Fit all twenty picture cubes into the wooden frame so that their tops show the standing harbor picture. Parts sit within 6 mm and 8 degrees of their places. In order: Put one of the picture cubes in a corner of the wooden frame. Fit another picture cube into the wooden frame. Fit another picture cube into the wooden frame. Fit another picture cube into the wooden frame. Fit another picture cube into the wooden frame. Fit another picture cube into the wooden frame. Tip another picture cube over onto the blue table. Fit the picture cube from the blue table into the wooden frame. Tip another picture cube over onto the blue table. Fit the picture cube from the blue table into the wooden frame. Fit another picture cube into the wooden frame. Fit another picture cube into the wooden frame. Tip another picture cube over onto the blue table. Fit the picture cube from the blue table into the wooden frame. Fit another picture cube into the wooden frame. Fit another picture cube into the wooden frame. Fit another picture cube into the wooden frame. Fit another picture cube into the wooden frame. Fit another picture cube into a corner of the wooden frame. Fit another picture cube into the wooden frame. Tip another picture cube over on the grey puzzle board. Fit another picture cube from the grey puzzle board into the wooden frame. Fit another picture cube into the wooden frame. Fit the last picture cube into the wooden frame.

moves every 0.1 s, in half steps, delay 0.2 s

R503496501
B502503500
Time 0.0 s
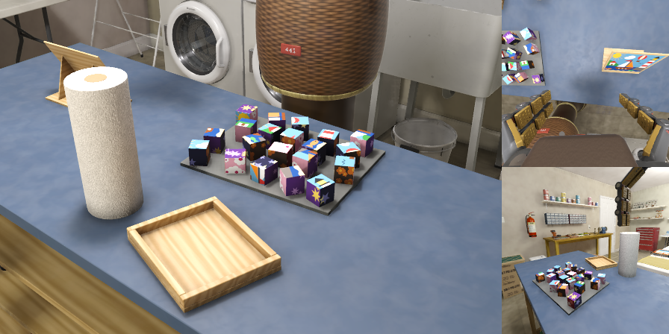C531 R439589614500600500414500551132e508454657

B506510500
B513520500
B519530500
B525539500
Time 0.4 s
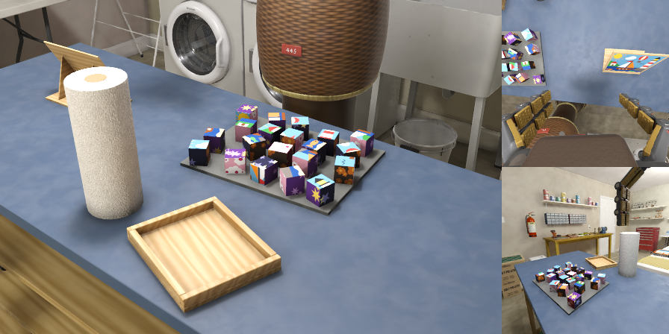C531 R439589612501600499414501551132e508454656

B530547500
B533553500
B535556500
B537558500
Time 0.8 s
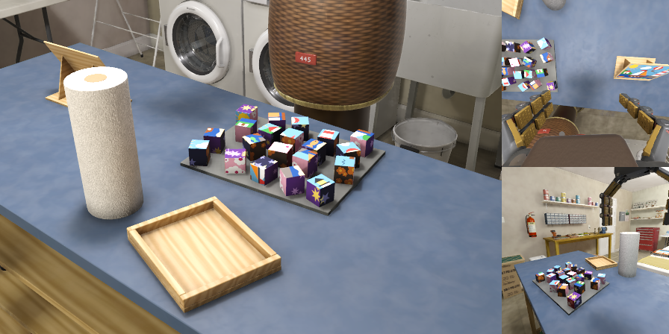C531 R449589593500600500414501551132e517454639

B537557500
B535555500
B532551500
B528545500
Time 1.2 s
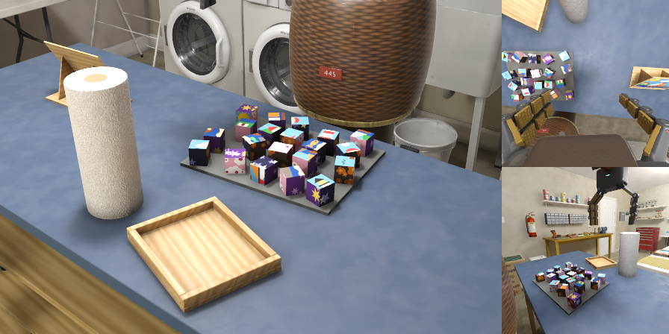C531 R462589568500600500414500551132e529454615

B523537500
B518528500
B512518500
hold
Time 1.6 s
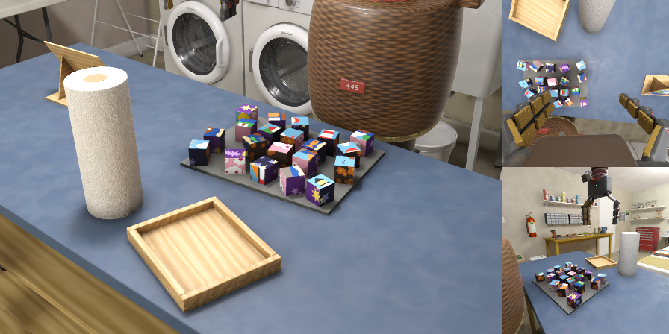C531 R473589549500600500414500551132e540454595

hold
hold
hold
hold
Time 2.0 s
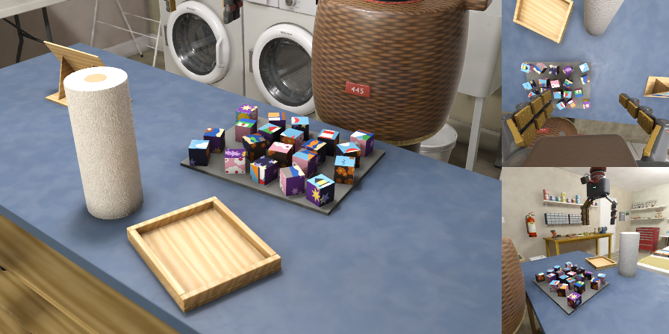C531 R473589547500600500414500551132e542454590

hold
R504496499
hold
Re502508499
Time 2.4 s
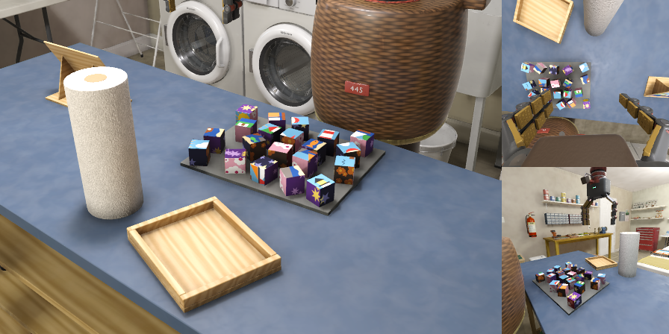C531 R473589546500600500414500551132e542454590

Re503514501
Re504518501
R502494499e505518502
Re507520502
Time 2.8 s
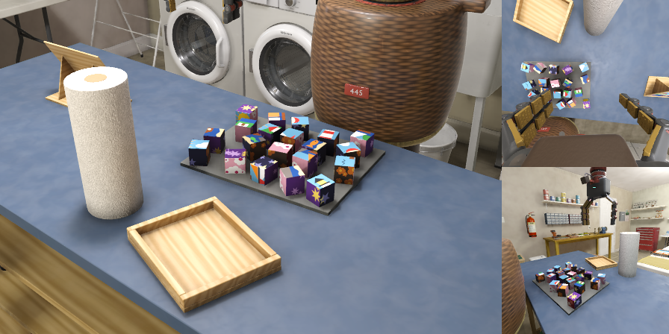C531 R473589547500600500414501551132e543455591

Re510524503
Re510526505
Re510528505
Re510528505
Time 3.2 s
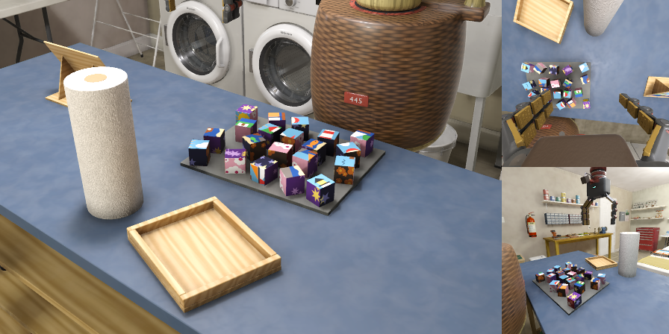C531 R473589547500600499414500551132e546459592

Re510530505
Re510530505
R503496501e508530504
Re508528504
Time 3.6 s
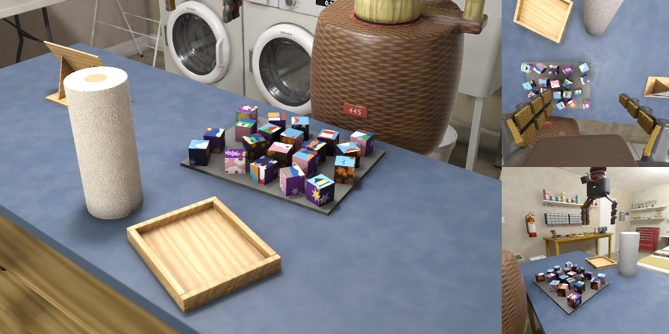C531 R473589547500600499414500551132e549464594

Re507528502
Re505528502
Re505528502
Re505528502
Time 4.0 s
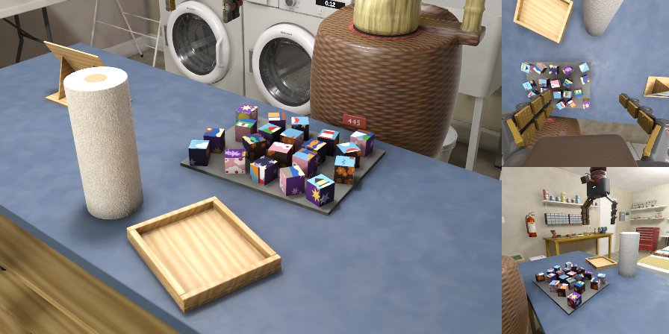C531 R474589547500600499414501551132e552470596

Re504528501
Re503528501
R501498502e505528502
Re505530502
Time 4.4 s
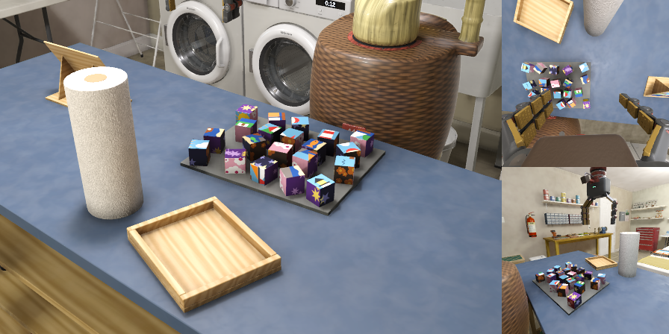C531 R474589547500600499414501551132e554475597

Re505530502
Re505528502
Re504528501
R503498501e503528501
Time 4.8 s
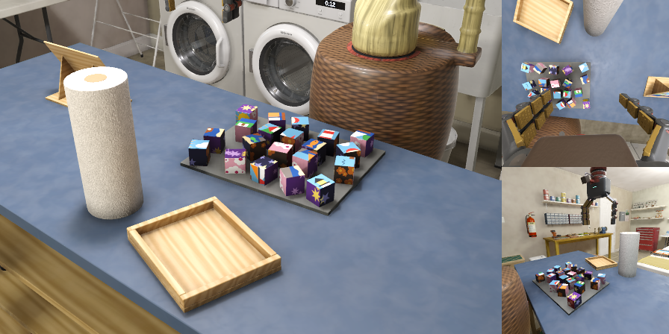C531 R473589547500600499414501551132e556481599

Re502528499
Re502528499
R503498501e502528499
R503498501e502526499
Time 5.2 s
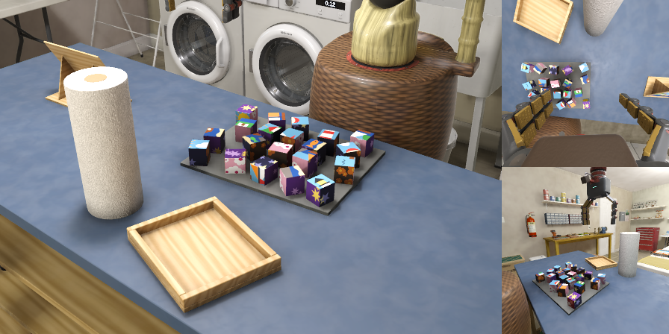C531 R473589547500600499414501551132e558486600

Re499518498
Re497510497
hold
hold
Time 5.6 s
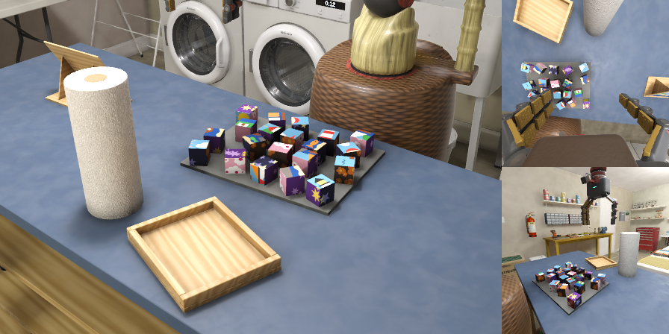C531 R474589547500600499414501551132e559491600

hold
R508504497500506500460
R516510490500514500460
R531520478500528500460
R545528465500540500500
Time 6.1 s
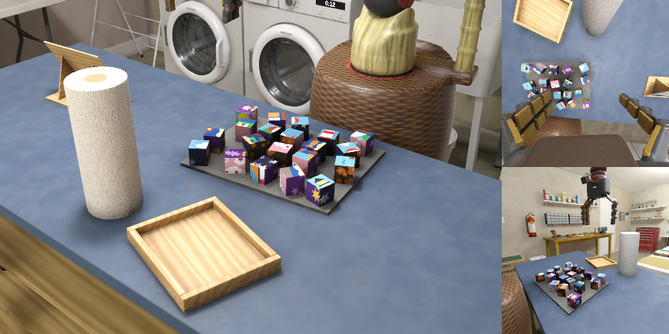C531 R474589546500600499415501552132e559491600

R558538454500550500500
R565546449500556500460
R565552449498560501460
R563558450498560501460
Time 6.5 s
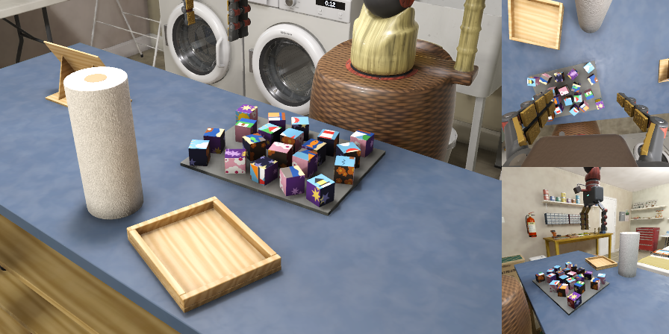C531 R482596540500600500432500573122e560492599

R563564452498560501460
R563566450497560499460
R563568450497560499463
R563570450497560499500
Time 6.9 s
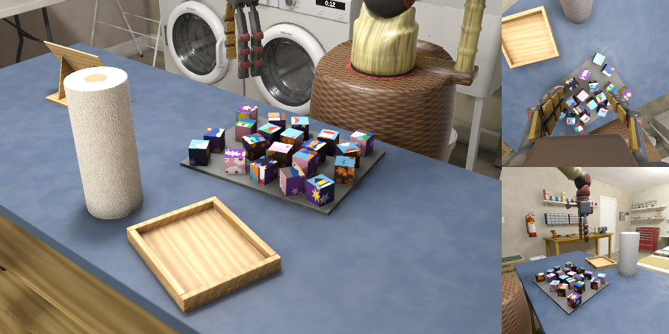C531 R495608529500600501469499595086e562493595

R563570450498562501500
R563568450498562501500
R563564450497560499500
R563562450497560499500
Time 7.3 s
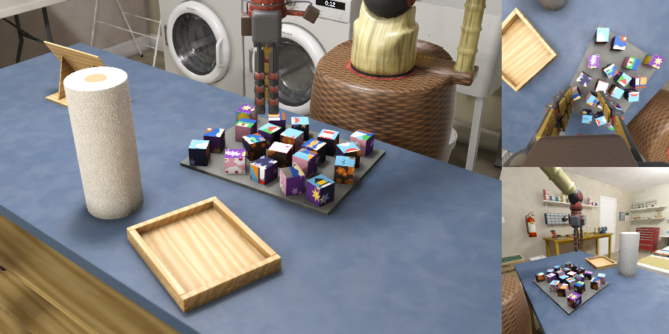C531 R508623518500600501513499599049e561496587

R563556450497560499500
R561552451497560499500
R554540455497556499500
R546534462497548499500
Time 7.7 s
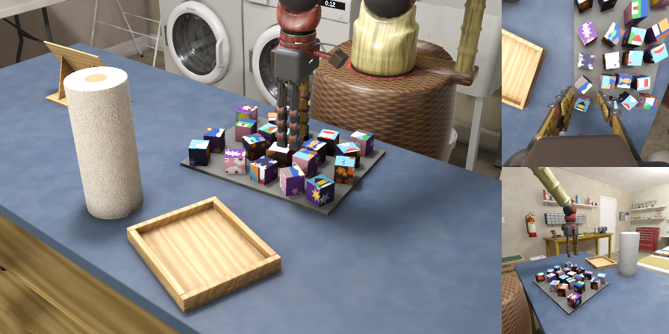C531 R521637507500600501554499584049e560501577

R532522476497532499500
R517514488498516501500
R503502497498506501500
hold
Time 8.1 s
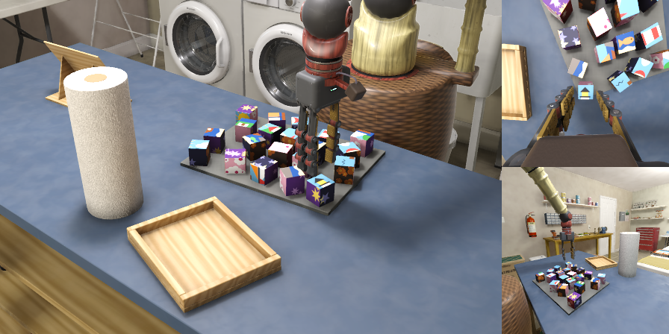C531 R531644498500600501579499562049e562504569

R499496503
hold
hold
hold
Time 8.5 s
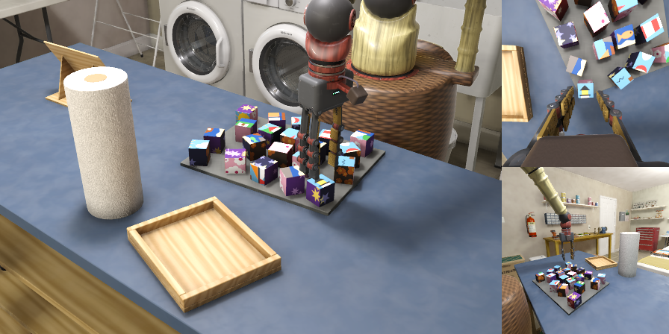C531 R532645498500600500580500560049e562505569

R499496504
hold
R499494504
hold
R499496503
hold
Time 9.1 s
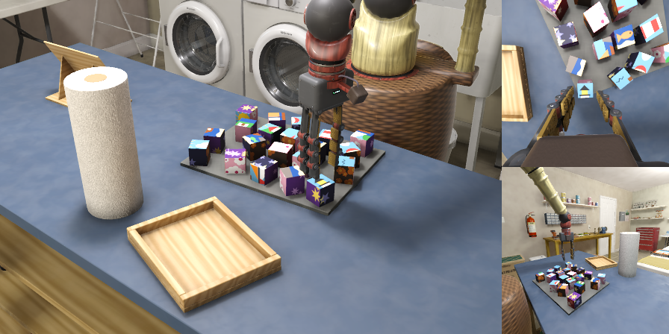C531 R532645498500600500580500560049e562505569

R499500503
R499506503
R499514504499502498500
R499524504
R501528502
R501530502
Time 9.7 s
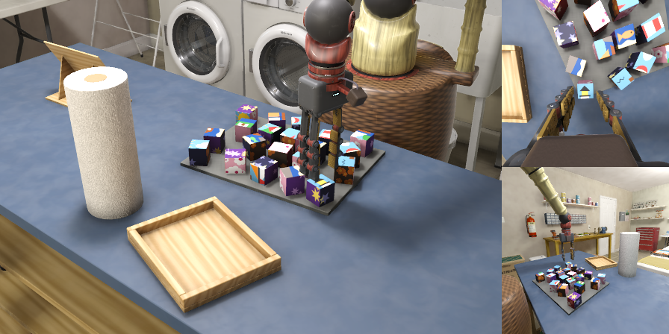C531 R531647498500600500580500559049e561505568

R501524502500500500486
R499518504
R499508503
R499502503
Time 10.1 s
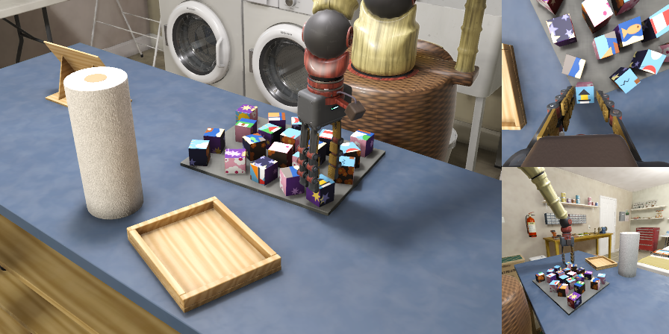C531 R532653498501600500581499559049e560508565

hold
hold
hold
hold
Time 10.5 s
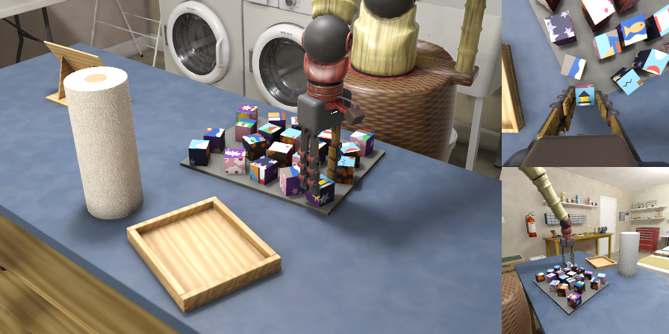C531 R532655498501600500581499559040e559509564

hold
R499486503
R499474504
R499458504
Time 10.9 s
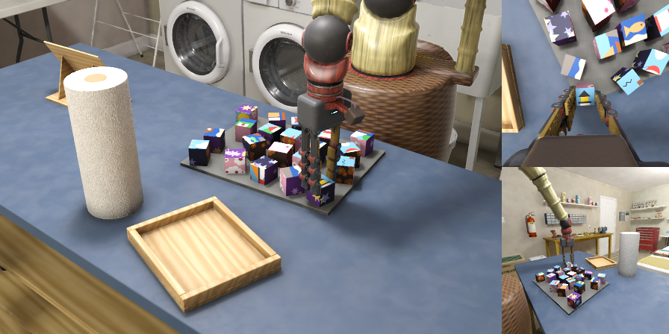C531 R532655498501600500581499559039e559509564

R499448503
R498442501
R494446500500496500500
R469456492500484500500
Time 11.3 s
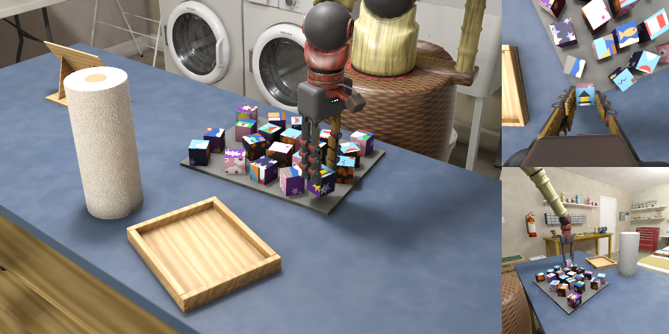C531 R532648498501600500581500559039e561506568

R439468479500468500500
R405484466502450499500
R378496457500434500500
R365500451500426500500
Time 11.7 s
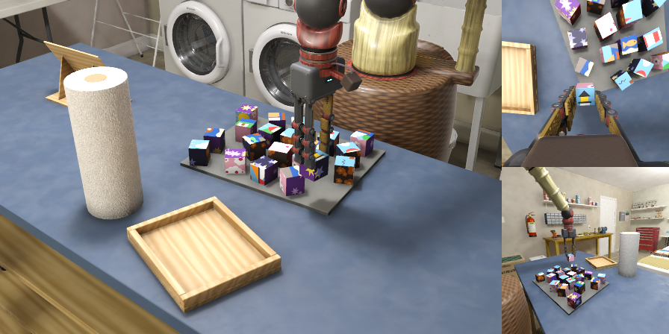C531 R526639496501600500573500568039e560504570

R364500451499424503500
R364500453497424503500
R364502453497424503500
R364504451498424501500
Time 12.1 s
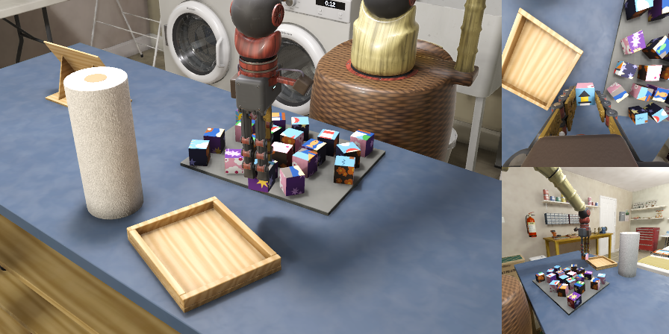C531 R499639485502600501531499595039e546513559

R364506451499426503500
R373508454499430503500
R390506461497438503500
R427502473496456501500
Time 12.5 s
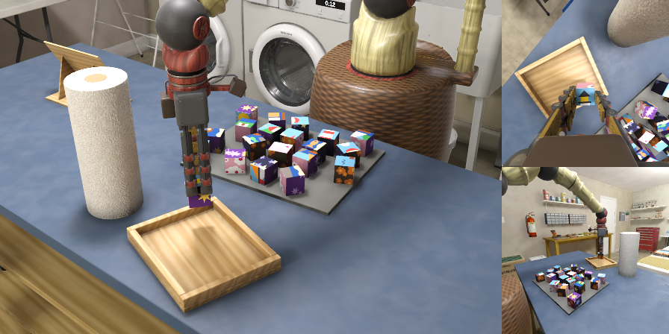C531 R471640475502600501478500597039e529527550

R462498488499476503500
R488496496
R500494500499498503500
R504496501
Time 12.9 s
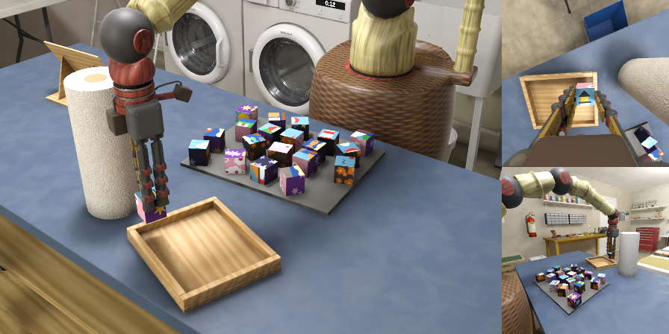C531 R453642469502600500447501585039e519539544

hold
hold
hold
R503496501
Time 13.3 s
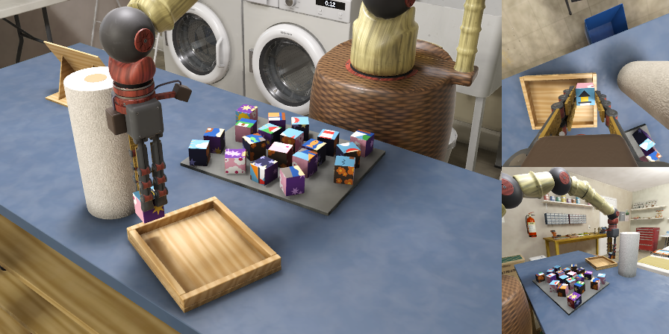C531 R453641468500600500447501584039e519539544

R504496501
hold
hold
R503496501
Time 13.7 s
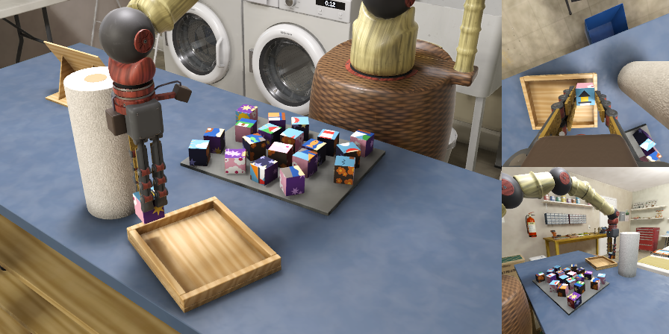C531 R453641468501600500447501585039e519540544

hold
R503498501
R503502501
R503510503
R503516503
R503524503
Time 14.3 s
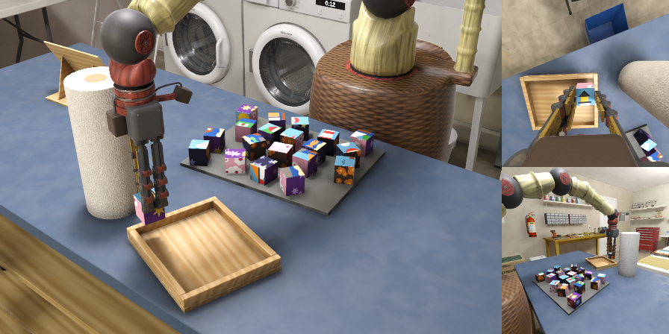C531 R453642468501600500447501585039e519540544

R503532501
R501536502
R497532503
R493522505
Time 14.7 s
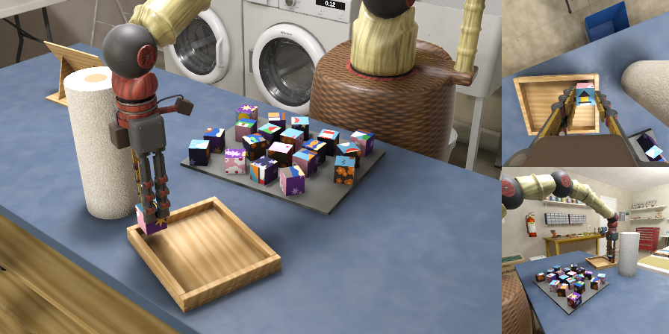C531 R454649468501600500447500585039e519542543

R495516504
R497508503
R499504503
hold
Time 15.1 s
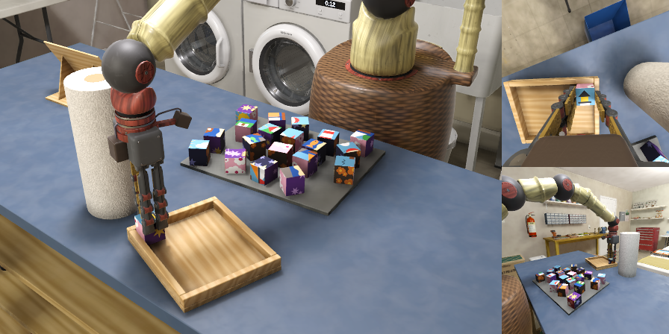C531 R452654468501600500447501585039e517545542

hold
R503498501500500500510
hold
hold
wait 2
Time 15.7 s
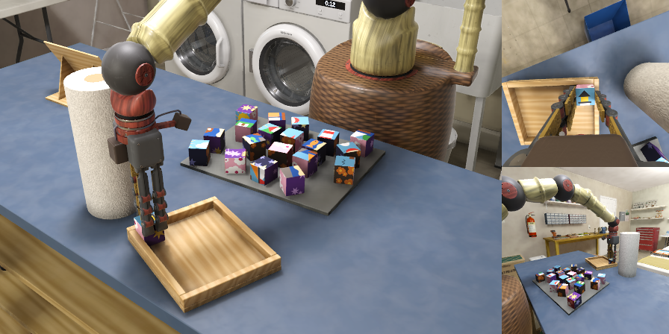C531 R452654468500600500447500585039e517546542

hold
R501492504
R501486504
R503478501
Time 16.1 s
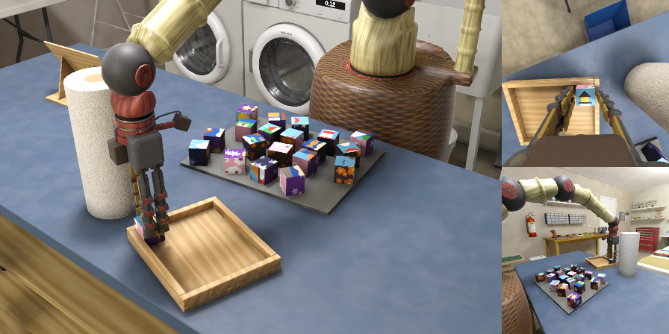C531 R452655468501600500447500585049e517546542

R503468501
R506462506
R522464520500504500500
R545472537500508500500
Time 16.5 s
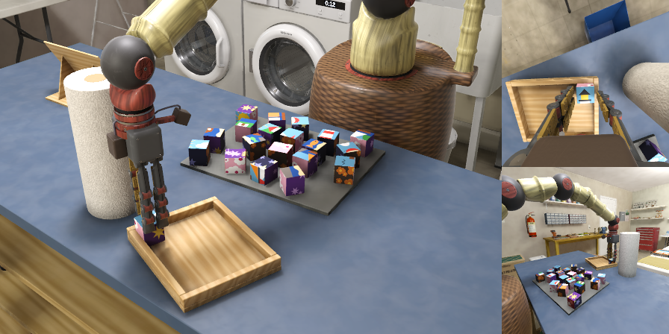C531 R452651468501600500447501585049e517544543

R572482559500512500500
R594490579500516500500
R603494593500518500500
R603496599502520499500
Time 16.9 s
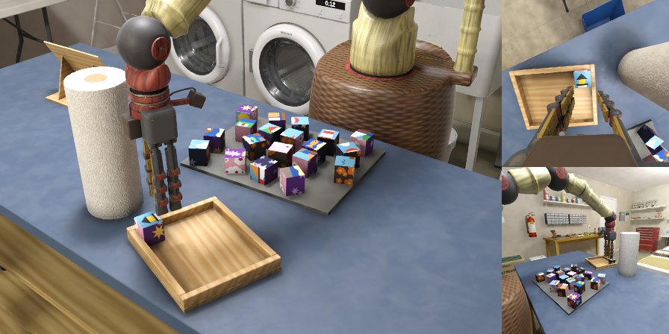C531 R460646475500600499451501587049e523533548

R600498602501520497500
R597500603501520497500
R592498607501520497500
R589496611501520497500
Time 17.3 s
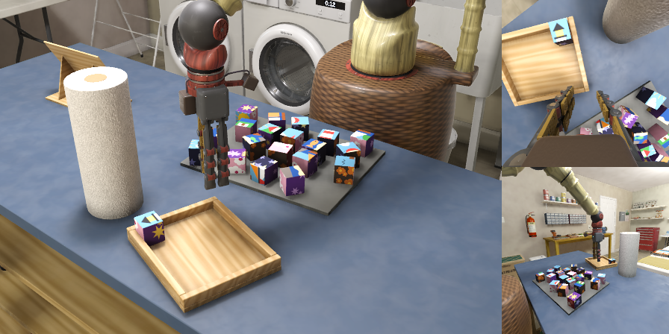C531 R481646495500600499464501593049e537516562

R585498614501520497500
R584498615502520499500
R580498618502520499500
R575498620501520497500
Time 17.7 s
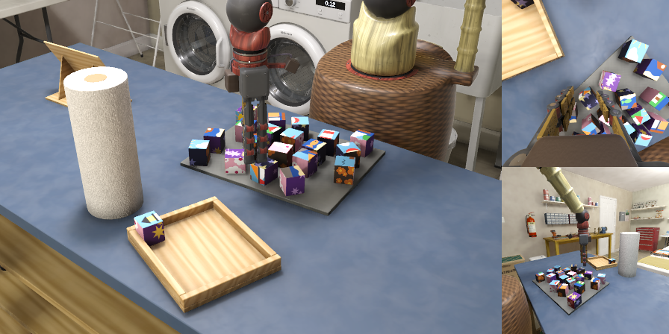C531 R500646518500600498477501597049e549505577

R572500623503520497500
R567498622504520499500
R560498614502518499500
R548498599501516497500
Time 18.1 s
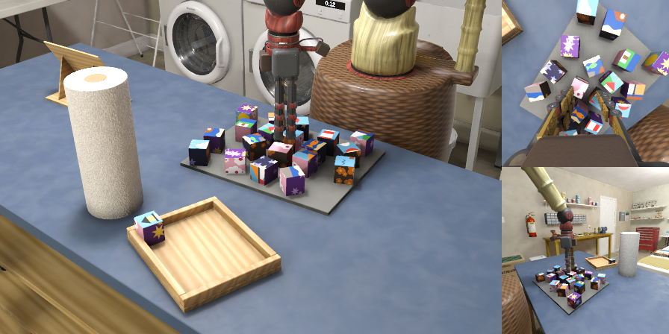C531 R516647542500600499492501600049e562498593

R531498568503510497500
R515498535504506499500
R502498512
hold
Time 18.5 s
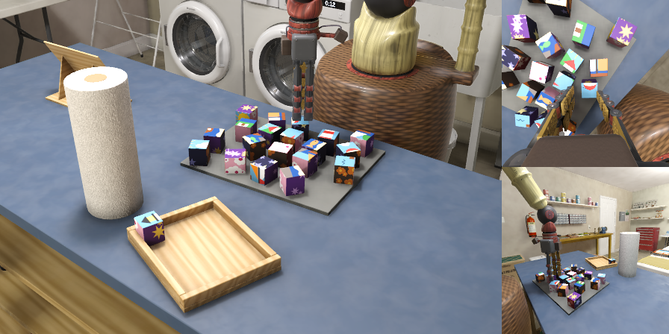C531 R527647563500600499503501600049e573495606

hold
R501496504
R501498504
R499504503
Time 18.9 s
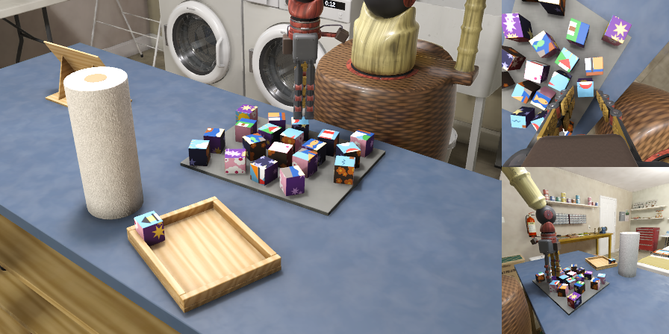C531 R527647564501600500504500600049e573495607

R499514503
R499522503
R499528503498500501486
R499524503
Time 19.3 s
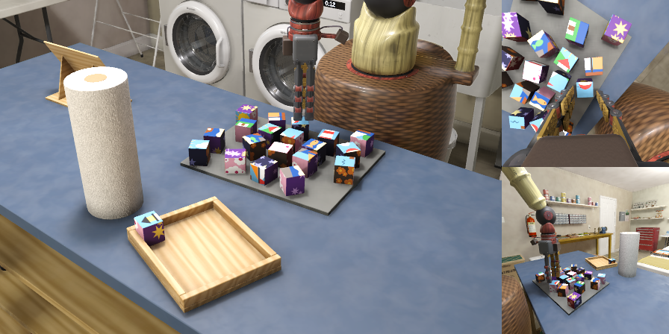C531 R527648564501600500504500600049e572495606

R501518502
R501508502
hold
hold
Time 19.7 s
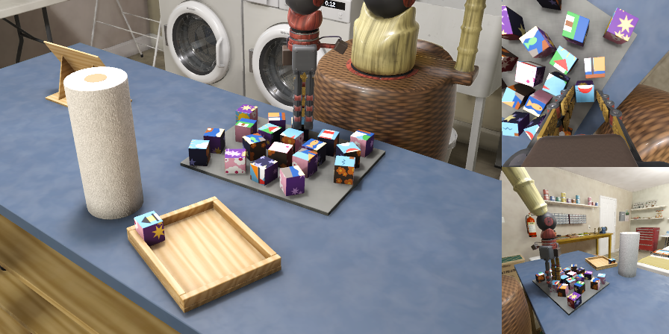C531 R527654564500600499504501600047e568497603

hold
hold
hold
R499498503
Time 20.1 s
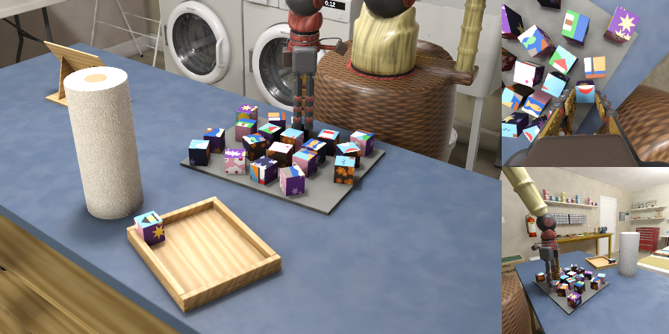C531 R527654564500600499504501600039e568497602

hold
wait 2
R501488502
R499476503
R499460503
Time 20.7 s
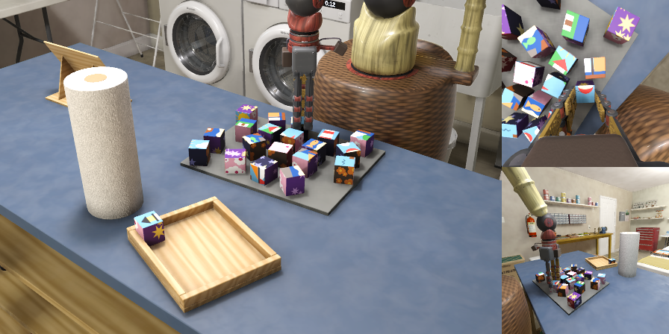C531 R527654564500600499504501600039e568497602

R501452502
R500446500
R497446497502496499500
R484454480502486499500
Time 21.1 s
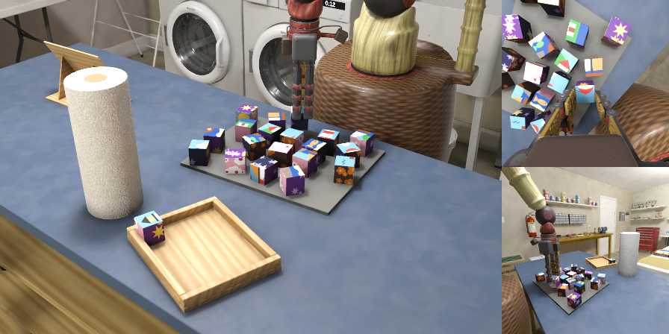C531 R527646564500600499504501600039e573495607

R470466458502474499500
R450482426500456500500
R433494401499440498500
R423498387497432499500
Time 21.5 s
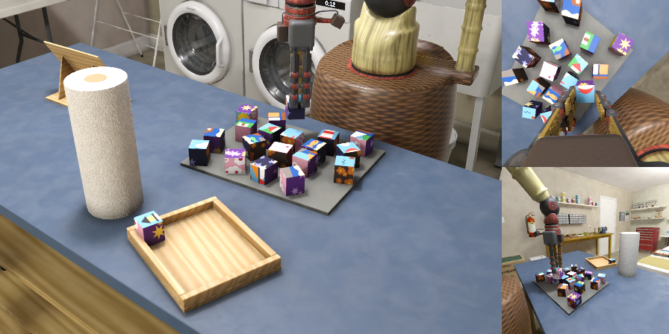C531 R523638558500600500490500600039e575493608

R420500382498430501500
R420498384496428501500
R423500385496428501500
R422500383496428501500
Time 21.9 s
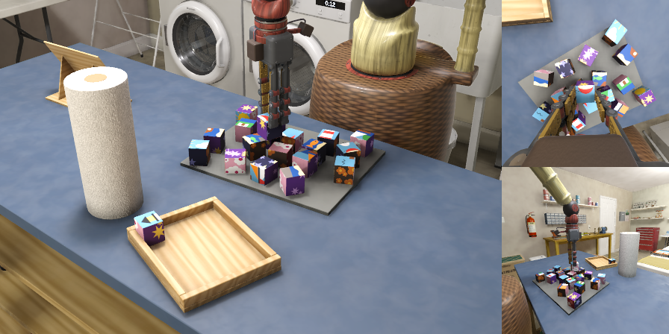C531 R507638534501600501445500583039e560497592

R422502383497428503500
R420502384496428501500
R422502383496428501500
R420502384498428501500
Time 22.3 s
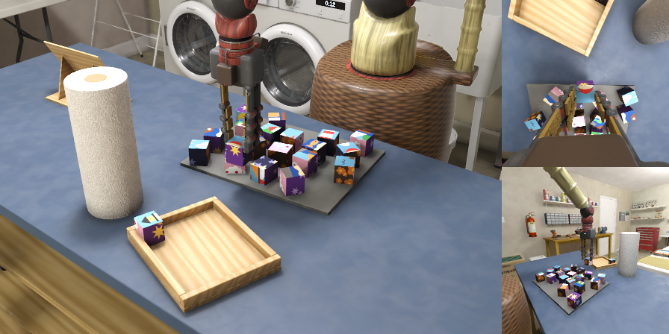C531 R491639509501600501410500544039e546506574

R420502384499428503500
R420502382496430501500
R422502383496430501500
R428500394496434501500
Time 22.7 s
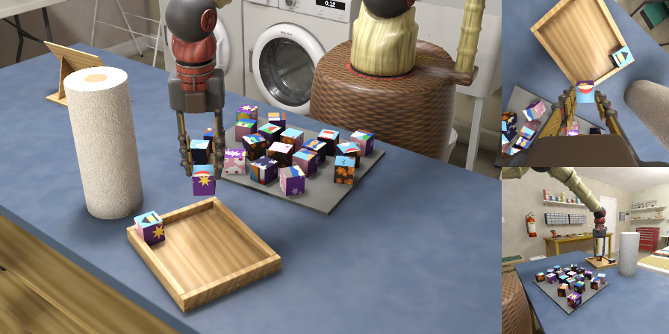C531 R474640484501600501400501494039e534519557

R440500409496444501500
R459498440496462501500
R478496469497480503500
R493492492497492503500
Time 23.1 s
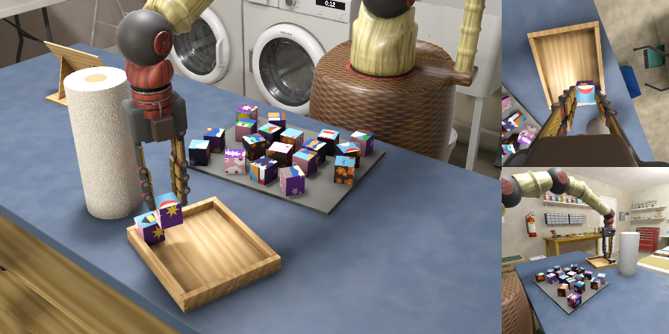C531 R460641463502600501412502452039e523538543

R500492500
hold
hold
hold
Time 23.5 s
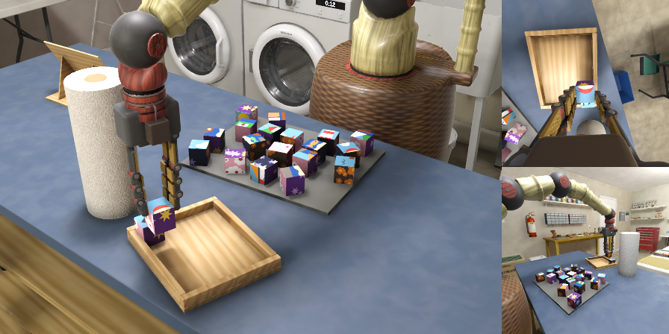C531 R458641461500600500415500447039e522541540

hold
R501500504
R503506503500498500500
R503514503
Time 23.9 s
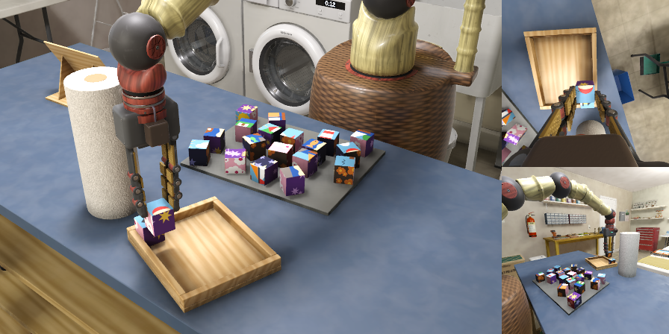C531 R458641460500600500415500447039e521542540

R503520501
R501528502
R501536504
R498534505
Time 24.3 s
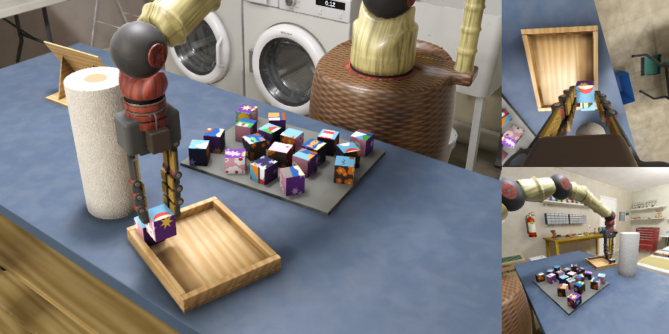C531 R458645460500600500416500446039e521543540

R494528506
R491518505
R494512506
R497504503
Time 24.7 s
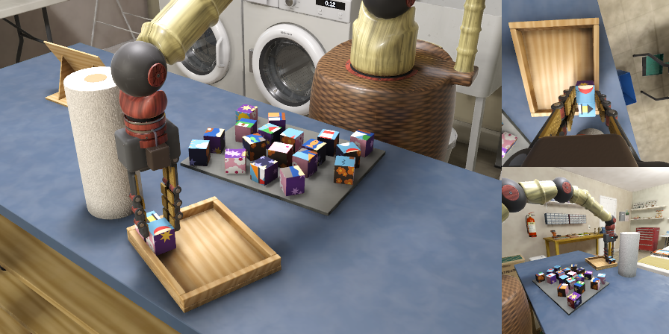C531 R457652461500600500415500447039e520547539

R501500502500500500510
R501500502
hold
hold
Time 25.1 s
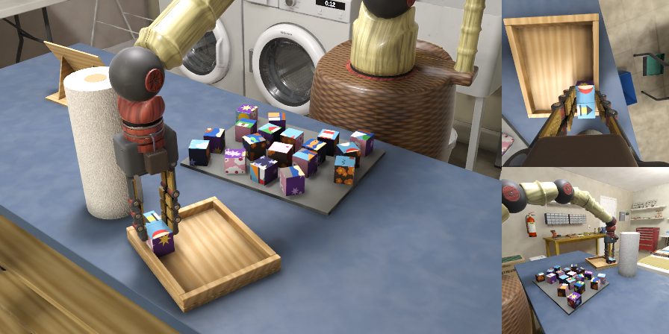C531 R456654461501600500415501447039e519548538

hold
hold
hold
hold
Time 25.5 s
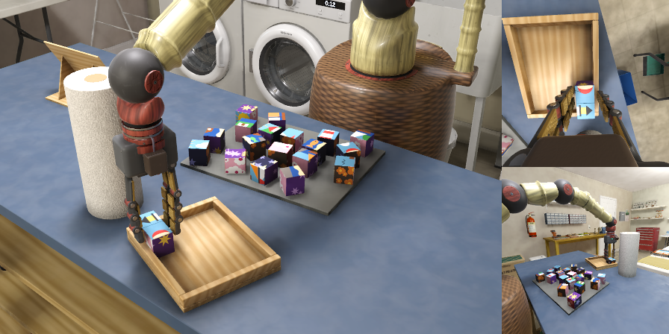C531 R456654461501600500415501447049e519549538

hold
hold
R503496503
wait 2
R503496501
hold
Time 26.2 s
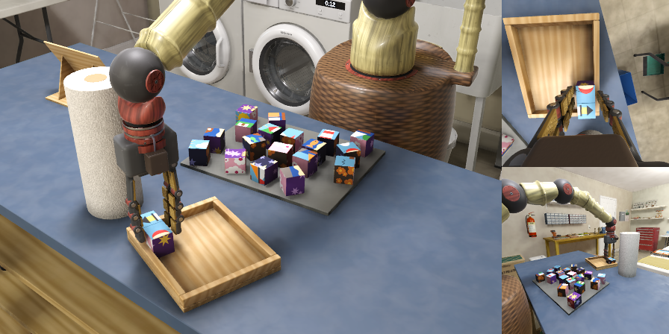C531 R457654461501600500416501447049e519548538

R503494501
R501488502
R501478504
R501468504
R506462504
R523466511500502500500
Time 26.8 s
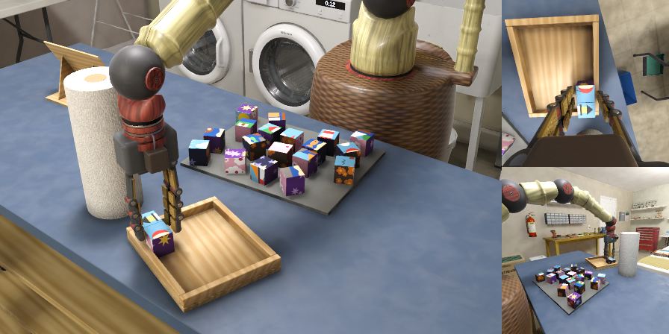C531 R457653461501600500416501447049e519547539

R548472521500504500500
R579482537500506500500
R604490552500508500500
R618496564500508500500
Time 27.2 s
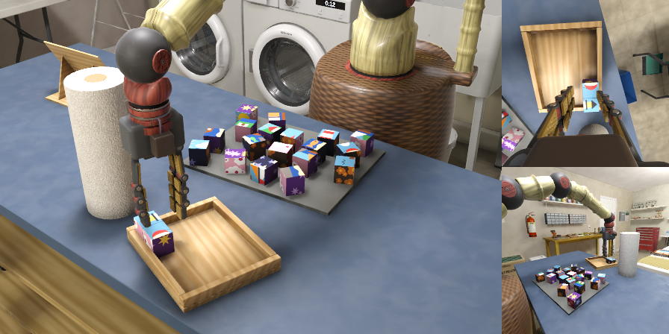C531 R461647463501600500415500448049e523540541

R622494567500508500500
R619496572501508497500
R616498573501510497500
R611500579501510497500
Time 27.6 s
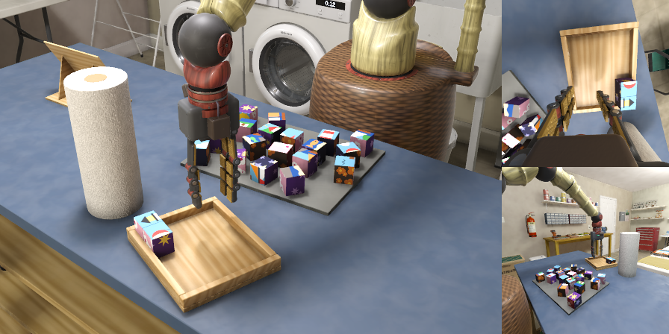C531 R484646475499600499412499453049e537523551

R610498582501510497500
R608498587501508497500
R605498590501508497500
R601498593501510497500
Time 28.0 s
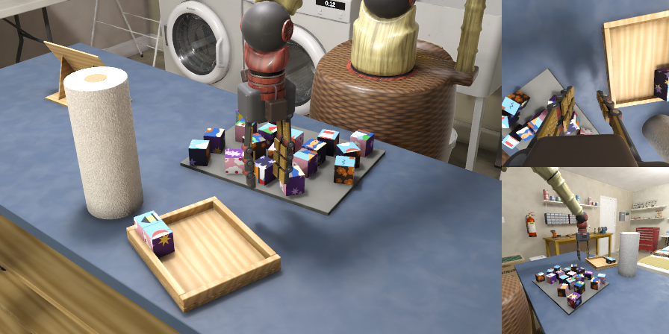C531 R508646491500600499409499459049e550511562

R598498595501510497500
R595498598503508497500
R591498599503508497500
R580498592501508497500
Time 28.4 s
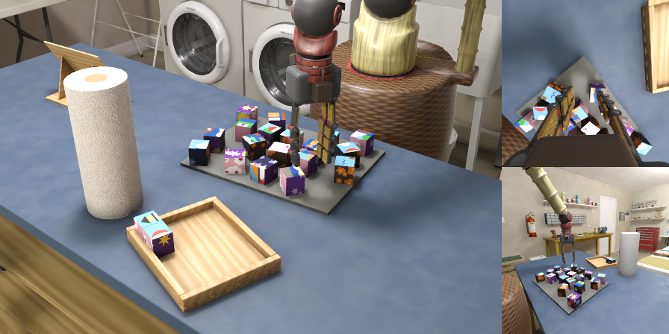C531 R529646510500600499406499465049e562502576

R568498582501508497500
R544498557
R523498528
R505498509502502499500
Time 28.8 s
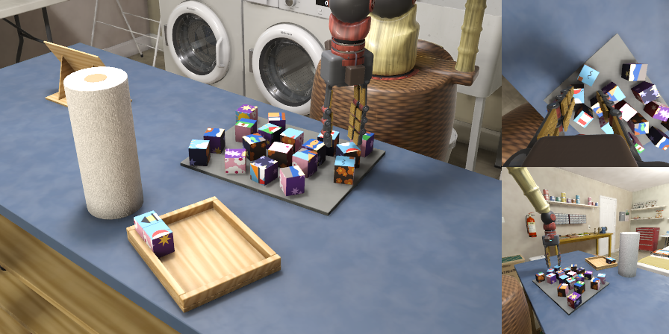C531 R546647529500600499404500470049e572497591

hold
R499496503
hold
hold
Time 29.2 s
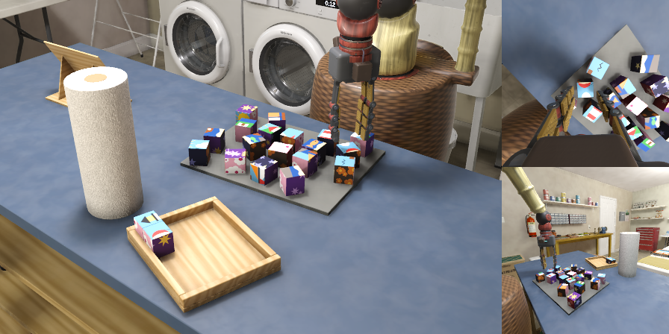C531 R549647532500600500404500472049e573497594

hold
hold
hold
hold
R499504503
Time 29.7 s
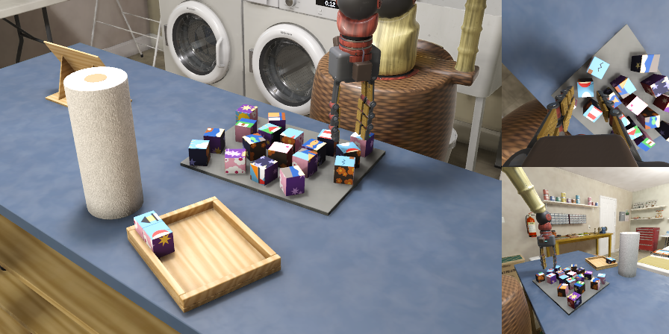C531 R549647532500600500404500472049e573497594

R499514503
R499524504
R499528504500500500486
R499526504
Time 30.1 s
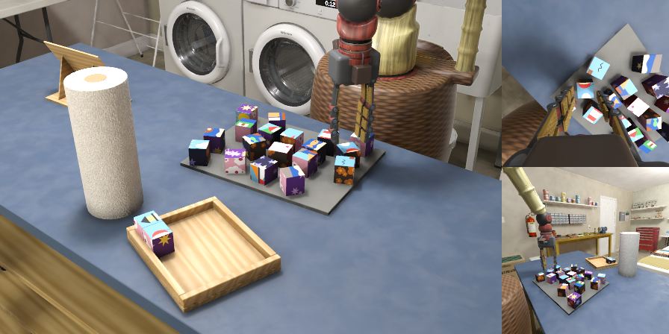C531 R549649532500600500404500472049e573497592

R501518502
R501508502
hold
R499498504
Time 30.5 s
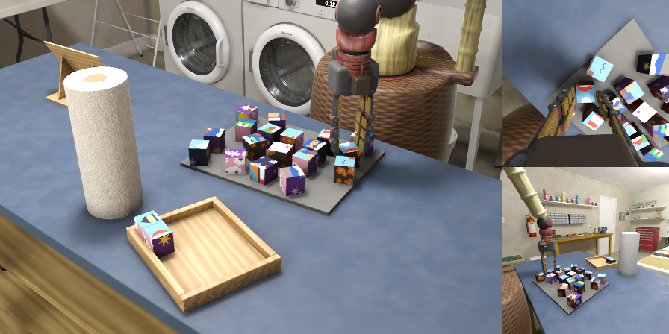C531 R549654532500600500404500472043e571499588

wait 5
R499500504
hold
hold
R499490503
R499478503
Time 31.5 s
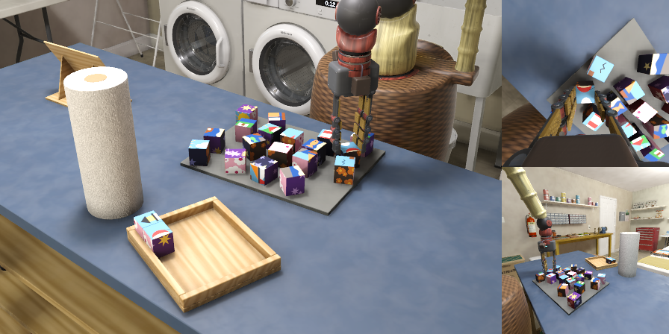C531 R549654532500600500404500472039e571499588

R499462503
R499450503
R499442503
R496444499500504500500
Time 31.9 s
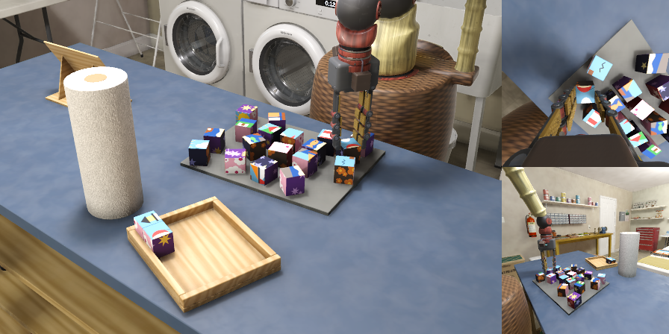C531 R549651533500600500404500472039e572498591

R482454485500516500500
R464466466502534499500
R439480441502558499500
R417492423500578500500
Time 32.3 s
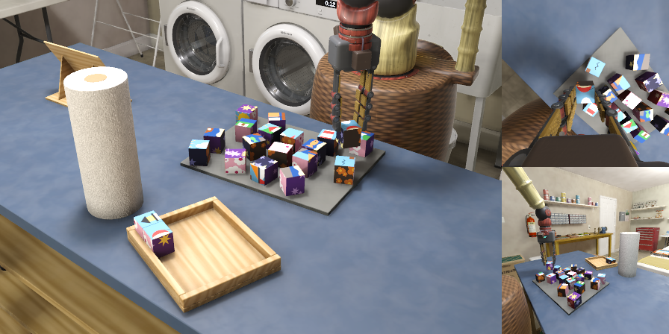C531 R548640532500600500403500476039e575495598

R405498413498590501500
R402500410499594503500
R402500410499596503500
R404498409499596503500
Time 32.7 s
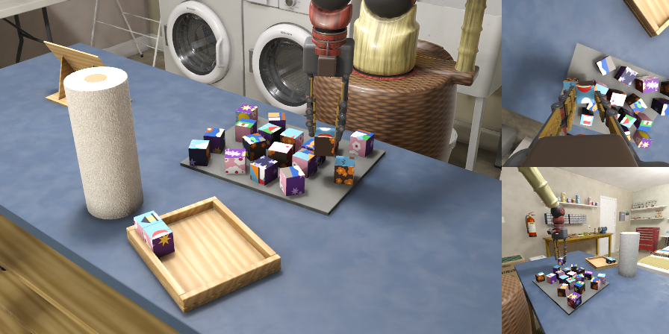C531 R533638516501600501404501527039e566498584

R404500409497594503500
R401502408497594503500
R401502408499596503500
R401502408499596503500
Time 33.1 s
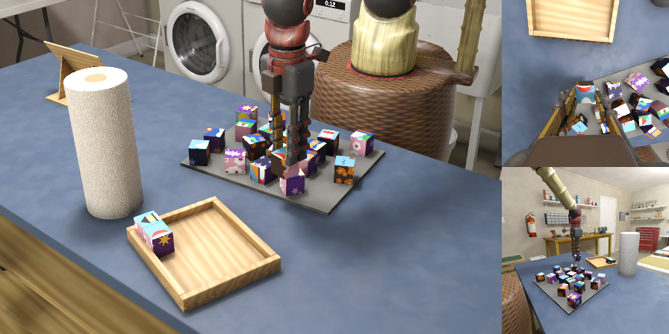C531 R512638497501600501443500582039e554506568

R403502407499596503500
R403502407497596503500
R403500407497596503500
R404502409497594503500
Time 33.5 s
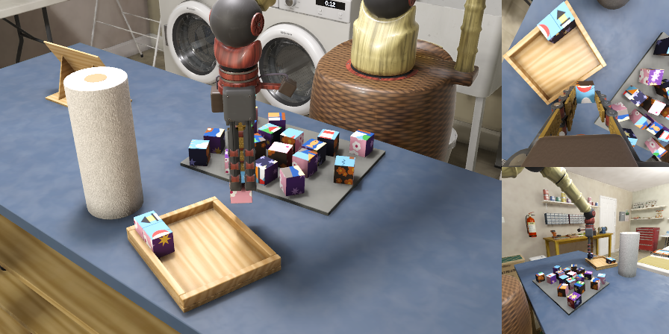C531 R492640477502600501508499600039e541519553

R413502417499586503500
R424502430499574503500
R449498452497552503500
R474496475497528503500
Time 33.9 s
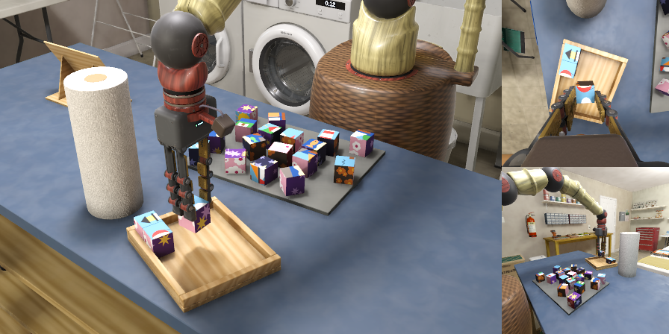C531 R472641458502600501568498573039e528537539

R493492492499510503500
hold
hold
hold
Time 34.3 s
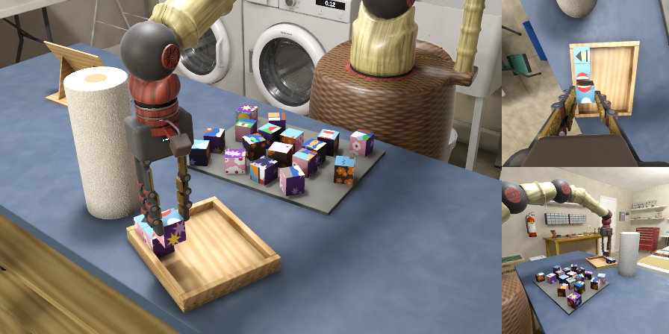C531 R464641451501600500584499553039e524546535

hold
hold
R503494503
hold
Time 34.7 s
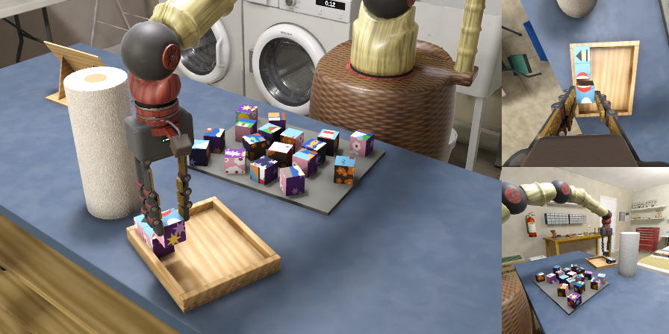C531 R465641451501600500584499554039e524547534

R503494501
hold
hold
hold
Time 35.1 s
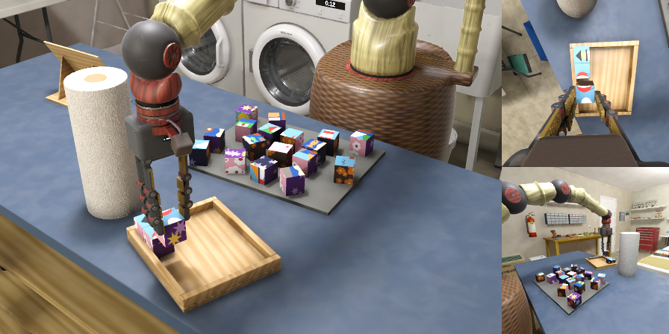C531 R465641451501600500584499554039e524546534

R501500504498500501500
R501506504
R499514504
R501520504
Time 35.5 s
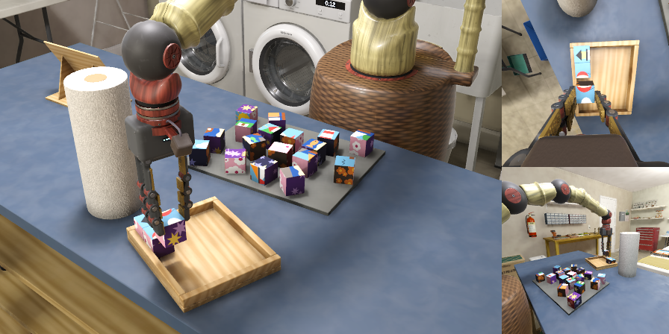C531 R465641450500600500584500554039e524546534

R501530502
R501536502
R498536505
R494528506
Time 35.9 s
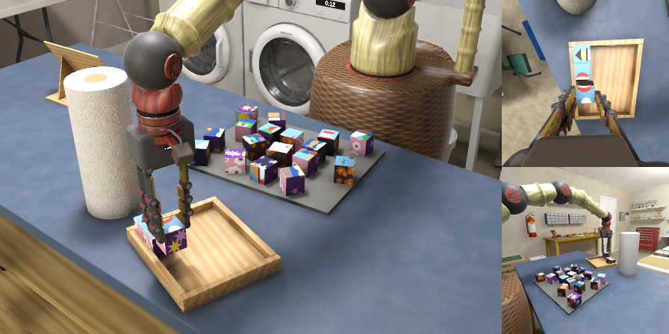C531 R465646450500600500584500554039e524548534

R492518507
R494510506
R498504505
R499502504500502500510
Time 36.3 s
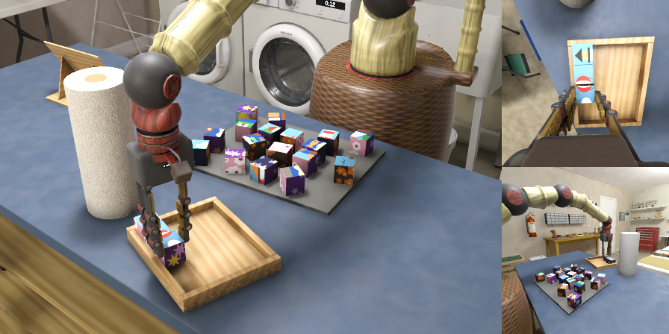C531 R463653451500600500584500554039e522552533

hold
R499498504500500500500
hold
hold
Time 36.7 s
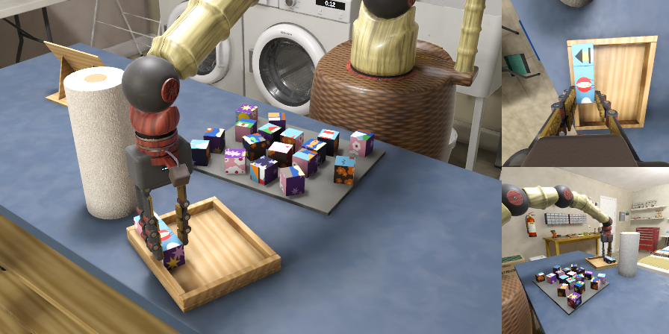C531 R463654451501600499585500553039e522552533

hold
hold
hold
R503488501
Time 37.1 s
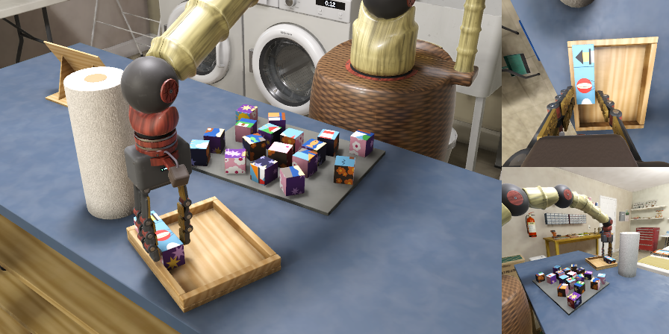C531 R463654451501600499585500553049e522552533

R501478502
R501468504
R503464508500498500500
R511466524500494500500
R519472548500486500500
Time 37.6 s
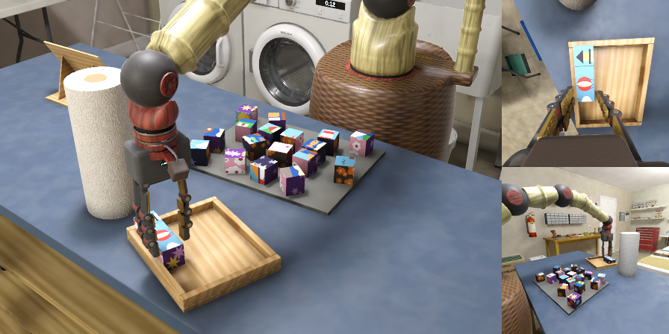C531 R463651451501600499585500553049e522551534

R530482583500476500500
R535490611500468500500
R535494628500464500500
R532496631502462499500
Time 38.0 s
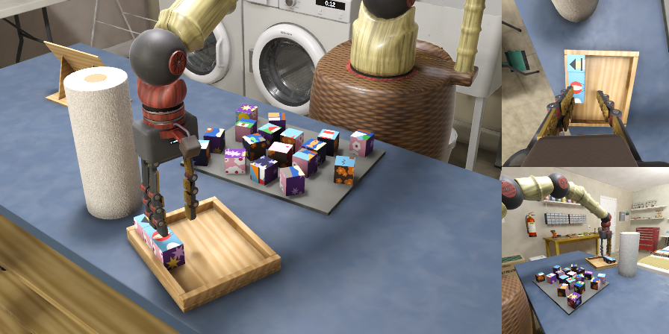C531 R466646460500600499579500561049e526539540

R525498634502462499500
R516500634501460497500
R508500635501460497500
R502500635502460499500
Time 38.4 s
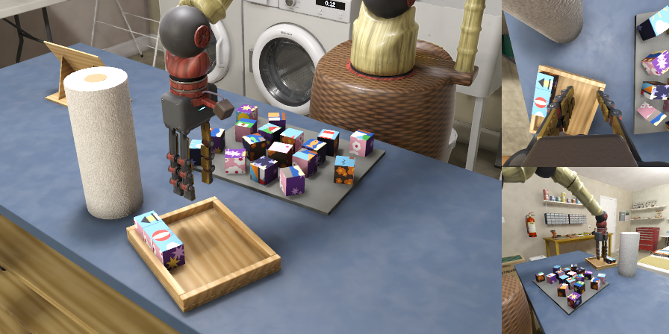C531 R473646487500600499560501580049e532522556

R494498636502462499500
R488498634502462499500
R484500621502466499500
R481500602504472501500
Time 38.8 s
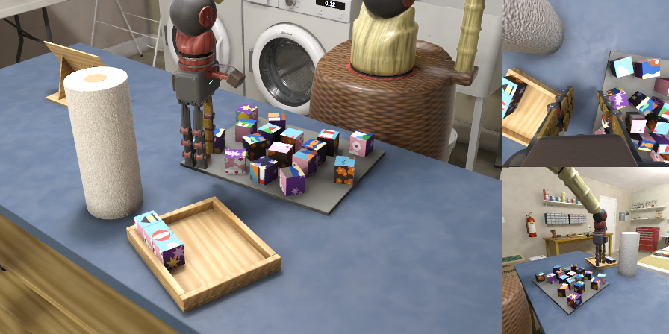C531 R473646515501600498535502594049e534513572

R486500567504480501500
R491498535
R496496512502496499500
hold
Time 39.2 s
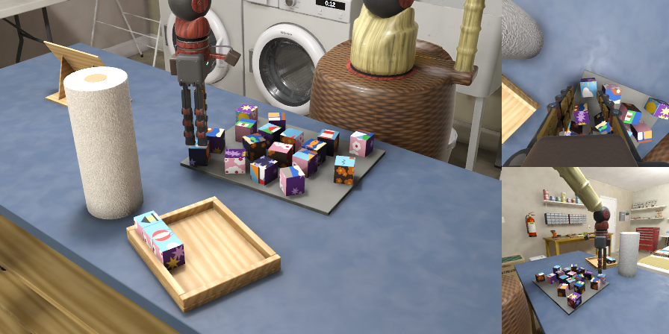C531 R470647536501600499515501599049e534509582

R503496501
hold
hold
hold
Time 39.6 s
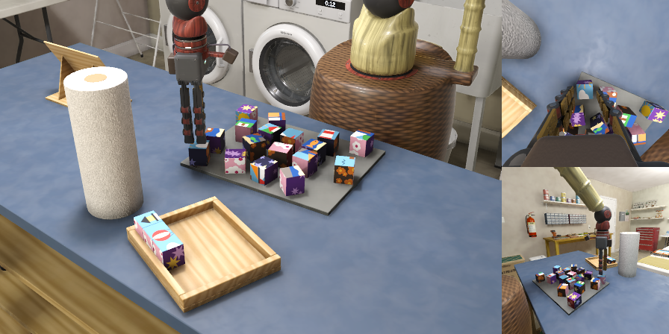C531 R469647538501600499513500599049e534509583

R502496499
hold
hold
hold
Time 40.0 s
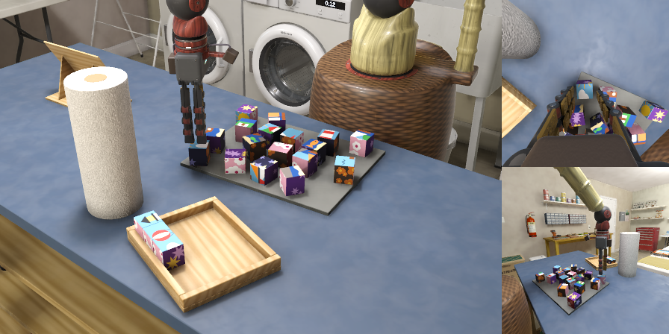C531 R469647537501600500513500599049e534509582

R502504499
R502514499501498502500
R503524501
R503528501500498500486
R503524501
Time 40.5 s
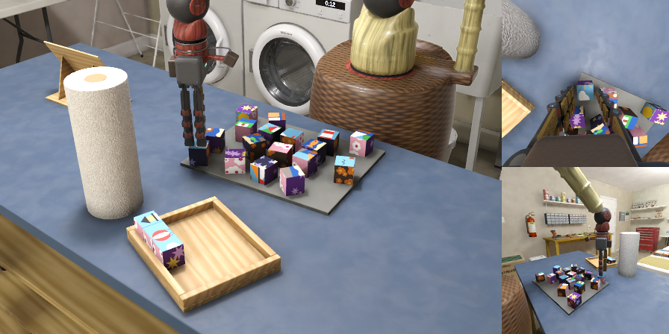C531 R469649537501600500512500599049e533510582

R503518501
R503508501
hold
hold
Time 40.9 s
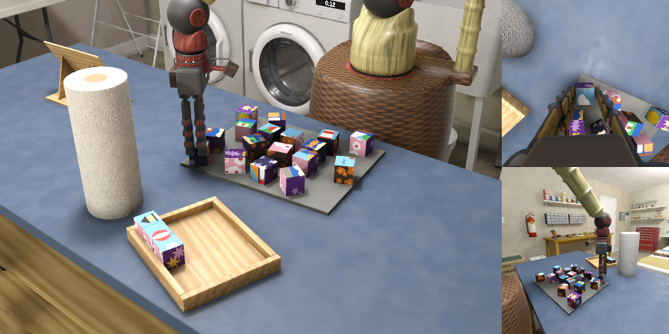C531 R469654537501600500512500599044e531512580

R503486501
R503474501
R503458501
R503448501
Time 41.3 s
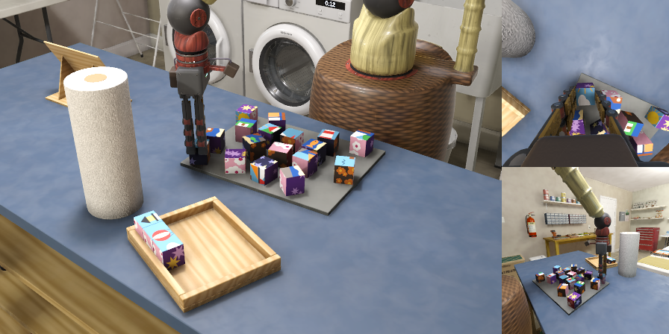C531 R469653537501600500512500599039e531512580

R502442499
R502444493500496500500
R501454472500480500500
R501468444500462500500
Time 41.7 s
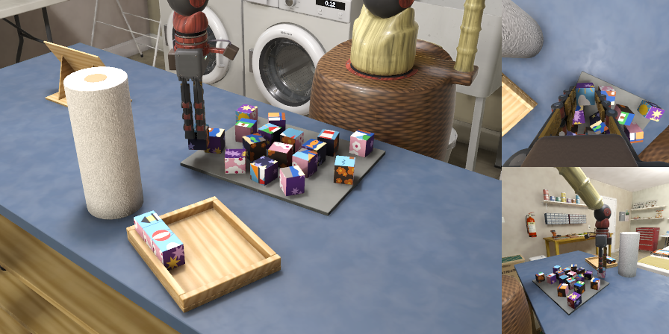C531 R469643537501600500511500599039e535508583

R500484406500438500500
R501494379500418500500
R505498365498406501500
R503498361498404501500
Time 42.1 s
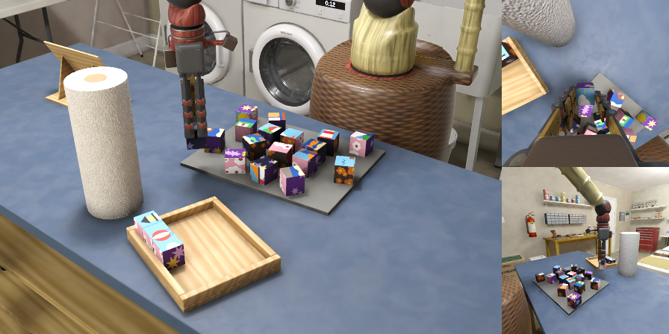C531 R469638523501600500478500597039e536508579

R503498361496404501500
R503500361496404501500
R501502361496404501500
R501504360498402501500
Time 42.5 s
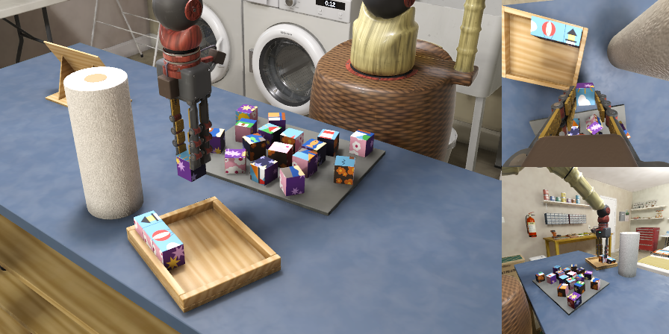C531 R469638493501600500420500561039e532517563

R501504360497402499500
R501506361497404499500
R502504374496412501500
R501502389496424501500
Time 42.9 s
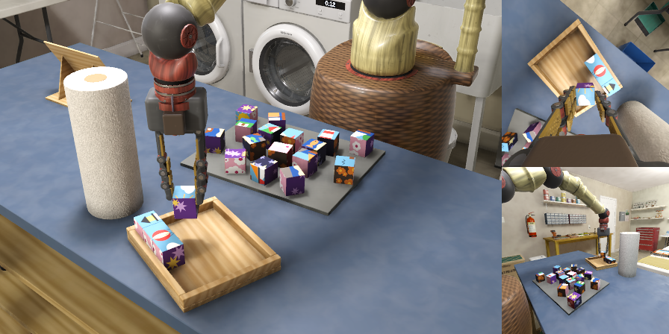C531 R470640464501600501400501494039e528531545

R500498428496448501500
R500500464498470501500
R499496490
hold
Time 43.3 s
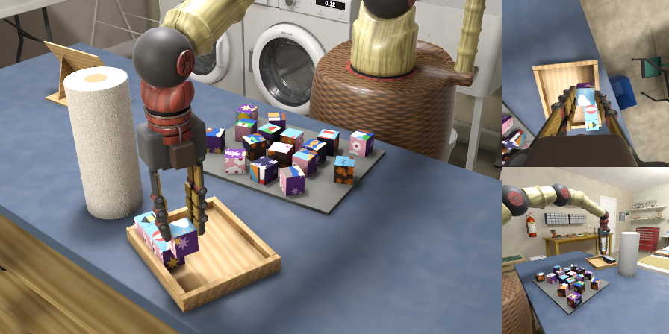C531 R470641443501600501414501449039e526549531

hold
hold
hold
hold
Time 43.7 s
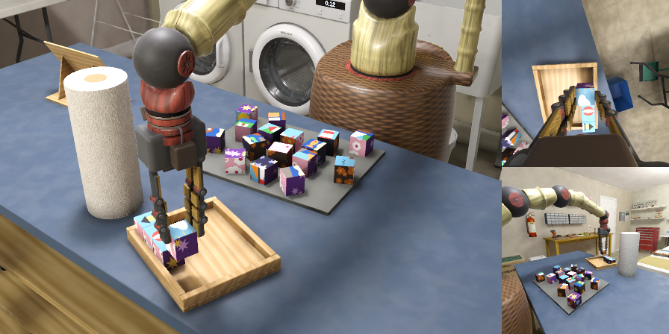C531 R470641443500600500415500447039e526551530

R499496504
R498496507
hold
hold
hold
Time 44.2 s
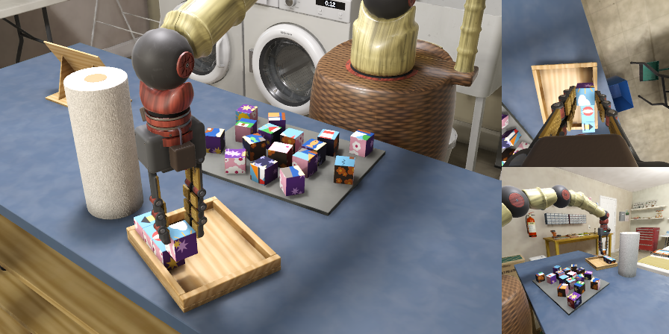C531 R469641443500600500415500447039e526551530

R503500503
R504506505
R504514505
R501520504
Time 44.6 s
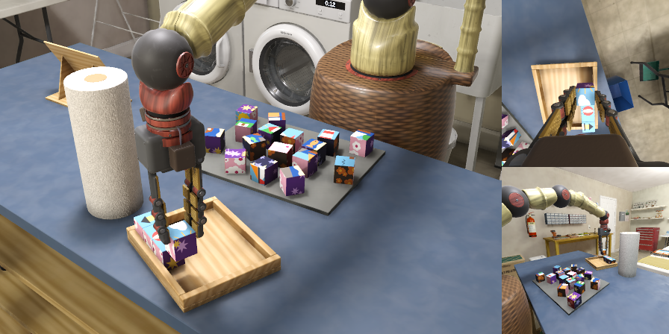C531 R470642443500600500415500447039e526551530

R501530504
R499538504
R496536506
R492528507
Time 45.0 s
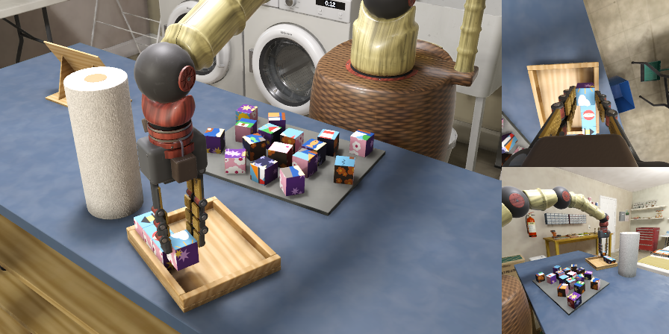C531 R470647443500600500415500447039e526553529

R492516507
R494510506
R498504505
R501502504500498500510
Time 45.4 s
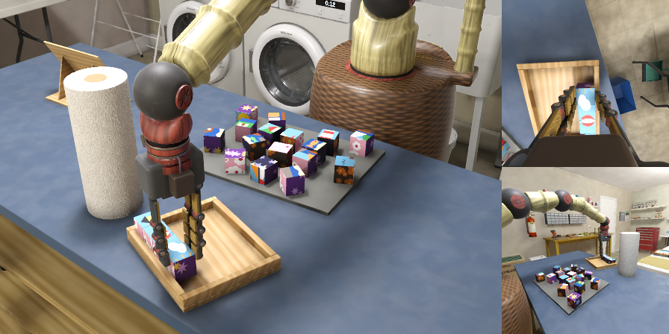C531 R468653444500600500415500447039e524556529

R501500504
hold
hold
hold
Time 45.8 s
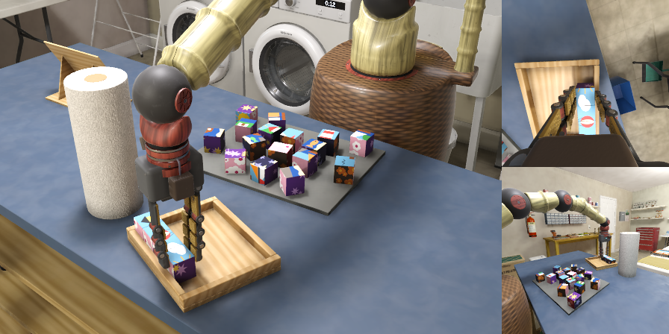C531 R468654444500600500416500446041e524557529

hold
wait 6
R503486503
R503476503
R501464504
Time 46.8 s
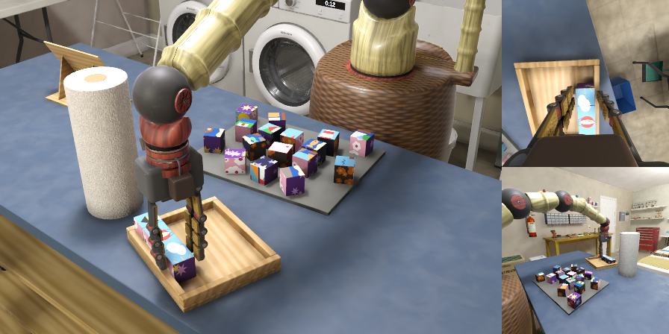C531 R468655444500600500416500446049e524557529

R504462511500502500500
R516466528500508500500
R535474549500514500500
R552482575500520500500
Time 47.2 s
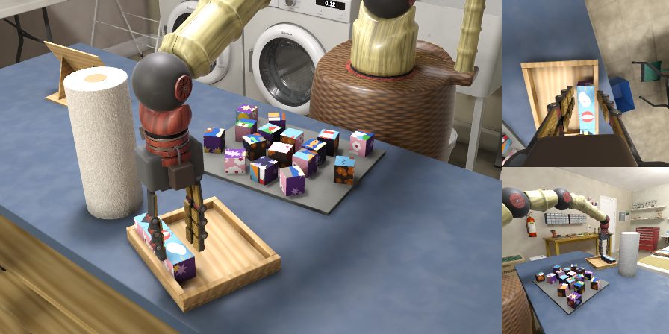C531 R468649444500600500415500447049e525553530

R565490593499524498500
R574494605499526498500
R578496612502530499500
R582498617502532499500
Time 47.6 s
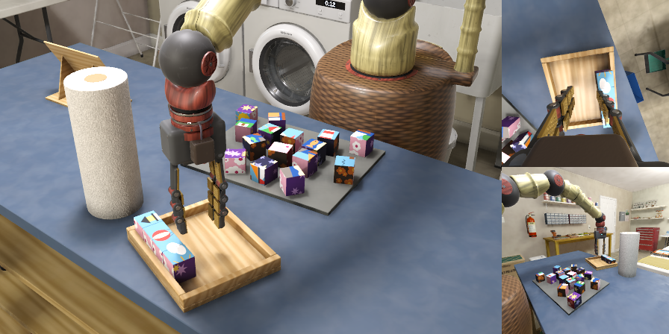C531 R478646458500600499409500459049e532535540

R583498619501532497500
R583498619501532497500
R581498620504532499500
R583498619504532499500
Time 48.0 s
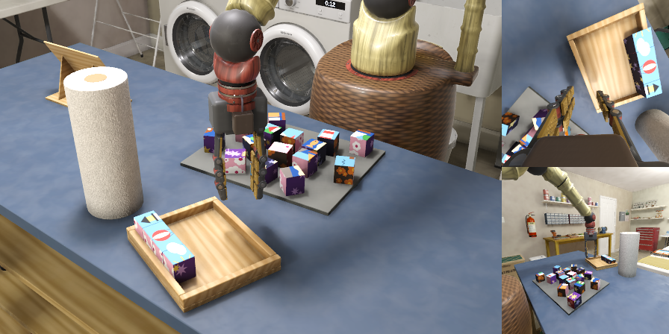C531 R495646481500600499402500480049e543518555

R582498617501532497500
R582498617501532497500
R581498620503532497500
R580498618503532497500
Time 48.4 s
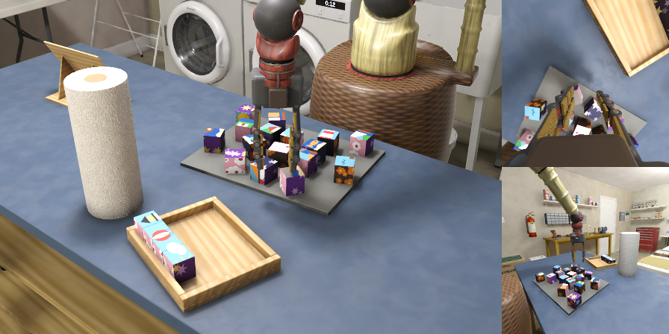C531 R512646506500600499400500503049e554506572

R580498618502532499500
R578498610502530499500
R569498598501526497500
R549498572501518497500
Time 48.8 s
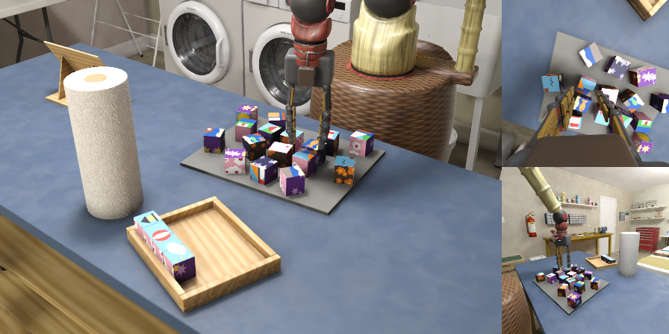C531 R529647530500600499403500526049e566499589

R528498541502510499500
R511498517504504499500
hold
hold
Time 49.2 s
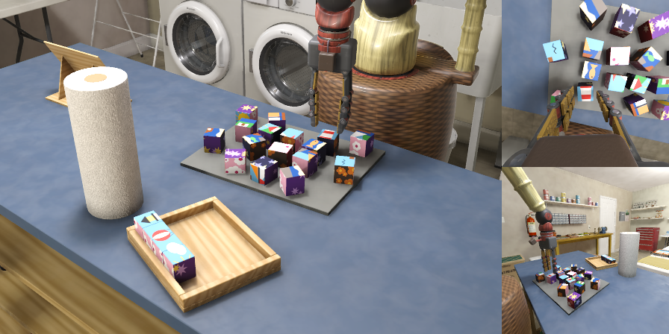C531 R540647546500600499408500539049e574496601

hold
R499504503
R499512503498502501500
R498522501
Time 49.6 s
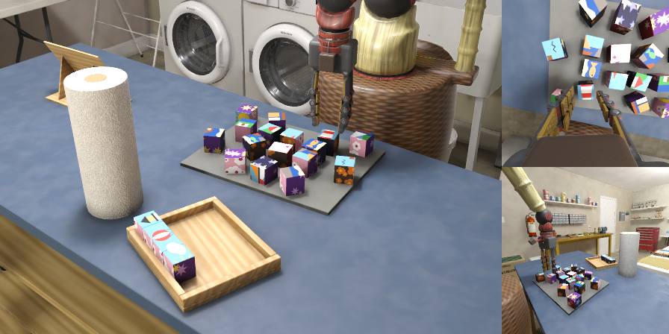C531 R541647546501600500408500539049e573496601

R498528501500500500486
R500526500
R501518502
R499506503
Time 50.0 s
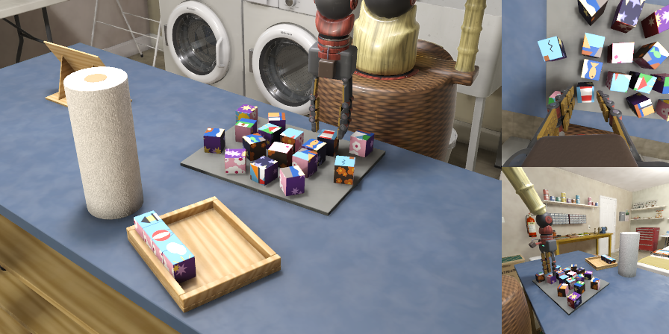C531 R540652546500600500408500540049e571497597

R499500504
hold
hold
hold
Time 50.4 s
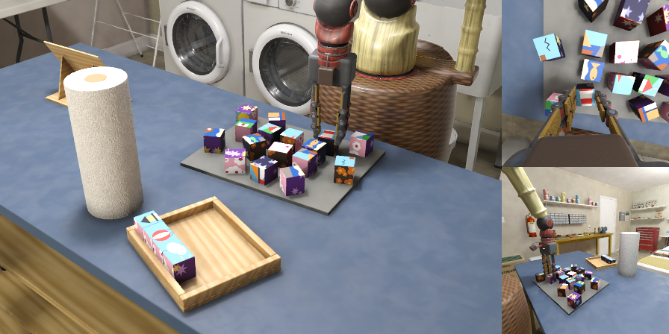C531 R540655546500600500408500540039e570498595

hold
hold
R498498501
hold
hold
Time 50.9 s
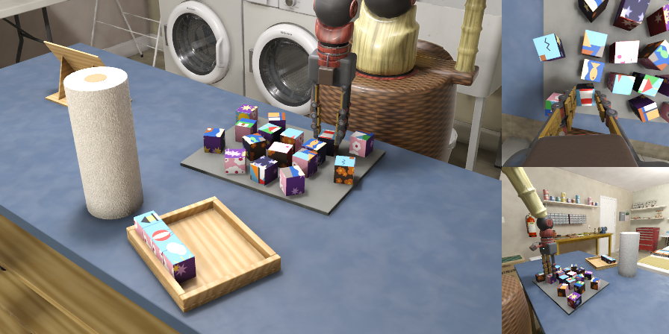C531 R540655546500600500408500540039e570498595

hold
R499490503
R499478503
R499462503
R499450503
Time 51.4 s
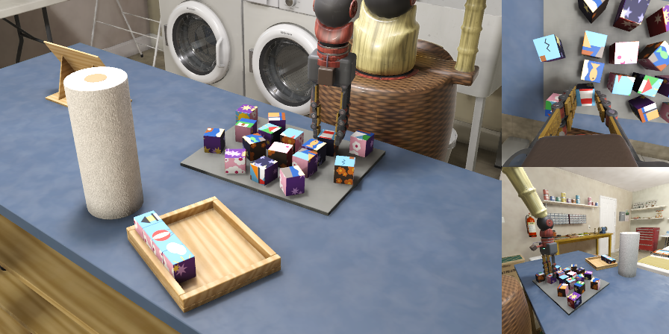C531 R540654546500600500408500540039e570498595

R499444503
R497444497500498500500
R486454479500484500500
R470466458500464500500
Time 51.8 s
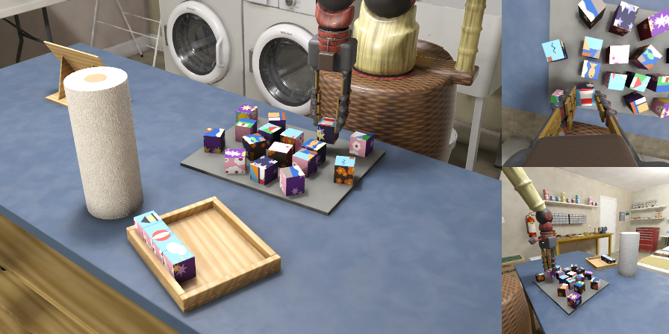C531 R540645546500600500408500540039e574495602

R448482427500440500500
R430494404500420500500
R418500396500410500500
R412500396498406501500
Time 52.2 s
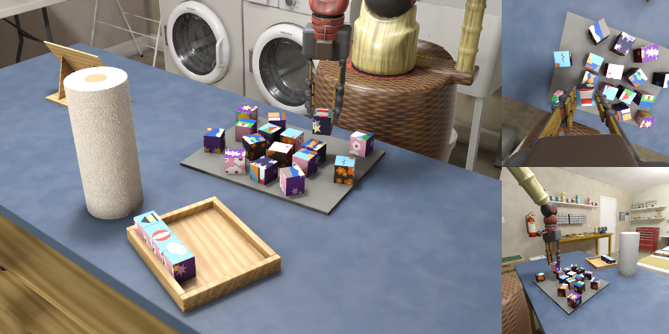C531 R534638537500600500401500516039e572495599

R409498401496404501500
R406498404496404501500
R401500408498404501500
R397502409498404501500
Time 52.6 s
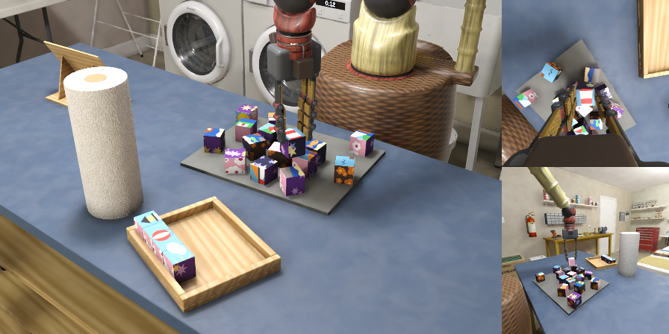C531 R517638514501600501413501452039e559501580

R394504413496404501500
R390504418496404501500
R388502423496404501500
R385502429496406501500
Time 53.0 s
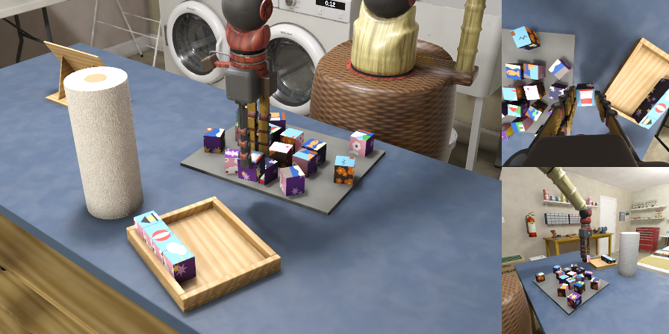C531 R496639495502600501464502407039e545511565

R390500435497412503500
R402500446497424503500
R435500466497448503500
R465498485499472503500
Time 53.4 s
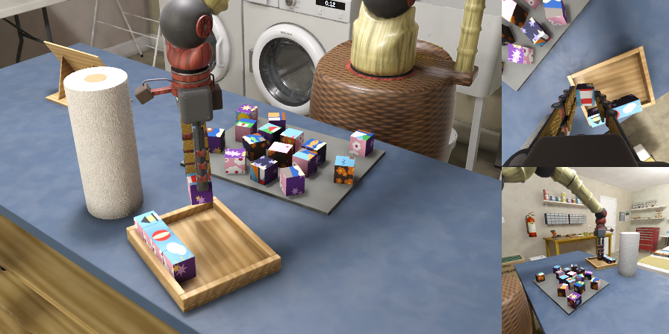C531 R472641479502600501529500404039e531524552

R488494496499488503500
hold
hold
hold
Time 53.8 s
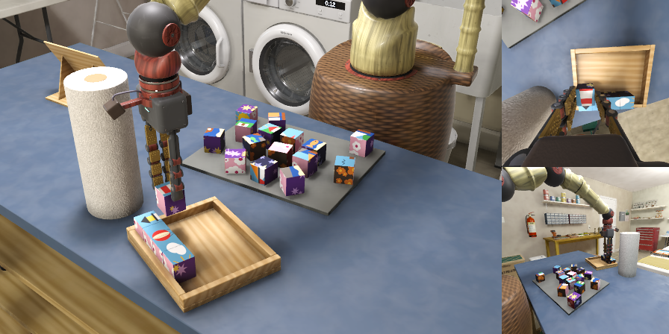C531 R462641474500600500553500415039e525531549

hold
hold
R503494503
hold
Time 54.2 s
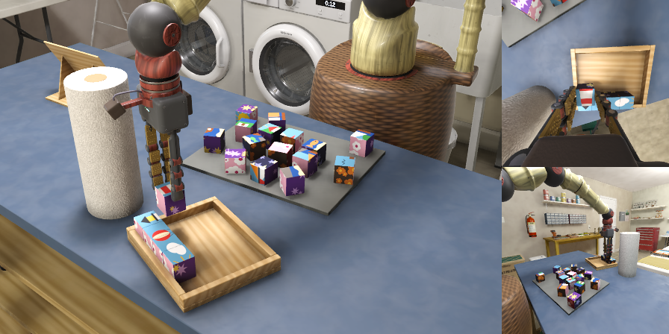C531 R462641474500600500553500415039e525531548

hold
hold
hold
R503502501
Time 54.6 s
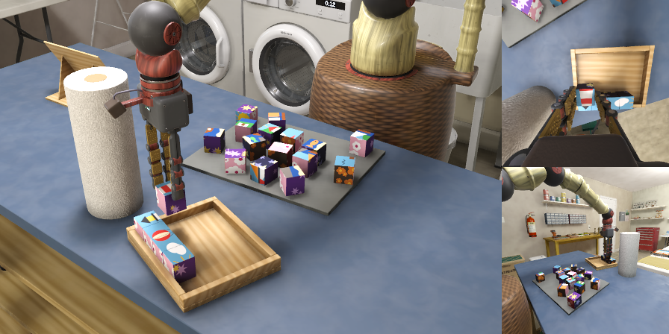C531 R463641474500600500553500415039e525531549

R503506503
R503514503
R501518504
R501528504
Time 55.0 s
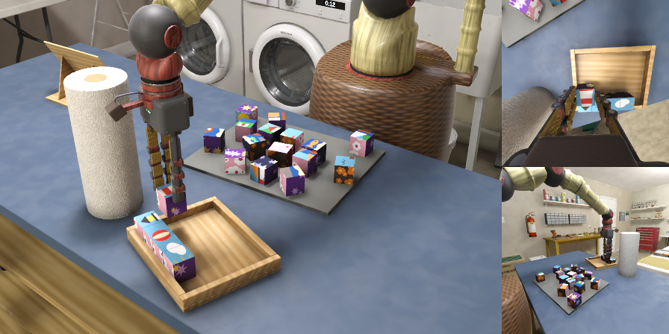C531 R463642474500600500553500415039e525531548

R501536502
R496536501
R492528503
R492518503
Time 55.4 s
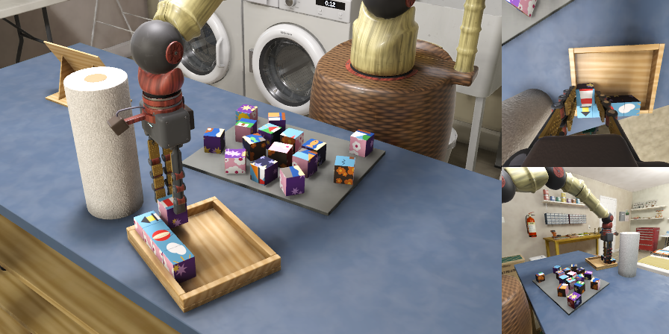C531 R463649474500600500553500415039e524534547

R494510502498500501500
R497504503
R501502502500500500510
hold
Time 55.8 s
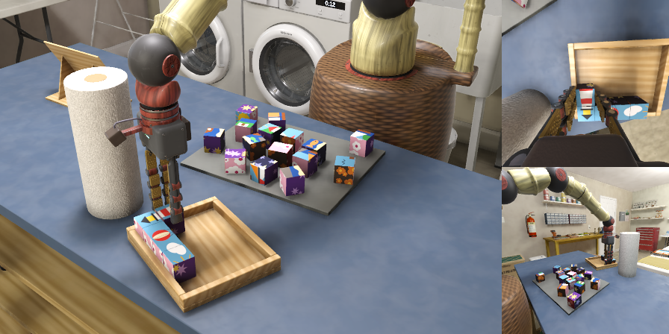C531 R461654474500600500553499415039e522537546

hold
hold
hold
hold
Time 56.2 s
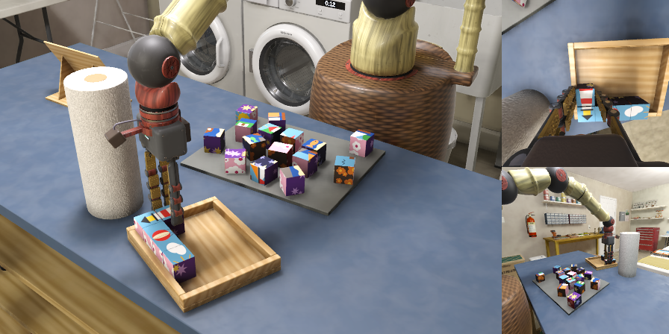C531 R461654474500600500553500415047e522537546

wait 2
R501488504
R501478504
R501466504
R508462504
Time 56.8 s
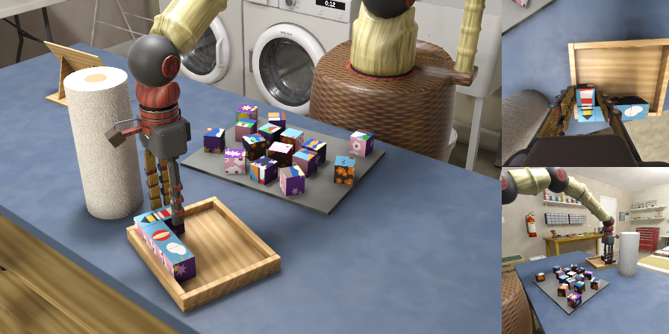C531 R461653474500600500553500415049e522537546

R526464514500506500500
R552474526500514500500
R586484545500524500500
R612492558500530500500
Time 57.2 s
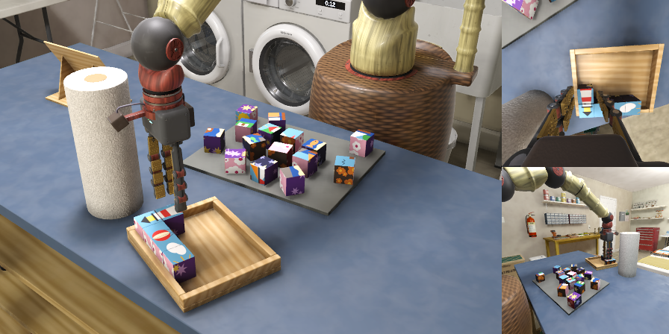C531 R464647476500600500551500414049e525532548

R625496564500532500500
R627496565499532498500
R625498565501532497500
R625500565501534497500
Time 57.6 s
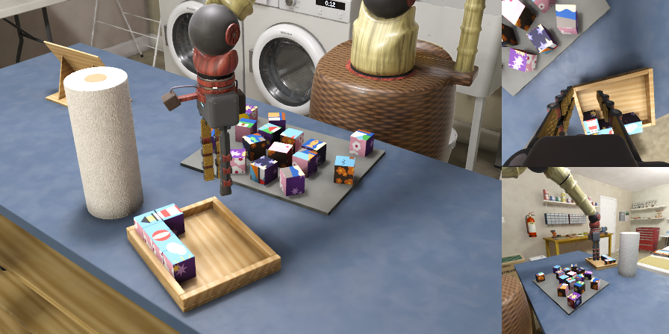C531 R487646488499600499532499405049e537519557

R625500565501534497500
R627498565501534497500
R626498567501534497500
R624500566501534497500
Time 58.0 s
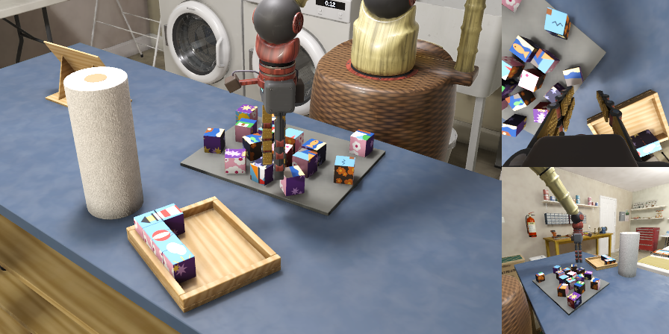C531 R513646501500600499508499400049e552508568

R615500561501530497500
R599498552501526497500
R565498534501518497500
R535498519501510497500
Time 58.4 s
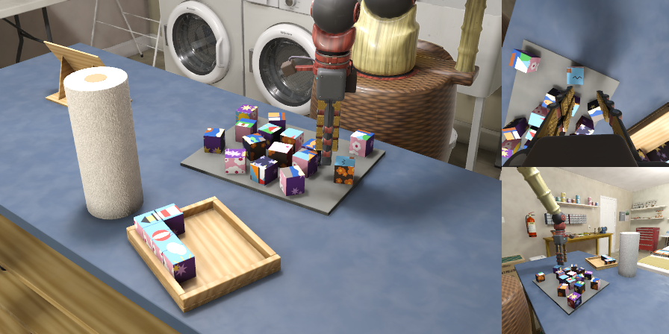C531 R538647514499600499485499401049e565501579

R512498509
hold
hold
hold
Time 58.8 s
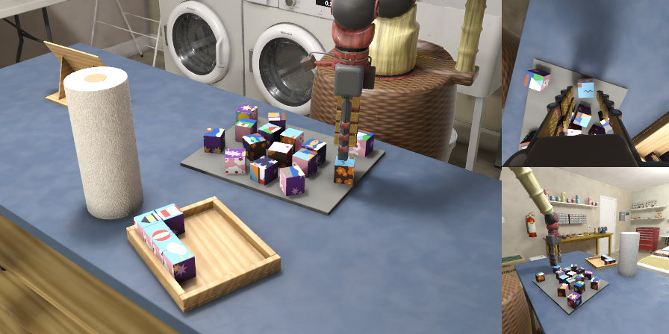C531 R545647517500600499478499402049e570500583

R501504502
R501514502500502500500
R501522502
R498526501500502500486
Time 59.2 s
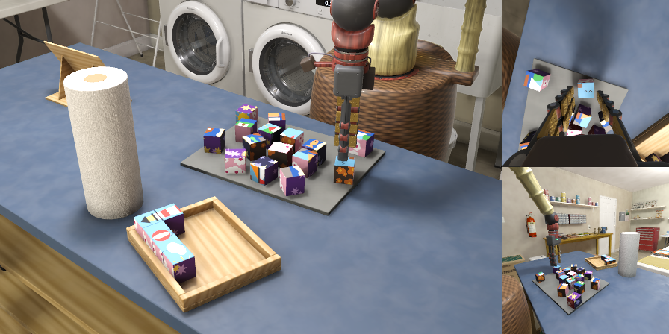C531 R545648518500600500478500402049e569500583

R499524503
R499518503
hold
R499500504
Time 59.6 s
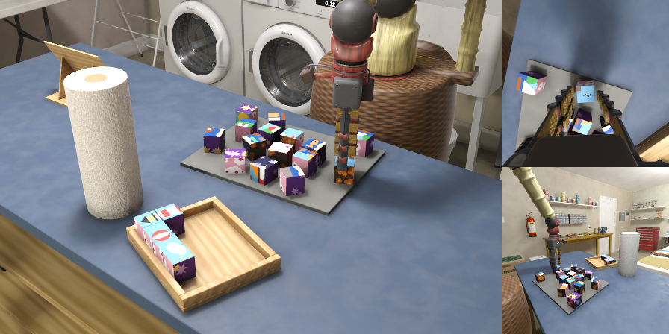C531 R545653517500600500477500403049e568502578

hold
hold
hold
hold
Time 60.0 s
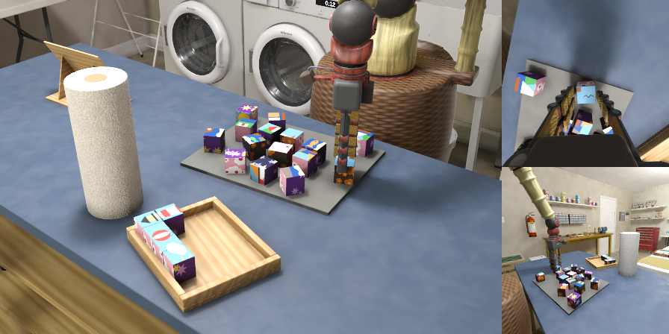C531 R545654517500600500477500403046e568503578

hold
hold
hold
hold
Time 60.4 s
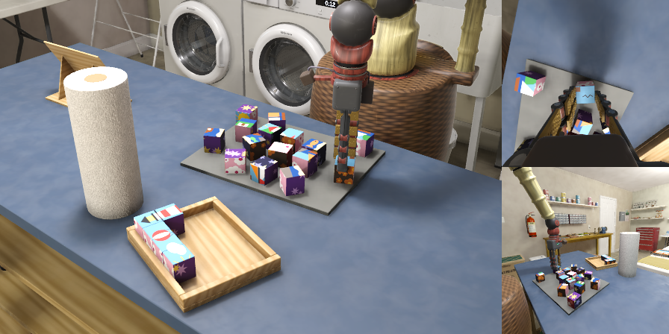C531 R545654517500600500477500403039e568503578

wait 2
R499488503
R497478503
R499462503
R499452504
R499444503
R496444499500504500500
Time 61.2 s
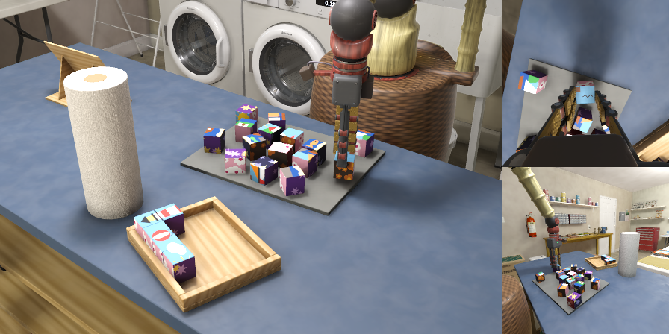C531 R545651517500600500477500403039e568501580

R484450491500514500500
R467460480498528501500
R442476461494550502500
R419488446493572505500
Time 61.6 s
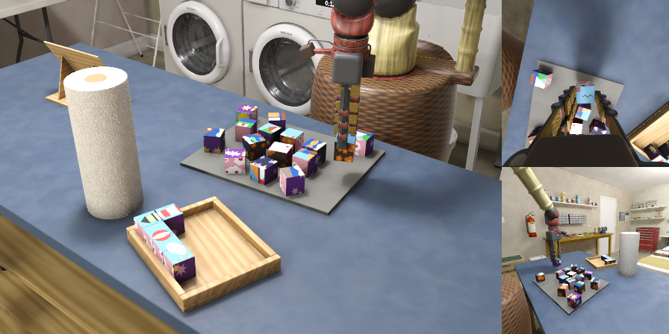C531 R544640517500600499473499404039e571497587

R405496436493584505500
R402498433492588507500
R402500433493590511500
R404498433494590513500
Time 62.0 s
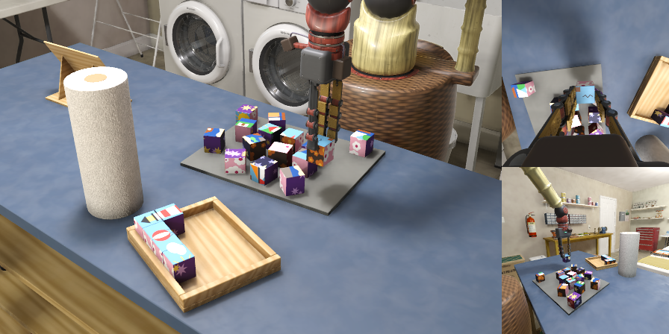C531 R529637506498600497433496426039e565500580

R403500431496590512500
R400502430498590511500
R398504428500590511500
R399504426500590513500
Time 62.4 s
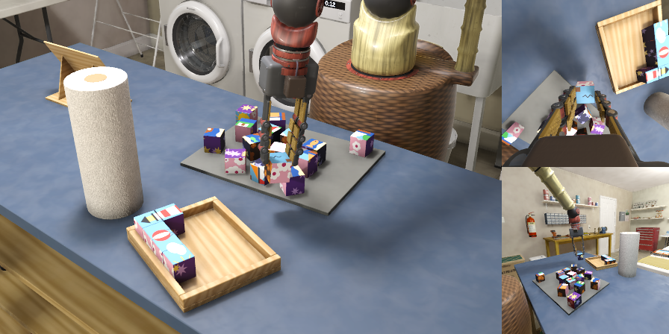C531 R508637491489599498402489482039e556506567

R400504428502590512500
R400504430502590512500
R407504438503582509500
R422504447505568509500
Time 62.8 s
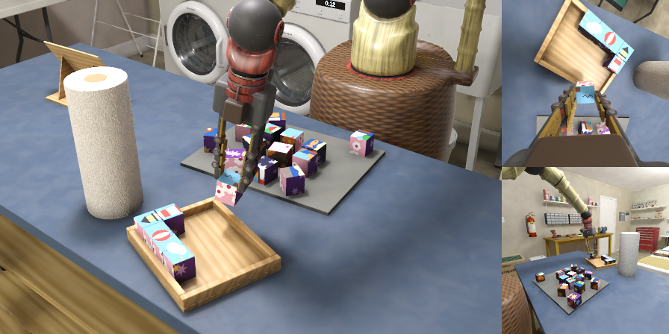C531 R487639476485598509412482545039e544520550

R447500466502546506500
R473498484499524504500
R493494498499508503500
hold
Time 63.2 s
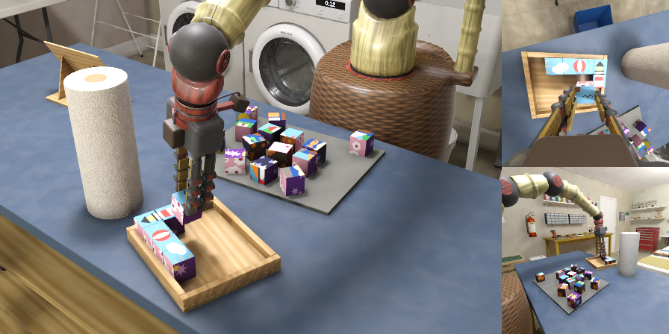C531 R471640464488597520445476580039e533539536

hold
R500500500500500500500
hold
R499502503
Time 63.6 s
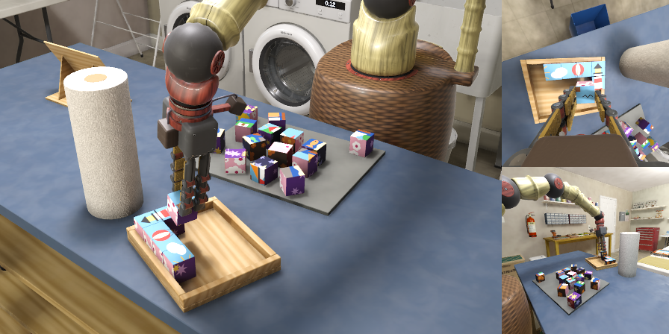C531 R470640463487597520448476582039e532540535

R501504502
R501512504
R501520502
R499532503
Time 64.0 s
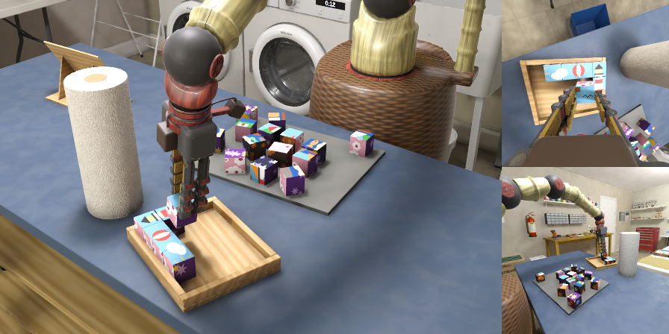C531 R470641463488597520448476582039e532541535

R499538503
R496536506
R491528505
R489518506
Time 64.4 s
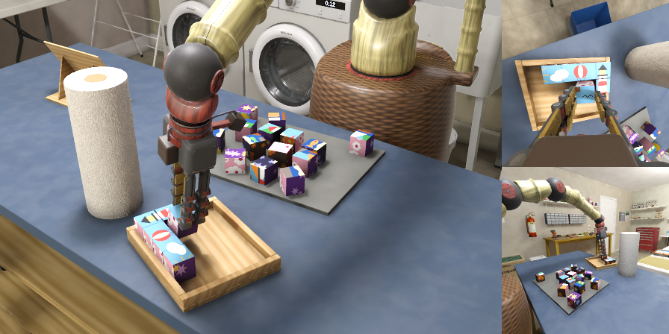C531 R470648463488597521448476582039e531544533

R493510505
R497504503
R501502502500500500524
hold
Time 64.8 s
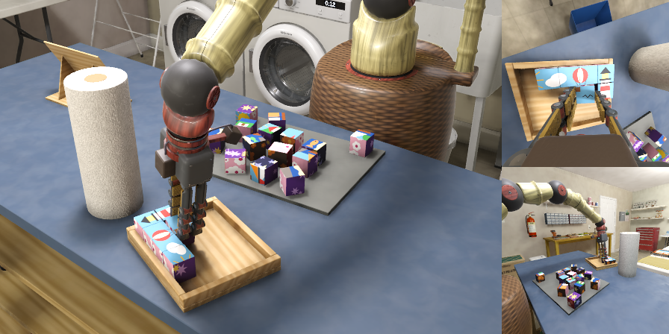C531 R468653463488597521448476582039e529547533

hold
hold
hold
hold
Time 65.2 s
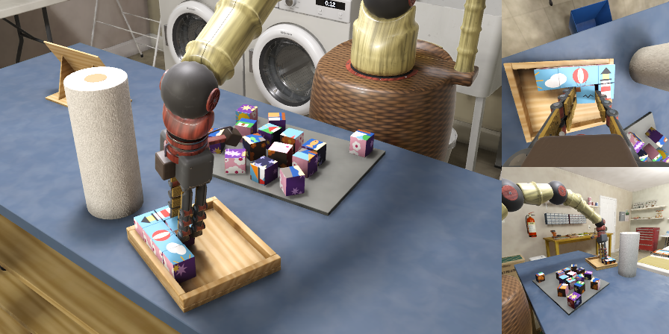C531 R468653463488597521448476582043e529548532

hold
hold
hold
hold
R501488502
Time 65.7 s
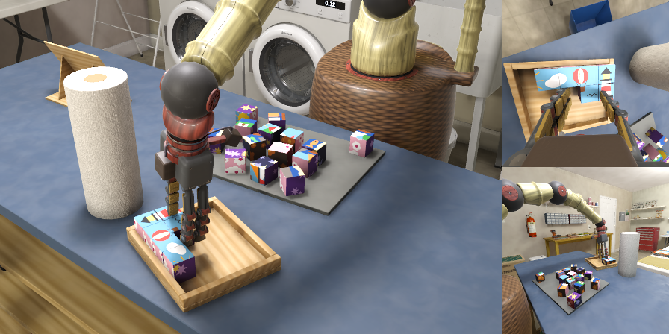C531 R468653463488597521448476582063e529547532

R501478502
R499464504
R501458510498502501486
R506458528496516501500
R512464551493532505500
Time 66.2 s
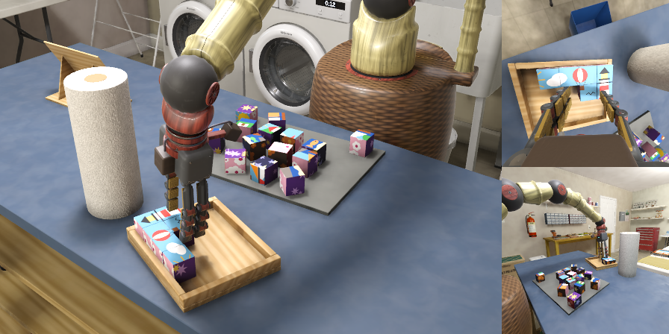C531 R468650463488597521448476582063e530546533

R518476587491554510500
R525486616488570515500
R531494633490582519500
R532496637492586520500
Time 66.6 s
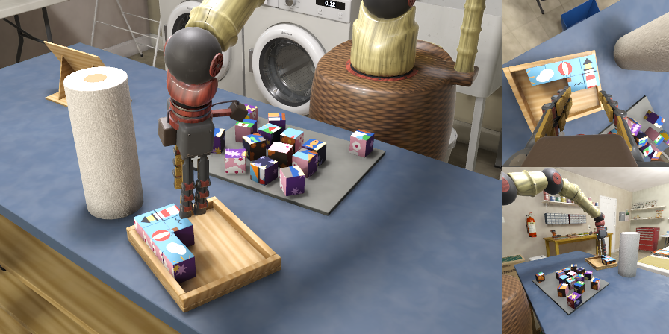C531 R470643473488597519468478592057e533534541

R532500635497586520500
R531502633501584521500
R531502633506586521500
R531502633509586520500
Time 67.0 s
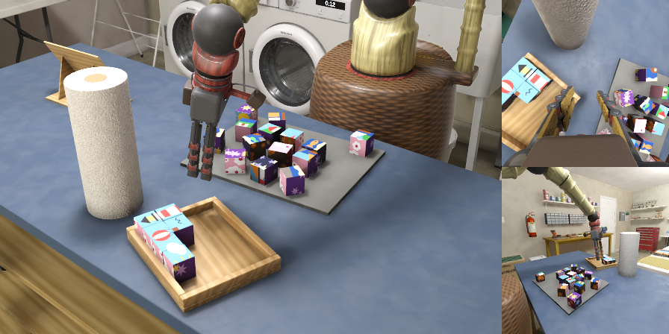C531 R477643501485597520529485594049e539519558

R531502633511584519500
R528502632515584518500
R526504633519584517500
R525504634522584513500
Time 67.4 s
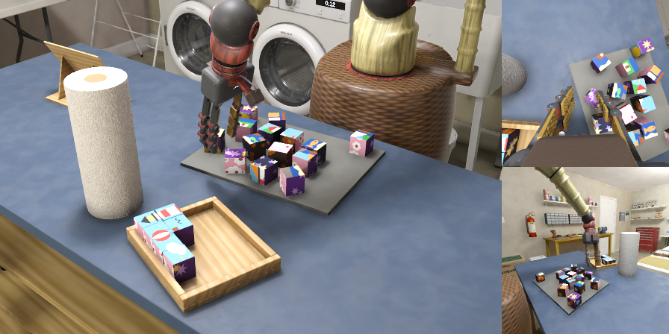C531 R483644528487594533580490559049e543513568

R525504635522584509500
R525504634524582506500
R521504624524576502500
R517502607521566499500
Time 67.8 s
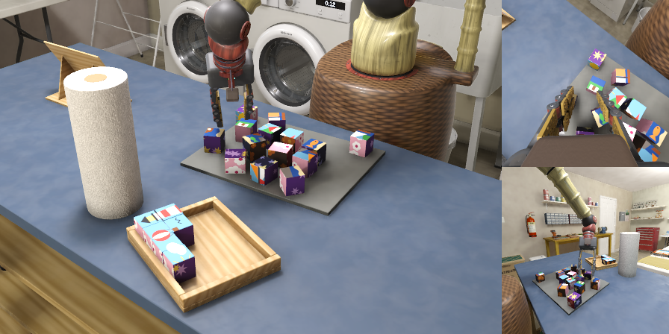C531 R488646556503588548600495502049e540512575

R513502572515544499500
R508500540508524499500
R505496515
hold
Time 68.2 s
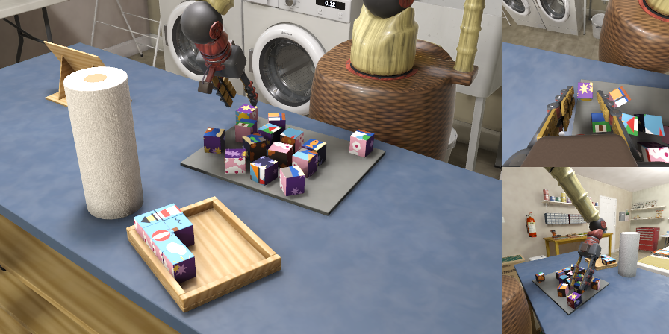C531 R492647577526581552590498457049e533514581

hold
R502498499502500499500
hold
hold
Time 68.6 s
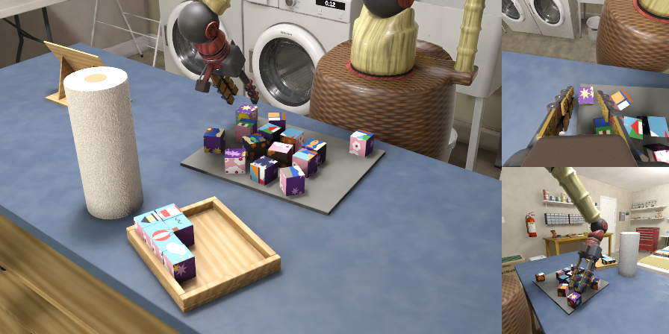C531 R492647579529580552588499453049e532515582

hold
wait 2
R504498501
hold
hold
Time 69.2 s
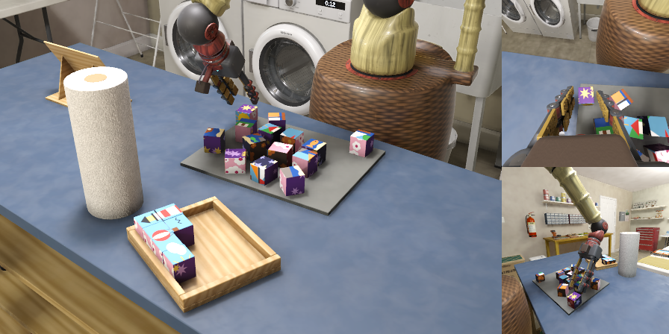C531 R492647579529580553588499453049e531515582

R503496501
hold
R503500501
R502508499
R502518499501498502500
R502528499
R502532499
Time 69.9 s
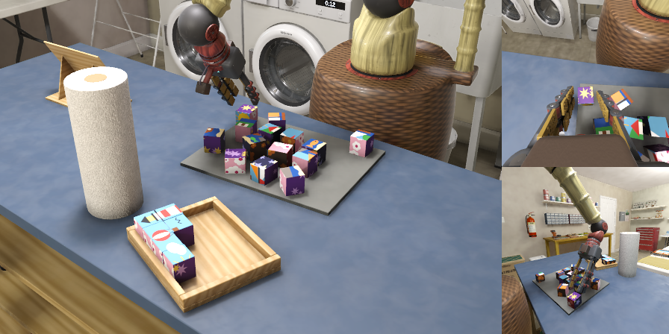C531 R493648579529580553588499453049e531515581

R500534500
R501530502498500501486
R503522503
R504512501
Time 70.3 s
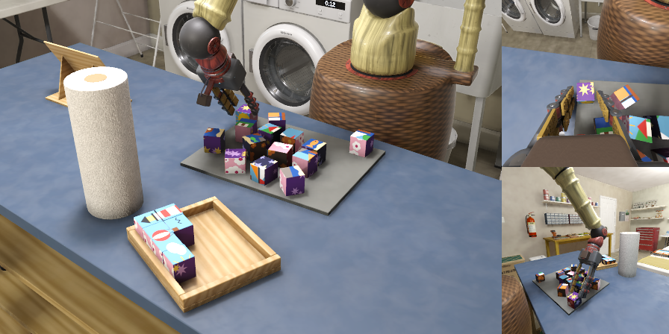C531 R492655579528580554589500454049e528519579

hold
hold
hold
hold
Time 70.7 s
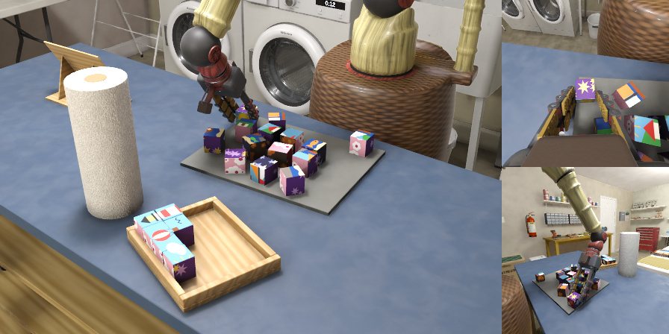C531 R493659579528580553589499454044e527521578

hold
hold
R501488502
R501476502
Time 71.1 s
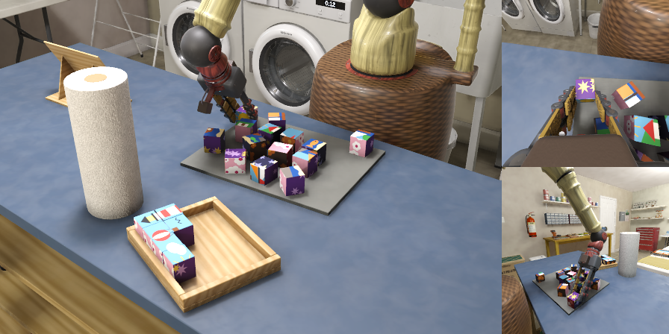C531 R493659579528580553589499454039e527521578

R503460501
R503450501
R502442499
R502440495498498501500
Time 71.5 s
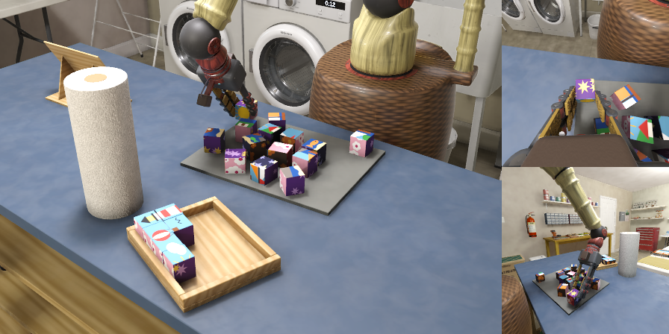C531 R492653579528580553589499454039e529519579

R506444481491490505500
R512454462484482508500
R517468434470472511500
R518482415458466513500
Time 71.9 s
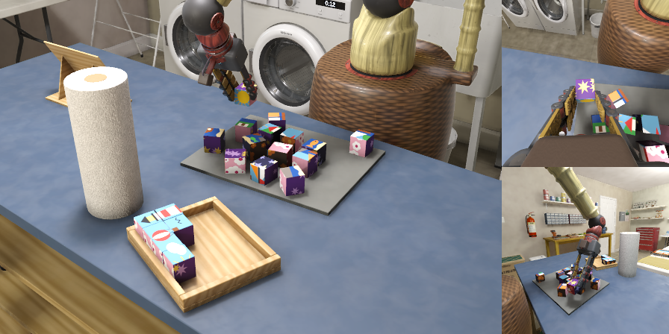C531 R493642576523583551591500458039e536512583

R518490407452460513500
R519494404448458510500
R516498403446458504500
R514500404445458501500
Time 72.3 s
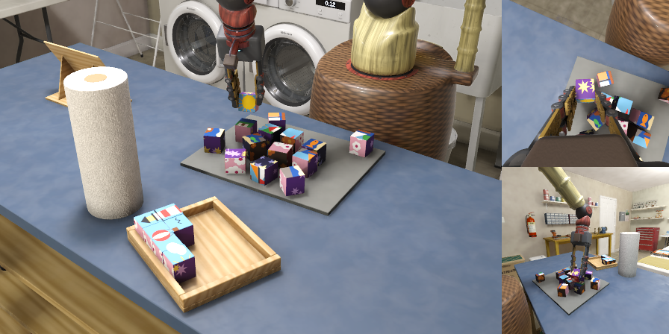C531 R496639559505596528599500483039e550504589

R512502404446458496500
R510502405446458492500
R507506406447458487500
R506508404446458485500
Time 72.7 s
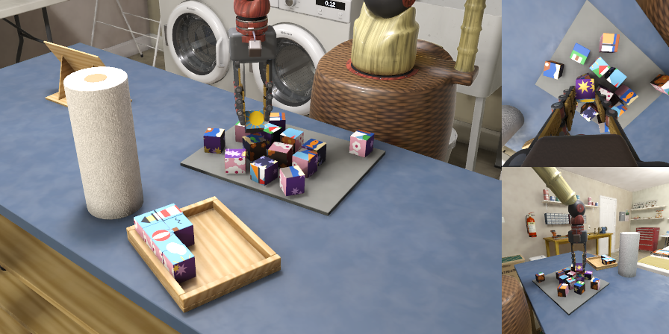C531 R500640538502600492599499514039e558501594

R504508403447458483500
R505508402450458478500
R505508401450458473500
R504510399453458470500
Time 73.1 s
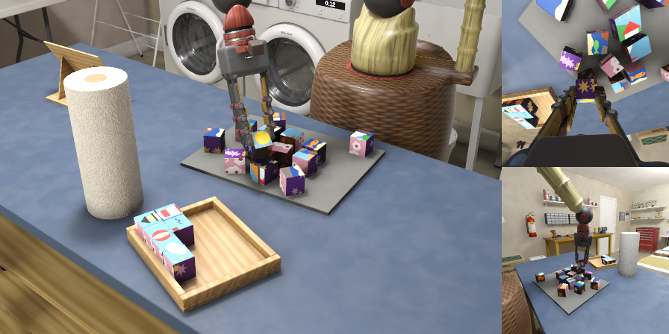C531 R501641518520590461590499544039e550506591

R502510406459462470500
R503510420466468472500
R503506448476478481500
R503502473485488488500
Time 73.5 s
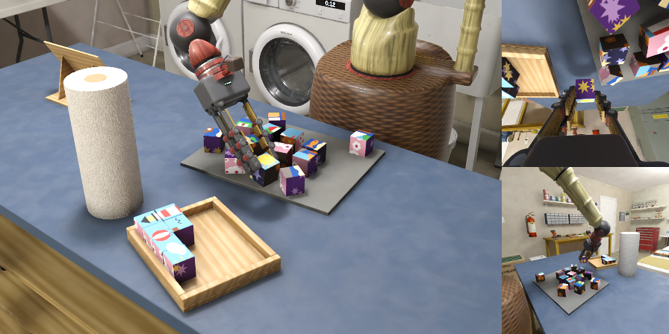C531 R502644497550569448573499568039e531522579

hold
hold
hold
R502498499
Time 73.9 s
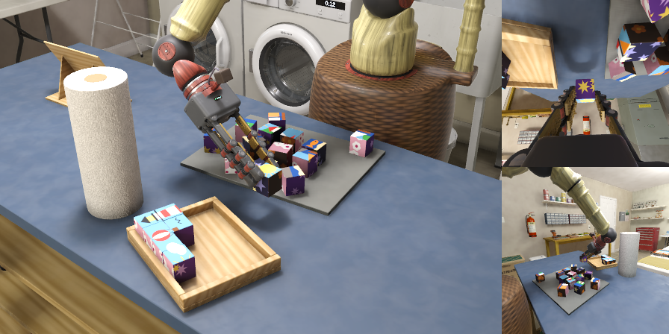C531 R502644492559560446567500574039e523530573

hold
hold
R501506502
R500516500
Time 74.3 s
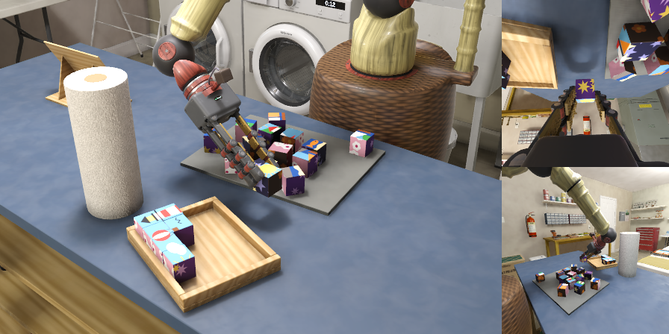C531 R502645492559560446567500574039e523531573

R500530500497500499500
R500540500
R501546502
R501544502
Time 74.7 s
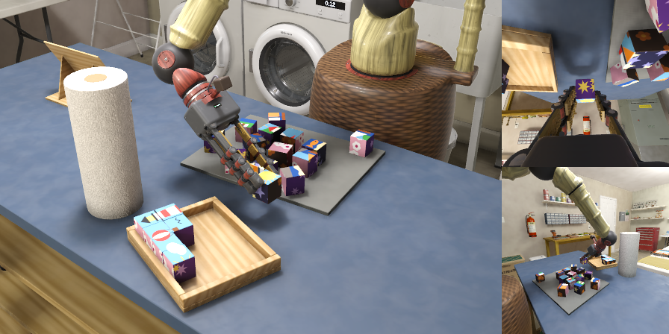C531 R501649492560559446567500574039e521533572

R503534501
R503522501501500502515
R503508501
R503500501500500500500
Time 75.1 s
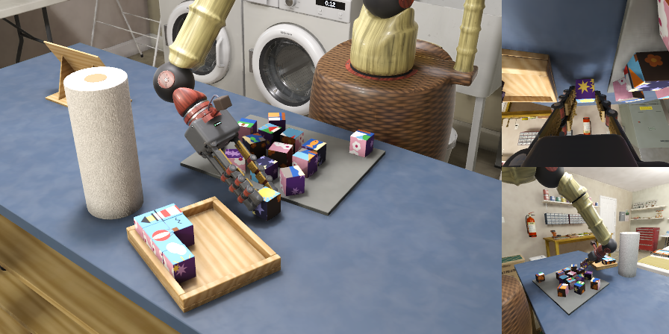C531 R501658491560559446567500574039e518539570

hold
R503498501
hold
hold
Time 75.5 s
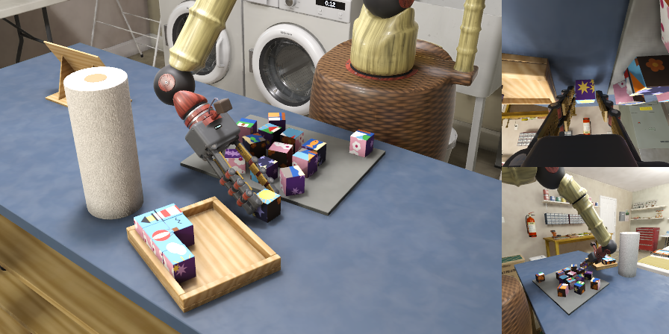C531 R501659492560559446567500574050e517540569

hold
R503486501504500505500
R502474499510500511500
R506460498521500522500
R509456497531500533495
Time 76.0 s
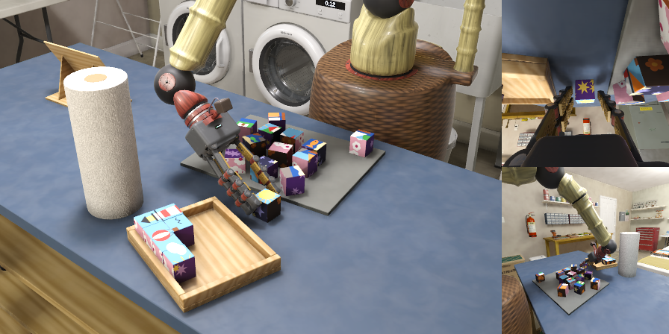C531 R501659492559560447567500574054e518539570

R509458495536500542500
R508468493540498547500
R508482493543498548500
R507488491542500546500
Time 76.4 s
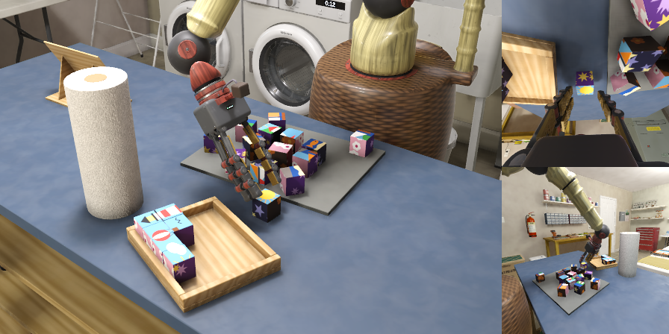C531 R502651491544580460567500574054e531525570

R507494491539500543500
R506494494536500540500
R505496496525500529500
R502496499514500516500
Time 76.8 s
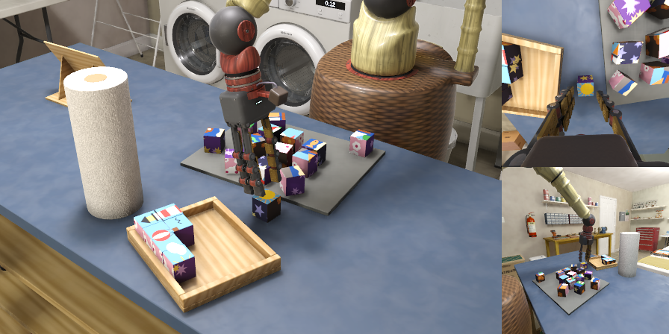C531 R504649489515598487567500574049e544517565

R499496503505500507500
hold
hold
hold
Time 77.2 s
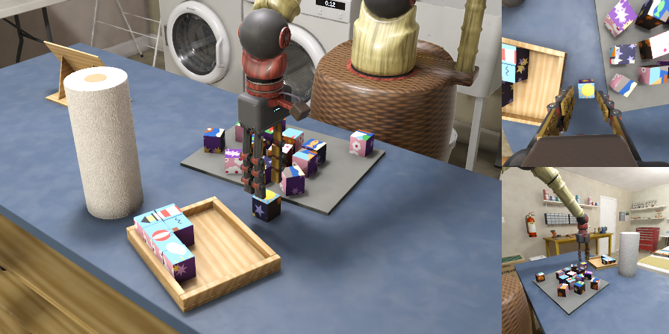C531 R505649488500600499567500574049e548517561

hold
hold
R499498504
hold
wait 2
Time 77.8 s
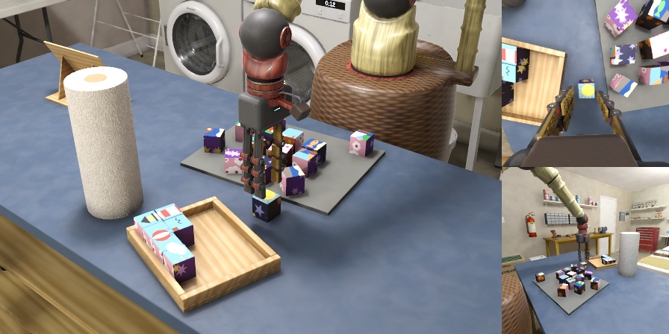C531 R505649488500600499567501574049e548517561

R499506504
R502514506502500499500
R503524508
R501526504500500500486
R501526504
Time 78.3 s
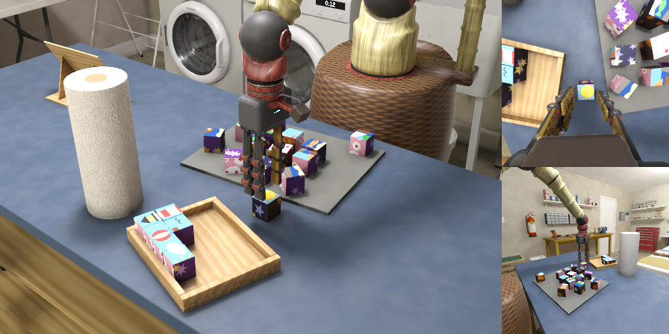C531 R505651489500600499567500574049e548517560

R501518504
R501508504
R499500503
hold
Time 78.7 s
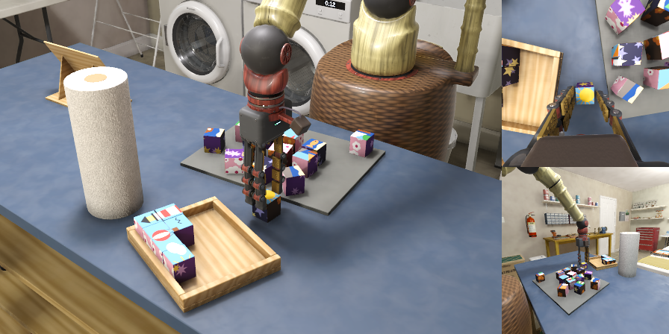C531 R505656489501600500567500574047e547520558

hold
hold
hold
hold
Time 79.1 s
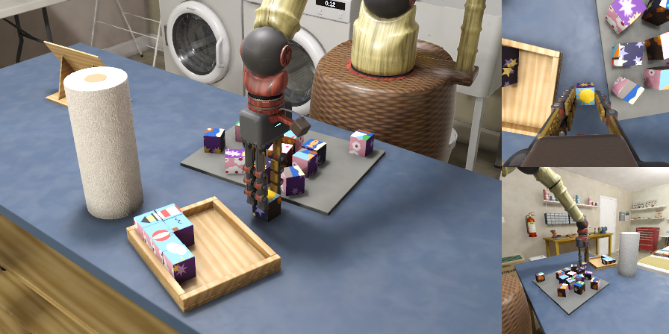C531 R505657489500600500567500574039e547520558

hold
R499486503
R499474503
R499458503
R501448504
R501440502
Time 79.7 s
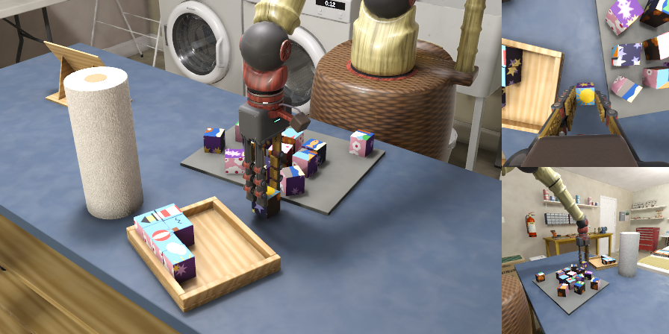C531 R505653489500600499567500574039e547519559

R498438501500498500500
R494446494500488500500
R490458484500472500500
R480476467502448499500
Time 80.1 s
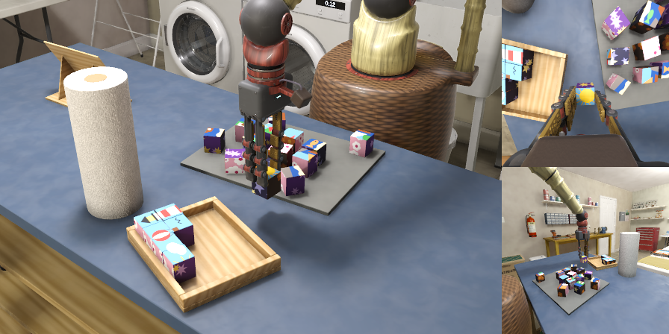C531 R505642489500600499566500575039e550514563

R472490453502426499500
R466498442500412500500
R465498438498406501500
R463498439498404501500
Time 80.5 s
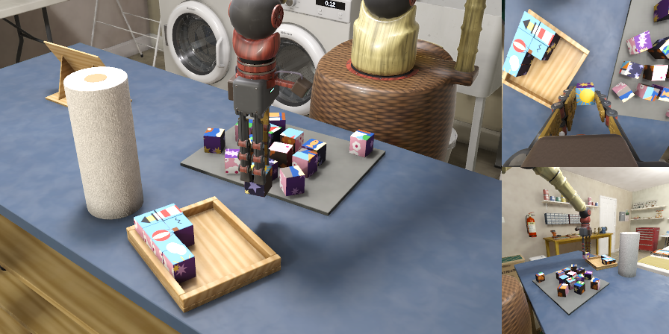C531 R500638481501600501530499595039e548516560

R464498441498402501500
R466500440498402501500
R465500438498402501500
R465502438498404501500
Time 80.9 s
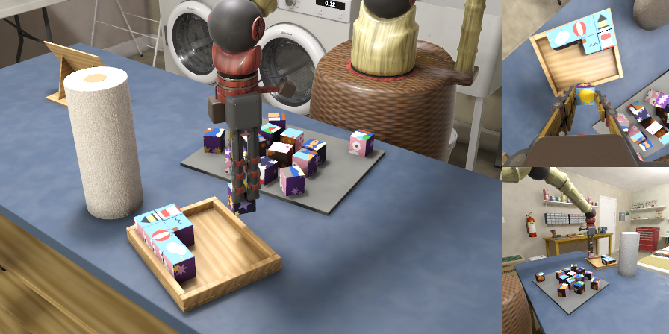C531 R493638467501600500462500592039e542523550

R463502439498404501500
R464504441498402501500
R466502440498402501500
R466502440498402501500
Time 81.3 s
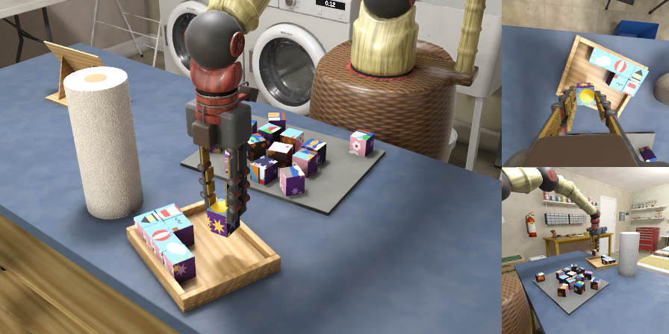C531 R485639454501600500411501546039e537533541

R466502440498404501500
R467502444498412501500
R472500453498424501500
R481498471498446501500
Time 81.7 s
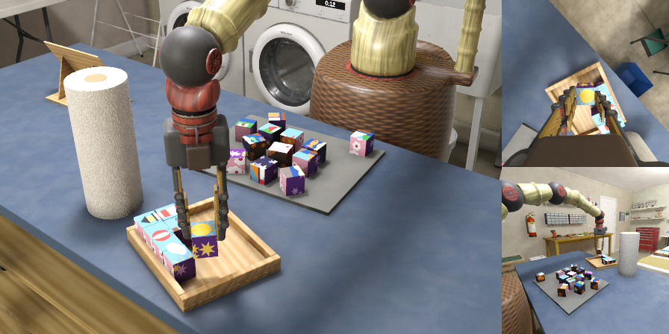C531 R478640441501600500402501478039e531547531

R491498486498470501500
R497496499498488501500
hold
hold
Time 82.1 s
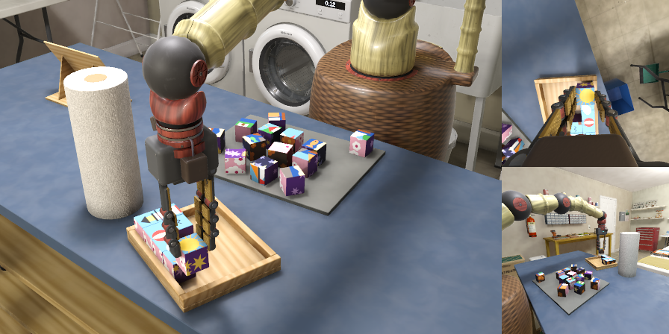C531 R475641434501600500415500447039e528559525

hold
hold
hold
R502496506
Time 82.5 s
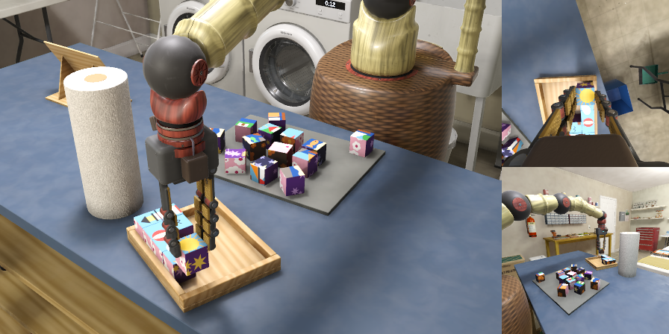C531 R475641434501600499415500447039e528559525

hold
hold
hold
R502502506
R503508508
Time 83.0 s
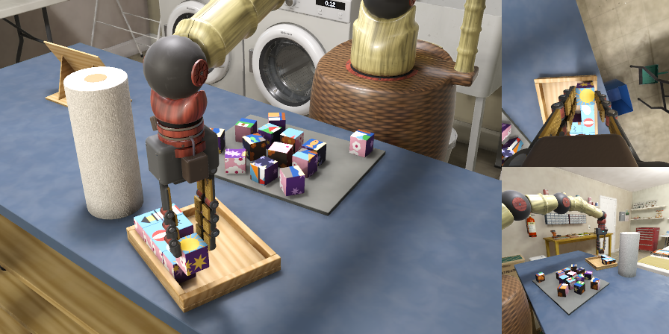C531 R475641434501600499415500447039e528559525

R503514508
R502516506
R500520506
R497522510
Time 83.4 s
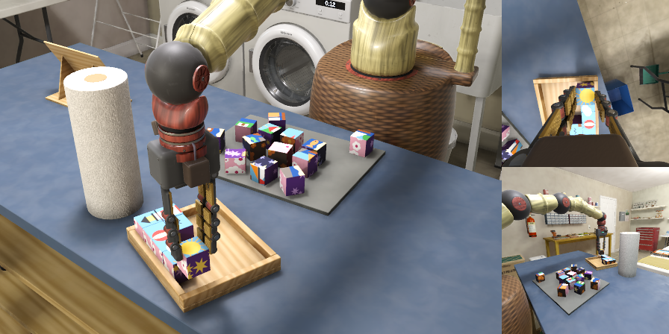C531 R475643435501600499415500447039e528559525

R496516512
R496508512
R497502510500500500500
R498502507
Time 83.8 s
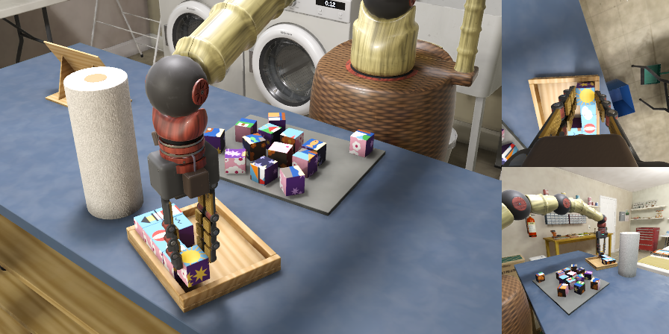C531 R474648436501600500415500447039e528560525

R499504504
R499506504
R498508505
R497510503
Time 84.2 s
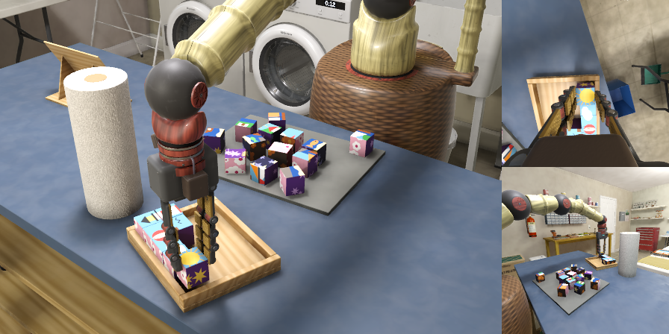C531 R474650436501600500415501447039e527560526

R494514502
R494516502
R497512503
hold
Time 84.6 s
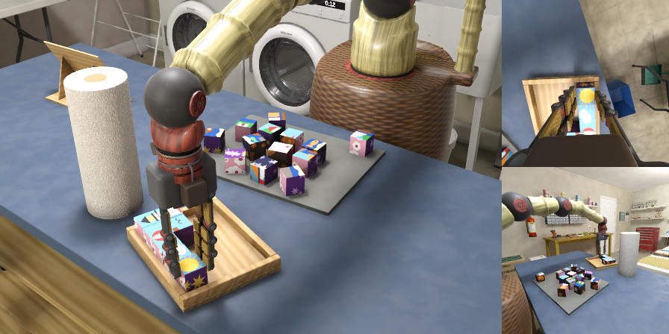C531 R473653435501600500415501447039e527563525

R502500506
hold
hold
R499500504500500500510
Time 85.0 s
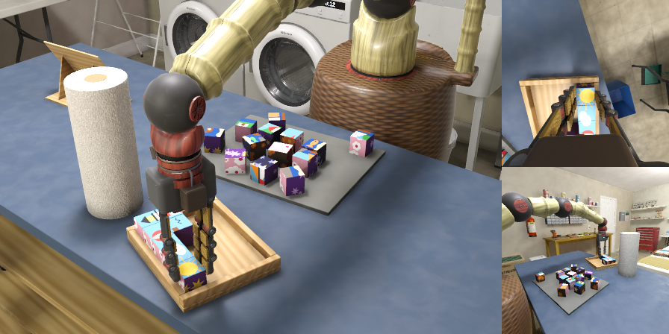C531 R473654435500600499415500447039e527564525

hold
hold
hold
R501498504
R501494504500500500500
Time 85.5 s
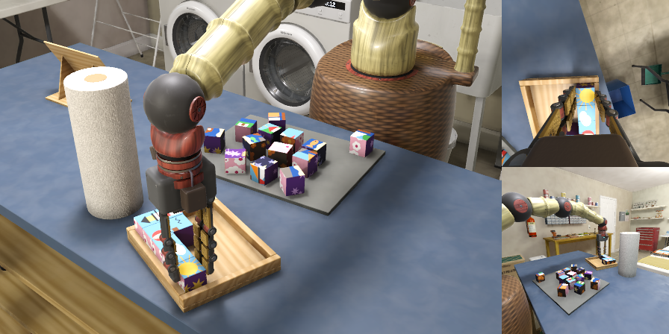C531 R473654435501600500415500447042e527564525

R502488506
R502482506
R501472504
R502462506
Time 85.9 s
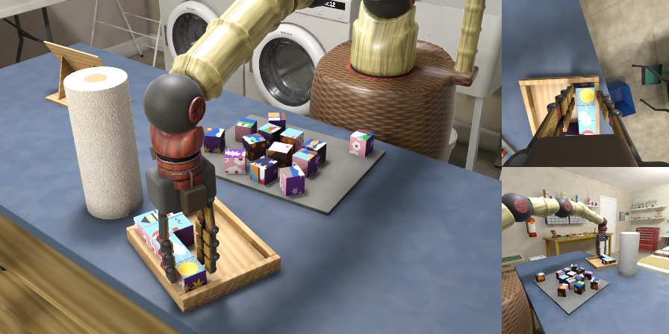C531 R473654436501600500415500447049e527564525

R506456517503506501500
R513452536508514504500
R525460563515528507500
R537470591523542511500
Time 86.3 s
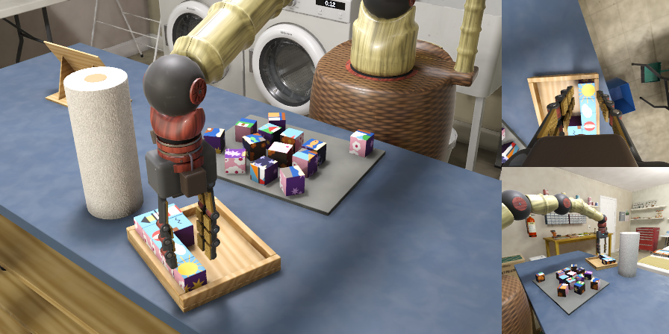C531 R474647437500600501414501449049e527560526

R544484612531550510500
R545492620535554509500
R544500622538556505500
R542502623537558502500
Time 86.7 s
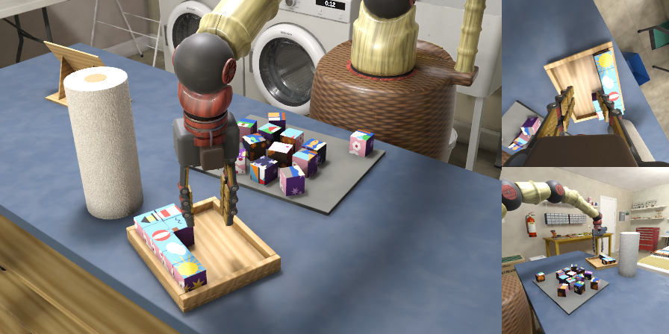C531 R482642456496598519403501477049e534545531

R541504626537558497500
R540504628538558493500
R542508627536556489500
R539508626535556485500
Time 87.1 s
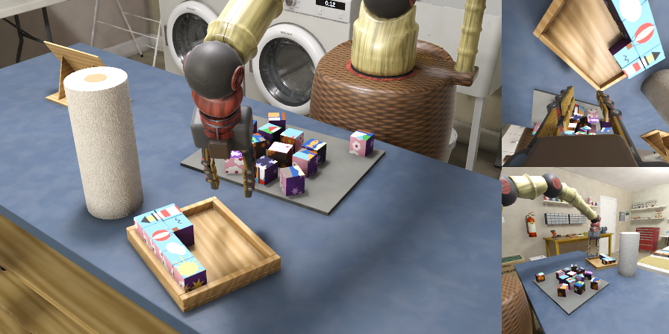C531 R490643481508590542402500518049e535540535

R537510621533554484500
R533508609528550484500
R526506584521538486500
R516504552511522490500
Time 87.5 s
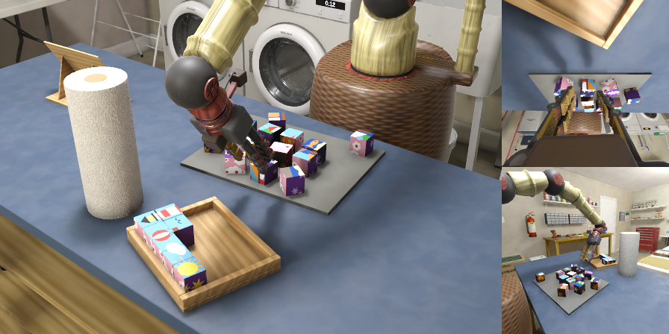C531 R498645506535577553416500554049e529538541

R508500523507510495500
hold
hold
R501498502
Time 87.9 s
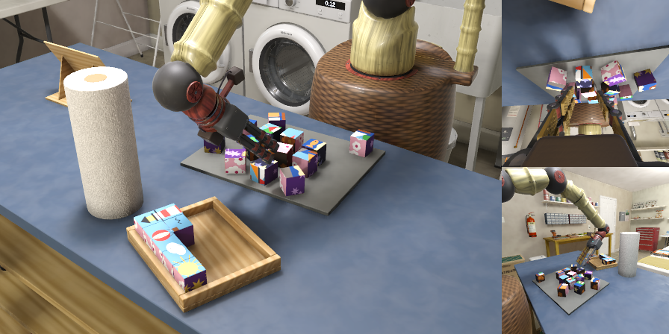C531 R501646515547571553425500566049e524538546

hold
R501502504500502500500
R501508502
R500518500498502501500
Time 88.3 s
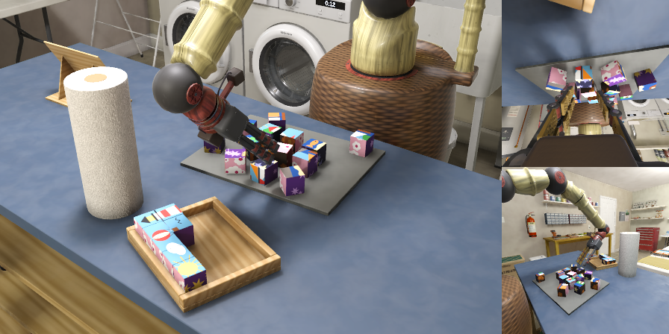C531 R501647515547570553425500566049e524539545

R499526498498504501500
R500534500
R501536502
R501530502500500500486
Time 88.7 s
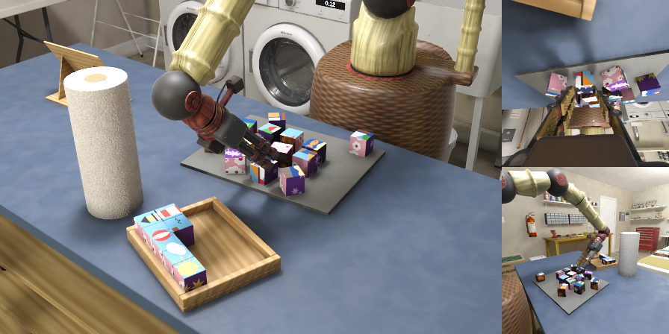C531 R501651515548571552426500568049e523541545

R501522504
R501512502
hold
hold
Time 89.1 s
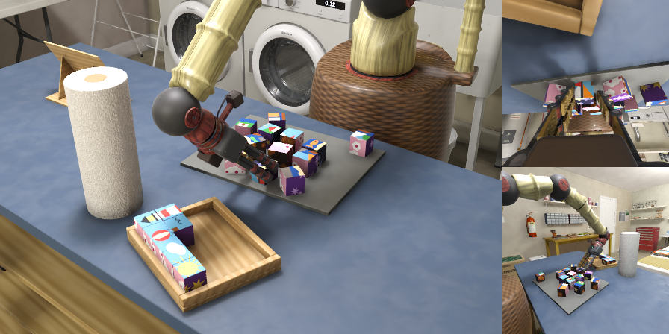C531 R501658515548570552427500568049e521545543

hold
hold
hold
hold
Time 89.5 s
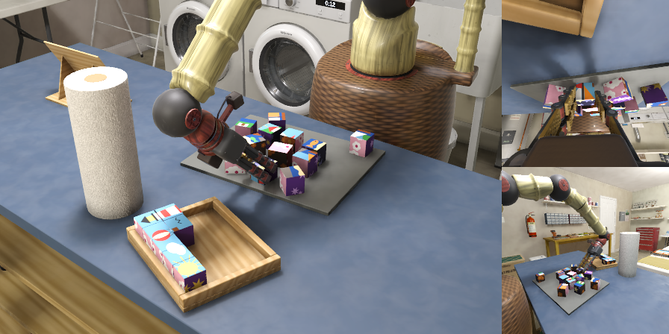C531 R501658515548571552427500568039e521546543

hold
hold
R503496501
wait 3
R501488502
R501478502
R501462502
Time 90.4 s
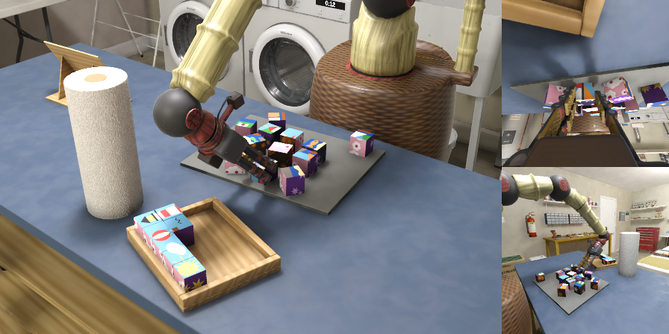C531 R501658514548571552426500568039e521546543

R503450501
R500442500
R502442499498500501500
R501448497493506505500
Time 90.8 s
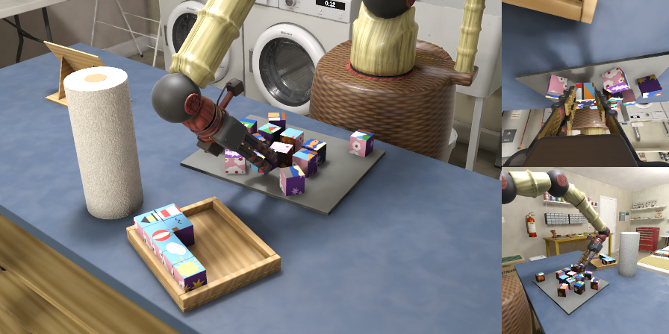C531 R501650514548571552426500568039e523541545

R502456495487512511500
R504468488480522522500
R506480481474528533500
R508488476469532539500e553434560
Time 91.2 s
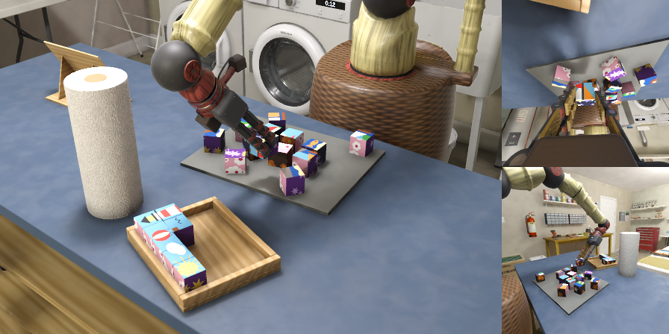C531 R501641513546577544430501572039e526533549

R510490475469534543500e563436562
R512494474471536544500
R511494473474534547500
R511498471477534549500
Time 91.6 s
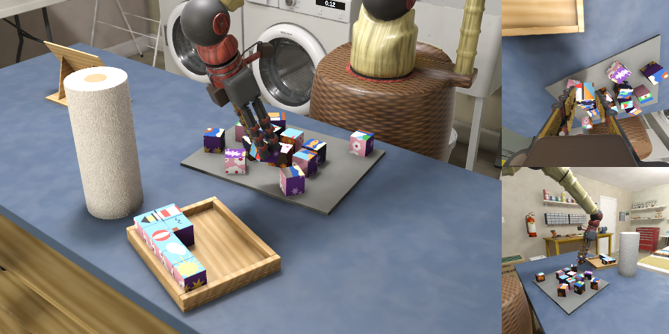C531 R503639508529594517450500586039e537518562

R513500470481534549500
R513502470484534550500
R514504467488534551500
R514504467490532550500
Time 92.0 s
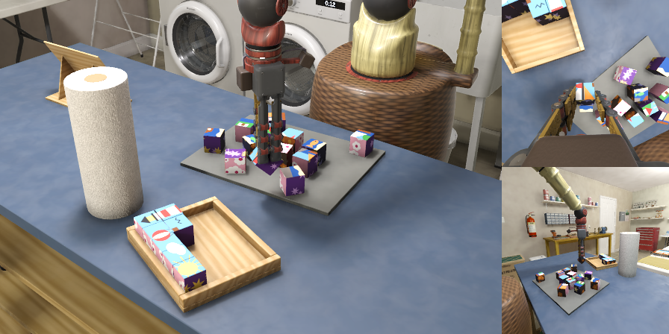C531 R505640502497600499473500596039e552508572

R514506467495530551500
R511508466497532552500
R511508464500534553500
R509506465503532550500
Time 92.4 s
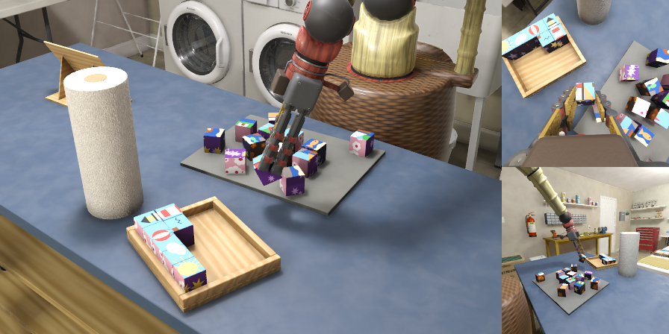C531 R508641495461592499497500600039e563509571

R506504468505526545500
R503502478503518533500
R501502491502510518500
R500498500500504506500
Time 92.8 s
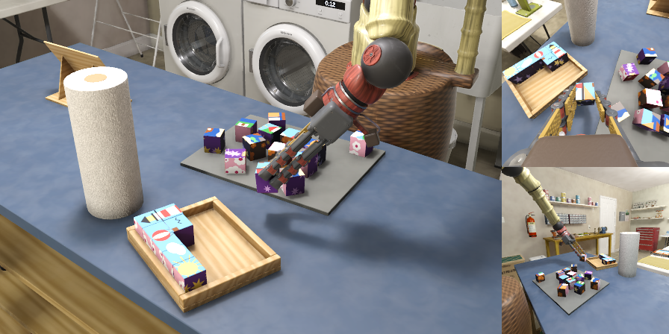C531 R510643488435575513519499598039e569520557

hold
Re502520499
hold
hold
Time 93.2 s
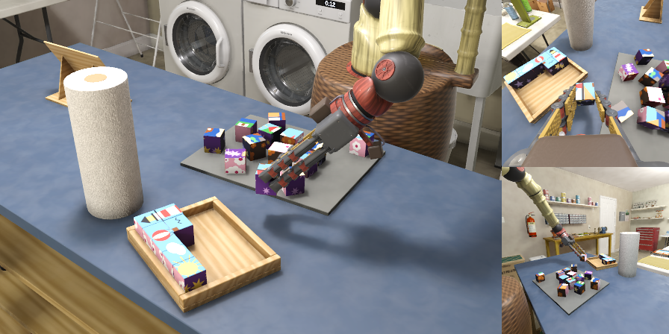C531 R510644487432571515522500598039e571523553

hold
hold
R498496505
R496496506
hold
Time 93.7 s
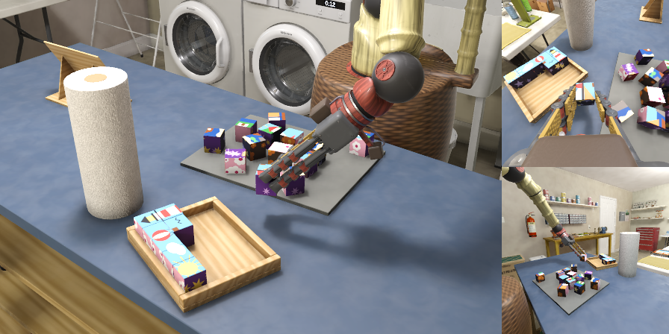C531 R510644487432571515522500598039e571524554

hold
hold
R499508504
R499518504
R500532506
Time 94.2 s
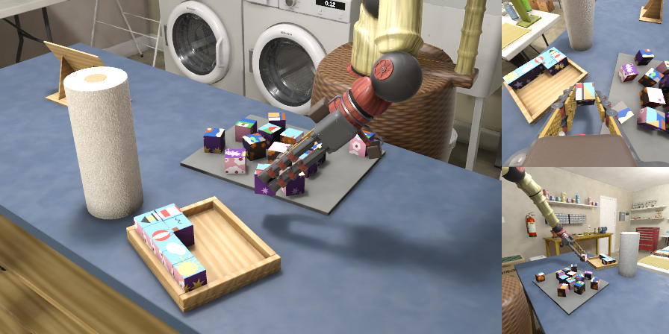C531 R509644487432571515522500598039e571524554

R500540506
R500548506
R499546503498500501500
R499536503
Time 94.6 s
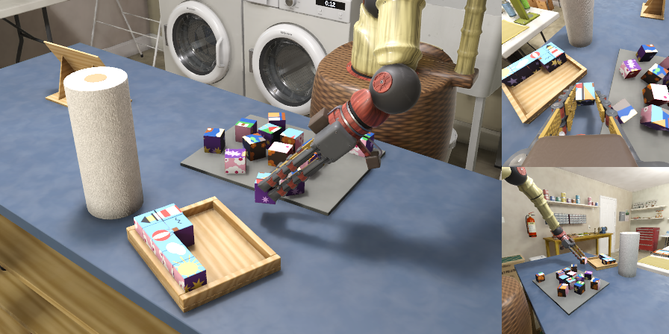C531 R509650488432571515522500598039e570527551

R499524504500500500515
R499510504
hold
hold
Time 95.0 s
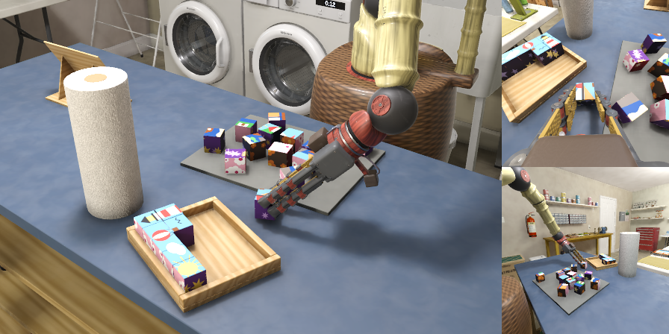C531 R509659488431571515522500598039e569532548

hold
hold
hold
R501496502
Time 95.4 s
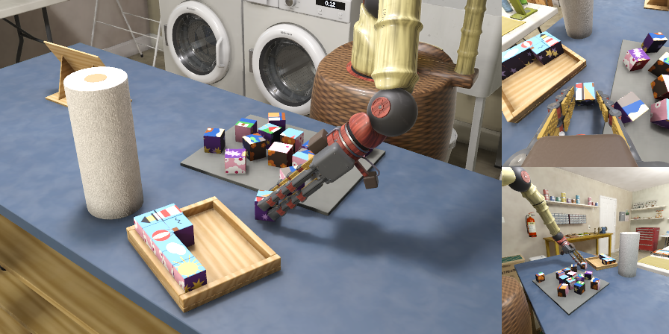C531 R509659488431571515522500598051e569533547

hold
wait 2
R499488503499500496500
R497478503497500491500
R495466504494502477500
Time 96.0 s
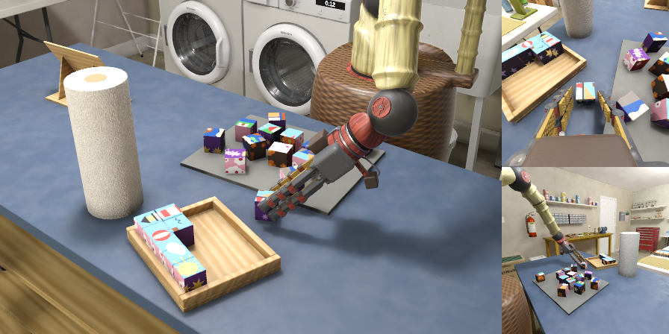C531 R509659488431571515522500598054e569533547

R494462506493502462495
R491460505489502453500
R490468508487502447500
R489478506487502445500
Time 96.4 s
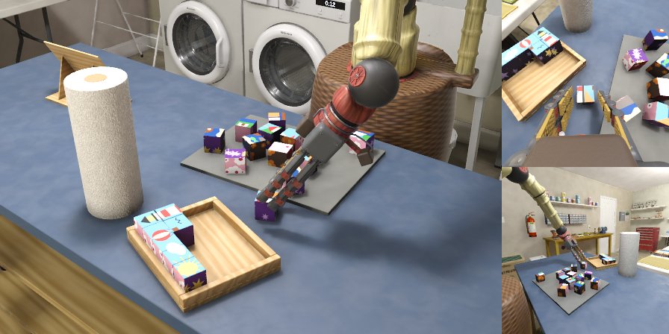C531 R509653488446584512522500597054e566525553

R489490504487502445500
R491496503488502449500
R493498505491502457500
R495496504494500470500
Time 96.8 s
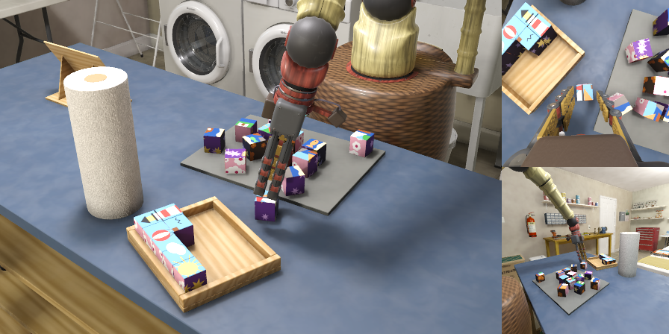C531 R507650489481598504524500597049e557517560

R499496503494500483500
hold
hold
R499498503
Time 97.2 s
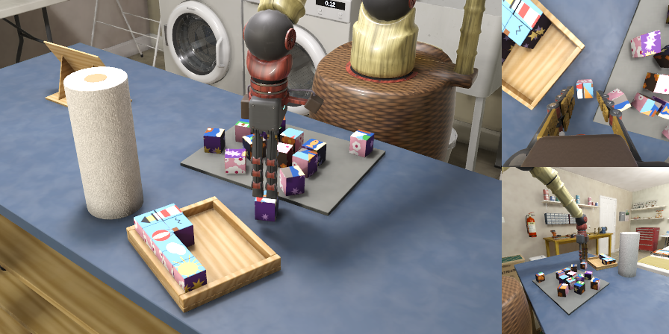C531 R506649489500600499524501597049e550517562

hold
hold
hold
R501504504500498500500
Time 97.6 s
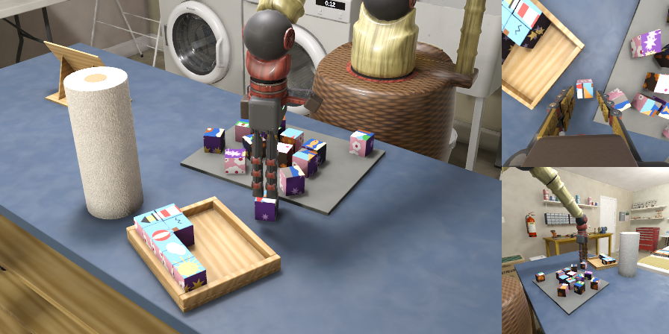C531 R506649489500600499524501597049e549518562

R501512504500496500500
R499520503
R498524501499498498486
R499522503
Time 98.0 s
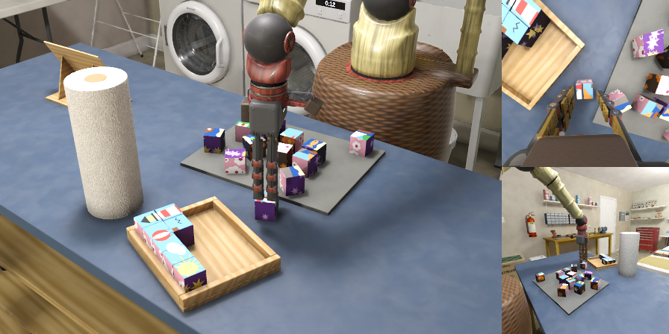C531 R506651489500600500522500598049e549518561

R499516504500498500500
R501506504
hold
hold
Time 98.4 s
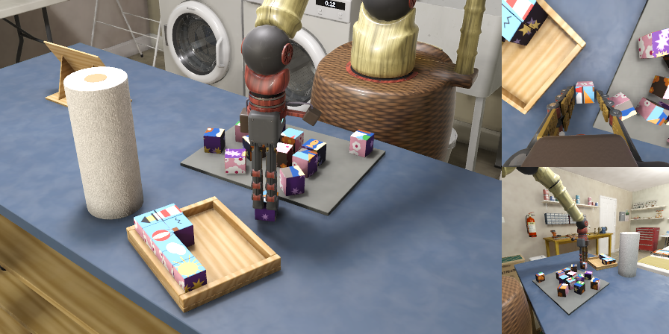C531 R506656489501600500521500598047e548520559

R499498503
hold
hold
hold
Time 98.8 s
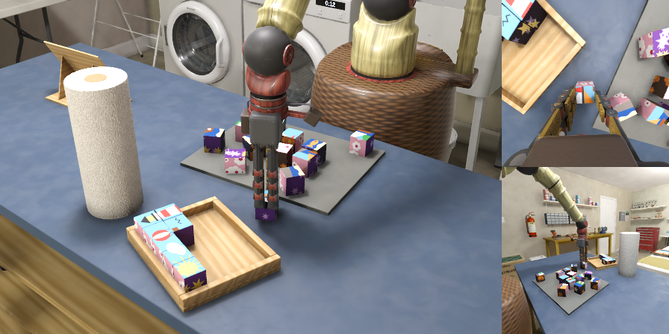C531 R506656489501600500521500598039e548521559

hold
R499488503
R499476503
R499458503
R501448504
R501440502
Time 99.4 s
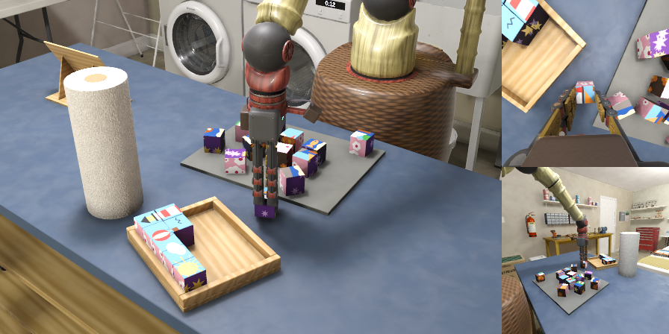C531 R506654489501600500521500598039e548520560

R498442501
R488452491502494499500
R477466478506486498500
R453482451512468498500
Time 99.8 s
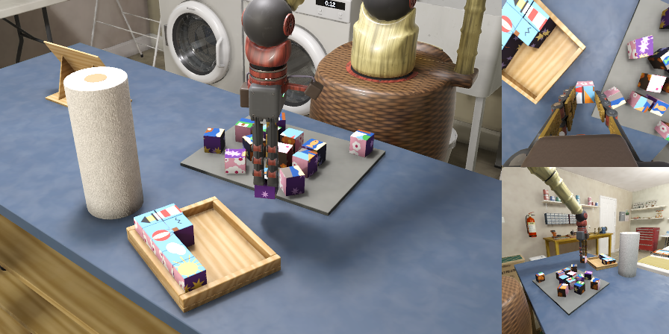C531 R506642489500600499521500598039e551515564

R428492424515452499500
R418500413518444502500
R420500414517442505500
R423498417515442507500
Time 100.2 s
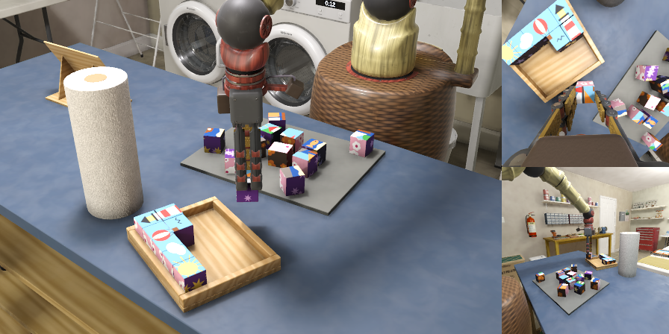C531 R495639477501600509495491599039e544522554

R424496419513444508500
R438498433511454507500
R462500458506470506500
R481498481502484506500
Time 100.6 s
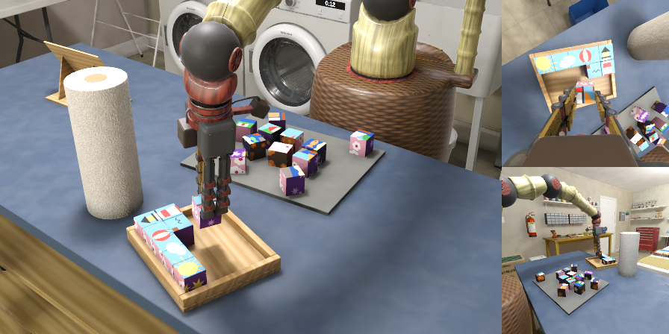C531 R479639459492598519457479588039e536540536

hold
hold
hold
hold
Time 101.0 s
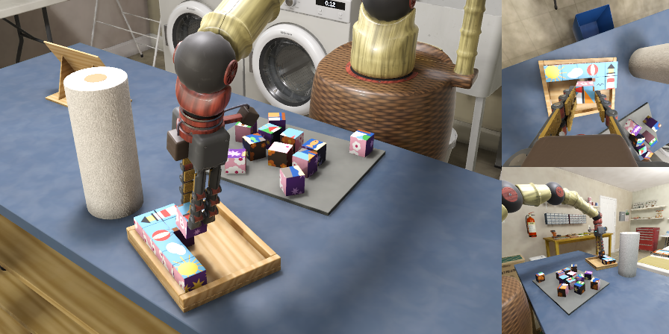C531 R475640455487597520449476582039e534547530

hold
R501502504
R501506504
R501514504500498500500
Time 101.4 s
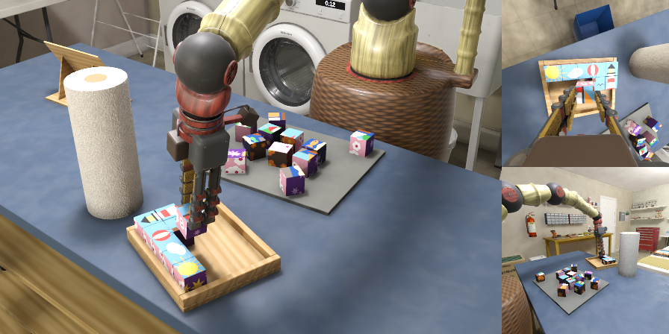C531 R475640454487597520449476582039e534548530

R501520504
R501532504
R499538504
R496536506
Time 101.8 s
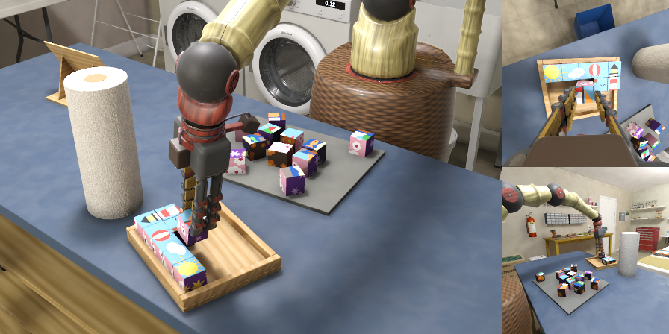C531 R475644455487597520448476582039e534549530

R489526506
R489516506
R491512505
R497506503
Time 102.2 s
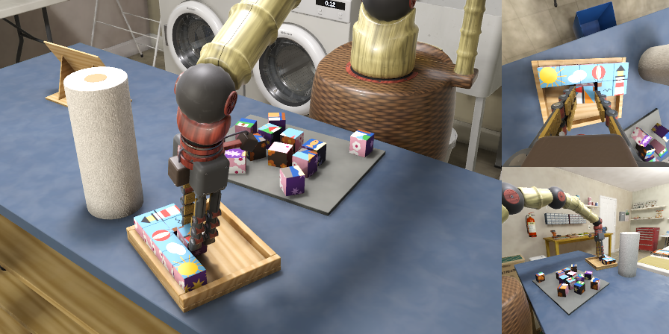C531 R474651455487597520448476582039e533552529

R499502503500500500524
Re493536492
hold
hold
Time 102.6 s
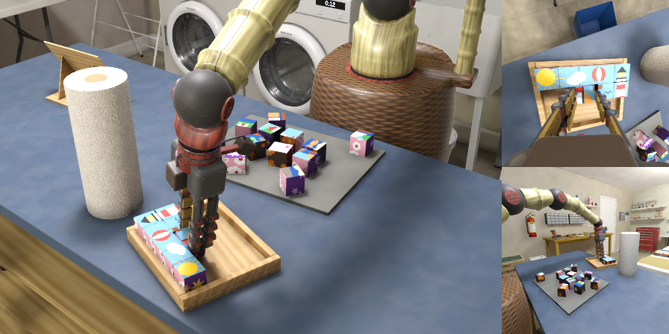C531 R473653455487597521448476582039e532554528

hold
hold
hold
hold
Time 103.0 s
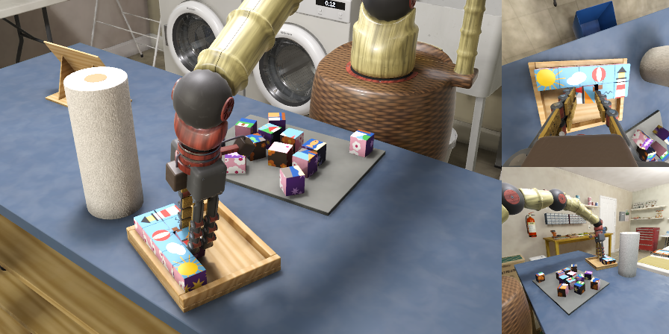C531 R473653455487597521448476582042e532555528

hold
hold
hold
hold
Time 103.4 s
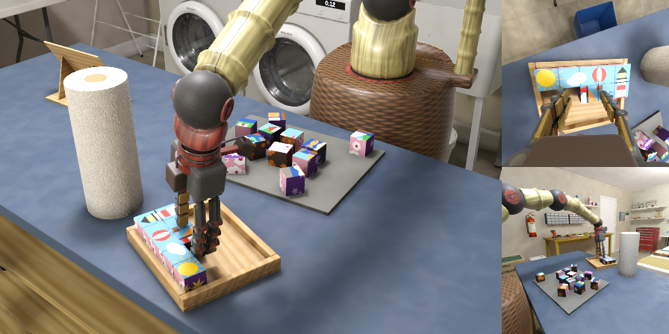C531 R473653455487597521448476582063e532555529

hold
hold
R501496504
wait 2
R501496504
hold
R501494502
R499488503
R499478504
R499468504
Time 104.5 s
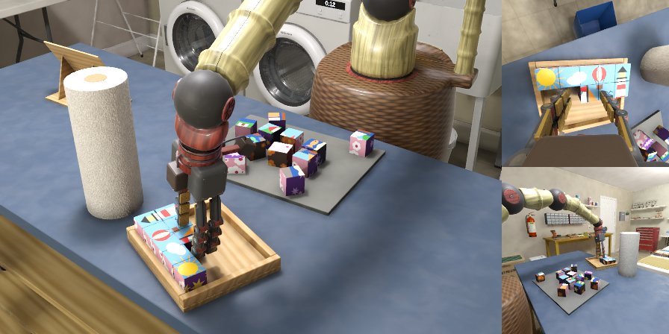C531 R473653455487597520448476582063e532555529

R503460508499498498486
R510462522499490498500
R519468542497478499500
R532480565497464497500
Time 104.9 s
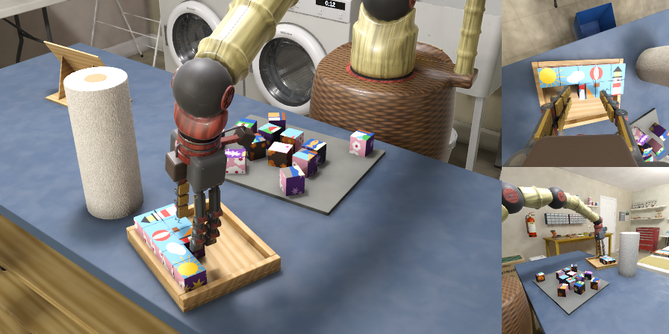C531 R474648455488597520448476582063e533552530

R540488581494454496500
R545496595495446493500
R549496601495440493500
R552498609497436492500
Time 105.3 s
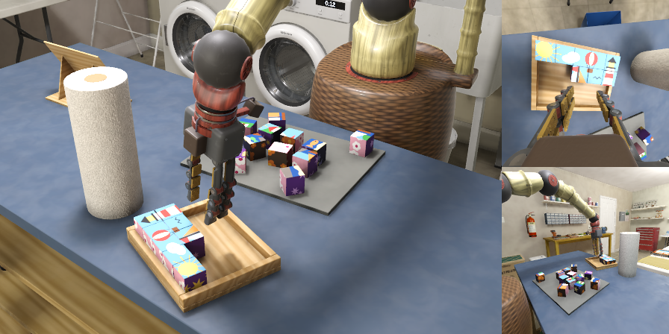C531 R479644467485598514430479568049e539535541

R558498620499430490500
R560500625499426490500e534436588
R560500627500424489500e534444588
R560500627502424489500
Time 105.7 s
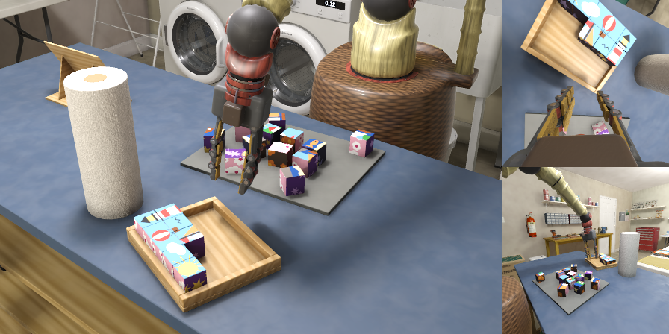C531 R490644489485599504406485529049e547518561

R560504627504424488500
R560502627505424490500
R560504627505424490500
R561502623507424491500
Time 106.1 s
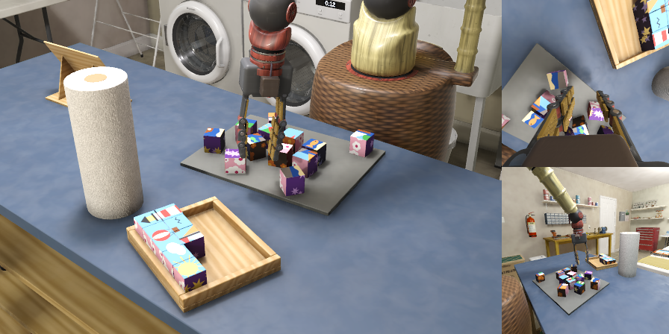C531 R503645515491600497404491475049e556507580

R555502612507430491500
R547500596508440493500
R532500565507460495500
R517498534505478496500
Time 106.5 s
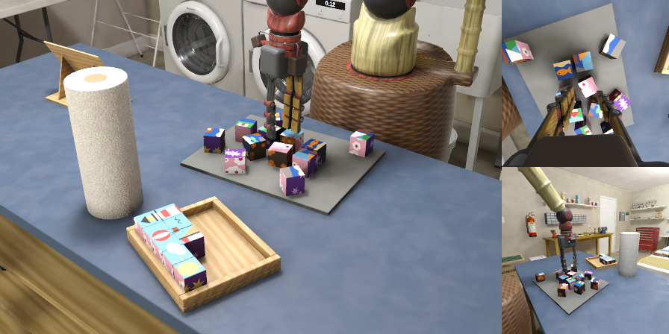C531 R515646540498600497430497429049e565502596

R505498513
R499498504502498499500
hold
hold
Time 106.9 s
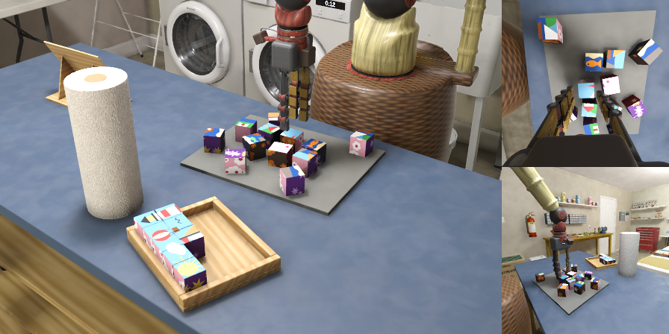C531 R520647549501600499445500416049e568500600

R501504502500502500500
R499512503
R499522503500502500500
R499526503500502500486
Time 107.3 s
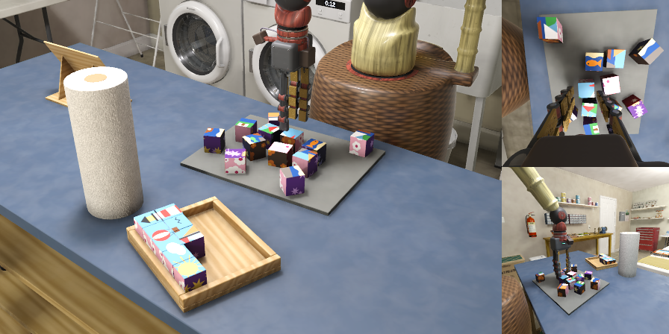C531 R520647549501600500445500417049e567500600

R499524503
R499518503
hold
hold
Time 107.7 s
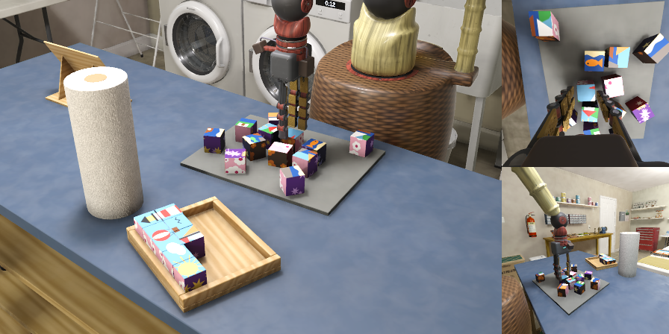C531 R519653549501600500444501417049e564502597

hold
R501498502
hold
hold
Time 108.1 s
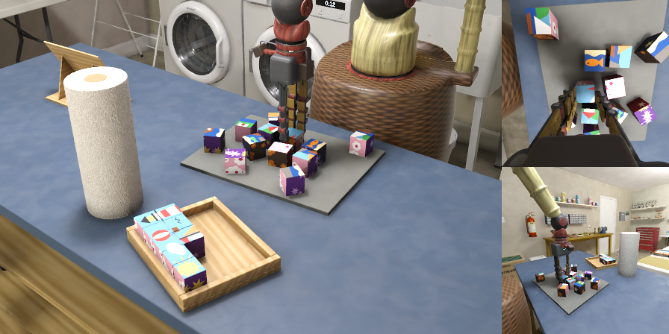C531 R519654550501600500444500417039e564503596

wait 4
R500498500
hold
R501498502
hold
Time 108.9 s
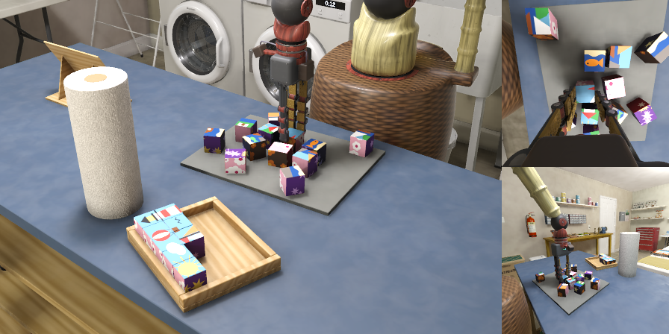C531 R519654549501600500444500417039e563503596

R501492502
R501484502
R501468502
R501456502
R501446502
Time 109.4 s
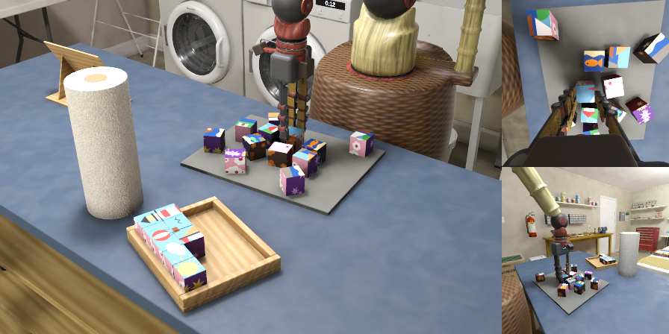C531 R519652549501600500444500417039e564502597

R498442501
R493446487500508500500
R485454465499520503500
R474472433497538503500
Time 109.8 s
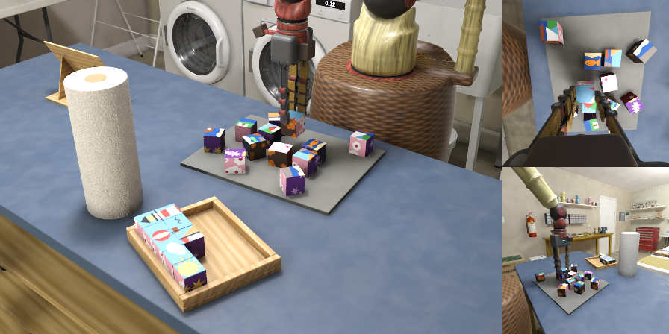C531 R519642549500600500443500418039e569499602

R462486401496556506500
R453496381494568506500
R452498371493572509500
R451498369493574509500
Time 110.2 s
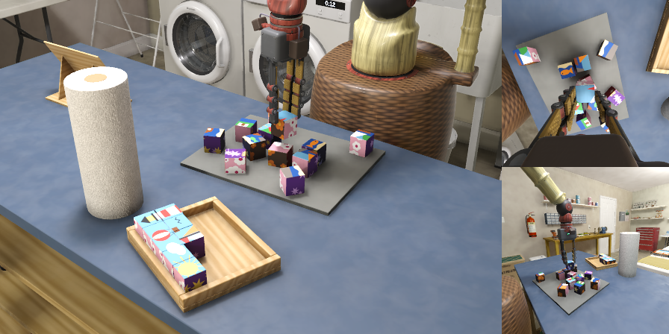C531 R513637533497600499421497439039e567499597

R451498369493574511500
R451502369496574512500
R450502367498576511500
R451504369498574511500
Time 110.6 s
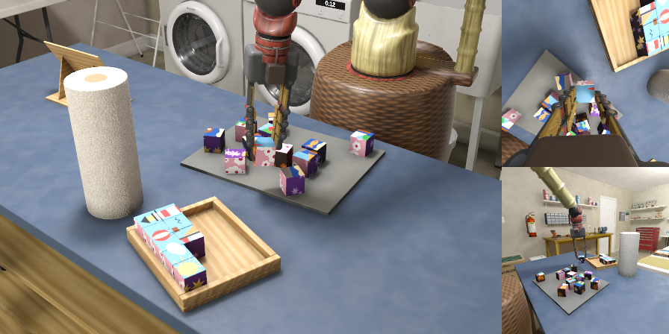C531 R503637505490600500401490488039e557505579

R452504371498572511500
R452504379500568511500
R456502388501564508500
R458502396503560508500
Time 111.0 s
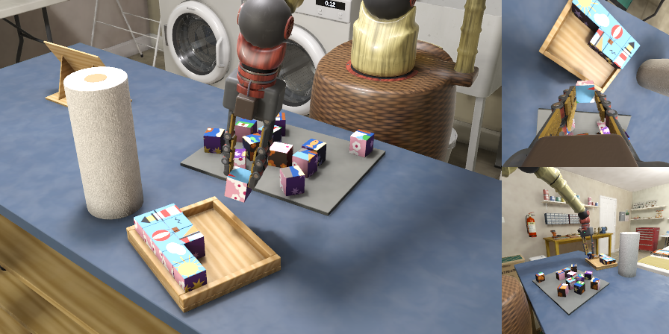C531 R493639478485599508410483539039e549518556

R460500406503554508500
R463502415502548506500
R470500428499540504500
R479500452499528504500
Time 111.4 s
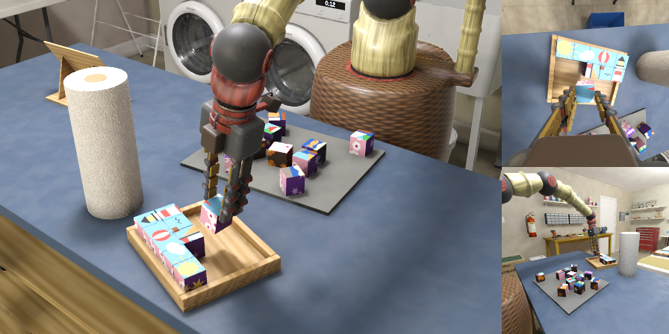C531 R485639456486597518434478572039e541537536

R487498477499516503500
R496496495
R499494503500502500500
hold
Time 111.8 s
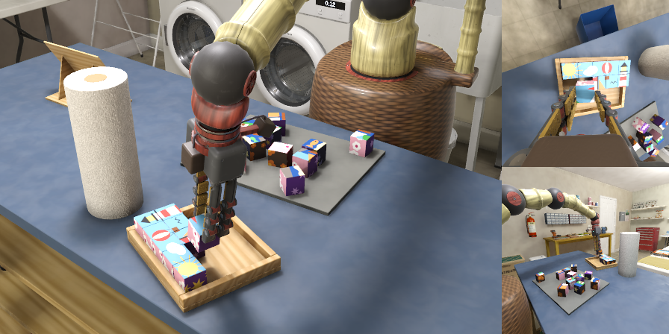C531 R481640446488597520449476582039e537552525

Re497544492
hold
hold
hold
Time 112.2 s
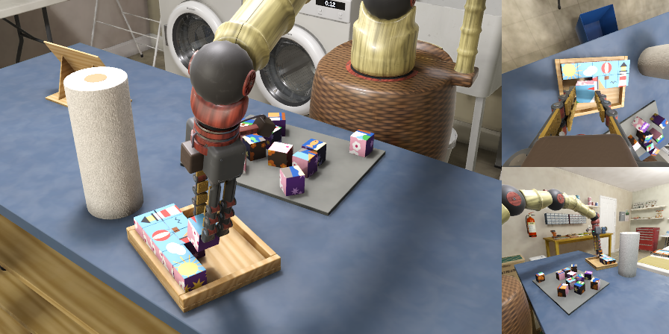C531 R481640446488597521449476582039e536554525

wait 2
R500496506
hold
Re498528494
hold
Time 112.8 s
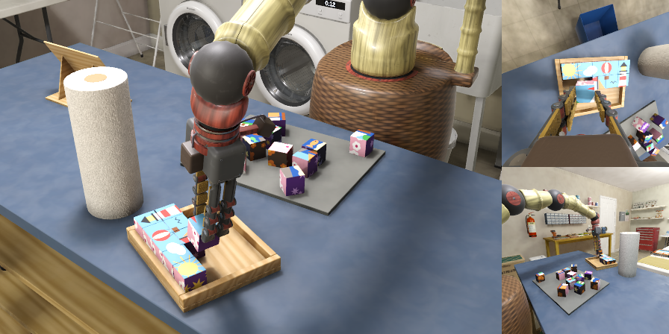C531 R481640446488597521449476582039e536554525

hold
R501502504
R502508506
R502514506500498500500
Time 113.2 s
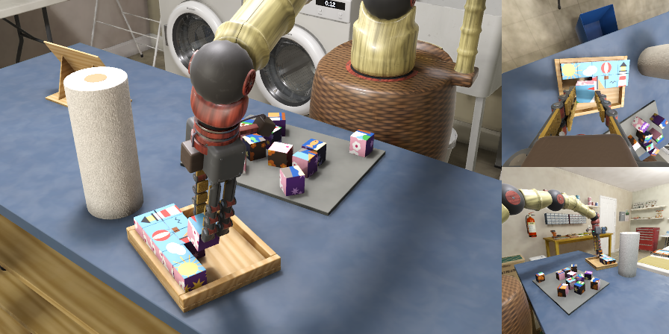C531 R481640446488597521449476582039e536554525

R501518504
R501528504
R499538504
R494536506
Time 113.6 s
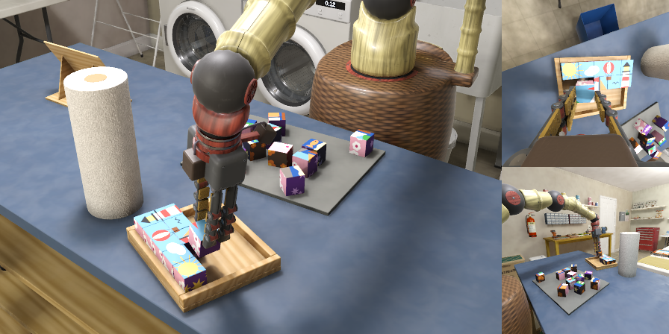C531 R481644446487597521448476582039e536555525

R489528506
R489518506497500499500
R492512507
R495504504
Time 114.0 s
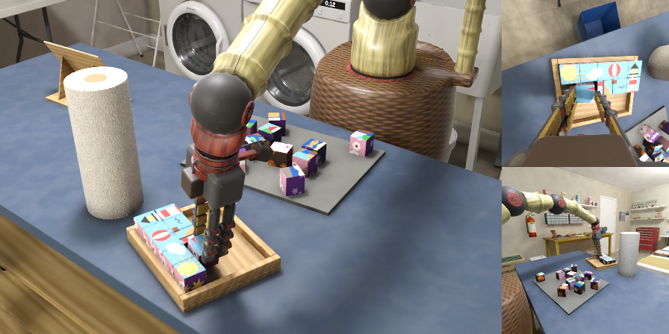C531 R480651447488597521448476582039e535559524

R499502503500500500524
hold
hold
hold
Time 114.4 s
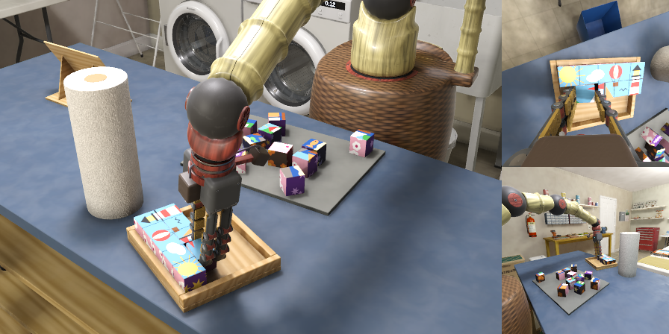C531 R479653447488597520448476582039e535560524

hold
hold
hold
hold
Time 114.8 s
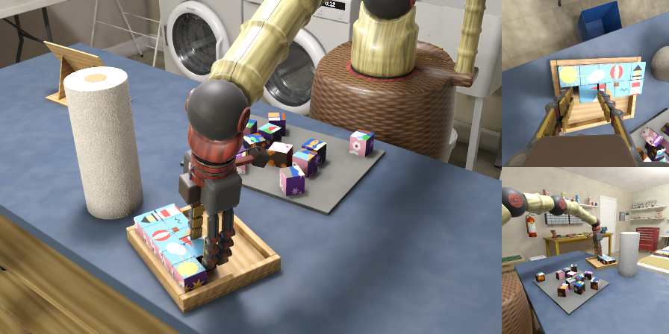C531 R479653447488597520448476582057e535561524

R501496504
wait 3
R499486504
R499476504
R499464504
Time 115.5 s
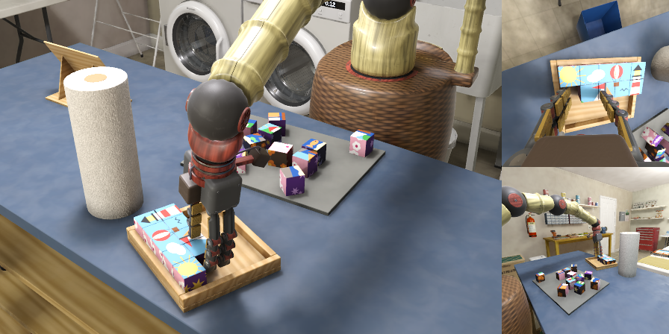C531 R479653447488597520448476582063e535560524

R501460510500500500486
R508462529498498501500
R514470552497496499500
R521480582497494497500
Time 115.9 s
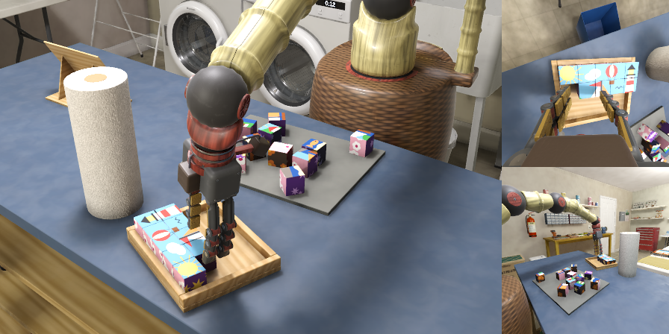C531 R479648447488597520448476582063e535557525

R526488601496492495500
R531496616494492494500
R534496624494490494500
R534498630494490494500
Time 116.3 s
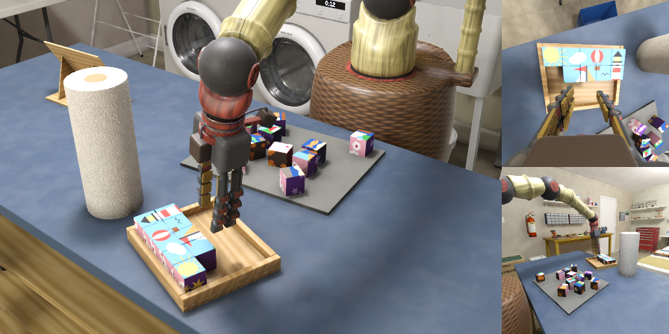C531 R483644462488598517444479580049e539540537

R536498636495490493500
R538500641495490493500
R539500643495490493500
R539502645495490491500
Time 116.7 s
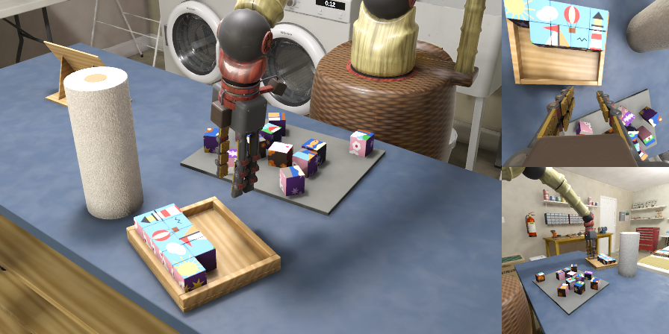C531 R490644488491599511438486577049e545522557

R539502643495490491500
R537502644495488493500
R536502642495488493500
R537502638497490492500
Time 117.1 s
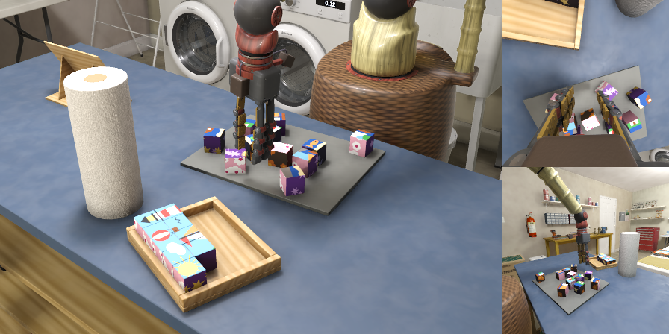C531 R499646518495600505432493573049e553511579

R535502628497490492500
R528500602498492494500
R517500566501496496500
R507498531501498497500
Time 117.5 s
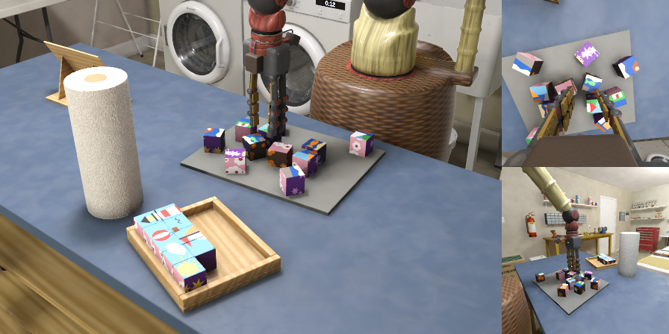C531 R506647546499600500426499567049e562505597

R501498510
hold
hold
hold
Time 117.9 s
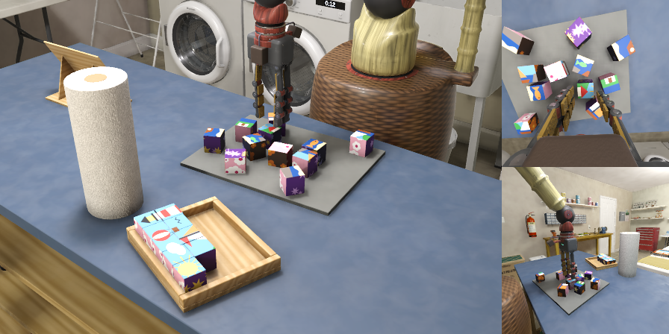C531 R509647555500600499424501565049e565503601

hold
hold
R500498500
hold
hold
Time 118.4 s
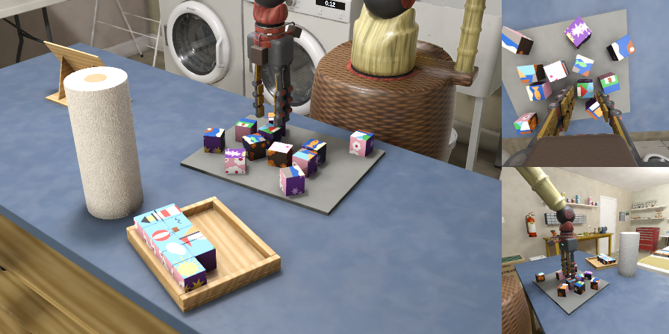C531 R509647555501600500424501565049e565503601

hold
R498504501
R498512501
R498522501
R501526502500500500486
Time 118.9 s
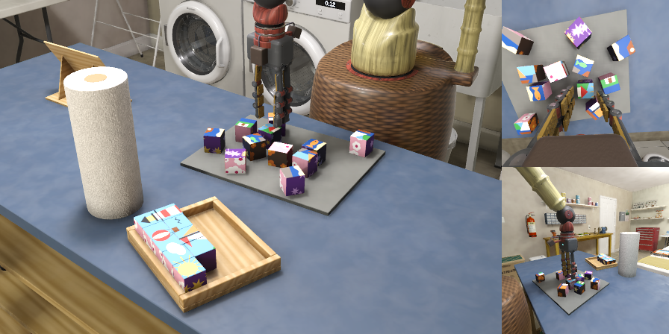C531 R508647555500600500424501565049e565503601

R501524502
R501516502
R501508502
hold
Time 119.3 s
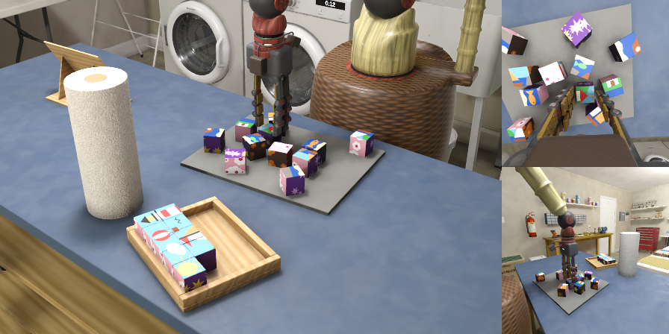C531 R508653555501600500424501565049e561505598

hold
hold
R501488502
R501476502
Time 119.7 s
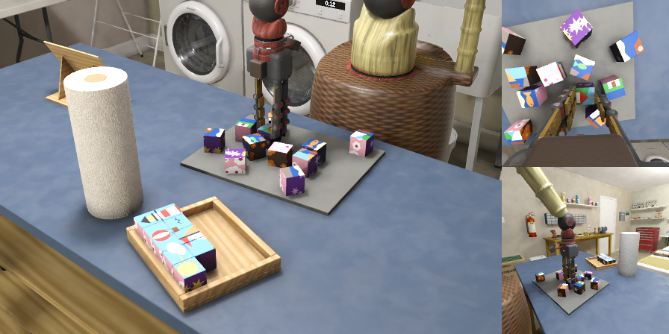C531 R508654555501600500424501565039e561506598

R501462502
R501454502
R500446500
R501444497
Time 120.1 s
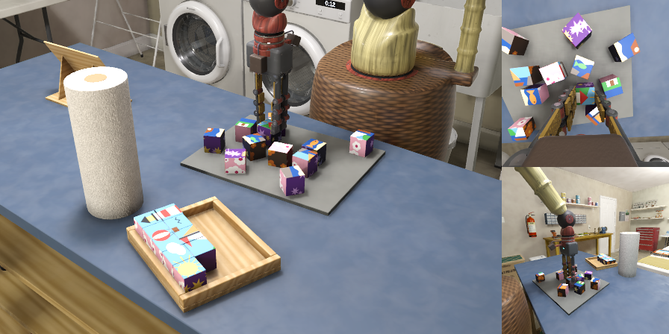C531 R508651555501600500424501565039e563504600

R498450482503494501500
R492460460503486501500
R483476423503476503500
R477488394502466506500
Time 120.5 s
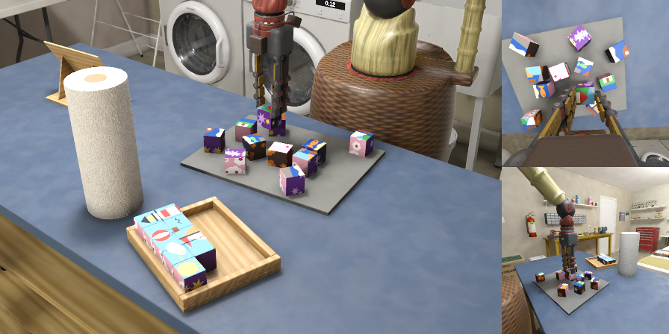C531 R508640553500600500423500564039e568501603

R476496375503460508500
R477498370501458508500
R476498368501456508500
R474498369498456507500
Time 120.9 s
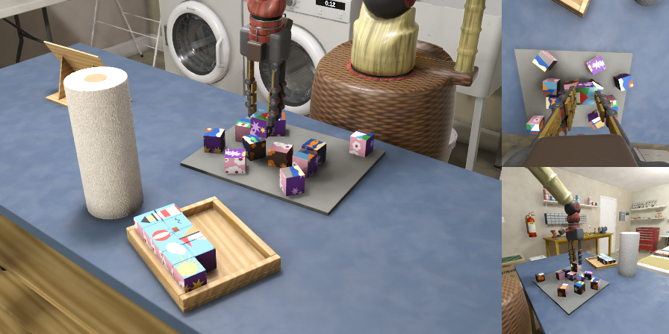C531 R504637533496600503411495546039e561503592

R474500369498456507500
R475502371497456510500
R474502369497456510500
R475502371497456510500
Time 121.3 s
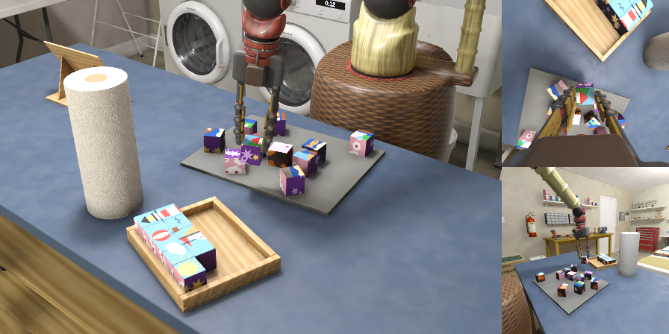C531 R499637505491600503402490516039e554509575

R474502369497456510500
R472502370494456508500
R473502372494456508500
R472502374494458508500
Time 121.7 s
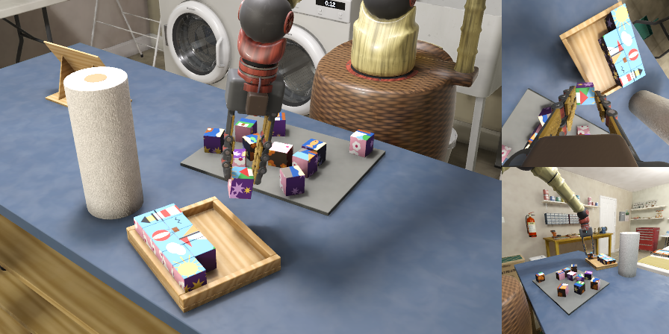C531 R494638478484599499402484485039e549518558

R474502386493462509500
R478500402492466507500
R484498438493476505500
R490496467497488503500
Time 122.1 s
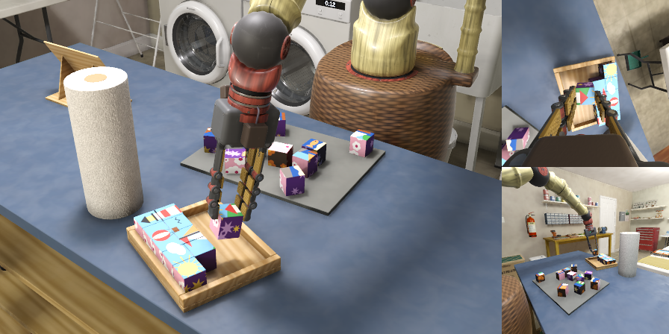C531 R488640451481598492412479458039e545529543

hold
R498494501498498501500
hold
hold
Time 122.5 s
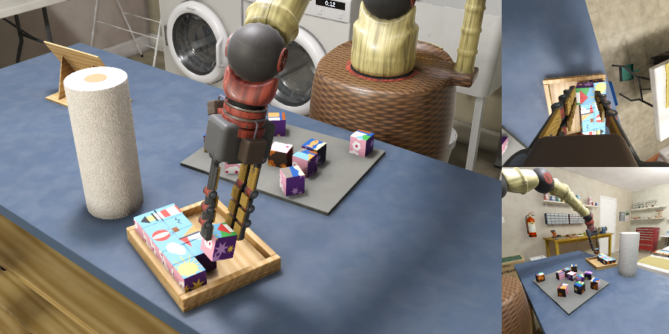C531 R486640442479597488418476449039e544534539

hold
hold
R499502504
R500508506
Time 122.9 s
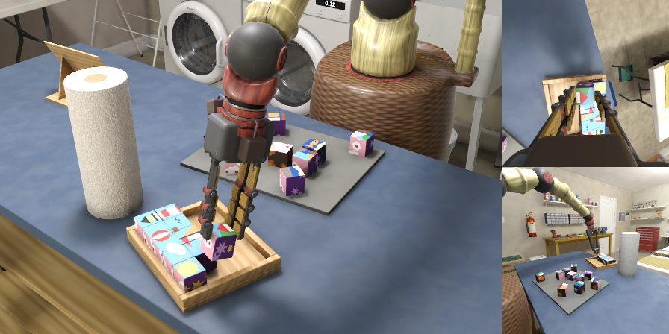C531 R486640442479597487418476448039e544534539

R500514506
R500518506
R498520507
R496522508
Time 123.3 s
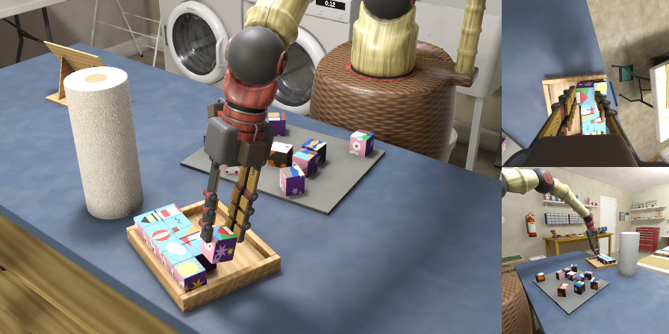C531 R486642442479597487418476448039e544534539

R495514510
R495508510
R496500508
R499502504
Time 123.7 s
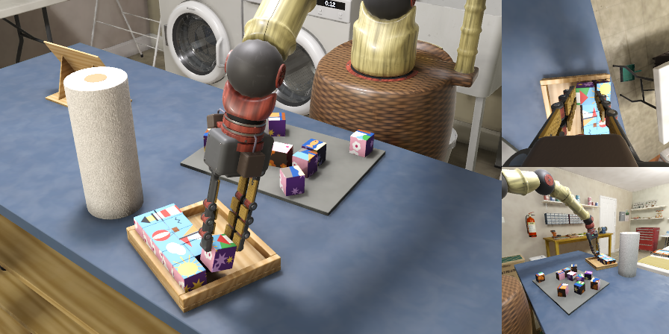C531 R486647443480597487418476448039e543536538

R499504504
R499508503
R496508501
R494510500
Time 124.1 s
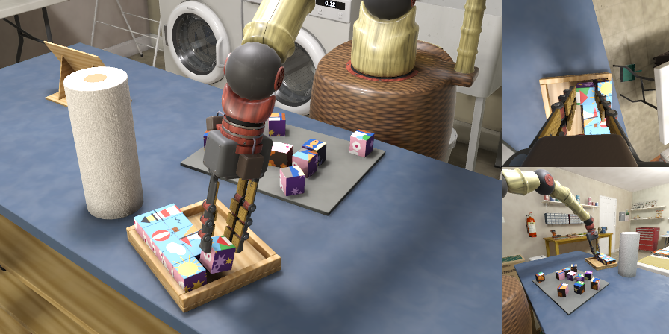C531 R486648444480597487418476448039e543536538

R494512500
R494514500
R496510501
R499504504
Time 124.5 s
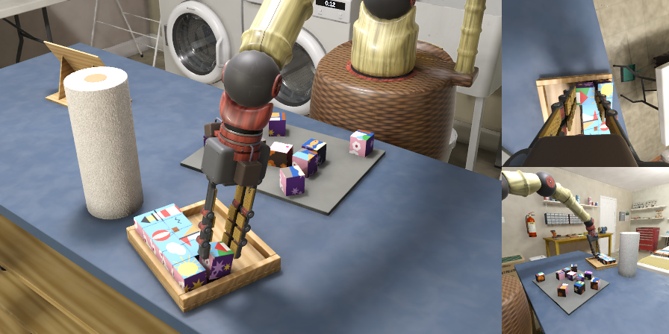C531 R485651443480597487418476448039e542538537

R502500506
hold
hold
hold
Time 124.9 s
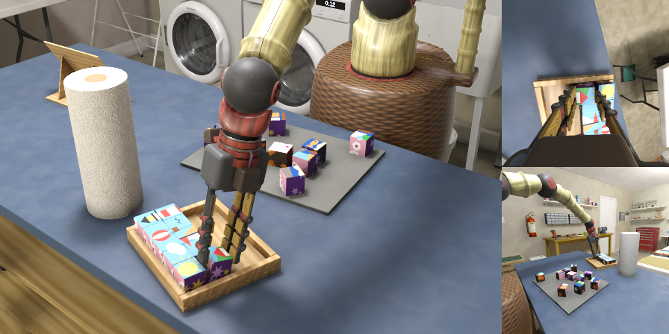C531 R484653443479597487418476448039e542539537

R499496503500500500524
hold
hold
hold
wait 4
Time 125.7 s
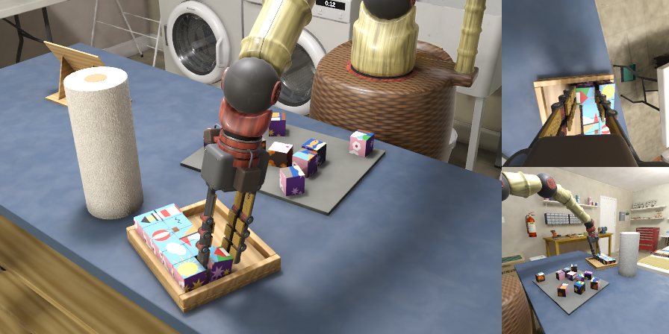C531 R484653443479597487418476448039e542539537

hold
hold
hold
hold
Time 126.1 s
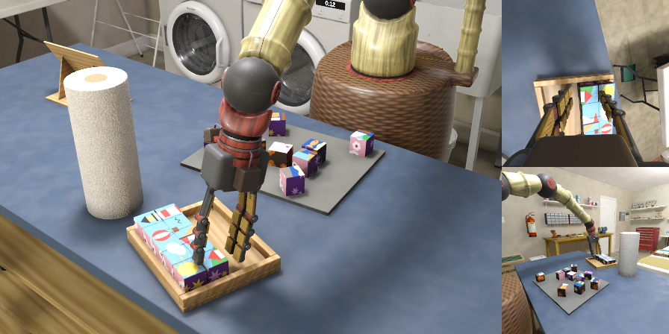C531 R484653443479597487418476448062e542539537

hold
R499488504
R499478504
R499464504
R502456506500504500486
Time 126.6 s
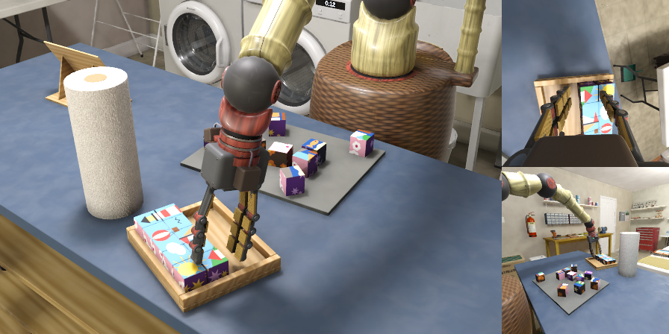C531 R484652443479597487418476448063e542539537

R505454520504516501500
R512460538511532500500
R521474565517552500500
R528486584523570500500
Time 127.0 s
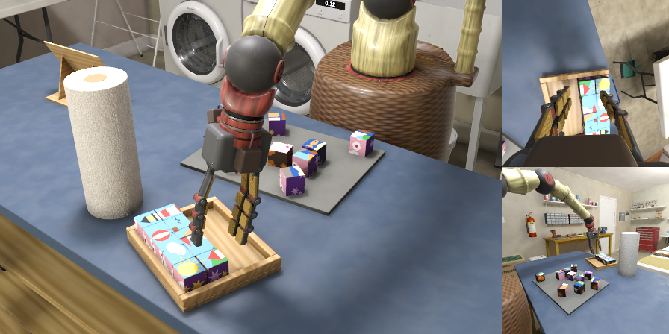C531 R485644445478597491414477454061e543535539

R529496598528582496500
R528500602529586492500
R526502608528588488500
R525502610524588485500
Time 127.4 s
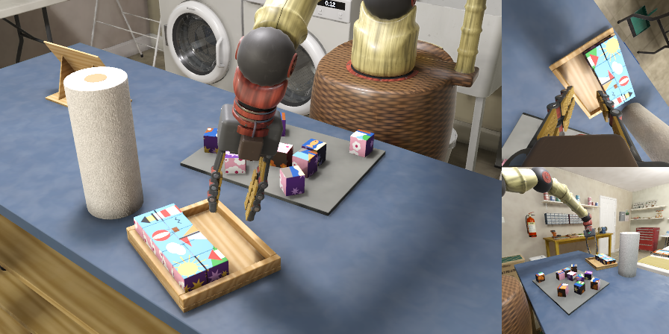C531 R491642462482597517402482498049e545533539

R525502610523588481500
R525504612520588478500
R524504615517590475500
R525504616513590472500
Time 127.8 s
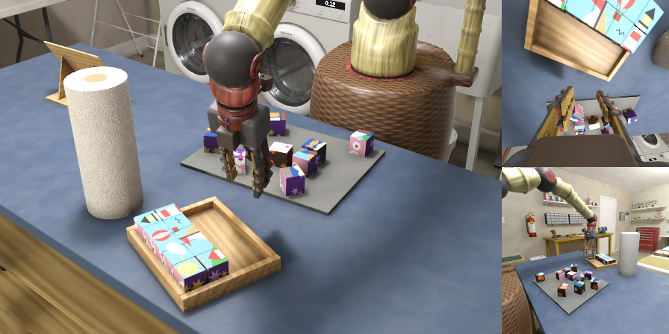C531 R496643484510593535417488554049e539534541

R525504616509590471500
R525506618504590471500
R529506621500590470500
R531506621496590472500
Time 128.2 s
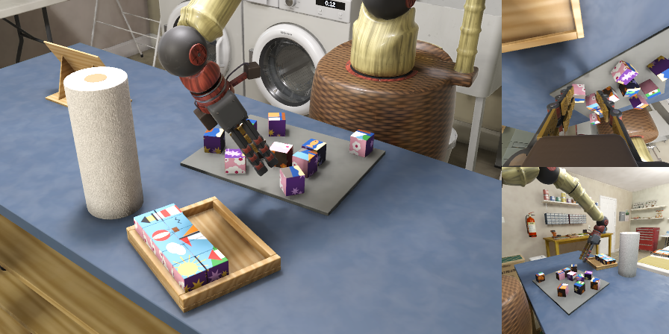C531 R501645507547585524463494593049e529530554

R529504611493582475500e487474611
R527502594493572479500
R520502563495548487500
R513500531500524494500
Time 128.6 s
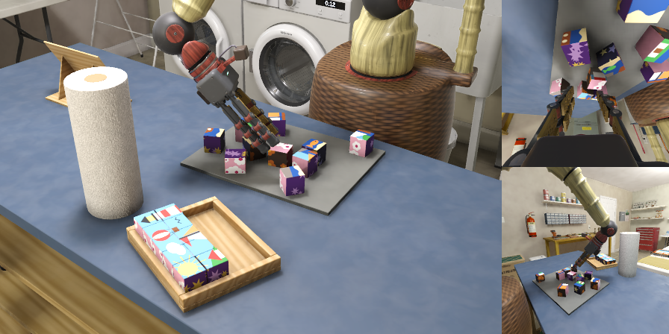C531 R507646530566574484523500597049e525522577

R506500511501508497500
hold
hold
hold
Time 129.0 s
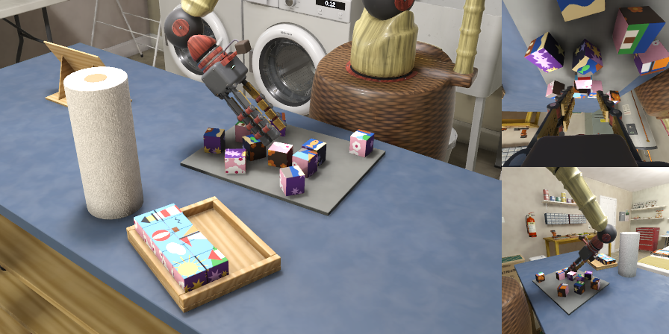C531 R509647537565570471540500592049e525520587

hold
hold
R504498499
hold
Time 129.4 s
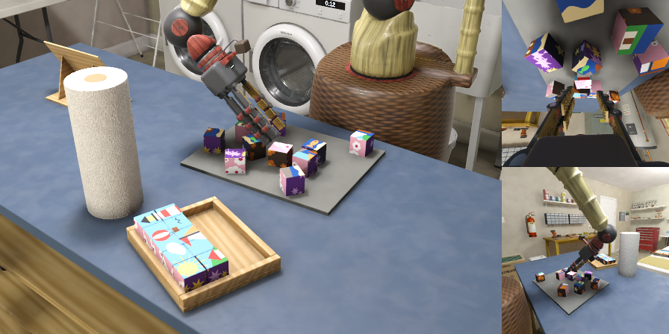C531 R509647537565570472540500592049e525520587

R504496501
hold
hold
hold
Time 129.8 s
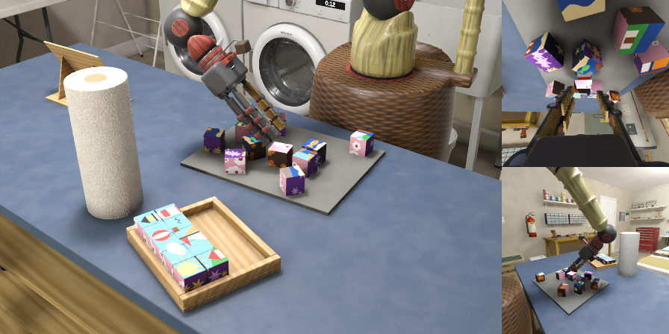C531 R509647537566570472540500592049e525520587

R502504499
R502512499
R499524498
R499530498498500501500
R500534500
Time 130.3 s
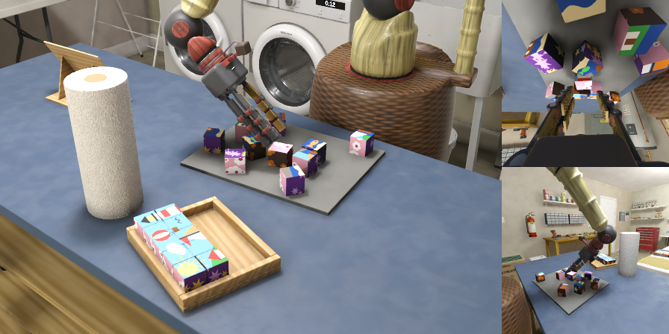C531 R509648537566570472540500592049e525520587

R503532501501500502486
R505526502
R504518501
hold
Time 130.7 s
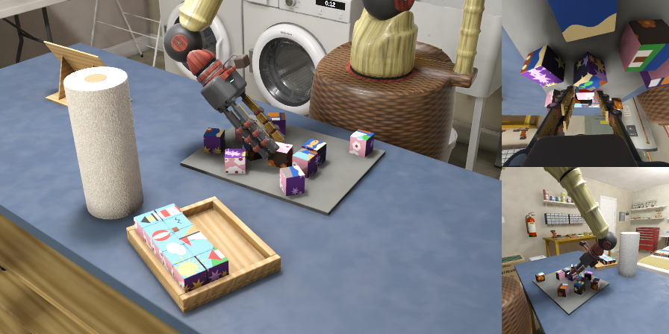C531 R508655536566570472540500592049e521525585

hold
hold
hold
hold
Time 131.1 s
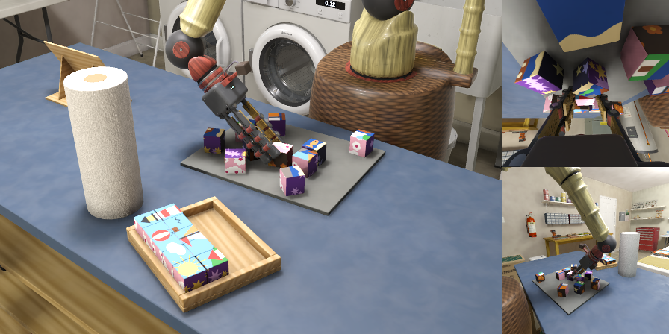C531 R508658536565570472540500592039e520526584

hold
R503488501
R503476501
R503460501
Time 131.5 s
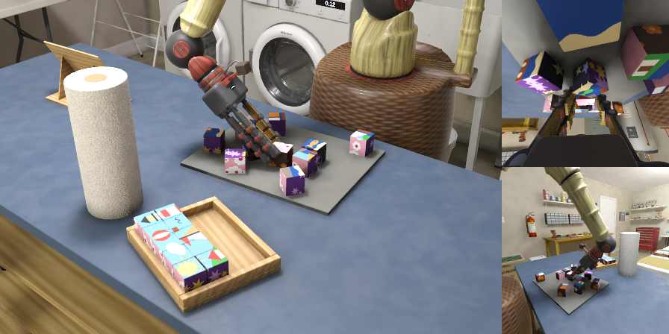C531 R508658536565570472540500592039e520526584

R503450501
R503444501
R499442498501500502500
R491448493503500509500
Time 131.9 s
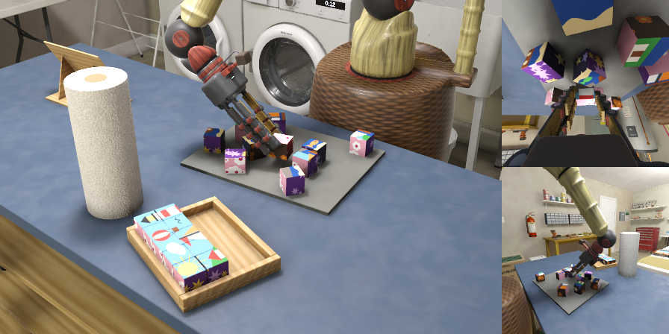C531 R508651536565571472540500592039e523522586

R485456486509500520500
R475472477515498535500
R466482470519498546500
R462490465521500552500
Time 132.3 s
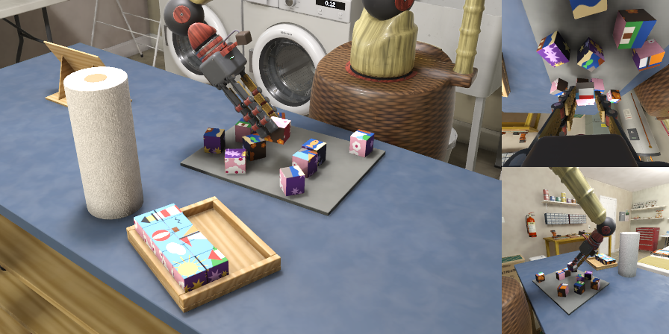C531 R506641535560576474540500592039e531515588

R457492464522500556500
R457496464522500556500
R459498464522500556500
R459500464522500556500
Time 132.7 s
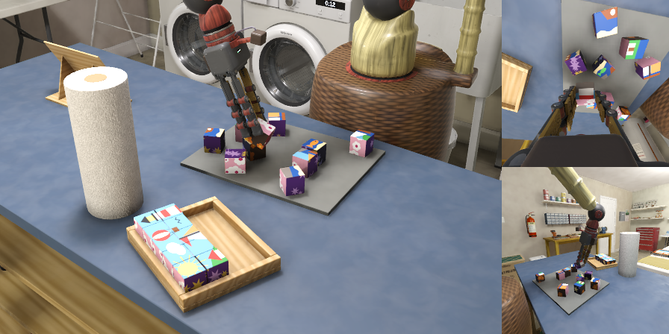C531 R498639528530595488539500592039e543508586

R459502464522500556500
R459504464522500556500
R459508464522498556500
R459508464522498556500
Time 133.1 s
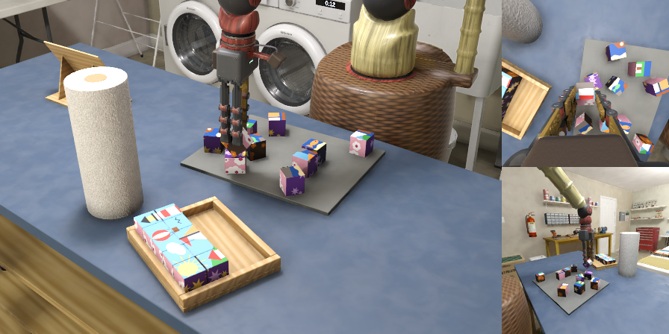C531 R490640521491600504540500592039e551507580

R457510464522500556500
R461510467521500552500
R465510474518500545500
R476504485513498531500
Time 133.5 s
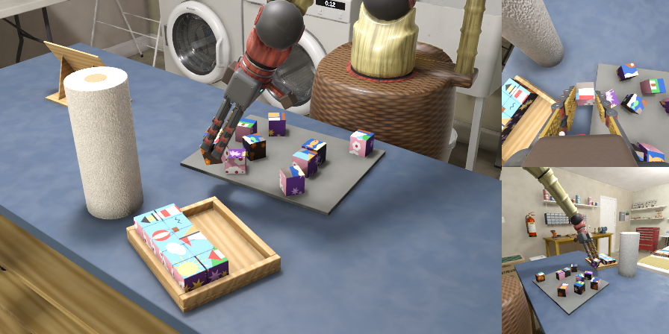C531 R481642513454587520540500592039e554514568

R486502497507498519500
R494498502
Re499516492
hold
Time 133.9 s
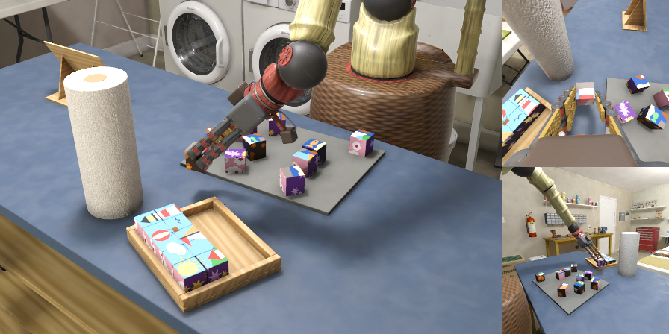C531 R476644508436572527539501592039e554522559

hold
R499498503
hold
R498498505
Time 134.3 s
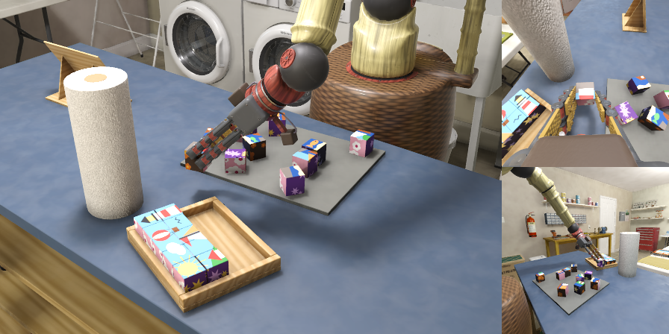C531 R476644508435571527539501592039e554523559

R496498506
hold
hold
hold
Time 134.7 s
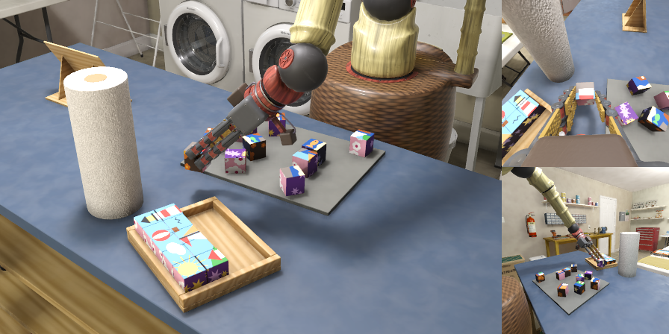C531 R475644508435571527539501592039e554523559

R501506504
R502518506
R502532506
R502542506
R502548506
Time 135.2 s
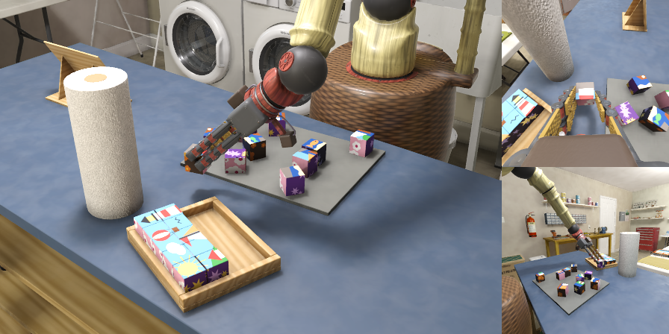C531 R475646509435571527539501592039e554524558

R501546504500500500500
R501536502
R501524504500500500515
R499510504
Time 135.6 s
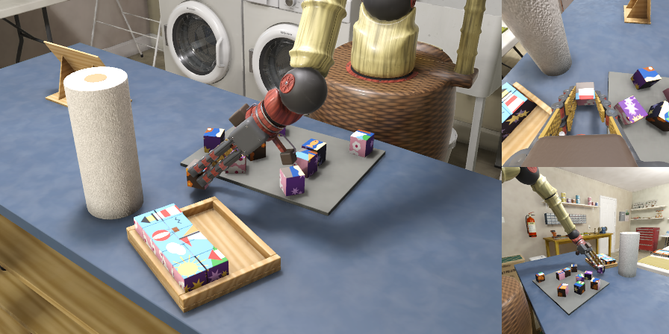C531 R476656509435571528539500592039e552529554

R499502504
hold
hold
hold
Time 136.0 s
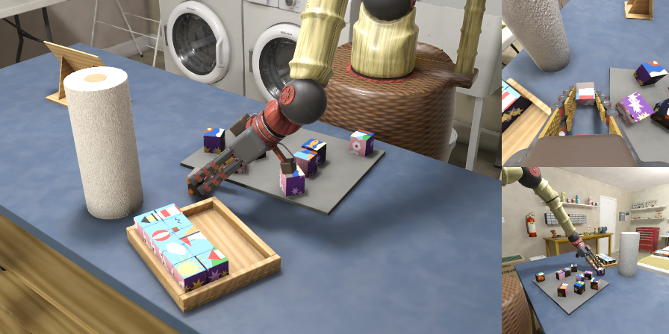C531 R476659509435571528539500592043e551532553

hold
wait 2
R499488503
R499478503
R499464503
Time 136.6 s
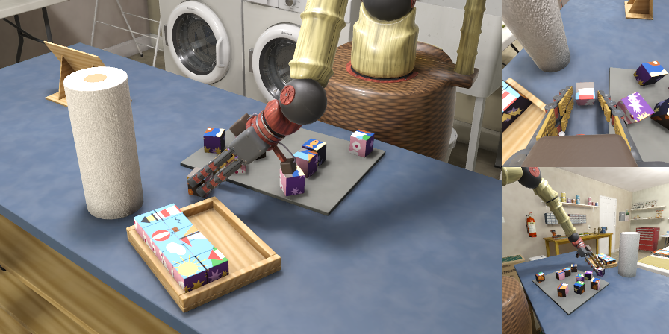C531 R476659509435571528539500592054e551532553

R501454502500500500495
R501446502
R498448501499500498500
R494456494497492492500
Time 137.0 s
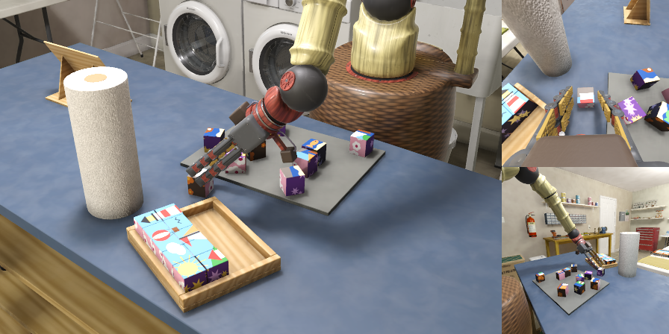C531 R476652509435571527539500592054e552528555

R488466485494482483500
R482478481493464469500
R477486478491450457500
R481492490493446456500
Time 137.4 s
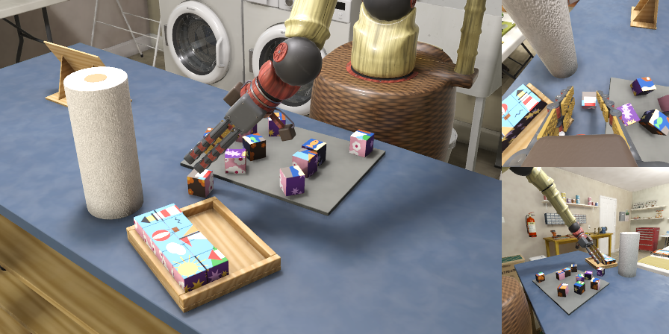C531 R474644507439577520531500595049e554522561

R487494500497450463500
R494496508500454466500
R498498513502452470500
R500502519504450471500
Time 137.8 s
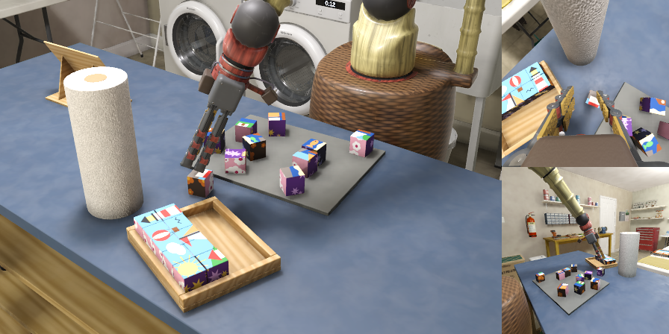C531 R471643505461592498494499600049e548513569

R502504523509446471500
R504506522513438472500
R504508522514432474500
R504510518514428480500
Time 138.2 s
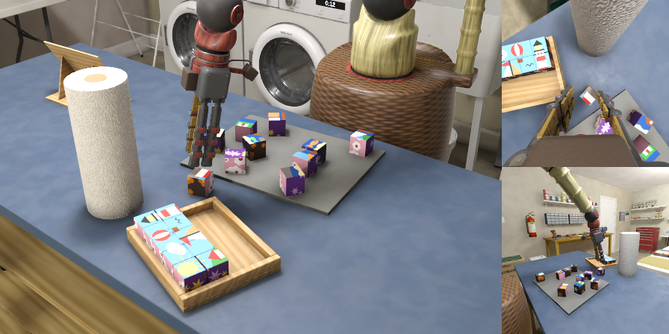C531 R471644508483598492458500591049e541510573

R503508514512430487500
R503508509512436492500
R501506504507448495500
R501504502504468499500
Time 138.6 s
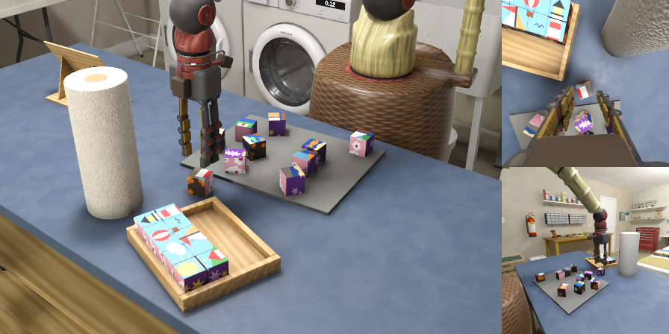C531 R471646511498600497419501559049e535513571

R501500502502484499500
R503498501
hold
hold
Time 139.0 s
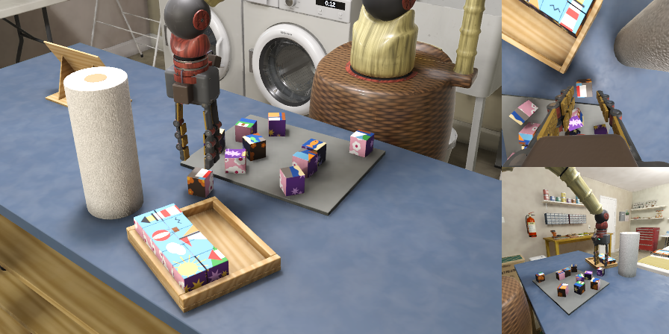C531 R471647511501600500409501540049e533515569

hold
hold
hold
R503496501
R504494501
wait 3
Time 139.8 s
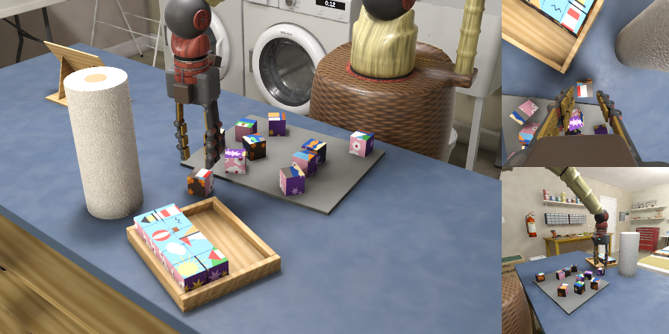C531 R472647511501600500409501541049e533515569

R502504499500498500500
R502510499
R503518501500498500500
R503522501500498500500
R503526501500498500500
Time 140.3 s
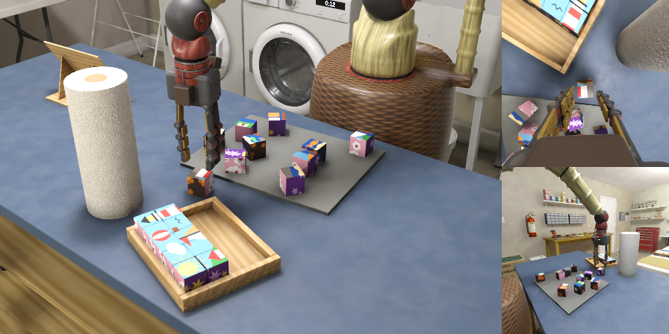C531 R472648511501600500408501540049e532516568

R503526501500498500486
R503520501
R503512501
R501504502
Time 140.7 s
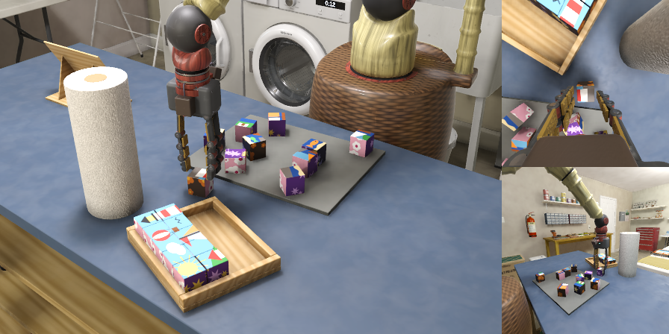C531 R472654511501600500408501539049e530518567

hold
hold
hold
hold
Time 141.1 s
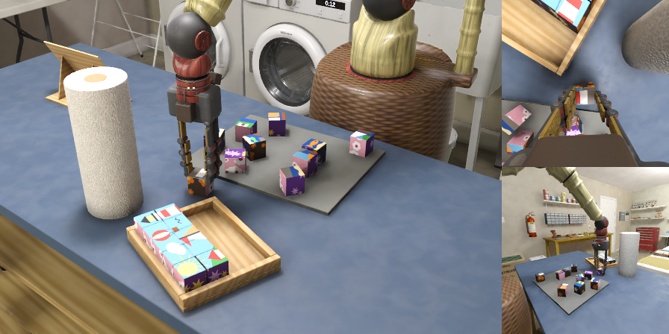C531 R472656511501600500408501538039e530519566

hold
R503486501
R503474501
R503456501
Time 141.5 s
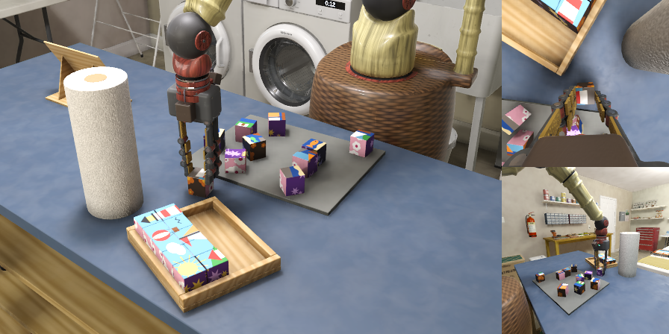C531 R472656511501600500408501539039e530519566

R503446503
R501438502
R500436500500504500500
R500442494499514498500
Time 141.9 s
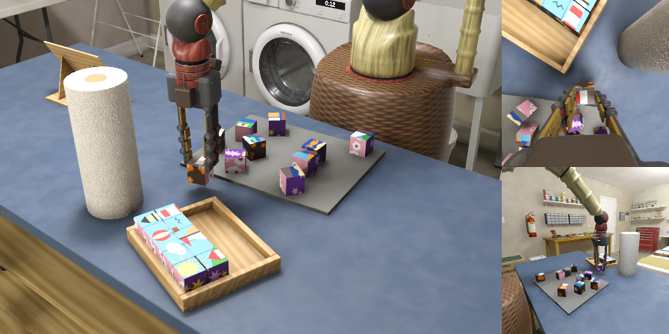C531 R472647511501600500408501538039e532516568

R502456487499528496500
R501472474498554494500
R500486464495576493500
R500496460494590494500
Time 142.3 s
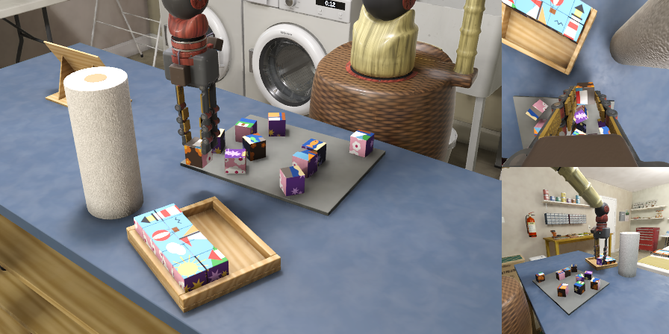C531 R472637509502600499414502552039e535512571

R502500459490594495500
R503498456489596498500
R504500458489598498500
R504502458487598500500
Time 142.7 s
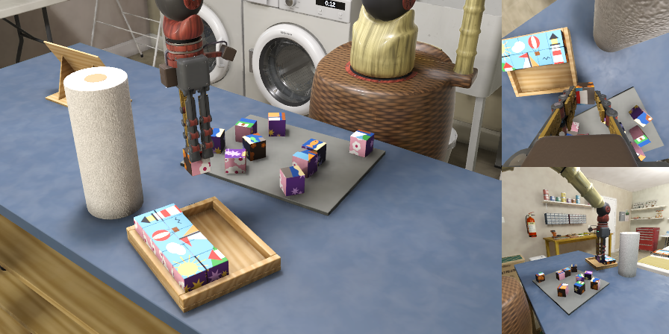C531 R472637500504600492463509592039e534514569

R504504458488596502500
R505502456489594504500
R505502456489592506500
R506504457491588505500
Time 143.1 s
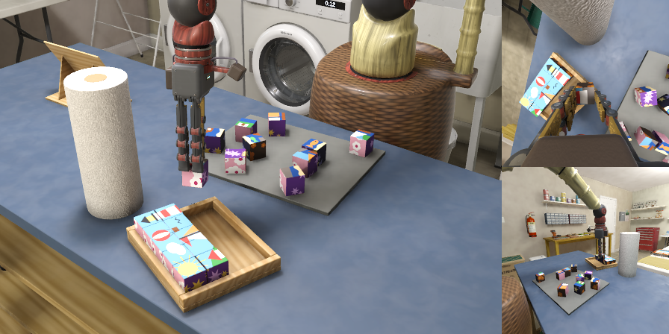C531 R472638491495599484531516594039e536514567

R506504464492580507500
R505500473494558506500
R503498486497532503500
R501496497498514501500
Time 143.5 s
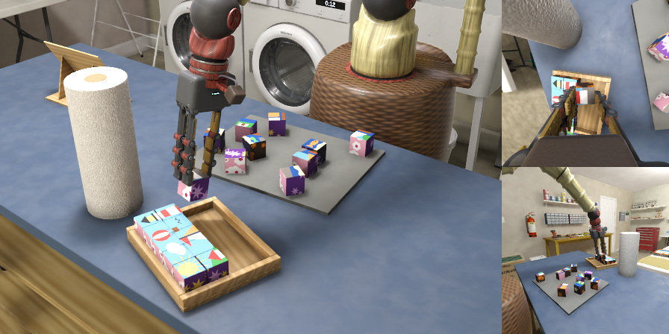C531 R473640482482597486577523559039e539515562

hold
hold
hold
hold
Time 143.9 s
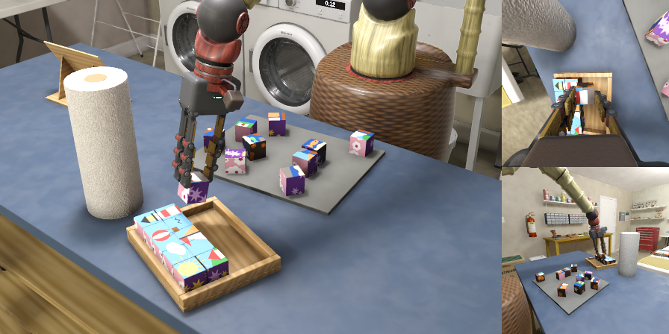C531 R473640481480597487582524551039e541515561

hold
R499498503
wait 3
R501500502
R499506504
R499514504
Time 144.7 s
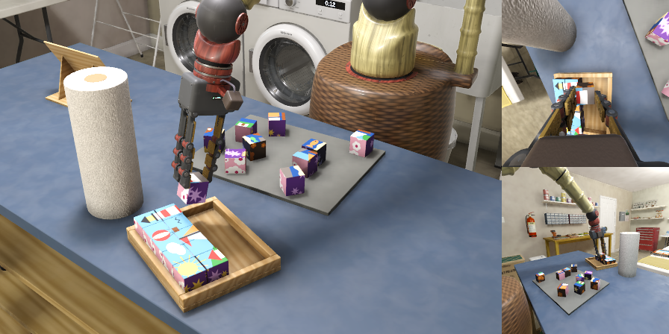C531 R473640481480597487582524551039e540515560

R501520504
R501530502
R501538502498498501500
R496536501
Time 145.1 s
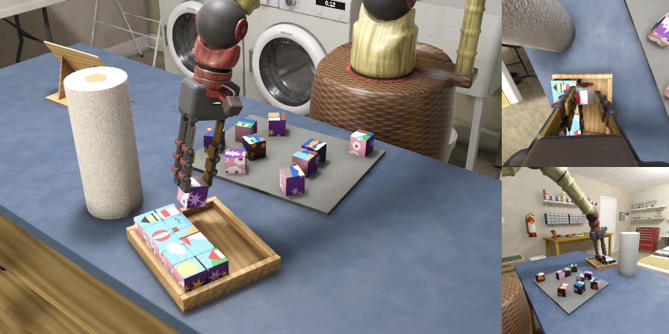C531 R473643481480597487582524551039e540517559

R492528503
R491516503
R493512505
R497504503
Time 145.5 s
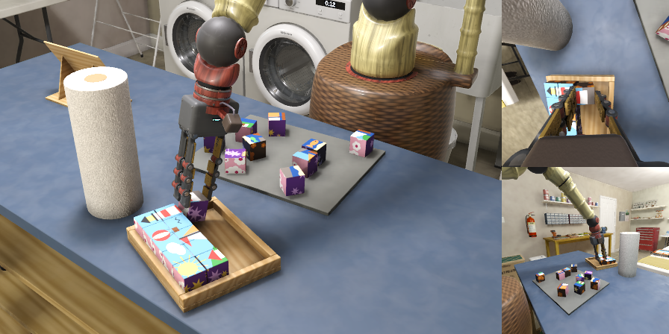C531 R472651481480597486582524552039e537520557

R501502504500500500524
R501500504
hold
hold
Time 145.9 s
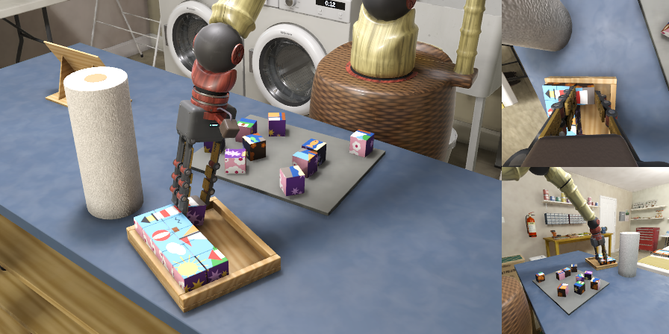C531 R471653481480597486582525552039e536521557

hold
hold
hold
hold
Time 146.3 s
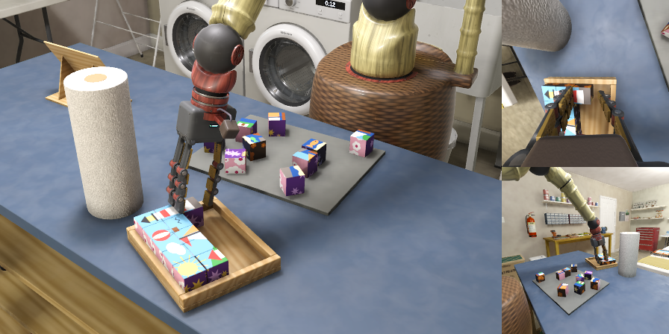C531 R471653481480597486582524552058e536521557

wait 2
R501488502
R501480502
R501468502
R503462503500498500486
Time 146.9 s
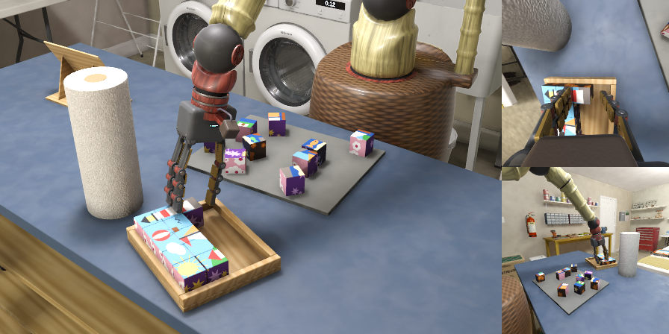C531 R471653481480597486582524552063e536521557

R510460511502490499500
R523468522503478497500
R544480539504456494500
R565490557506436494500
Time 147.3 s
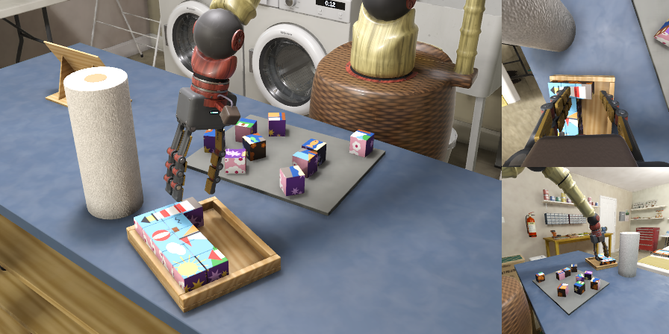C531 R472646482480597486580524554063e538518559

R580496569508422493500
R585498571509414495500
R588500573511412494500
R588502573513412495500
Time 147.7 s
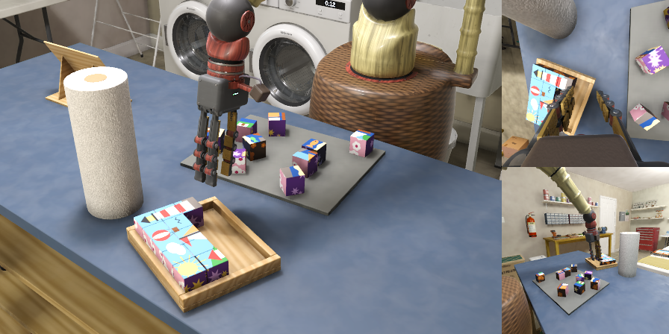C531 R484644492490598484552519583049e543511568

R587504571512412498500
R590506572513410500500
R590504572511410502500
R590504572512412504500
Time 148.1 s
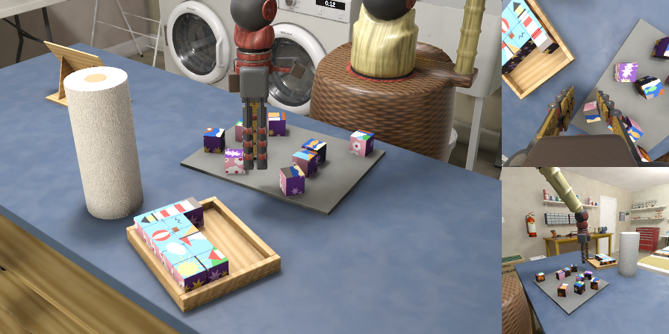C531 R502645507501599488493512599049e550506576

R582504564510422505500
R570504553508434504500
R545502537505454502500
R523500522504474501500
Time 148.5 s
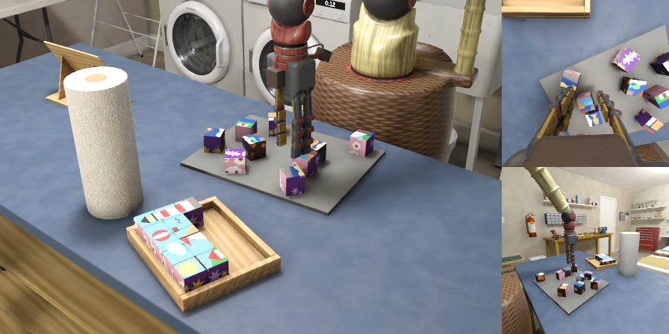C531 R520646521501600496437504577049e560501583

R508498510
hold
hold
hold
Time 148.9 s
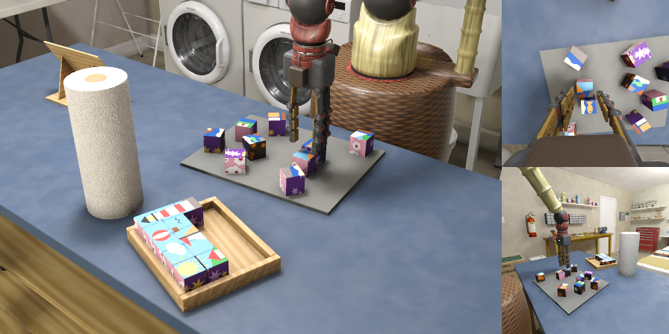C531 R526647526500600499421501561049e563500585

R501504502
R500514500
R500524500
R499526503500500500486
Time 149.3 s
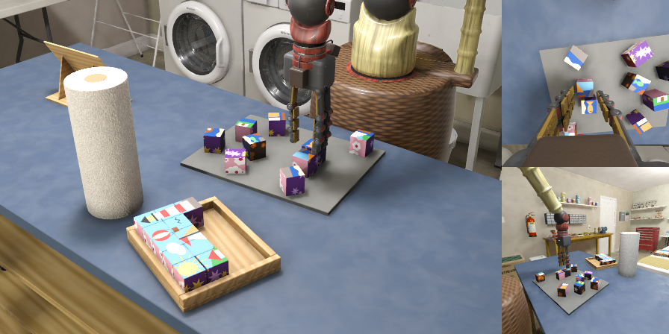C531 R527648526501600500421501561049e563500585

R499524504
R501516504
R501506502
hold
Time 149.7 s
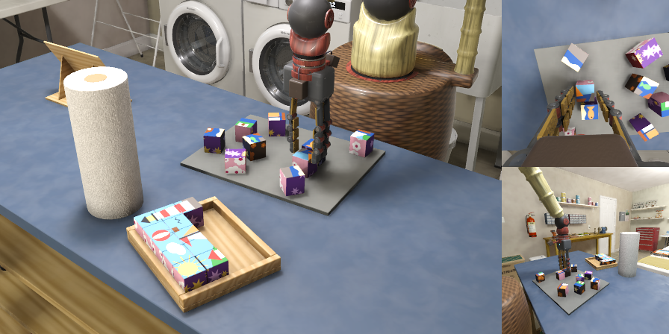C531 R527653526501600500421501561049e561502581

R499498503
hold
hold
hold
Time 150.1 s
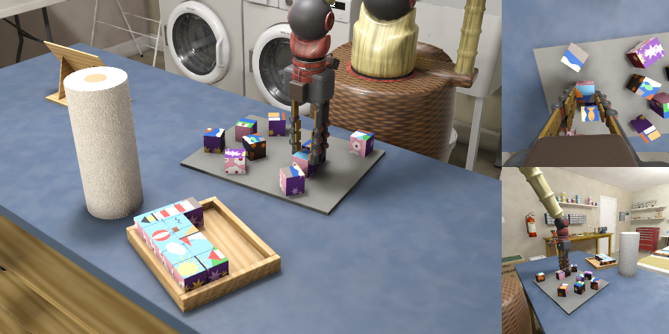C531 R527654525501600500421501561039e560503581

hold
R499488503
R499478503
R499462503
R501452502
R501444502
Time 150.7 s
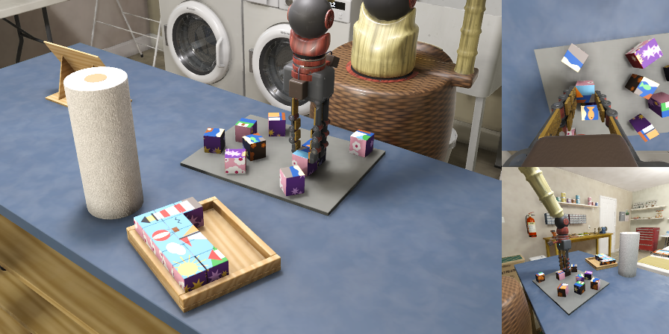C531 R527652525501600500421501561039e561502582

R497444499
R485450486501502502500
R470460468503506503500
R449476440506510506500
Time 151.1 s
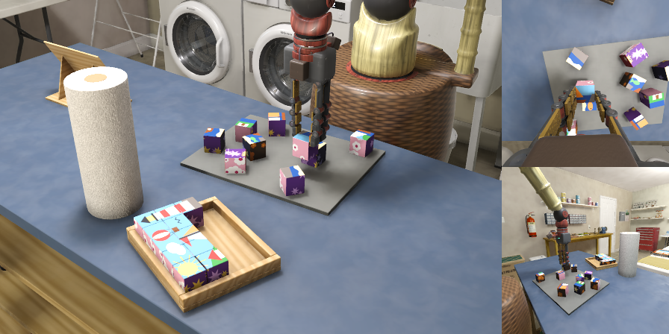C531 R527642525500600500421501561039e565498588

R430490417507514508500
R416498403508518510500
R410498398508520510500
R410500398508518510500
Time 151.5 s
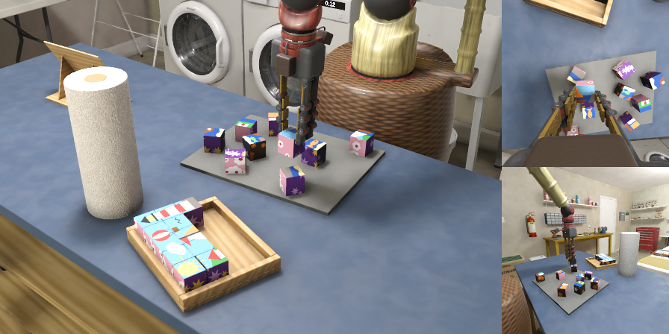C531 R517637514497600504425495566039e560501580

R413502399507518513500
R413504399507518513500
R413504399508518510500
R419506406507516508500
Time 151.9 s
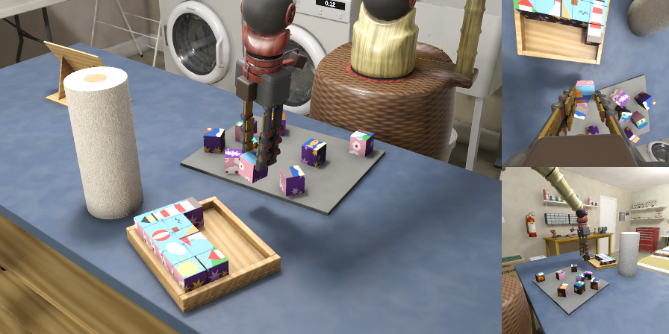C531 R499637492492599512435486575039e549512560

R429508419505514509500
R454504449503510508500
R477500476
R492494494499502503500
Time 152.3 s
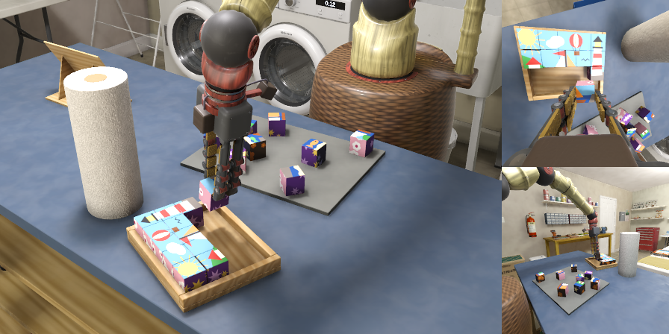C531 R482639472489597520446477581039e539529542

hold
hold
hold
hold
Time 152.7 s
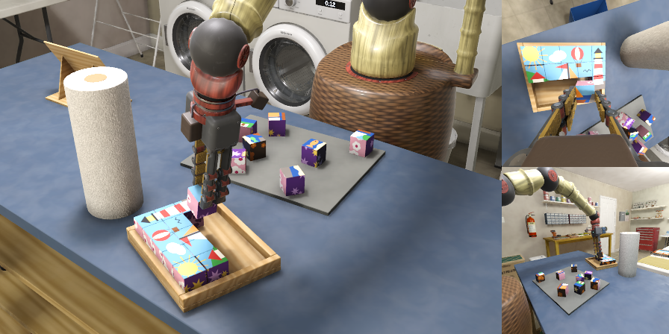C531 R479639468487597520449476582039e537533539

hold
R501500504
R502506506
R502514506
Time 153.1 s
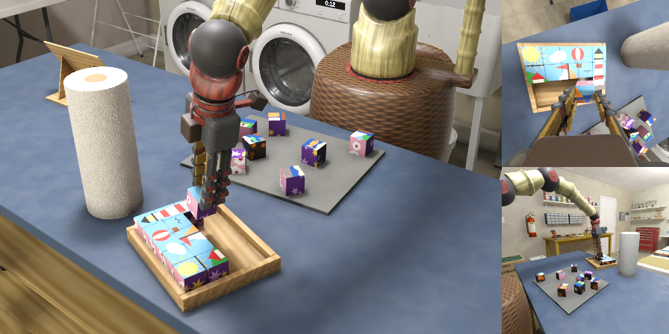C531 R479640468487597521449476582039e537533539

R501520504
R501530502
R499538503
R495536504
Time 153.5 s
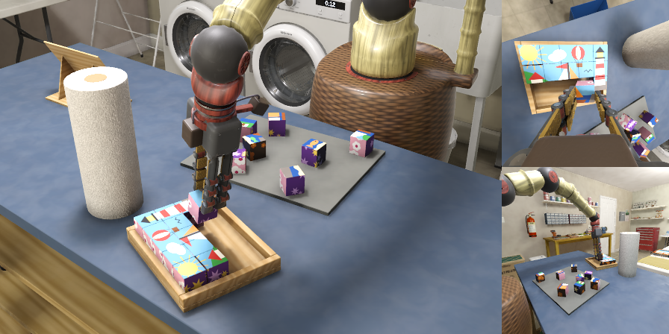C531 R479643468487597521449476582039e537534538

R491528505
R489518506
R491510505
R495504504
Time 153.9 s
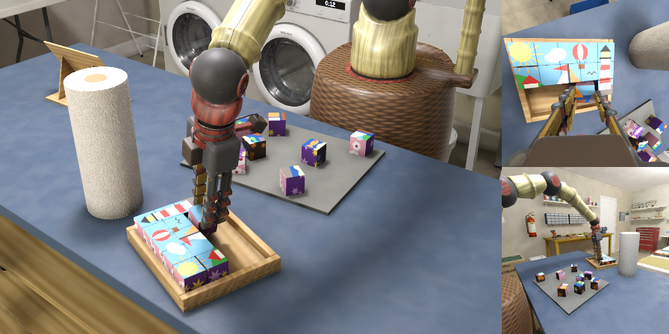C531 R478651468487597521449476582039e535538536

R499502503500500500524
R501500502
hold
hold
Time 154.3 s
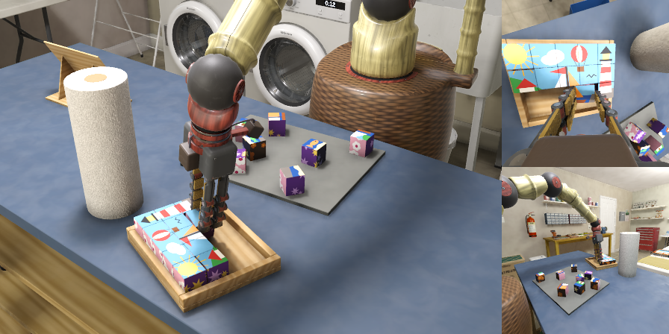C531 R477653469487597521449476582039e534539536

hold
hold
hold
hold
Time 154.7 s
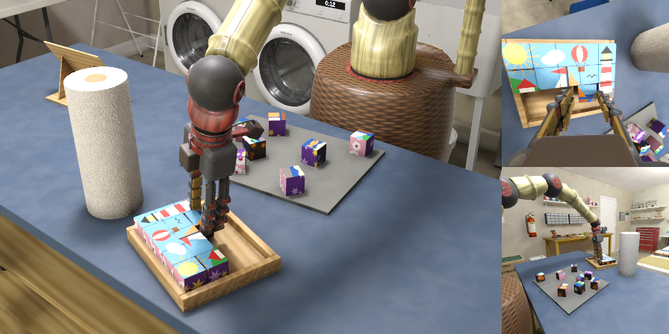C531 R477653469487597521449476582054e534539536

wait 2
R501488502
R501478502
R501466504
R501460508499498498486
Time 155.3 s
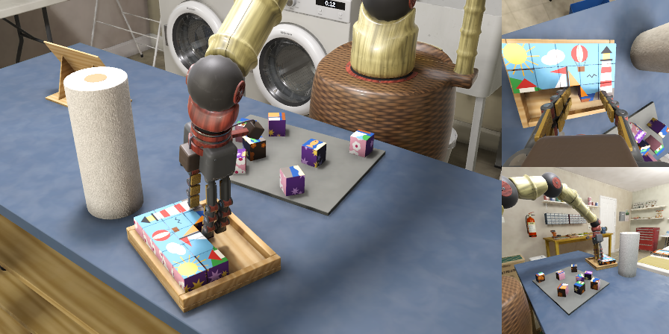C531 R477653469487597521449476582063e534539536

R507462525497494499500
R515470548497488499500
R530482585495478498500
R541488613494470494500
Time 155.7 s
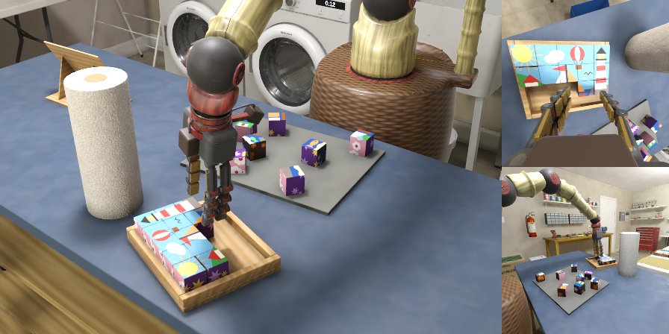C531 R478646470488597520447477581063e536534539

R545494632493464492500
R547496636495462491500
R547500636497462492500
R548502634497462492500
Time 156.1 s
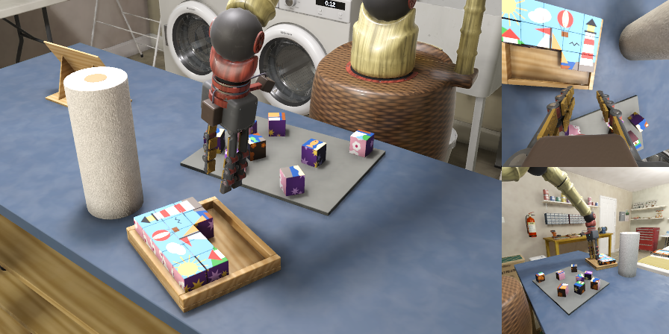C531 R485644491487598512431482570049e543517556

R549502636497462491500e530452583
R549502636497462491500e529458581
R547502636499464490500e530466578
R547504636499464490500e531474576
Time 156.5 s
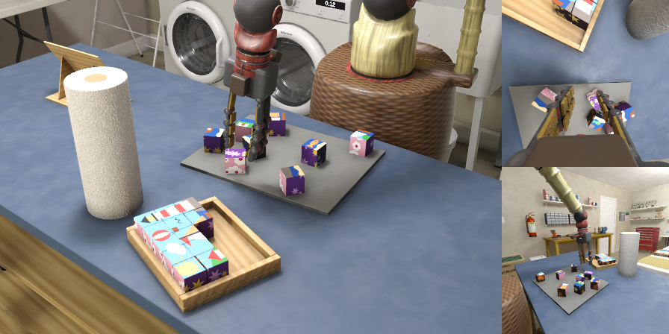C531 R495645519489599505413488549049e551505576

R546504634500462489500e534476571
R547502632500462489500
R544502622501466491500
R538500605502470493500
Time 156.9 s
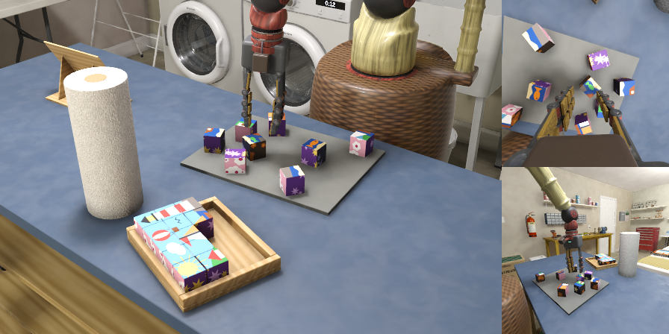C531 R505646547495600500403495524049e559498594

R525500570502480495500
R512500538502490495500
hold
R499498504502498499500
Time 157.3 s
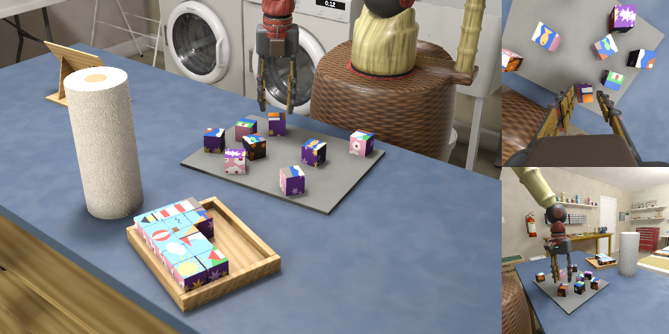C531 R513647569499600498400499503049e566495604

R501496502
hold
hold
hold
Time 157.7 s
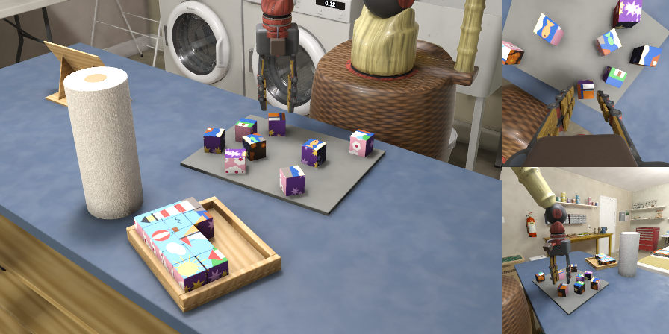C531 R513647570501600499400501500049e566495605

R498504501
R498512501
R501522502
R501528502500500500486
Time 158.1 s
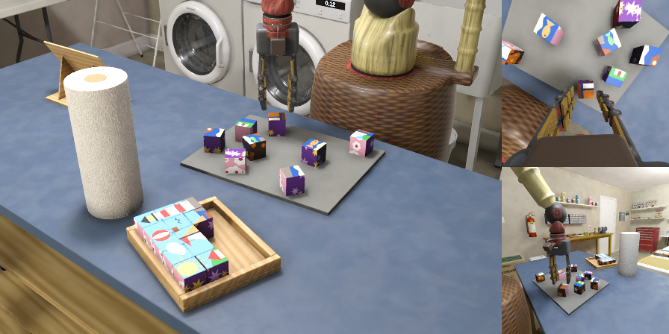C531 R513647570501600500400501501049e566495604

R501524504
R501516502
R503508501
hold
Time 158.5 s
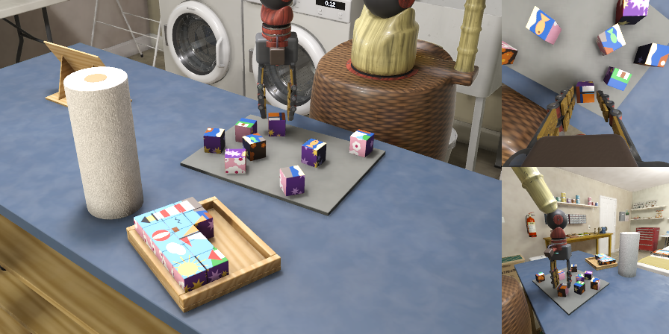C531 R512653570501600500400501501049e561497602

hold
R501496502
hold
hold
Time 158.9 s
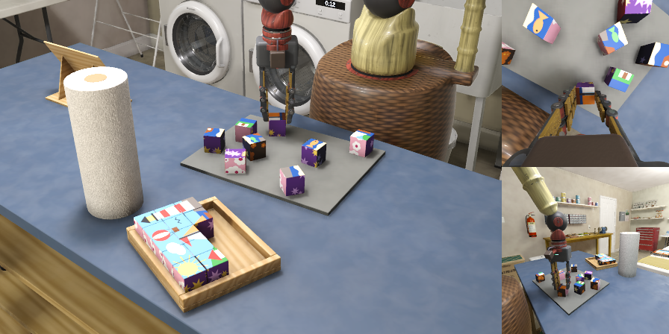C531 R513654570501600500400501501039e560498601

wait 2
R501488502
R501476502
R501460502
R501448502
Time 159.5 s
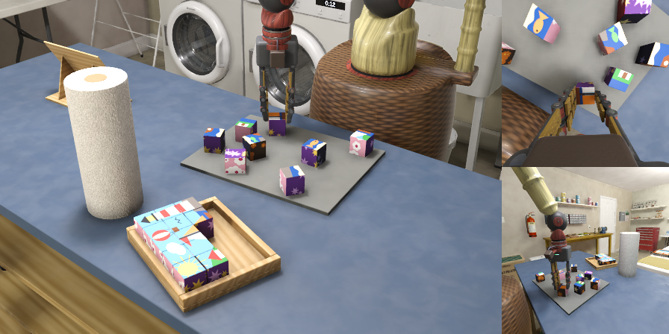C531 R513654570501600500400501501039e561498601

R500442500
R499444496501498502500
R492452473501496502500
R485462446501492504500
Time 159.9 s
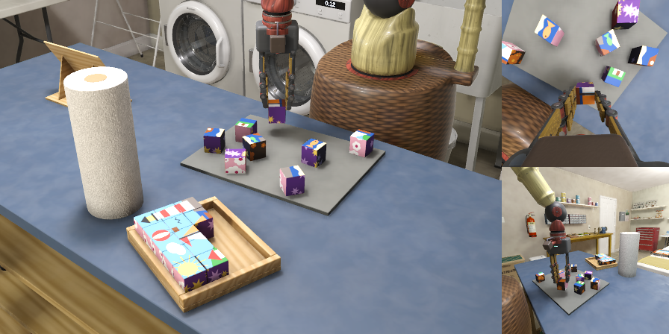C531 R513644570500600499400500501039e568494606

R474480409499486504500
R466492382498482507500
R465498366496480508500
R464498364497478510500
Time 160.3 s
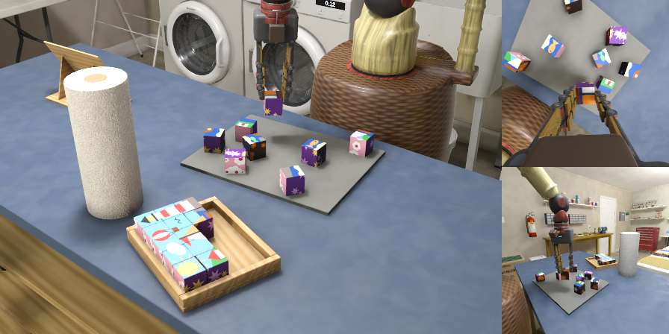C531 R510637559498600500400498495039e569493604

R464498364495478510500
R464500364493478511500
R464502364493480509500
R462504365494480508500
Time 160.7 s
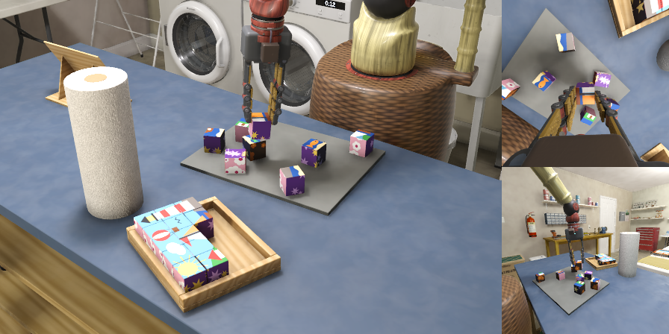C531 R502637531492600500402492480039e559497589

R462504365495478510500
R462504365493478511500
R462502365493478509500
R461502367493480509500
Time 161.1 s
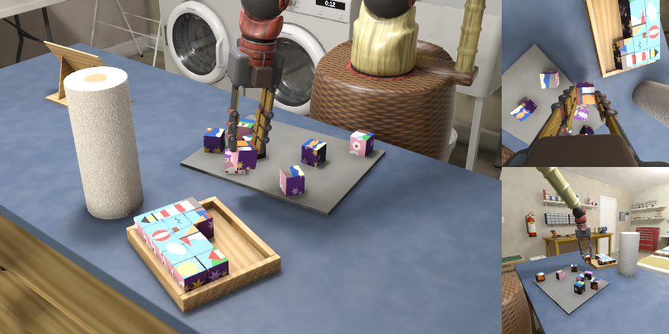C531 R494638502486599496407486466039e552505572

R462504377493480509500
R468502393492482507500
R479500429493488505500
R487496464495494504500
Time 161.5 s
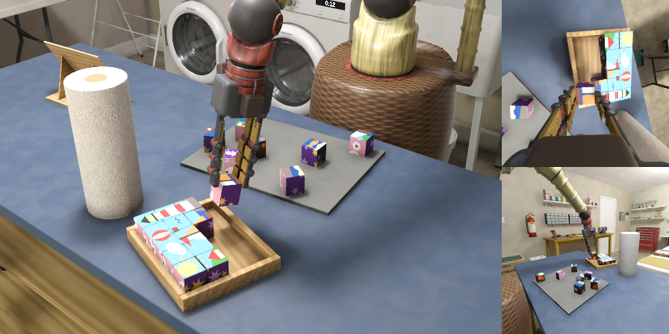C531 R487639474481598491414479453039e546514556

R495496491
hold
hold
hold
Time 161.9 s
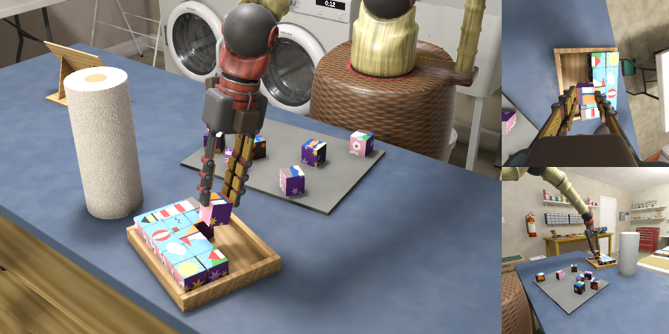C531 R484640464479597487417476449039e544518551

hold
hold
R497496503
hold
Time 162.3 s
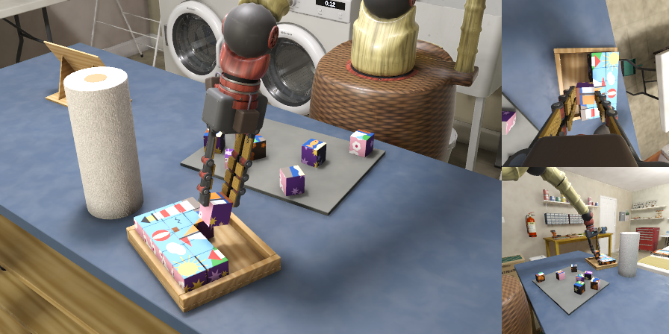C531 R484640464479597487417476449039e544519551

hold
hold
R501500504
R502506506500498500500
R502514506
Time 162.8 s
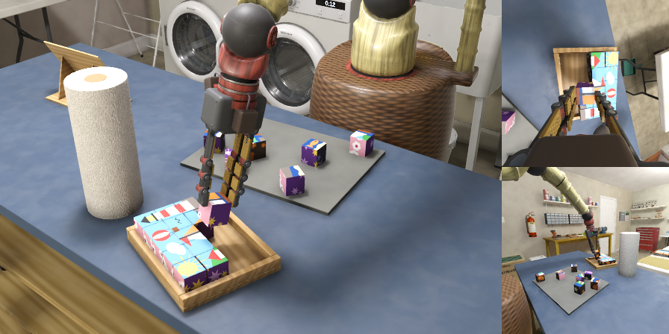C531 R484640464479597487417476449039e544519551

R499520504
R499530503
R499536503
R495536504
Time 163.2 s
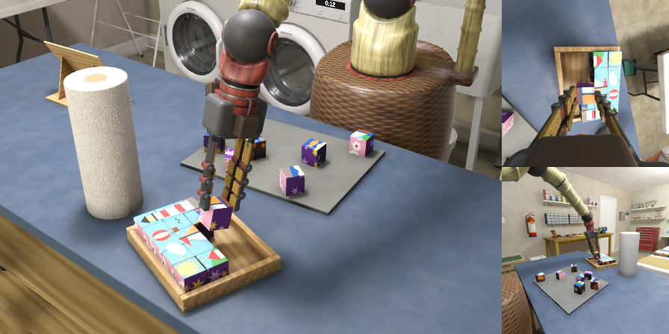C531 R484643464479597487418476448039e544520550

R491528503
R489518506
R491510505
R496504506
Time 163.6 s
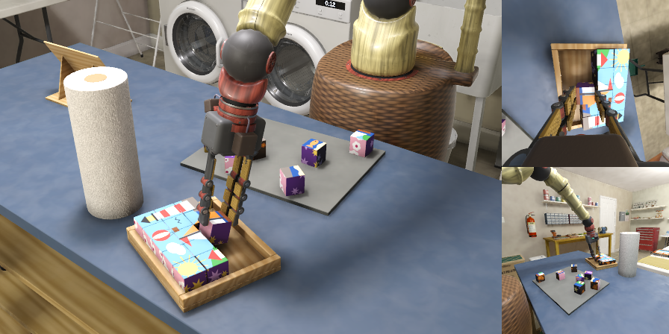C531 R483651464479597487418476448039e542524548

R499502504500500500524
R501500504
hold
hold
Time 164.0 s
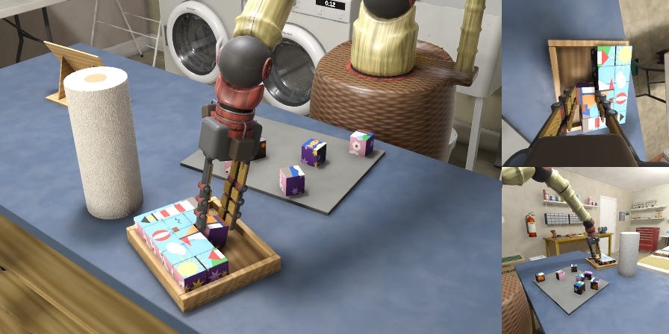C531 R482653465479597487418476448039e541525547

hold
hold
hold
hold
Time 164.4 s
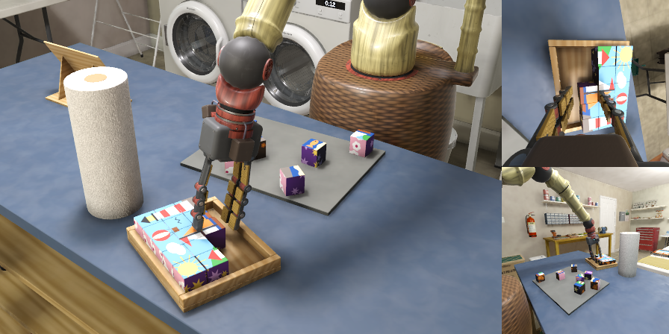C531 R482653465479597487418476448058e541525547

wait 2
R499488503
R499478503
R501464504
R505460509499500498486
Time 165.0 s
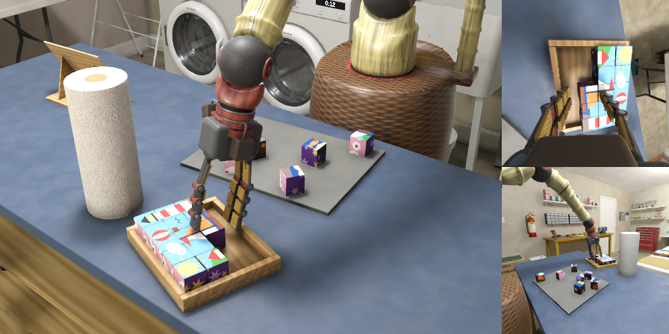C531 R482652465479597487418476448063e541524548

R519462523501498497500
R537472544503494497500
R565482570502490495500
R586490592504488492500
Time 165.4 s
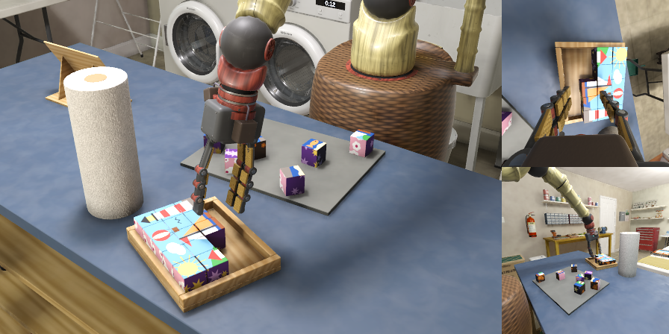C531 R485645468481597487418477447063e543520551

R597496603506488492500
R598500607507486491500
R600502607507486491500
R600502607507486491500
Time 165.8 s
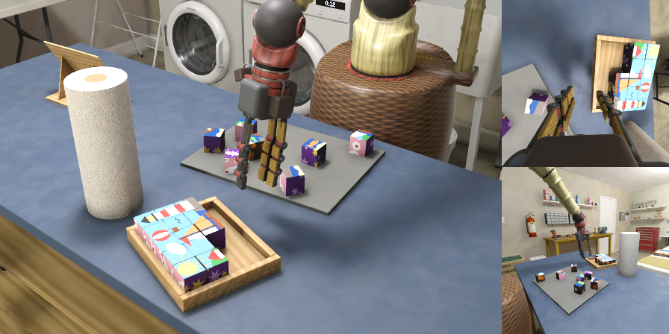C531 R502644486485598488422481440049e551510563

R600502607508486493500
R600502607508486493500
R600502607509486490500
R600504607509486490500
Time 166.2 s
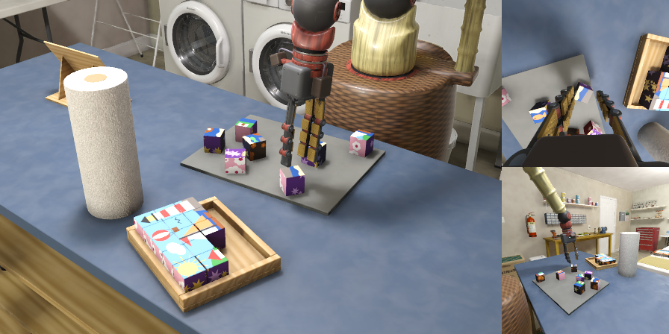C531 R523645508491599491428487432049e562502577

R600504607509486490500
R598504607508486493500
R591502599508486493500
R580500586508488493500
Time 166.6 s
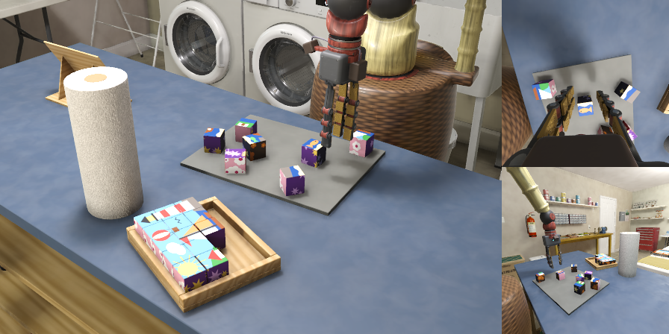C531 R544646530496600496435494424049e571496592

R555500559506492494500
R530500532
R510500511503498497500
hold
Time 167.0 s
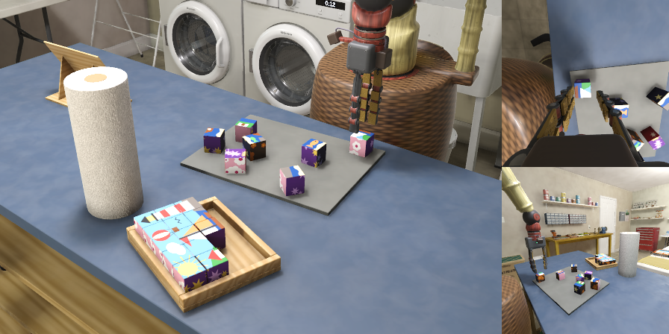C531 R558647545499600499440499420049e578494604

R499496503
hold
hold
hold
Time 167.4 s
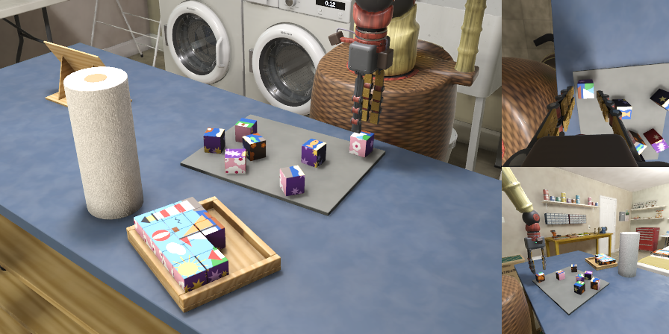C531 R559647546500600500441500419049e578494604

R500504500
R500514500500502500500
R499522503
R499526503498502501486
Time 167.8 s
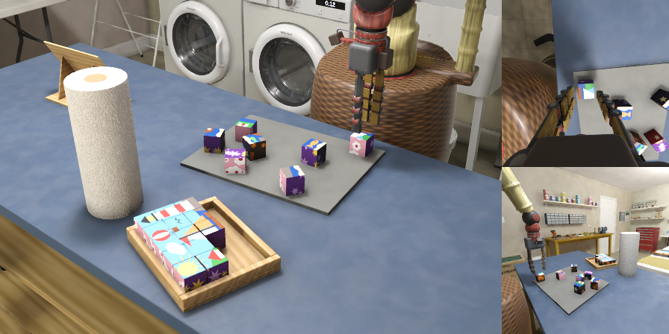C531 R559648546500600500441501420049e578494604

R499524504
R501518504
R501506502500500500500
R499500503
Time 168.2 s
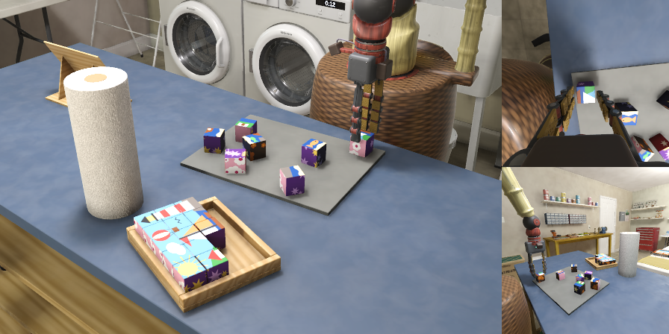C531 R559653546500600500440500420049e576496599

hold
hold
hold
hold
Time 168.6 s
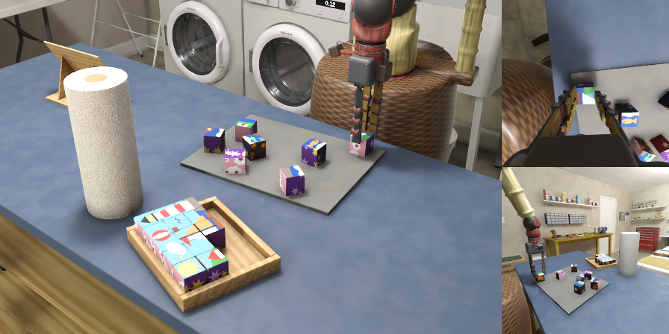C531 R559654546500600500440500420039e576496598

hold
R501488502
R501476502
R499458503
R499446503
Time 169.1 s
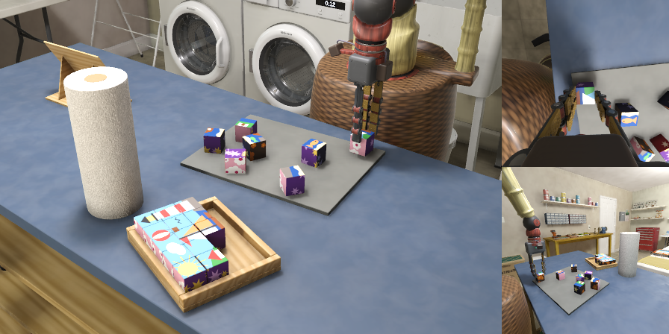C531 R559653546500600500439500420039e576496598

R498440501
R494442494500502500500
R479454476498504501500
R459466451497506503500
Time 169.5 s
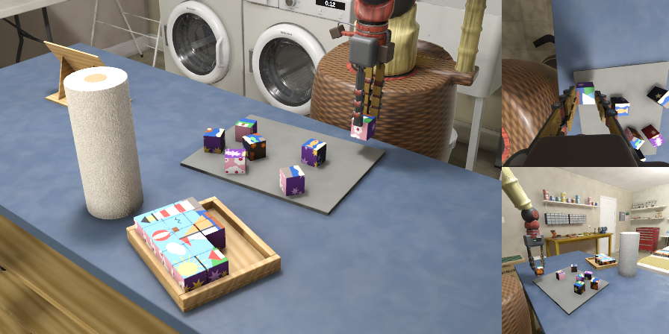C531 R559642546500600500439500420039e579493608

R436480421497508503500
R419492399496512506500
R411498389492514507500
R411500388490514508500
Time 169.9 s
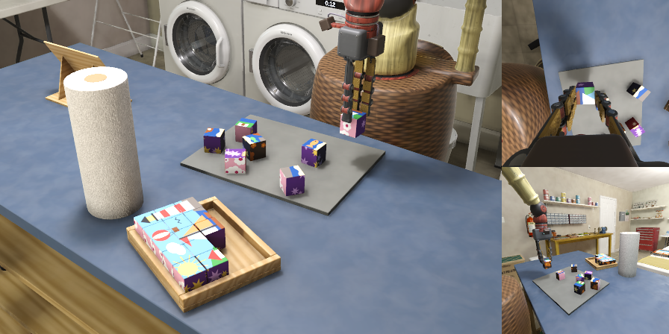C531 R549636533499600498436498424039e578492604

R411498389490512508500
R411500389491512510500
R411500388491514510500
R411502388491514510500
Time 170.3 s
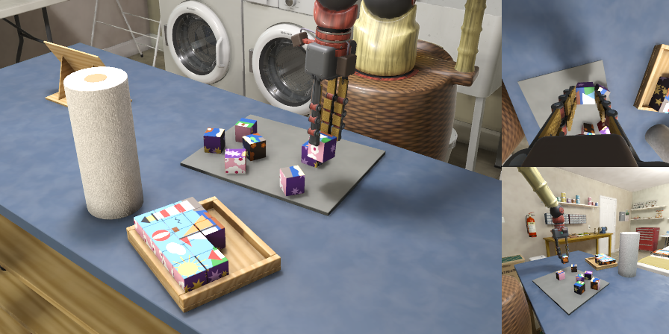C531 R531637509494600494429492430039e568497586

R411502388493514509500
R411504388493514509500
R410502386491512510500
R411502389491512510500
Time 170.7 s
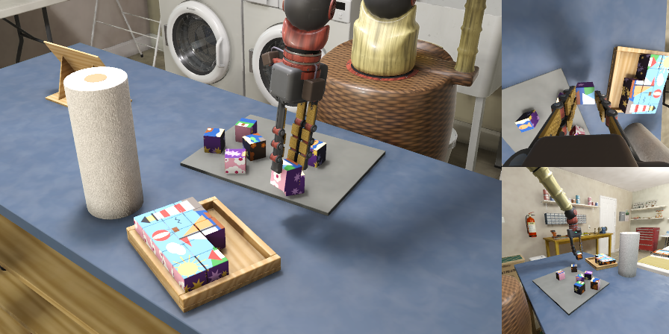C531 R512638485488599491423485438039e559504568

R418500396491512510500
R429500409493510509500
R452500438494508506500
R474498469
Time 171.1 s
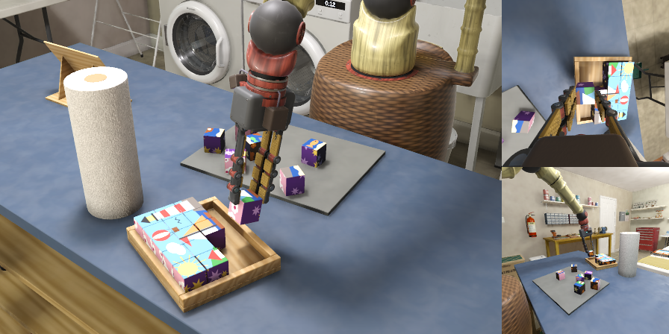C531 R495639462482598489419479446039e549516552

R490494491
hold
hold
hold
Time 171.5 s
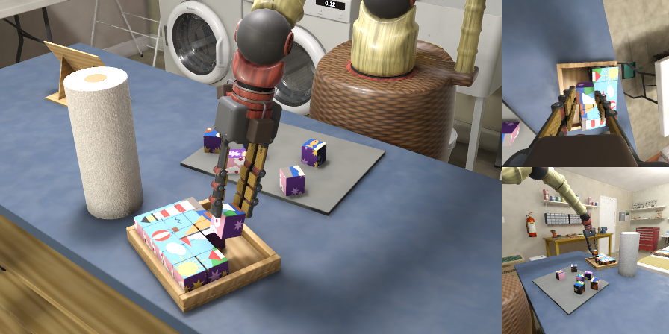C531 R490639456480597487418476448039e546521547

hold
hold
R499500504
R498506505
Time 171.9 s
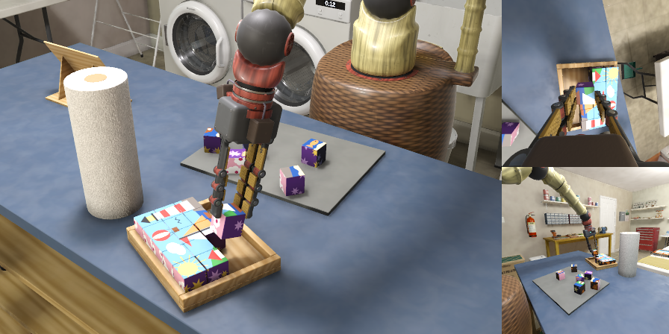C531 R490640455480597487418476448039e546521546

R498514505
R499520503
R499530503
R499536503
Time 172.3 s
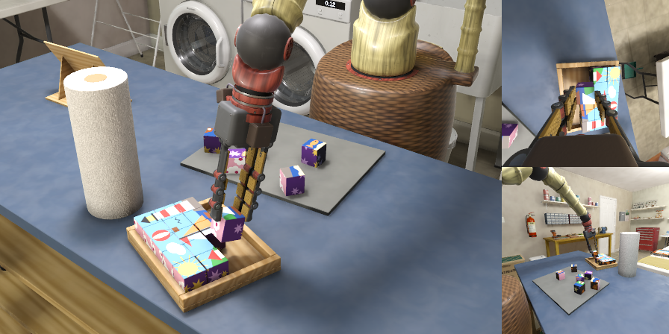C531 R489642456480597487418476448039e546522546

R495536504
R491528505
R489518506
R491510505
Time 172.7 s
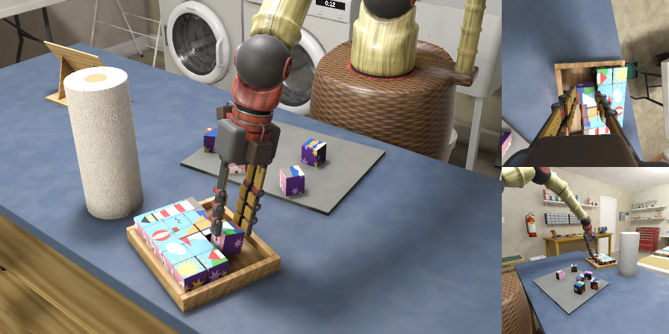C531 R489650456480597487418476448039e544525544

R496504506
R499502504500500500524
R501500504
hold
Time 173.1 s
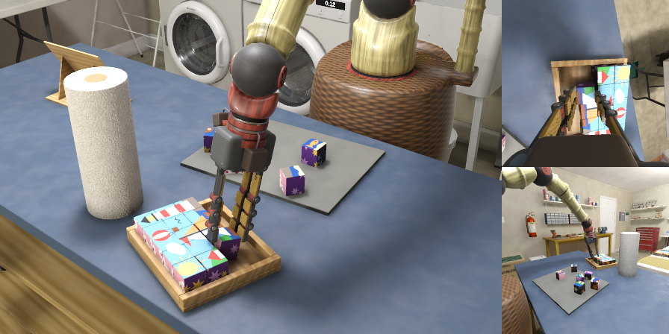C531 R487653456480597487418476448039e543527543

hold
hold
hold
hold
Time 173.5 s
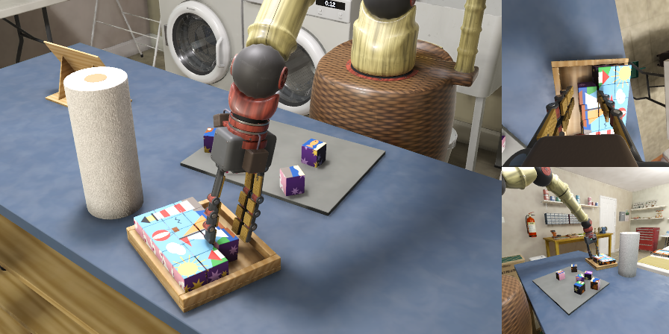C531 R487653456480597487418476448055e543527543

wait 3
R499488503
R499478503
R499466503
R501460508500500500486
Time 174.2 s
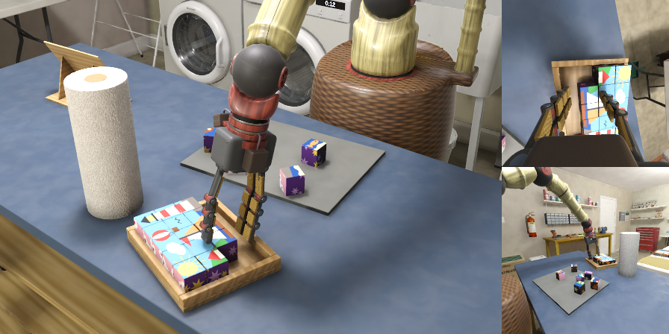C531 R487653456480597487418476448063e543527543

R501462527499496498500
R504470552501492497500
R505482590502486495500
R506490619506482494500
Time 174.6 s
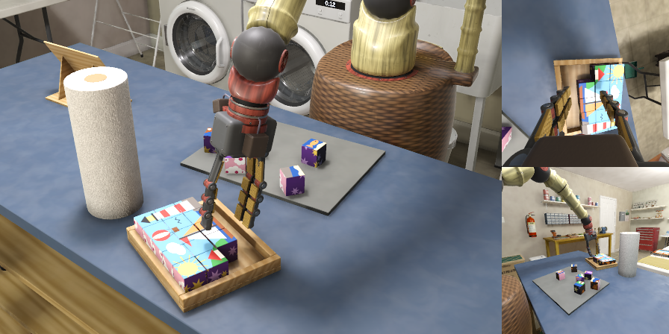C531 R488646458480597487418476448063e544523546

R507496638506478492500
R508498642507478491500
R509500643507478491500
R510502641508478493500
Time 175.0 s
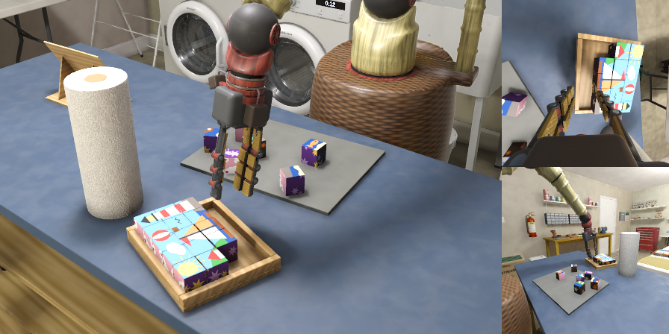C531 R489644480485598487425480437049e545513560

R508502642508476493500
R509504643510476492500
R509502643511478494500
R510504641511478494500
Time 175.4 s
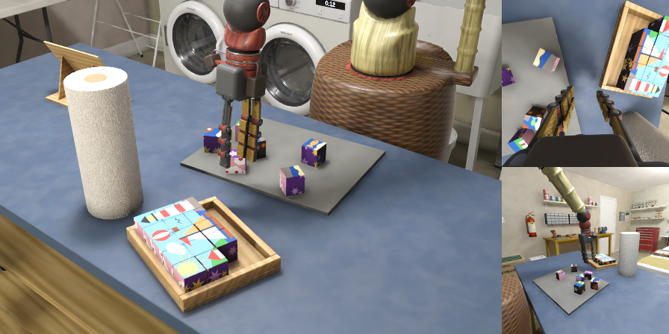C531 R491645509492599489435486425049e547505575

R512504640511476494500
R512504640511476494500
R511502630511480496500
R508502612509482497500
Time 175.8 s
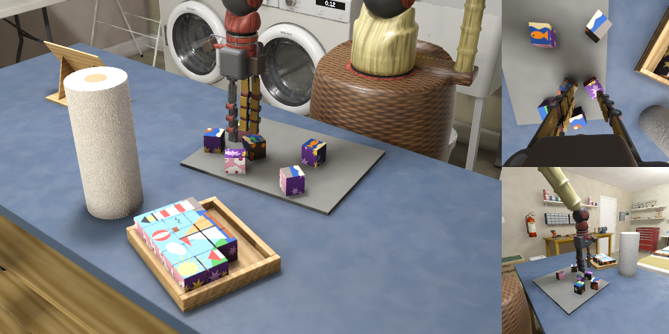C531 R493646538498600494448493415049e550501588

R505500575508488497500
R502500542506494498500
R502498516504498501500
R499498504503498501500
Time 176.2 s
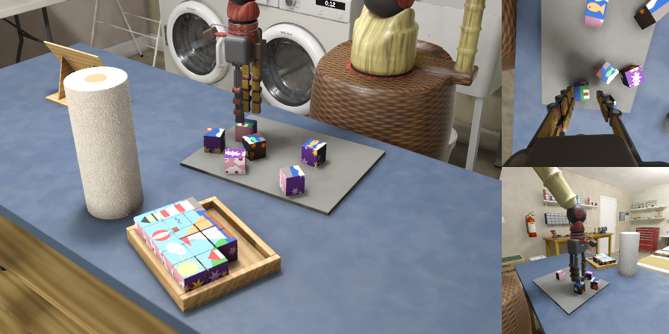C531 R495647561501600498459498409049e552499597

hold
hold
R503496501
hold
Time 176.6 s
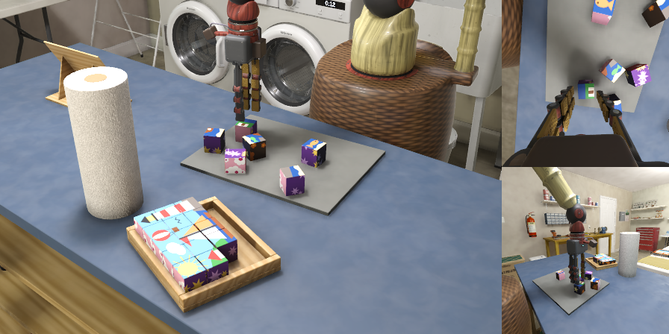C531 R494647563501600500461500408049e552499597

hold
R504496501
hold
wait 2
R500506500
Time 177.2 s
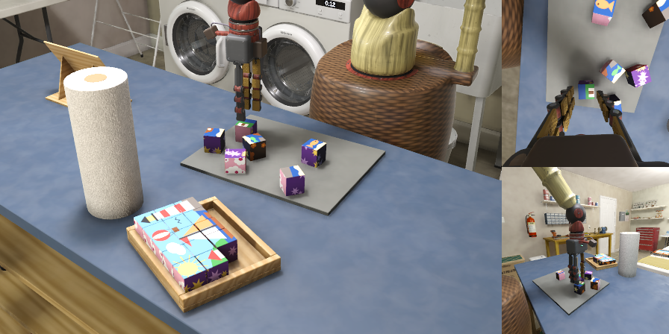C531 R495647563500600500461500408049e553498598

R500514500500502500500
R502522499
R502524499498502501486
R503524501
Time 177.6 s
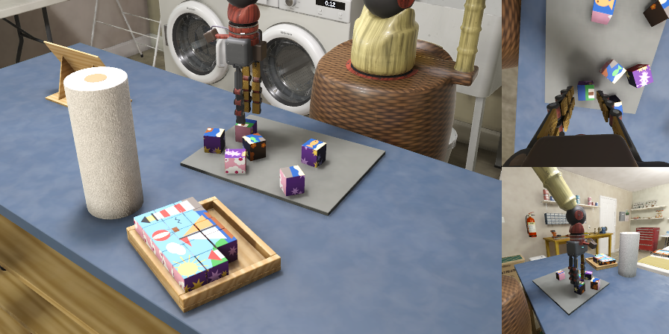C531 R495649562501600500460500408049e551499597

R503518503
R501508502501500502500
hold
hold
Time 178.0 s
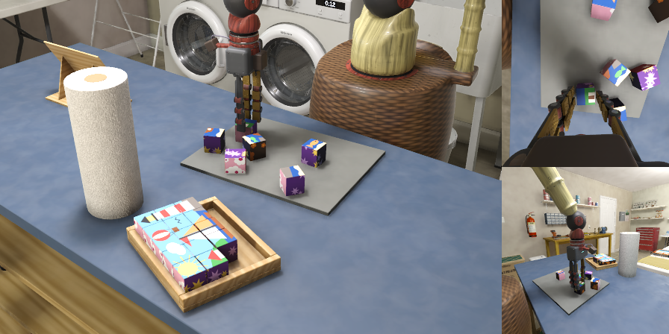C531 R495654562500600499460499409043e548501595

hold
R503488501
R503476501
R501462502
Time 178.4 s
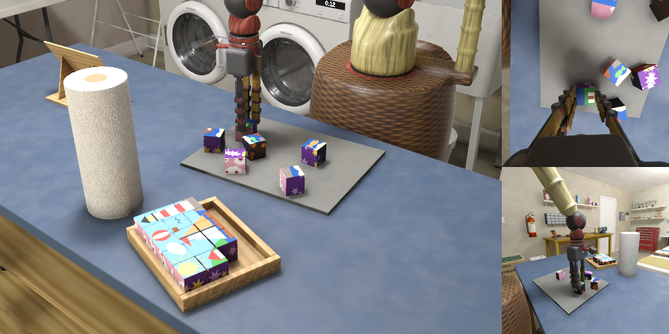C531 R495654562500600500460500409039e548501595

R501452502
R503446501
R501444497
R500450481500502500500
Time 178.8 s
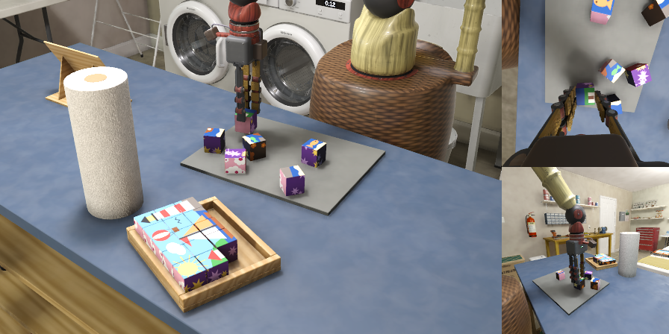C531 R495646562500600499460499409039e553499597

R500460458498506501500
R499476422496512501500
R502488393494516502500
R502496374492518503500
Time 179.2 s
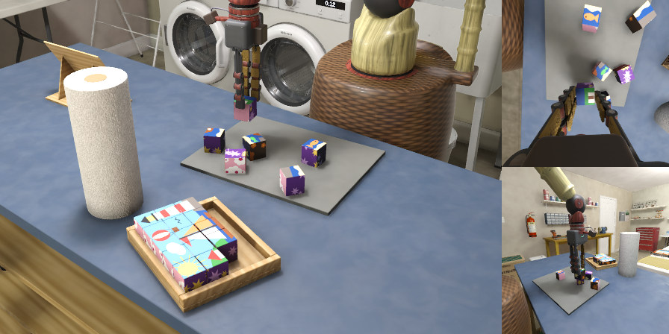C531 R495637556499600499457499410039e558496599

R501496368489520504500
R501498366489520504500
R501498366489520506500
R501500366489520506500
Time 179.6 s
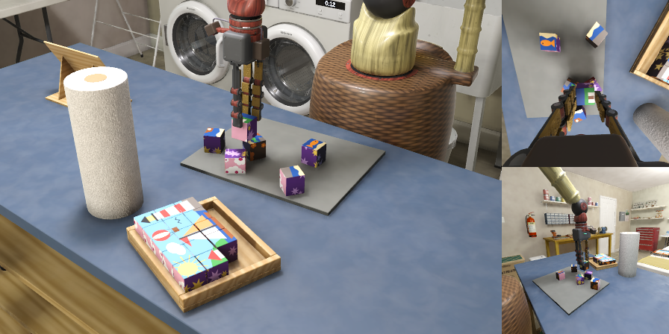C531 R494637530496600495445494417039e554498589

R501502366489522506500
R501502366491520505500
R501502366492520507500
R500502364492520507500
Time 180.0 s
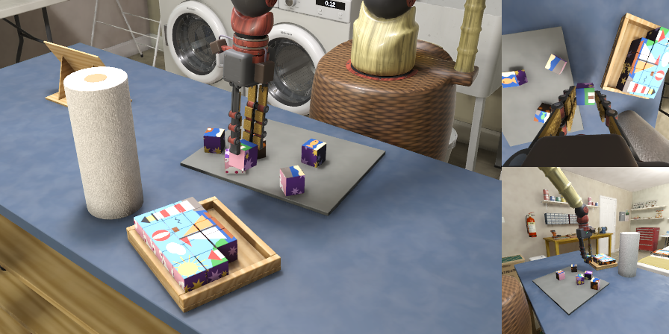C531 R495638502492599491434488426039e551503576

R501504366492520507500
R501502366490520508500
R500502368490520508500
R499502379492518507500
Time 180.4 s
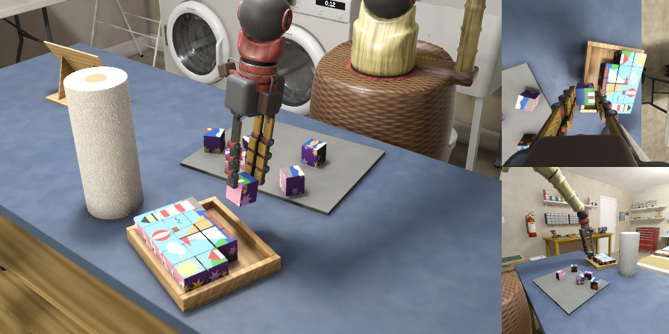C531 R495639473486598489425482437039e549512559

R498502399494516506500
R497500433495510504500
R499498467496506501500
R499494490496502501500
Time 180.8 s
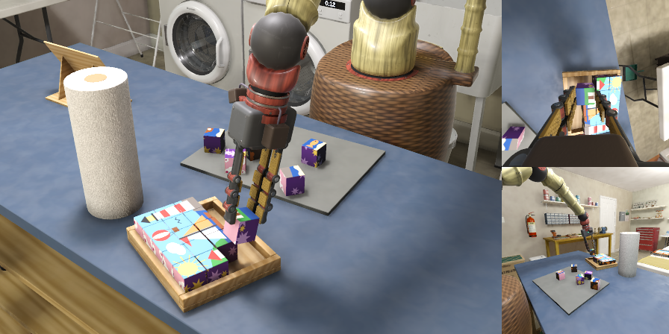C531 R495640449480597488418477447039e548522544

R498494501
hold
hold
hold
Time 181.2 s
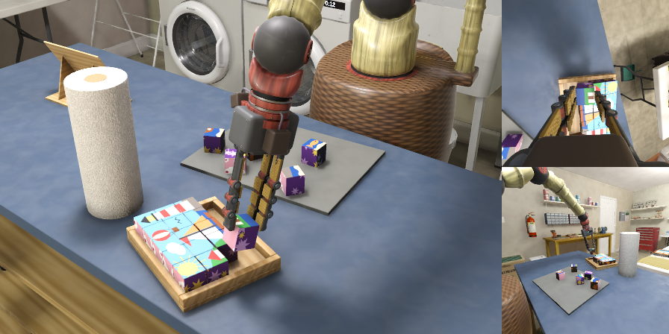C531 R495640447479597487418475449039e548524542

hold
R498496505
R496496506
hold
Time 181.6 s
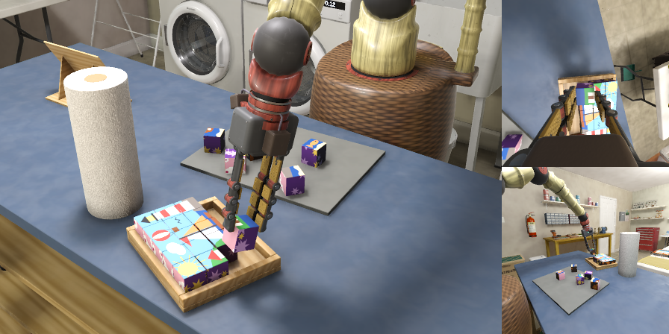C531 R495640446479597487418475449039e548525541

hold
hold
R501502504
R501508504499500498500
R499514504
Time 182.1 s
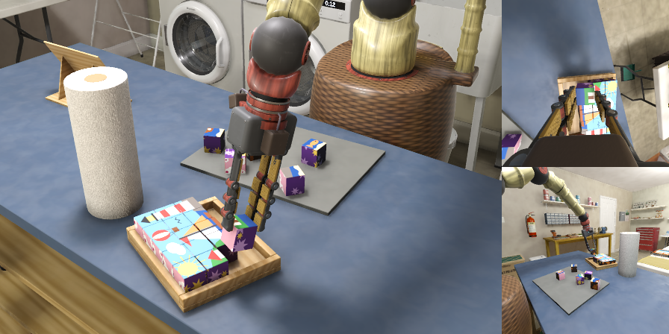C531 R495640447479597487418475449039e548525541

R498516505
R498520507
R497522510
R495516510
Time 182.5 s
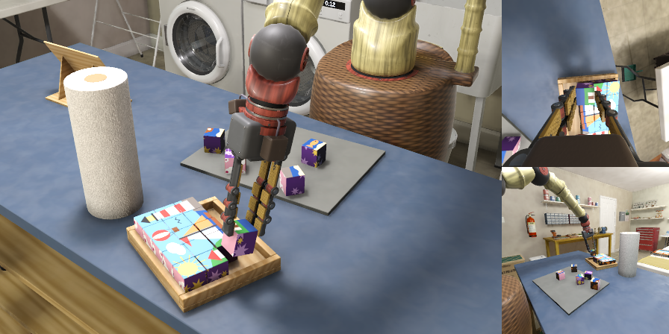C531 R495643447480597487417476449039e547526541

R495508510
R496502508
R499502504
R499504503
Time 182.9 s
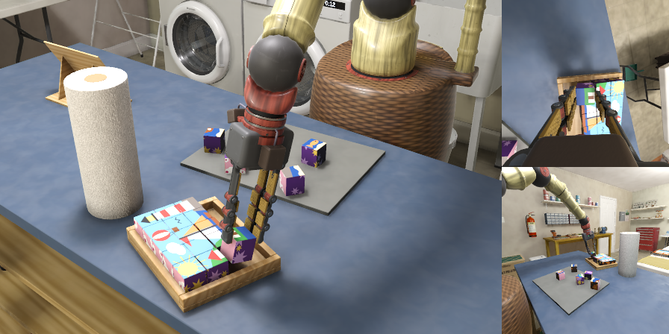C531 R494647448480597487417476449039e547527540

R499506503
R496508501
R494508500
R494512500
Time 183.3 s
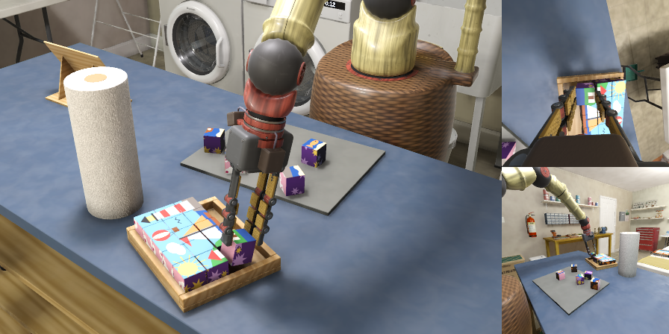C531 R494649449480597487418476449039e546528540

R494514500
R496512501
R501504502
R501498504
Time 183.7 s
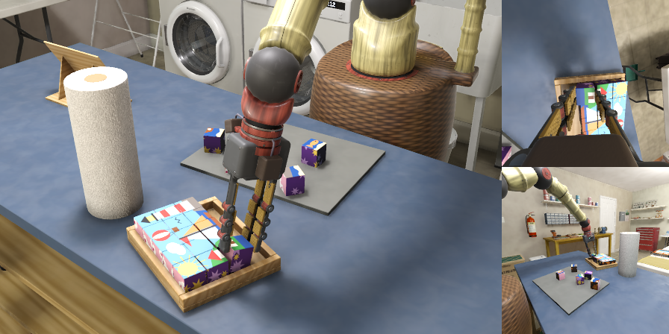C531 R493652448480597487418476449039e545530539

hold
hold
hold
R499496503500500500524
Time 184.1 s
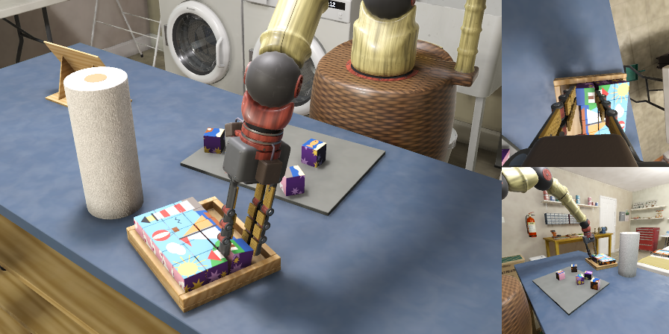C531 R493653448480597487418476449039e545530538

hold
hold
hold
hold
hold
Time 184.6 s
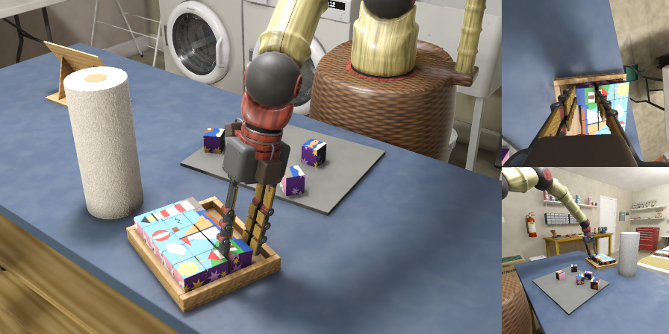C531 R493653448480597487418476449043e545530538

hold
hold
R501492504
R501484504
R499472504
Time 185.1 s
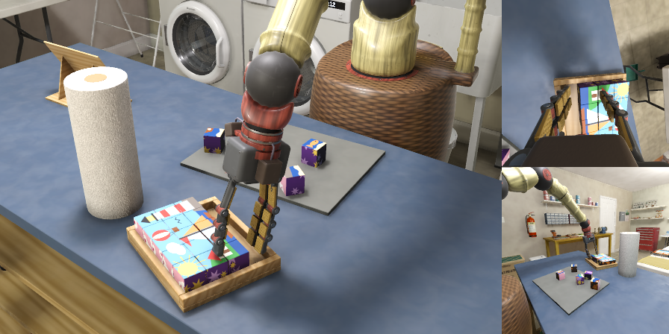C531 R493653448480597487418476449063e545530538

R499460504
R504460516502502499486
R513466536503504497500
R528478566504508492500
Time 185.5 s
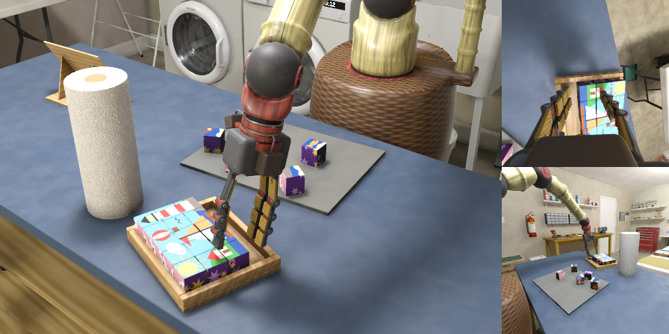C531 R493649448480597487418476449063e546528540

R542486600505512490500
R551494624506516487500
R554498634507518485500
R555504635509518484500
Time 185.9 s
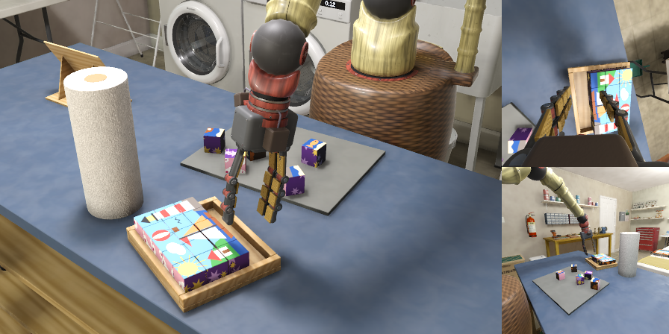C531 R498644460483598490414480453061e549520548

R554506634509518484500
R553508630509516484500
R549508618507516485500
R538508595506512487500
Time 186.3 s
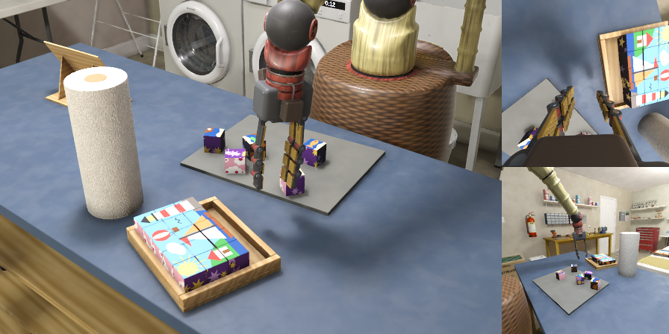C531 R510645488492600496407491463049e554509562

R523504560504508492500
R510502528
hold
hold
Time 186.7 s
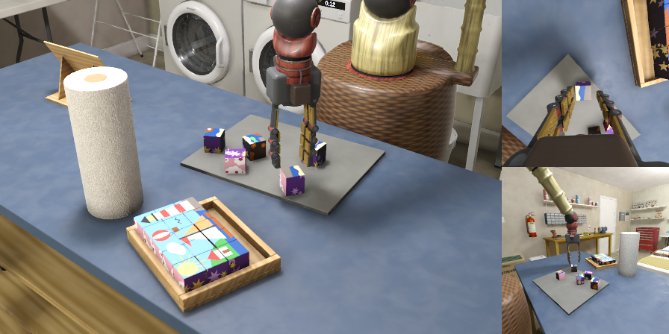C531 R518647507500600499404499471049e556504572

R499496503
hold
hold
R501504502
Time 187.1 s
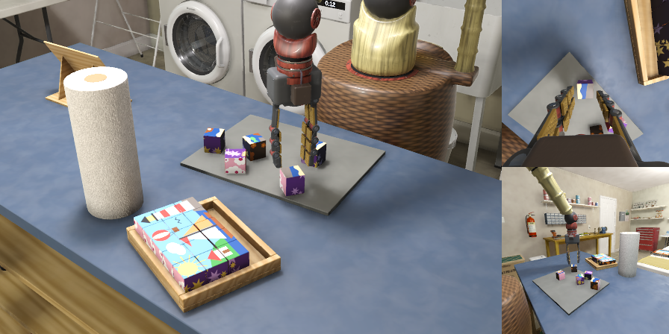C531 R518647508500600500404500472049e556504572

R501512502500502500500
R501522502
R499526503500500500486
R499524503
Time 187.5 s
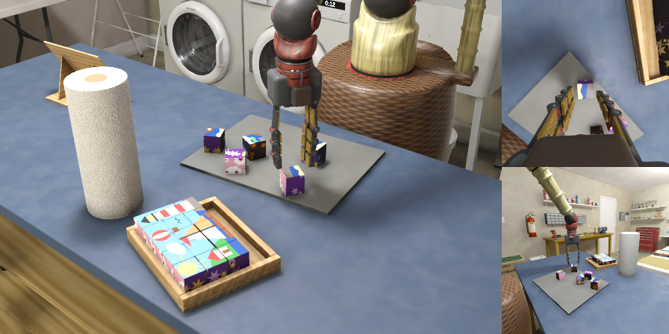C531 R518648508500600500404500472049e556505572

R499516503
R501506502
hold
hold
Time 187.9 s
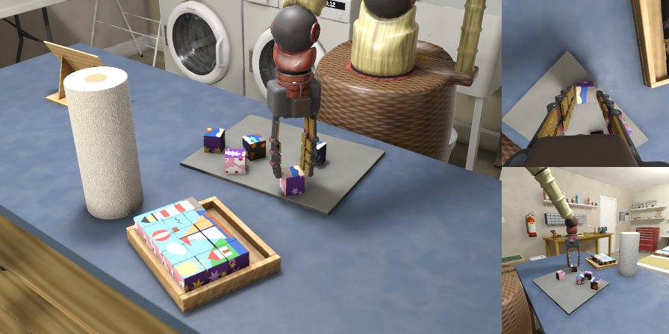C531 R518654508500600500404500472049e554507569

hold
hold
hold
R499488503
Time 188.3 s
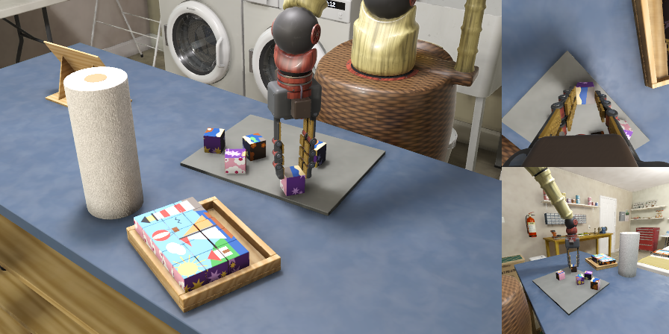C531 R518654508500600500404500472039e554507569

R499478503
R499462503
R499454504
R499448504
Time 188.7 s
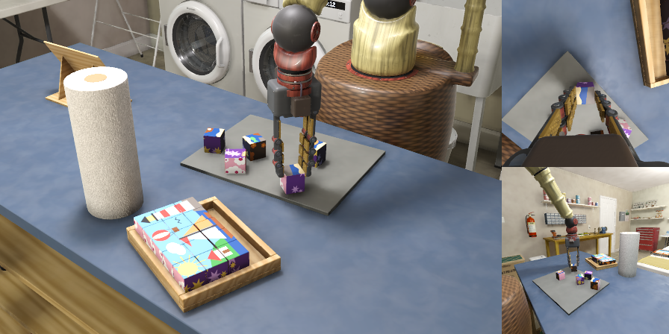C531 R518652508500600500404500472039e555507570

R498450501
R487458492500498500500
R471470485499494504500
R440484468497488510500
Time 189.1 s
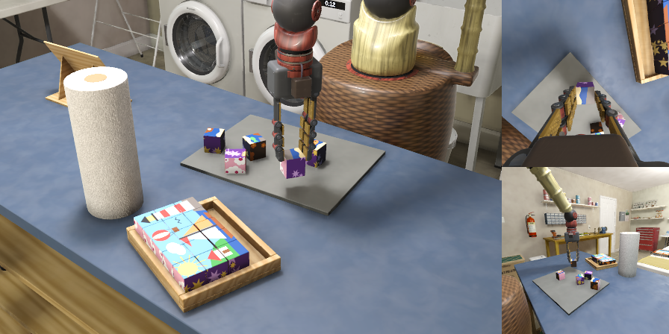C531 R518643508500600499404500472039e558503575

R411492453494482513500
R392498443493478515500
R387500439492476518500
R394498440492476518500
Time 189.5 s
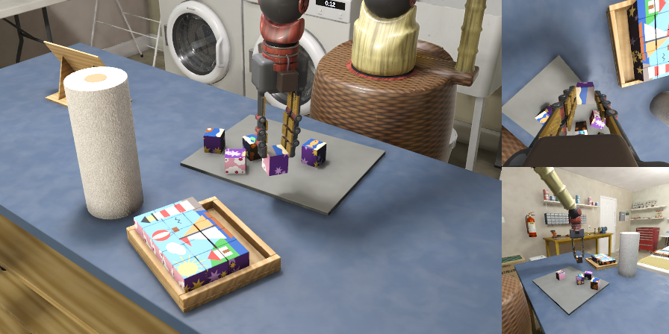C531 R507639501495600498407495465039e554504572

R410498450491480516500
R440498468491486512500
R467498484494492508500
hold
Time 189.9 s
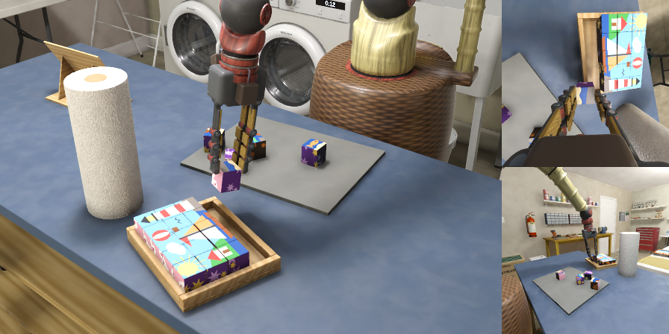C531 R485640489486599491415483451039e545510565

hold
hold
hold
hold
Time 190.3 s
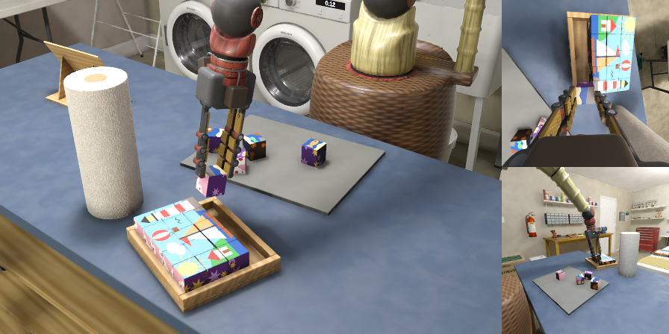C531 R481640486482598489417479448039e544511564

hold
R501496502
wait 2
R501502502
R501508502
R501516502
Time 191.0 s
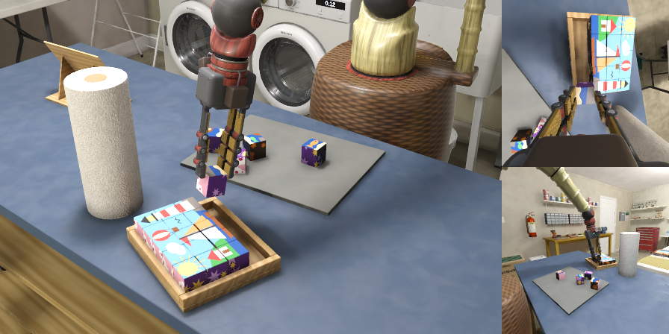C531 R481640486482598489417479448039e544511564

R501518502
R498522501
R496522499
R493516498
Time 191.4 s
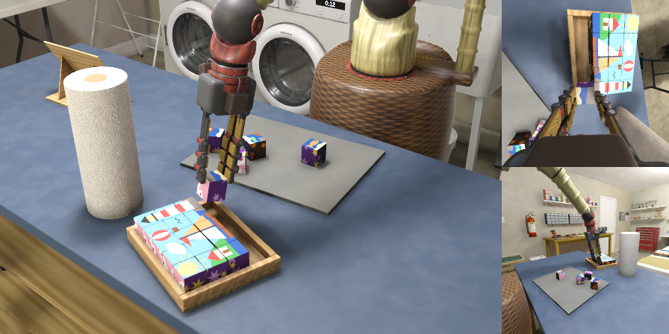C531 R481643486482598489417479448039e543513562

R493506498
R496502499
R499502503
R501504502
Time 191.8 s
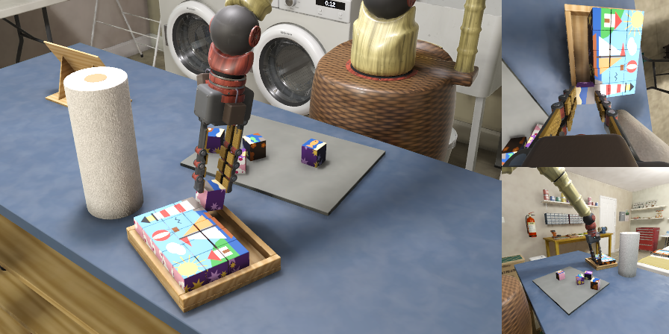C531 R480647485482598489417479448039e541515560

R499506503
R499510503
R498510505
R498512507
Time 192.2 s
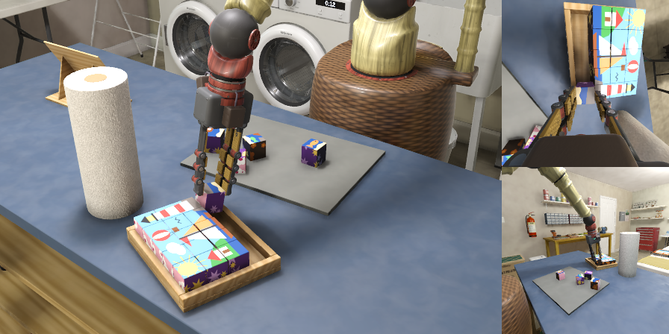C531 R479649485482598489417479448039e541516560

R498512507
R500510506
R499504504
R501500504
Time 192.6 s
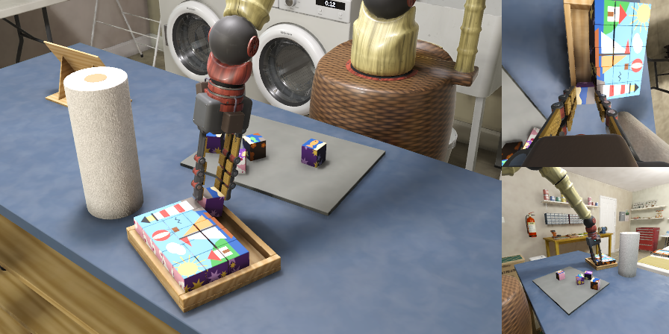C531 R479652486482598489417479448039e540517559

hold
hold
hold
R501498502499500498521
hold
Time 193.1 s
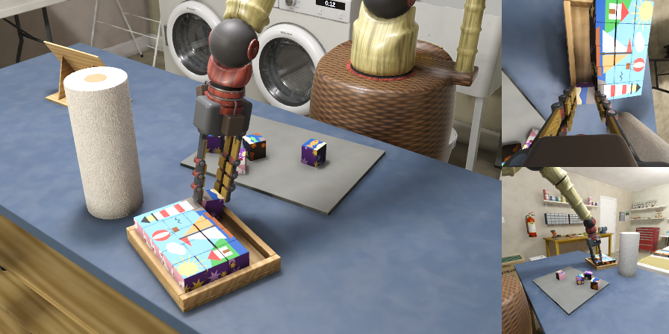C531 R479653486482598488417479448039e540518559

hold
R501496504500500500500
hold
R501496502
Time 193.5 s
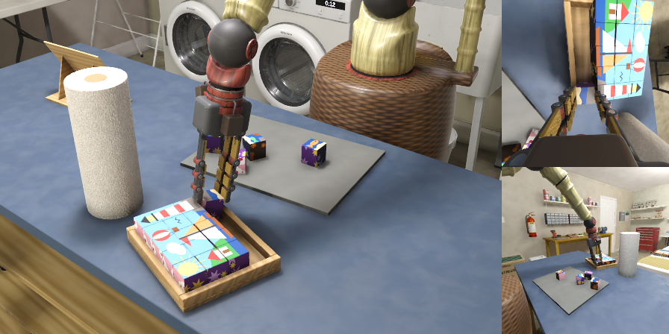C531 R479653486483598488417479448040e539518559

hold
hold
R501496502
R501488502
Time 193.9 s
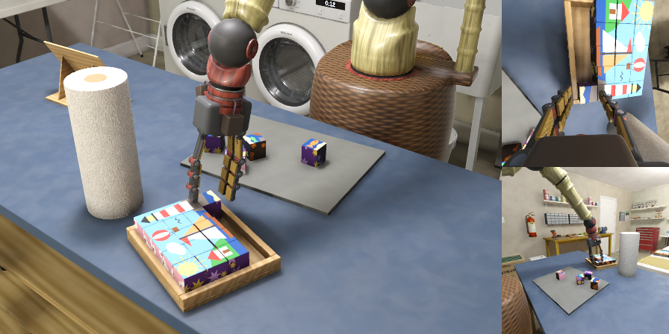C531 R479653486483598488417479448060e539518559

R501480502
R501468502
R502464506500502500489
R507464519502514499500
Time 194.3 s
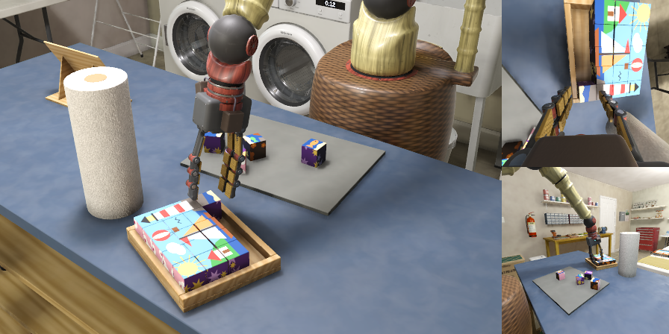C531 R479651486483598488417479448060e540517560

R514472538503530497500
R522482562502552493500
R530492585503570490500
R536498600502582489500
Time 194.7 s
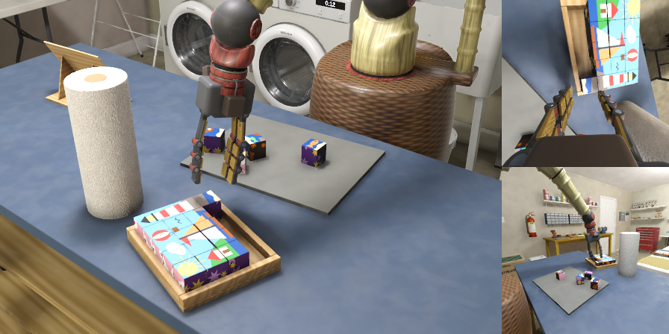C531 R481644491482598492410481461051e543513563

R537498604502588489500
R536500606500590487500
R537504608498590488500
R537506610496590489500
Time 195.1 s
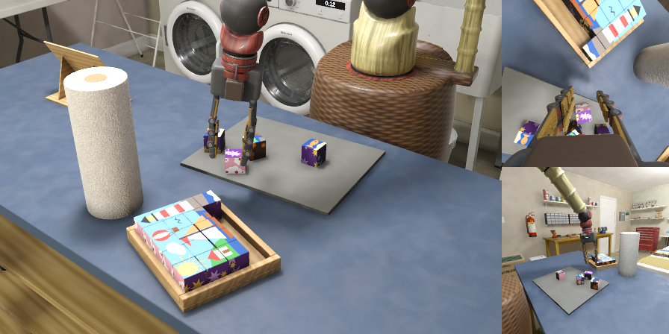C531 R488644511488599501402488518049e546508571

R538504607496588489500
R535504598495580491500
R530504583495568493500
R520504556497544497500
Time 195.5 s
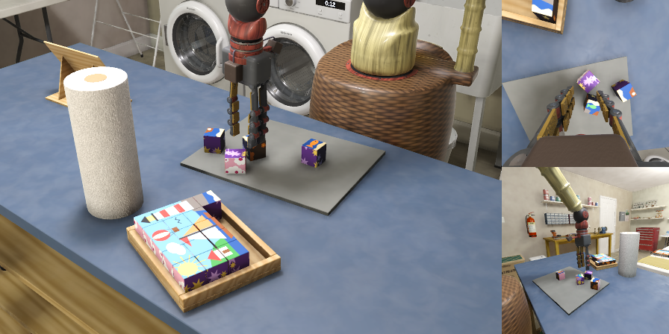C531 R496646533498600502432497573049e550503583

R511502530499524498500
R503498509
hold
hold
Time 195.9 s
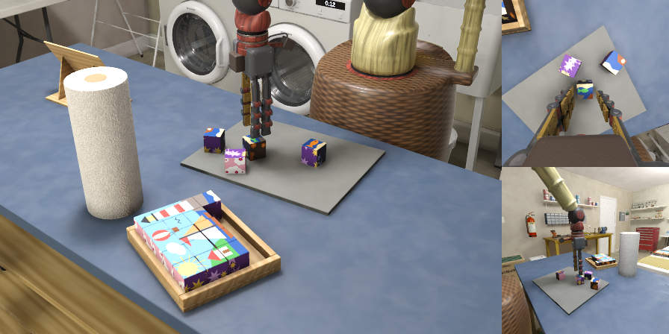C531 R499647543500600499456501590049e553501590

R501504502500502500500
R501512502
R500522500500502500500
R500526500500502500486
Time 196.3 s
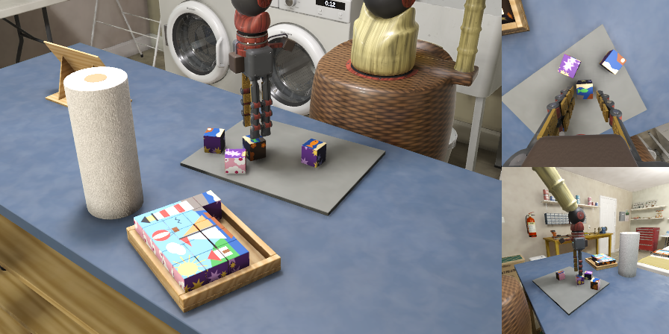C531 R499648543500600500457500590049e552501590

R501524502
R501518502
hold
hold
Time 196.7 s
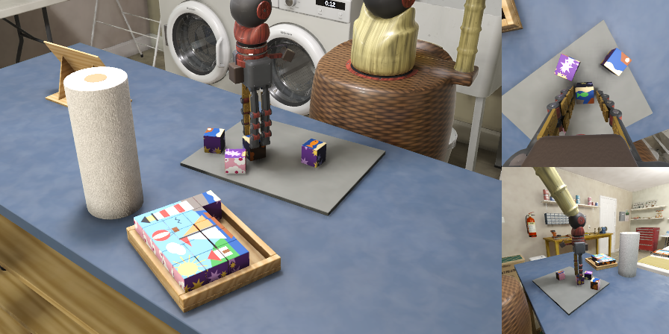C531 R499653543501600500458500591049e549503587

R501496502
hold
hold
hold
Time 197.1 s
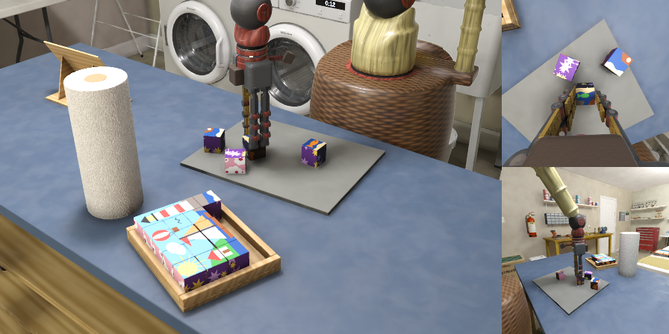C531 R499654543500600500458500591039e549504586

hold
R501488502
R501476502
R501458502
R503448503
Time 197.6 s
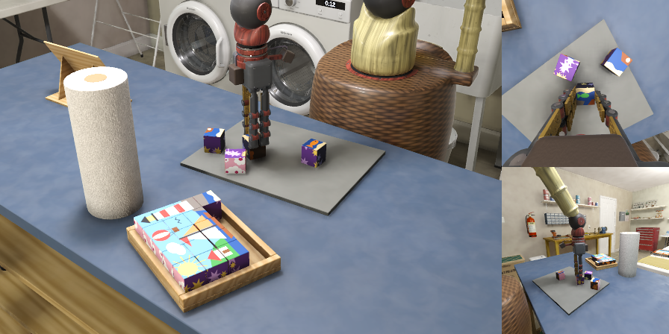C531 R499653543500600500458500591039e549504587

R503442501500498500500
R501442497499494498500
R497452486499480498500
R492462473497462499500
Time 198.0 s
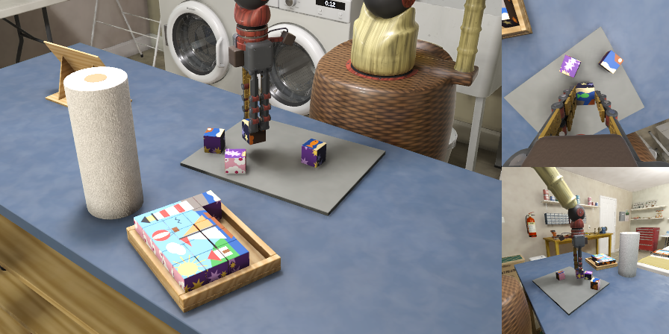C531 R499643543500600499457501590039e554500591

R490478455497436497500
R487490441495418493500
R486498433495408491500
R485500429493406492500
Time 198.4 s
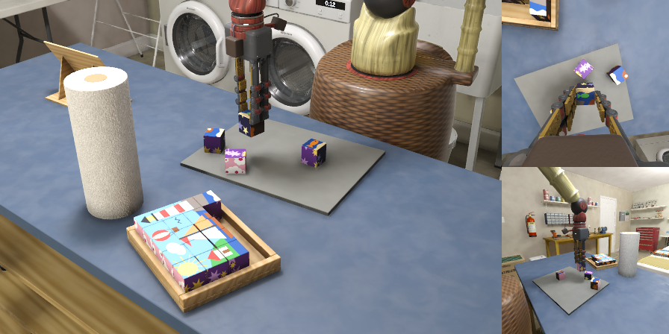C531 R498636536503600498429503570039e555498591

R486500431495404491500
R486498433497404492500
R488498430497406492500
R487500428499406492500
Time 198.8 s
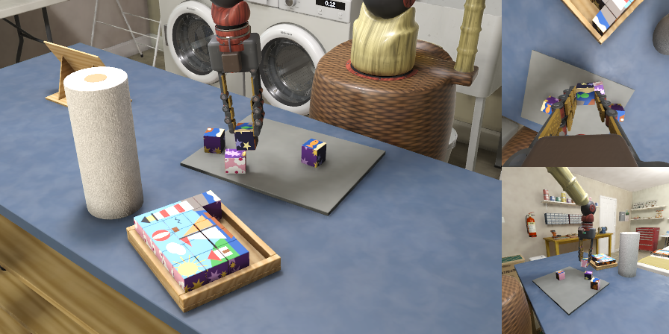C531 R494637521510599500401510509039e547503581

R487504428501404491500
R489502428504404492500
R490502429504404494500
R491502429505404496500
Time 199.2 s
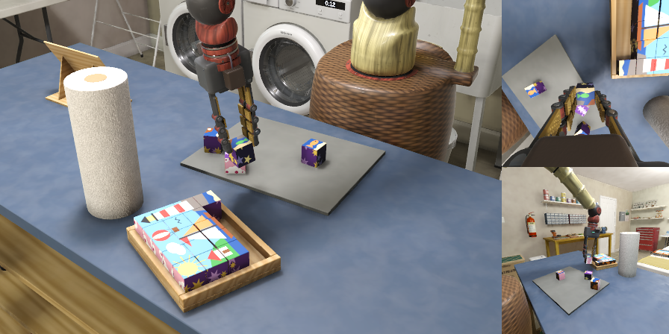C531 R491638506514599509419517444039e540511568

R491502429505406496500
R491502429506406498500
R491502429506404500500
R493502432506406500500
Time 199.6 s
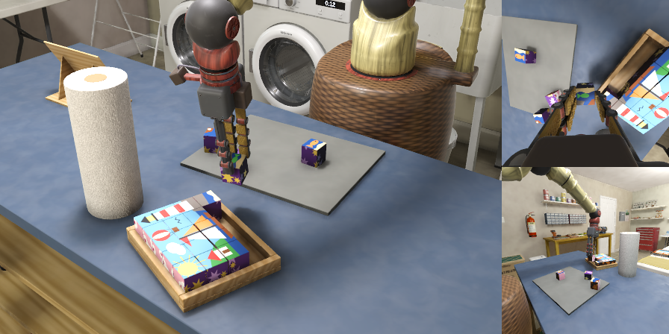C531 R489638490507597521473522406039e538520553

R493500439507414502500
R494500449505424502500
R496498465503448503500
R498496482501472502500
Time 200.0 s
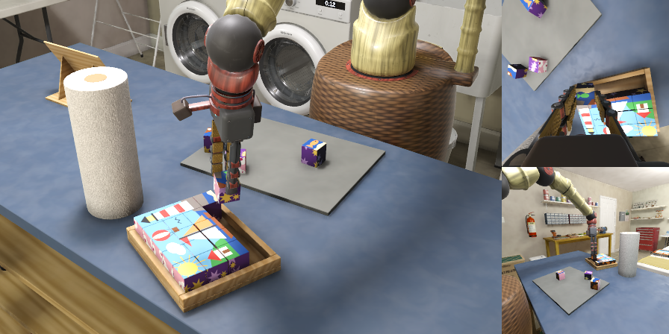C531 R488640476491596526535528411039e540527542

hold
hold
hold
R499496504500500500500
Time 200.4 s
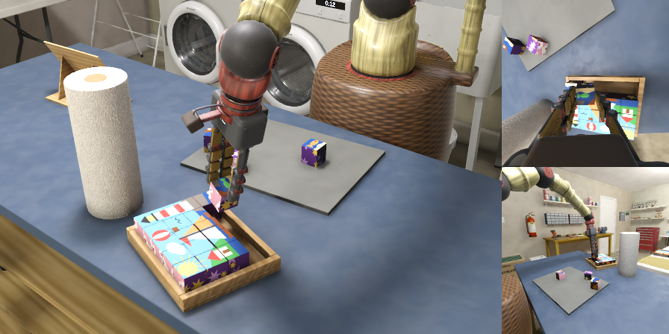C531 R487640472485596525551529419039e542529540

R499498504
R498502505
R496508508
R496514508
R499518504
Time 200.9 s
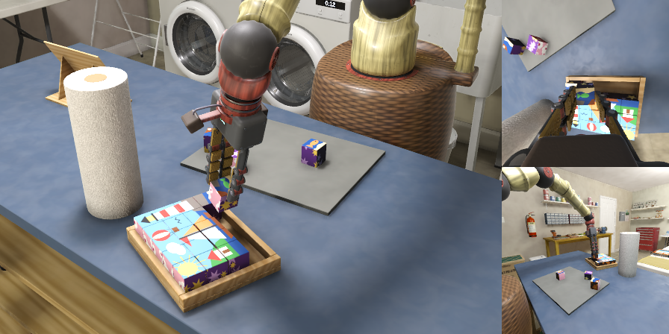C531 R487640472484596525551529419039e542529540

R498520501
R496520499
R491516499
R491508499
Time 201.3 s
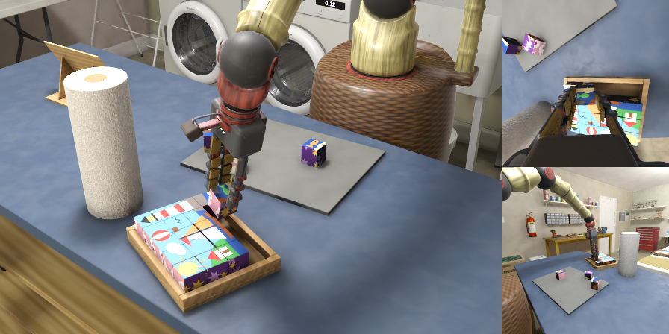C531 R487644473485596525551530419039e541530539

R494504500
R499502503
R499504504
R499504503
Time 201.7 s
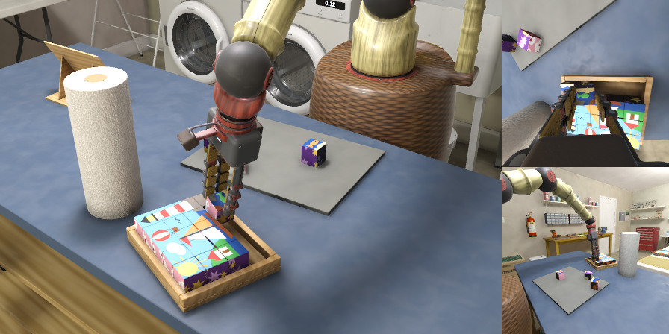C531 R485647472485596525551529419039e540533537

R498508505
R496510508
R497514510
R496516508
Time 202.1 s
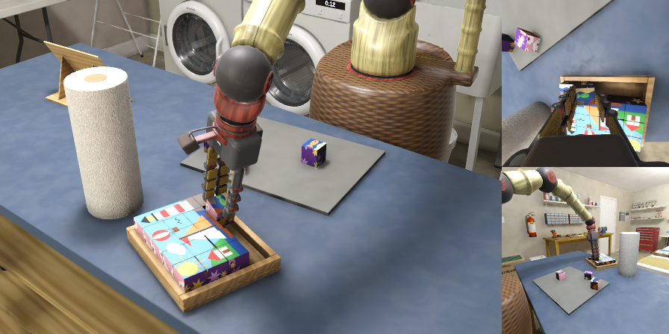C531 R485649472485596525551529419039e540533537

R499512504
R501506502
hold
hold
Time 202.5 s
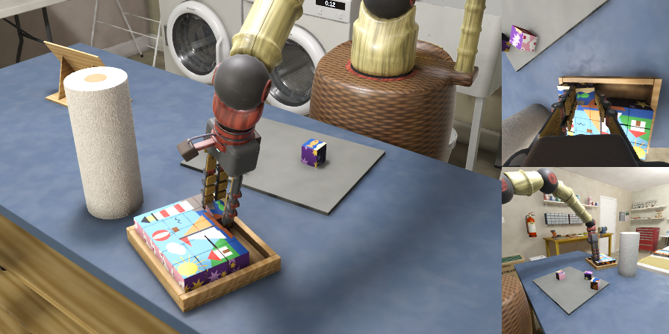C531 R485653473485596525551529419039e539535537

hold
R501496502499498498529
hold
R499496504500500500500
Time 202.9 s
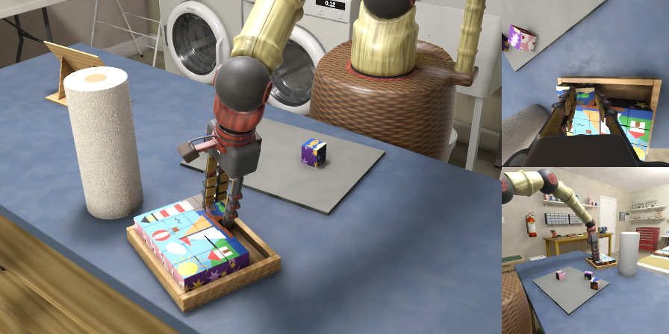C531 R485653473485596525551529419039e539535537

hold
hold
hold
hold
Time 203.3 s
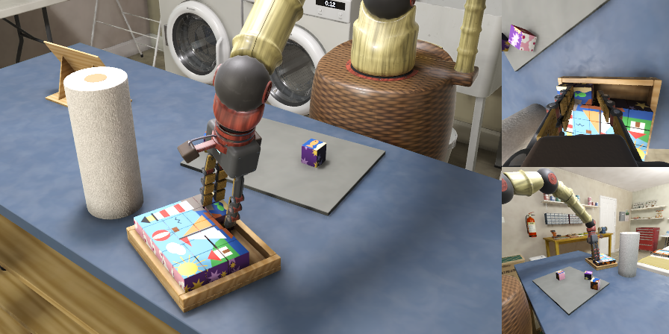C531 R485653473485596525551529419055e539535537

hold
hold
R501490502
R501480502
R499470503
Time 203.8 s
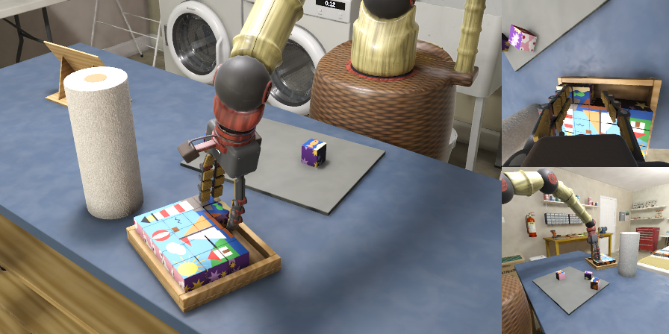C531 R485653473485596525551529419068e539535537

R499466504498500501481
R500472513497504499500
R501480527497508497500
R501490563495518491500
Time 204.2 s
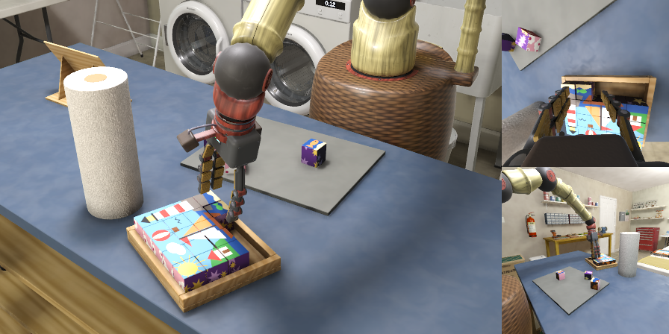C531 R485648473484596524551529419068e540532538

R502492595492528488500
R502496625487536481500
R504496637487542475500
R504498641487544469500
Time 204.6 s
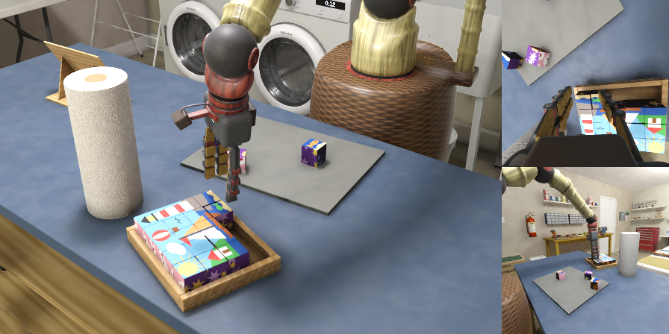C531 R485646487494598521540522411053e539525546

R503502639488544466500
R504504628488542466500
R503502609489536468500
R503500573491524476500
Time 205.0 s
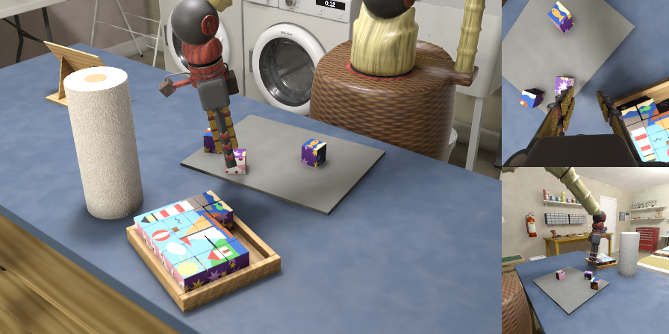C531 R486647516520598509513506401049e533516565

R504500541495514487500
R503498514
hold
hold
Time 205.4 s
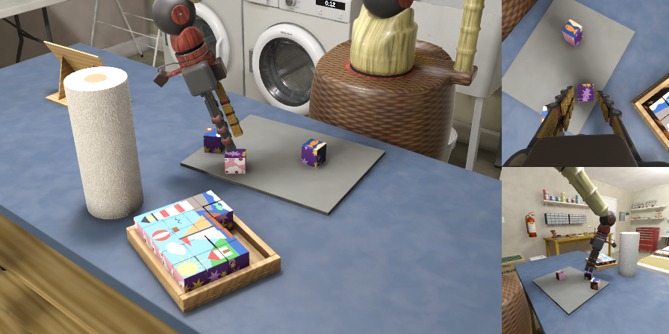C531 R486647529534594498497499400049e528514576

hold
R501504502
R500514500500498500500
R500524500
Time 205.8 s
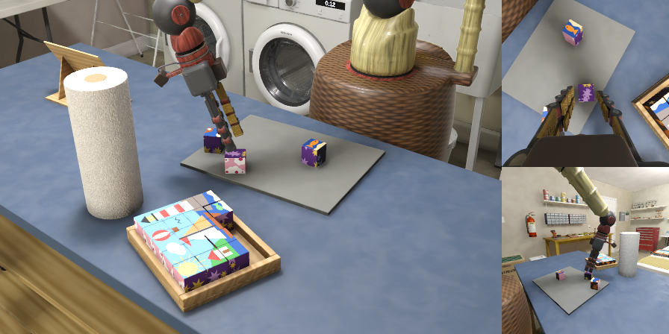C531 R486647529534594499497500400049e528514576

R502530499500498500486
R503526501
R503518501
R503508501
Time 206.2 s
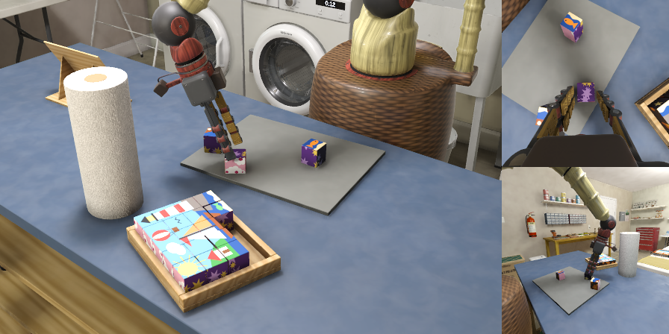C531 R486653529535594499499500400049e525517575

hold
hold
hold
hold
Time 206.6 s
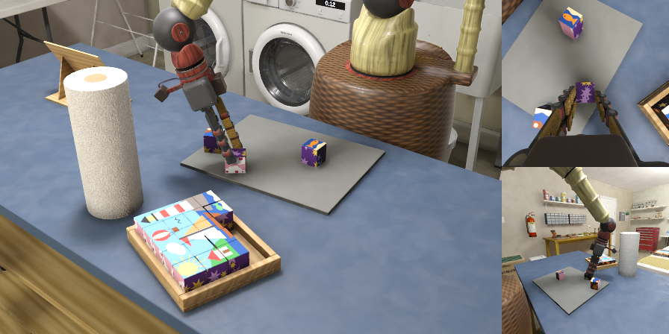C531 R486655529534594499499500400039e524518574

hold
R504498501
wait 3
R503488501
R503476501
R502460499
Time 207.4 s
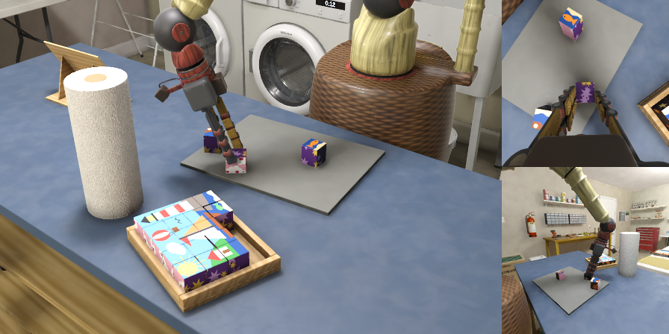C531 R486655529534594499499500400039e524518574

R502448499
R503440501
R503442501501502502500
R504448501501504510500
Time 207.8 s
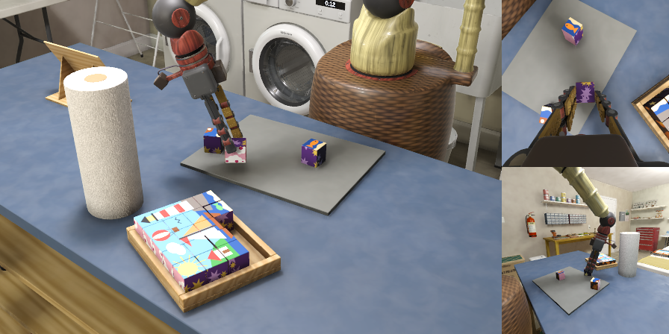C531 R486647529534594499498499400039e527515576

R506460500501508521500
R513474500502514535500
R515486501504518547500
R517494500507522555500
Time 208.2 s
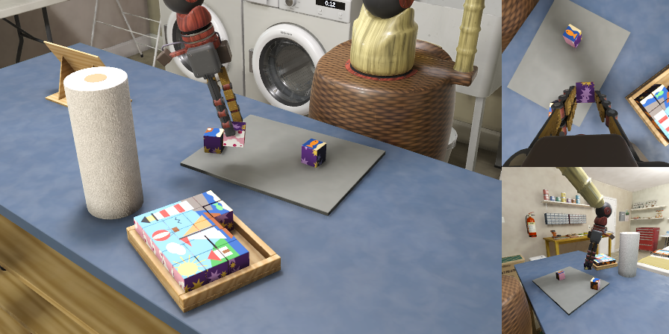C531 R487638529524597498494500400039e535508580

R516498498510522558500
R515500495511522555500
R513504493513520553500
R511508494514520550500
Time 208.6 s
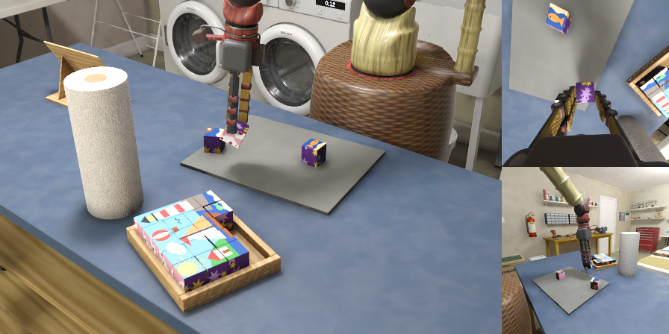C531 R490638529486599504479500402039e552501584

R511510496516520552500
R509510495519522553500
R509512495521522554500
R507512495523520551500
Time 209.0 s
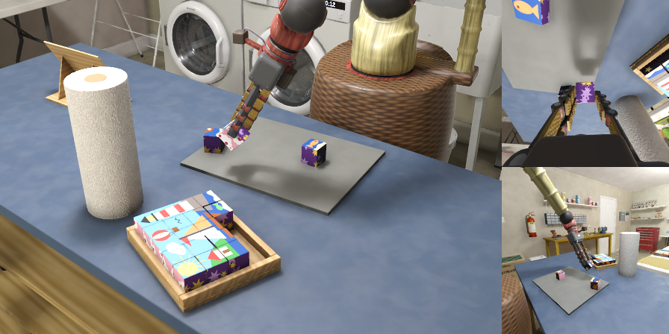C531 R492640528453586519464501407039e560504580

R505510496521518546500
R504508499517514534500
R503504501511508519500
R499502504505504509500
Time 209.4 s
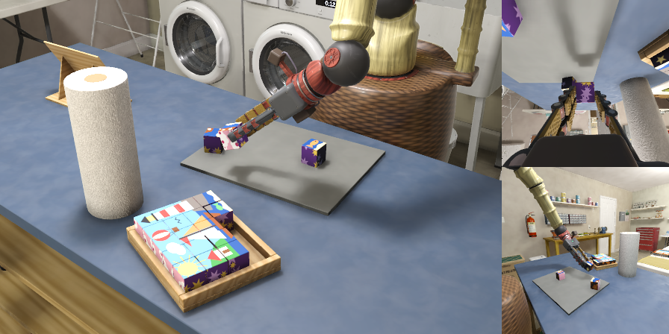C531 R494642526431562538451500413039e563516563

hold
R499498504
hold
hold
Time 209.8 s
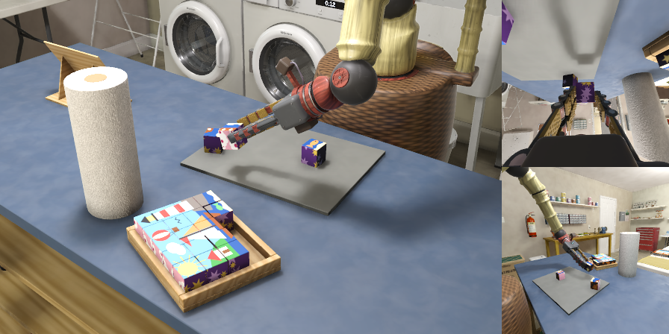C531 R494643526429556542449500414039e563521557

hold
hold
R495496504
hold
hold
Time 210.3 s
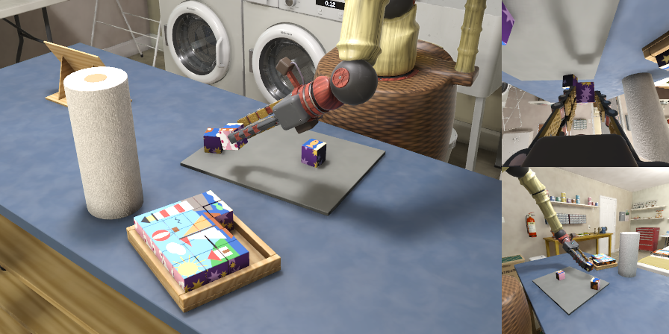C531 R494643526429556542449500414039e563521556

hold
R501506504
R502516506
R502528506
R502536506
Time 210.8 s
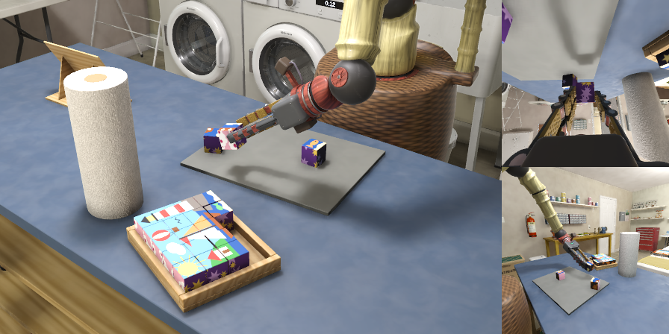C531 R494644526429556542449500414039e562521556

R500542506
R499542504
R499532503
R501520502498500501515
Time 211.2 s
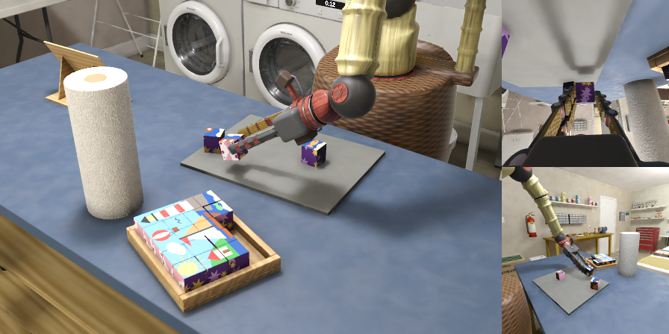C531 R494651527429556543449500414039e561525552

R501508504
hold
R499500504
hold
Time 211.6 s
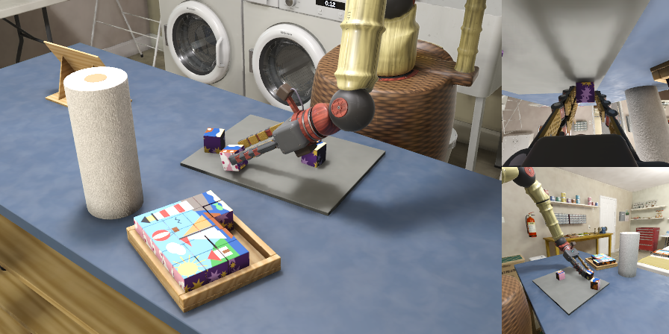C531 R494656527428555543449499414039e560529550

hold
hold
hold
hold
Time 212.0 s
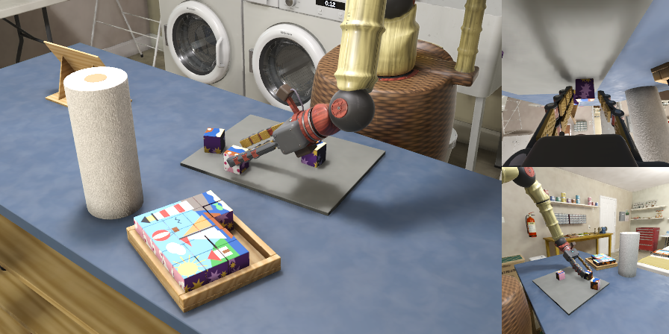C531 R494657527429556542449499414054e560529550

hold
R499488503499500496500
R499480503495500491500
R495470504486502479500
R494468506480502467495
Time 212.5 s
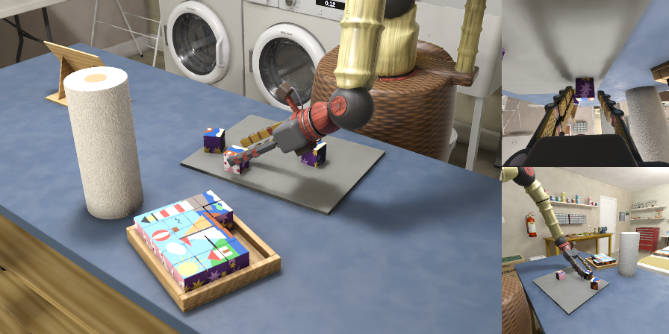C531 R494656527429557542449500414054e560528550

R492472507476500458500
R493482509473500454500
R492490507472502453500
R490492508472502451500
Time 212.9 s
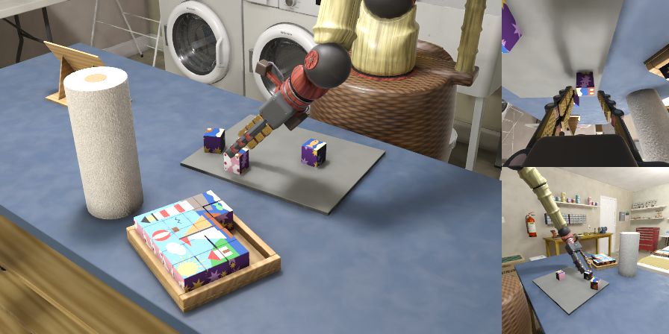C531 R493651528446578533448500414054e558517563

R489494506472500451500
R490494508470500453500
R490494508474500458500
R492496507478502463500
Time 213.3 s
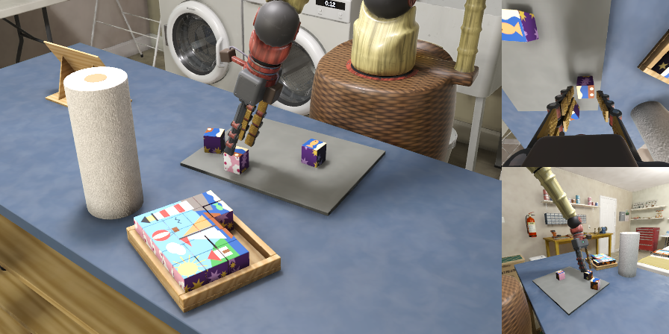C531 R491650529476596515448500415049e552508574

R495498504484500474500
R499498503491500486500
hold
hold
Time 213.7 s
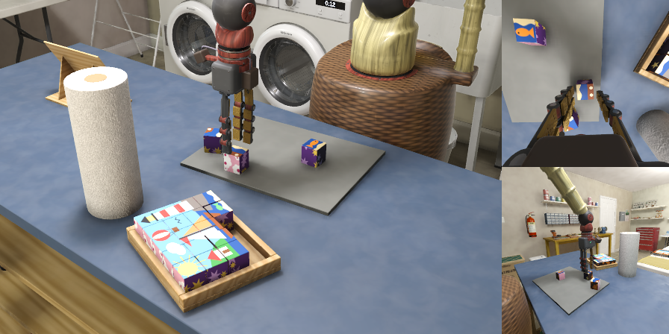C531 R489649529499600500448500415049e545506580

hold
hold
hold
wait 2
R503496503
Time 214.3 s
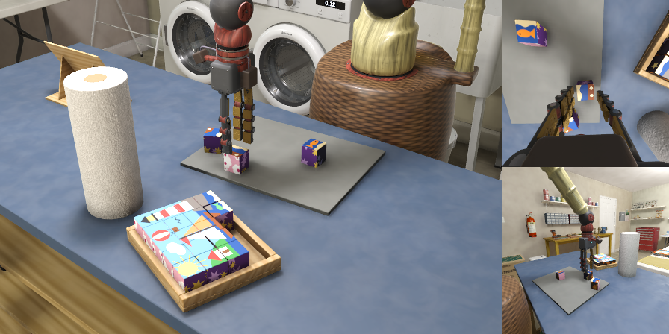C531 R489649529500600500447500415049e544506580

hold
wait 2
R503502501499498498500
R503508501
R503514501500498500500
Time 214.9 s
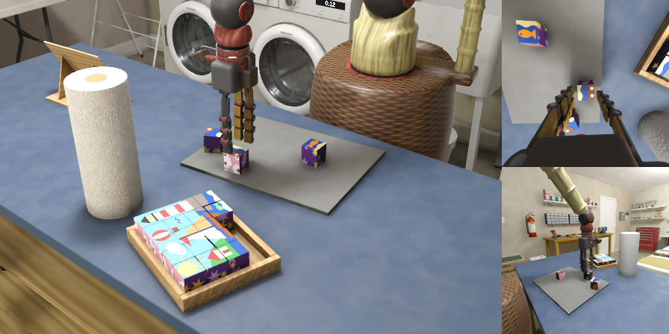C531 R490649530500600500447500415049e544506580

R501516502500498500486
R503514501
R501510502
hold
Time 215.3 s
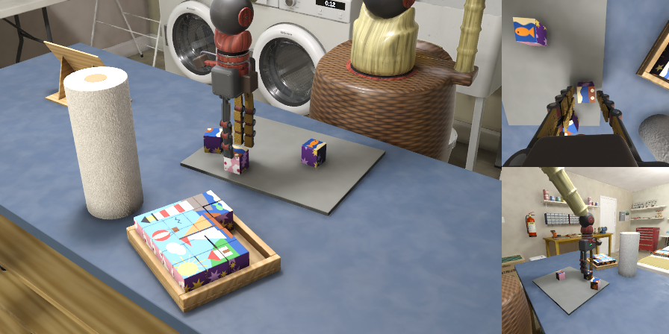C531 R490652529500600500449500414049e543507579

hold
R503498501
hold
hold
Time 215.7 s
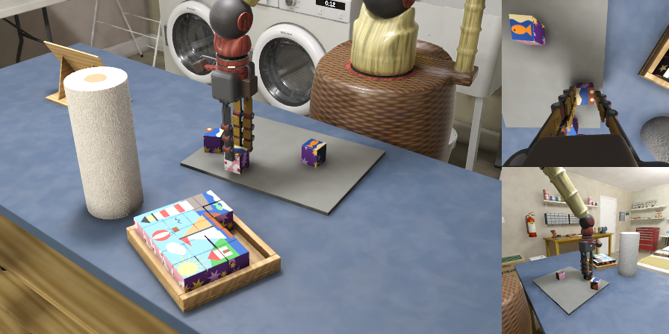C531 R490654529501600500449500414039e542508578

hold
R501488502
R501478502
R501462502
R501450502
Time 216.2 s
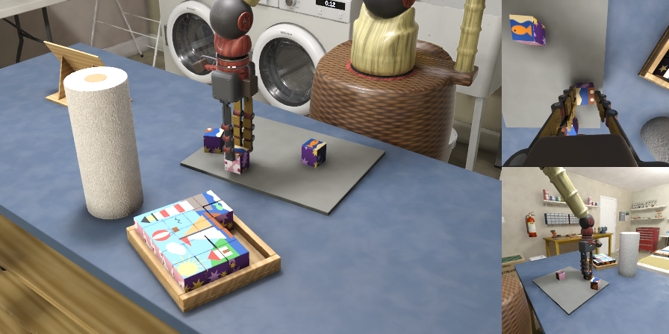C531 R490654529501600500449500414039e542508578

R501442502
R501444497
R501450480498504501500
R502460457497510503500
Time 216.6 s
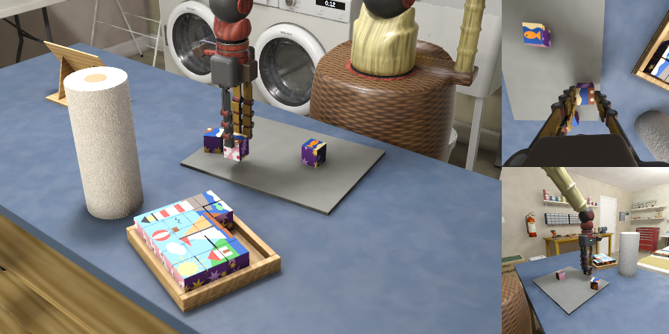C531 R490645530500600500449500414039e546504582

R506476421493518505500
R507488389490526508500
R507496370488530508500
R507500366488530508500
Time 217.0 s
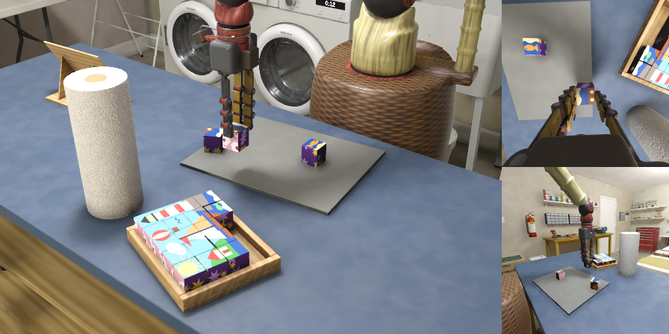C531 R490637521498600497443497418039e549503581

R507502366489530510500
R507504366487530511500
R507506376489528510500
R506508394491524510500
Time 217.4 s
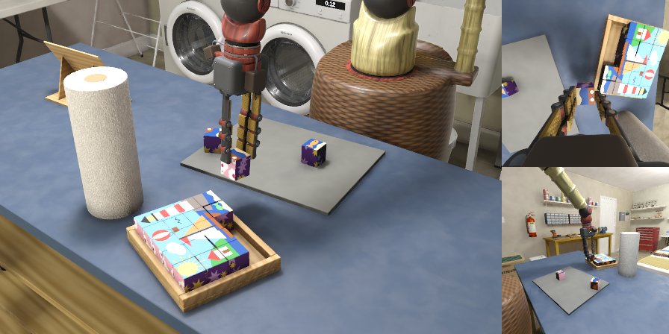C531 R491637493491599493427488432039e548508568

R504506428492516507500
R502502463493508505500
R499498490496504501500
hold
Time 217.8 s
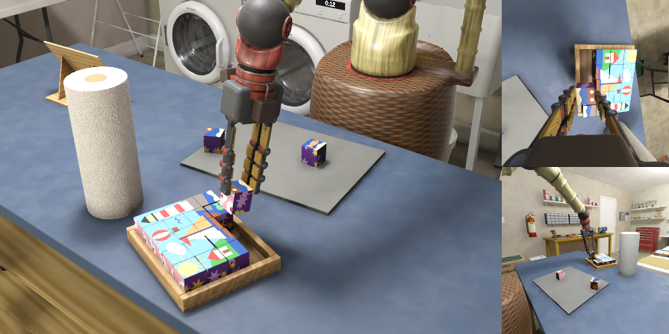C531 R493640471483598490418480447039e548515555

hold
hold
hold
hold
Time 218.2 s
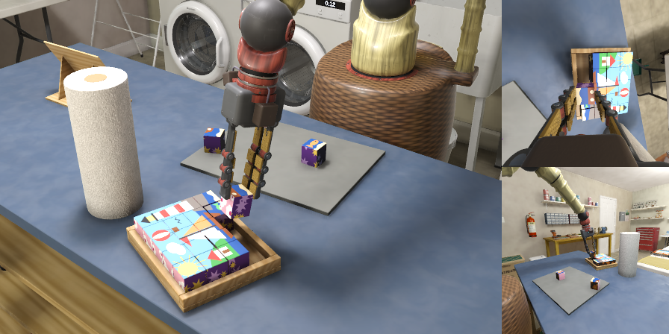C531 R493640469482598489417479448039e548515555

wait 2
R497496503
hold
R499496503
hold
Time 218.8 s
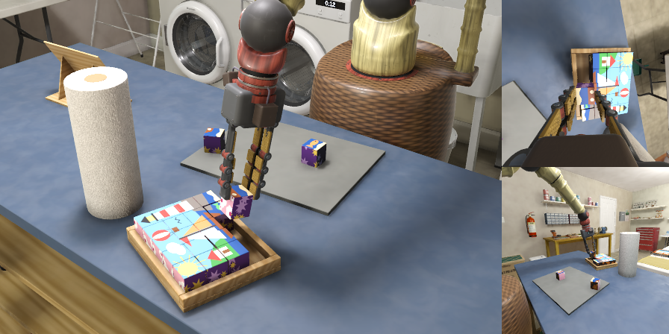C531 R493640469482598489417479448039e548516555

R501498504
R501504504
R501512504
R499518504
R497520503
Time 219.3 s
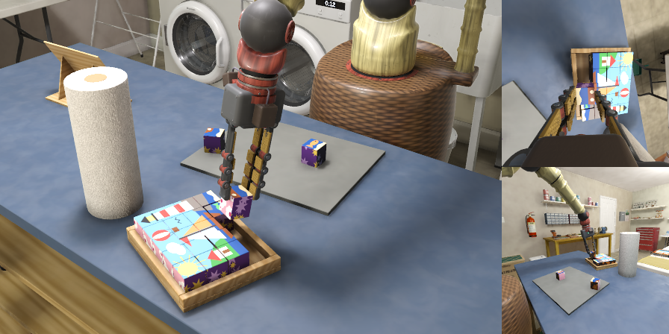C531 R493640469482598489417479448039e548516554

R494522500
R493518498
R492512496
R493504498
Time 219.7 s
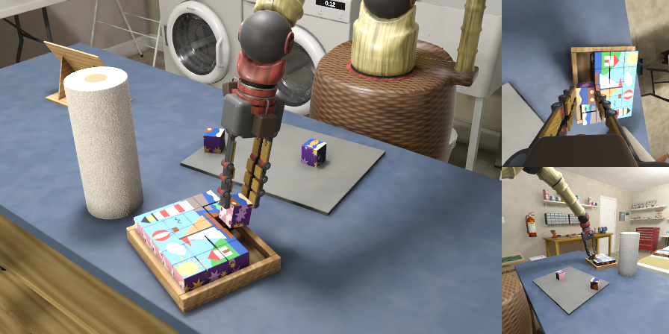C531 R492645469482598489417479448039e547518553

R496502501
R497502503
R499506503
R498508505
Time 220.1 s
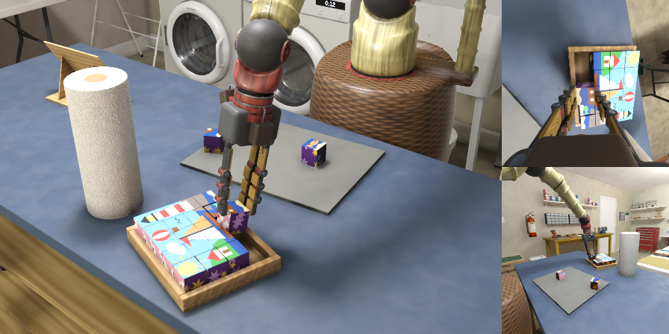C531 R491647468482598489417479448039e546520551

R496510508
R495510510
R495512510
R496510508
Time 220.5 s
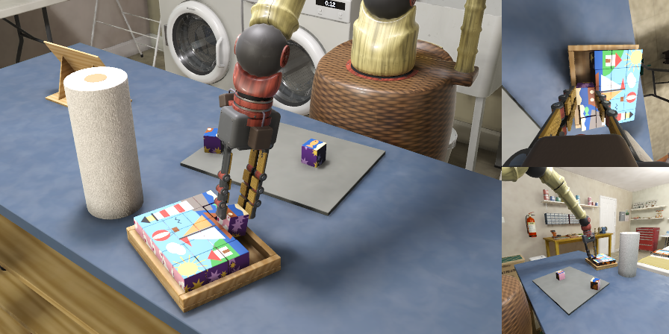C531 R491650468482598489417479448039e545521551

R499506504
R501500504
hold
R501498504
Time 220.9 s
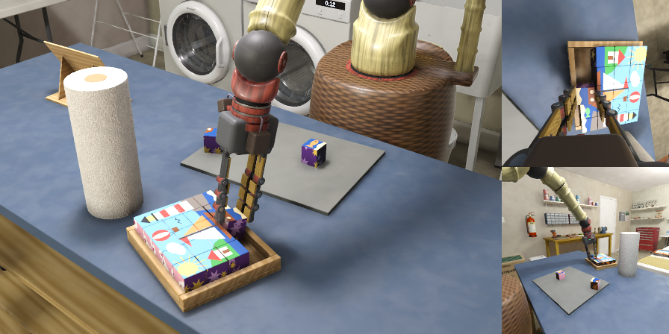C531 R490652469482598489417479448039e544521550

hold
hold
R501498504499500498522
hold
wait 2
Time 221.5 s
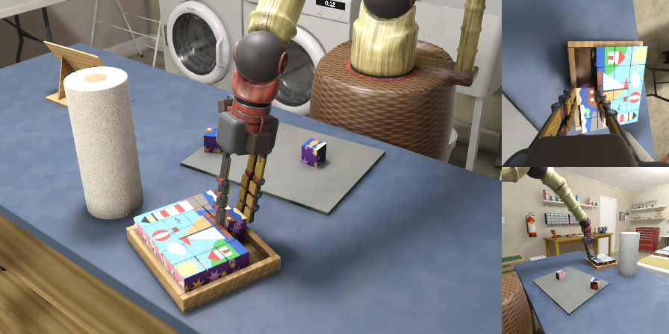C531 R490653469482598488417479448039e544521550

hold
hold
hold
hold
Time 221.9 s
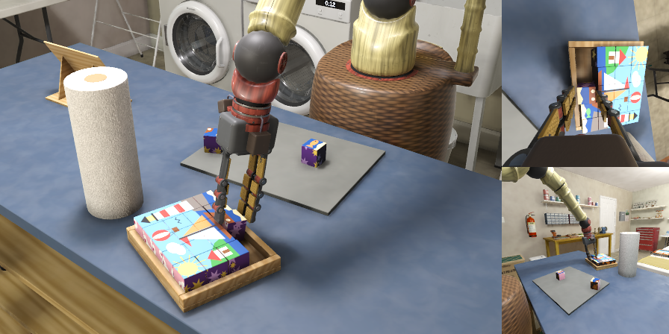C531 R490653470483598488417479448048e544521550

R499492503
R499484503
R499472503
R499462504
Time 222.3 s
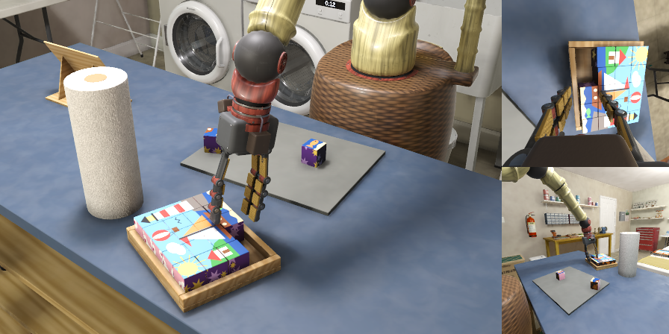C531 R490653470483598488417479448061e544521551

R497460520502494499488
R492468550503486497500
R486482586504478494500
R479490618504470494500
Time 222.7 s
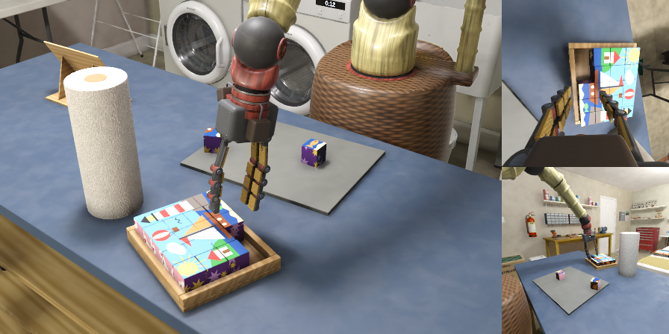C531 R490646471483598488418479447061e545518553

R477496638506464494500
R476498647510462492500
R478502646510460492500
R477504644510460492500
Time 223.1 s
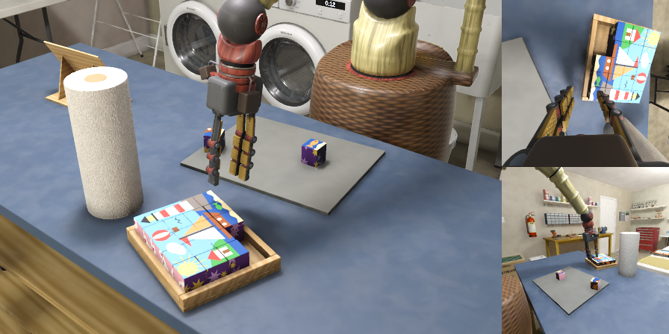C531 R486644493489599488430484431048e544511566

R477506644513460493500
R477506644513462495500
R480504639511464496500
R482504628511466496500
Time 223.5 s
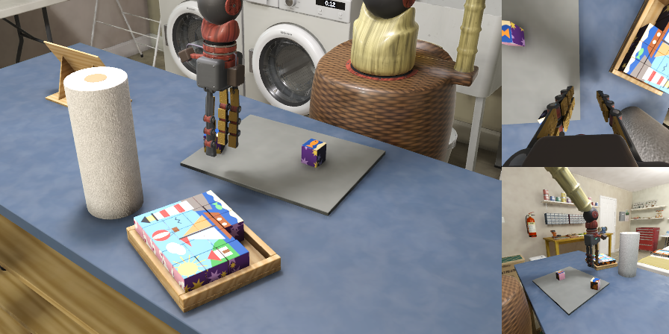C531 R481645522497600492452491413049e542506580

R487502600510472499500
R493502562508482499500
R497500529
hold
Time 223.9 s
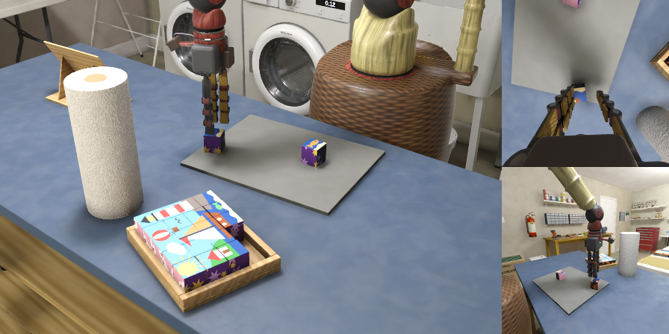C531 R477647548500600497474498403049e541504589

hold
hold
R503496501500498500500
hold
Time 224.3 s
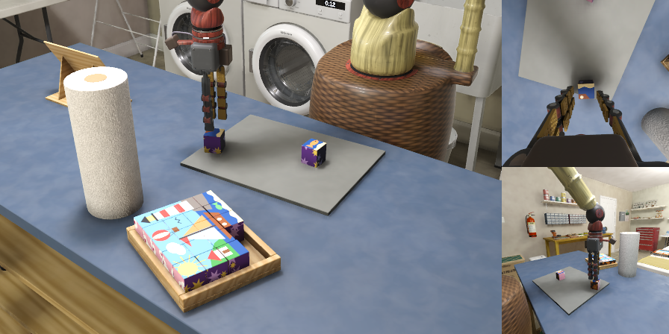C531 R476647552501600500477500403049e540504590

hold
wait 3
R504498499
R506498498
hold
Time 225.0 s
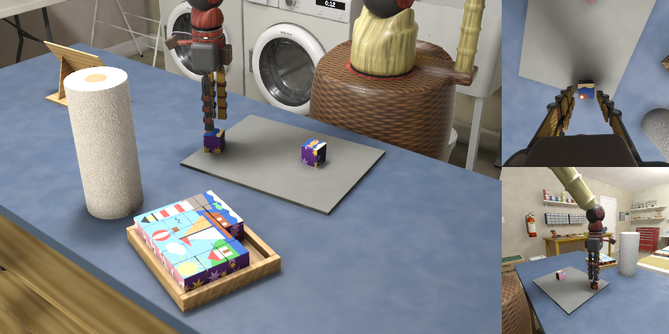C531 R476647552501600500478500402049e540504590

hold
hold
R501504502500502500500
R501512502
R502520499
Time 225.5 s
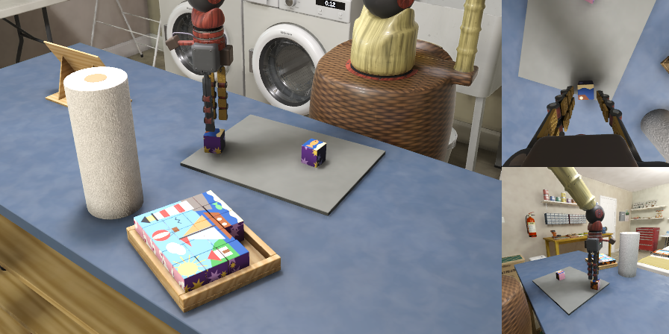C531 R477647551501600500478500402049e540504590

R502524499499500503486
R502522499
R503516501
R503508501
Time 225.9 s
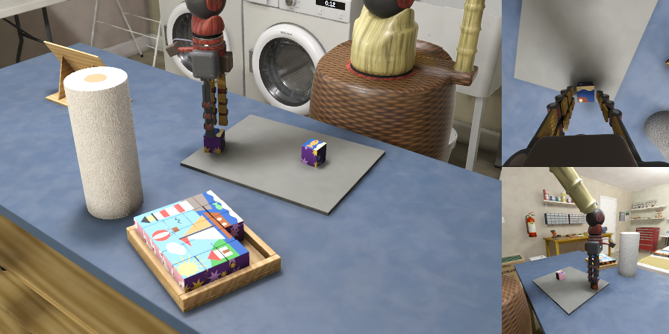C531 R477652551501600500477500403049e538506588

hold
hold
hold
hold
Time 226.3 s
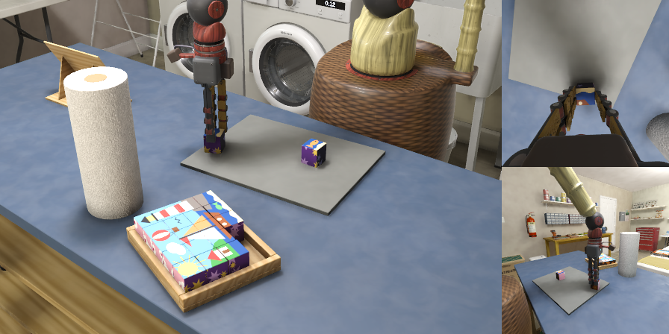C531 R477654551500600499477499403039e537507588

hold
R503486501
R503474501
R503458501
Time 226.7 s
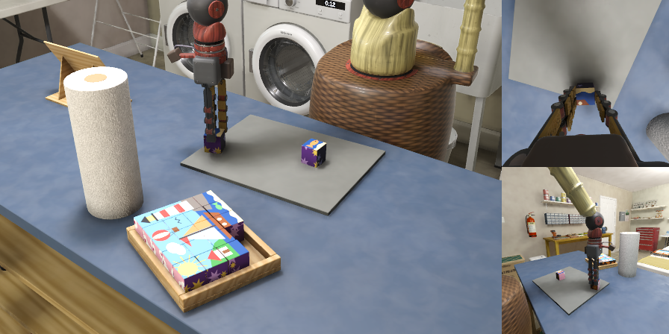C531 R477654551500600499477499403039e537507588

R503448501
R500442500
R502442493502500499500
R506450470504494499500
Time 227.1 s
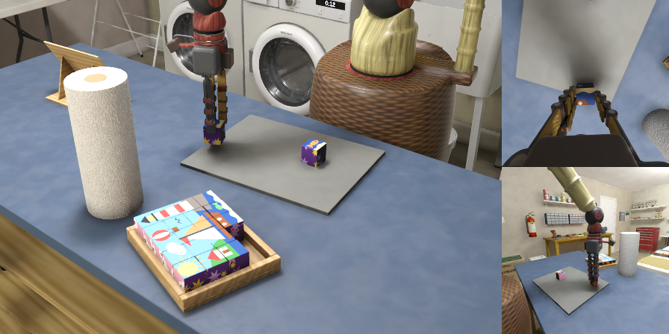C531 R477647551500600499477499403039e541504590

R513460442506486498500
R522480407510478499500
R526490376510470499500
R531498361510466499500
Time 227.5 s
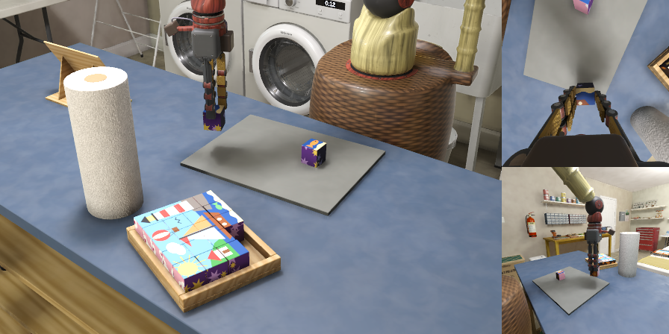C531 R478637545501600502481502402039e544502589

R530498360511466500500
R531500361511466500500
R533502361509466501500
R532504359510466503500
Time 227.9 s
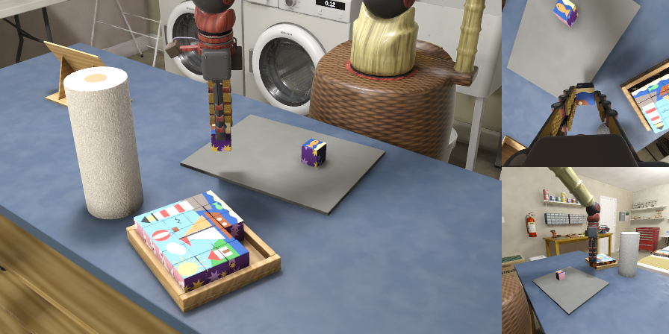C531 R483637518500599511504511401039e542507573

R532504359510466503500
R533506361510466503500
R530506364508466506500
R528504375508470506500
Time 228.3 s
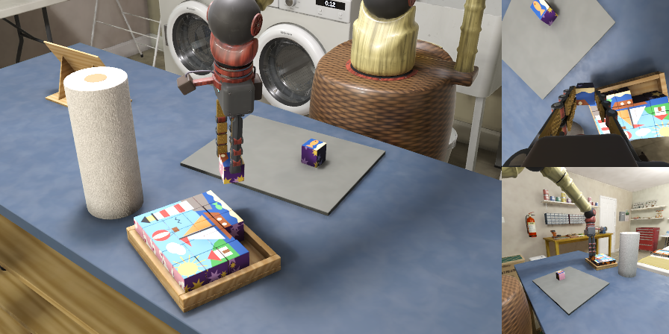C531 R490638488495598520528520406039e542518552

R525502391506474504500
R517502428503482503500
R506500464501490502500
R501496491
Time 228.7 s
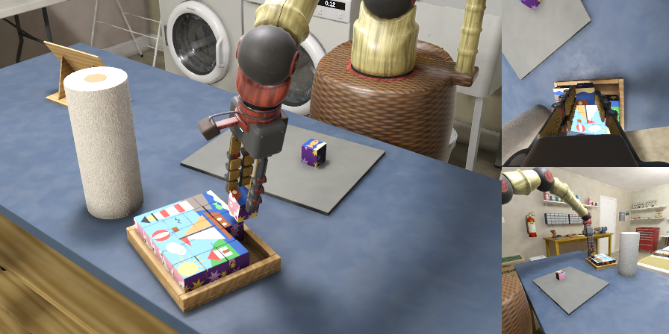C531 R496639461487596525547528416039e545533533

hold
hold
R499498503500500500500
hold
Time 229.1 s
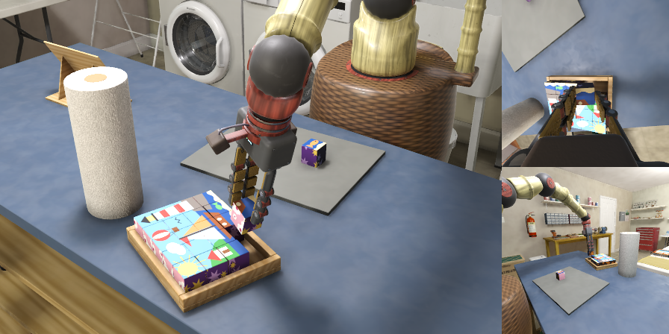C531 R498640456485596525550529419039e546536530

hold
R498496505
R496494506
R496496506
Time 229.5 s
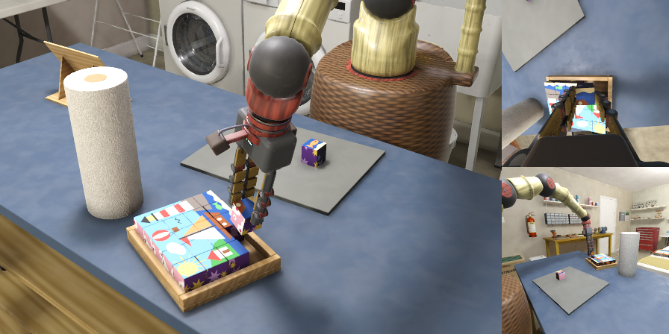C531 R498640456485596525550529419039e546536530

hold
hold
hold
R501500504500498500500
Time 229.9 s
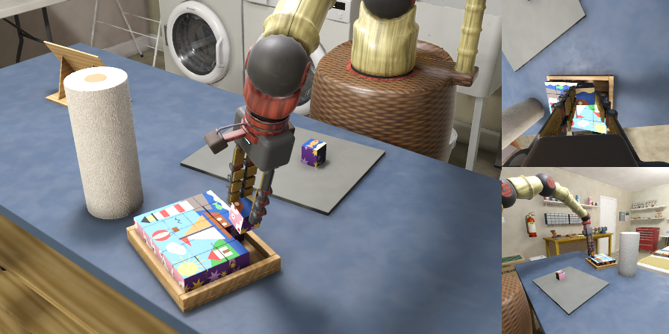C531 R497640456485596525550529419039e546536530

R502508506
R501514504
R499518503
R496520501
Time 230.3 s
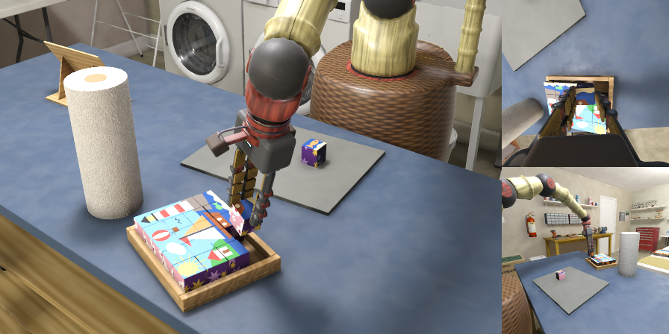C531 R497641456485596525551529419039e546536530

R494522500
R493514498
R493508498
R496502501
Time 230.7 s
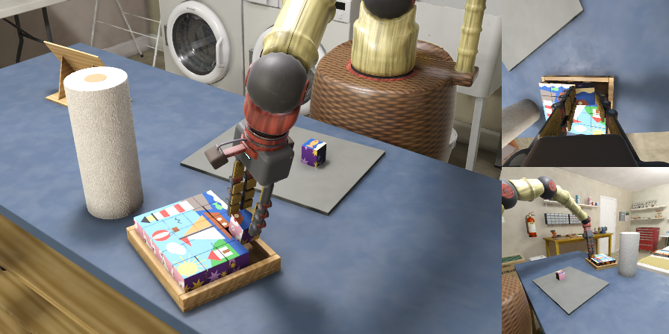C531 R497646456485596525551529419039e545539529

R497502503
R499504504
R499506504
R498510507
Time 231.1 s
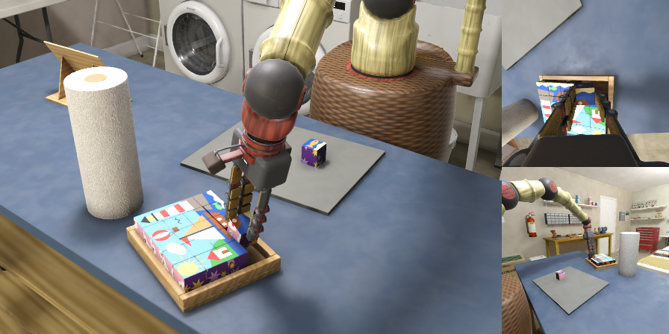C531 R496648455485596525551529419039e545540528

R496510508
R494514508
R496514508
R500512506
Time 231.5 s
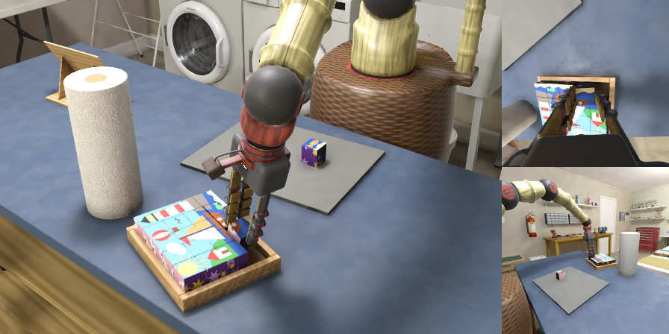C531 R495651456485596525551529419039e544541528

R501504502
hold
R501496502
hold
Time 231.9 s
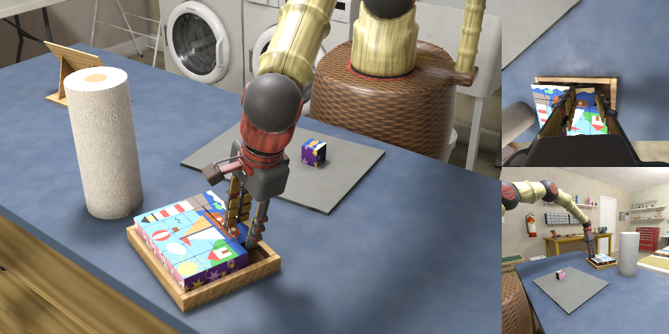C531 R495653456484596525551529419039e544542527

hold
hold
hold
R499496503500500500529
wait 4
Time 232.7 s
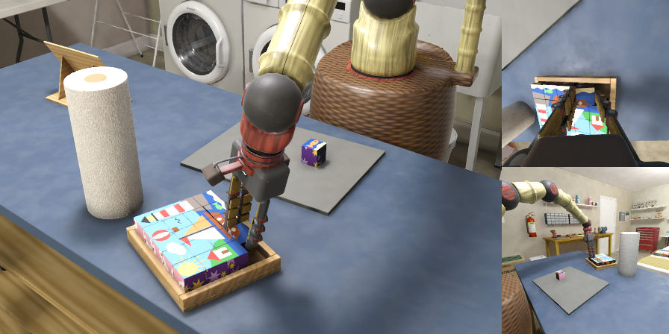C531 R495653456484596525551529419039e544543527

hold
hold
hold
R501494504
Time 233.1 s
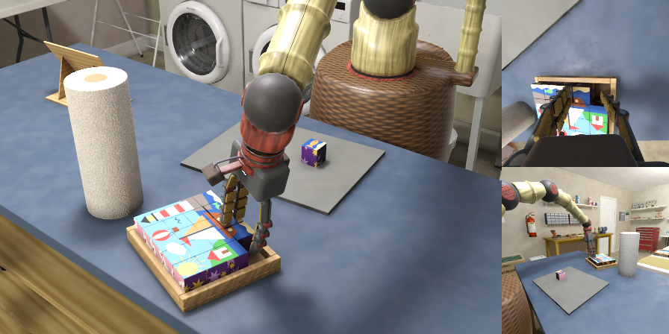C531 R495653456484596525551529419068e544543527

R501484504
R499472503
R499462503
R501460510497504499481
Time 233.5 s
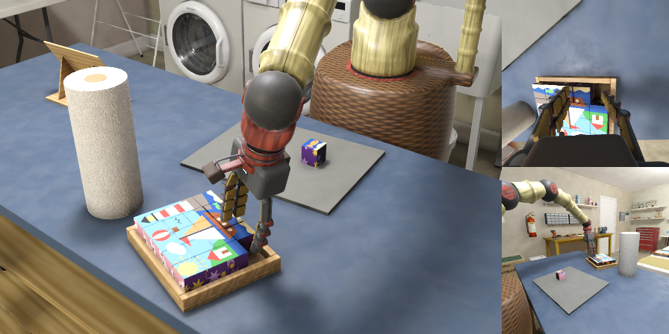C531 R495652456484596525551529419068e544542528

R508462523497510499500
R520472550495520498500
R536484583492534496500
R548492610490546495500
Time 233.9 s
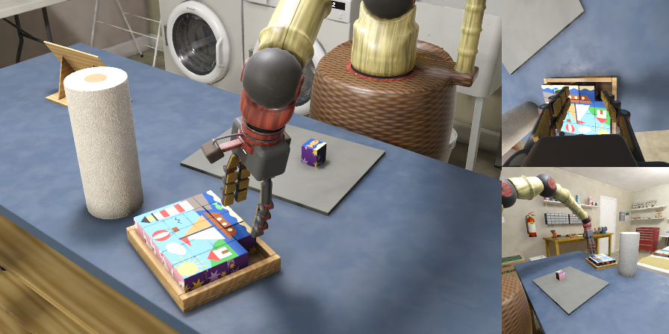C531 R496645459486596524547528416068e545537531

R555494623489552493500
R558498626487554494500
R559500628488556496500
R559502628489556498500
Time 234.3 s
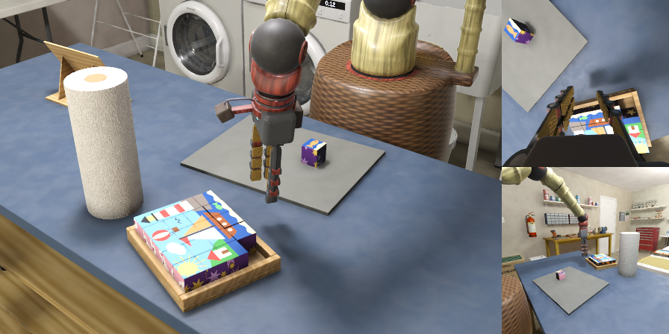C531 R507644481496598519518519404049e548521545

R559504628487556500500
R559506630488556502500
R561504629488556502500
R558504620490552501500
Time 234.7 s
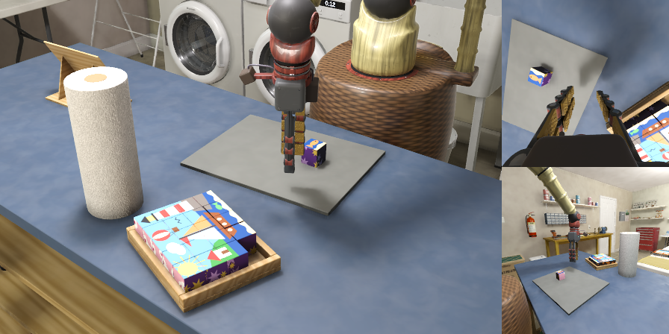C531 R519645507502600509478509403049e555507566

R552504609492546503500
R538504582495536504500
R522502549497522503500
R510500522500510500500
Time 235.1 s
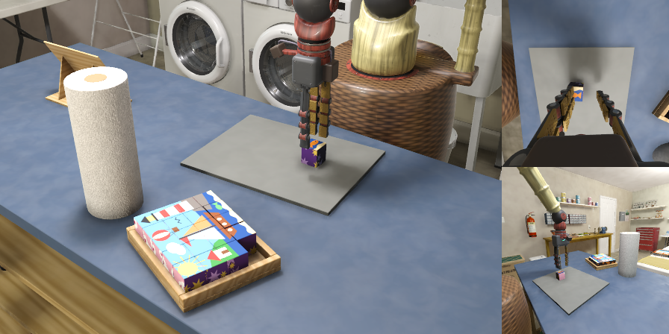C531 R530646531501600500445501416049e565499587

hold
hold
R499504503
R501512504
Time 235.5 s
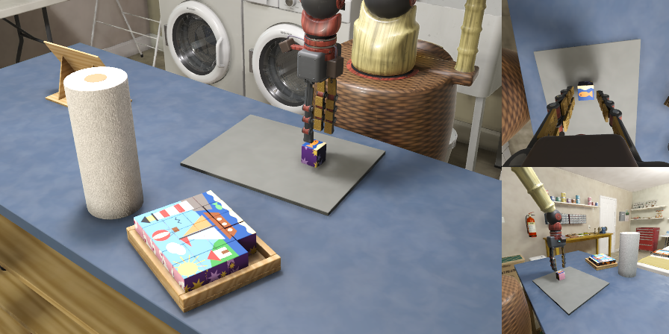C531 R532647535500600499439500421049e568498592

R501522502
R498526501500502500486
R499524503
R499518503
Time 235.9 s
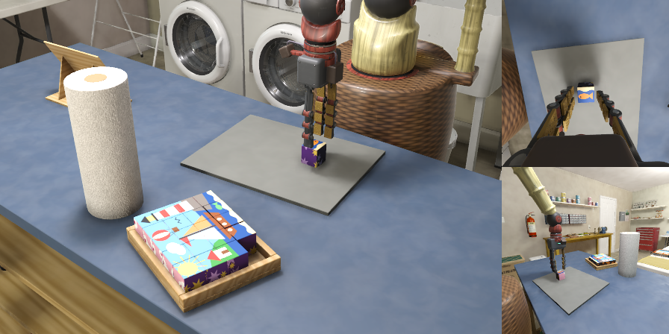C531 R532651535500600500439500420049e566499590

R501508502
hold
hold
hold
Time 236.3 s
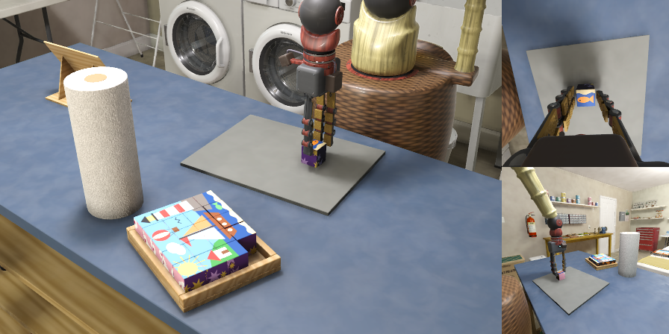C531 R532654535500600500439500421045e564500587

hold
hold
hold
R499488503
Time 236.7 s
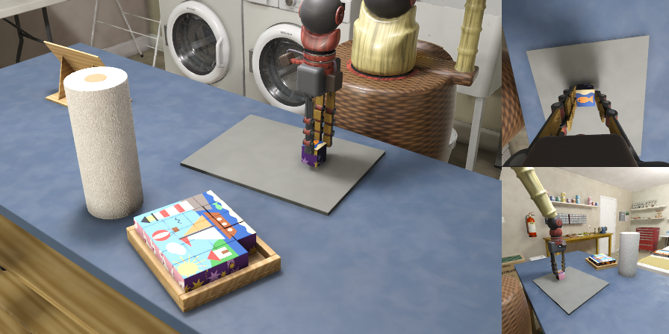C531 R532654535500600500439500421039e564500587

R499476503
R499462503
R501452504
R499446503
R497444499500498500500
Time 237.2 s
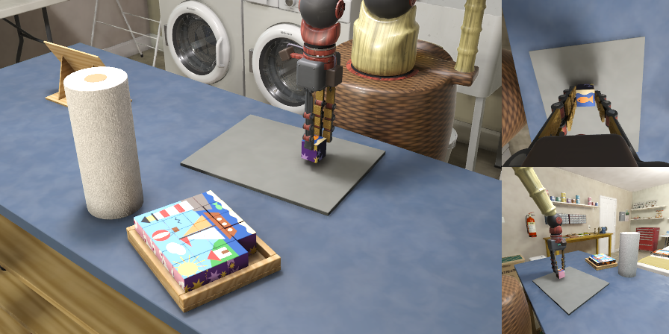C531 R532650535500600500439500421039e566499590

R491452482502492499500
R483460457504482499500
R470478423507468495500
R460490393507456495500
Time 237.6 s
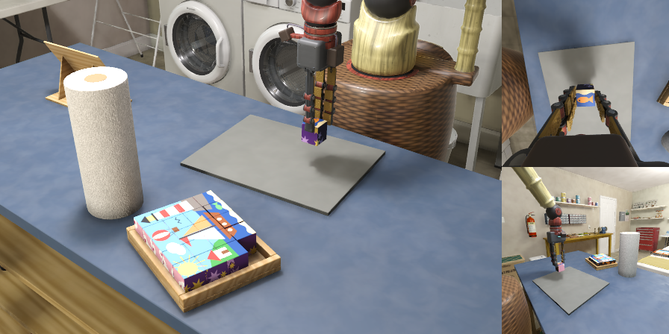C531 R532640533500600500441500420039e570496595

R455498376507450495500
R454498372506448498500
R455498374506446500500
R454500372506446500500
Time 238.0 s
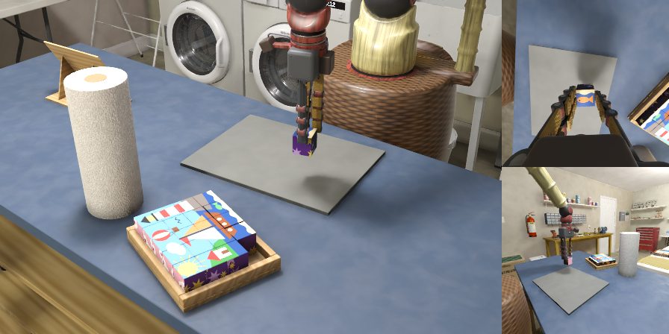C531 R524637513503600506466507406039e561500578

R454502372506446500500
R453506370506446500500
R454506372505448502500
R455504374506448504500
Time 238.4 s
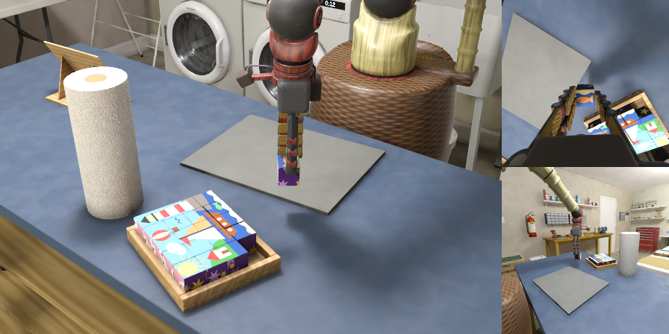C531 R515638485500599514504514401039e553512556

R459502385504452505500
R467502401503458503500
R477502436501472504500
R486498467499484503500
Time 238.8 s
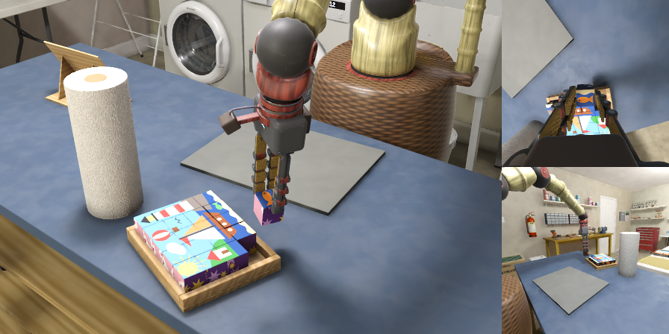C531 R506639459493598518539520410039e548529536

hold
hold
R499496504
hold
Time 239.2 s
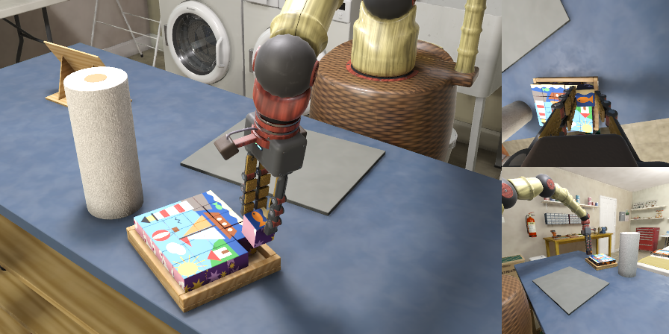C531 R503640449489598518551521417039e547537529

hold
hold
R499500504500498500500
R501506504
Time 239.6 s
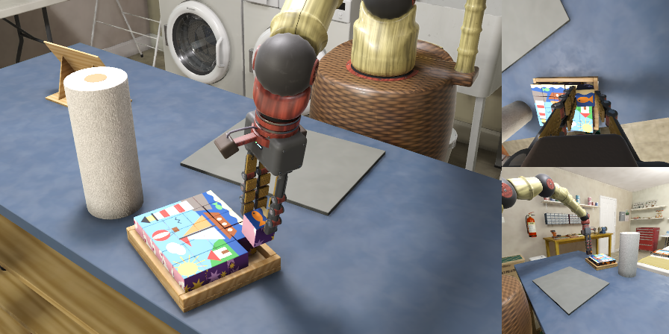C531 R503640449489598518551521417039e547537529

R501514504
R499518504
R495520504
R489520506
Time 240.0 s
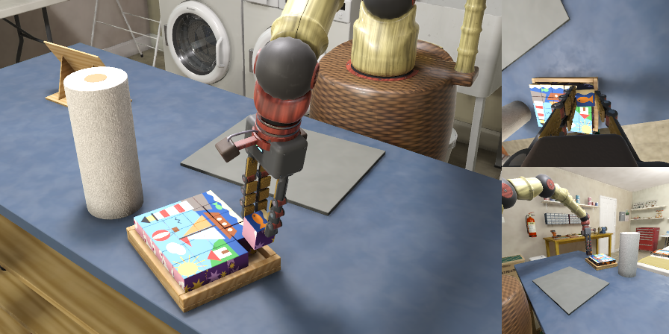C531 R503642449489598518552521417039e547537529

R487516507
R487508507498500501500
R493502505
R497500503
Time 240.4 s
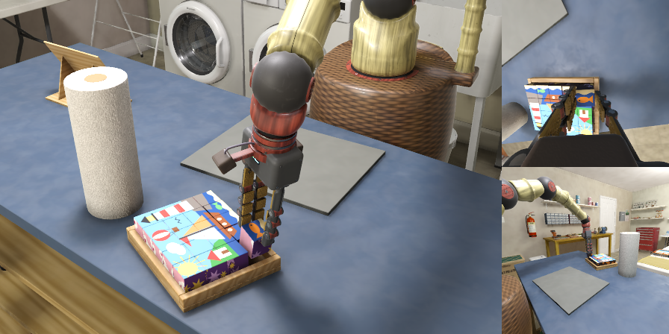C531 R501647449489598518552521417039e546540528

R499504504
R499508504
R499510504
R499510503
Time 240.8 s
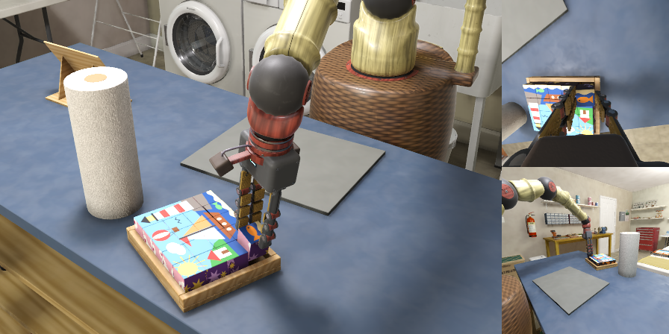C531 R500648450489598517552520417039e545540528

R499510503
R499512504
R499508504
R501504504
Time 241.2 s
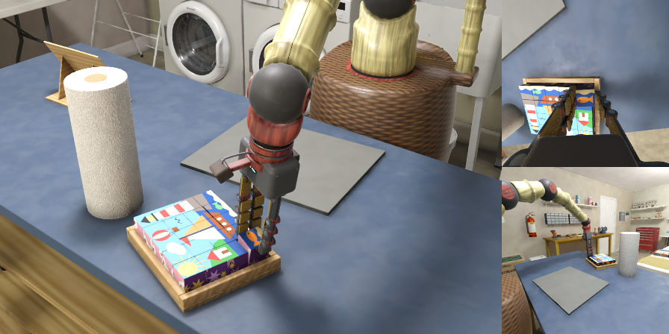C531 R500651450489598517552521417039e545541527

hold
hold
hold
R499496503500500500522
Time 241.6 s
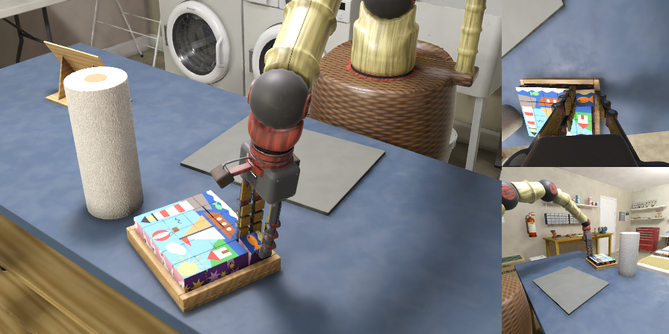C531 R501653450489598517552521417039e545542527

hold
hold
hold
hold
hold
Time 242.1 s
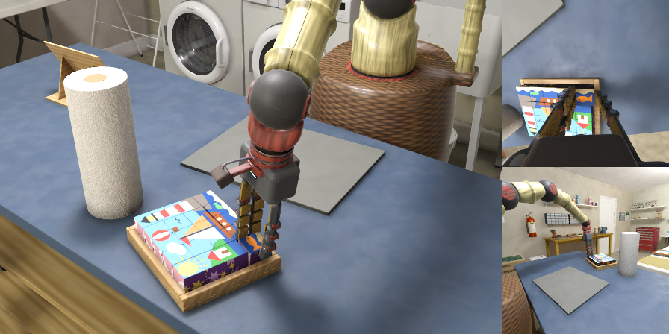C531 R500653450489598518552521417045e545542527

hold
hold
R499492504
R499482504
R499464503
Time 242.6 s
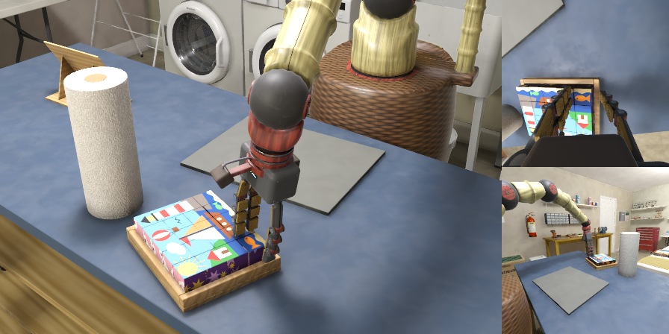C531 R500653450489598518552521417061e545542527

R499446503499500498500
R499428503497500497529
R499418504492500494500
R498414507488500491500
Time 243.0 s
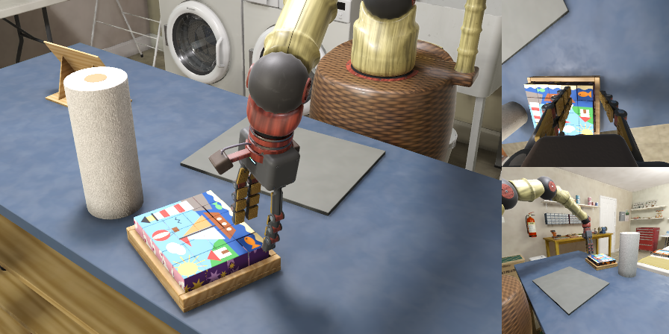C531 R500645450490598517552520417061e546539528

R498412507484500491500
R496418506483500489500
R498424505483500489500
R498440505488500491500
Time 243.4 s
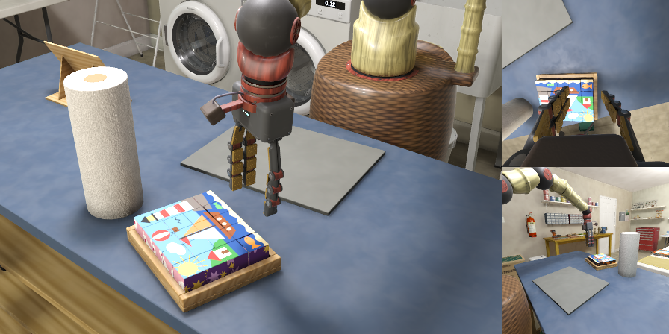C531 R500628450495600508553509416073e546529536

R499456504492500494500
R499476503
R499486503
hold
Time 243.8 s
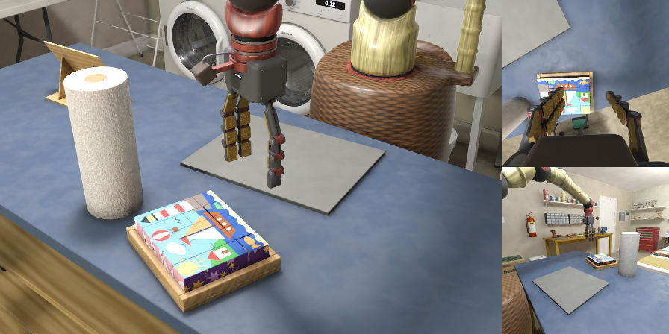C531 R500617451500600499553499415090e546522542

hold
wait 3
R501496504
hold
R499496504
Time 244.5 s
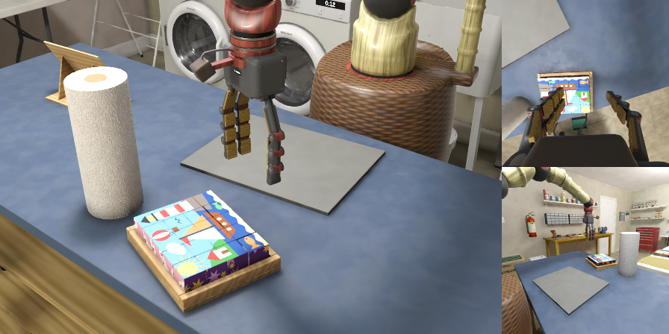C531 R500616451500600500553499415090e545522543

hold
hold
hold
hold
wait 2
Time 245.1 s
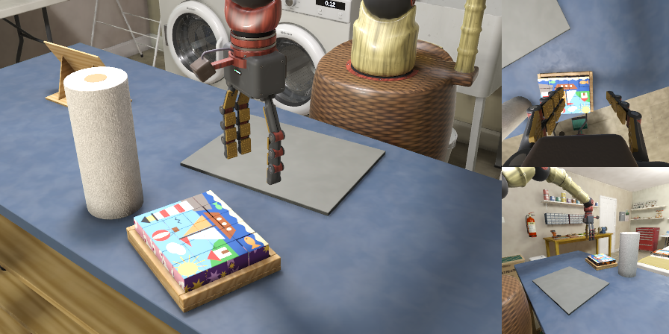C531 R500616451500600500553499415090e546521543

hold
hold
hold
hold
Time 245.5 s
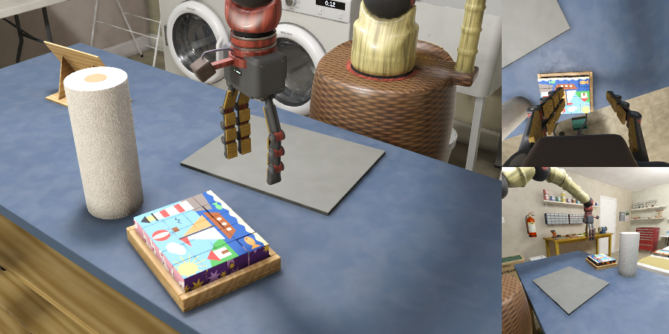C531 R500616451500600500553499415090e546521543

done
